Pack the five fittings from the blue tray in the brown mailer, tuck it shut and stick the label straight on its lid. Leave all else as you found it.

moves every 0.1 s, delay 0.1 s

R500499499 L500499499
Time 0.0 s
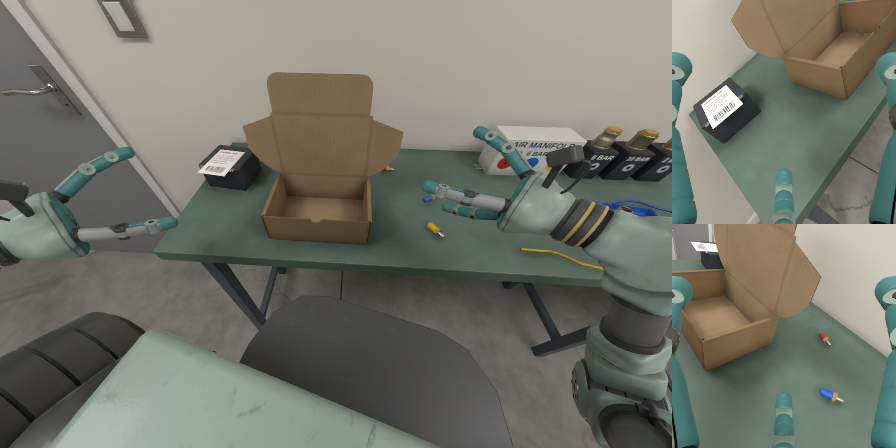C549 R551559328434512574574525562142t500418647i571541647m429541647e611611255 L421564318566523571575489434142t500582647i571459647m429459647e381609238 E518549

R500497499 L500497499
R500493499e500494500 L500493499e500494501
R501487499e500488500 L501487499e500488500
R501480498e499482499 L501480498e501481499
R501475498e500477500 L501475498e500477500
R500470498e501473502 L500470498e498473503
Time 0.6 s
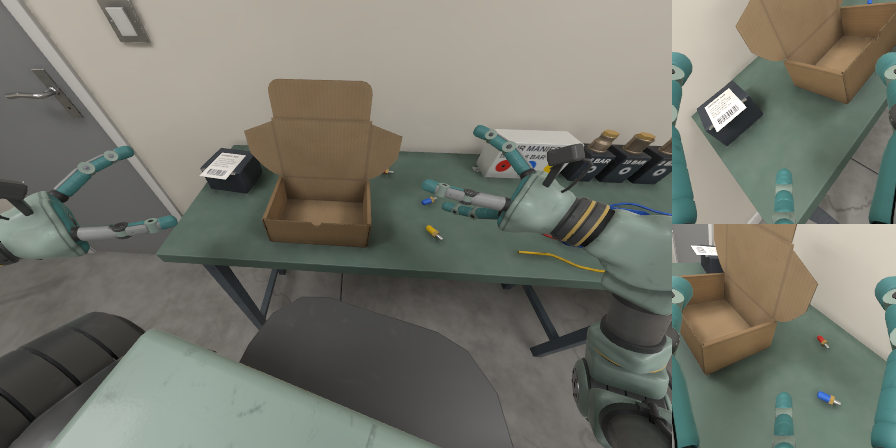C549 R551558328434513574574526562142t500418647i571541647m429541647e611611255 L421564318566523571575489434142t500582647i571459647m429459647e380609238 E518549

R500469499e502471503 L500469499e497472504
R500472499e501473502 L500471499e498473502
R501474499e500476500 L501474499e499475500
R501475498e499477500 L501475499e500476500
R501474498e500476500 L501474498e500476501
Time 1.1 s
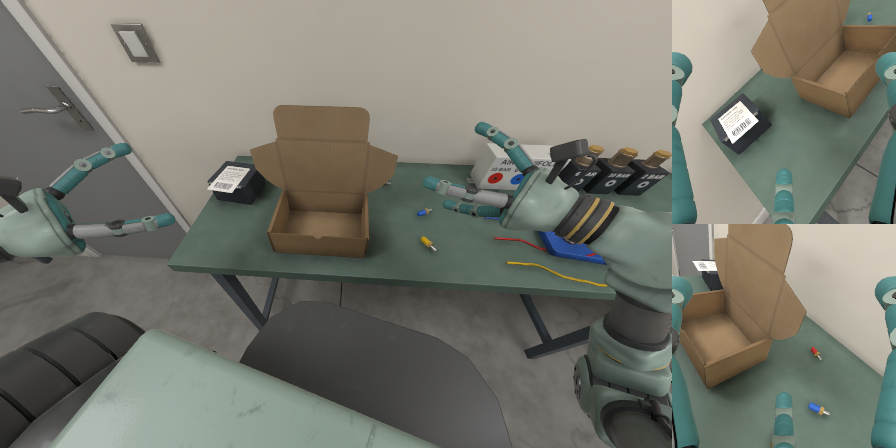C549 R550557328434513574574525562142t500418647i571541647m429541647e611610256 L421563318566523571575489434142t500582647i571459647m429459647e380608239 E518549

R500474499e500475500 L500473499e499475501
R500475499e500476499 L500475499e500476500
R500476499e499477499 L500475499e500476500
R501475498e499477499 L501475498e501476500
R501473498e500475500 L501473498e500475501
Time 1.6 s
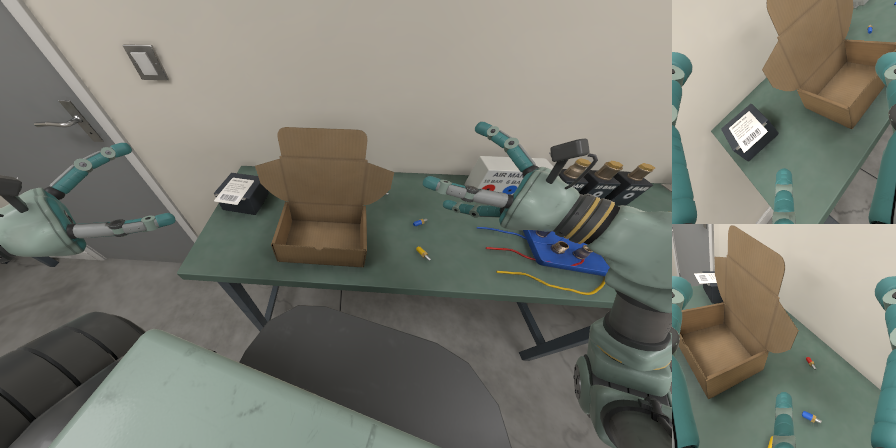C549 R550557328434513574574526562142t500418647i571541647m429541647e611610256 L421563318566523571575489434142t500582647i571459647m429459647e379608239 E518549

R501474498e500475500 L501474498e500475500
R500474499e500476500 L500474499e500475500
R500474499e499476500 L500474499e500475500
R500473499e499475500 L500473499e500474500
R501475499e499476499 L501474498e501475500
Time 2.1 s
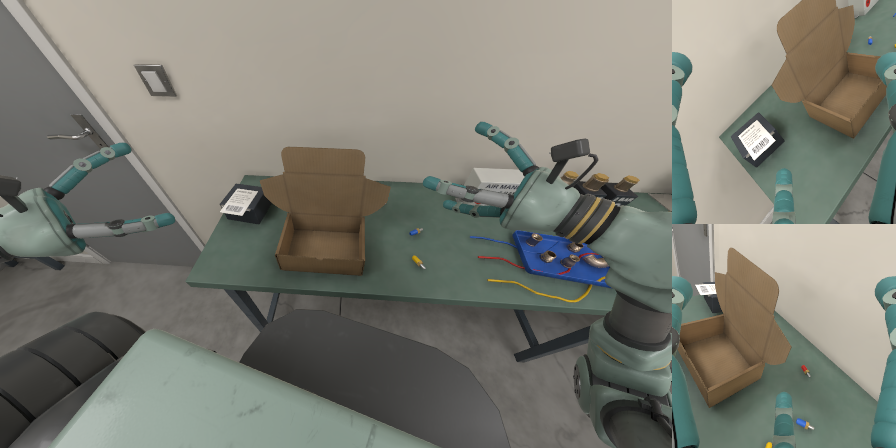C549 R550557328434513574574525562142t500418647i571541647m429541647e611610257 L421562318566523571575489434142t500582647i571459647m429459647e379608239 E518549

R501478498e499478496 L501478498e503477498
R501484498e498483495 L501483498e504482496
R500490498e498490496 L500490499e503489497
hold
hold
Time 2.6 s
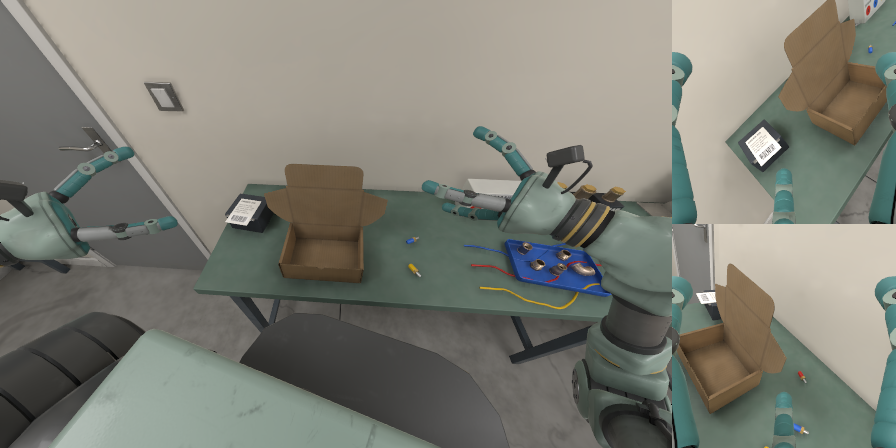C549 R551559327434513574574526562142t500418647i571541647m429541647e611611255 L421564318566523571575489434142t500582647i571459647m429459647e381610237 E518549

hold
hold
hold
hold
L501498498 B501498506
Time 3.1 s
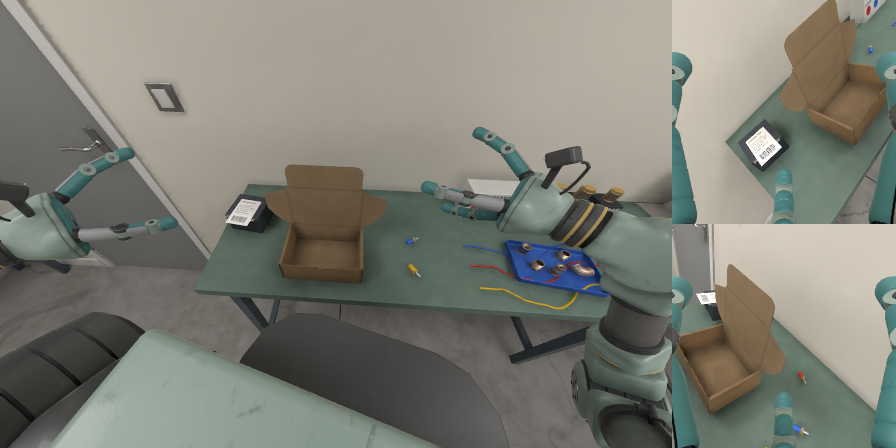C549 R550559328434513574574526562142t500418647i571541647m429541647e611611255 L421565318566523571575489434142t500582647i571459647m429459647e381610237 E518549

B503494520
B505489539
B507486554
B508484561
B508484559
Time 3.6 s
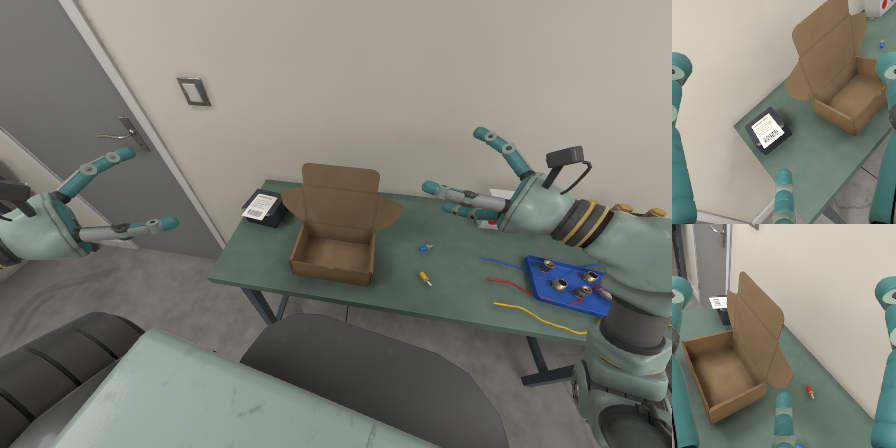C549 R551559328434513574574525562142t500418647i571541647m429541647e611611252 L422564318566523571575489434142t500582647i571459647m429459647e380610240 E518549

B507486549
B505490533
B502496514
hold
hold
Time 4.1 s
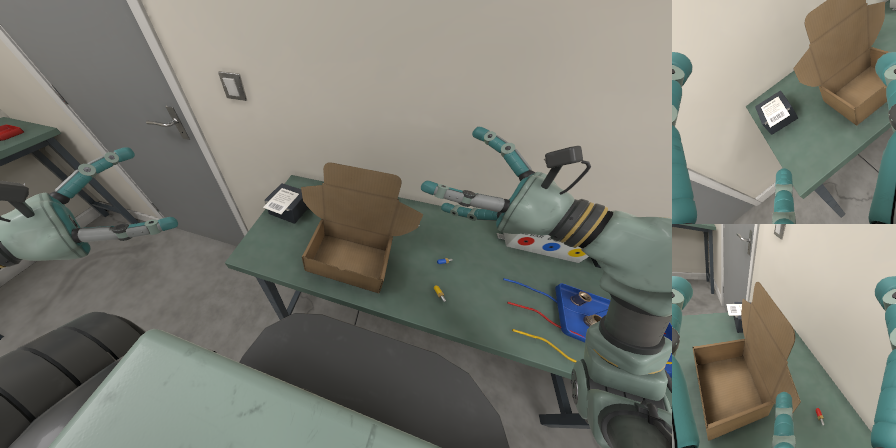C549 R550559327434512574574526562142t500418647i571541647m429541647e610611255 L421564317566523571575489434142t500582647i571459647m429459647e380610237 E518549

hold
hold
hold
hold
hold
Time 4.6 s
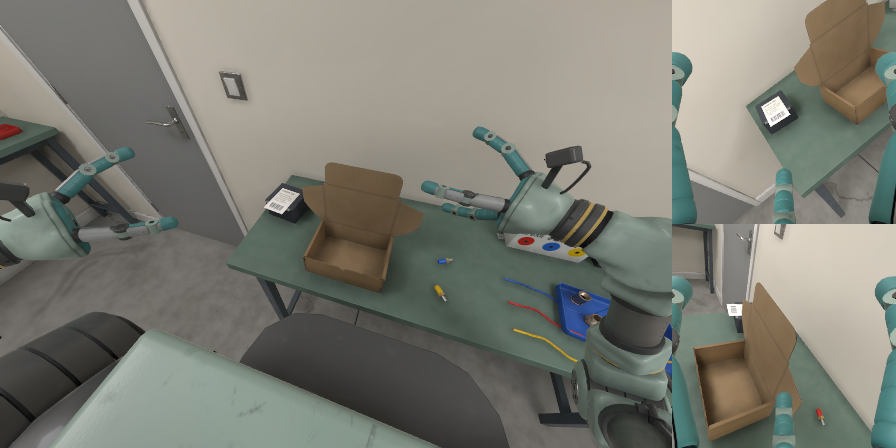C549 R550559328434513574574526562142t500418647i571541647m429541647e611611255 L421564318566523571575489434142t500582647i571459647m429459647e381610237 E518549

hold
hold
E491500
E472500
E453500
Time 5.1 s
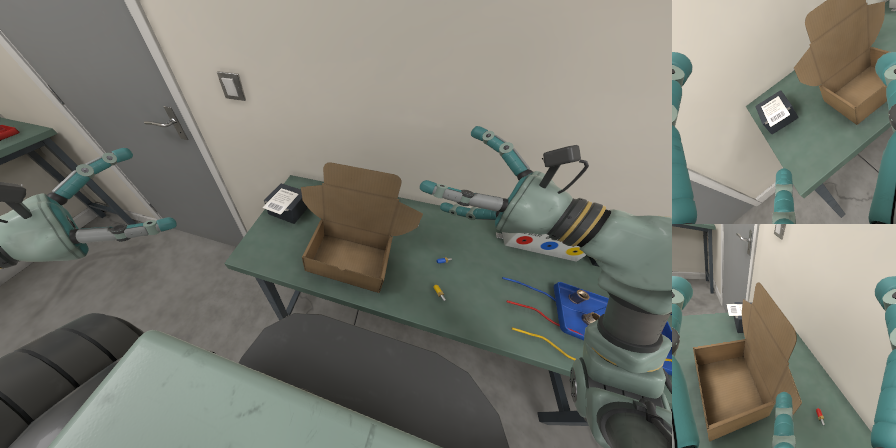C549 R550559328433513573574525563142t500418647i571541647m429541647e611611256 L421564317566523572575489435142t500582647i571459647m429459647e381610237 E518549

E448500
E462500
hold
hold
hold
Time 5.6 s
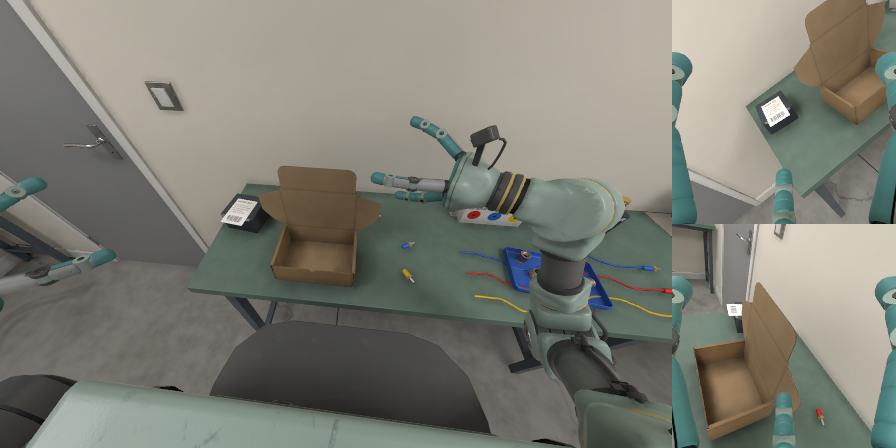C549 R529559336420513558559526576142t500418647i571541647m429541647e603611278 L405564299550523584587489451142t500582647i571459647m429459647e382610212 E506549

R501499499
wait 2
R508502499498501498500t500505500i496498500m504498500 L501505506498502501500t500495500i495503500m505503500
R516506500496501496500t500512500i490494500m510494500 L502512515496504501500t500488500i489506500m511506500
R526511501493502494500t500511500i490494500m510494500 L503522529493507501500t500488500i490506500m510506500
R532514501491503492500t500509499i491495499m509495499 L504529539491509502500t500491500i491505500m509505500
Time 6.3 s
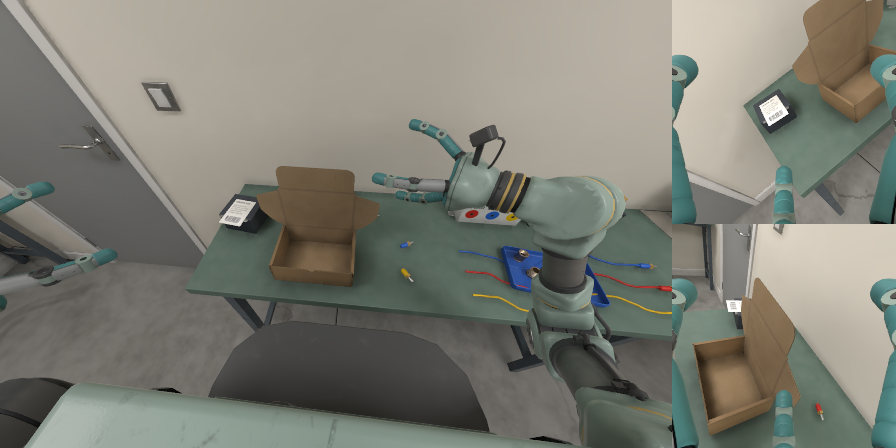C549 R530560336420516558560526576136t500424647i566538647m434538647e605610278 L404567301551525582586488450136t500576647i565462647m435462647e381609212 E506549

R537517501490503491500t500506500i491495500m509495500 L503535546489510503500t500494500i490506500m510506500
R541519501489504490500t500505500i490494500m510495500e530481483 L503538548488511503500t500495500i490506500m510506500
R543520501489504489500t500506500i490494500m510494500e529480481 L503539549488511502500t500495500i491506500m509505500
R544520501488505489500t500507500i490494500m510494500e529478481 L504539549488510502500t500493500i490506500m510506500
R545520501488505489500t500508500i490494500m510494500e528475481 L504538549485508502500t500492500i490506500m510506500
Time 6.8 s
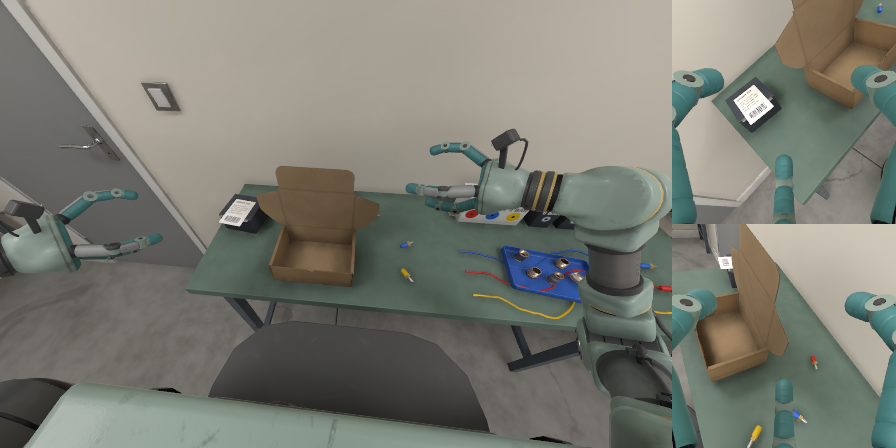C549 R547569337427536558568528568104t500436647i550529647m450529647e618602270 L406583321563539567577481439104t500564647i550471647m450471647e371601224 E506549

R545521500488506488500t500508500i490494500m510494500e526476482 L504536548483505502500t500492500i490505500m510506500
R546521500488506488500t500508500i490494500m510494500 L503528539481499502500t500492500i490506500m510506500
R546520499489507488500t500508500i489494500m510494500 L502519528481494501500t500491500i489506500m510506500
R546519498489507489500t500509500i489494500m511494500 L502509515482489501500t500491500i489506500m511506500
R545518496490508489500t500511500i495497500m506497500 L501502507483486500500t500489500i489506500m511506500
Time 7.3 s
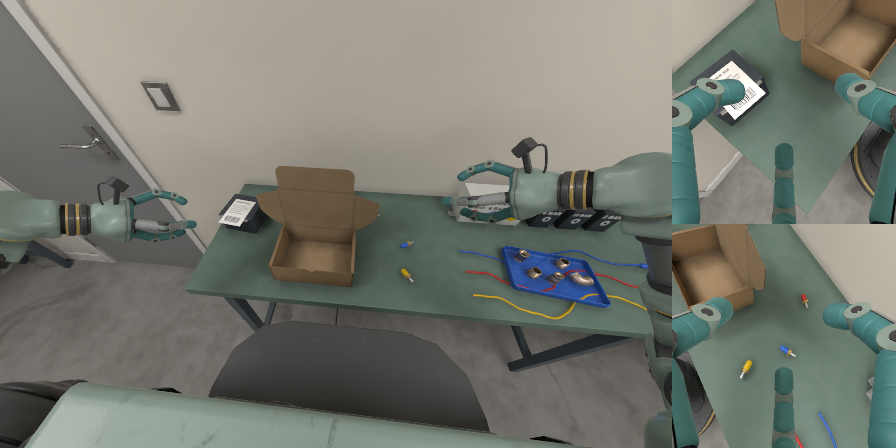C549 R568579338441559555578526556073t500449647i536520647m464521647e631591260 L407599340565557551574466442073t500551647i535480647m464480647e362586243 E506549

R545519496490509489500t500512500i495497500m505497500 L501498501484484500500t500488500i495503500m509505500
R545519496490510488500t500512500m503498500e512481486 L501497499484484500500t500488500i495503500
R544520495491510488500t500503499i494497498m506497498e510484487 L501497499484484500500t500487500i496502500e495480511
R543521495492510489500t500513496i481489492m519489492 L500498500484485500500t500496499i493504498m506504498
R543523493492511489500t500503499i497499499m502498499 L500499500484485499500t500486495i481511491m518511491
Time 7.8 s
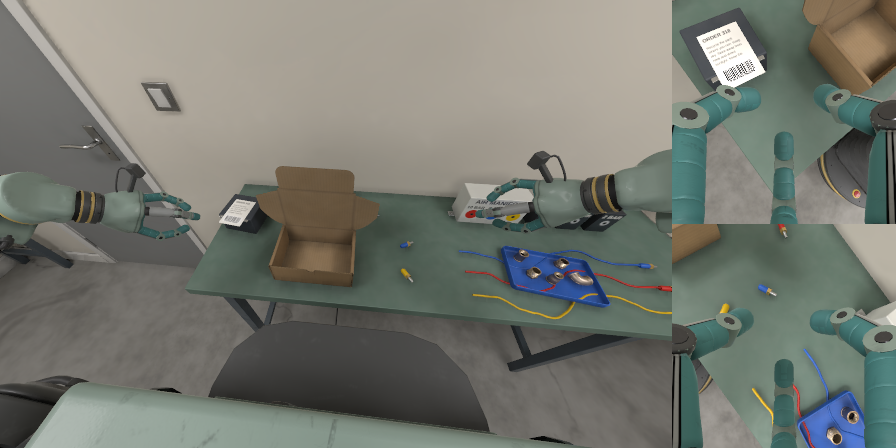C549 R589589337460576551589519541049t500465647i527516647m473516647e637581253 L407601343553570548585455472044t500533647i525486647m476486647e359577248 E506549

R543523492492511490500t500511497i490494496m510494496 L500499500484485499500t500496499i496502499m504502499
R542524491492512490500t500498502i510505504m490505504 L500500499483485499500t500489497i491506496m509505496
R541525491493512490500m492505503 L499501499483485499500t500503502i510494504m490494504e498470517
R540526491493512490500i509505503 L498501499483485498500t500503502i509495503
R541526491493511490500 L498502500483486497500
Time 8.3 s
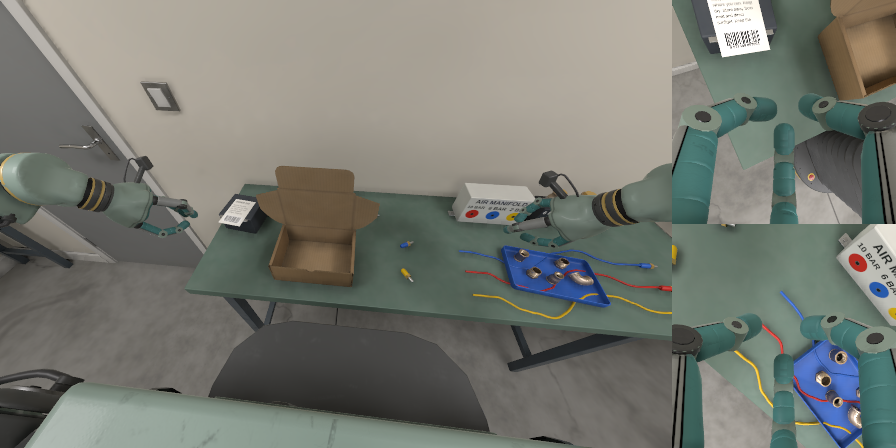C549 R607600334480586547597509524034t500472645i520512645m479512645e641575245 L407601343545580540587450502019t500522644i513492643m487493643e357564254 E506549

R540527491493511491500e501499494 L498502501483486497500
R539527490494511491500e500501495 L500502502483486498500
R538528490494512491500 L500502503483486498500
R537527490494512491500 L500501503483487498500
R535526490494511492500 L500501504483487498500
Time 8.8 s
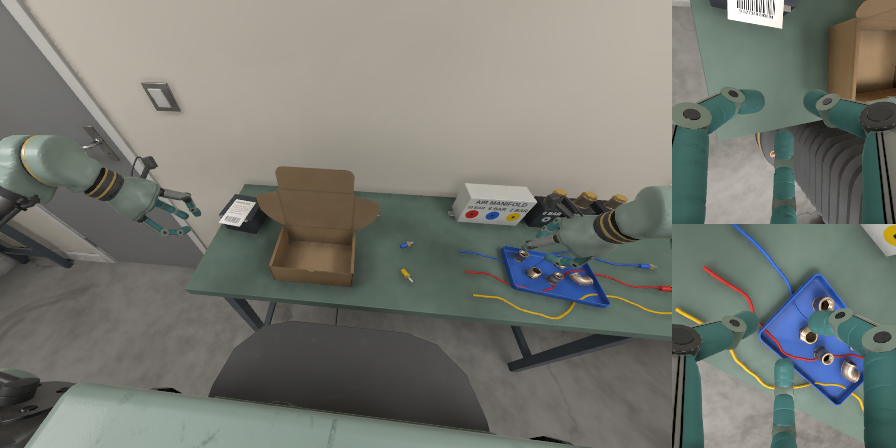C549 R627613330501592539600496506045t500469646i527515646m474515646e642574240 L406603344540588527580452535037t500526647i523487646m477487646e360567264 E506549

R532523491495509493500 L501501504484488498500
R526519493496508494500 L501501504487490499500
R519514494497506495500 L500500502490493499500
R510507496 L500499501495496500500
hold
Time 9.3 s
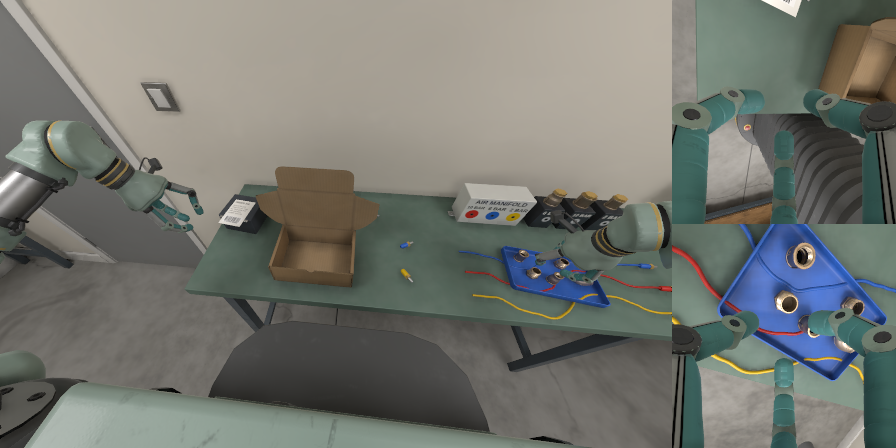C549 R642625327518594529598484490045t500469646i527515646m473515646e642575240 L406604346539591511569463562037t500526647i523487646m477487646e364570274 E506549

hold
hold
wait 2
R500499499
R500498498 L500498498
hold
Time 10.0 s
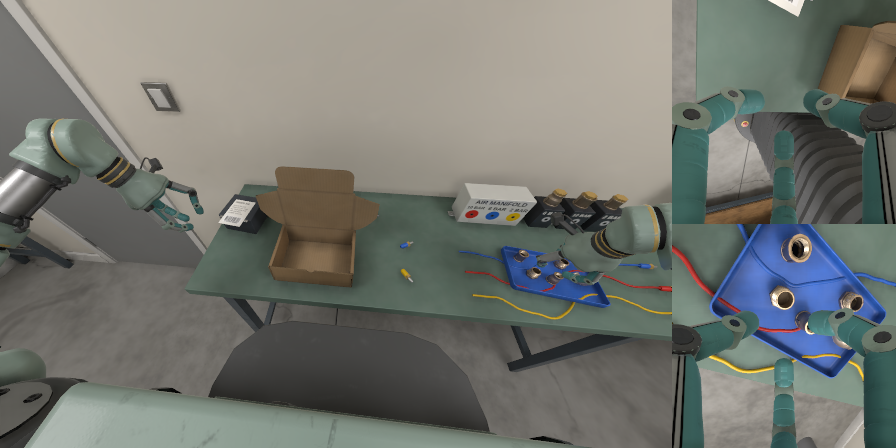C549 R644626326519594528598483490045t500469646i527515646m473515646e642575240 L406604346539592510568464563037t500526647i523487646m477487646e365570275 E506549

hold
hold
hold
R502506502t500502499i497499499m503498499
R505514506t500506499i493496498m507496498
R508526512t500502500i498499500m502499500
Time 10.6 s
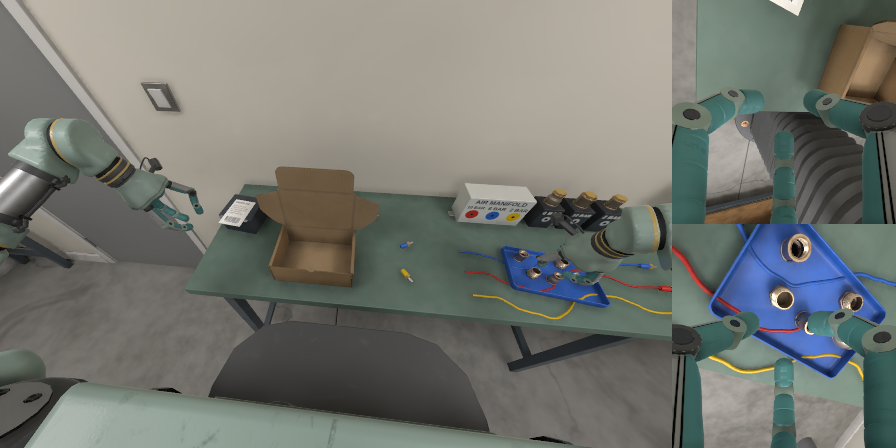C549 R644627327519594528598483490043t500470646i525515646m475515646e642575240 L406604346539592510568464563037t500526647i523487646m477487646e365570275 E506549

R510534515t500499501i502501501m498501501
R509538513e487530515
R506537508e490523511
R502531503e493515507
R501523500e496507504
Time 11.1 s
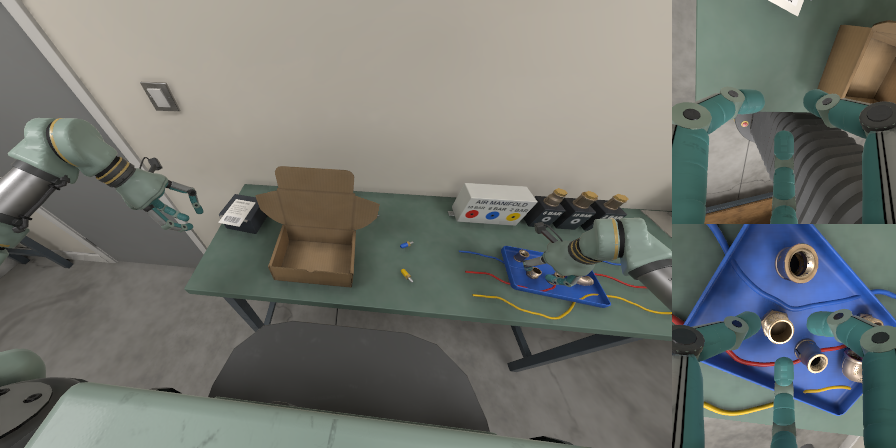C549 R647643332519594528598484490043t500471647i526515646m475515646e638585245 L406604346539592510568464563037t500526647i523487646m477487646e364570274 E506549

R500512499
hold
hold
hold
hold
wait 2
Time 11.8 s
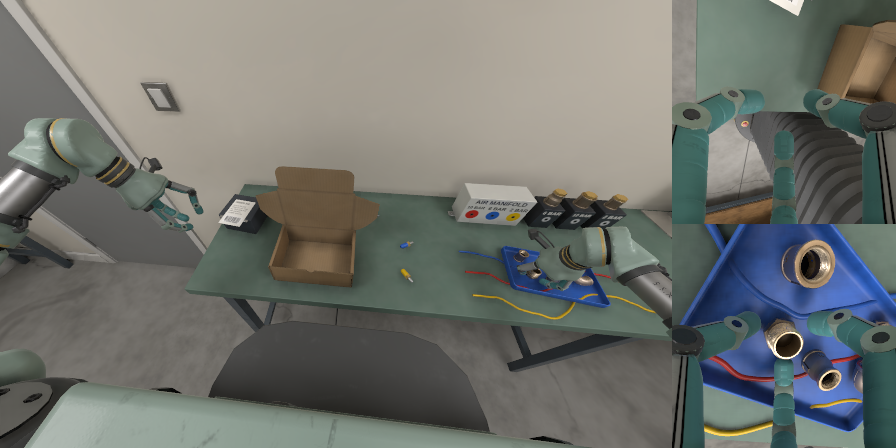C549 R648648332519594528598483490043t500470647i526515646m474515646e637587245 L406604346539592510568464563037t500526647i523487646m477487646e364570274 E506549

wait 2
Rt500509500i493496500m507496500
Rt500512500i490494500m510494500
Rt500513500i490494500m510494500
Rt500502499i497498499m503498499
Rt500505498i494496497m506496497
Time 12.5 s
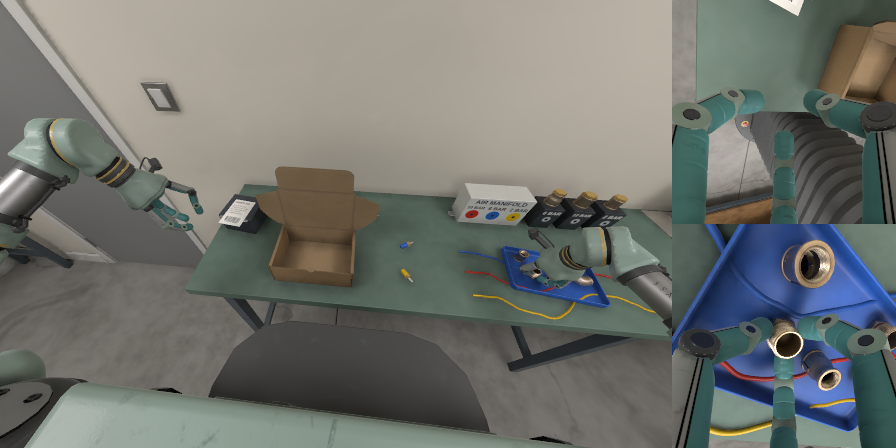C549 R648648332519594528598483490024t500481647i518510647m482510647e637587245 L406604346539592510569464563037t500526647i523487646m477487646e364570274 E506549

Rt500506496i491495495m508495495
R499493499t500508497i490495496m509495496
R499484499t500508496i490495495m510494495
R495473498t500509496i489494495m511494495
R486466495501499501500t500510496i489493494m512493494
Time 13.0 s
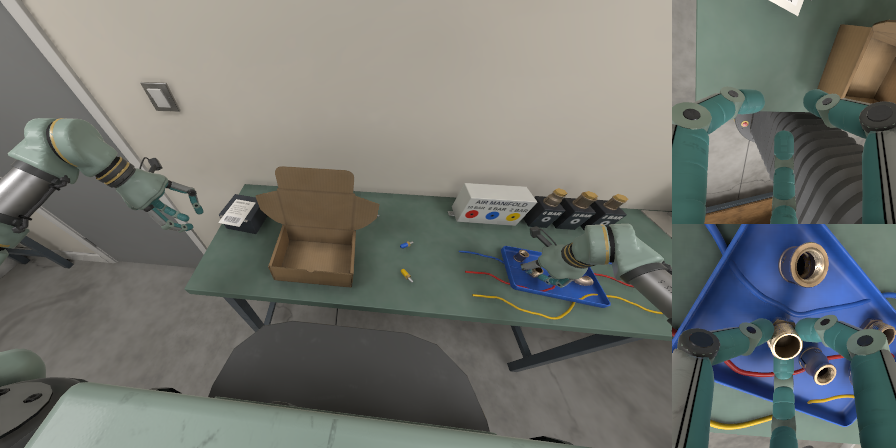C549 R647645333519594528598483490021t500482646i516510646m483509646e637586245 L406604346539592510569464563037t500526647i523487646m477487646e364570274 E506549

R471469492502497502500i488492494m513493494
R455480489503494503500t500511495i487492493m514492493
R443493486503493503500t500512495i486491493m515491492
R439499485504493503500t500513494i485491492m516491491e499508492
R438500485504493504500t500514493i484490491m517490490
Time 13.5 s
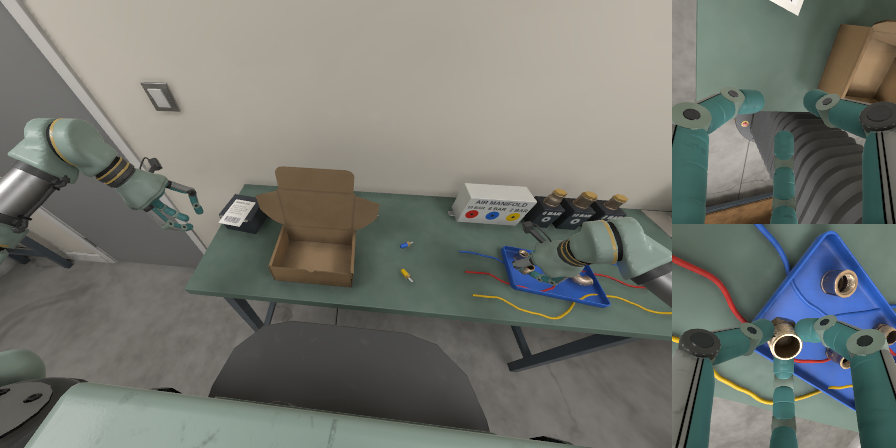C549 R630636329514593533599486496021t500483646i516509645m483509646e640580241 L406604346539592510569464563037t500526647i523487646m477487646e364570274 E506549

R438501485504492504500
R438500485504492504500
R439500486504492504500
R438498487503492504500
R438496489503491503500
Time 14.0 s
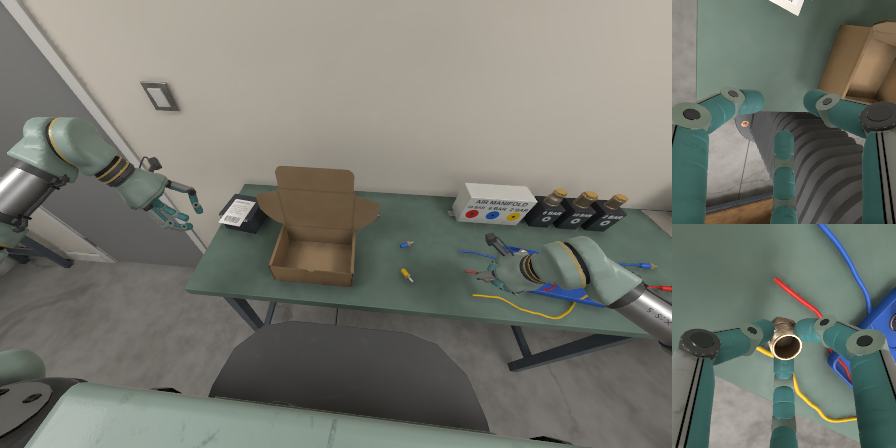C549 R601636322504592540599492507020t500483646i516509645m483509646e639585240 L406604346539592510569464563037t500526647i523487646m477487646e365570275 E506549

R438492492502489503500m518490490e489509529
R438488496501488502500e492495541
R442481502499486501500e491488551
R447474509497483499500e484490558
R455467517496481497500
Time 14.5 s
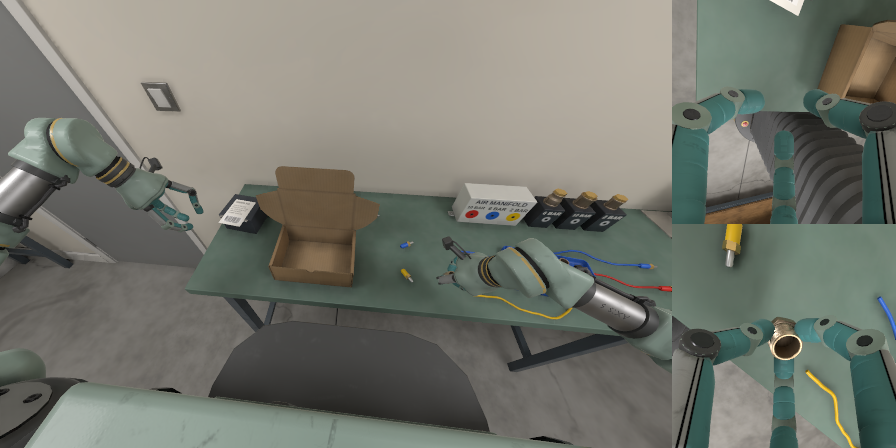C549 R573631321494591541597494526020t500483646i516509645m484510646e634587255 L406604346539592510569464563037t500526647i523487646m477487646e365570275 E506549

R462463524494480495500
R462466527494481494500e471476564 L500498498
R456473527495481495500e466474562
R449482525497481496500e460479557
R444489522499482497500e458482551
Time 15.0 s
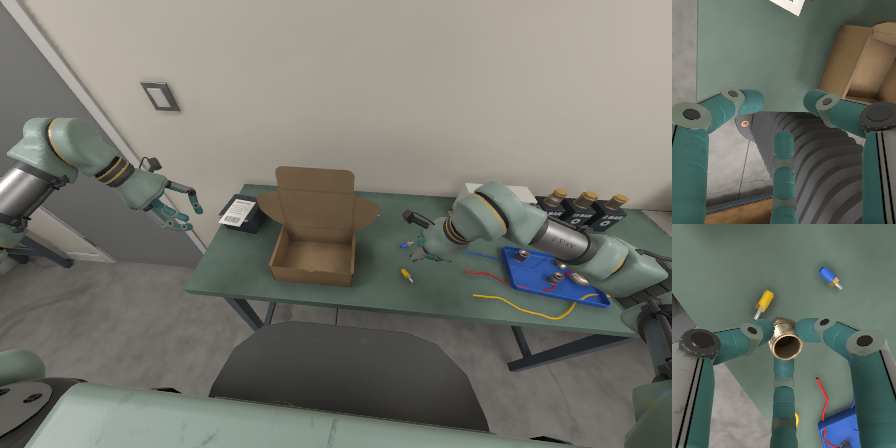C549 R553618331491595531583491554020t500483646i516509645m484510646e622579283 L406604345539592510569464563037t500526647i523487646m477487646e365570274 E506549

R441496519500484498500e453487546
R440501516501485498500e452489541
R440504514501486499500e453492535
R440506513501487500500e452497530
R440508512502487500500e449498527
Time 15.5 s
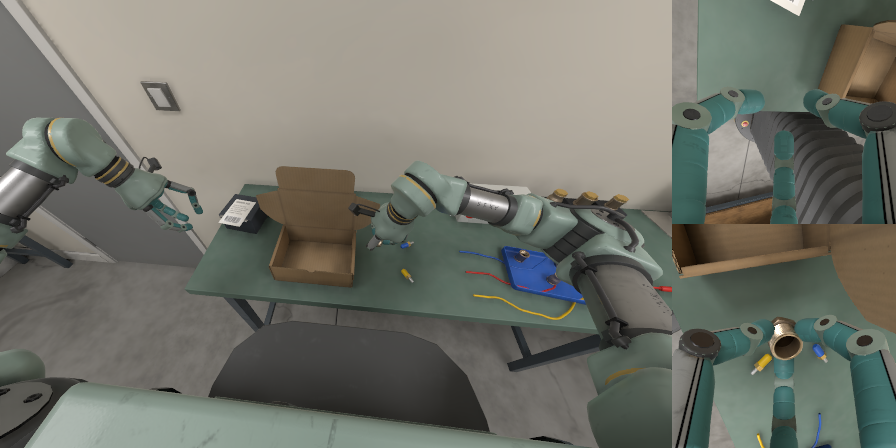C549 R525618340487595528567488573020t500483646i516509645m484510646e602572303 L406604345539591510568464563037t500526647i523487646m477487646e365570274 E506549

R440509511502487500500e449497524
R441509511502488500500
R441508511502488500500
R440508512502488500500
R440508512502487500500
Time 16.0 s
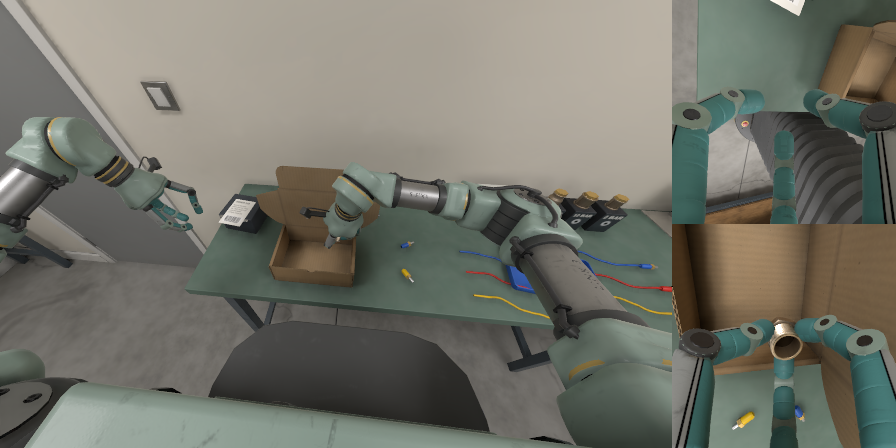C549 R497622346482595527551485585020t500483646i516509645m484510646e578571314 L406604345539591510568464563037t500526647i523487646m477487646e365570274 E506549

R443514511502488501500
R448523510502489501500e449509502
R460535507502492501500m518489489
R475545504502495500500
R489546501501497500500
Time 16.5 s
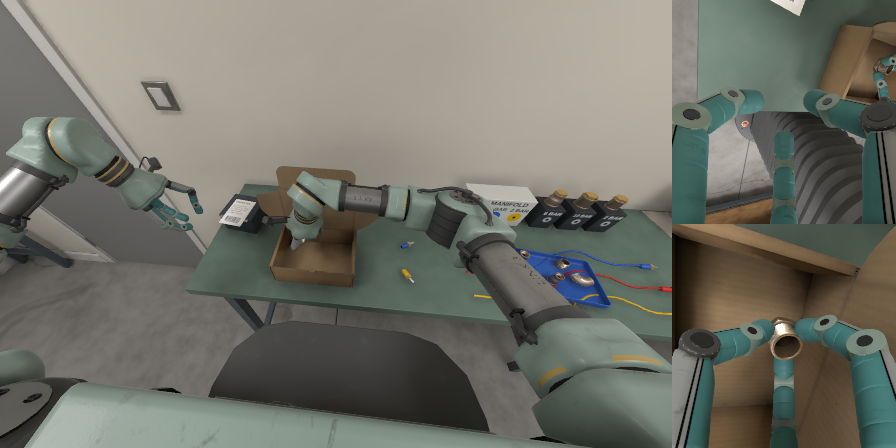C549 R473633351478594525536484592020t500483646i516509645m484509646e555574316 L407604345539591510568464563037t500526647i523487646m477487646e365570274 E506549

R498537499
R502523498
R502510498
hold
hold
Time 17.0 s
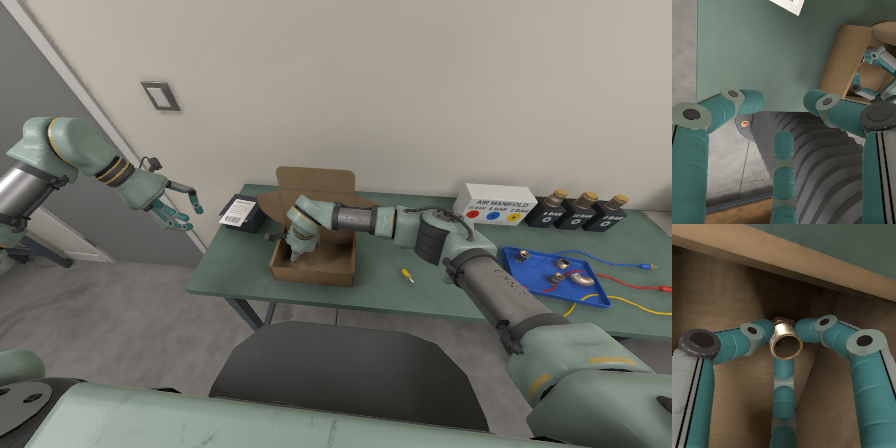C549 R471647351478594525534483592020t500483646i516509645m484509646e551583313 L407604345539591510569464563037t500526647i523487646m477487646e365570274 E506549

hold
hold
hold
R502498499
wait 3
Rt500511495i488493494m514491492
R501495499t500504499i496497499m505497498
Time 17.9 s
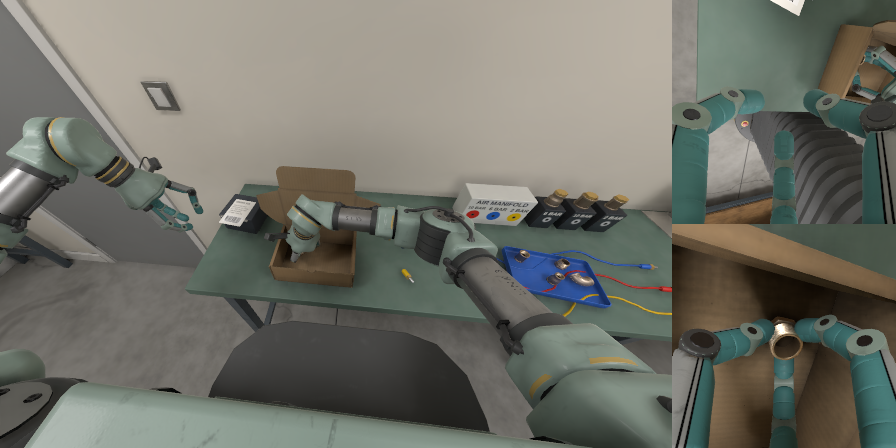C549 R471647351478594526534483592020t500483646i516509645m484509646e551583313 L407604345539591510568464563037t500526647i523487646m477487646e365570274 E506549

R501489499t500499500i501500500m499500500
R502479498t500498500i502501500m498501500
R504465498t500497499i502502499m497502499e503483506
R508454497500501500500t500496500i503502500m497502500
R522454495500503499500t500495500i503502500
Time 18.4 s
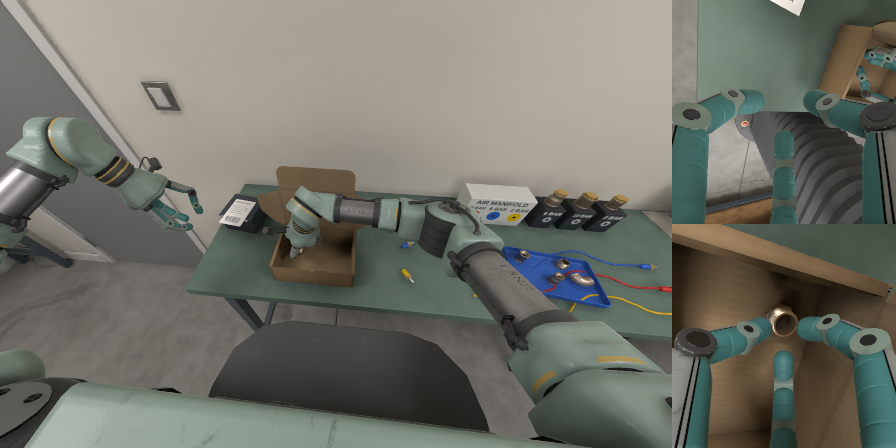C549 R472640351478594526534483592025t500480646i518510646m481510646e552579315 L407604345539591510568464563037t500526647i523487646m477487646e365570274 E506549

R537461492500505498500i503501501m498502501
R552475490500506498500i502501501
R559486488500506498500t500499500m499501500
R562493487500507497500i501501500e549494493
R561494487500507497500m499500500e548495490
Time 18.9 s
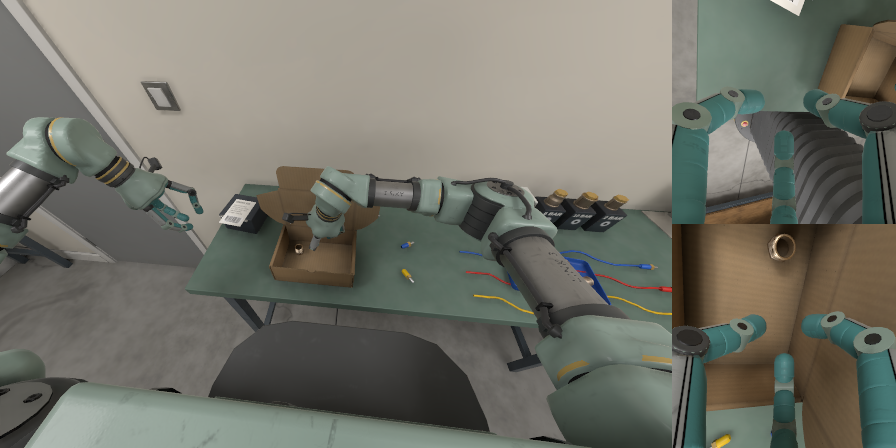C549 R492625348482594528541481589034t500475646i521512647m479513646e569569317 L407604345539591510568464563037t500526647i523487646m477487646e365570274 E506549

R560494488499507497500t500499500e549495487
R561494488499507497500e547493485
R561495488500507497500e547493482
R562495488500508497500e547493479
R562495488500508497500e547492476
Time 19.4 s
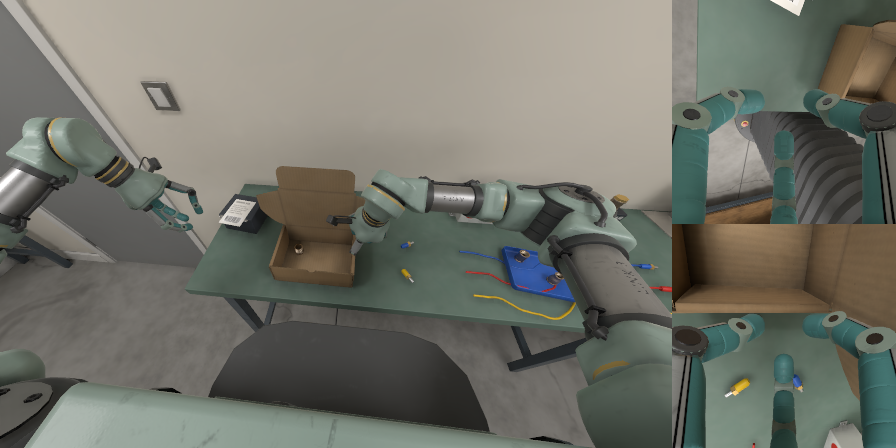C549 R519623343489595529550479584035t500474646i522513646m478513646e592566310 L406604345539591510568464563037t500526647i523487646m477487646e365570274 E506549

R562495489500508497500e546493473
R561496489500507497500
R561498489500507497500
R561498490500508498500
R562499490500508498500
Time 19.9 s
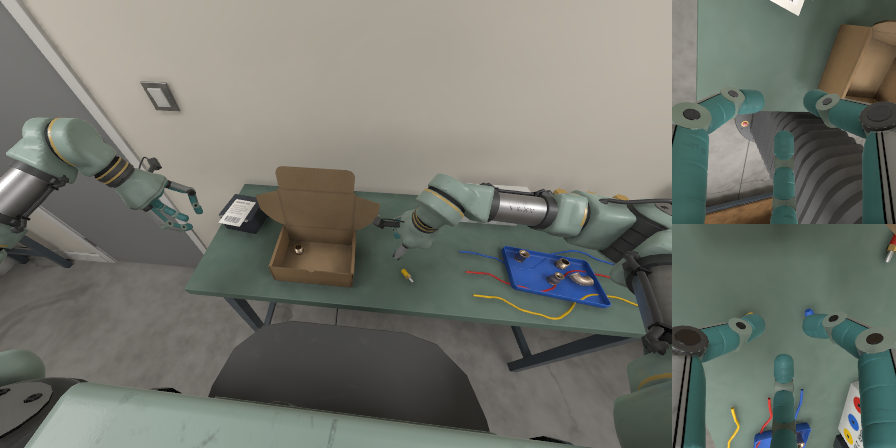C549 R548622338497595531559477577035t500474646i522513646m478513646e613562297 L406604345539591510568464563037t500526647i523487646m477487646e365570274 E506549

R562499490500508498500
R562500490500508498500
R561500491500508498500
R562501492500509498500
R562502492500509498500
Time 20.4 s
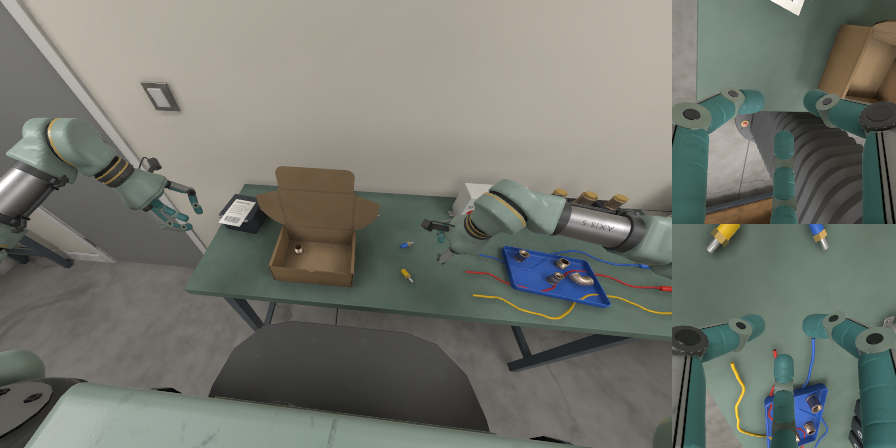C549 R573622335503595531567475570035t500474646i522513646m478513646e630560279 L406604345539591510568464563037t500526647i523487646m477487646e365570274 E506549

R562502491500510498500
R561501490500510498500
R561501490500510497500
R561501490500510497500
R561501490500510497500
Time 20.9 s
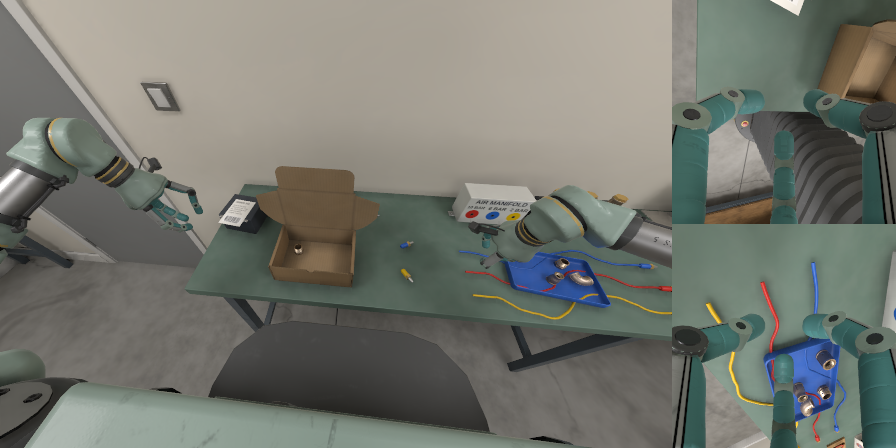C549 R604623331512595529577473558035t500474646i522513646m478513646e640558260 L406604345539591510568464563037t500526647i523487646m477487646e364570274 E506549

R561500490500511498500
R561500489500511498500
R561500489500511498500
R560500488500511497500
R557500489500511497500
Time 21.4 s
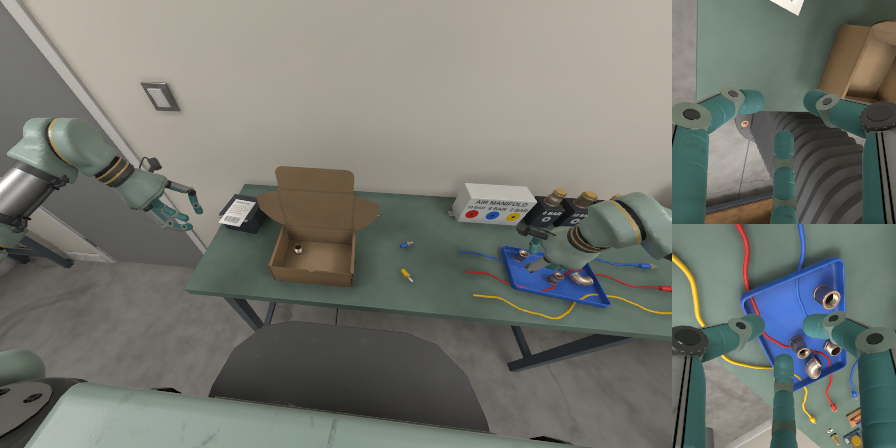C549 R633624327519595526585470544035t500474646i522513646m478513646e644556246 L406604346539591510568464563037t500526647i523487646m477487646e364570274 E506549

R553500489499511498500
R543500492500509498500
R531499493500507499500
R517499496
hold
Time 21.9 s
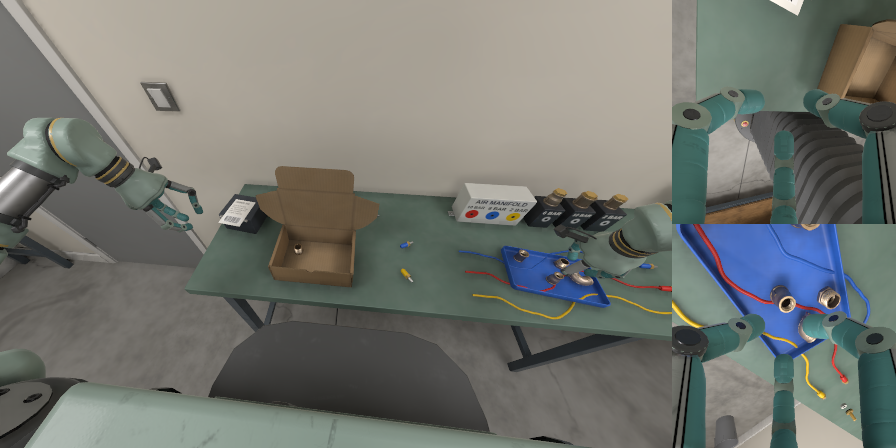C549 R653624323525594523589468532035t500474646i522513646m478513646e645555241 L406604346539592510569464563037t500526647i523487646m477487646e364570274 E506549

R501499499500500499500
hold
hold
R502505502t500498500i502501500m498501500
R506514505
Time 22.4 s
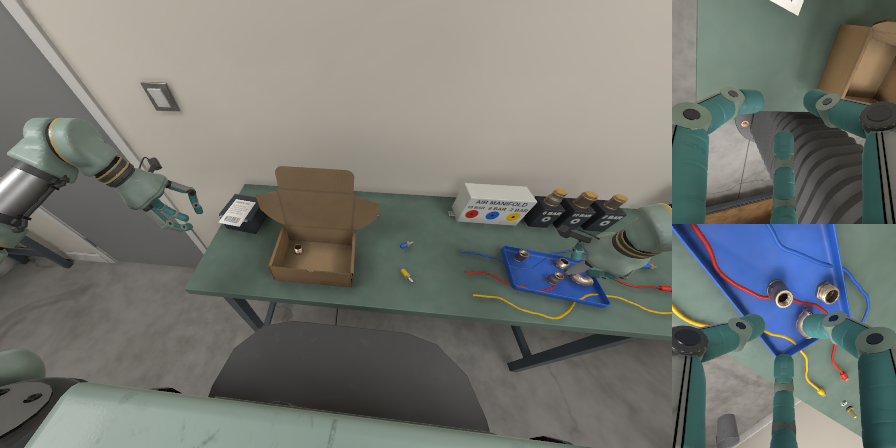C549 R655624323526594522589468531035t500474646i522513646m478513646e645555240 L406604346539592510569464563037t500526647i523487646m477487646e364570274 E506549

R511527509m498501500
R513535511
R512539509
R508537506
R503530502
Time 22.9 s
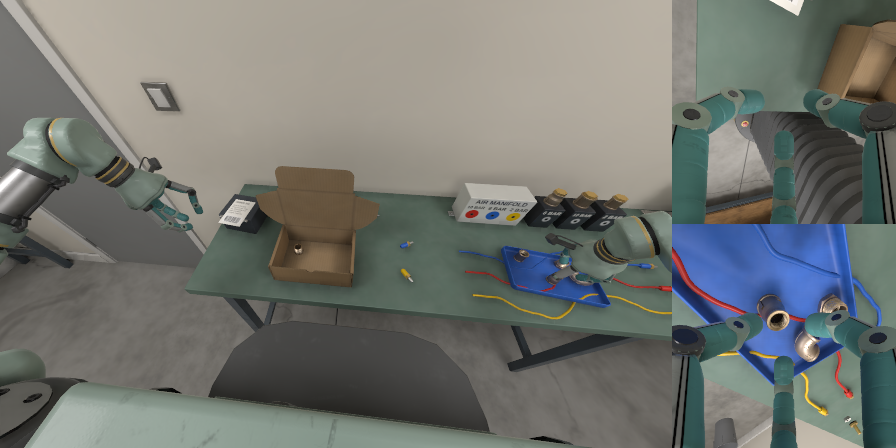C549 R659637327526594522589468531039t500472646i524514646m476514646e644560246 L406604346539592510569464563037t500526647i523487646m477487646e364570274 E506549

R501523500
R500512499
R500504499
hold
R499499499
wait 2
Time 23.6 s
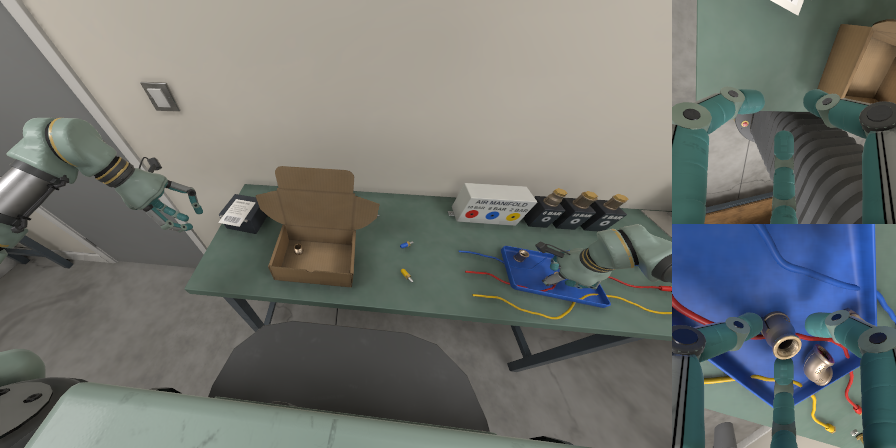C549 R660647328526594522589468531040t500472646i524514646m476514646e642564249 L406604345539592510569464563037t500526647i523487646m477487646e364570274 E506549

hold
R499499499
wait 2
Rt500508500i493496500m507496500
Rt500511500i490494500m510494500
Rt500511500i490494500m510494500
R499498499i495497500m506497500
Rt500504498i494497497m506497497
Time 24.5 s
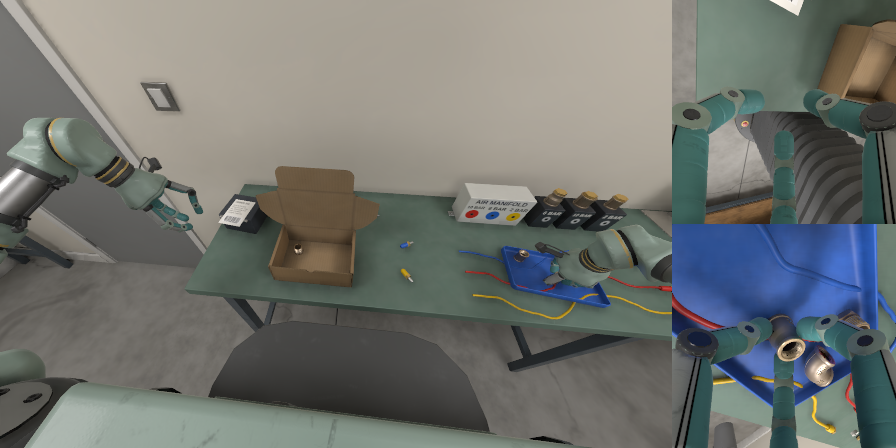C549 R660647328526594522589468531022t500481647i517510647m483510647e642564249 L406604345539592510569464563037t500526647i523487646m477487646e364570274 E506549

Rt500509495i487493492m513492492
Rt500513492i481489488m519489488
Ri483490490m518490489
R500494499
R500485499t500512494
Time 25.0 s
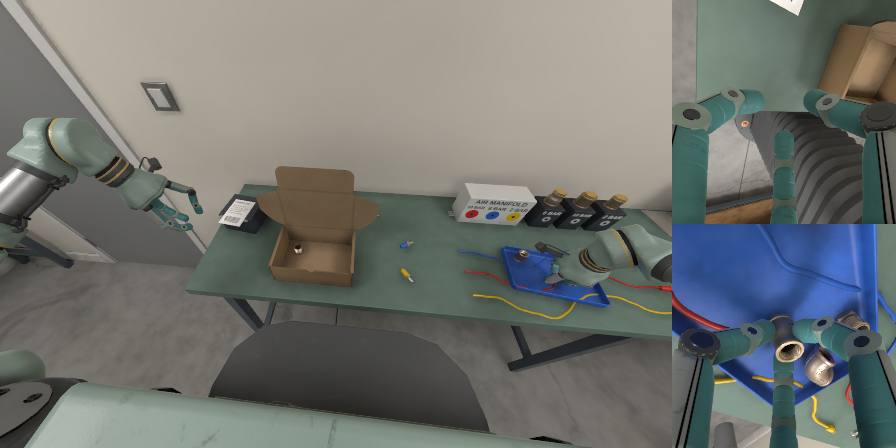C549 R660647328526594522589468531018t500483645i515508646m484509646e642564249 L406604346539592510569464563037t500526647i523487646m477487646e364570274 E506549

R495473500500499500500i484492491
R487463500500498500500
R472464501500496500500
R455473502500493500500
R443483503500491500500
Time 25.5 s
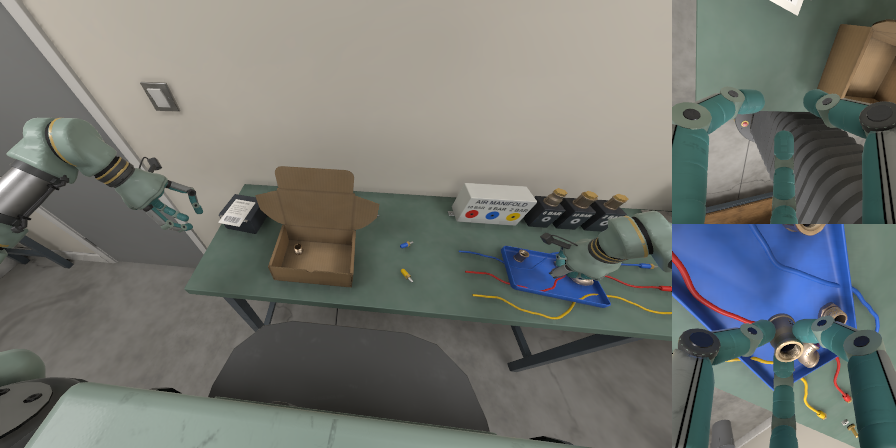C549 R655636328525594523589468533018t500483645i514508646m485509646e643560247 L406604345539592510569464563037t500526647i523487646m477487646e364570274 E506549

R438488504499490501500
R437490504499490501500
R437490504500489501500e495497521
R437491504500489500500e493500525
R438490504500490500500e491501529
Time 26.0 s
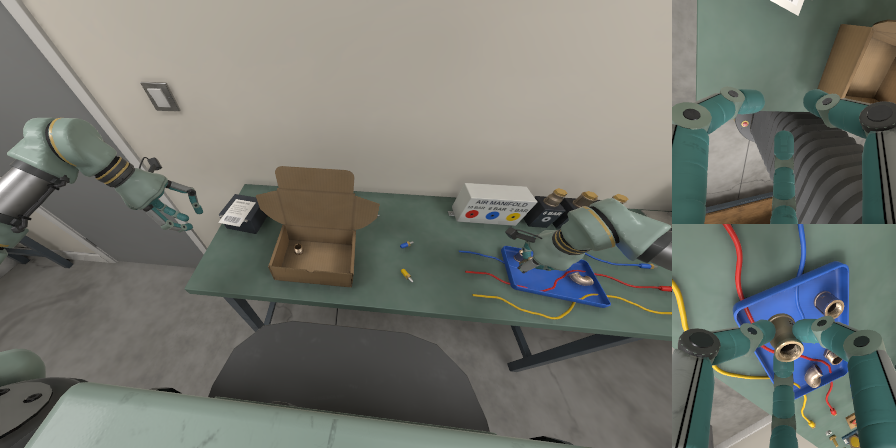C549 R628630330521594526583469547018t500483645i514508646m485508646e643559251 L406604346539592510569464563037t500526647i523487646m477487646e364570274 E506549

R438490505499490500500e489502533
R438490506500489501500
R438489506500489501500
R438490506500489500500
R438490507499489500500
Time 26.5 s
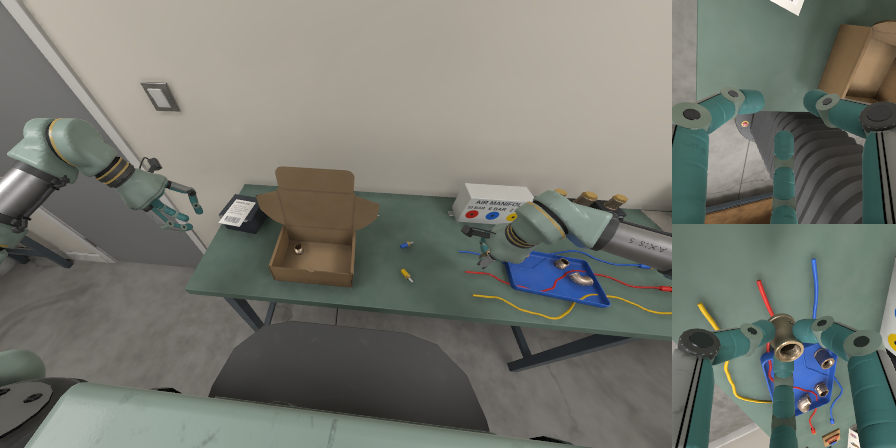C549 R599626333516594529573469560018t500483645i514508646m485509646e638559265 L406604345539592510569464563037t500526647i523487646m477487646e365570274 E506549

R438490509499488500500
R439490509499488501500
R439489510500488500500
R440489511500488500500
R440490512500488500500
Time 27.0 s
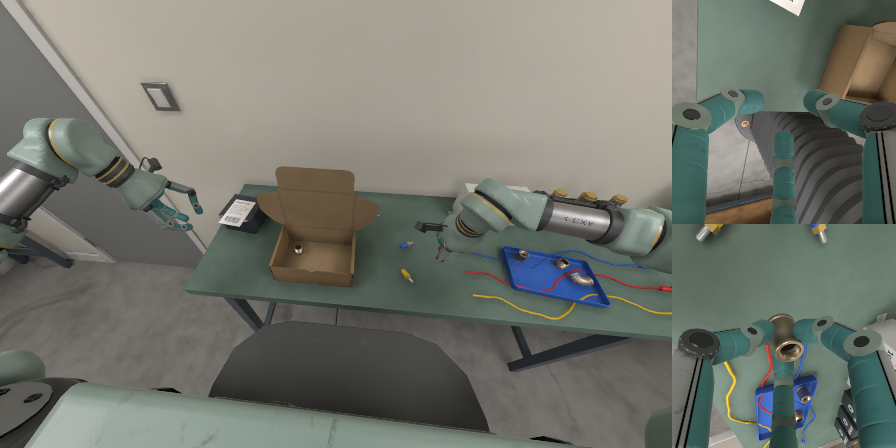C549 R573622337511595530562469572018t500483645i514508646m485509646e625559285 L406604345539592510568464563037t500526647i523487646m477487646e365570274 E506549

R440492512500487500500
R439494511500487500500
R439495510500486500500
R439497509500486501500
R439500508500485501500e452506527
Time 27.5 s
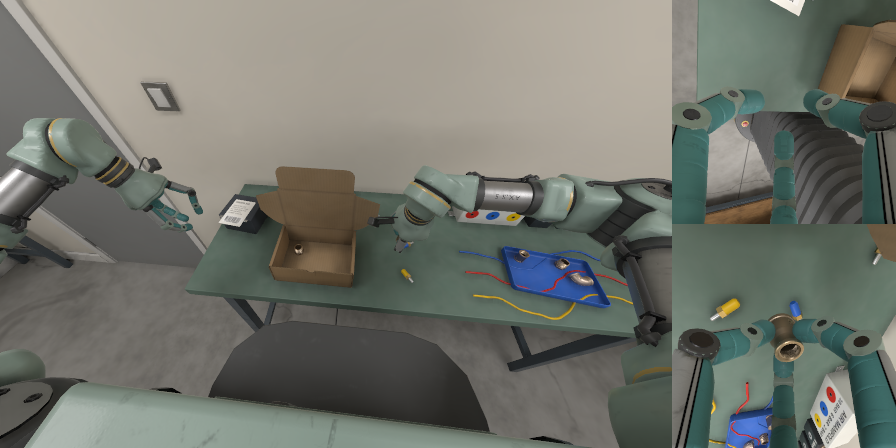C549 R542619343505595532545469584018t500483645i514508646m485509646e606557304 L406604345539591510568464563037t500526647i523487646m477487646e365570274 E506549

R439502508501485501500e451508524
R439504508501485501500e451509521
R440505507501485501500e450508518
R440508506501485501500e450510515
R440510505501484501500e449512512
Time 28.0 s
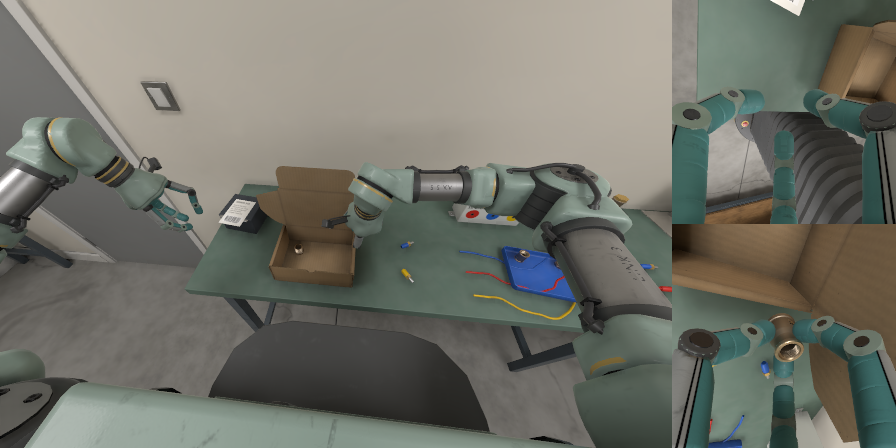C549 R513620347497595532524469592018t500483645i514508646m485509646e584559314 L406604345539591510568464563037t500526647i523487646m477487646e365570274 E506549

R443516504501485501500e453516508
R448525504501486501500i484493491m518490489e455522504
R461537503501489501500e464528500
R476546501501493501500e476537495
R491546499e487532494
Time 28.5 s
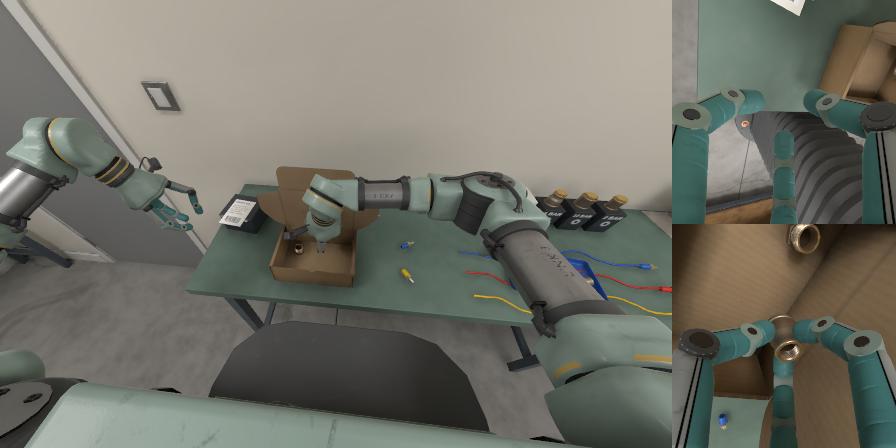C549 R488630350489594531503469595018t500483645i514508645m484508646e563567318 L407604345539591510568464563037t500526647i523487646m477487646e365570274 E506549

R498537498e492519496
R501523499e495508498
hold
hold
hold
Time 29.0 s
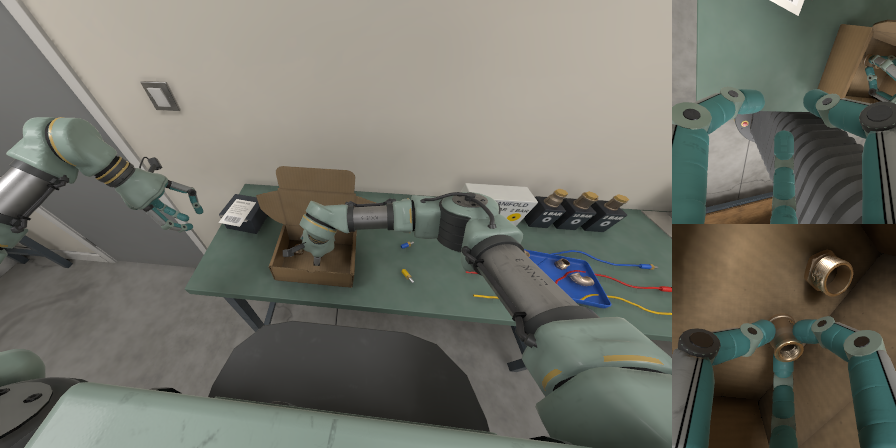C549 R485646350488594532500468595018t500483645i514509645m484508646e559575316 L407604345539591510569464563037t500526647i523487646m477487646e365570274 E506549

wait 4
R502498499
hold
R502498499
hold
hold
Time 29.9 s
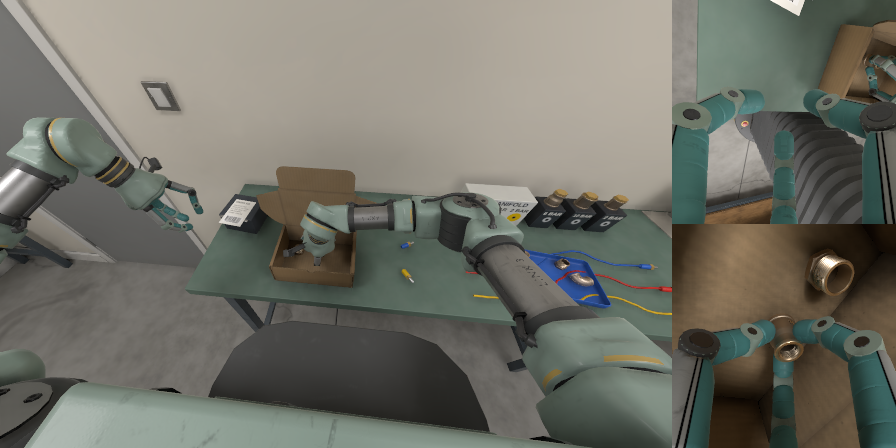C549 R485646350488594532500468595018t500483645i514509645m484508646e560575316 L407604345539591510568464563037t500526647i523487646m477487646e365570274 E506549

Rt500506498i492496496m510495495
R501496499t500499500i499500500m501500500
R501488499t500499500i501501500m499501500
R502478498t500498500i502501500m498501500
R504462498t500497500i503502500m497502500
R510451497t500496500i503502500m497502500
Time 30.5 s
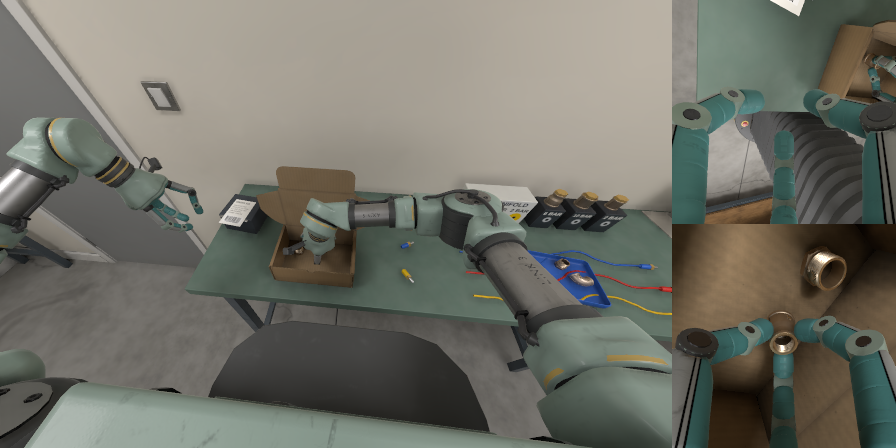C549 R485643350488594532501468595022t500481646i516510646m483509646e560573317 L407604345539591510568464563037t500526647i523487646m477487646e365570274 E506549

R526452496501501499500t500496500i504502500m496502500
R543462493501503498500i504502500m497502500
R557476492501504498500t500498501i503501501e546481494
R563485491501505498500t500498501i502501501e552490489
R564491491502505498500
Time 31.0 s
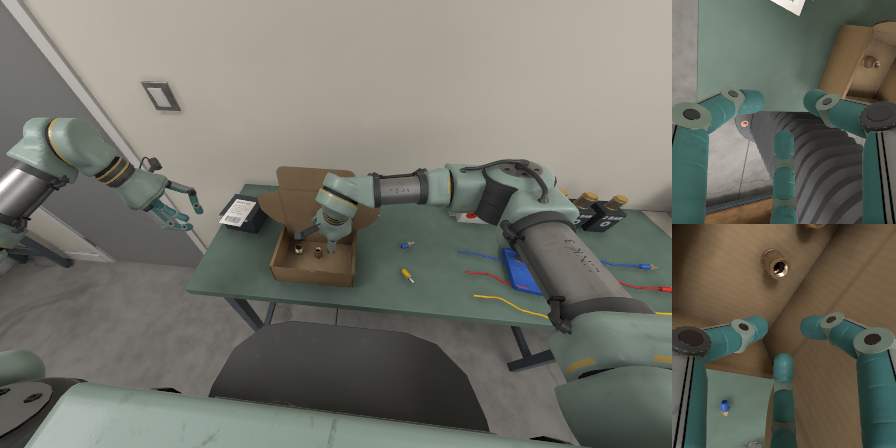C549 R499625348490594533503467594032t500476646i521512646m478512646e574559317 L407604345539591510568464563037t500526647i523487646m477487646e365570274 E506549

R564493490502505497500
R564494490501505497500
R565494491501505497500
R565495491501505497500
R565496491501505497500e548497469
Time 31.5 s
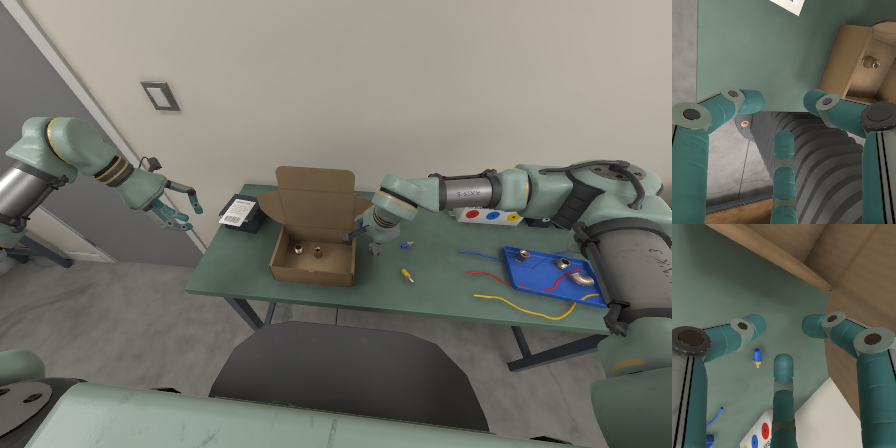C549 R528621345496593536509464593034t500475647i522513647m478512647e598554309 L406604345539591510568464563037t500526647i523487646m477487646e365570274 E506549

R565498491501505497500
R565499492500506497500
R565501493500506497500
R564501493500506497500
R565503493500506498500
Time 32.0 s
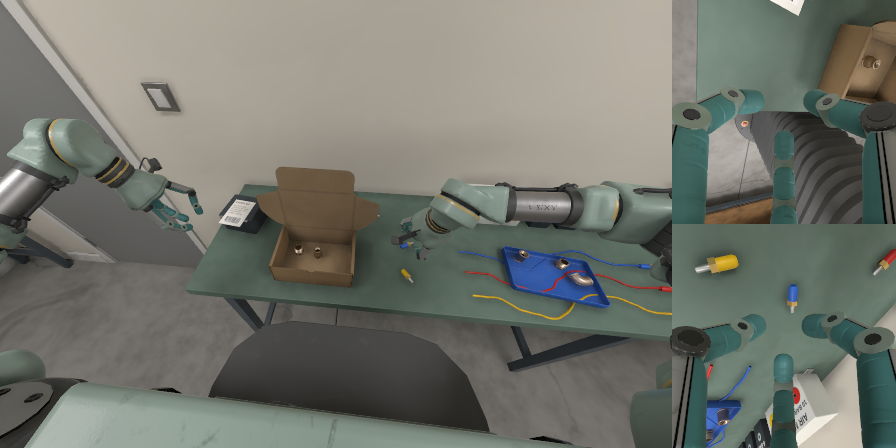C549 R558621342503593537515462591034t500475647i522513647m478512647e619553293 L406604345539591510568464563037t500526647i523487646m477487646e365570274 E506549

R565503494500506498500
R566503495499506498500
R565502497499505498500
R565501498499504499500
R565501499499504500500
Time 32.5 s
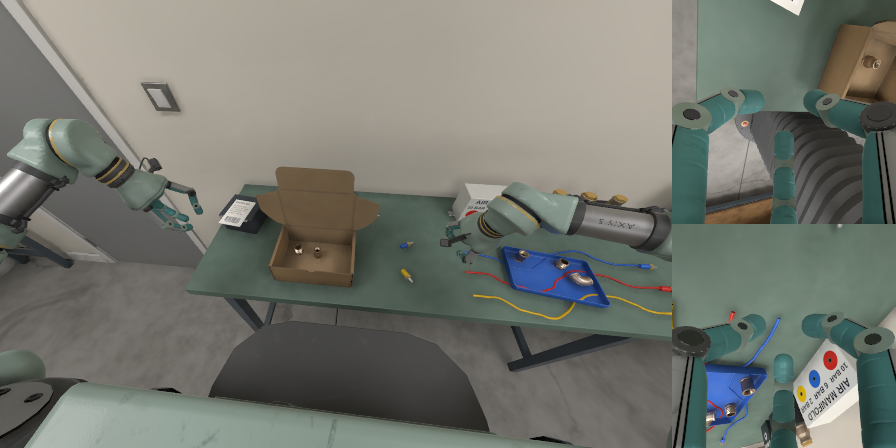C549 R588623340510593536522463590034t500475647i522513647m478512647e634552273 L406604345539591510568464563037t500526647i523487646m477487646e365570274 E506549

R565501499499504500500
R565501500500504500500
R565500500500503500500
R565500500499503501500
R564500501499503501500
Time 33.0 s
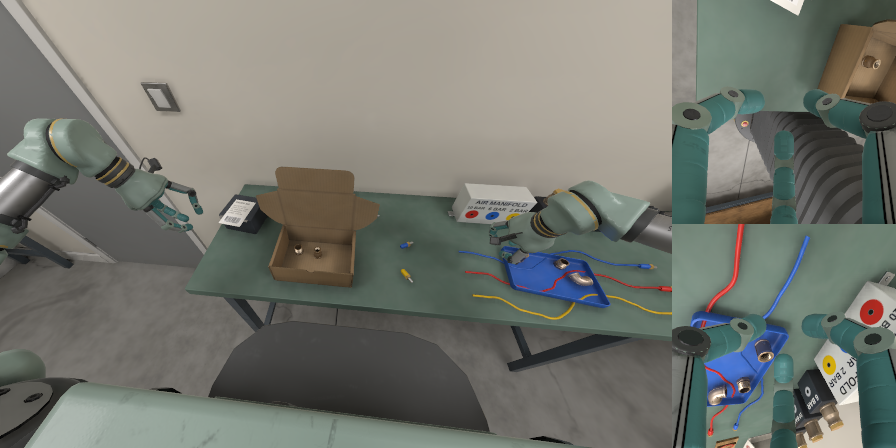C549 R618624340511593534527464589034t500475647i522513647m478512647e641553258 L406604345539591510568464563037t500526647i523487646m477487646e364570274 E506549

R560500501499503501500
R549499501
R535499500500501500500
R519499500500501500500
hold
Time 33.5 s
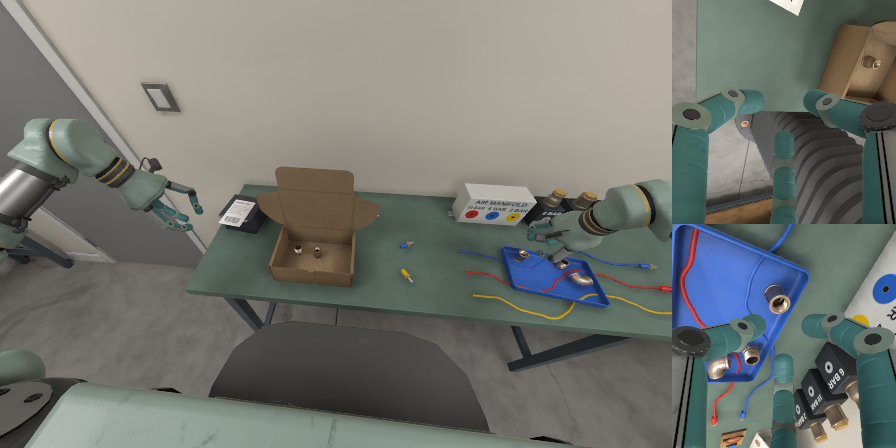C549 R643624341511594532531466589034t500475647i522513647m478512647e642553253 L406604345539592510569464563037t500526647i523487646m477487646e364570274 E506549

hold
R499498499
hold
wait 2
R499499499
R498499499
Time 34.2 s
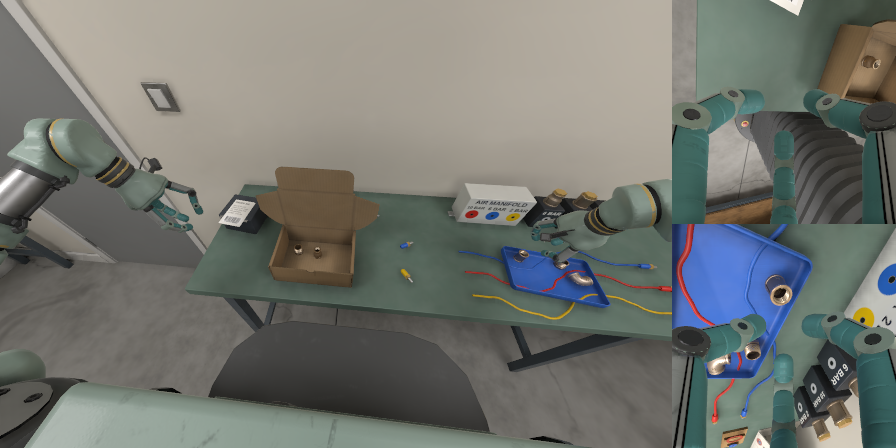C549 R645624341511594532532466588034t500475647i522513647m478512647e642553253 L406604345539592510569464563037t500526647i523487646m477487646e364570274 E506549

hold
hold
hold
R501506502t500496500i504502500m497502500
R502514506t500494500i506503500m495503500
R502526511m495503500
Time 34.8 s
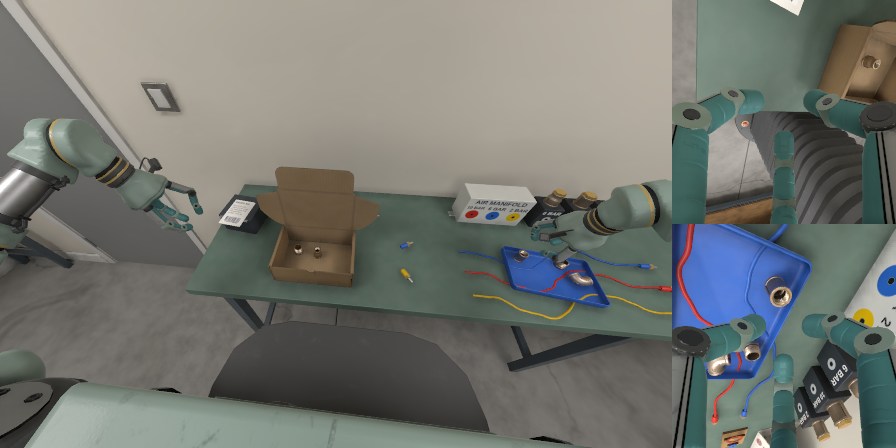C549 R644625341511594532532466588036t500474647i522513647m477513647e642553253 L406604345539592510568464563037t500526647i523487646m477487646e364570274 E506549

R503534514t500497500
R502538512
R502537508
R501530503
R500523500
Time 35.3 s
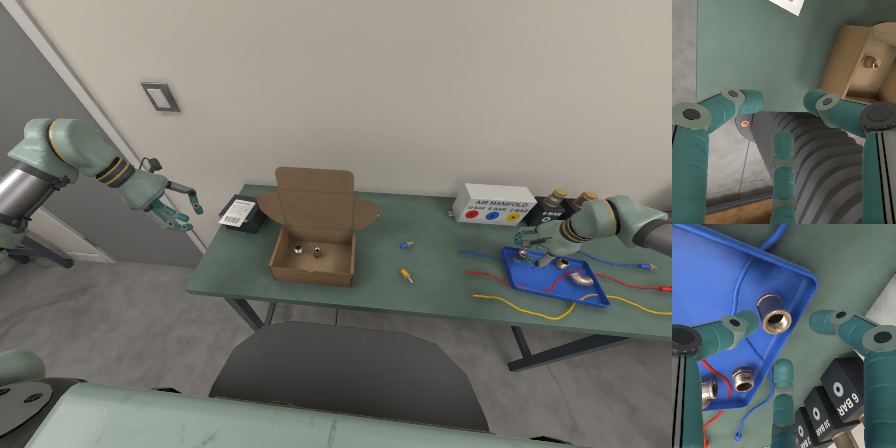C549 R645640347511594532532466589047t500469647i527516647m473515647e639560261 L406604345539592510569464563037t500526647i523487646m477487646e364570274 E506549

R500512498
hold
R500499499
hold
hold
Rt500509500i492496500m507496500
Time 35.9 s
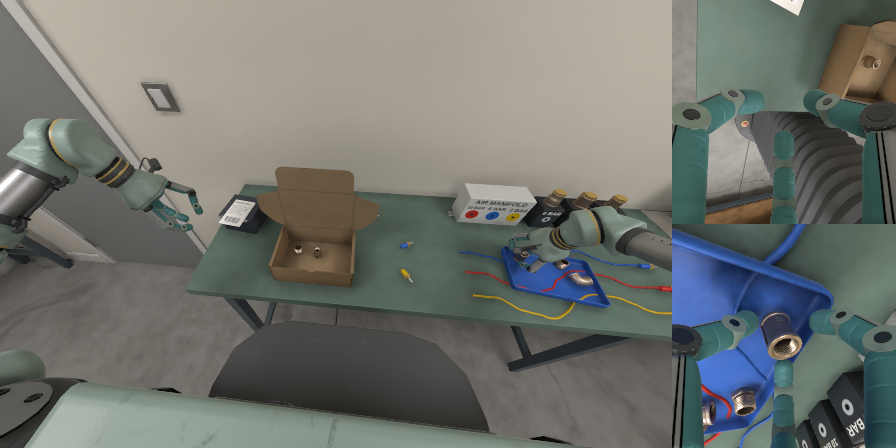C549 R646647347511594532532466588047t500469647i527516647m473515647e638563263 L406604345539592510569464563037t500526647i523487646m477487646e364570274 E506549

Rt500512500i489494500m510494500
Rt500513500i489494500m511494500
Rt500506500m510495500
Rt500501500i495497500m501500500
Rt500506497i492495496m507496496
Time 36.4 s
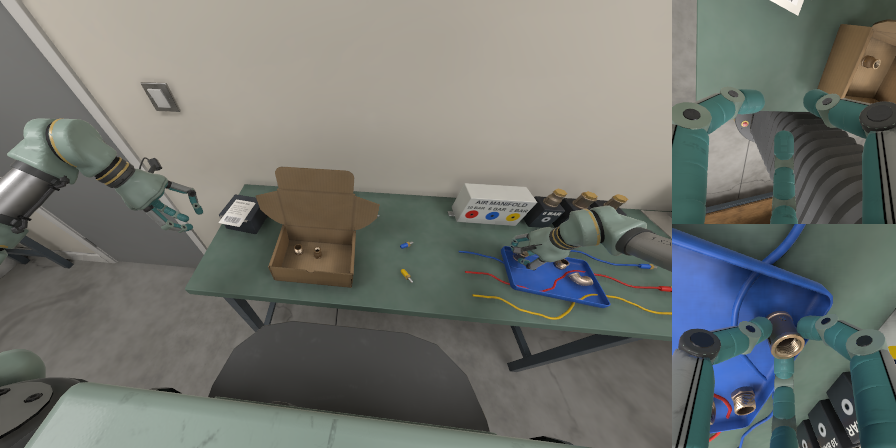C549 R646647347511594532532466588025t500481647i518510648m482511648e638563263 L406604345539592510569464563037t500526647i523487646m477487646e364570274 E506549

Rt500512494i485492491m514491491
Rt500514493i483490490m518490490
R500494499t500511495i487493493m514493493
R500486499
R495475498
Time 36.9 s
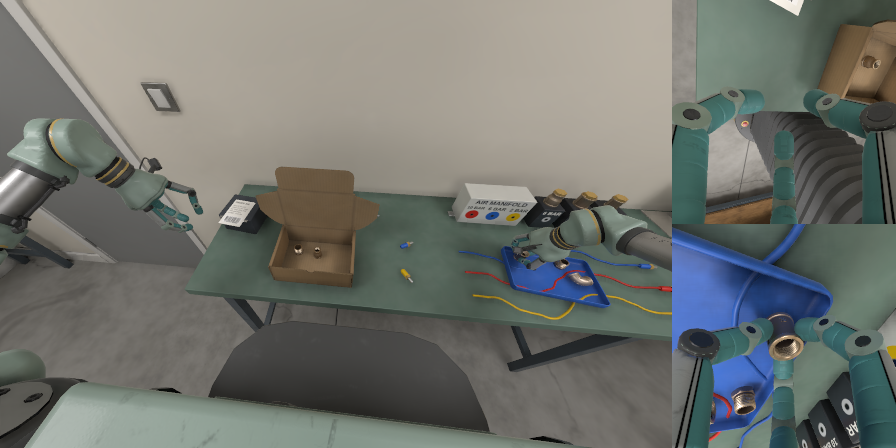C549 R646646347511594532532466588022t500482646i516509646m482510646e638562263 L406604345539592510569464563037t500526647i523487646m477487646e364570274 E506549

R485468497
R470472497t500512495i486492493m514492493
R455486495500499500500t500513494i485491491m516491491
R444500494499499500500t500514493i483490490m518490490
R440507494t500515493i482490490m519489490
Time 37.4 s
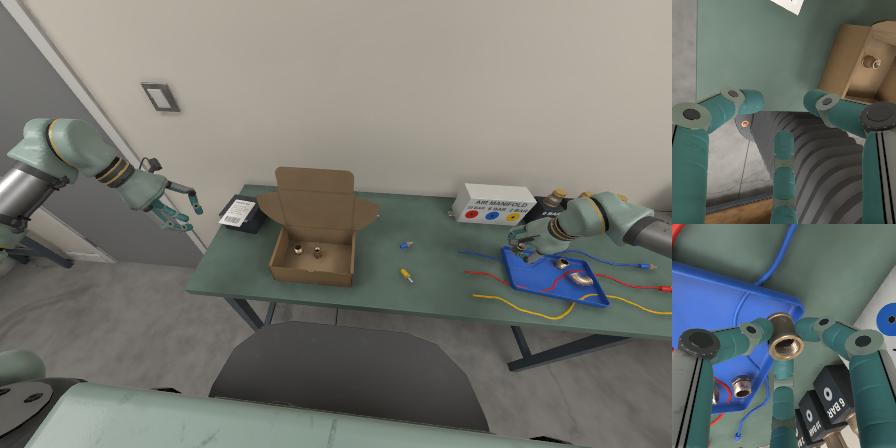C549 R634636346511594532531466589022t500482646i516509646m483510646e640558261 L406604345539592510569464563037t500526647i523487646m477487646e364570274 E506549

R439507494499499501500e492502519
R439504493e491502520
R439500491500498501500t500513494i485491492m516491492e489501523
R439498490t500511496i488493494m513493494
R439496490500498500500
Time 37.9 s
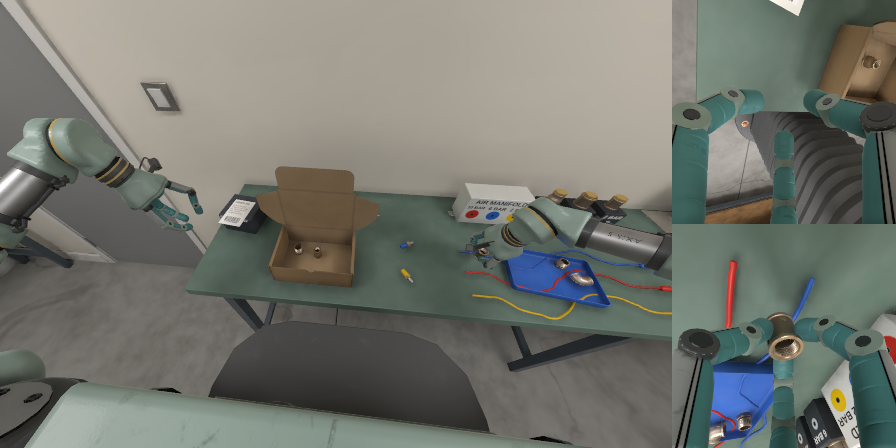C549 R606639343510594532530467590022t500482646i516509646m482509646e637559268 L406604345539592510569464563037t500526647i523487646m477487646e364570274 E506549

R439493490499498500500t500512494i486492492m515492492
R440489490t500514493i484491491m517490491
R441486490499498501500t500516492i482490490m519489489
R442483489500498501500
R443481487500498500500
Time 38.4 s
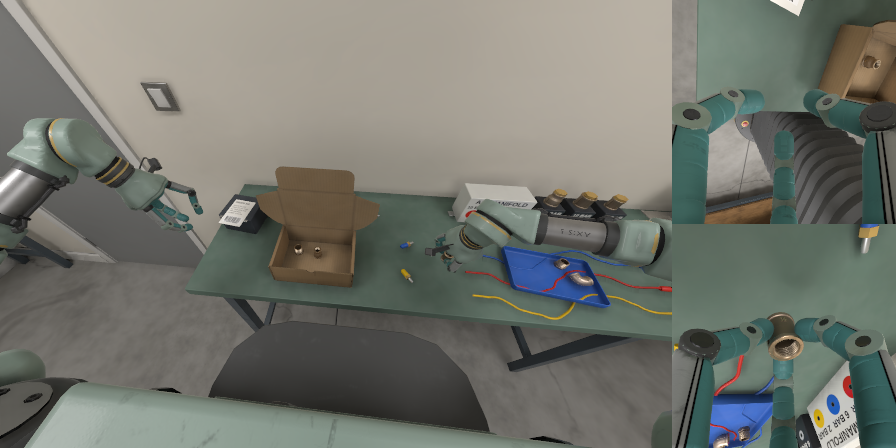C549 R578635338509595531527468591021t500482646i516509646m482509646e629558280 L406604345539592510568464563037t500526647i523487646m477487646e365570274 E506549

R444478487500498500500
R444477488499498500500
R444477490499497500500
R443478492500497500500
R443481495500497500500
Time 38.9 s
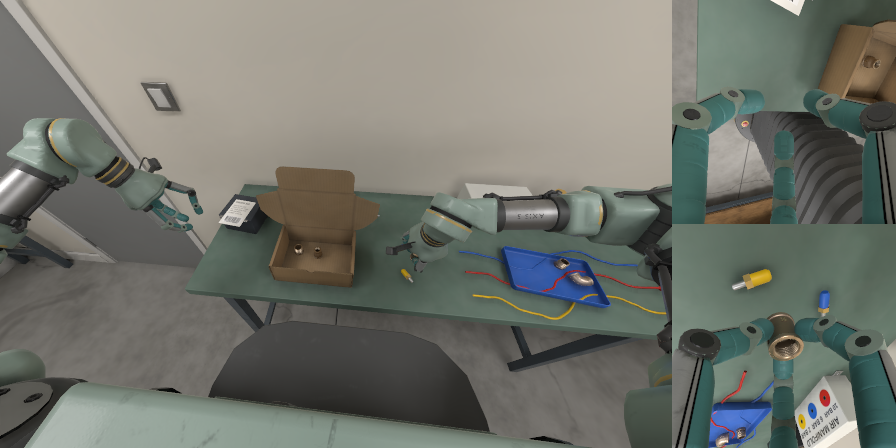C549 R552625334508595531524468592021t500482646i516509646m483509646e615554297 L406604345539592510568464563037t500526647i523487646m477487646e365570274 E506549

R442483499500497500500
R441488505
R441492511501497500500
R443497515501497500500e444503524
R444500520501497501500e445506519
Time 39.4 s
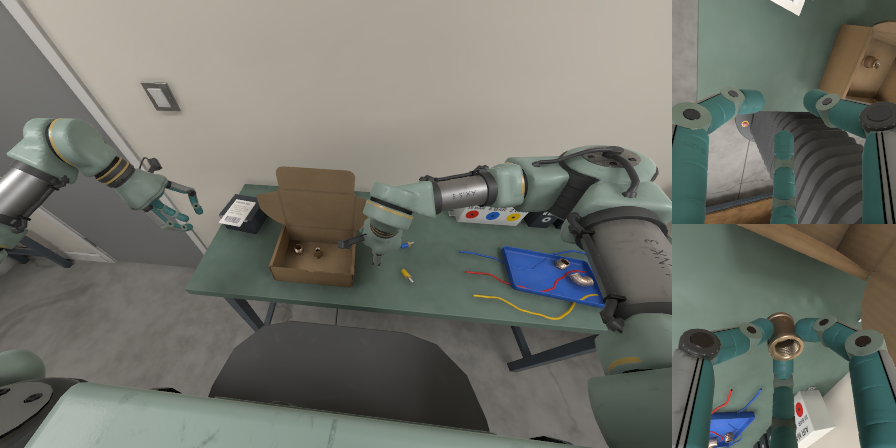C549 R525620335508595532520467593021t500482646i516509646m483509646e591550312 L406604345539591510568464563037t500526647i523487646m477487646e365570274 E506549

R447505524501497501500e447510515
R449508529501497501500e448512512
R454517529501497501500e452519508
R461528527e458528504
R472538520502498500500
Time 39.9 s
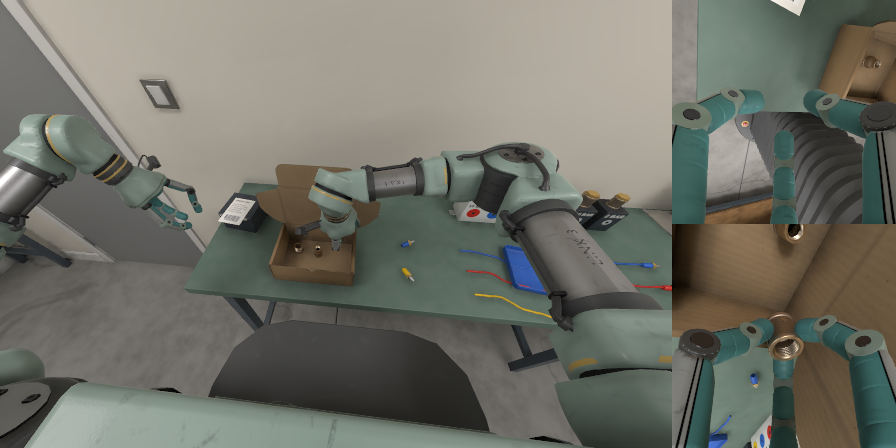C549 R500624348506595532516467593021t500482646i516509646m483509646e568553319 L407603345539592510569464563037t500526647i523487646m477487646e365570274 E506549

R484548512
R494546504e485528497
R500536500e492520497
R502522499e496512498
Rt500513494i486491492m516491492e497507499
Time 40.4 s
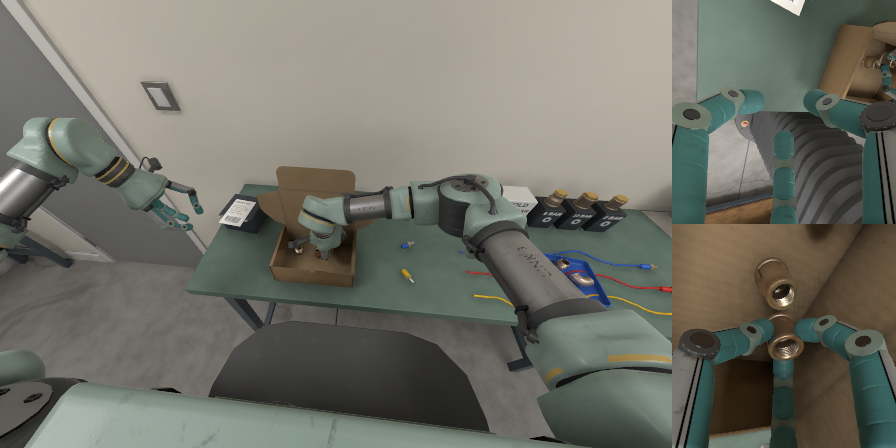C549 R494644352506594534514466593021t500482646i516509646m483509646e557567318 L407604345539591510568464563037t500526647i523487646m477487646e365570274 E506549

Rt500511495i489492494m513493494
hold
hold
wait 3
R502499499
hold
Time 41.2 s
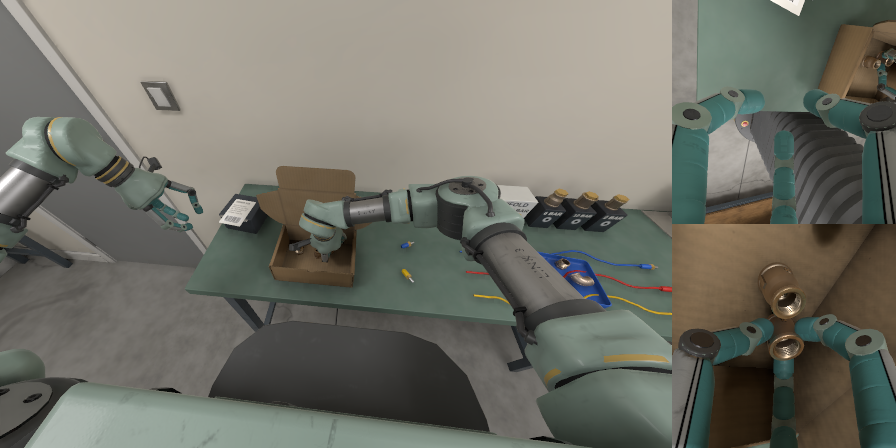C549 R494645352505594534514466593022t500482647i516509646m483510646e557568318 L407604345539591510568464563037t500526647i523487646m477487646e365570274 E506549

hold
hold
R501497499t500508496i491495495m510494495
R501495499t500503499i497498499m503498499
R501488499t500499500i501500500m499500500
R502479498t500498500i502501500m498501500
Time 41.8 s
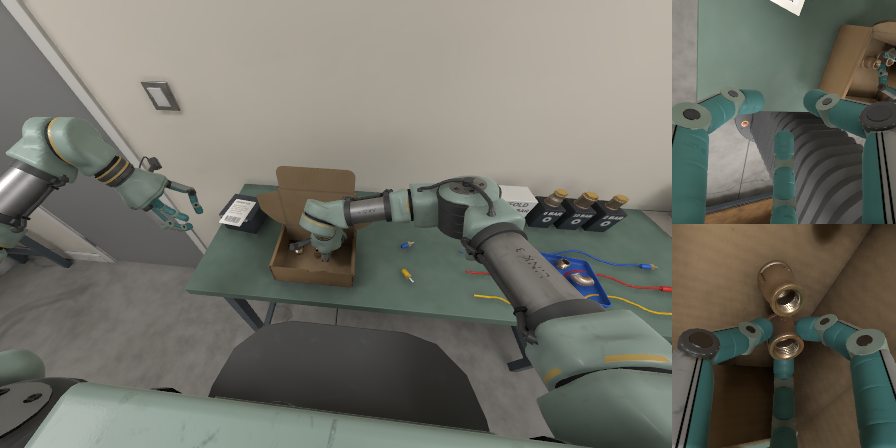C549 R495645353505594534514466593023t500481647i517509646m482510646e557568318 L407604345539591510568464563037t500526647i523487646m477487646e365570274 E506549

R503464497500501501500t500497500i503502500m498502500
R508452494500503501500t500496500i503502500m497502500
R520452486499508502500t500496500
R534461477499513503500m499501500
R547474471499518504500i501501500e545489494
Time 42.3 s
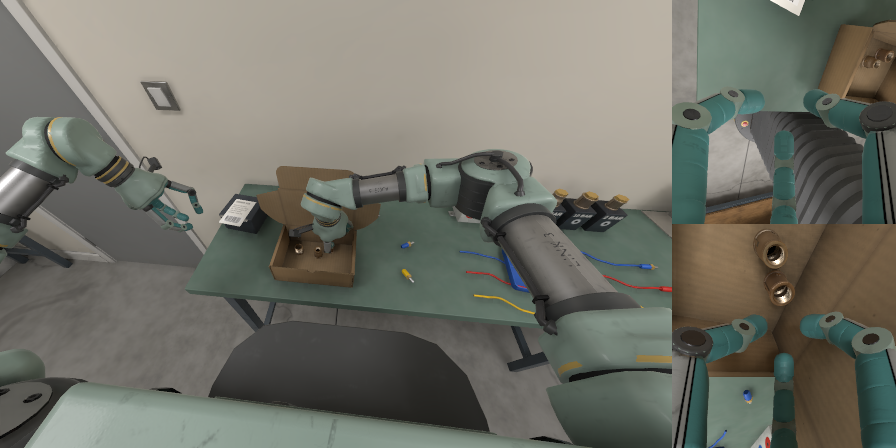C549 R499628350506594533521466592033t500476647i521512647m479512647e562556319 L407604345539591510568464563037t500526647i523487646m477487646e365570274 E506549

R553484468499520505500e549496491 Le502503503
R555491468499521505500e550500488 L502498499500500500500
R555495469499521505500e549501485
R556494472499522505500e551502481
R557494475500522505500e555505476
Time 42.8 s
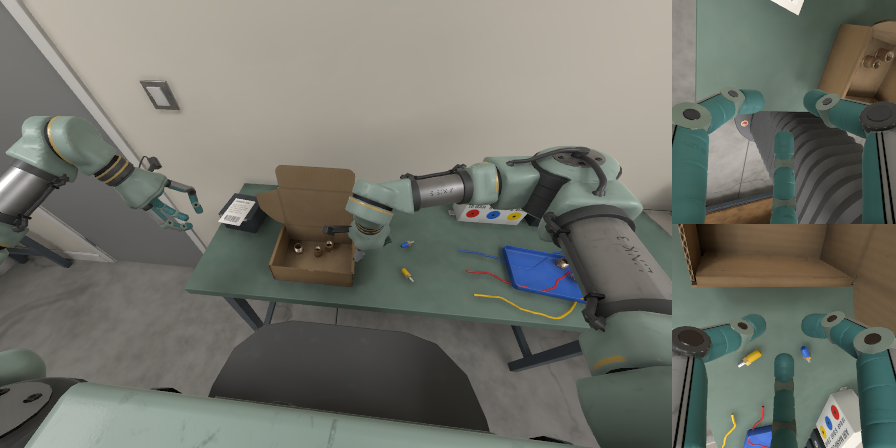C549 R523621336508595530551470581034t500475647i522512647m479513647e584552315 L406603345539591510568464563037t500526647i523487646m477487646e365570274 E506549

R559497477500521505500
R560498480500521505500
R561501484501521505500
R561502488501521506500
R562503492502521506500
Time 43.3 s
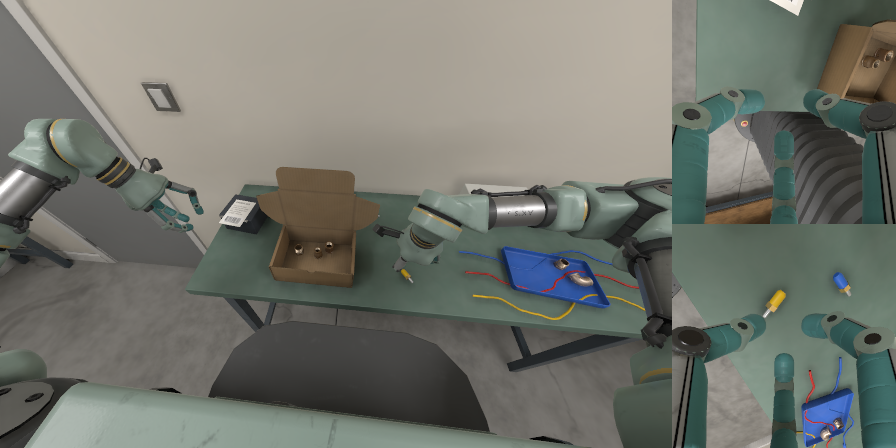C549 R550622327510596528578475558034t500475647i522512647m479513647e610555301 L406604345539591510568464563037t500526647i523487646m477487646e365571274 E506549

R563504495502521506500
R563506499503521506500
R563507503503520506500
R564508505504520505500
R564507504504520505500
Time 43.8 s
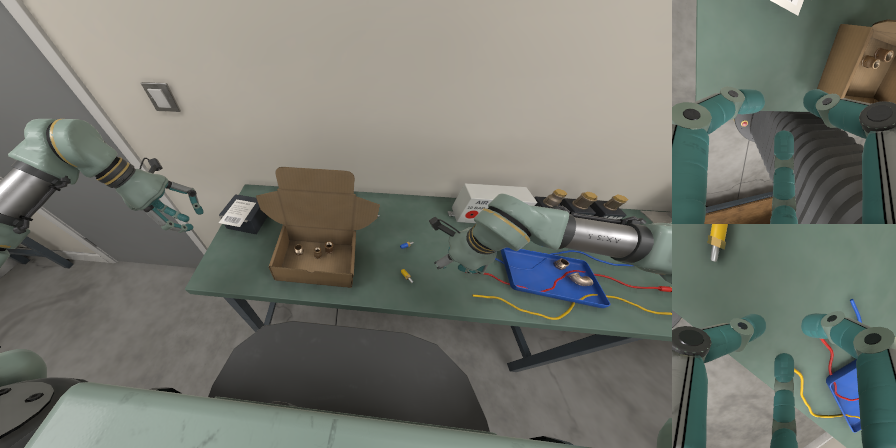C549 R578624327509596528594483529034t500475647i522512647m479513647e632559277 L406604345539591510568464563037t500526647i523487646m477487646e365571274 E506549

R564506503504520506500
R564504501504520506500
R564503500504521506500
R563502499503521506500
R563501497503521506500
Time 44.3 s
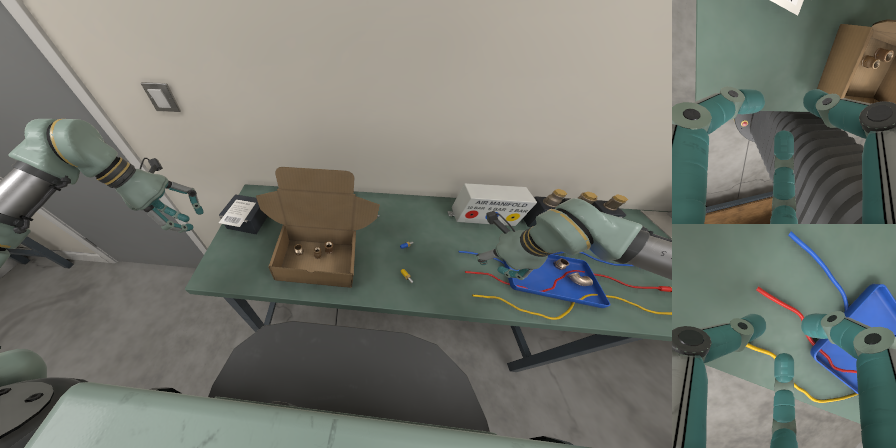C549 R608627329510595530600491496034t500475647i522512647m479513647e641559255 L406604346539591510568464563037t500526647i523487646m477487646e365571274 E506549

R563499496503520506500
R563498494504520506500
R563497493504520506500
R563496491503521506500
R563495490503521506500
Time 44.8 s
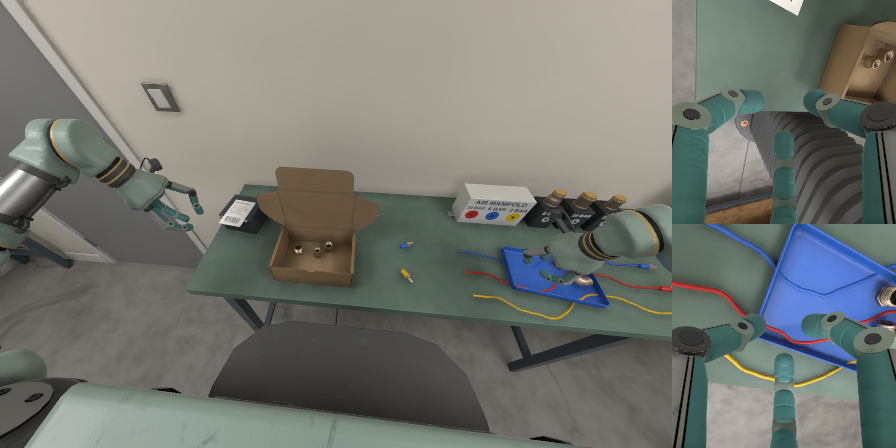C549 R637627327510594532593502464034t500475647i522512647m479513647e645557241 L406604346539591510568464563037t500526647i523487646m477487646e365571275 E506549

R563494490503521506500
R562494489503520506500
R560494489502520506500
R556494489502519506500
R546495492502515504500
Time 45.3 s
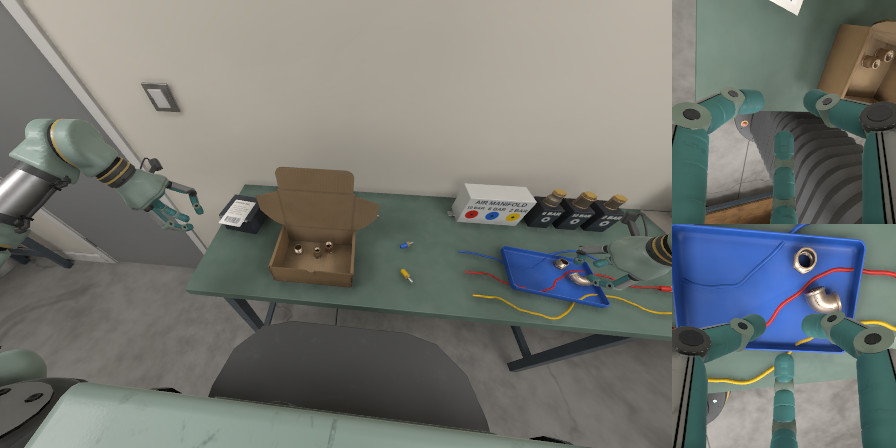C549 R666625323511594532575513436034t500475647i522512647m479513647e645556236 L406604346539591510568464563037t500526647i523487646m477487646e365571275 E506549

R533496494502511503500
R518497496
hold
R500498499
hold
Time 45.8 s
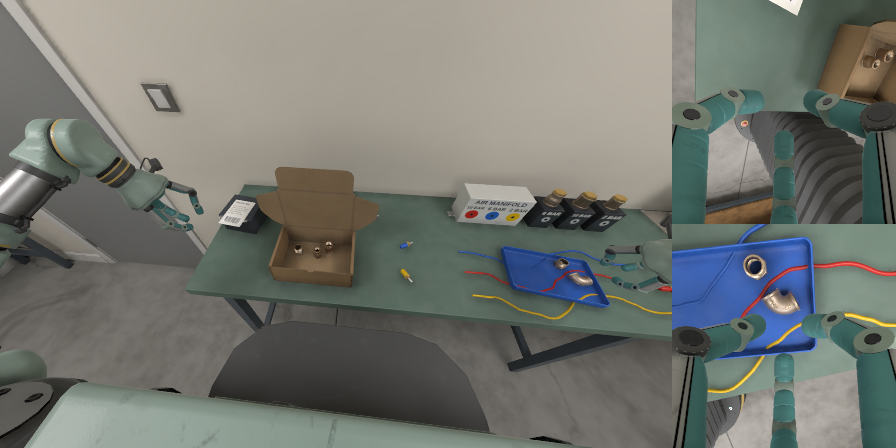C549 R677624321511594532566517427034t500475647i522512647m479513647e645556237 L406604346539591510568464563037t500526647i523487646m477487646e364571275 E506549

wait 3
R498499499
R497499499
hold
R499498499
hold
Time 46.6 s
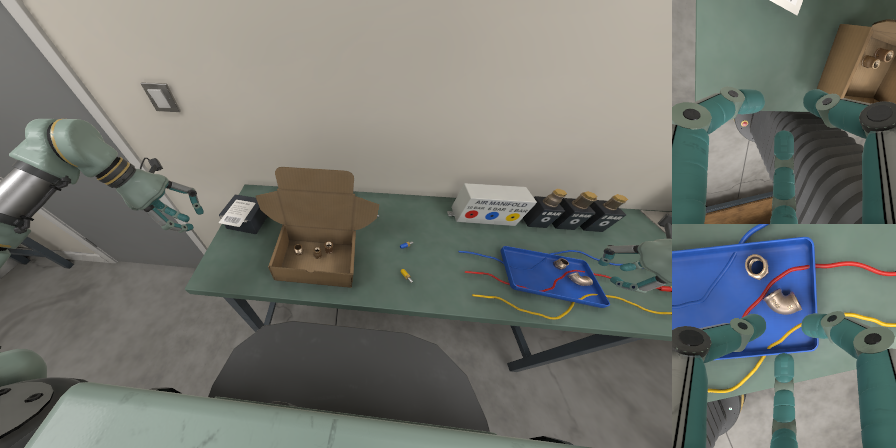C549 R677624321511594532566517427034t500475647i522512647m479513647e645556237 L406604346539591510568464563037t500526647i523487646m477487646e365571275 E506549

hold
R500504502500504500500t500492500i507504500m493504500
R501511506500508500500
R502522511500513500500
R504530514500516500500
R504537513500516500500
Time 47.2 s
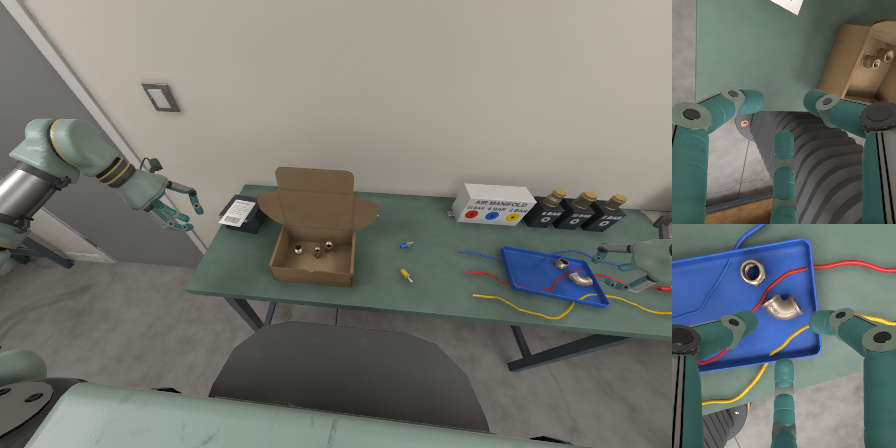C549 R678628323514594531560517422048t500467647i528516647m473516647e645558240 L406604346539591510568464563037t500526647i523487646m477487646e365571275 E506549

R503539511500513499500
R501535505500508499500
R500527501e495511513
R500515499e497505508
L499499498
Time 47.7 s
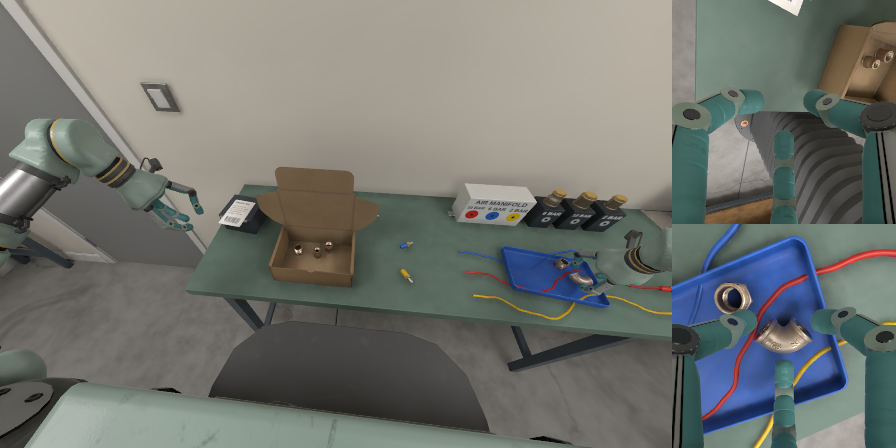C549 R679645327519594528545517412050t500467647i529516647m472517647e642565249 L406604345539591510568464563037t500526647i523487646m477487646e364571274 E506549

hold
R499498499
hold
Rt500505500i496498500m504498500
Rt500513500i489494500m511494500
Rt500513500i489494500m511494500
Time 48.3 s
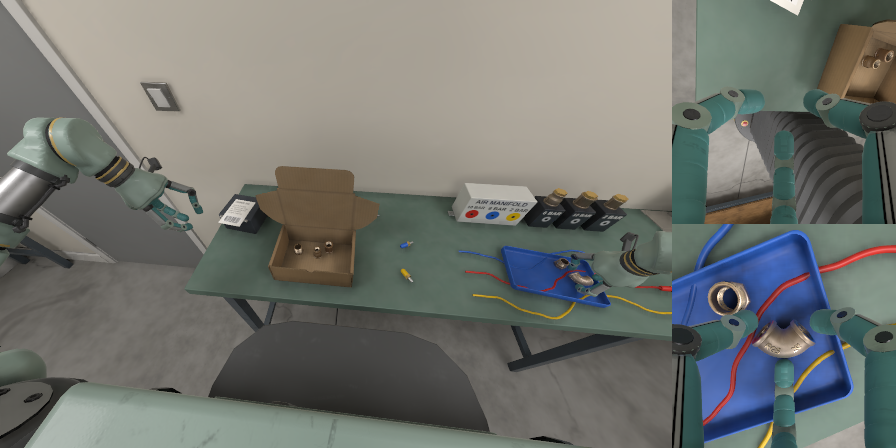C549 R679646328520594528545517412045t500470647i527515647m473516647e642565250 L406604346539591510568464563037t500526647i523487646m477487646e364571275 E506549

Rt500513500i489494500m511493500
Rt500503498i496498498m504497498
Rt500508495i489494493m512492493
Rt500514492i482490489m519488488
Rt500515493i481489490m520489489
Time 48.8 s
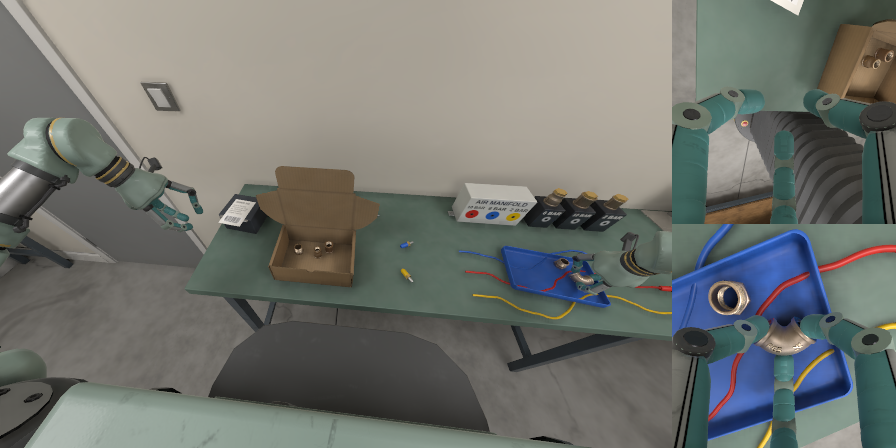C549 R679646328520594528545517412031t500478647i521512647m479512647e642565250 L406604346539591510568464563037t500526647i523487646m477487646e365571275 E506549

R500497499i482490491m519490490
R500489499
R498479499
R490470500500498500500t500508496i487494494m512494494
R479466501500494500500t500503500i496498499m503498500
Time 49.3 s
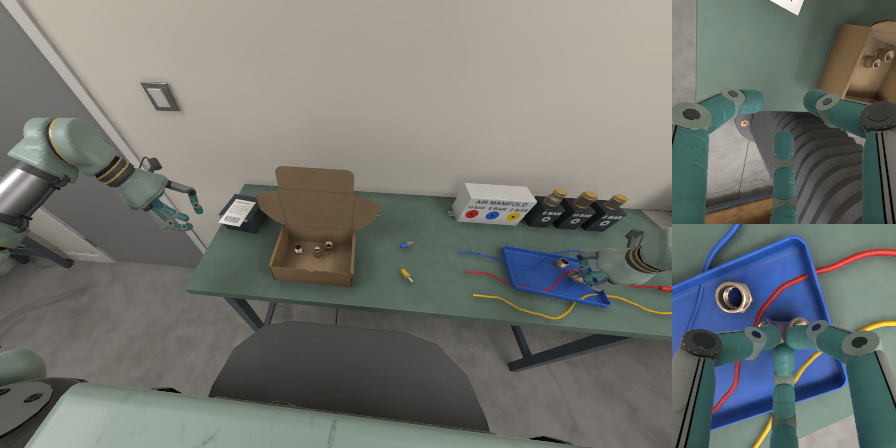C549 R679642328520594528545517412000t500490641i507504640m494503639e643564249 L406604346539591510568464563037t500526647i523487646m477487646e365571275 E506549

R462473502500490501500t500502500i497498499m503499500
R452485502500487501500t500495505i506504506m494504507
R463495502t500494503i505503504m494504504
R483498500500496500500t500502500i496498499m503499499
Rt500499501i502501501m499501501
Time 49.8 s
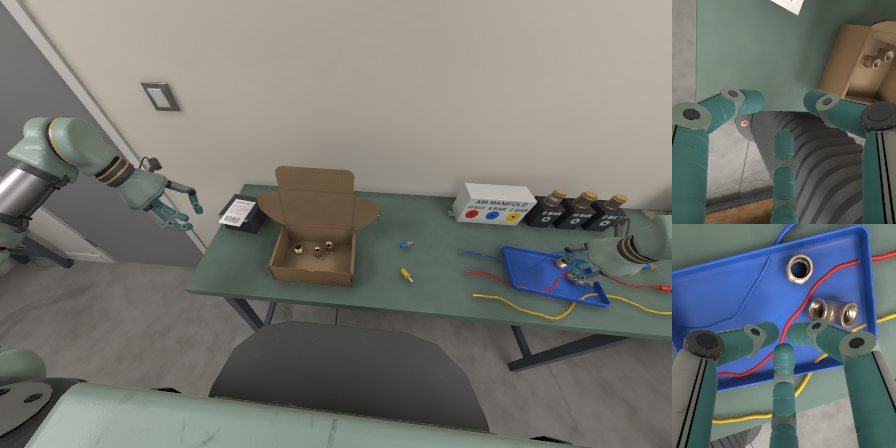C549 R663634329515594530557517419010t500486645i511506644m489506645e644559244 L406604346539591510568464563037t500526647i523487646m477487646e365571275 E506549

Rt500504499i496498498m505497498
R500499499t500497502i504503503m496502503
Rt500502499i498499499m502499499
Rt500497502i504502503m495502503
hold
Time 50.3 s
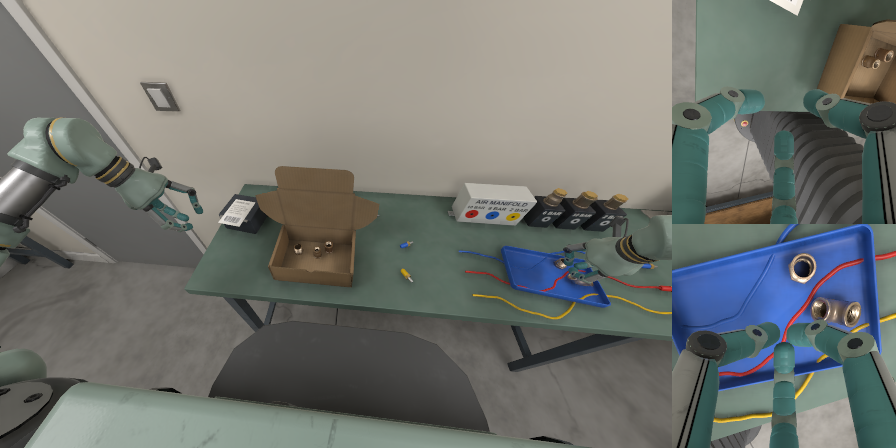C549 R663634329515594530557517419006t500488645i509505644m491505644e644559243 L406604346539591510568464563037t500526647i523487646m477487646e364571275 E506549

hold
hold
hold
hold
hold
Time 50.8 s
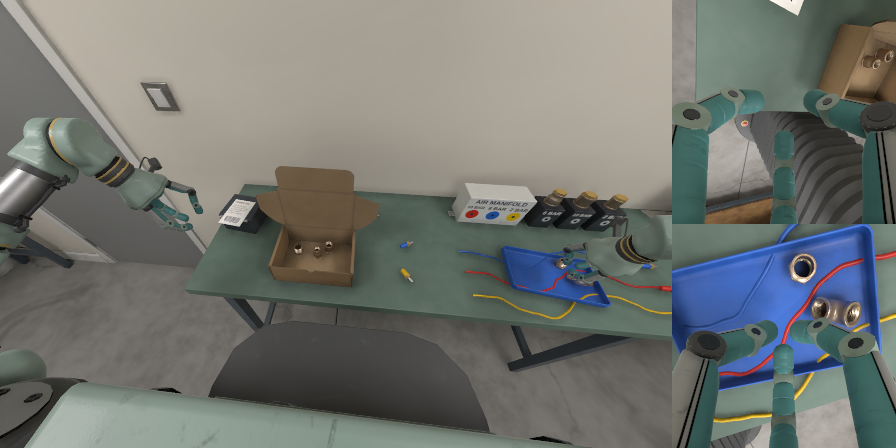C549 R663634329515594530557517419013t500486647i512507647m487507647e644559244 L406604346539591510568464563037t500526647i523487646m477487646e365571275 E506549

hold
hold
hold
hold
hold
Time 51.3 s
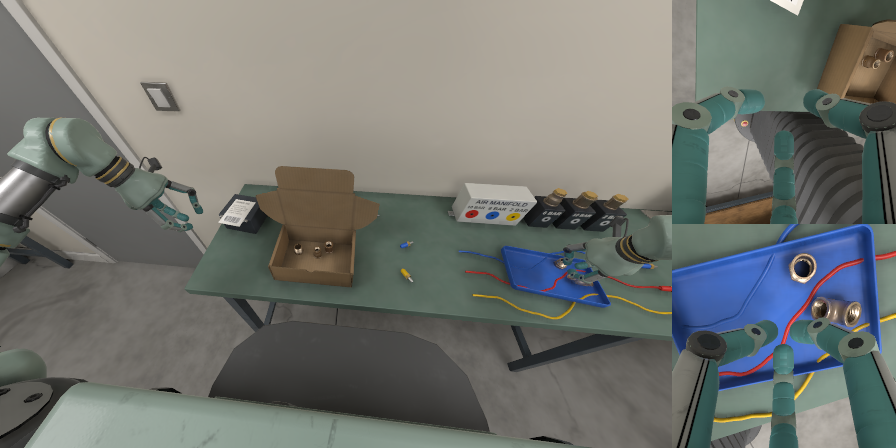C549 R663634329515594530557517419013t500486647i512507647m487507647e644559244 L406604346539591510568464563037t500526647i523487646m477487646e365571275 E506549

hold
hold
hold
R504500504498498500500t500494500i505503500m495503500
R509501510496495499500t500486500i512507500m488508500
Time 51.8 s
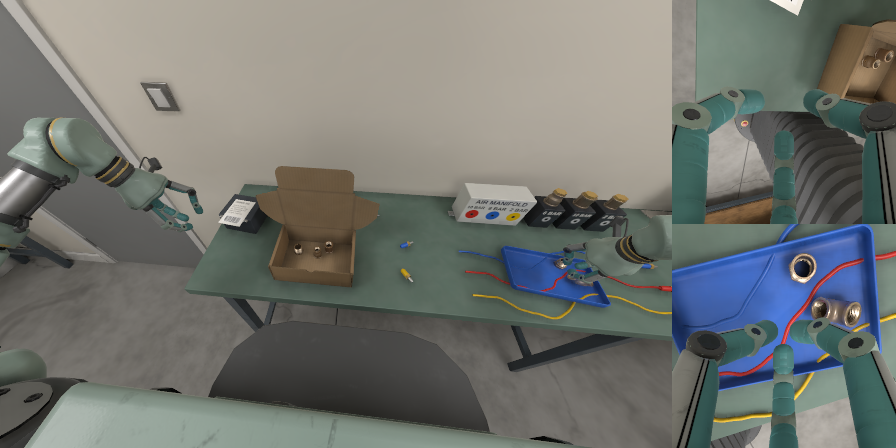C549 R663634329515594530557517420013t500485647i513507647m487507647e644559244 L406604346539591510568464563037t500526647i523487646m477487646e365571275 E506549

R513502515495493499500m489507500
R515503517494493499500
R516504517494493499500
R516504517494493499500
R515506516494493499500
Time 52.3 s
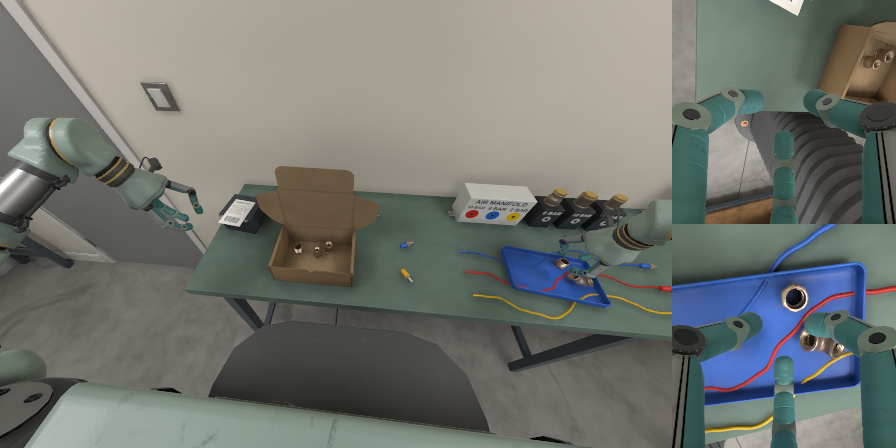C549 R669636336513596523565509425040t500472647i524514647m476514647e641562255 L406604346539591510568464563037t500526647i523487646m477487646e365571275 E506549

R513509515495493499500
R509515510496495499500
R505521505498497499500
R502523501
R501521499
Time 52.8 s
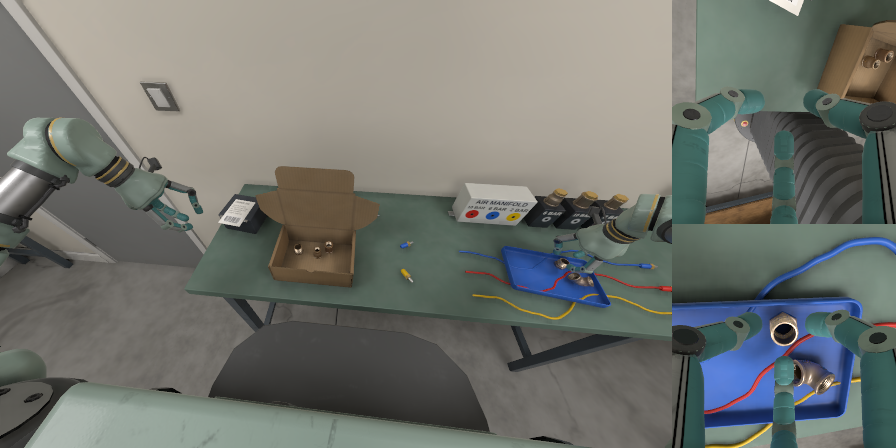C549 R674643341512598518571504430040t500472647i524514647m476514647e634566270 L406604345539591510568464563037t500526647i523487646m477487646e365571274 E506549

R500513499
hold
hold
hold
Rt500508500i493496500m507496500
Rt500512500i490494500m511494500
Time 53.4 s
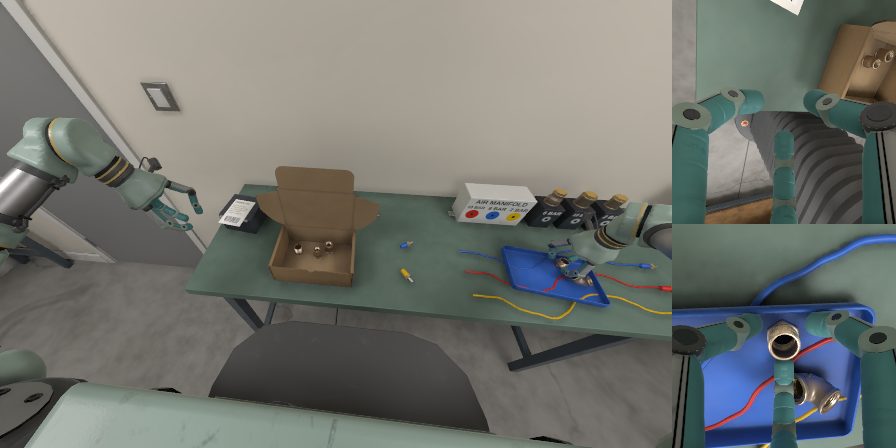C549 R675648342512598518571504430040t500472647i524514647m476514647e632570273 L406604345539591510568464563037t500526647i523487646m477487646e365571274 E506549

Rt500512500i489494500m511494500
Rt500504499i497498499m503498499
Rt500505496i492495495m507496495
Rt500511493i485491490m514492491
Rt500512494i484490490
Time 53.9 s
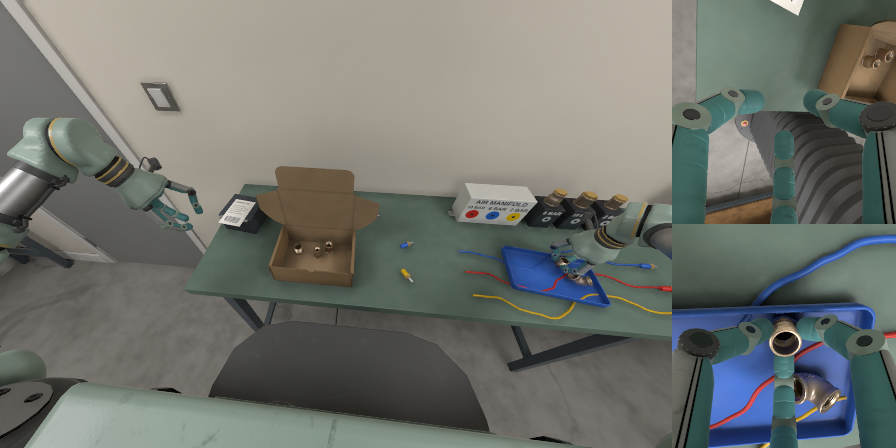C549 R675648342513598518571504430021t500481646i517510646m484509646e632570273 L406604345539591510568464563037t500526647i523487646m477487646e365571274 E506549

Ri485491492
R499494498m514492493
R499485498i485491492m514492492
R495474499500499500500i485490491
R486464499500498500500t500512494m515492492
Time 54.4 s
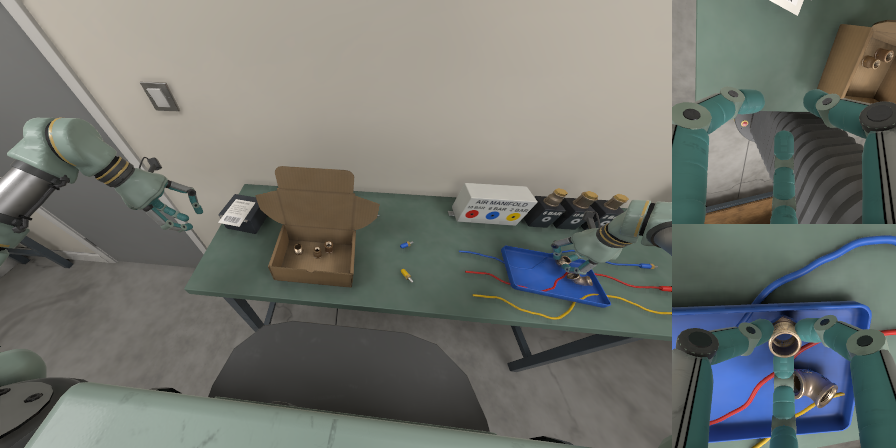C549 R674645341513598518571504430020t500482645i516509646m484509646e632569272 L406604345539591510568464563037t500526647i523487646m477487646e364571274 E506549

R471466498500495500500i484490491
R454477498500493500500t500513494m516492491
R442489498500491501500i484489490m516491491
R437496499500490501500
R437497498500490500500
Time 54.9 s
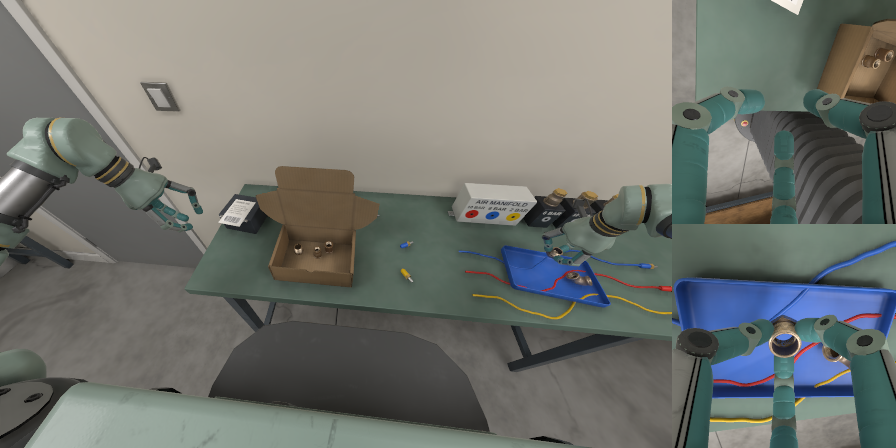C549 R657635341511598519578504437020t500482645i516509646m485509646e638561263 L406604345539591510568464563037t500526647i523487646m477487646e364571274 E506549

R437497499500489500500
R437496498500490501500
R437495498500490501500
R437494498500490501500
R438493498500490500500
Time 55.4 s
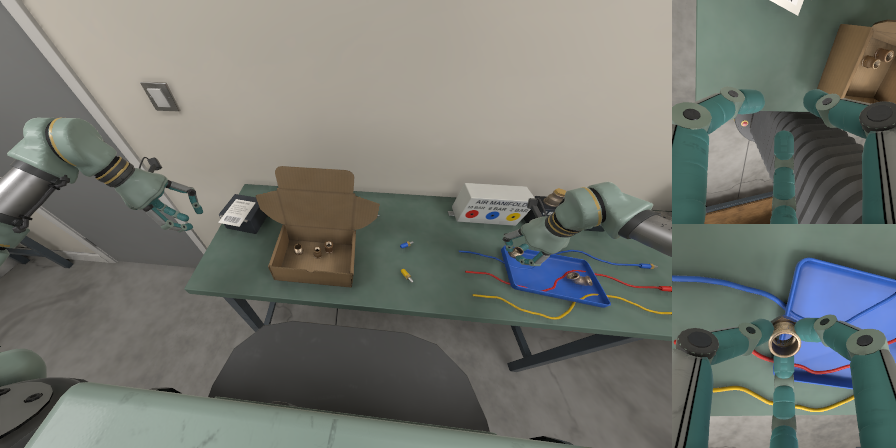C549 R628634341508598521587504451020t500482645i516509645m485509646e639561261 L406604345539591510568464563037t500526647i523487646m477487646e365571274 E506549

R438492498500490500500
R438491497500490500500
R438491497500490501500
R438490497500490501500
R438488497500490500500
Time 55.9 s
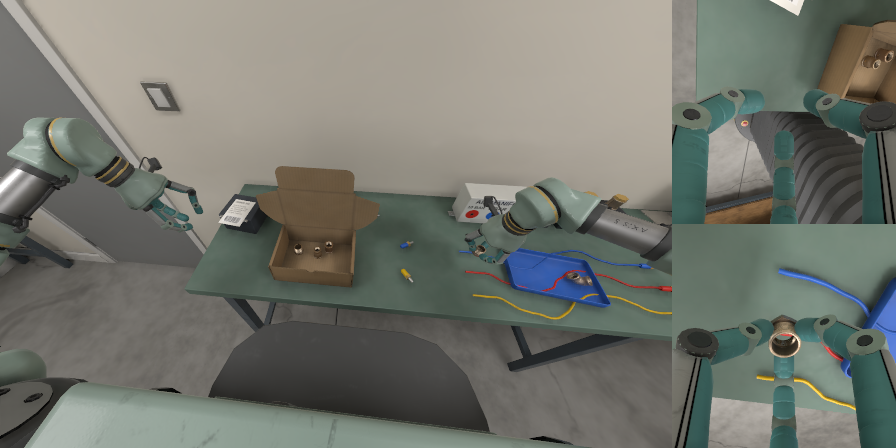C549 R599630340504598522594504465020t500482645i516509645m485509646e636561268 L406604345539591510568464563037t500526647i523487646m477487646e365571274 E506549

R439487496499491500500e481496533
R439486496499491500500e478495535
R439485495500491501500e476494535
R439485495500490501500
R440486496500490500500
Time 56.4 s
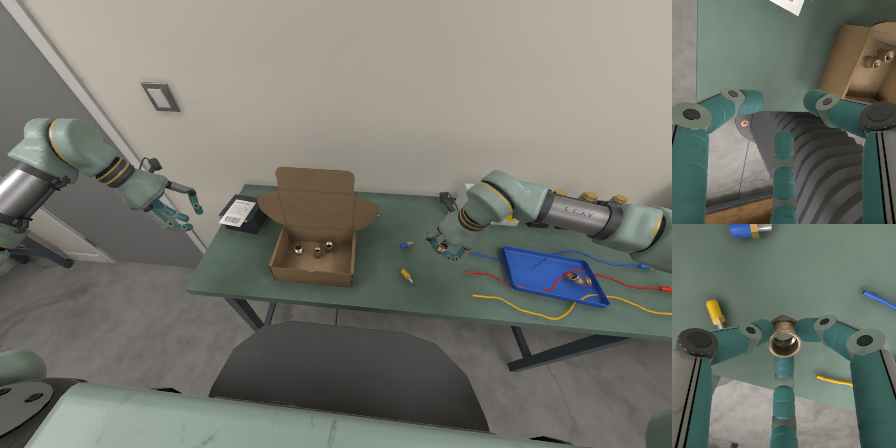C549 R571625339501598522598504480020t500482645i516509645m485509646e628560283 L406604345539591510568464563037t500526647i523487646m477487646e365571274 E506549

R440487497500490500500
R439489499500490500500
R439492499500490501500
R438494500500490501500
R439496501500490501500
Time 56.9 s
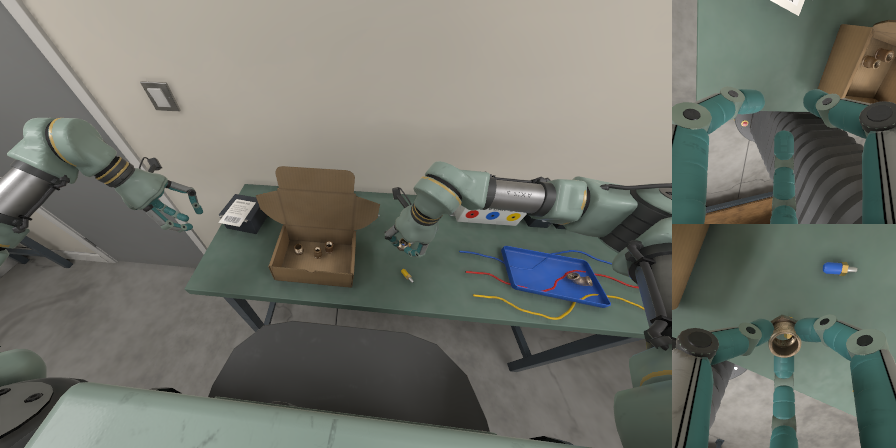C549 R542620338497598521600504496020t500482645i516509645m485509646e612557299 L406604345539591510568464563037t500526647i523487646m477487646e365571274 E506549

R439498502500489500500
R439500503500489500500
R439502504501488501500
R439504505501488501500i484488491m515491491
R440506506500488501500
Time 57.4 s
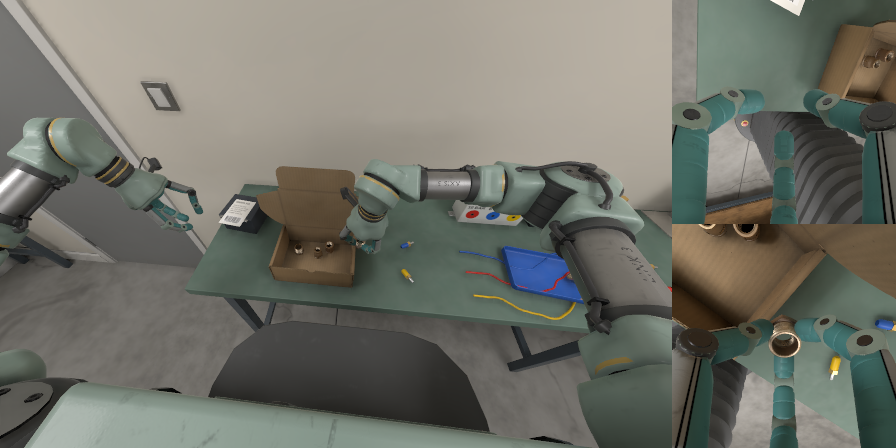C549 R513621340493598521599504513020t500482645i516509645m485509646e589557313 L406604345539591510568464563037t500526647i523487646m477487646e365571274 E506549

R440508507500489500500e444511513
R441510507500489500500
R444516507501489500500
R449525507501490501500
R461536505501492501500
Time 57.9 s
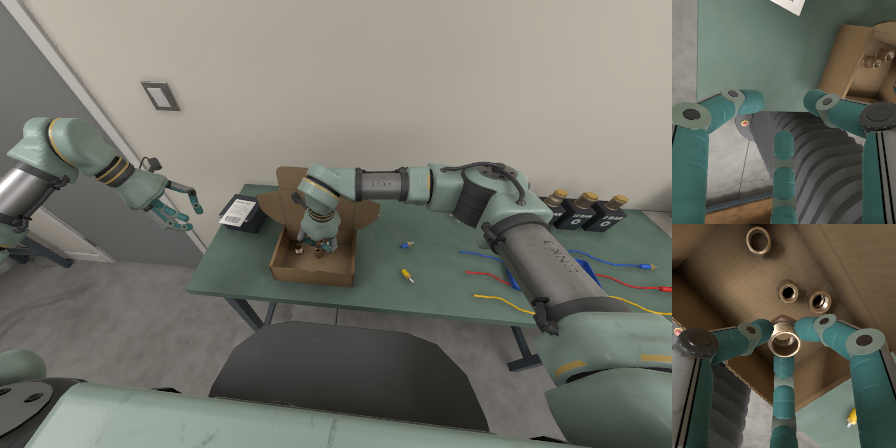C549 R488625343491598519596503529020t500482645i517509646m485509645e563561318 L406604345539591510568464563037t500526647i523487646m477487646e365571274 E506549

R476545502500495501500
R490545500
R498537499
R501522500
R501510499
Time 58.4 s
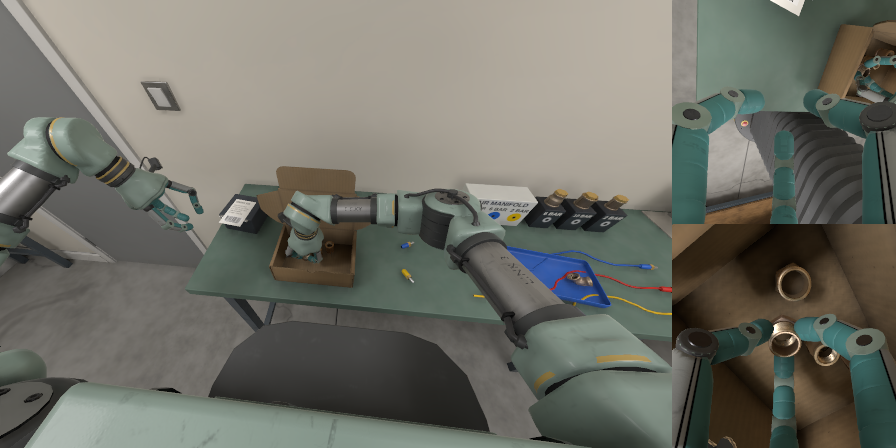C549 R477644345489598518593504536020t500482645i517509646m485509645e551574316 L407604345539591510568464563037t500526647i523487646m477487646e366571274 E506549

hold
hold
R501498499501500500500
hold
R502498499
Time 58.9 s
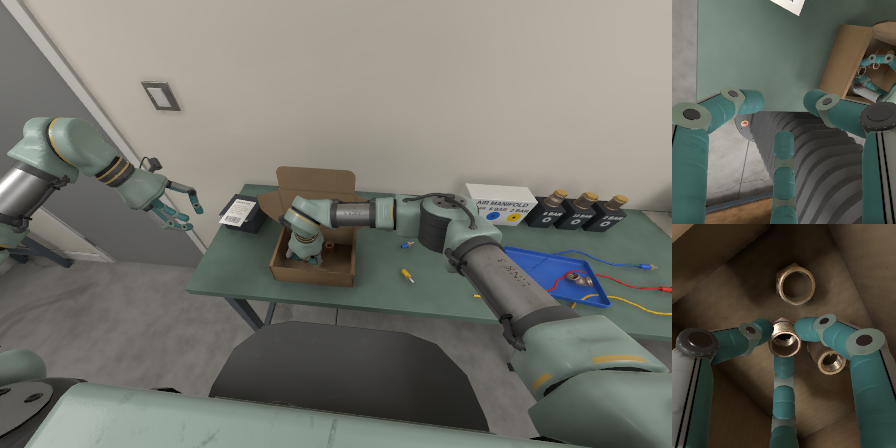C549 R477647345489598519593504536020t500482645i517509646m485509645e551576316 L407604345539591510568464563037t500526647i523487646m477487646e366571274 E506549

hold
Rt500507497i491494496m507495496
R501496499t500499500i499500500m501500500
R501492499t500499500i501501500m499501500
R501485498t500498500i502501500m498502500
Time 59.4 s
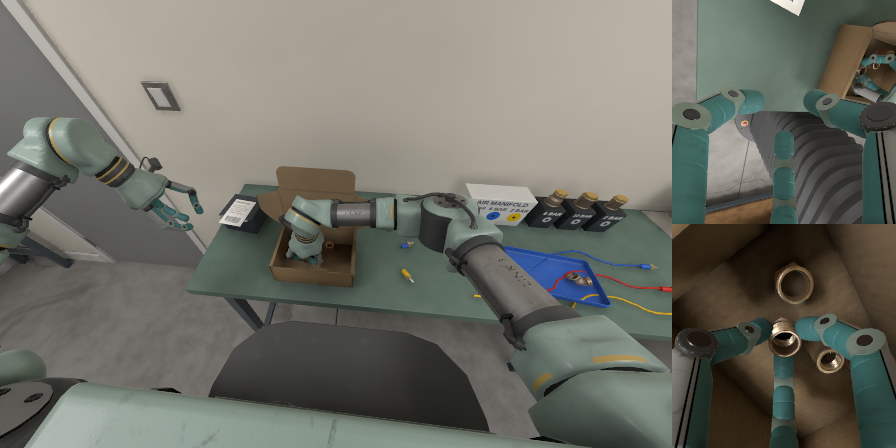C549 R477647345489598519593504536022t500480646i518509646m484509646e551575316 L407604345539591510568464563037t500526647i523487646m477487646e365571274 E506549

R502473498t500497500i503501500m497502500e500487504
R504458498500501500500t500495500i504502500m495502500e505478505
R515452497500504500500i503502500m495502500
R530456494500508499500t500497500i502502500
R546469491500512499500m498501500
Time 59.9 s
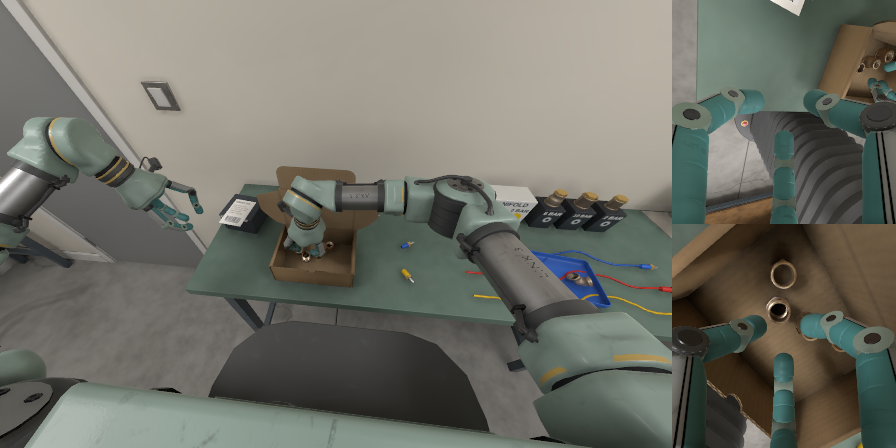C549 R480631344489598519594504534033t500475646i522512646m479512646e554568318 L407604345539591510568464563037t500526647i523487646m477487646e366571274 E506549

R556481490501515499500t500499501i501501500m499501501
R561489490501516499500i501501500
R562493490501517498500
R561494490501516498500
R561495490501516498500e547498486
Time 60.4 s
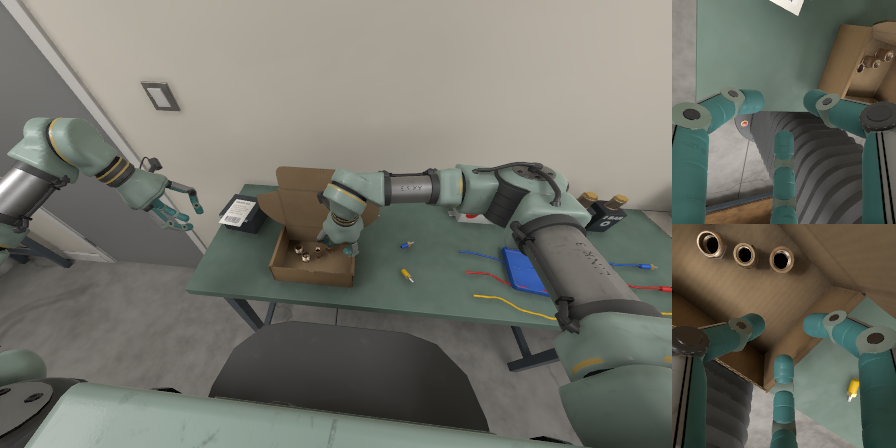C549 R506624341496597523599502510036t500474647i523513646m477513647e575560317 L407604345539591510568464563037t500526647i523487646m477487646e365571274 E506549

R561496490500516499500
R562496491500516499500
R562496492501516499500
R562497492501515499500
R562497492501515499500
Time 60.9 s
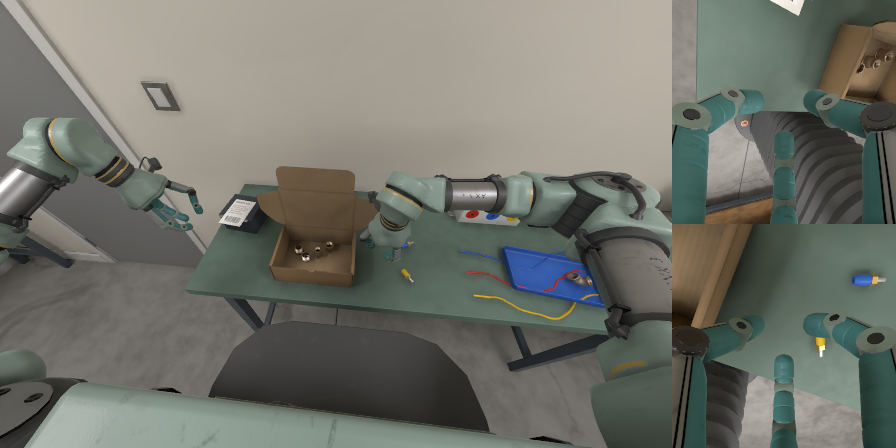C549 R534623337503597524599500485036t500474647i523513646m477513647e598559308 L406604345539591510568464563037t500526647i523487646m477487646e365571274 E506549

R562498493500514499500
R562498494500514499500
R562499494500514499500
R562499494501514499500
R562499494501514499500
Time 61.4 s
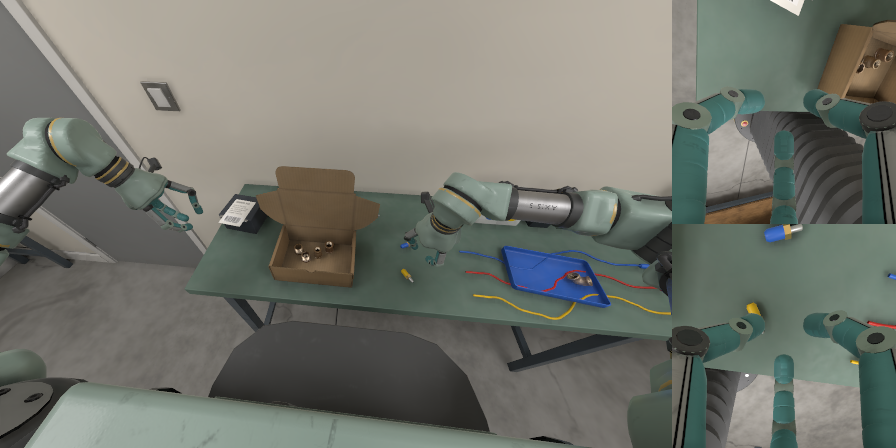C549 R562622335510597523593499463036t500474647i523513646m477513647e618557294 L406604345539591510568464563037t500526647i523487646m477487646e365571274 E506549

R562499493501513499500
R562500493501513499500
R562500493501513499500
R562500494501513500500
R562500494500512500500
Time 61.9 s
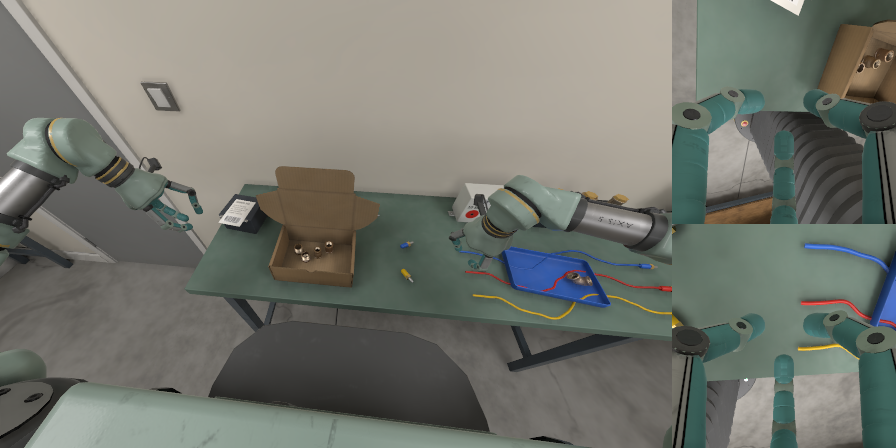C549 R591623332516596522583499444036t500474647i523513646m477513647e633556275 L406604345539591510568464563037t500526647i523487646m477487646e365571274 E506549

R563500494500512499500
R562500494501512499500
R562500494501512499500
R561500493501512500500
R561500493501512500500
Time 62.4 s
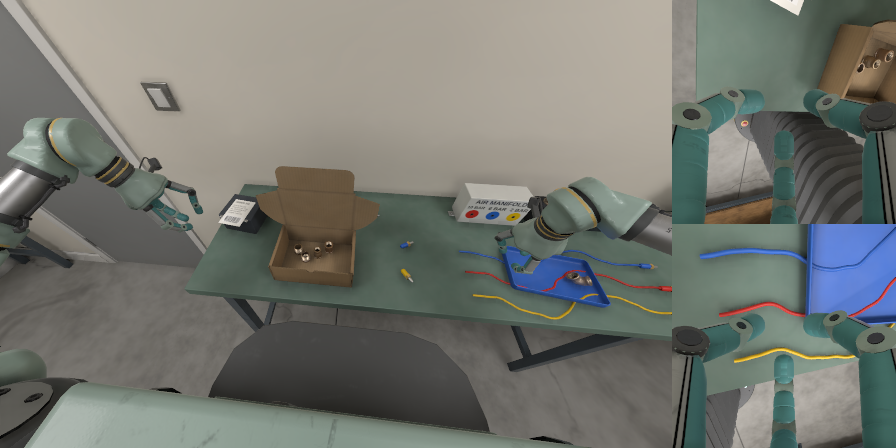C549 R620623330520596519571499429036t500474647i523513646m477513647e641555259 L406604345539591510568464563037t500526647i523487646m477487646e365571274 E506549

R561500493501512500500
R562500494501512499500
R562500494501512499500
R561500493501512499500
R560500493501511499500
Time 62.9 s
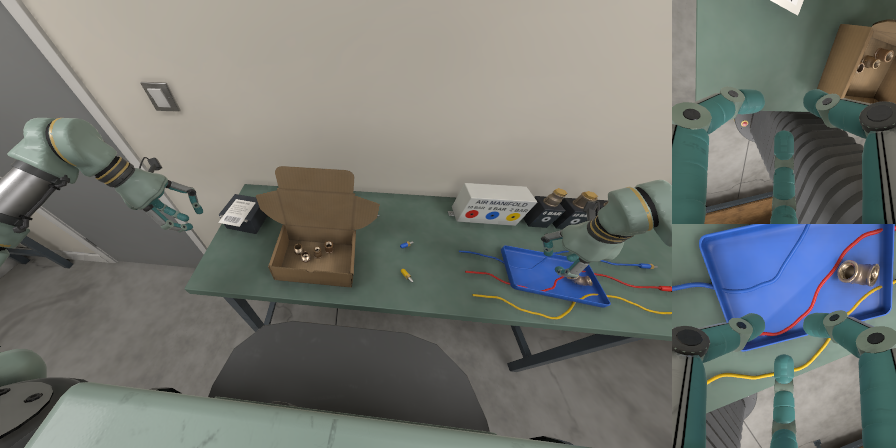C549 R648624328523596516556500417036t500474647i523513646m477513647e643555250 L406604346539591510568464563037t500526647i523487646m477487646e365571275 E506549

R558500493501511499500
R550499494500509500500
R539499496500507500500
R524499497500505500500
R511499498
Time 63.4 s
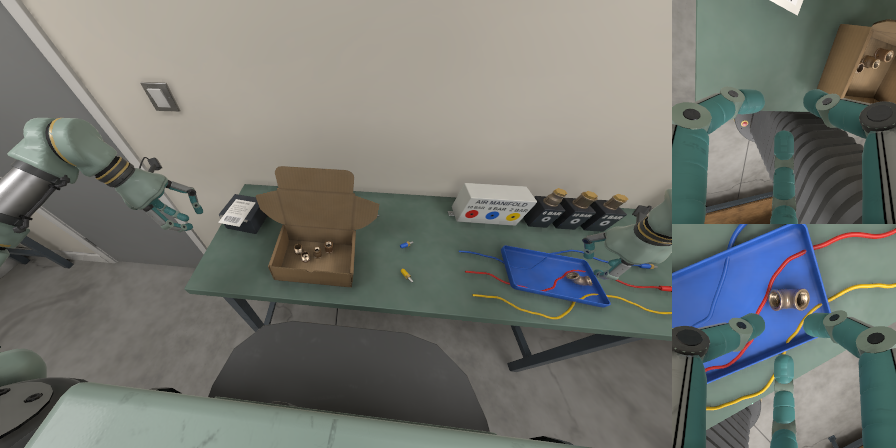C549 R671624326525596513543501410036t500474647i523513646m477513647e643556249 L406604346539591510568464563037t500526647i523487646m477487646e364571275 E506549

hold
hold
R502506501501500499500t500496500i503502500m497502500
R506515502501499500500t500493500i506504500m494504500
R510527505502499501500m494503500
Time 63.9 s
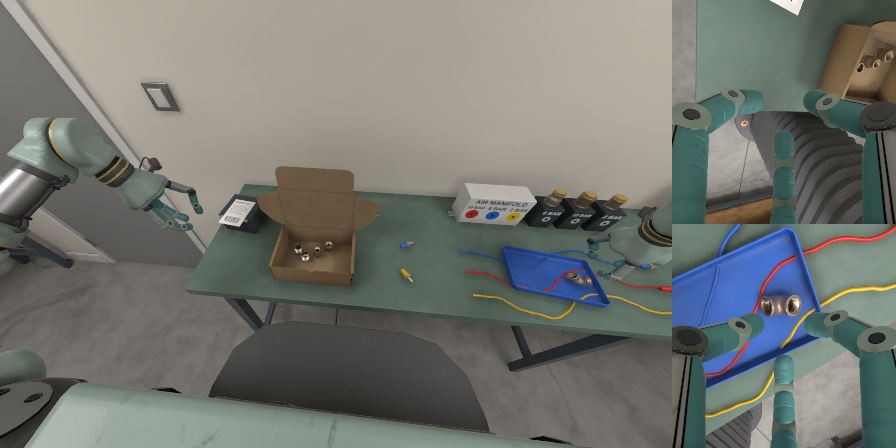C549 R674626326526596513541501409040t500472647i524514646m476514647e643556250 L406604346539591510568464563037t500526647i523487646m477487646e365571275 E506549

R513535506502499501500
R511539505502499501500
R507537503
R503531501
R501523499501500499500
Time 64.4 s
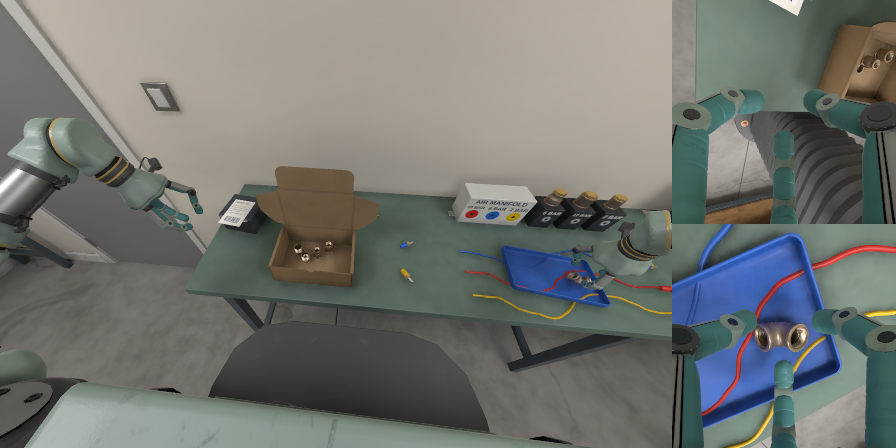C549 R678641328524596515543503410050t500467647i529517647m471516647e641563255 L406604346539591510568464563037t500526647i523487646m477487646e364571274 E506549

R500513499
R500504498
hold
R499498499
hold
Rt500505500i497498500m504498500
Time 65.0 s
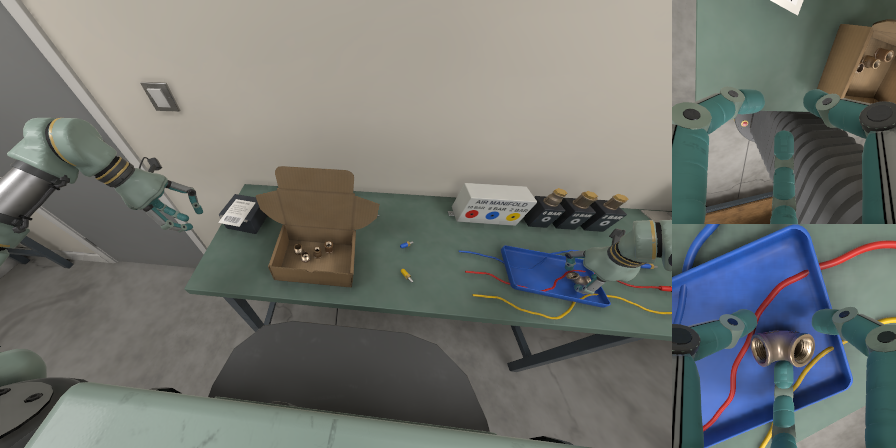C549 R679647328525596516543504410051t500467647i529517647m471516647e640566257 L406604345539591510568464563037t500526647i523487646m477487646e364571274 E506549

Rt500513500i490494500m511494500
Rt500513500i490494500m511494500
Rt500513500i490494500
Rt500502498i496499498m505497497
Rt500505496i491496495m511494494
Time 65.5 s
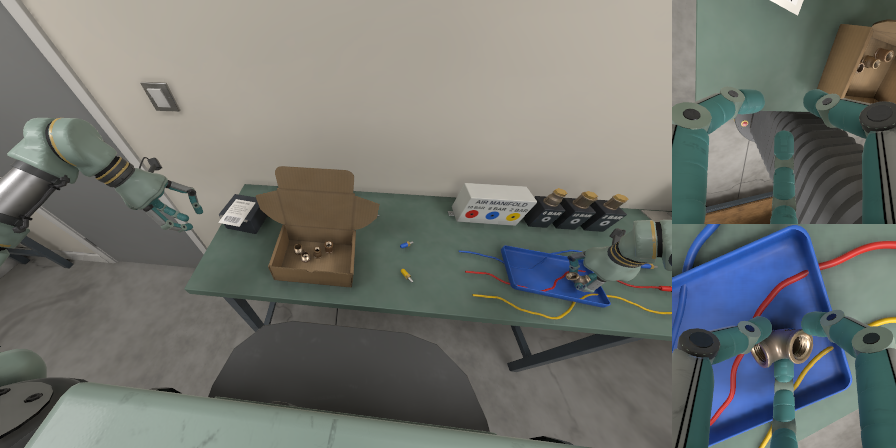C549 R679647328525596516543504410031t500481647i522511648m477513648e640566257 L406604346539591510568464563037t500526647i523487646m477487646e365571275 E506549

Rt500508494i485493492m517490491
Rt500510495i485494493m517490492
R499498499t500508497m517491492
R499493499t500506497i488498495m518491491
R499487499t500505498m519491491
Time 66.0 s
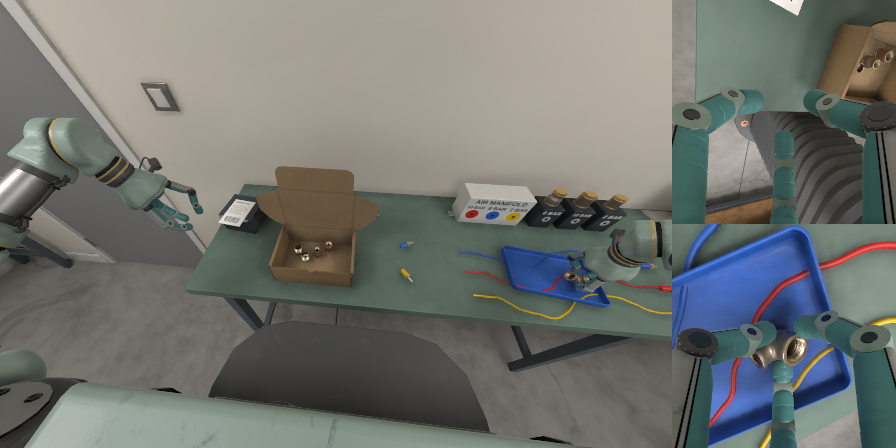C549 R678647328525596516543504410025t500484644i519507644m477512646e640566257 L406604346539591510568464563037t500526647i523487646m477487646e364571274 E506549

R500481499t500505498i488497495m517491492
R500478499i489498496
R499478499
R499481499
R499487498
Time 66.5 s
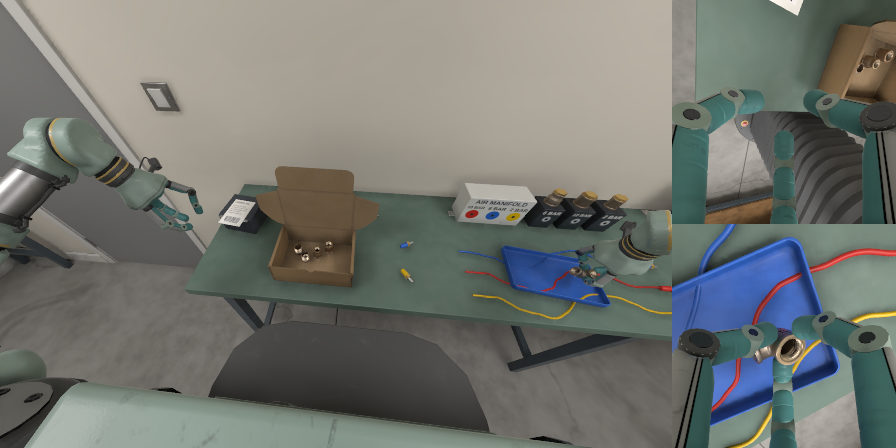C549 R678639328525596516543504410022t500485644i518506644m478511646e641563255 L406604345539591510568464563037t500526647i523487646m477487646e364571274 E506549

hold
hold
hold
R497491500
R490483500500498501500
R474482501500496501500
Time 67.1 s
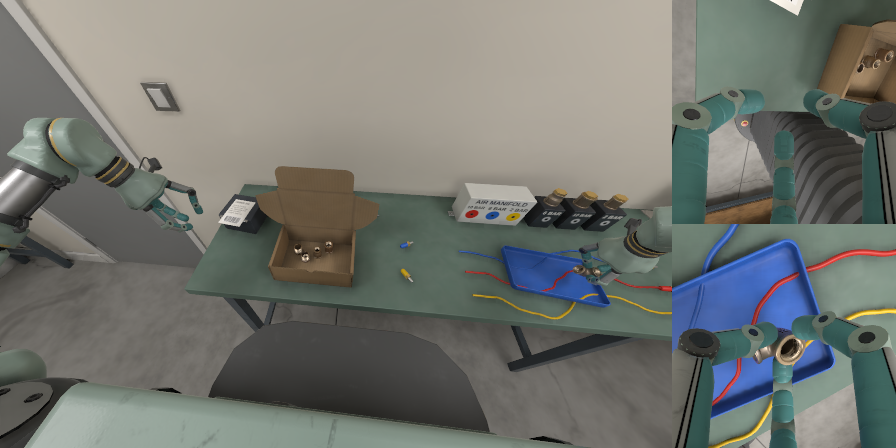C549 R678637328525596515543504410022t500485644i518506644m478511646e641561254 L406604345539591510568464563037t500526647i523487646m477487646e364571274 E506549

R457487502499493501500
R444493503498491501500
R440496504498490501500i490499496e500495501
R438497503498490502500e499497505
R438497502499491502500e499497506
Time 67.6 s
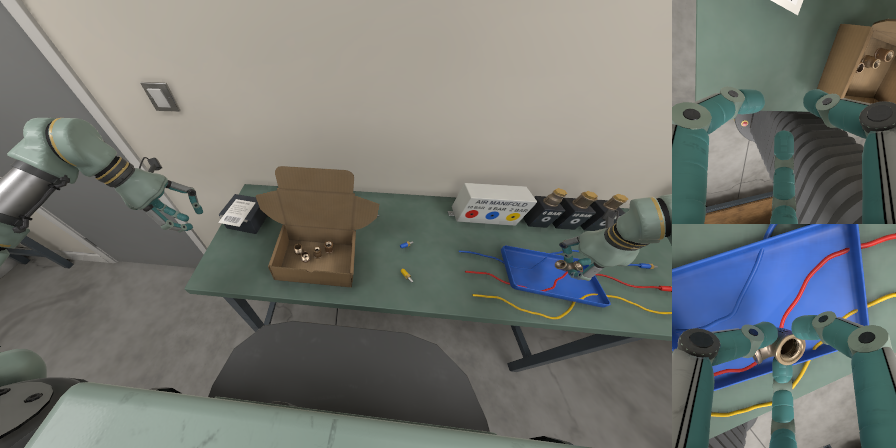C549 R660632330522596516552503415022t500485644i518506644m478511646e643559251 L406604346539591510568464563037t500526647i523487646m477487646e364571275 E506549

R438496501499491502500
R438495500498491502500t500505497
R438493500498491501500
R438493499498491501500
R438492497499492501500
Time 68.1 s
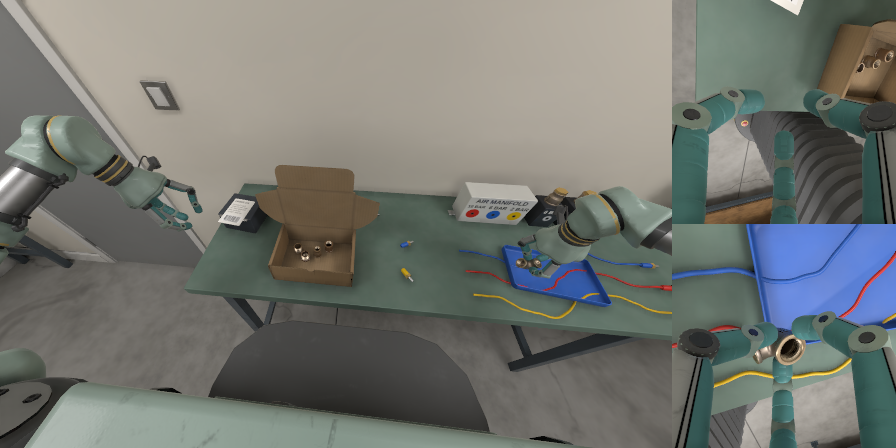C549 R631629330517597517564502423022t500486643i518506644m478511646e642557255 L406603345539591510568464563037t500526647i523487646m477487646e365570275 E506549

R438491496499492501500
R438490495499493501500
R439490494499493501500
R440489492499493501500
R440488491498493501500
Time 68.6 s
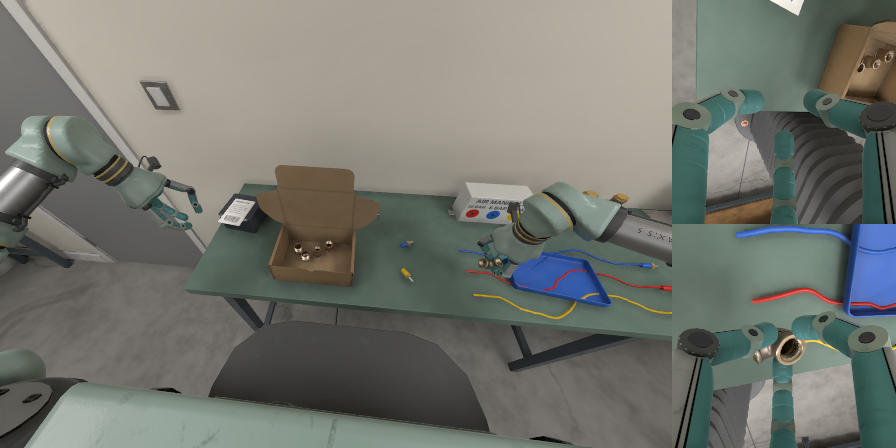C549 R602626329515597517573501432022t500486643i518506644m478511646e638557265 L406603345539591510568464563037t500526647i523487646m477487646e365570275 E506549

R440487490498494501500
R440486489499494501500
R440486488499494501500
R441486488499494500500
R441486489499495500500
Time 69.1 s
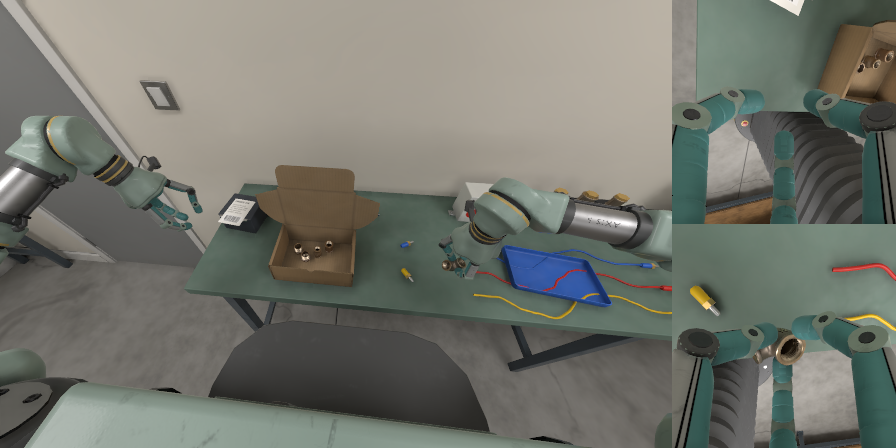C549 R577621325512598517579501439022t500486643i518506644m478511646e629556281 L406603345539591510568464563037t500526647i523487646m477487646e365570274 E506549

R441487490499494500500
R440488491499494501500
R440489493500493501500
R439491497500492501500m516491492
R440494502501491500500
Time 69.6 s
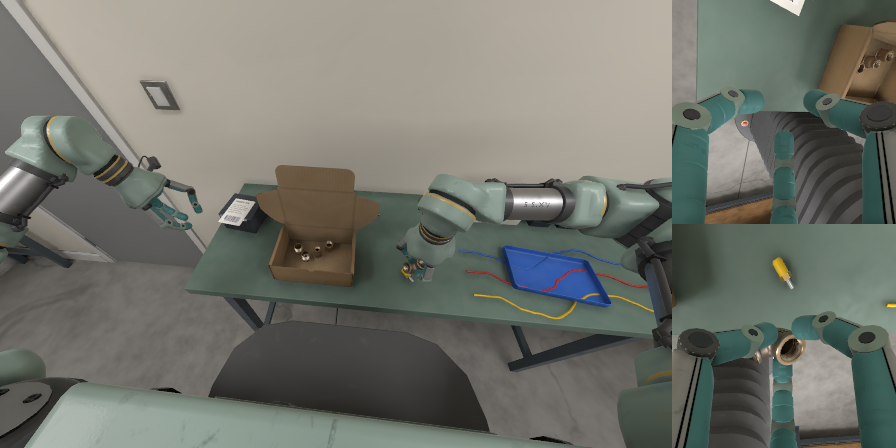C549 R547615320510598517585500447022t500486643i518506644m478511646e610554301 L406603345539591510568464563037t500526647i523487646m477487646e365570274 E506549

R441498508501489500500
R442501513502488500500
R445506520503486501500
R448510526504485501500
R454515532505485501500
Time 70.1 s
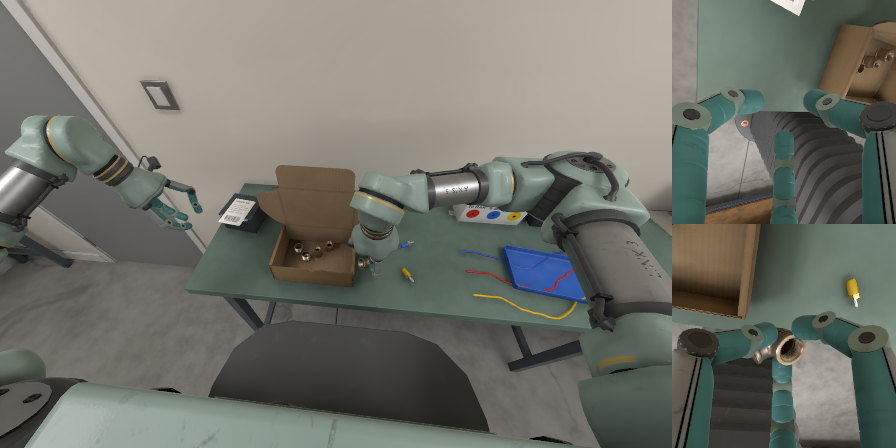C549 R519615325507598520593500463022t500485643i517506644m478511646e585554314 L406603345539591510568464563037t500526647i523487646m477487646e365570274 E506549

R459519535505485501500
R467528535505486502500
R475538530504487501500
R485547520503492501500
R493549510502495501500e490532496
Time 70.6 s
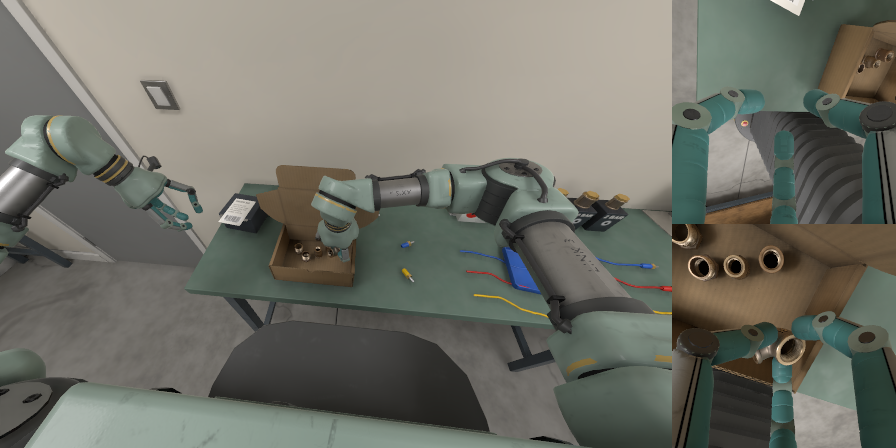C549 R500627341501596527599503485022t500485643i517506644m478511646e569560318 L407603345539591510568464563037t500526647i523487646m477487646e365570274 E506549

R499542502e494525496
R501530499
R501516498
R501506499
hold
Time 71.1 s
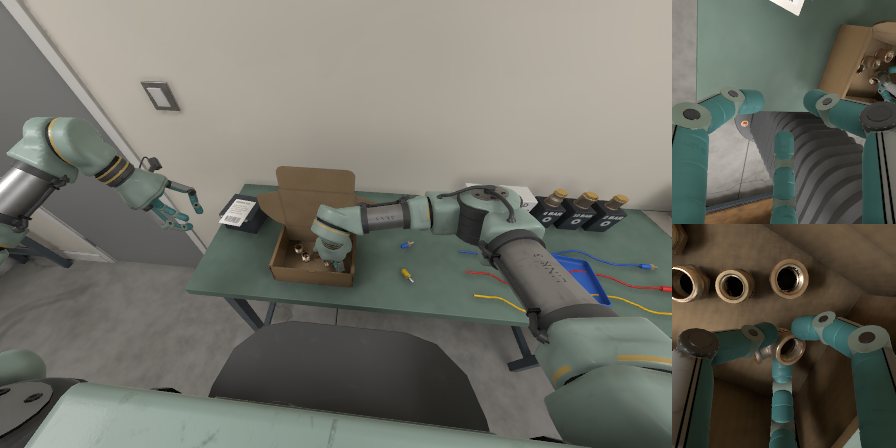C549 R498645343499596529599504490022t500485643i517506644m478511646e566571316 L407604345539591510568464563037t500526647i523487646m477487646e365570274 E506549

hold
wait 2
R502498498m517491492
R503498498
hold
hold
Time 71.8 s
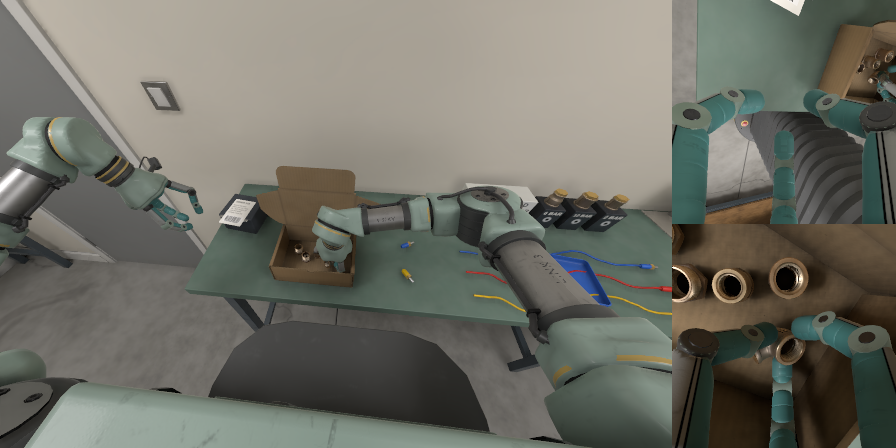C549 R498645343499596529599504490022t500485643i517506644m478511646e567572316 L407604345539591510568464563037t500526647i523487646m477487646e365570274 E506549

hold
R501497499t500503498i492499497m513493494 L506497502497497498500
R501496499t500501499i497500499m504498498 L512496505495494497500
R501490499t500499500i501500500m499500500 L517495508492491495500
R501484499t500498500i502501500m498501500 L519495509491490495500
R502472498t500496500i503502500m497502500 L522494511489488494500
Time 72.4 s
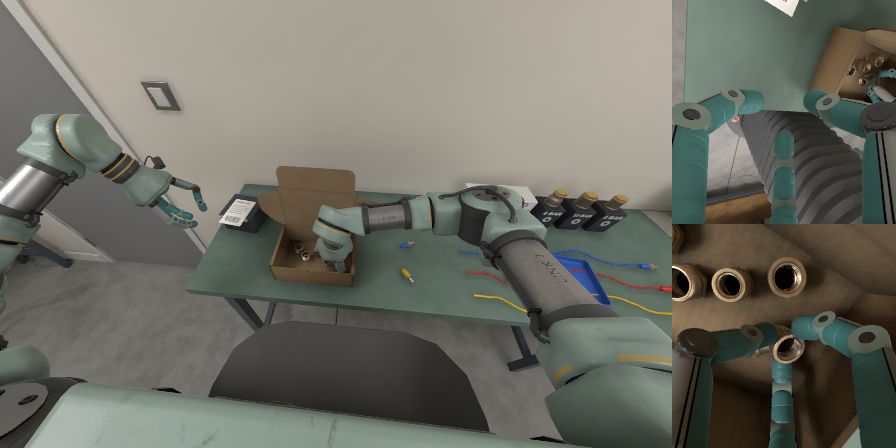C549 R499644343499596529599504490023t500485643i518506644m477511646e567571316 L410603347542590508563465569037t500526647i523487646m477487646e368572278 E506549

R503464496501500501500t500492501i505504501m496503500 L524493513488486493500
R506458491501501503500t500491502i505506502m498503500 L526493513487485492500
R509458485501501506500t500491502i504506502 L527493513487485492500
R515461479501502509500t500494502i503505501 L526492513487485492500
R519464474501503512500i502503501 L526492513487484491500
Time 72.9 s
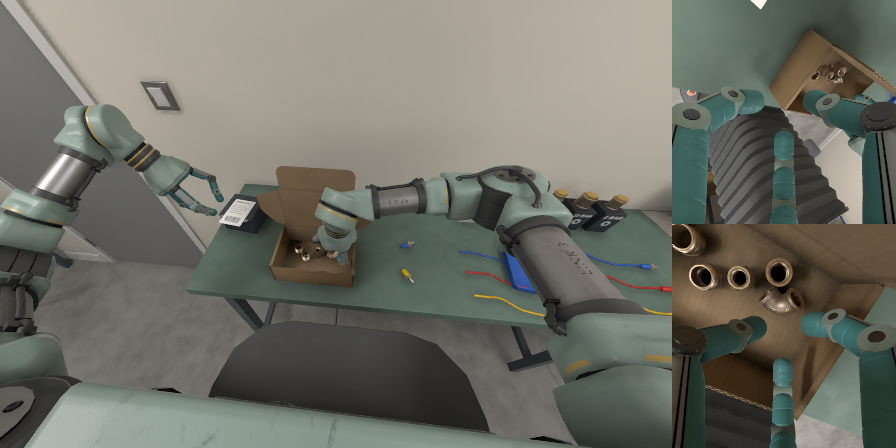C549 R500629341496595530599508489038t500475645i523511645m474514646e572561317 L421601353551586500543474587037t500526647i523487646m477487646e375575289 E506549

R523470471501503514500t500498501 L525492512487484491500
R524473471501504516500 L525492512487485491500
R524477476500504517500 L524492511487485491500
R523477482500504517500 L523491511486485491500
R521478491499504517500 L522491510486485491500
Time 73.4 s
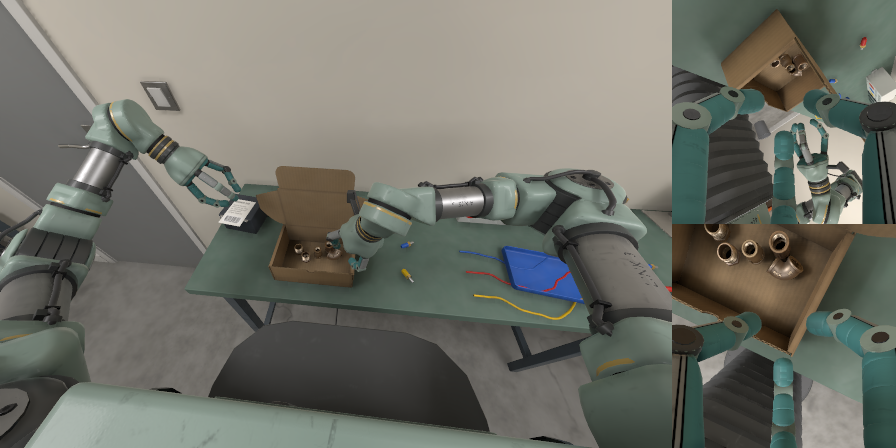C549 R508616330479592532595527485043t500471646i525514646m474514646e593560310 L431598359562578497520488597037t500526647i523487646m477487646e383579297 E506549

R520477499498505517500 L521491509487485491500e520512513
R519477508498505517500 L519491507487485491500e519514510
R518477514497505517500 L517491506487485490500
R517478522497506517500 L515490505487486490500
R516478529496506517500 L513491503487486490500
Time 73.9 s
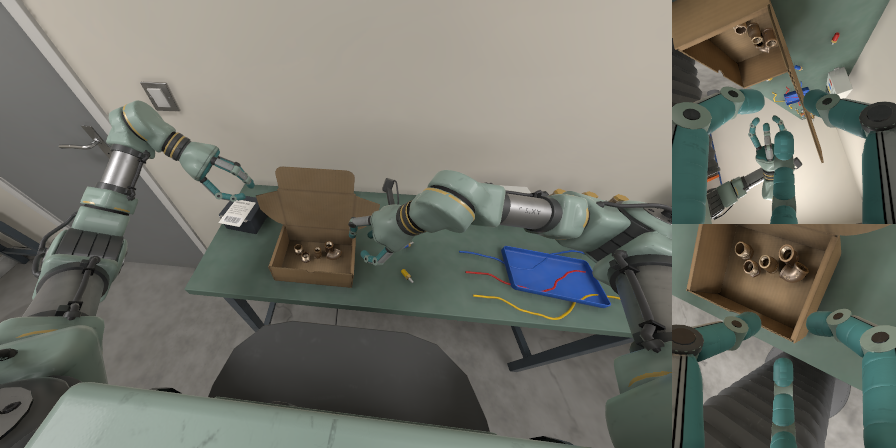C549 R517605330455583533581553476043t500471646i525514646m474514646e612566298 L441594364575566498493511599037t500526647i523487646m477487646e390584302 E506549

R514478535496506516500 L512492502486486490500
R512479538496506516500 L511494501486486489500
R510480538496506516500 L510495501486487489500
R508482537496506517500 L509496501486487489500
R506484533496505517500 L509496500486487489500
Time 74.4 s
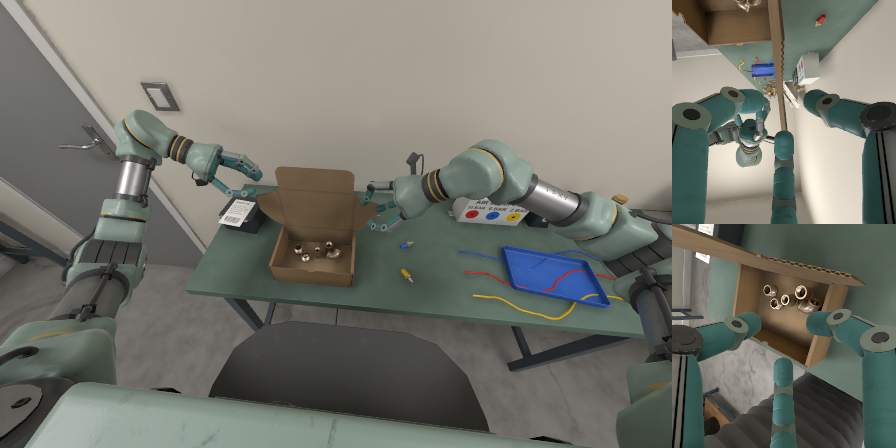C549 R522595346438571532562570465043t500471646i525514646m474514646e618570291 L446591366585552502476535590037t500526647i523487646m477487646e395592302 E506549

R503487528496505517500 L509497500486487489500
R501490522497505516500 L509497499486487489500
R499492517497506516500 L509497499486487489500
R497494512498506517500 L508497499486487489500e521523496
R496495509498506517500 L508498499486487489500
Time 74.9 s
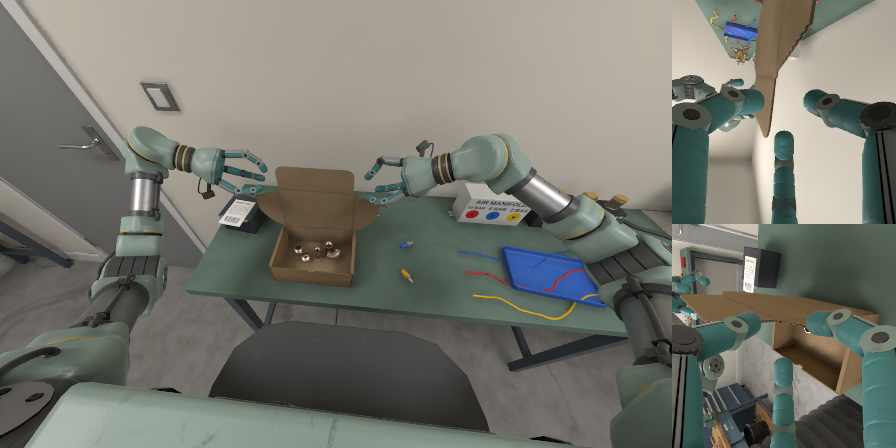C549 R523590358425557534541580457043t500471646i525514646m474514646e616577291 L450589367591540510467557575037t500526647i523487646m477487646e401602299 E506549

R495498505499505517500 L507499499488488490500
R494499502499505516500 L507499499489490491500
R492500499499504515500 L505498499491492492500
R491500497499504514500 L504498498492493494500
R492501496499503512500 L503499498495495496500
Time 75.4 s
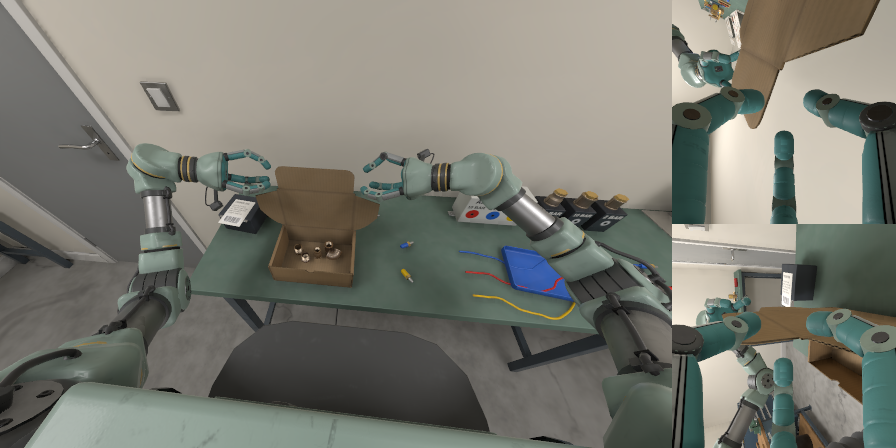C549 R520588362415535539513586451043t500471646i525514646m474514646e614588287 L453589368594527521466577554037t500526647i523487646m477487646e410611297 E506549

R493502495500502509500
R496500496500501505500 L501499499
hold
hold
hold
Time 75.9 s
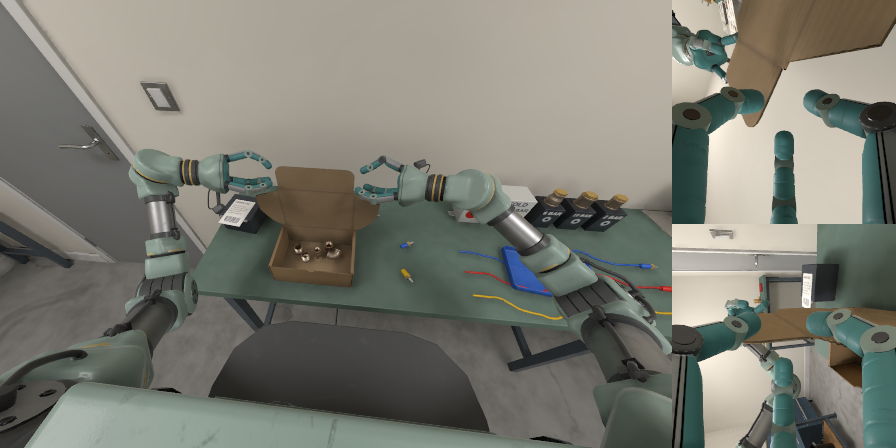C549 R518588361412525542501587450043t500471646i525514646m474514646e612595284 L454589368594524524467581549037t500526647i523487646m477487646e412613296 E506549

hold
hold
R500499498
R499499498 L501498498
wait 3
R491499499t500503500i498499500m503499500 L509499497
R482499500501500500500t500503499i496498499m504498499 L518499496
R475498501504499499500t500502500i498499500m502499500 L526499495503501501500
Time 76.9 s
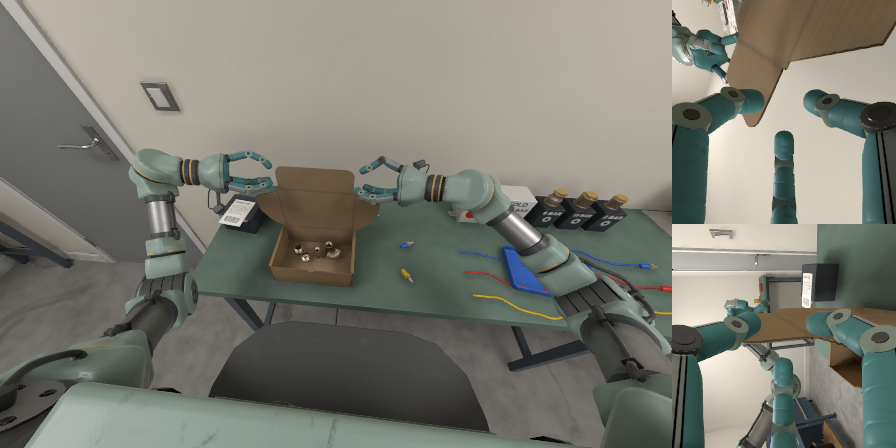C549 R517589361413525542501587450042t500471646i525514646m474514646e611595285 L455588367594524524466581549037t500526647i523487646m477487646e413613296 E506549

R477498501508498497500t500503499i496498499m504498499 L525498496507502502500
R485497501513497494500t500507498i491495497m509495497 L517497497513503503500
R495496500516496492500t500501500i498499500m502499500 L507496499518504504500e503499503
R500496499519495491500t500497502i503502502m497502502 L501496499521505505500e498497503
R502496498519495490500t500496502i505503502 L499495499521506506500e496496503
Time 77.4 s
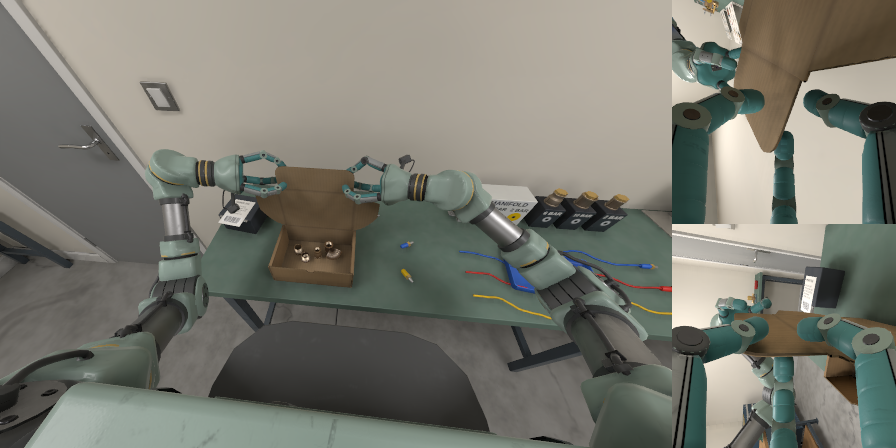C549 R508588362412524542506592461027t500477645i518510644m481510644e607595289 L464588366594524524466574558037t500526647i523487646m477487646e417616296 E506549

R501496498520495490500m497502501 L499496498521506506500e494496501
R501496497519494490500 L499496498521506505500
R500496496519494491500 L499496497521505505500
R500496495519494491500 L499496495521505505500
R500496492520495491500 L500496492521505505500
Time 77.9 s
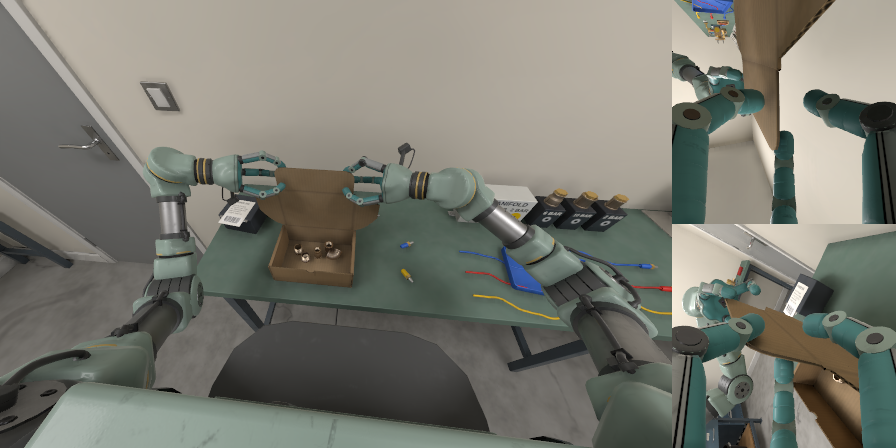C549 R509587362413525542523597491036t500474647i522513646m477513647e608592289 L463587366594525524467547582037t500526647i523487646m477487646e414614296 E506549

R499497490520495491500 L500497490521506505500
R498498486519495491500 L500498487521506505500
R497499484519495491500 L500499484520505505500
R496500482519494490500 L501500482520505505500
R495501481519494490500 L501500481521505505500e496507489
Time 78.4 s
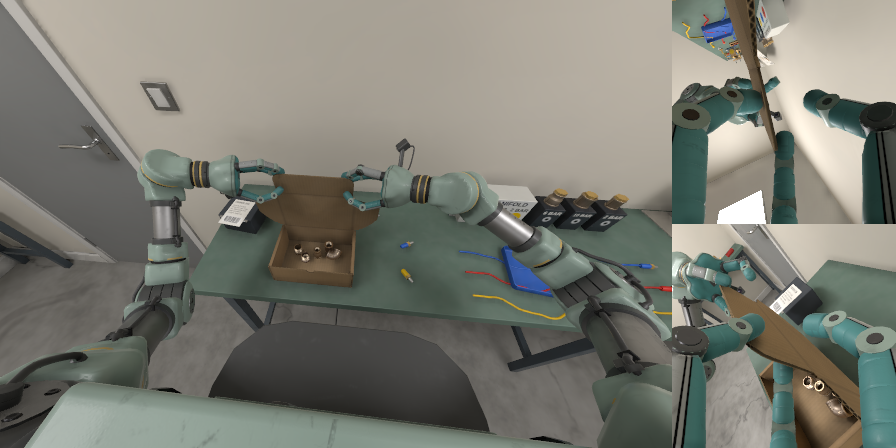C549 R508586357413524542537589526037t500474647i523513646m476513647e611591288 L463586362594524524473511595037t500526647i523486646m477487646e411615292 E506549

R495501481519494490500t500499500m502501500 L500501482521506506500e496507489
R496502481520495491500m503501500 L500502482521506505500i499502500
R496503482520495491500 L500503482521506505500m500499501
R495504483520495491500m504501499 L501503483521505505500i499503500m500498501
R495504485519494490500m505501499 L501503485521505505500i500504500
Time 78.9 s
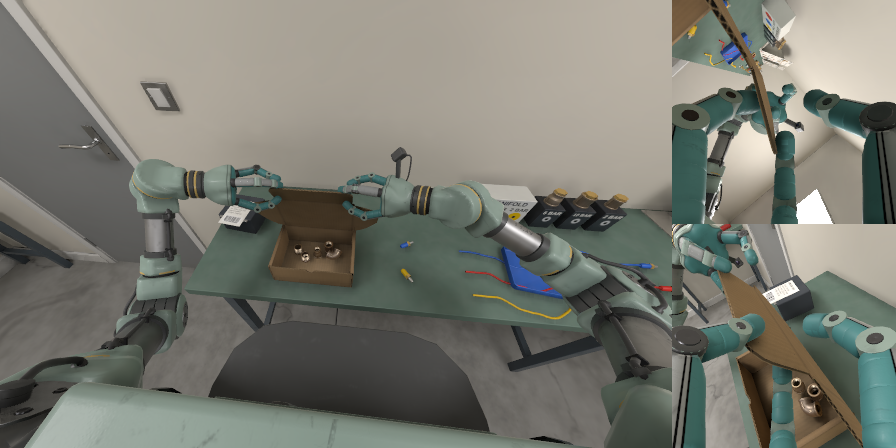C549 R507587350413524542546570555037t500474646i523513646m475513647e614590286 L463587354594525524482477596038t500526647i523485647m477488646e408619287 E506549

R495504487519494490500 L501503487521505505500m501498500
R496503490520495490500m505501499 L501503490521506505500i499505500m501498500
R496504492520495491500t500498501m505501499 L502503491521506505500
R497505493520495491500m505501499 L502504492521506505500
R497505493520494490500 L502505492521505505500e499503493
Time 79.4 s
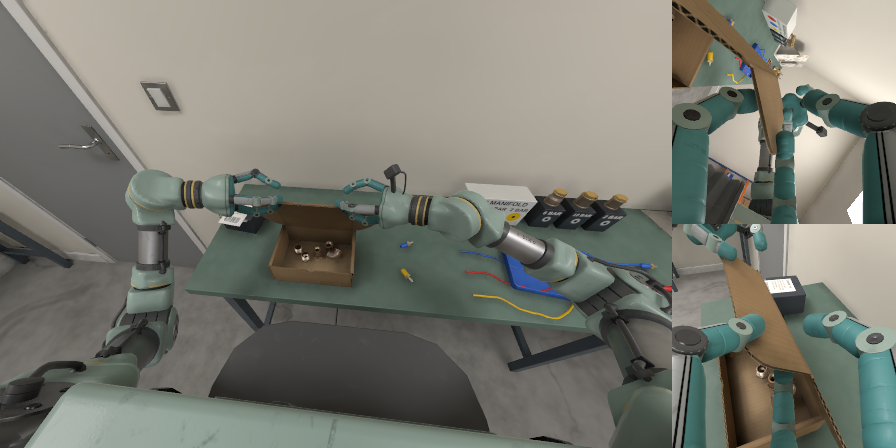C549 R505589345413524542549546575037t500474646i523513646m476513647e616589284 L463589349594525524491449585038t500526647i524486647m477487647e404620281 E506549

R497506493520495490500 L501506493521505505500i498504499m501497500e499503493
R497506493520495490500t500498501 L501506493521505505500e499503493
R498507494520495491500 L501506494521506506500
R498506494520494491500t500497501m504500499 L501506494521506506500
R498507495519494491500 L501507495521506505500
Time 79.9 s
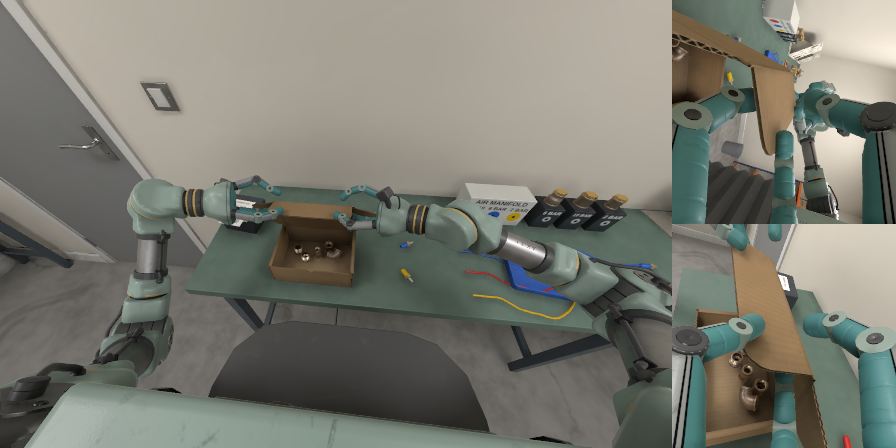C549 R504592342413525542546513588036t500474647i523513646m477514647e617587284 L464592346594524524503423564037t500526647i524487647m477487647e403622277 E506549

R498507495519495490500 L501507495521505505500i498504498
R499508496519495491500 L501507496521505505500
R499507496518495491500m504500499 L501506496520505505500
R500506497515496493500 L500505497516505504500i498504499
R500504498510497495500 L500503498511503503500
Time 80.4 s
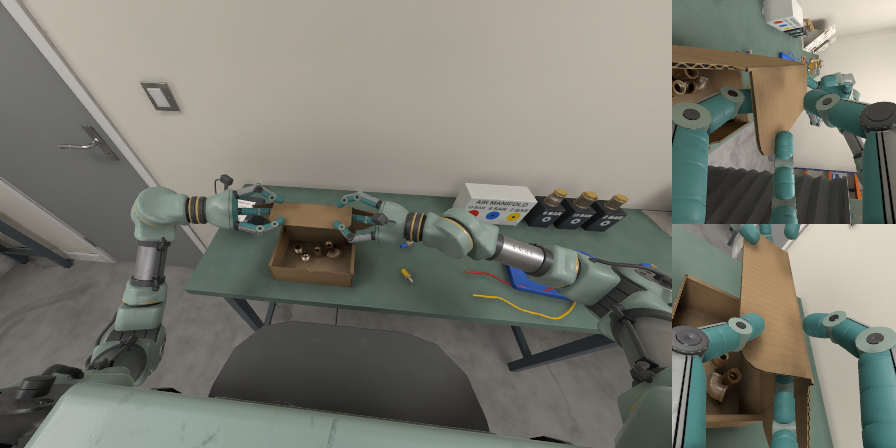C549 R504596340412524542537476590037t500474647i523513646m477514647e618586284 L464596344594525524516407532037t500526647i523487646m477487647e401622273 E506549

R500501500503499498500 L500500500503501501500m500498500e504501502
R500497502496501502500t500498500 L501497502496499499500e506501505
R501495503490503505500 L501494504489497497500
R501493505486504507500m504499499 L500493506484496496500
R501492506483505508500 L500492507481495495500i497504499
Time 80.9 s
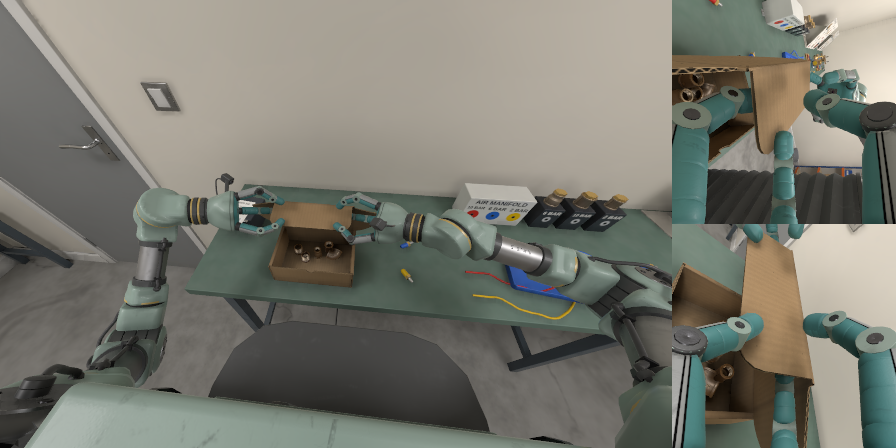C549 R504597341412524542536474590037t500473647i523513646m478514646e618585284 L464597345594525524517406529037t500526647i523487646m477486646e401623273 E506549

R501492507481505509500 L501491507480494495500
R502492507480505509500t500499500 L501492508479494495500i498503499
R502492508481505509500m501499500 L500492508479494495500i498502499m500499500
R502492508481506509500t500500501 L500492508479495495500
R502493508481506510500t500501500m499500500 L500492508480494495500i499500500e509498513
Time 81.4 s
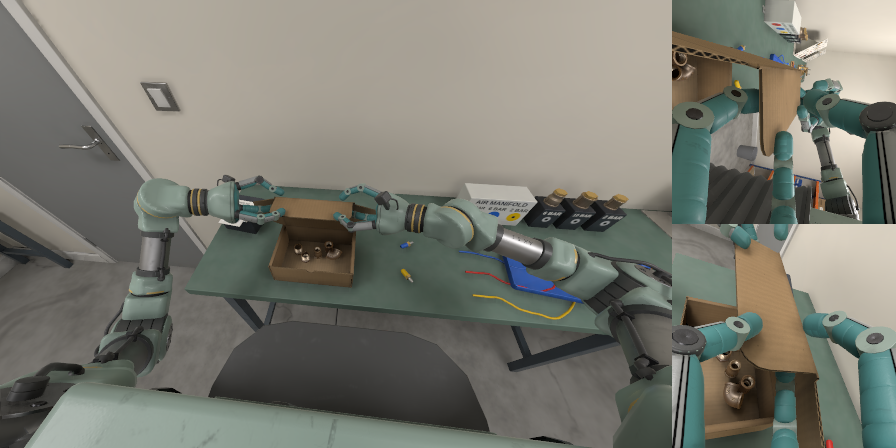C549 R505594344412524541543503590036t500472647i523513646m480513646e617585285 L464594348594525524507417556036t500526647i522489646m477486647e403621278 E506549

R502493508481506510500m498500500 L500493508480494495500
R502493508481506509500 L500493509479494494500i500499500
R502493509481506509500t500501500m498500500 L500493509479495494500i501498500m501500500
R502493508480505509500t500501500 L500494509479495495500
R503494508480505510500 L500495509479494495500
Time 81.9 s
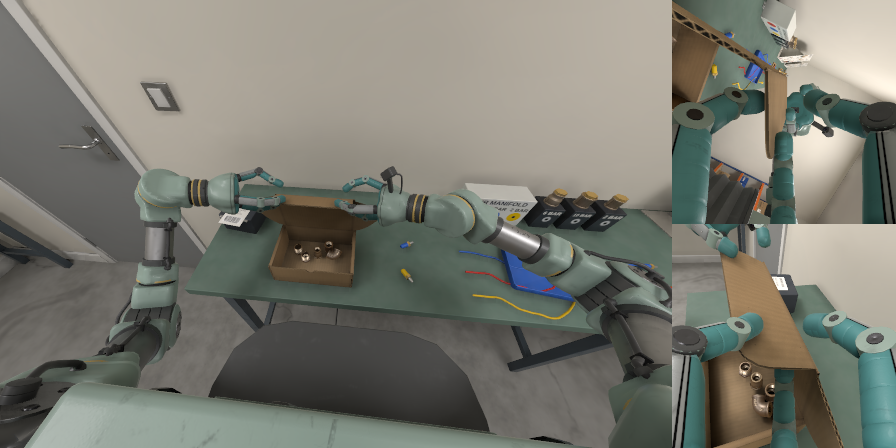C549 R506591349413524542549540578036t500473647i523513646m478513646e615587286 L464591353594524524494443582036t500526647i521488646m477486647e406620284 E506549

R503494508481505510500 L500495509479494495500
R503495508481506510500 L499494509479494495500
R505495508482506509500 L497494508480495495500m500501500
R513496506484505508500 L489495508483495496500e502494510
R522496503487504506500 L480496507487496496500
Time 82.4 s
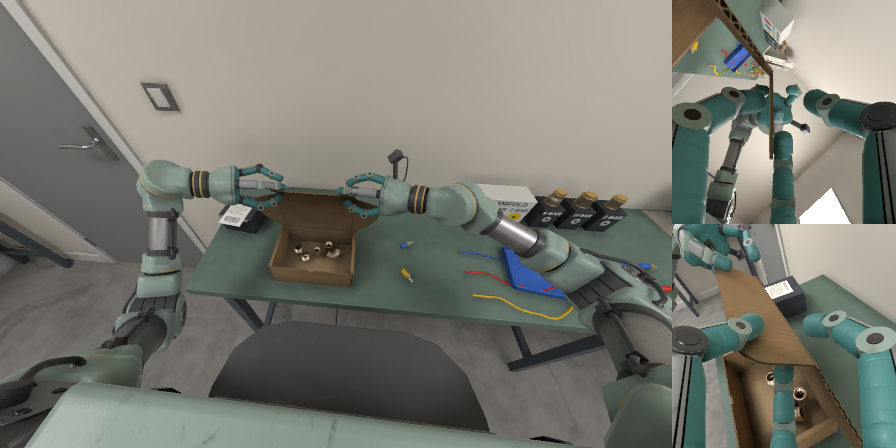C549 R507589354412524542546569556036t500473647i523513646m477513646e614588287 L463589358594525524482475595037t500526647i522487646m477486647e408617288 E506549

R528497500 L473497506492498498500
R527497497497501501500 L474497503
R518498497 L482498501
hold
hold
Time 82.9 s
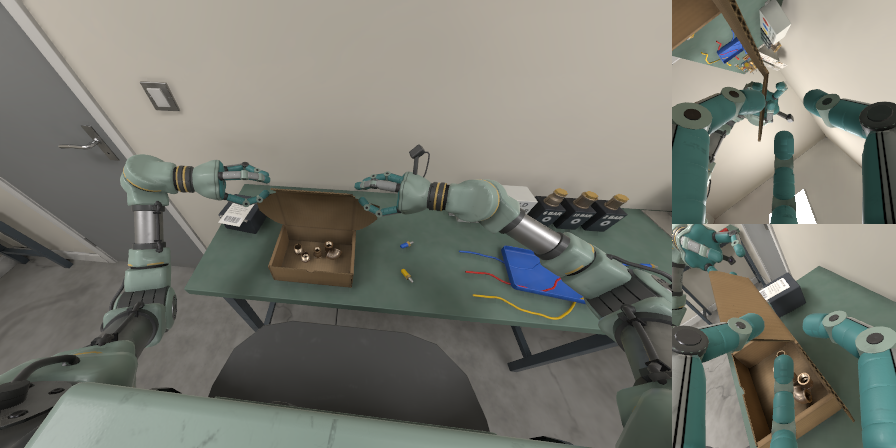C549 R518588354413525542544577546036t500473647i523513646m477513646e619587282 L453588361594525524479488597037t500526647i522487646m477487647e403614289 E506549

hold
hold
hold
R501499498497501500500t500502500i498499500m501500500 L499499499502501502500t500498499i498501499m503502499
R502500498494503499500t500506498i493496498m506497498 L498500499505503505500t500491497i489506496m512507496
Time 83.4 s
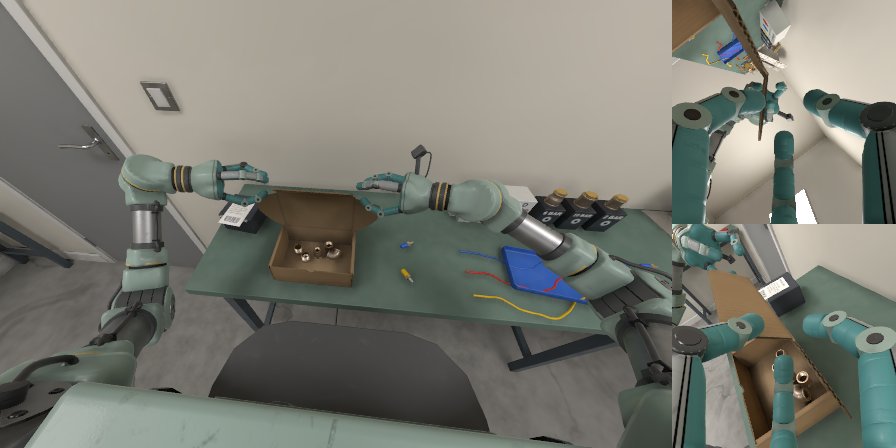C549 R518588354413525542544577546036t500474647i523513646m477513646e619587282 L453588361594525524479488597037t500526647i522487646m477487647e403614289 E506549

R504501499490506497500t500502500i498499500m501499500 L497500500509506508500t500497499i497502499m504502499
R505502499486508495500t500506498i493496497m507496498 L496501501511509510500t500491497i489506496m511507495
R507503500483509495500t500499501i502501501m499500501 L495501502513510512500t500503502i504498503m495497502
R507503500482510495500 L494502502514511514500
R508503500482510495500 L495502501514511514500
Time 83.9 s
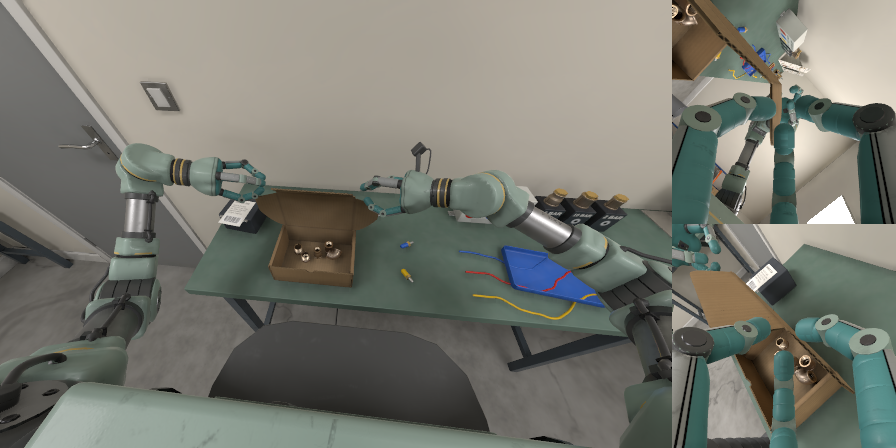C549 R520590355418536545551581528025t500479645i517510645m482510645e621582283 L452589361592533518491473596018t500519644i514492644m486492643e398608291 E506549

R508502500482511494500m499501501 L495502501514511514500i503498501
R508502500482511494500 L495502501514510514500
R507503500482511494500 L495501501514510514500
R507503500482510494500e494480514 L495501501514511514500
R507503501481510494500 L496502501514511514500
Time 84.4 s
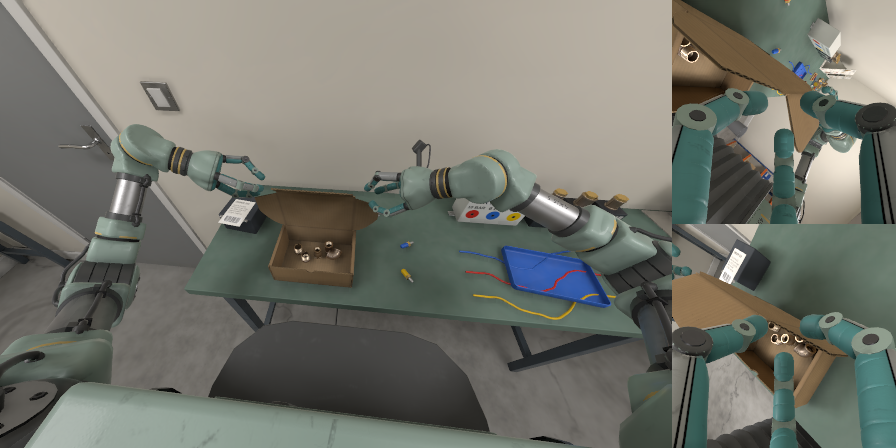C549 R524592355430556544560580495031t500477647i520512646m480512647e620575287 L449592362586550512515453587031t500524647i520488647m479488646e391597294 E506549

R507504501481510495500 L495502502514511514500e496483508
R506505500482510495500 L496502501515511513500
R505507501482510495500 L496502501515511513500
R503509502483510494500 L496502500514511514500
R497515502486508495500 L496503501514511514500
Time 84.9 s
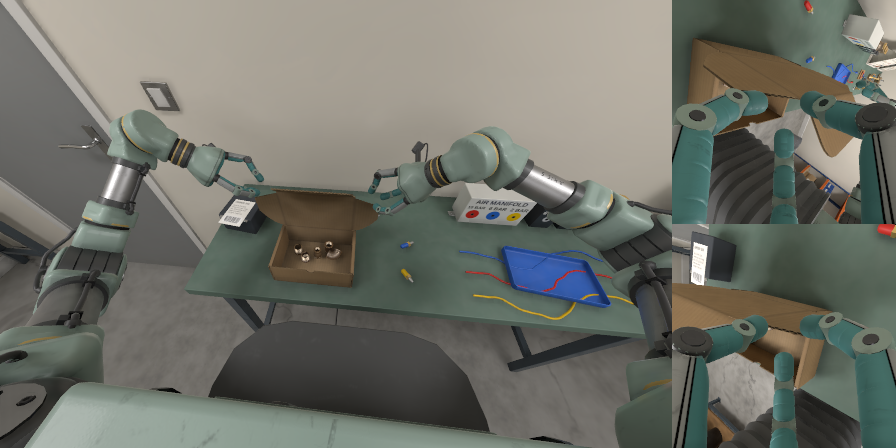C549 R527596356443575534563567460031t500477647i520512647m480512647e616567293 L446594364574567511544440567031t500524647i520488647m479488646e388590297 E506549

R491522502490505497500 L497503501514511514500
R487524503 L499506501514511514500
R487521503 L500508500514510513500
R491512501 L505514500512508511500
L511520500508506508500
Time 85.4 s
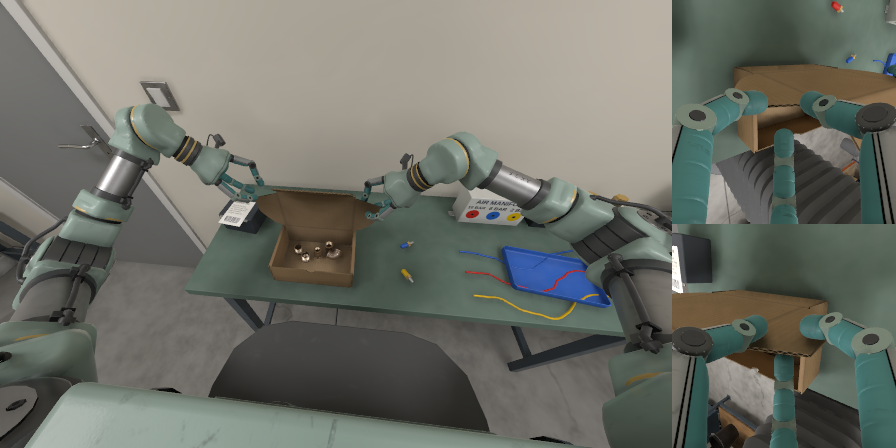C549 R523606358448580528562559448031t500477647i520512647m480512647e610568299 L444598365560578516567440544031t500524647i520488647m479488646e385584297 E506549

L515522500504504504500
L515520499
L510513499501500500500
hold
L502500498
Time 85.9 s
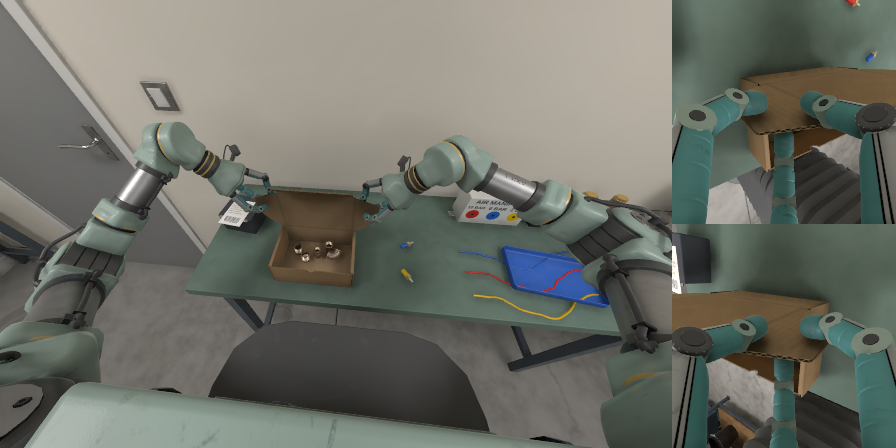C549 R522607358448580528562559449031t500477647i520512647m480512647e609569299 L449607365556581518572441538031t500524647i520488647m479488646e387588297 E506549

hold
hold
Rt500504500i496498500m504498500 Lt500496500i496502500m503502500
Rt500505500m505497500 Lt500495500i495503500m504502500
Rt500505500i496498500 Lt500495500
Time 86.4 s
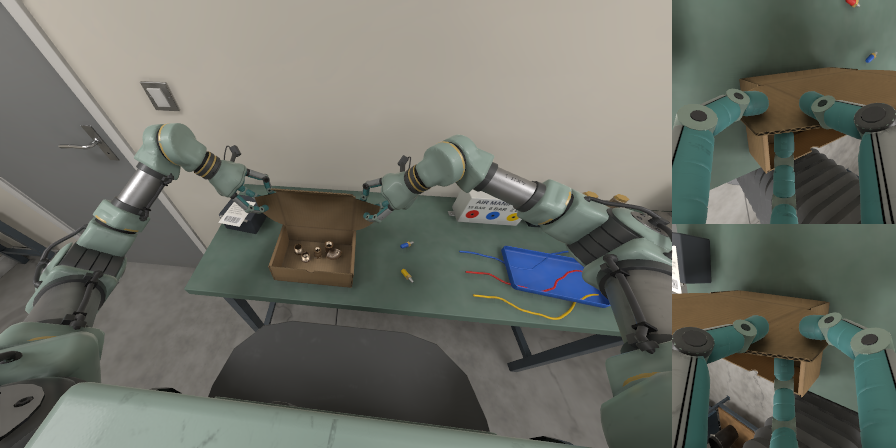C549 R522607358448580528562559449029t500477647i520511647m480511647e609569299 L450607365557580518571441538030t500523647i520488647m480488646e388589297 E506549

Rt500505500i496498500m505497500 Lt500495500i495503500m504502500
Rt500505500i496498500m505497500 Lt500495500i495503500m504502500
Rt500505500i496497500m505497500 Lt500495500i495503500m504502500
Rt500505500i496497500m505497500 Lt500495500i495503500m504502500
Rt500505500i495497500m505497500 Lt500495500i495503500m504502500
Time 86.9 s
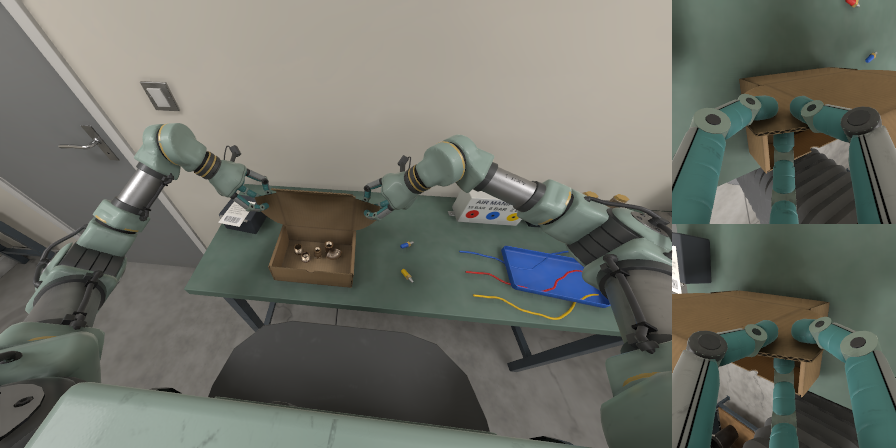C549 R522607358448580528562559449012t500487647i513507647m488507647e609569299 L450607365557580518571441538013t500514647i512493647m486492646e388589297 E506549

Rt500505500i495498500m505497500 Lt500495500i495503499m504503500
Rt500506500i495497500m501499499 Lt500494500i494503499m504503500
Rt500506500i495497500 Lt500494500m504503500
Rt500506499i494497499 Lt500495497i493504496m506504496
Rt500510494i488494492m515491492 Lt500487491i483510487m517510488
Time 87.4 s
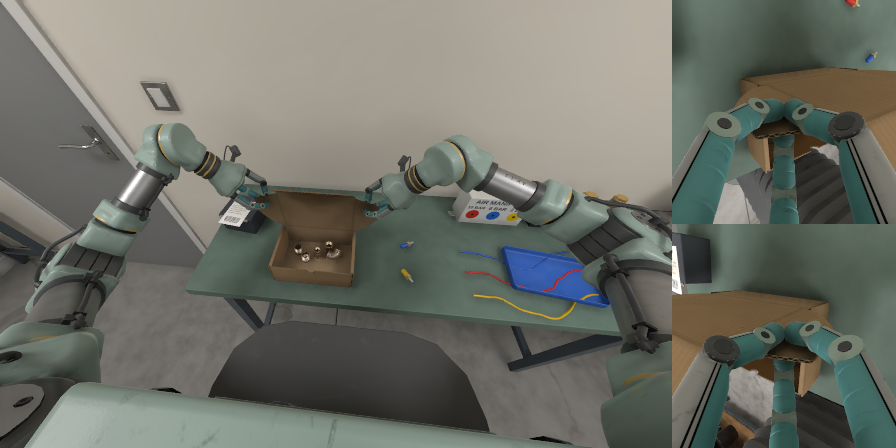C549 R522607358448580528562559449003t500492648i508504648m489506648e609569299 L450607365557580518571441538003t500508648i507496648m489494648e388589297 E506549

Rt500518487i478487482m527485482 Lt500483488i478513482m523513483
R501499498500501500500t500525481i471483472m534481472 Lm522512484
R501498497499503501500t500524483i472484474 L500498497498497500500m521512485e504503502
R501498495497507502500 L500498495496494499500
R500498493494511504500m532482473 L500498493493489498500i480511484
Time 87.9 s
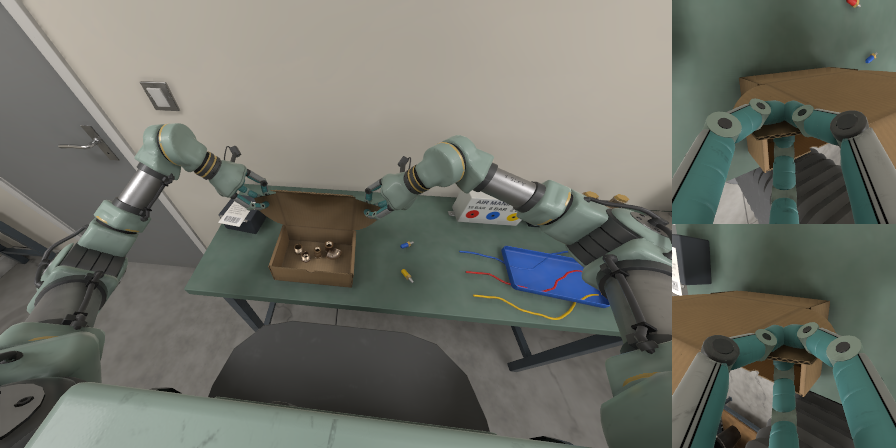C549 R522607357448580529561559447000t500494646i505502646m492505647e609569299 L450607365556581518571442540000t500507646i505497646m491495646e388589297 E506549

R500499490492515505500 L500498491492486496500
R499499489491517506500i472485475 L501499489490483496500
R498500488490518506500 L501500488489482495500
R496500489490519507500 L502500488489481495500
R495500489490519507500m530480474 L504500489489481495500t500484490i477512483m521514484
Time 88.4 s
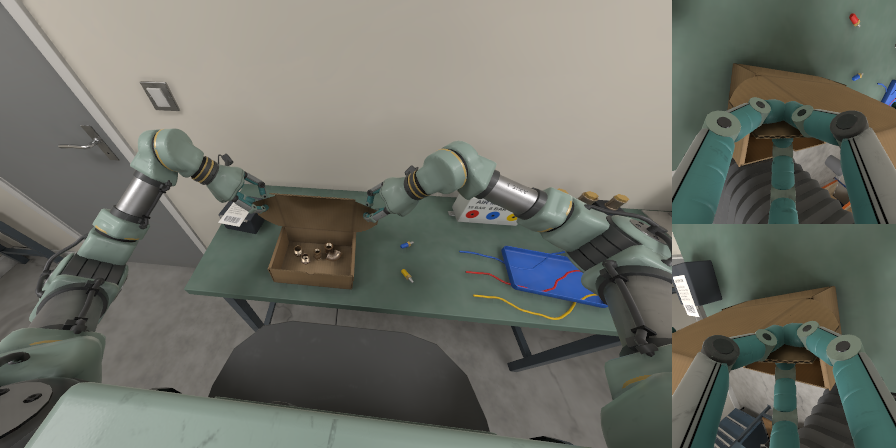C549 R522607354448580530540554426000t500494646i506502646m493506646e610572298 L449607361557580520554446564000t500506646i506498646m492494646e388592294 E506549

R494500490490519508500 L506500489488481495500t500481488i475513480m523516481
R493500490490518508500 L507500489488482495500t500479486i472514477m525518479e508513498
R491501490490518508500 L508501489488482494500t500478485i470514475m525519478
R490501490490518508500 L509501489488482494500
R489501491490518508500 L510501489488482494500m524519478
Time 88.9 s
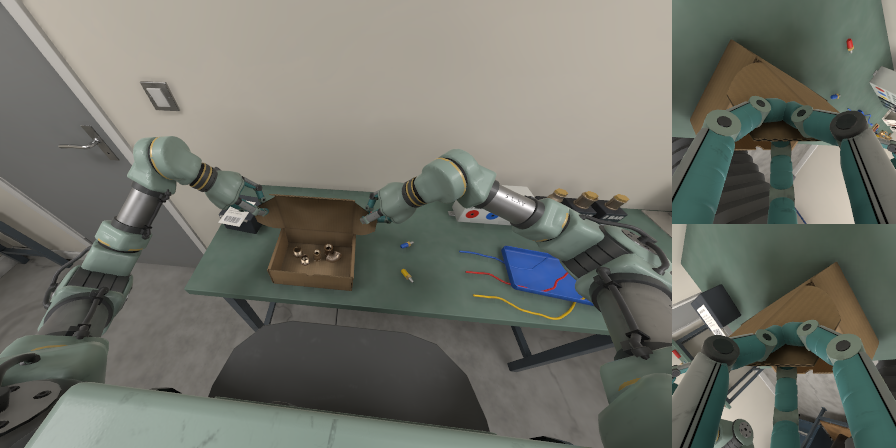C549 R520608350449579533509544411000t500494646i507501646m494506646e610576296 L450608357556579523527456586000t500506645i507499645m494493645e389598291 E506549

R489502492490518509500 L511501490488482494500
R489502493490518509500m529479473 L511502491488483494500i470514475
R489503493490518509500 L512502491488483493500m525519477
R489503494489517509500 L511503492488483493500
R488503494489517509500 L512503492487483493500
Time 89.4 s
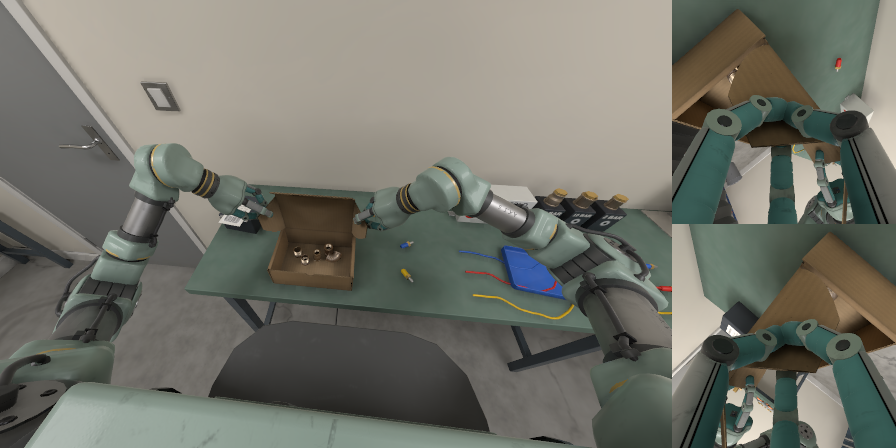C549 R517608348450578537479531407000t500494646i507500646m493507647e607582297 L453608354556579526500469595000t500506645i507500645m493493646e391602290 E506549

R488504494489516509500 L512503493487483493500m526520476e508508500
R488504495489516509500 L512504493487483493500e508507500
R488505494489516510500m530477471 L512505493488484493500m526521475e506507499
R488506493490515510500 L512506492489486492500e505508496
R489511487496508509500i471488476 L510511486494492492500i470512476
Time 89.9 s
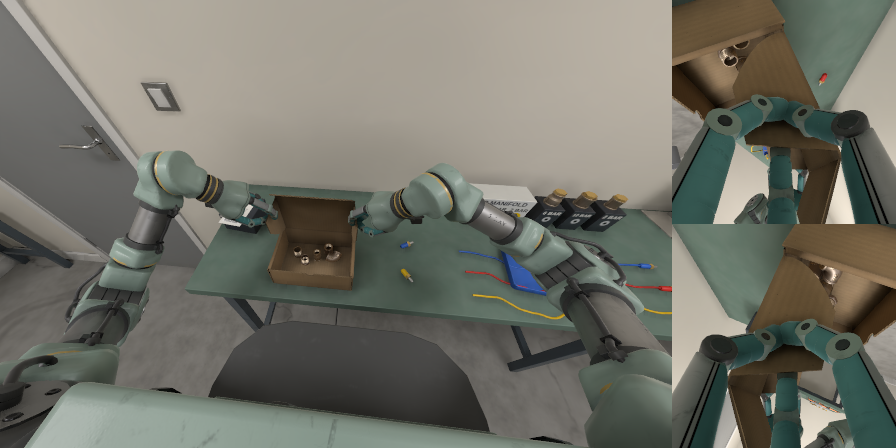C549 R514609346450577539448509415001t500493646i507499645m492508648e603587297 L456609352556578529466490593001t500507646i507501645m493491647e393606289 E506549

R490516482502501507500 L507516480500499492500
R491522477509494506500m531477471 L505522476507507492500
R493526476512490504500m533479471 L504526476511511493500m529520474
R494530478514487503500m534478470 L503530478513513494500
R495532482515486502500 L503532481514514494500
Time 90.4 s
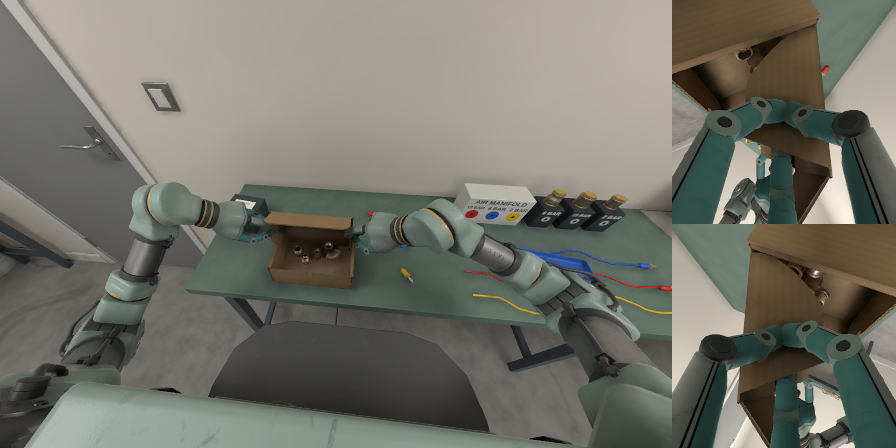C549 R512616339444569546446512417001t500494645i506501645m490510649e605598289 L456616345564569534465487593002t500506645i506499645m489490648e393615276 E506549

R495533485516485502500t500523485 L502533485514514495500t500479486m531522472
R496532487515485501500 L502531489515514496500
R496527490513487501500 L502526492513512497500
R497521493509490501500e507507483 L502520494510510497500e508510484
R498513495505492501500e506502491 L501512497
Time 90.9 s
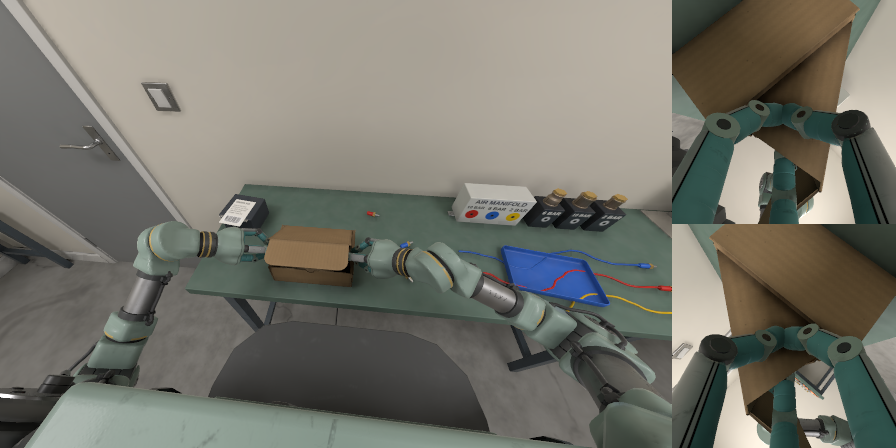C549 R511627334437558551460531414002t500494645i504503644m486509650e610609274 L455627339572558537479468593003t500505644i504496645m485491649e394624258 E506549

R499507496e505498497
R500503497 L500502500
L499501500499503499500
R501502497
L499500500
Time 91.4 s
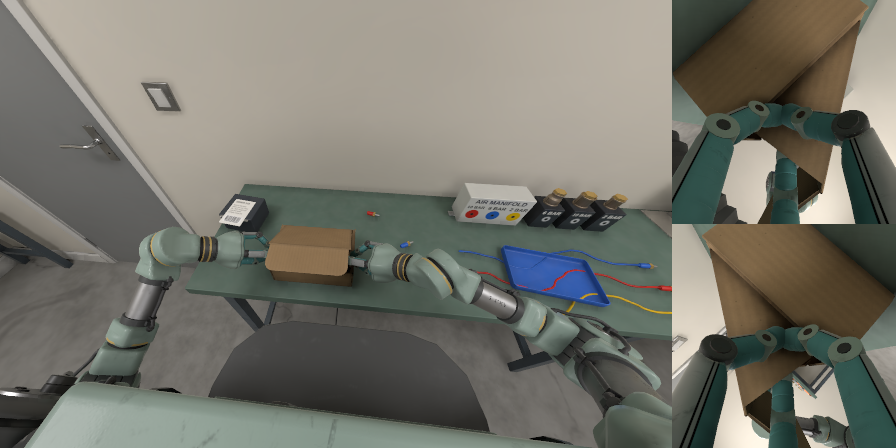C549 R511630333435556552463536415002t500495645i503504644m485507650e611610271 L455630339574556536482464592003t500504643i504496645m484493649e396626255 E506549

R502501497 L498500500
hold
L498500500
hold
hold
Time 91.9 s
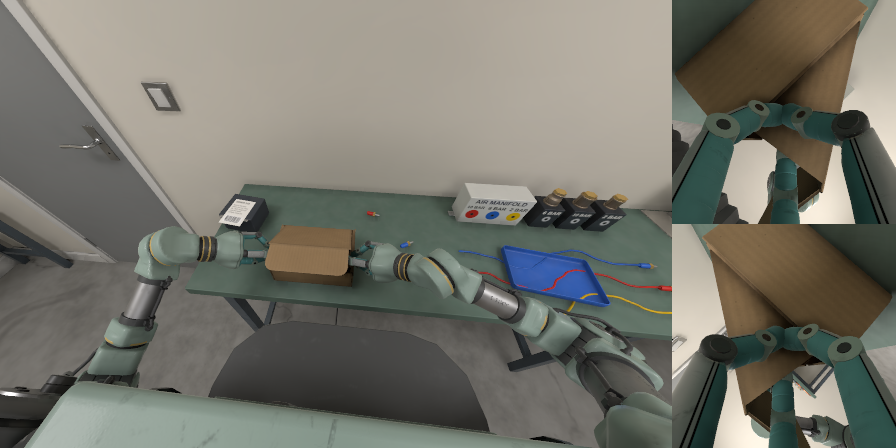C549 R512630333435556552463536414002t500494645i504503644m485507650e611609271 L455630338574556536483464592003t500504643i504496645m484493649e395625255 E506549

R501501497t500521486i476485479m538479470 Lt500482488i475516478m536518473
Rt500511493i486491489m527485481 L499499500t500491494i485510488m526512483
R501500497t500495500i503501499m509496493 Lt500507501i503500498m509503494
R500499496t500486502i513507503m498502497 L499497499t500515503i513494502m499497498
R500497492498497502500t500484503i513507503m497503497 L499495494t500517504i513494503m499497498
R500494487498498502500t500485503m498504498 L498493488498502499500t500517505m499496499
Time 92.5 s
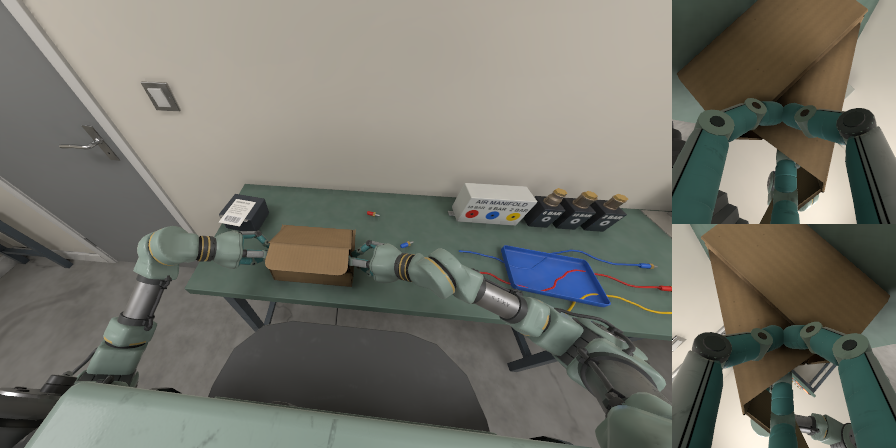C549 R512630333434556551464535414009t500490644i508504644m483507648e612609271 L454630338575556536483465592009t500509643i508495644m483492648e395625255 E506549

R503492481496499501500t500493501i509506503m499503498 L495492483496501500500t500509502i508495502m500497498
R506490479494499501500t500500499i508506503m500502499 L491490482494501500500t500501500i507495502m500498499
R514487485489499502500t500503499 L484487489489500501500t500497499i503498501m501500499
R522485492485499502500t500503500i500501500m501499501 L478484497485500502500i500500501
R528483499483500502500i498499499 L474483504482500502500t500498500i499501500m501501501
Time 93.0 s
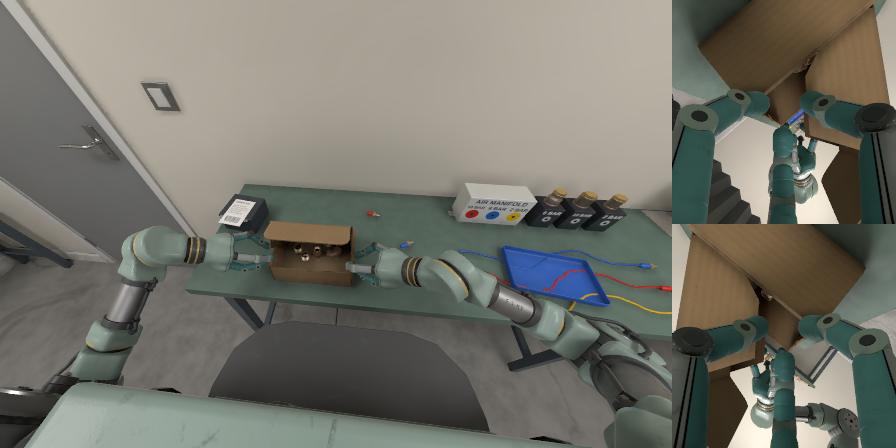C549 R514626326432559545465527411028t500478646i520512647m481512646e615606269 L451626332575559530484472595029t500523647i519489647m482488646e390621253 E506549

R528484500482500502500e521467505 L473484505482501502500
R523486499485500502500 L478486504485500501500
R517489498489499501500 L484489502490500501500m500501500
R509493498494499501500 L492493500495500501500i499500500
L496497499
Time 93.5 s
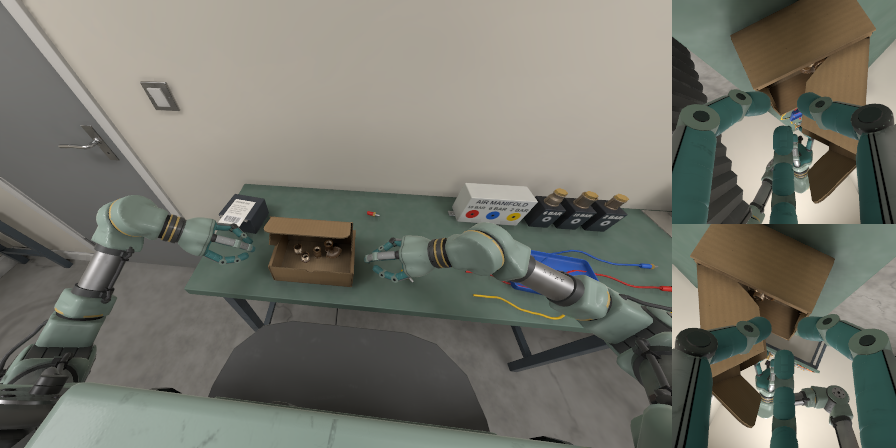C549 R525620325431566529464504407025t500480647i518511646m482510647e624593270 L440620334574566515484496599026t500521647i519490647m482489647e380610262 E506549

hold
R500499499 L500499499500500500500
hold
R500499500 L501497499t500504500i503498500m497498500
R501498507500499499500 L502490498501500502500t500512500i511494500m489494500
R502497517500497498500 L504480496502501505500t500520500i518490500m482490500e498492510
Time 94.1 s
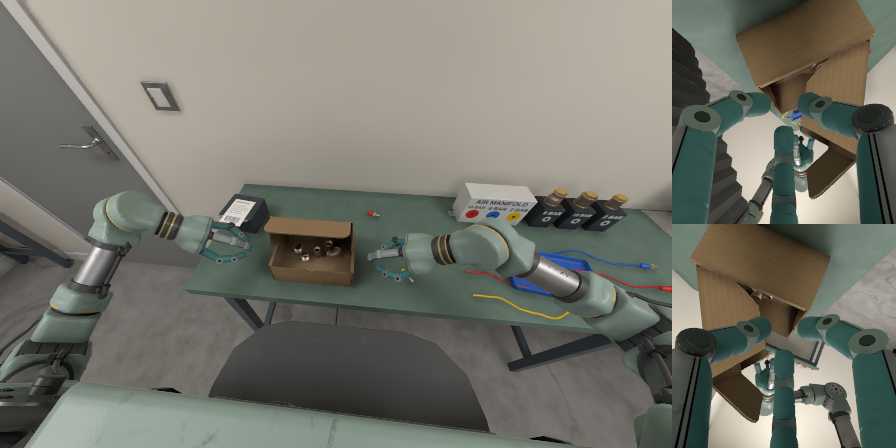C549 R526620325430566527465501406025t500480647i518511646m482510647e625592270 L439620334573567513484498599027t500522647i518489647m482489647e380608264 E506549

R501498532499495497500 L507466495504502508500t500524500i522488500m478487500e495484518
R500500544499493497500 L510455494505502511500t500520500i519489500m481489500e493475526
R497503553499493497500 L514448493506503514500e491466534
R495505556499494497500 L518445492507503515500e495460542
R493507556499495497500 L524446493507503516500e502457551
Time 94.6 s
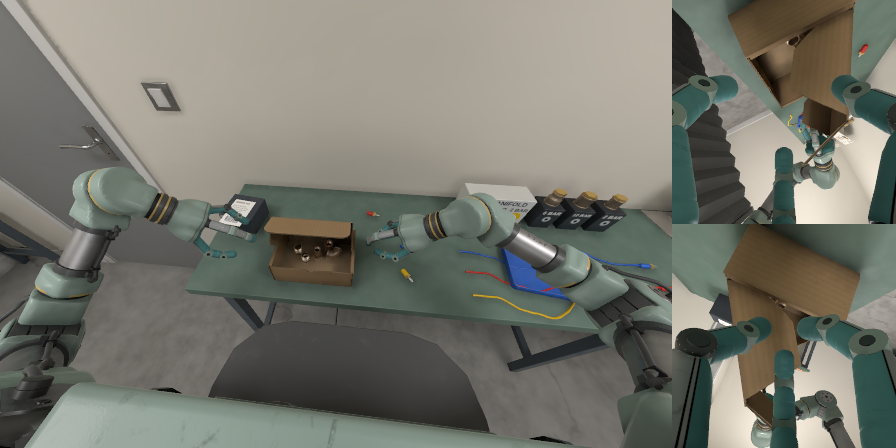C549 R526620340431569521472501404025t500480647i518511646m482510647e618590281 L442605332564575516488490599085t500551647i543475647m457475647e377600272 E506549

R491509555499496497500 L531451495507502517500
R486512553500497498500 L540462498506502517500
R481514550500497498500 L548474502506501518500
R471517544500496497500 L551484506506501518500
R463520536500496497500 L550489508507501519500e545449555
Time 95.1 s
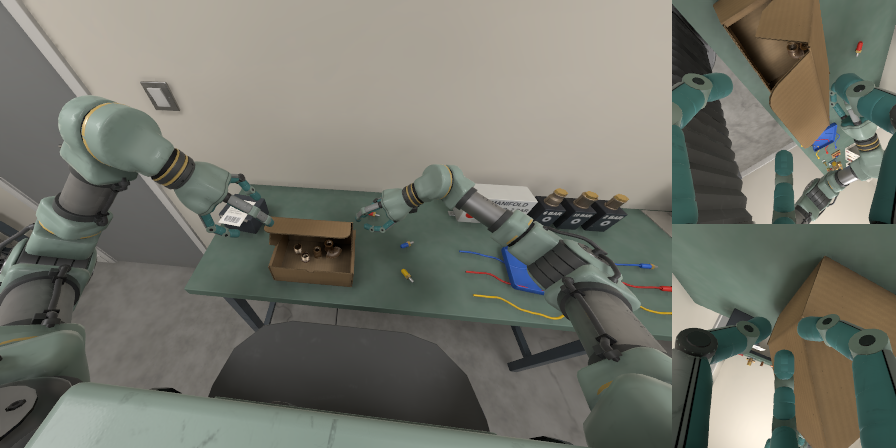C549 R520625366432572514480500402025t500480647i518511646m482510647e600587299 L457586331542588522495478597089t500552647i545474647m455474647e383579298 E506549

R454521524500496497500 L547492509507501519500e546444547
R450522514500496497500 L543494509507500519500e546441539
R449520505500496497500 L540496508506500518500e549445533
R453518499500496497500 L536499507506501517500e549452525
R461515496500497498500 L526507503504501512500e534470515
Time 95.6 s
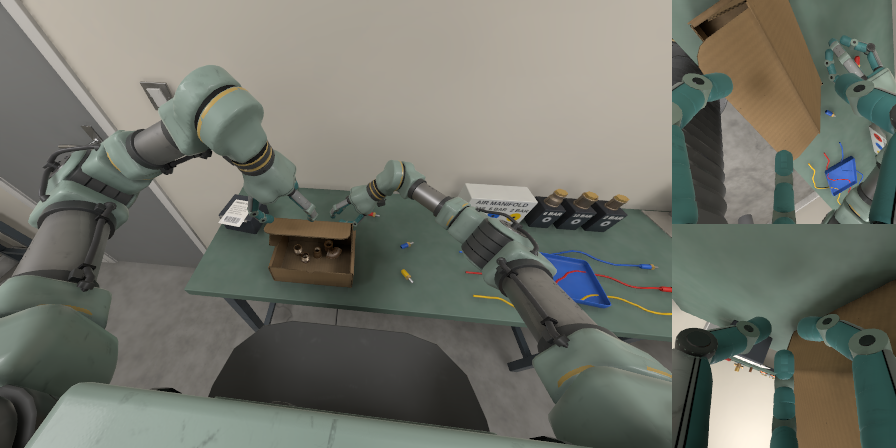C549 R502635376434575509487500401025t500480647i518511646m482510647e573586310 L475584335516594530503469595089t500552647i546474647m455474647e405554319 E506549

R470509495500498498500 L514513497502501507500e518486507
R483506496500499499500 L504513495e503497501
R491501497 L500505496500500500500e501502500
R499499498 Le499502499
L501499498
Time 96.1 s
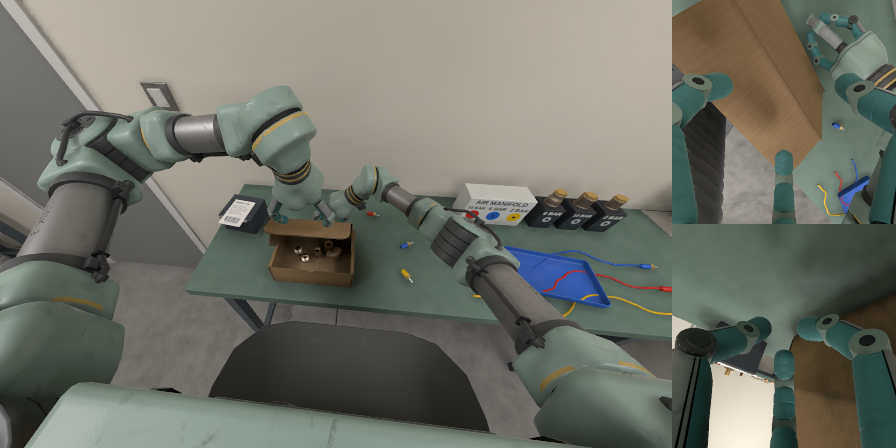C549 R487641376436577506491500400025t500480647i518511646m482510647e561587312 L483588336503594534509466594089t500552647i546474647m455474647e414545323 E506549

hold
hold
hold
hold
R500499494 L500506496
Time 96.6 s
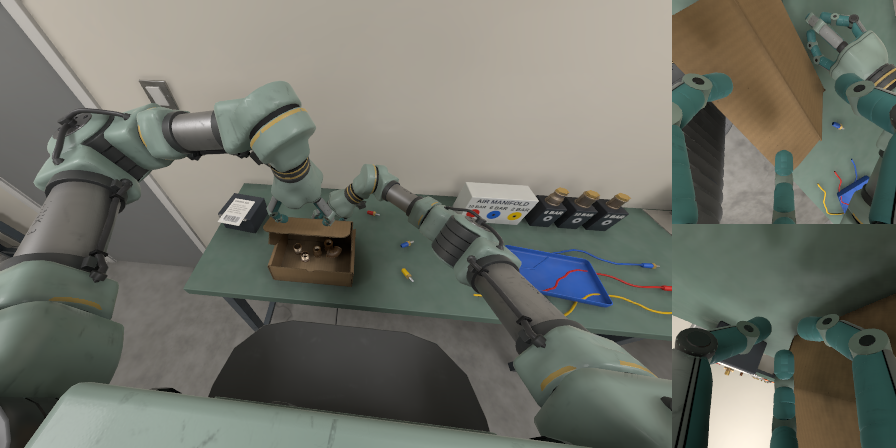C549 R487640376436576506491500400025t500480647i518511646m482510647e561586312 L483586336503594534509466594089t500552647i546474647m455474647e414544323 E506549

R500499490 L500514493
R501499486 L500520489
R501498486 L501520488e500511500
R501498490 L500519488e498509500
L500520488e498509501
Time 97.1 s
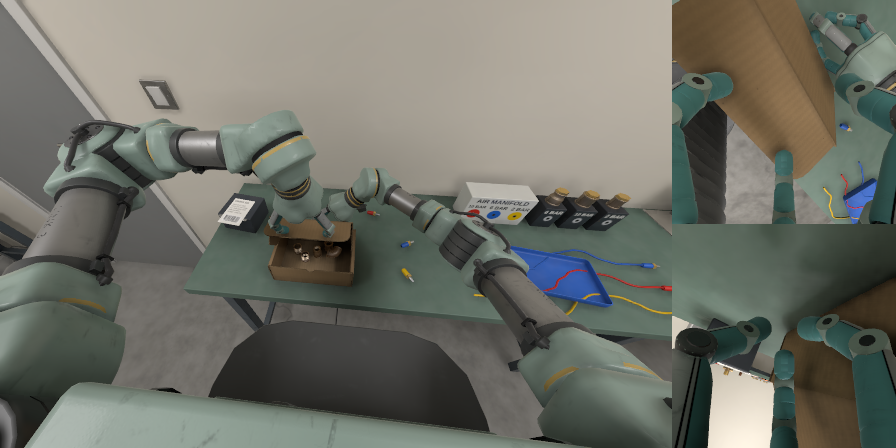C549 R487640372436577506491500400025t500480647i518511646m482510647e565588311 L483593334503594534509466594089t500552647i546474647m455474647e414548323 E506549

L499519488
L499521488i499500500
L499520489i499500499
R500498498 L500520491
L500521492m501500500e500513499
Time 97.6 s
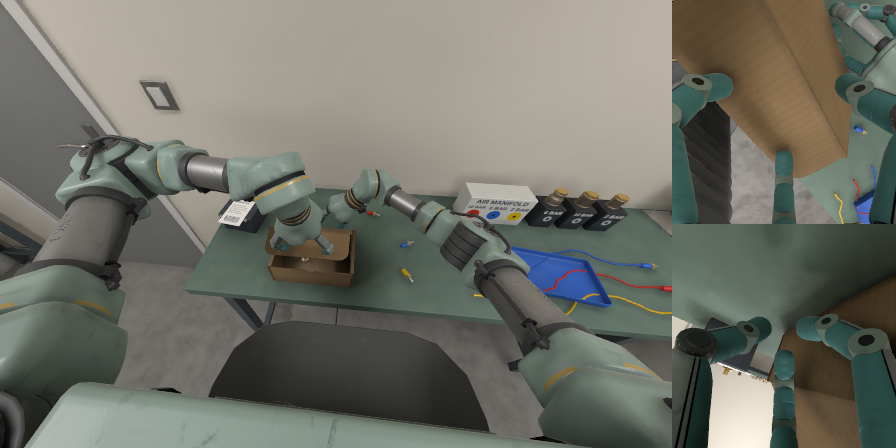C549 R487640371436577506491500400025t500480647i518510646m482510647e566588310 L483604328503594534509466594089t500552647i545474647m454474647e413554323 E506549

L500521493e500509499
Ri500501501 L500522494e500509499
L500521496e499510499
L500521501e497507499
L501518508e498504499
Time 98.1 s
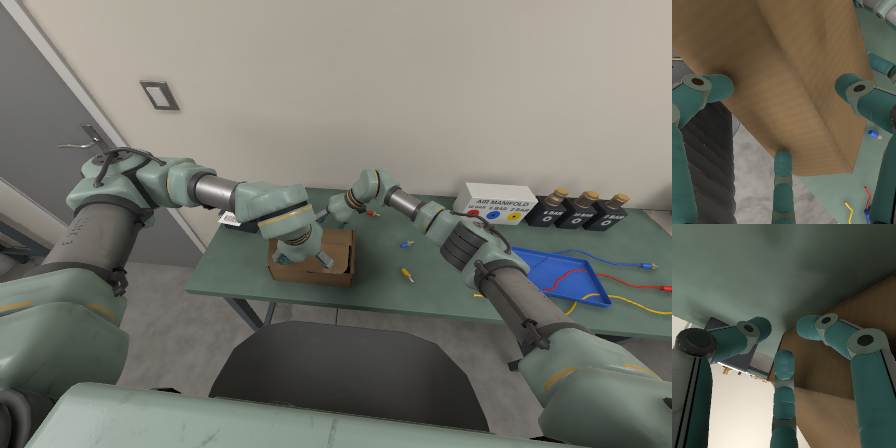C549 R487640371436576506491500400025t500480647i518510647m482510647e566588311 L483614326503594534509466594089t500552647i545474646m455473647e413558323 E506549

L502514515i501500501m501502500e498503499
L502511518i501501501
Ri499501499 L502511516
L501513511m501503500
Ri499502499 L501515503498500500500m501504500
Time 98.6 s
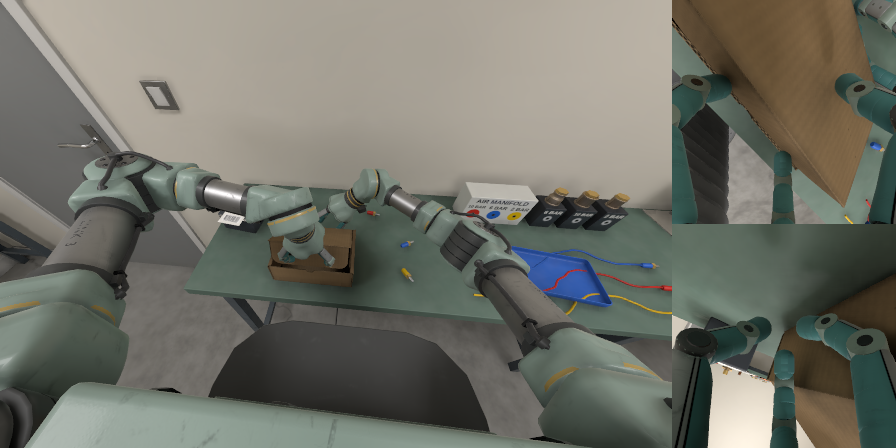C549 R487640371436576506491500400025t500480647i518510647m482510647e566588311 L483620332503594534509466594090t500552647i545473647m455472646e413560323 E506549

Ri500502500 L500515497495500501500i500502500
L500512494490500501500i500502500
L500508492485500502500i500502500
L500506493480500502500t500497500i497503500m504504500
R501499498500501500500i501503501 L500505494478500502500t500493500i492505500m508506500
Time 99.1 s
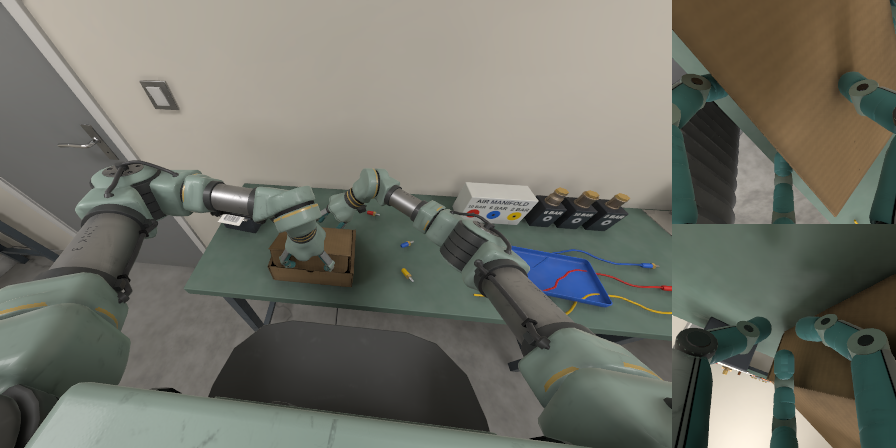C549 R487640371436577506491500400024t500480647i517510646m482510647e566588311 L483626331501598521509479597091t500555647i546473647m455473646e412564322 E506549

L500506496478500502500
L500507497480500502500t500491499i493504499m506504499
R500498498 L501508498483500502500i496503499m503503499
L501508498486500501500t500493500i500502500m500502500
Lt500498500i503499500m497499500
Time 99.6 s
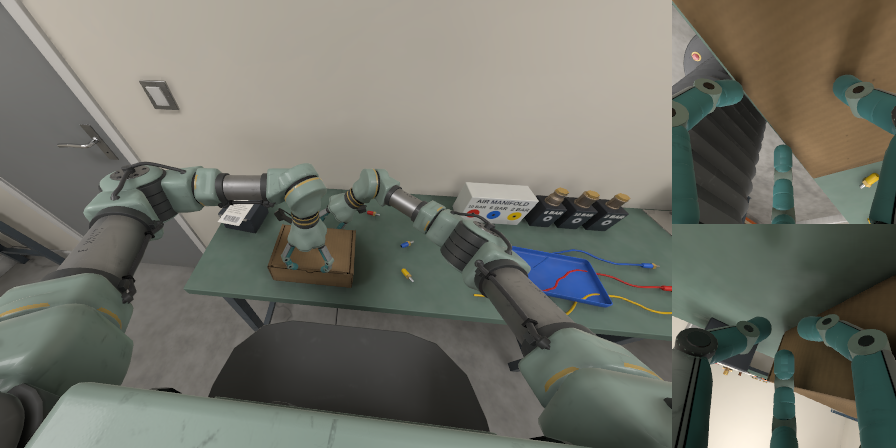C549 R487640371436577506491500400025t500480647i518511647m482510647e566588310 L483628330499600494509506599076t500551646i538477646m462477646e414566322 E506549

Ri500501500 Lt500504501i508496501m492496501
Lt500506501
L501502497t500506501
Ri499500500 Lt500506501
R501498499t500505500i496498500m503498500 L501501498t500497501i497502500m504502500
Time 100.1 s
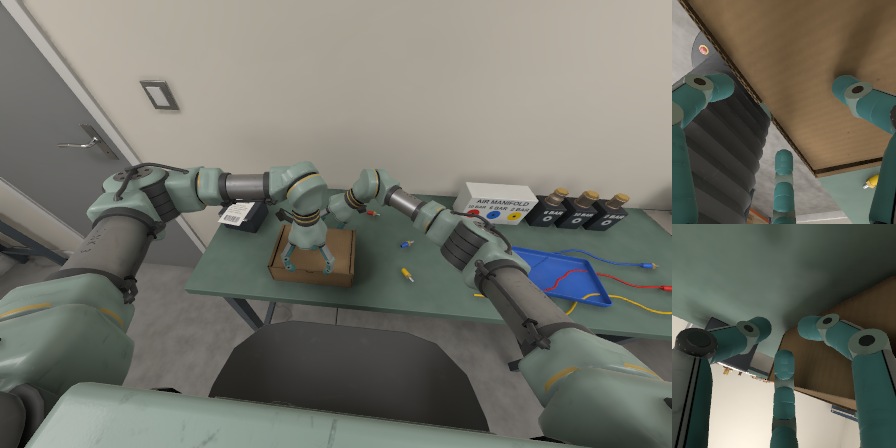C549 R487640371436577506491500400025t500480647i518511647m482510647e566588311 L483629330499599488509512599087t500550646i545474647m455474647e415567323 E506549

R501494501i495497500m504497500 L501493498t500489501i490506500m510506500
R502488504t500505500i495497500m504497500 L500484498t500488500i490506499
R503482505t500505500i495497500m505497500 L496470500500502500500t500488500i490506500m510506500
R505478503t500505500i495497500m505498500 L489463501503504500500t500487500i489506500m511506500
R508472501501499500500t500505500i495497500m505497500 L477468505508508500500t500487500i489506500m511506500
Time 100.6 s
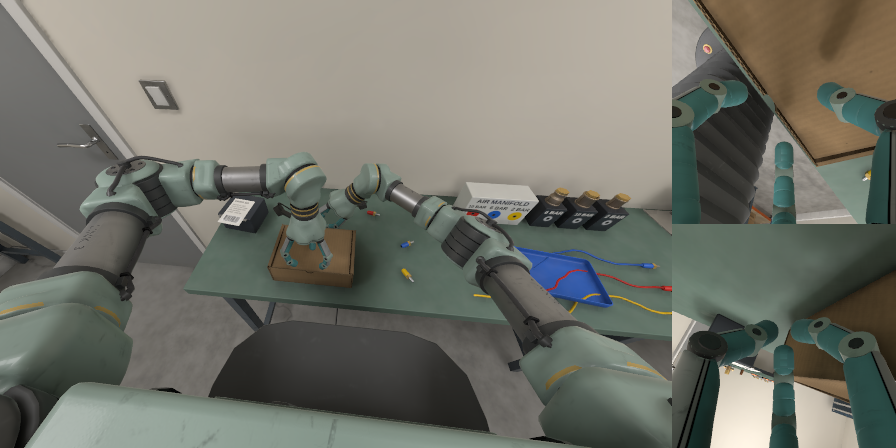C549 R487637372436577506490500400014t500486647i513508647m487507647e566586311 L482624329499599487510513599064t500538647i535480647m465480647e414563322 E506549

R510468498501498499500t500505500i494497500m505497500 L465480508511512500500t500487500i489506500m511506500
R513468493502496497500t500505500i494497500m505497500 L457492511514514500500t500494500i490506500m510506500
R514470488503494496500t500505500i495497499m505497500 L455499512515515500500t500496500i495503500m505503500
R515474483504493495500t500503498i495497497m504498497 L456502513515515500500t500498499i498501499m502501499
R515477481505492494500t500506497i493495496m507496496 L458502513515515500500t500494498i495503497m506503497
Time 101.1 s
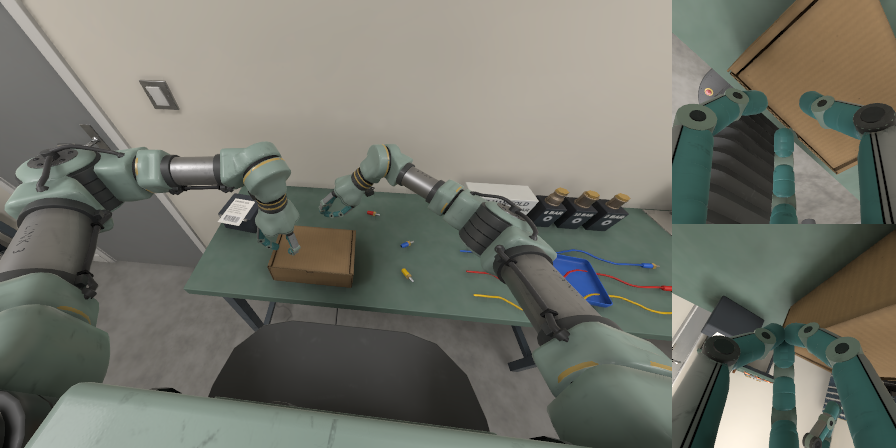C549 R493623371438579505496503400000t500493648i507504648m493504648e573579313 L465617335499600508530493595031t500522647i520488647m479488647e399554316 E506549

R515481480505491493500 L460502512515515499500t500499500i498501500m502501500
R514485480506489493500 L462502512516515499500
R512489480506489493500 L464502511516515500500
R512490480506490494500 L466501512516515500500
R511491480505490493500 L468500512515515500500
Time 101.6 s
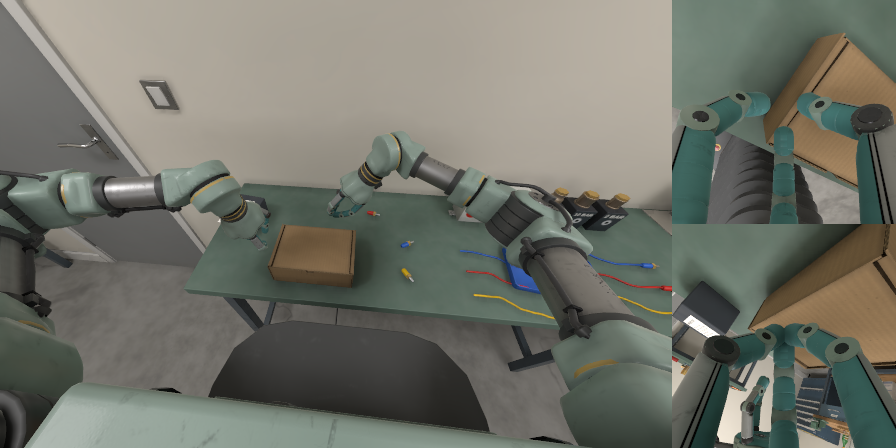C549 R498616363446584504510511401000t500493647i506504648m493504647e582572313 L448618341504596529549473583027t500521647i518489647m482489647e380555301 E506549

R512492480505490493500 L470500512515515499500
R511492480505490493500 L473499512516515499500
R511493481505491494500t500505498i494496497 L476499511516515499500
R510492484504492495500 L479497511516514500500
R509494486504493495500i494496496 L483497511516514500500
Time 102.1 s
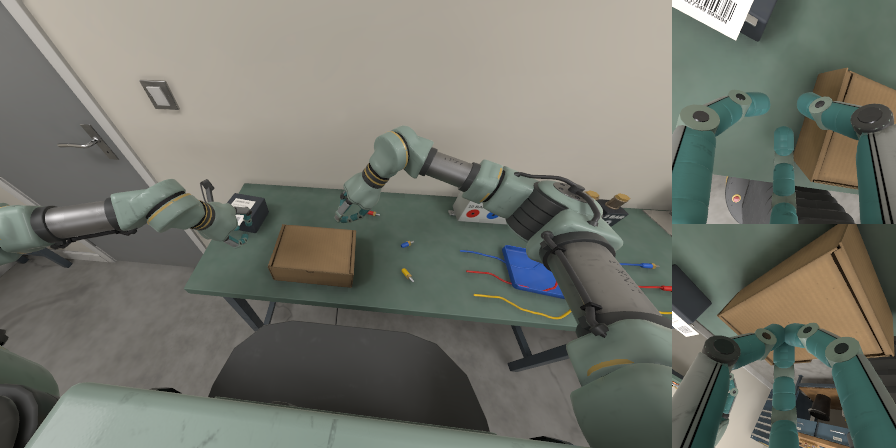C549 R504613354455589504528518406000t500493647i506504648m493504647e588566312 L434618349515584551568453557027t500521647i518489647m481489647e367557282 E506549

R507495488503494496500 L486497511516515500500
R505496490503495497500t500504497 L487497510516515499500
Ri494497497m506497497 L487497509516514499500
L486498507516514499500
R502498498 L484499506516514499500
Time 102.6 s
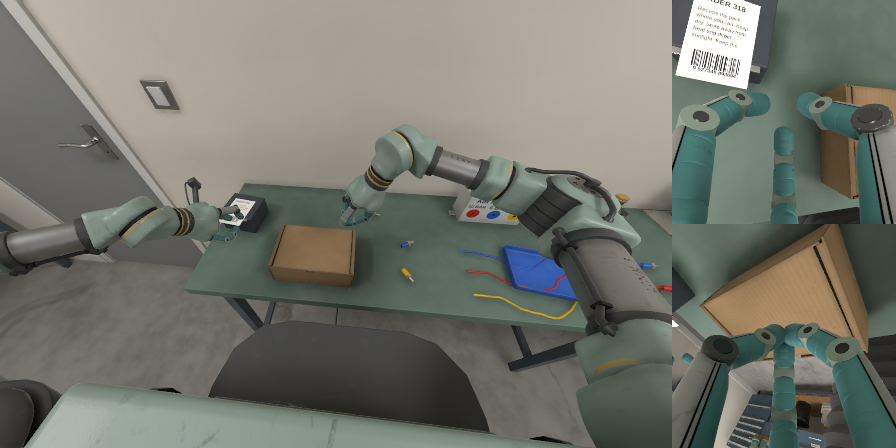C549 R506611350459591505536521409000t500493647i506504647m493504647e591563311 L427617354529569566577442527027t500521647i518489647m481489647e361557269 E506549

L482500504516514499500
L481500503517514499500
L480501502517514499500
L478502501517514498500
L476503500517514498500
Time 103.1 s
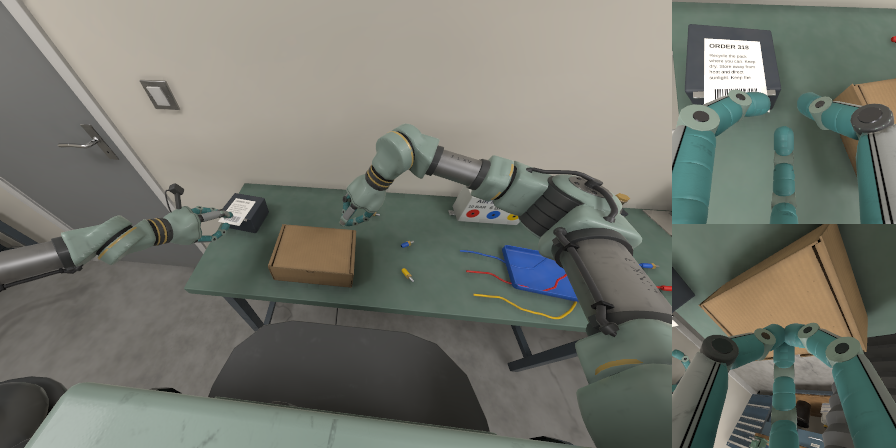C549 R507611350459591505536521409000t500493647i506504648m493504647e591562311 L418617357546551573579439494027t500521647i518489647m481489647e358557260 E506549

Rt500504498 L475505498517514498500
L474505498517514499500
L473506497517514499500
L472507497517513498500
L474512498517513498500
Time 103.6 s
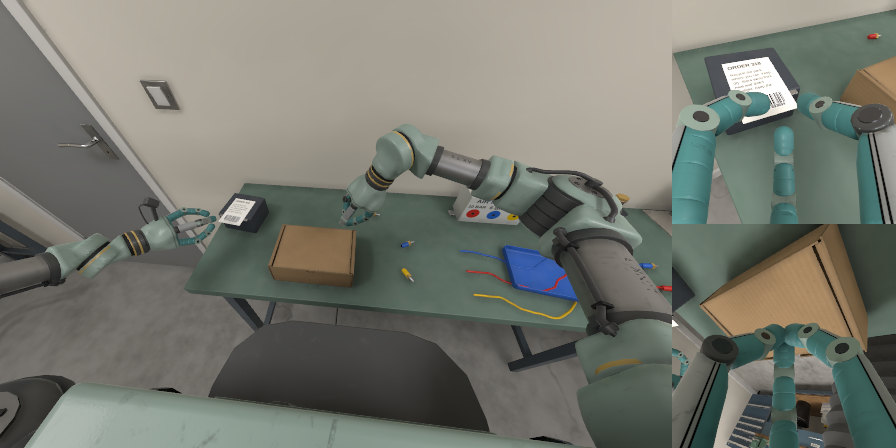C549 R507611350459591505536521409000t500493647i506504648m493504647e591563311 L407619357561532572573442464027t500521647i518489647m481489647e358559258 E506549

L478518500516512498500
L489522502512509499500
Rm505497497 L498521503507505500500
L503513502
hold
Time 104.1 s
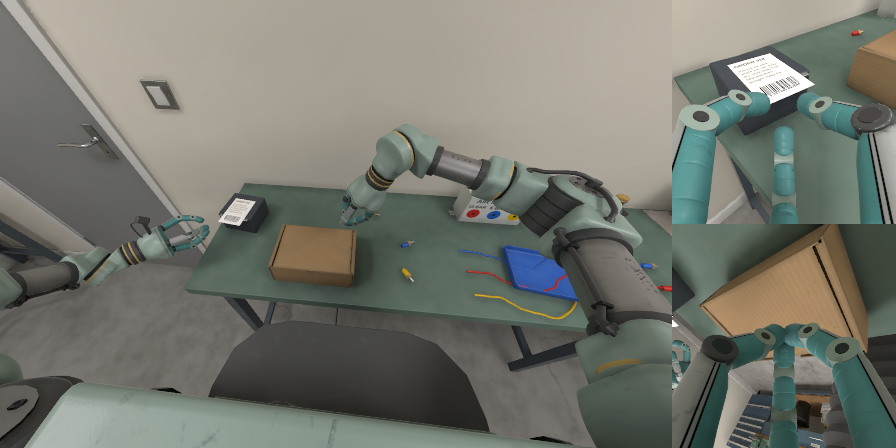C549 R507611350459591504536521409000t500493647i506504648m493504647e591563311 L399629357573516566564451441027t500521647i518489647m481489647e362569267 E506549

hold
hold
R500499499
L502498500
L506500503
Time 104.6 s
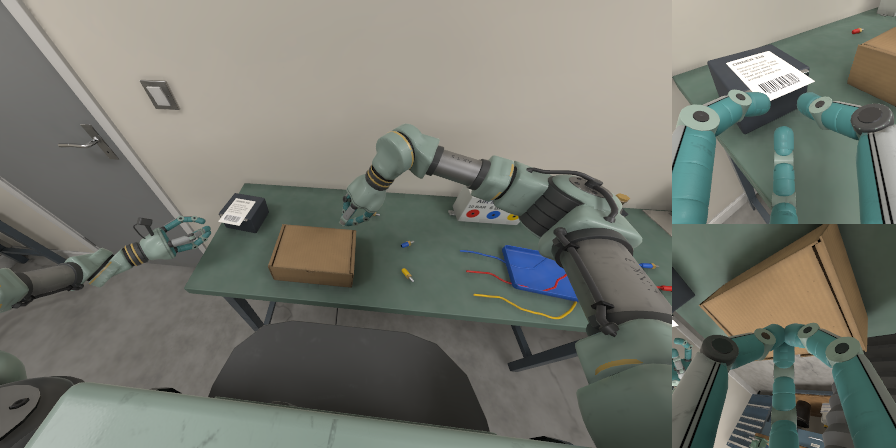C549 R507611350459591505536521409000t500493647i506504648m493504647e591563311 L399629357573516566564451441027t500521647i518489647m481489647e363570268 E506549

L511503507
L519506512
L524508517
L525507518
L522504517
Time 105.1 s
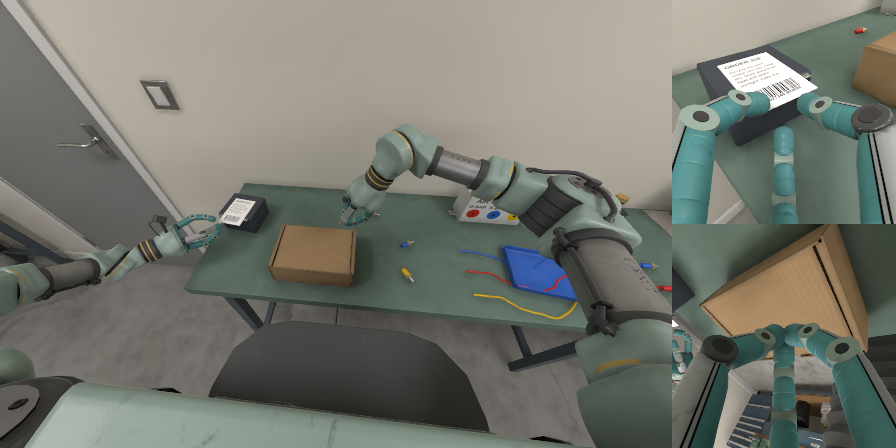C549 R507611350459591505536521409000t500493647i506504648m493504647e591563311 L406632363573516566564451441027t500521647i518489647m481489647e365573272 E506549

L518501513
L514499510500500500500
L509499505
hold
hold
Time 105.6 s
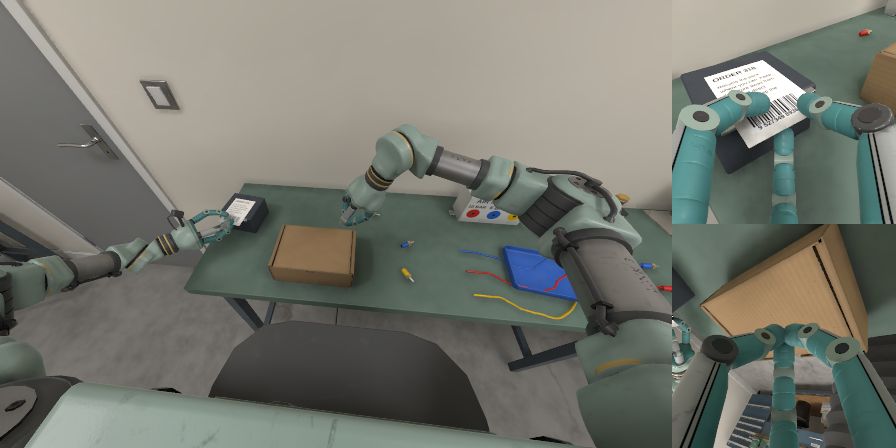C549 R507611350459591505536521409000t500493647i506504648m493504647e591563311 L413634368573516566564451441027t500521647i518489647m481489647e368576277 E506549

Ri495497497
hold
Lt500495500i496503500m504503500
Li495503500m505503500
Lt500495500i495503500m505503500
Lt500495500i495503500m505503500
Lt500495500i495503500m505503500
Lt500495500i495503500m505503500
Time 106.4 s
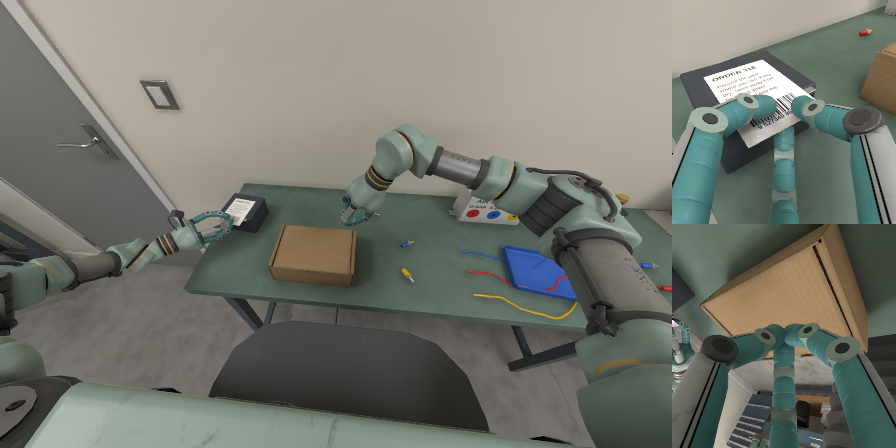C549 R507611350459591505536521409000t500493647i506504647m493504647e591563311 L413634368573516566564451441014t500515647i513492647m487492647e368576277 E506549

Lt500495500i495503500m506503500
Rt500503498 Lt500495500i495503500m506503500
L501497498t500494499i495503499m506503499
L501490497t500497498i495502497m505503496
Rt500504498 L500482495t500494496i491505494m510506493
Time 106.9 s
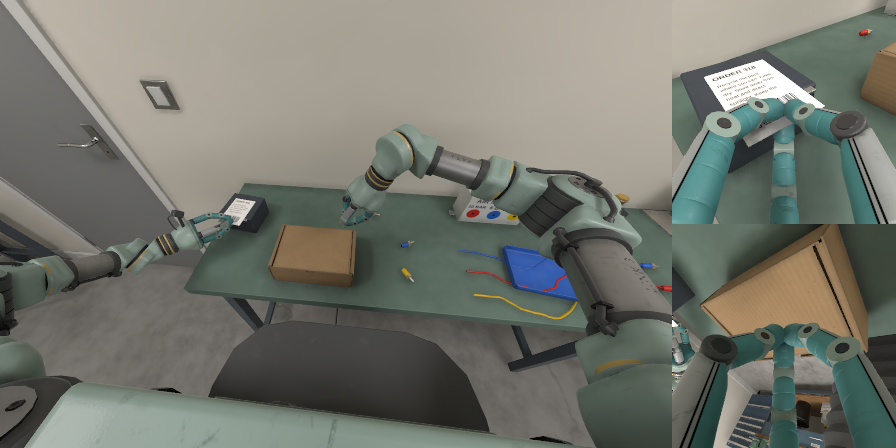C549 R507611350459591505536521409000t500492647i506504647m493504647e591563311 L413634368573516566564451441002t500508647i507496648m492495649e368576277 E506549

Ri495498497 L500469492t500490493i486508490m515509489
L502460490499500500500
L515457488495498500500t500490494m515509490
L530462487490496499500t500490495
L545472486486494499500
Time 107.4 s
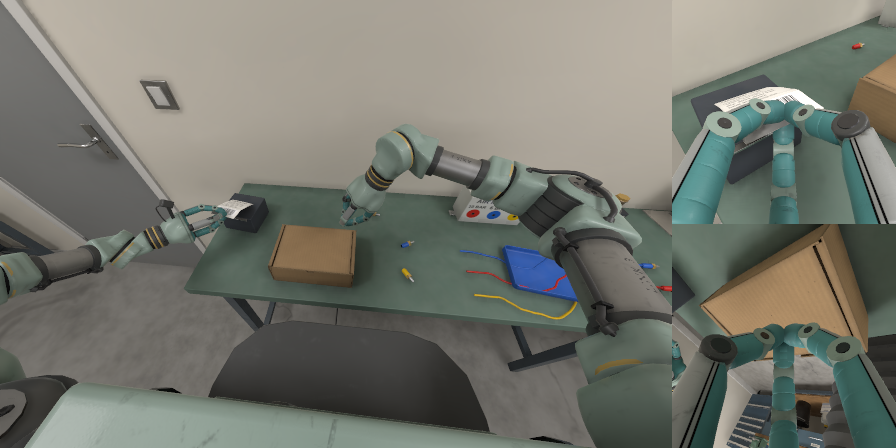C549 R507611350459591505536521409000t500492646i506504647m493504647e591563311 L414621365573517566565450442000t500507646i506497646m493496647e363567270 E506549

L553480487483493499500
L557483487482493500500
L557481487481494500500
L556478487481495500500
L555477488481496501500
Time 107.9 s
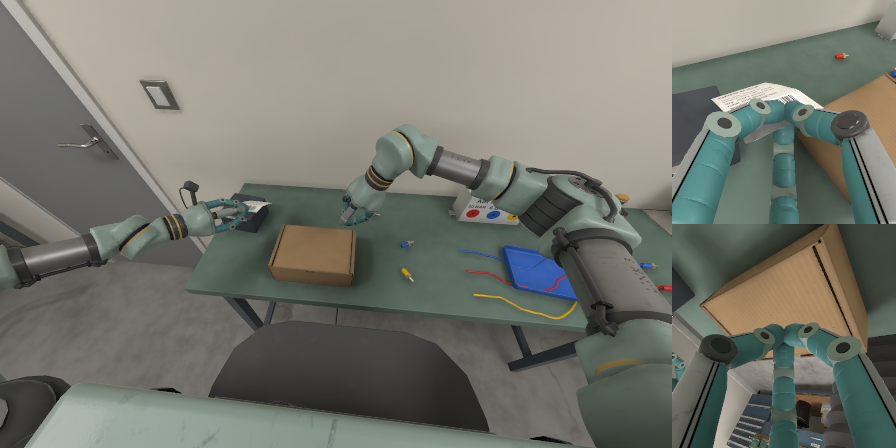C549 R507611350459591504536521409000t500492646i506504647m493504647e591563311 L434612361567532567568438462000t500507646i506497646m493496647e361561268 E506549

L556479486481497501500e514498533
L556482485481498502500e517498538
L557486482480499502500
L556489482480500502500
L554493481480500501500
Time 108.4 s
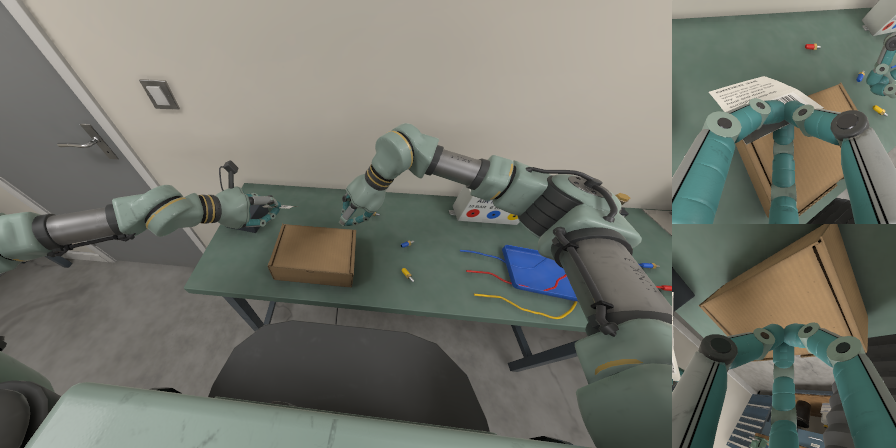C549 R506611350459591504536521409000t500492646i506504647m493504647e591562311 L462602354563554557571430488000t500507646i506497646m493496647e367559282 E506549

L549497481482500502500
L540498483486500501500
L529499487490501501500
L516499492494500501500
hold
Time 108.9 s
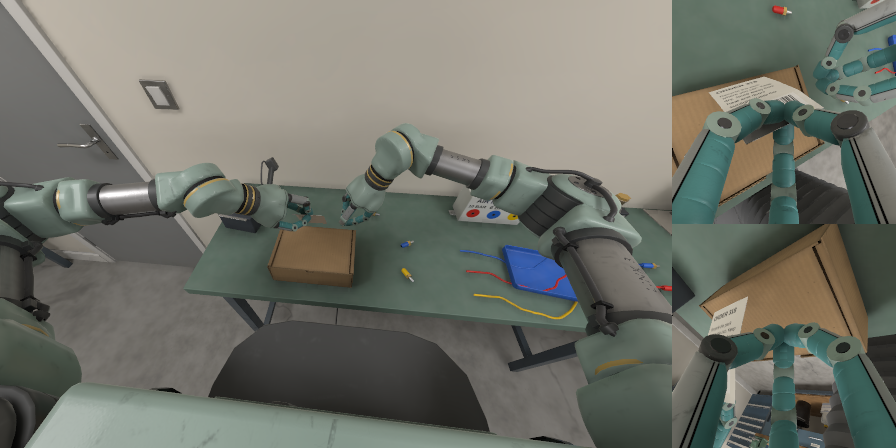C549 R506611350459591504536521409000t500492646i506504647m493504647e590562311 L482602346562568540572431506000t500507646i506497646m493496647e379558299 E506549

L502499498499500500500
hold
hold
L501506498501502501500
L500514497501503502500e503502502
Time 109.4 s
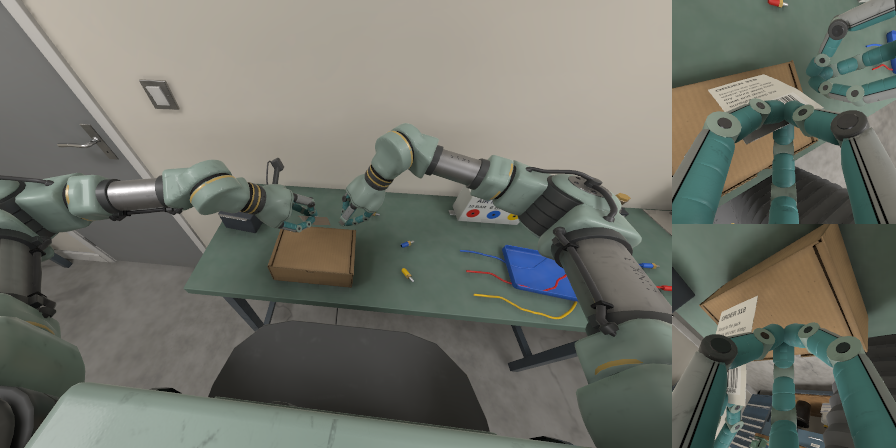C549 R506611350459591505536521409000t500492646i506504647m493504647e591562311 L484602346561569538572431508000t500507646i506497646m493496647e381557301 E506549

L500519492
R500499499 L499518488
R493501499 L499517482
R483504500 L499516481
R469509502 L499517481
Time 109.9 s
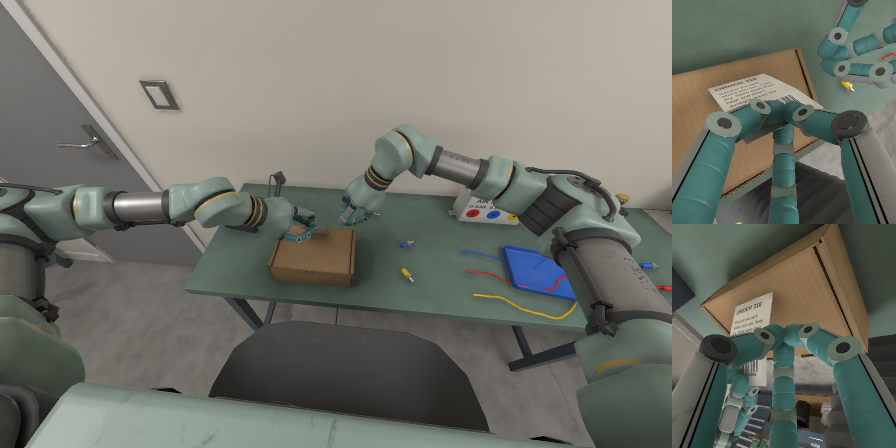C549 R506611350459591505536521409000t500492646i506504647m493504647e590563311 L483609343561570537574433505000t500507646i506497646m493496647e380561300 E506549

R459513503 L499519483
R454518504 L499521486
R457521503 L499522489
R470523502500500500500 L500522492
R484522500 L501519495
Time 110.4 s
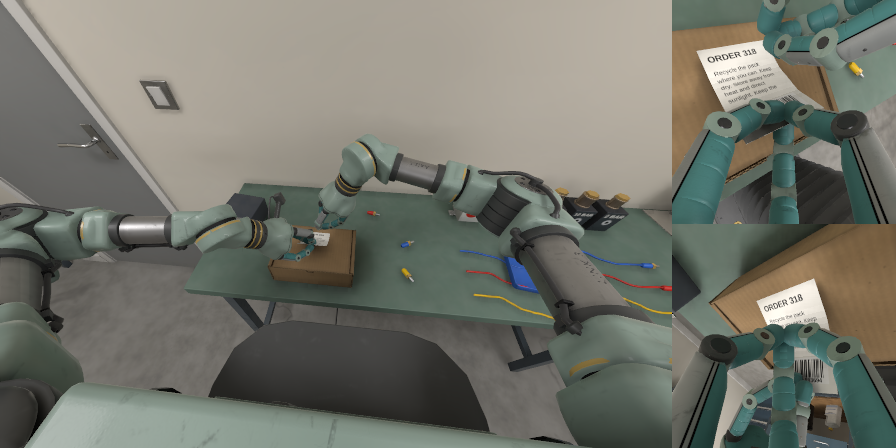C549 R488618352459591504536520409000t500492646i506504647m493504647e574567316 L482619335561570537574432505000t500507646i506497646m493496647e379568297 E506549

R496520499 L502512497
R500518499 L502505498
R501516499
R501514499
R501509498
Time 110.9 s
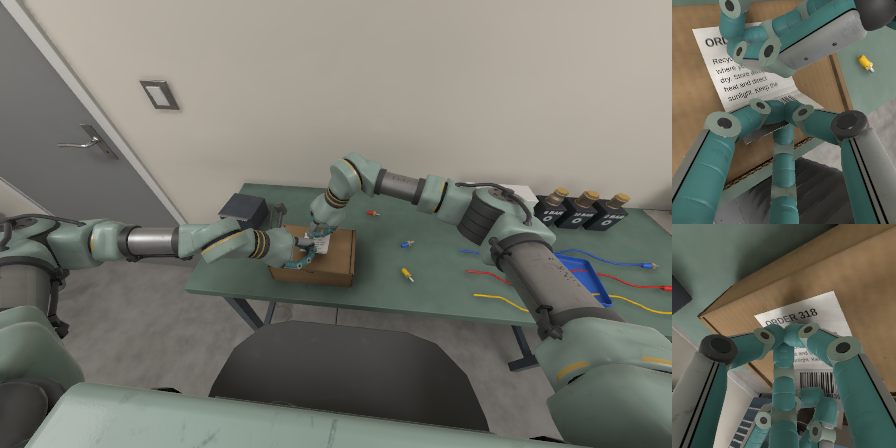C549 R484628353459591504536520409000t500492646i506504647m493504647e569573316 L482625334561570537574433505000t500507646i506497646m493496647e379571296 E506549

Rm505497497
Rm505498497
Ri497499499m505498497
Rt500504498
Lt500492496i490505494m511507493
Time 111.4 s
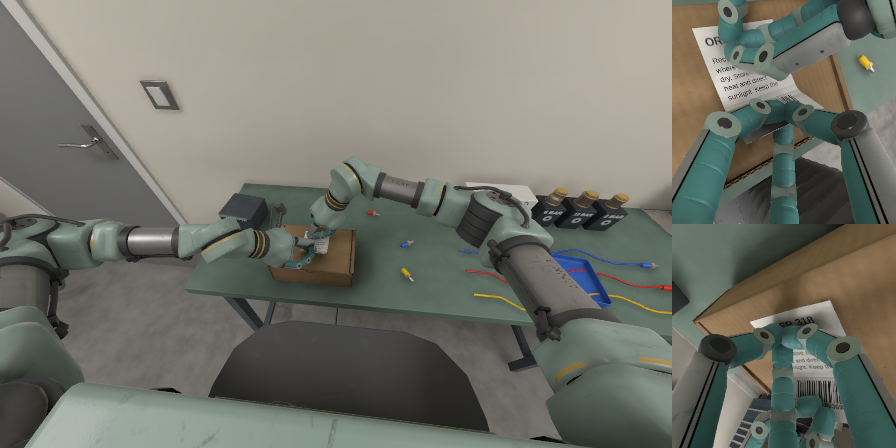C549 R484630353459591505536521409000t500492647i504503645m492503647e569574316 L482625334561570537574433505000t500507646i506497646m493496647e379571296 E506549

Rt500506497i496498498m507497496 Lt500497499i497502498m504502498
Rt500509495i491495495m511494493 Lt500501500i501500500m499500500
Rt500511495i490494494m513494493 Lt500502500i502499500m498499500
Ri489494494 Lt500503500i503498500m497499500
Lt500504500i503498500m496498500
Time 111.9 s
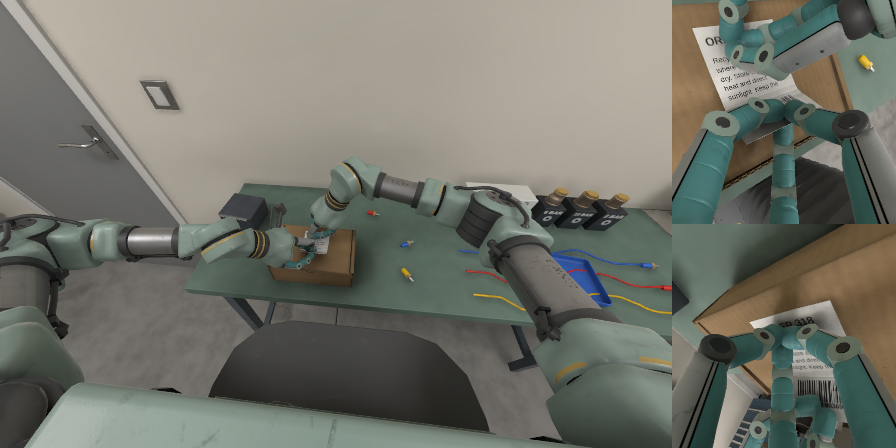C549 R484630353459591505536521409000t500492646i504503645m493503646e569574316 L482625334561570537574433505002t500509646i507496646m492495647e379571296 E506549

R500503498m513494493 Lt500512500i510494500m489494499
Lt500512500i510494500m487493499
Rt500511495i488493494 Li509495500m488493499
Lm495497500
L500498498m500500501
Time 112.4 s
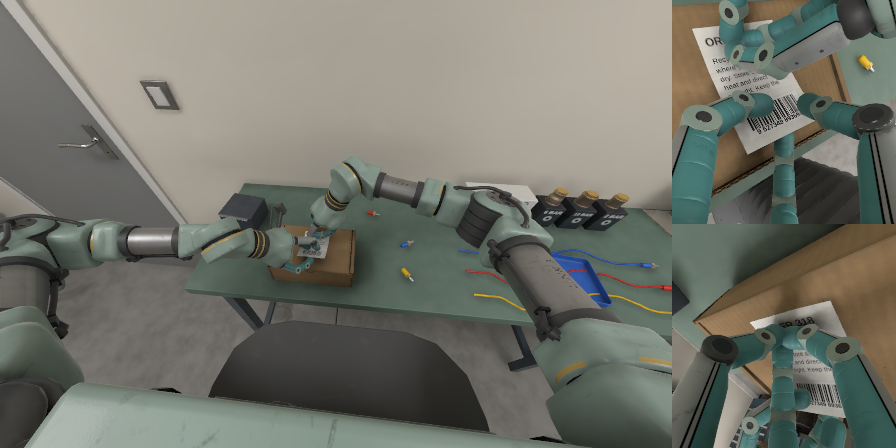C549 R484630353459591505536521409000t500493647i504503646m493503647e569574316 L482625334561570537574433505028t500522646i518490646m479488646e379571296 E506549

L500495495499500500500i501499500m503501500
R500504498 L499491491498500500500
L499488488497500501500m502501500
L498486487497500501500
L496485488496500501500
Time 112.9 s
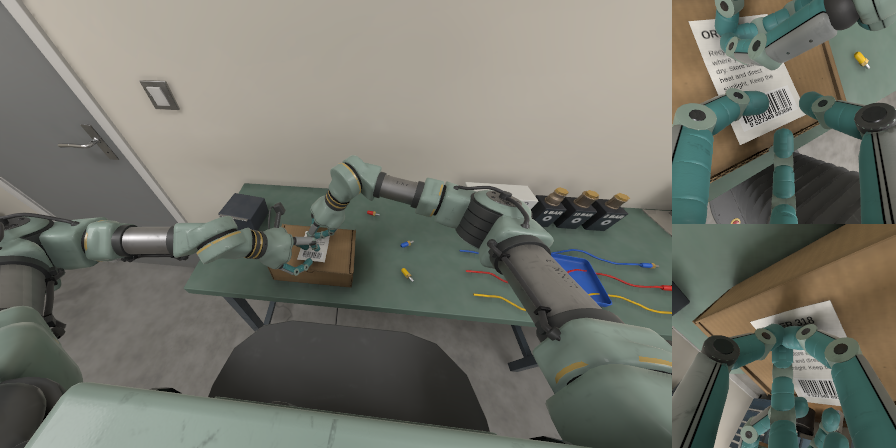C549 R484630353459591505536521409000t500493647i504503646m493503647e569574316 L482622332561571536574433507030t500523646i520489646m480488646e378570296 E506549

L490485491493500501500e492481496
L477486501489500501500e487473490
L464487511485500502500
L454488522485500502500
L451489529487500501500
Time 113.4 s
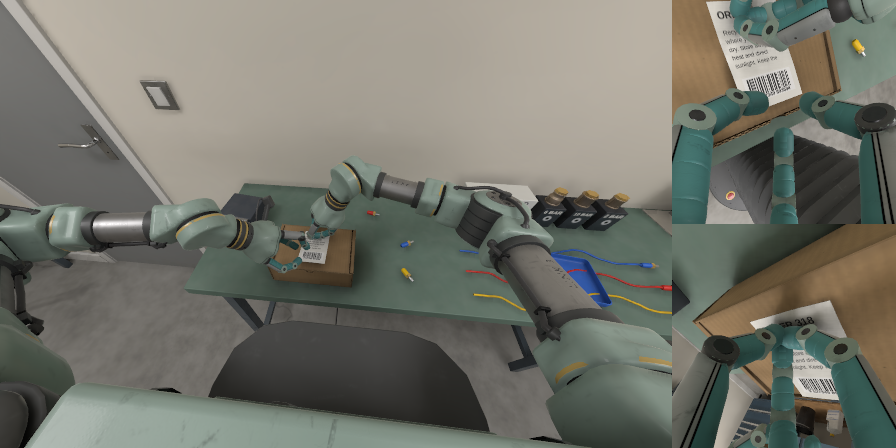C549 R484630353459591505536521409000t500493647i504503646m493503647e569574316 L474617330559576526575436515030t500523646i520489646m481488647e373560292 E506549

R500501498 L451490534490500500500
R500498497 L452492537493500500500
R499498490 L453493538494501500500
R499499482m514493492 L453493538495501501500
R499499475 L455493536495501501500
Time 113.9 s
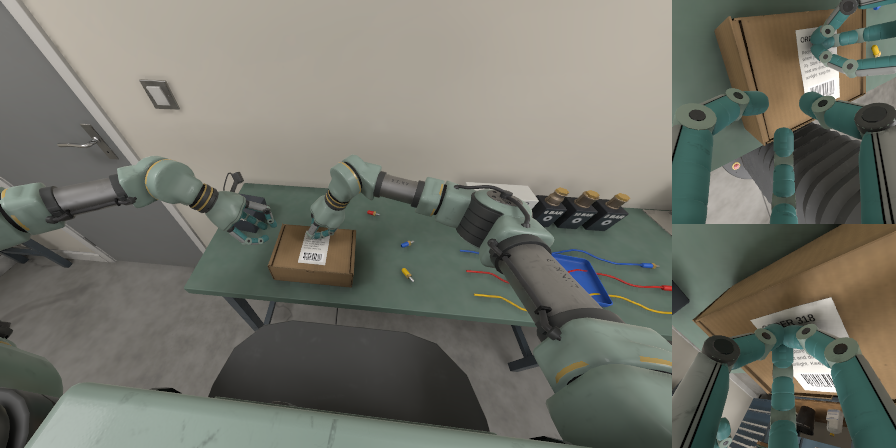C549 R484629352459591504536520409000t500493647i504503647m493503647e570573315 L451613346559580514575440525030t500523646i520489646m481488647e369555286 E506549

R499500473 L458493534496500501500
R499502479 L465494528497500501500
R500504488 L474496521498500501500
R500504495t500509496i490494494m511495494 L486497511
Rt500505498i496498498m506498497
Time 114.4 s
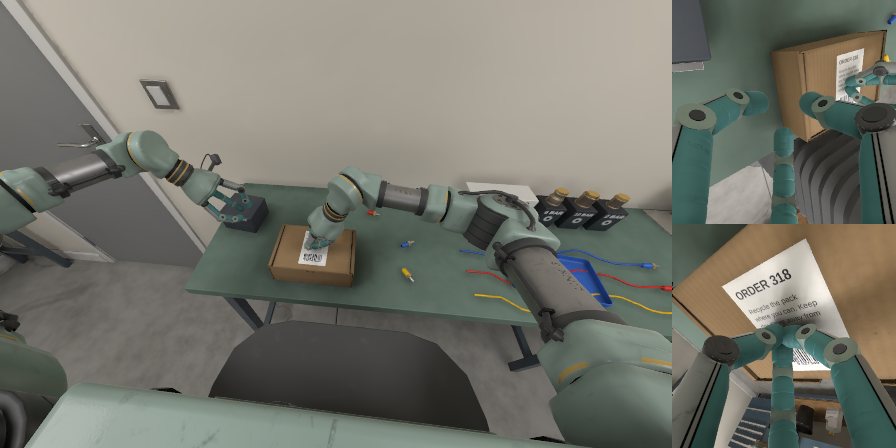C549 R483630343459591505536521409000t500493647i504502646m493502647e573575315 L433611360559581508576442529030t500523646i520489646m481489647e372554290 E506549

R500501497t500506497i494497497m507497496
R500499495t500511495i490495494m512495493
R500498488t500512494i488494493m514494492
R499499480e501506498
R499499475
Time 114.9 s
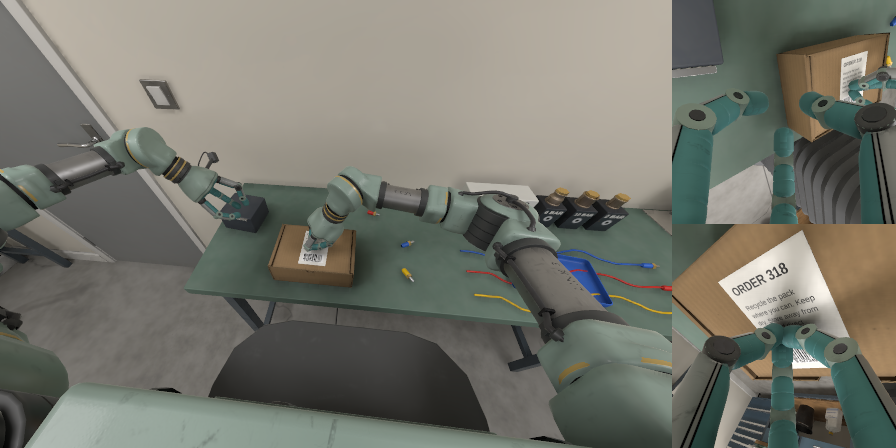C549 R483630342459591504536520409000t500493648i504503647m493503647e573575314 L431611361558581508576442529030t500523646i520489646m481489647e372554290 E506549

R498500473
R499502480
R499504489
R501504496
R501503498t500506497i495497497m507497496
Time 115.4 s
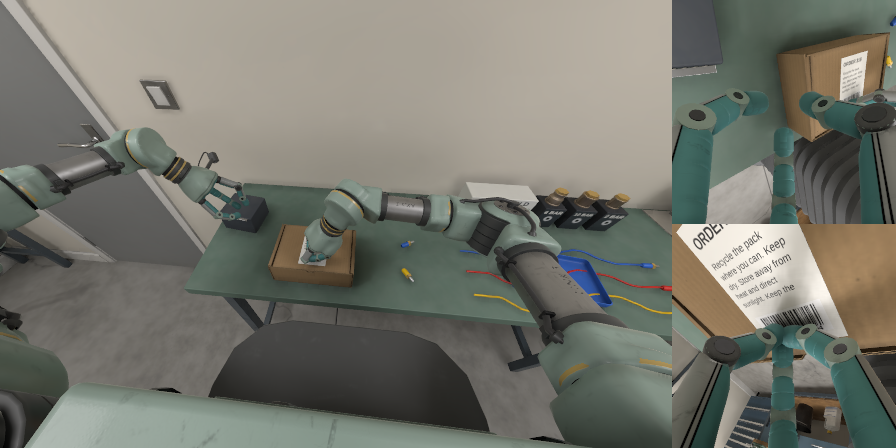C549 R482630333459591505536521409000t500493648i504503646m493503647e574577313 L431611361558581508576442529030t500523646i520489646m481489647e372554291 E506549

R501498498t500507497i494497497m508497496
R501491498t500510495i490494494m512495493
R501482498t500512494i488493493m514494492
R501475499
R501480499
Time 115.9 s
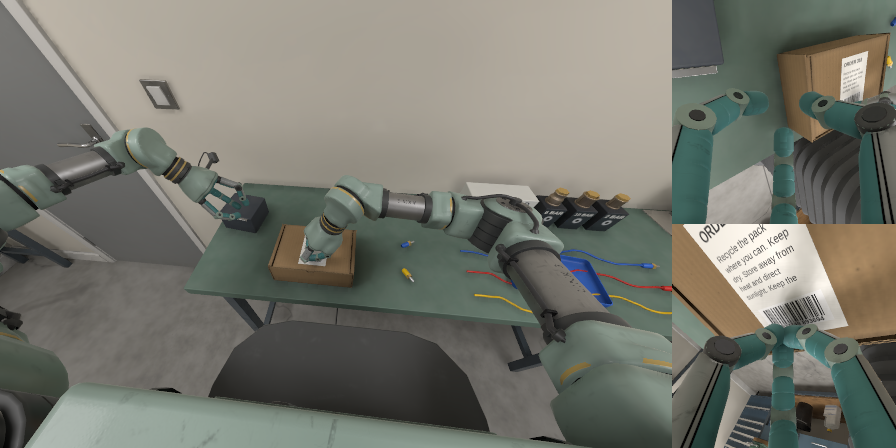C549 R482627332459591504536520409000t500493647i505504647m493503647e575576314 L431611361558581508576442529030t500523646i520489646m481489647e372554290 E506549

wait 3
Rt500509495i490493494m511495494
Rt500504497i495497497m506497497
R501499499
Ri495497497
R502499499i495497497m506497497
hold
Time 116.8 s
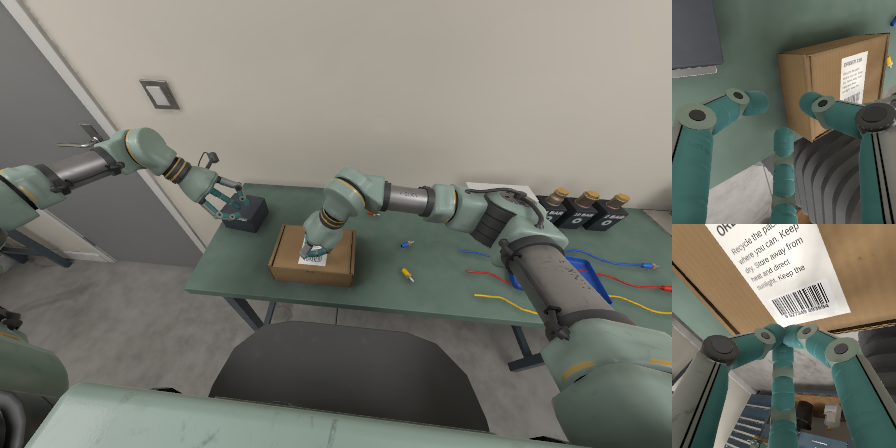C549 R482623333459591504536520409000t500492647i505504647m493503648e575573315 L431611361558581508576442529030t500523646i520489646m481489647e372554290 E506549

hold
hold
R505492498i496497497m505497496
R512485498t500500499i500500499m501500498
R524476498t500490500i509505500m492505499
R534472499t500483500i516509500m486508500
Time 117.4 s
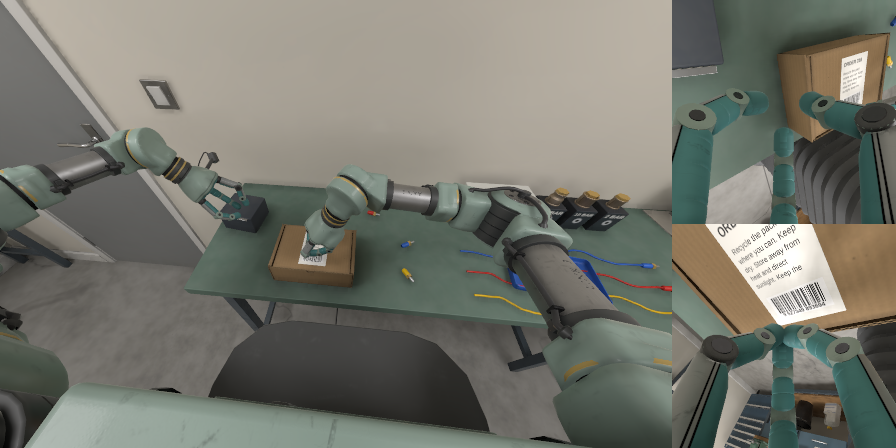C549 R484621332459591504536520409000t500492647i506504647m492503647e576571314 L431611361558581508576442529030t500523646i520489646m481489647e372554290 E506549

R545473501t500485500m487508500
R552479503
R556485505
R557488506
R557490506
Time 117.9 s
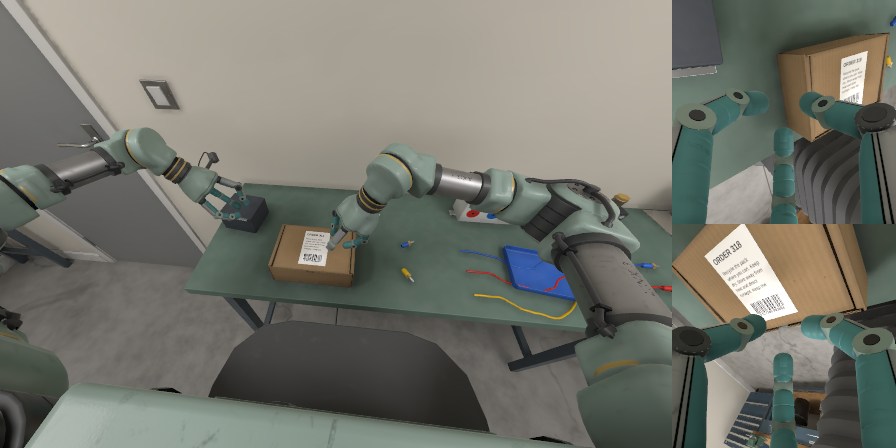C549 R503611334459591504536521409033t500475647i521513647m479512646e594564309 L431611361558581508576442529030t500523646i520489646m481489647e372554290 E506549

R557491506t500501500i500499500m501500500
R555491505
R551491505
R541493504
R530494503
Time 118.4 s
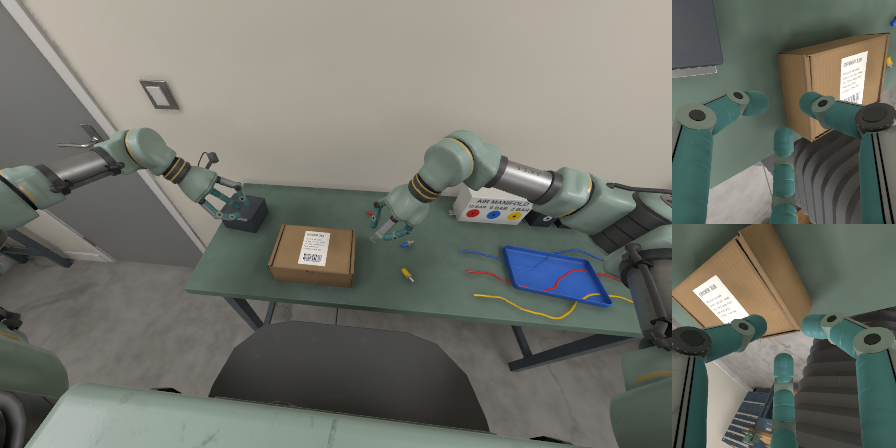C549 R529607337459591504536521409032t500476647i521512647m479512646e613560298 L431611361558581508576442529030t500523646i520489646m481489647e372554290 E506549

R516496501
R507498500 L500499499
hold
hold
hold
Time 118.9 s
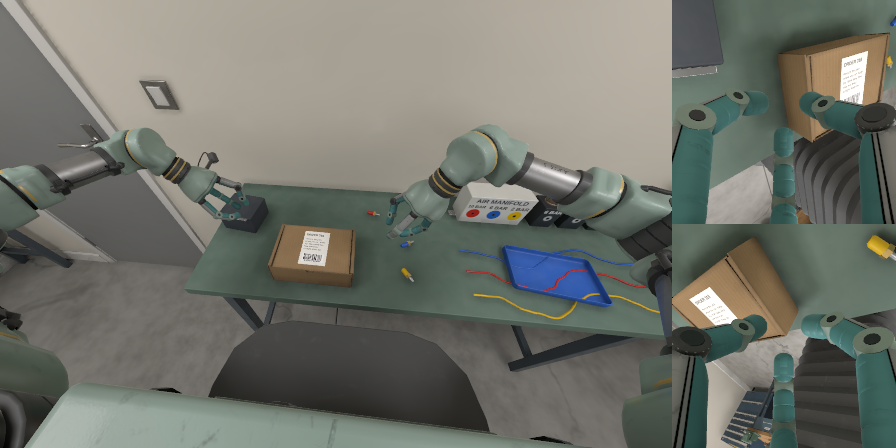C549 R536606338459591504536520409032t500476647i521512647m479512646e617559294 L431611361558581508576442529030t500523646i520489646m481489647e372554290 E506549

hold
hold
hold
hold
hold
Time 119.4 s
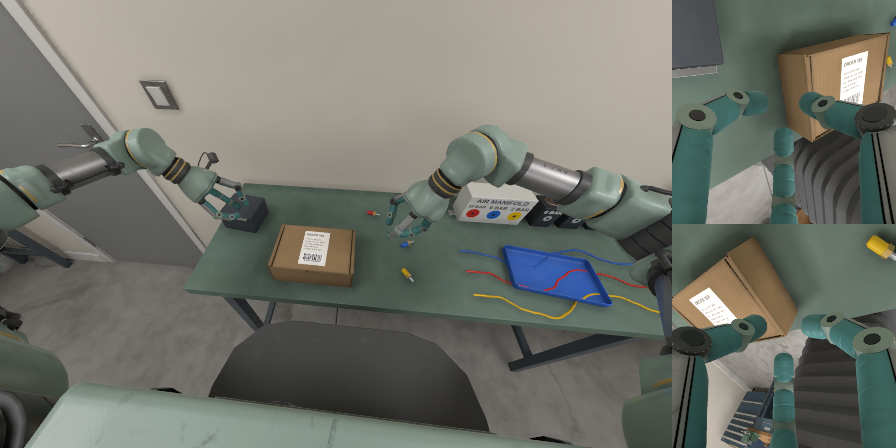C549 R536606338459591504536520409032t500476647i521512647m479512646e617559294 L431611361558581508576442529030t500523646i520489646m481489647e372554290 E506549

hold
hold
hold
hold
hold
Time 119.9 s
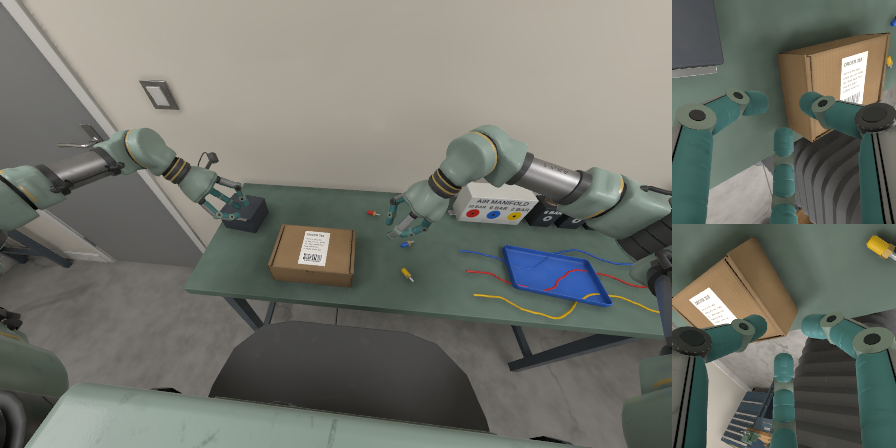C549 R536606338459591504536520409032t500476647i521512647m479512646e617559294 L431611361558581508576442529030t500523646i520489646m481489647e372554290 E506549

done
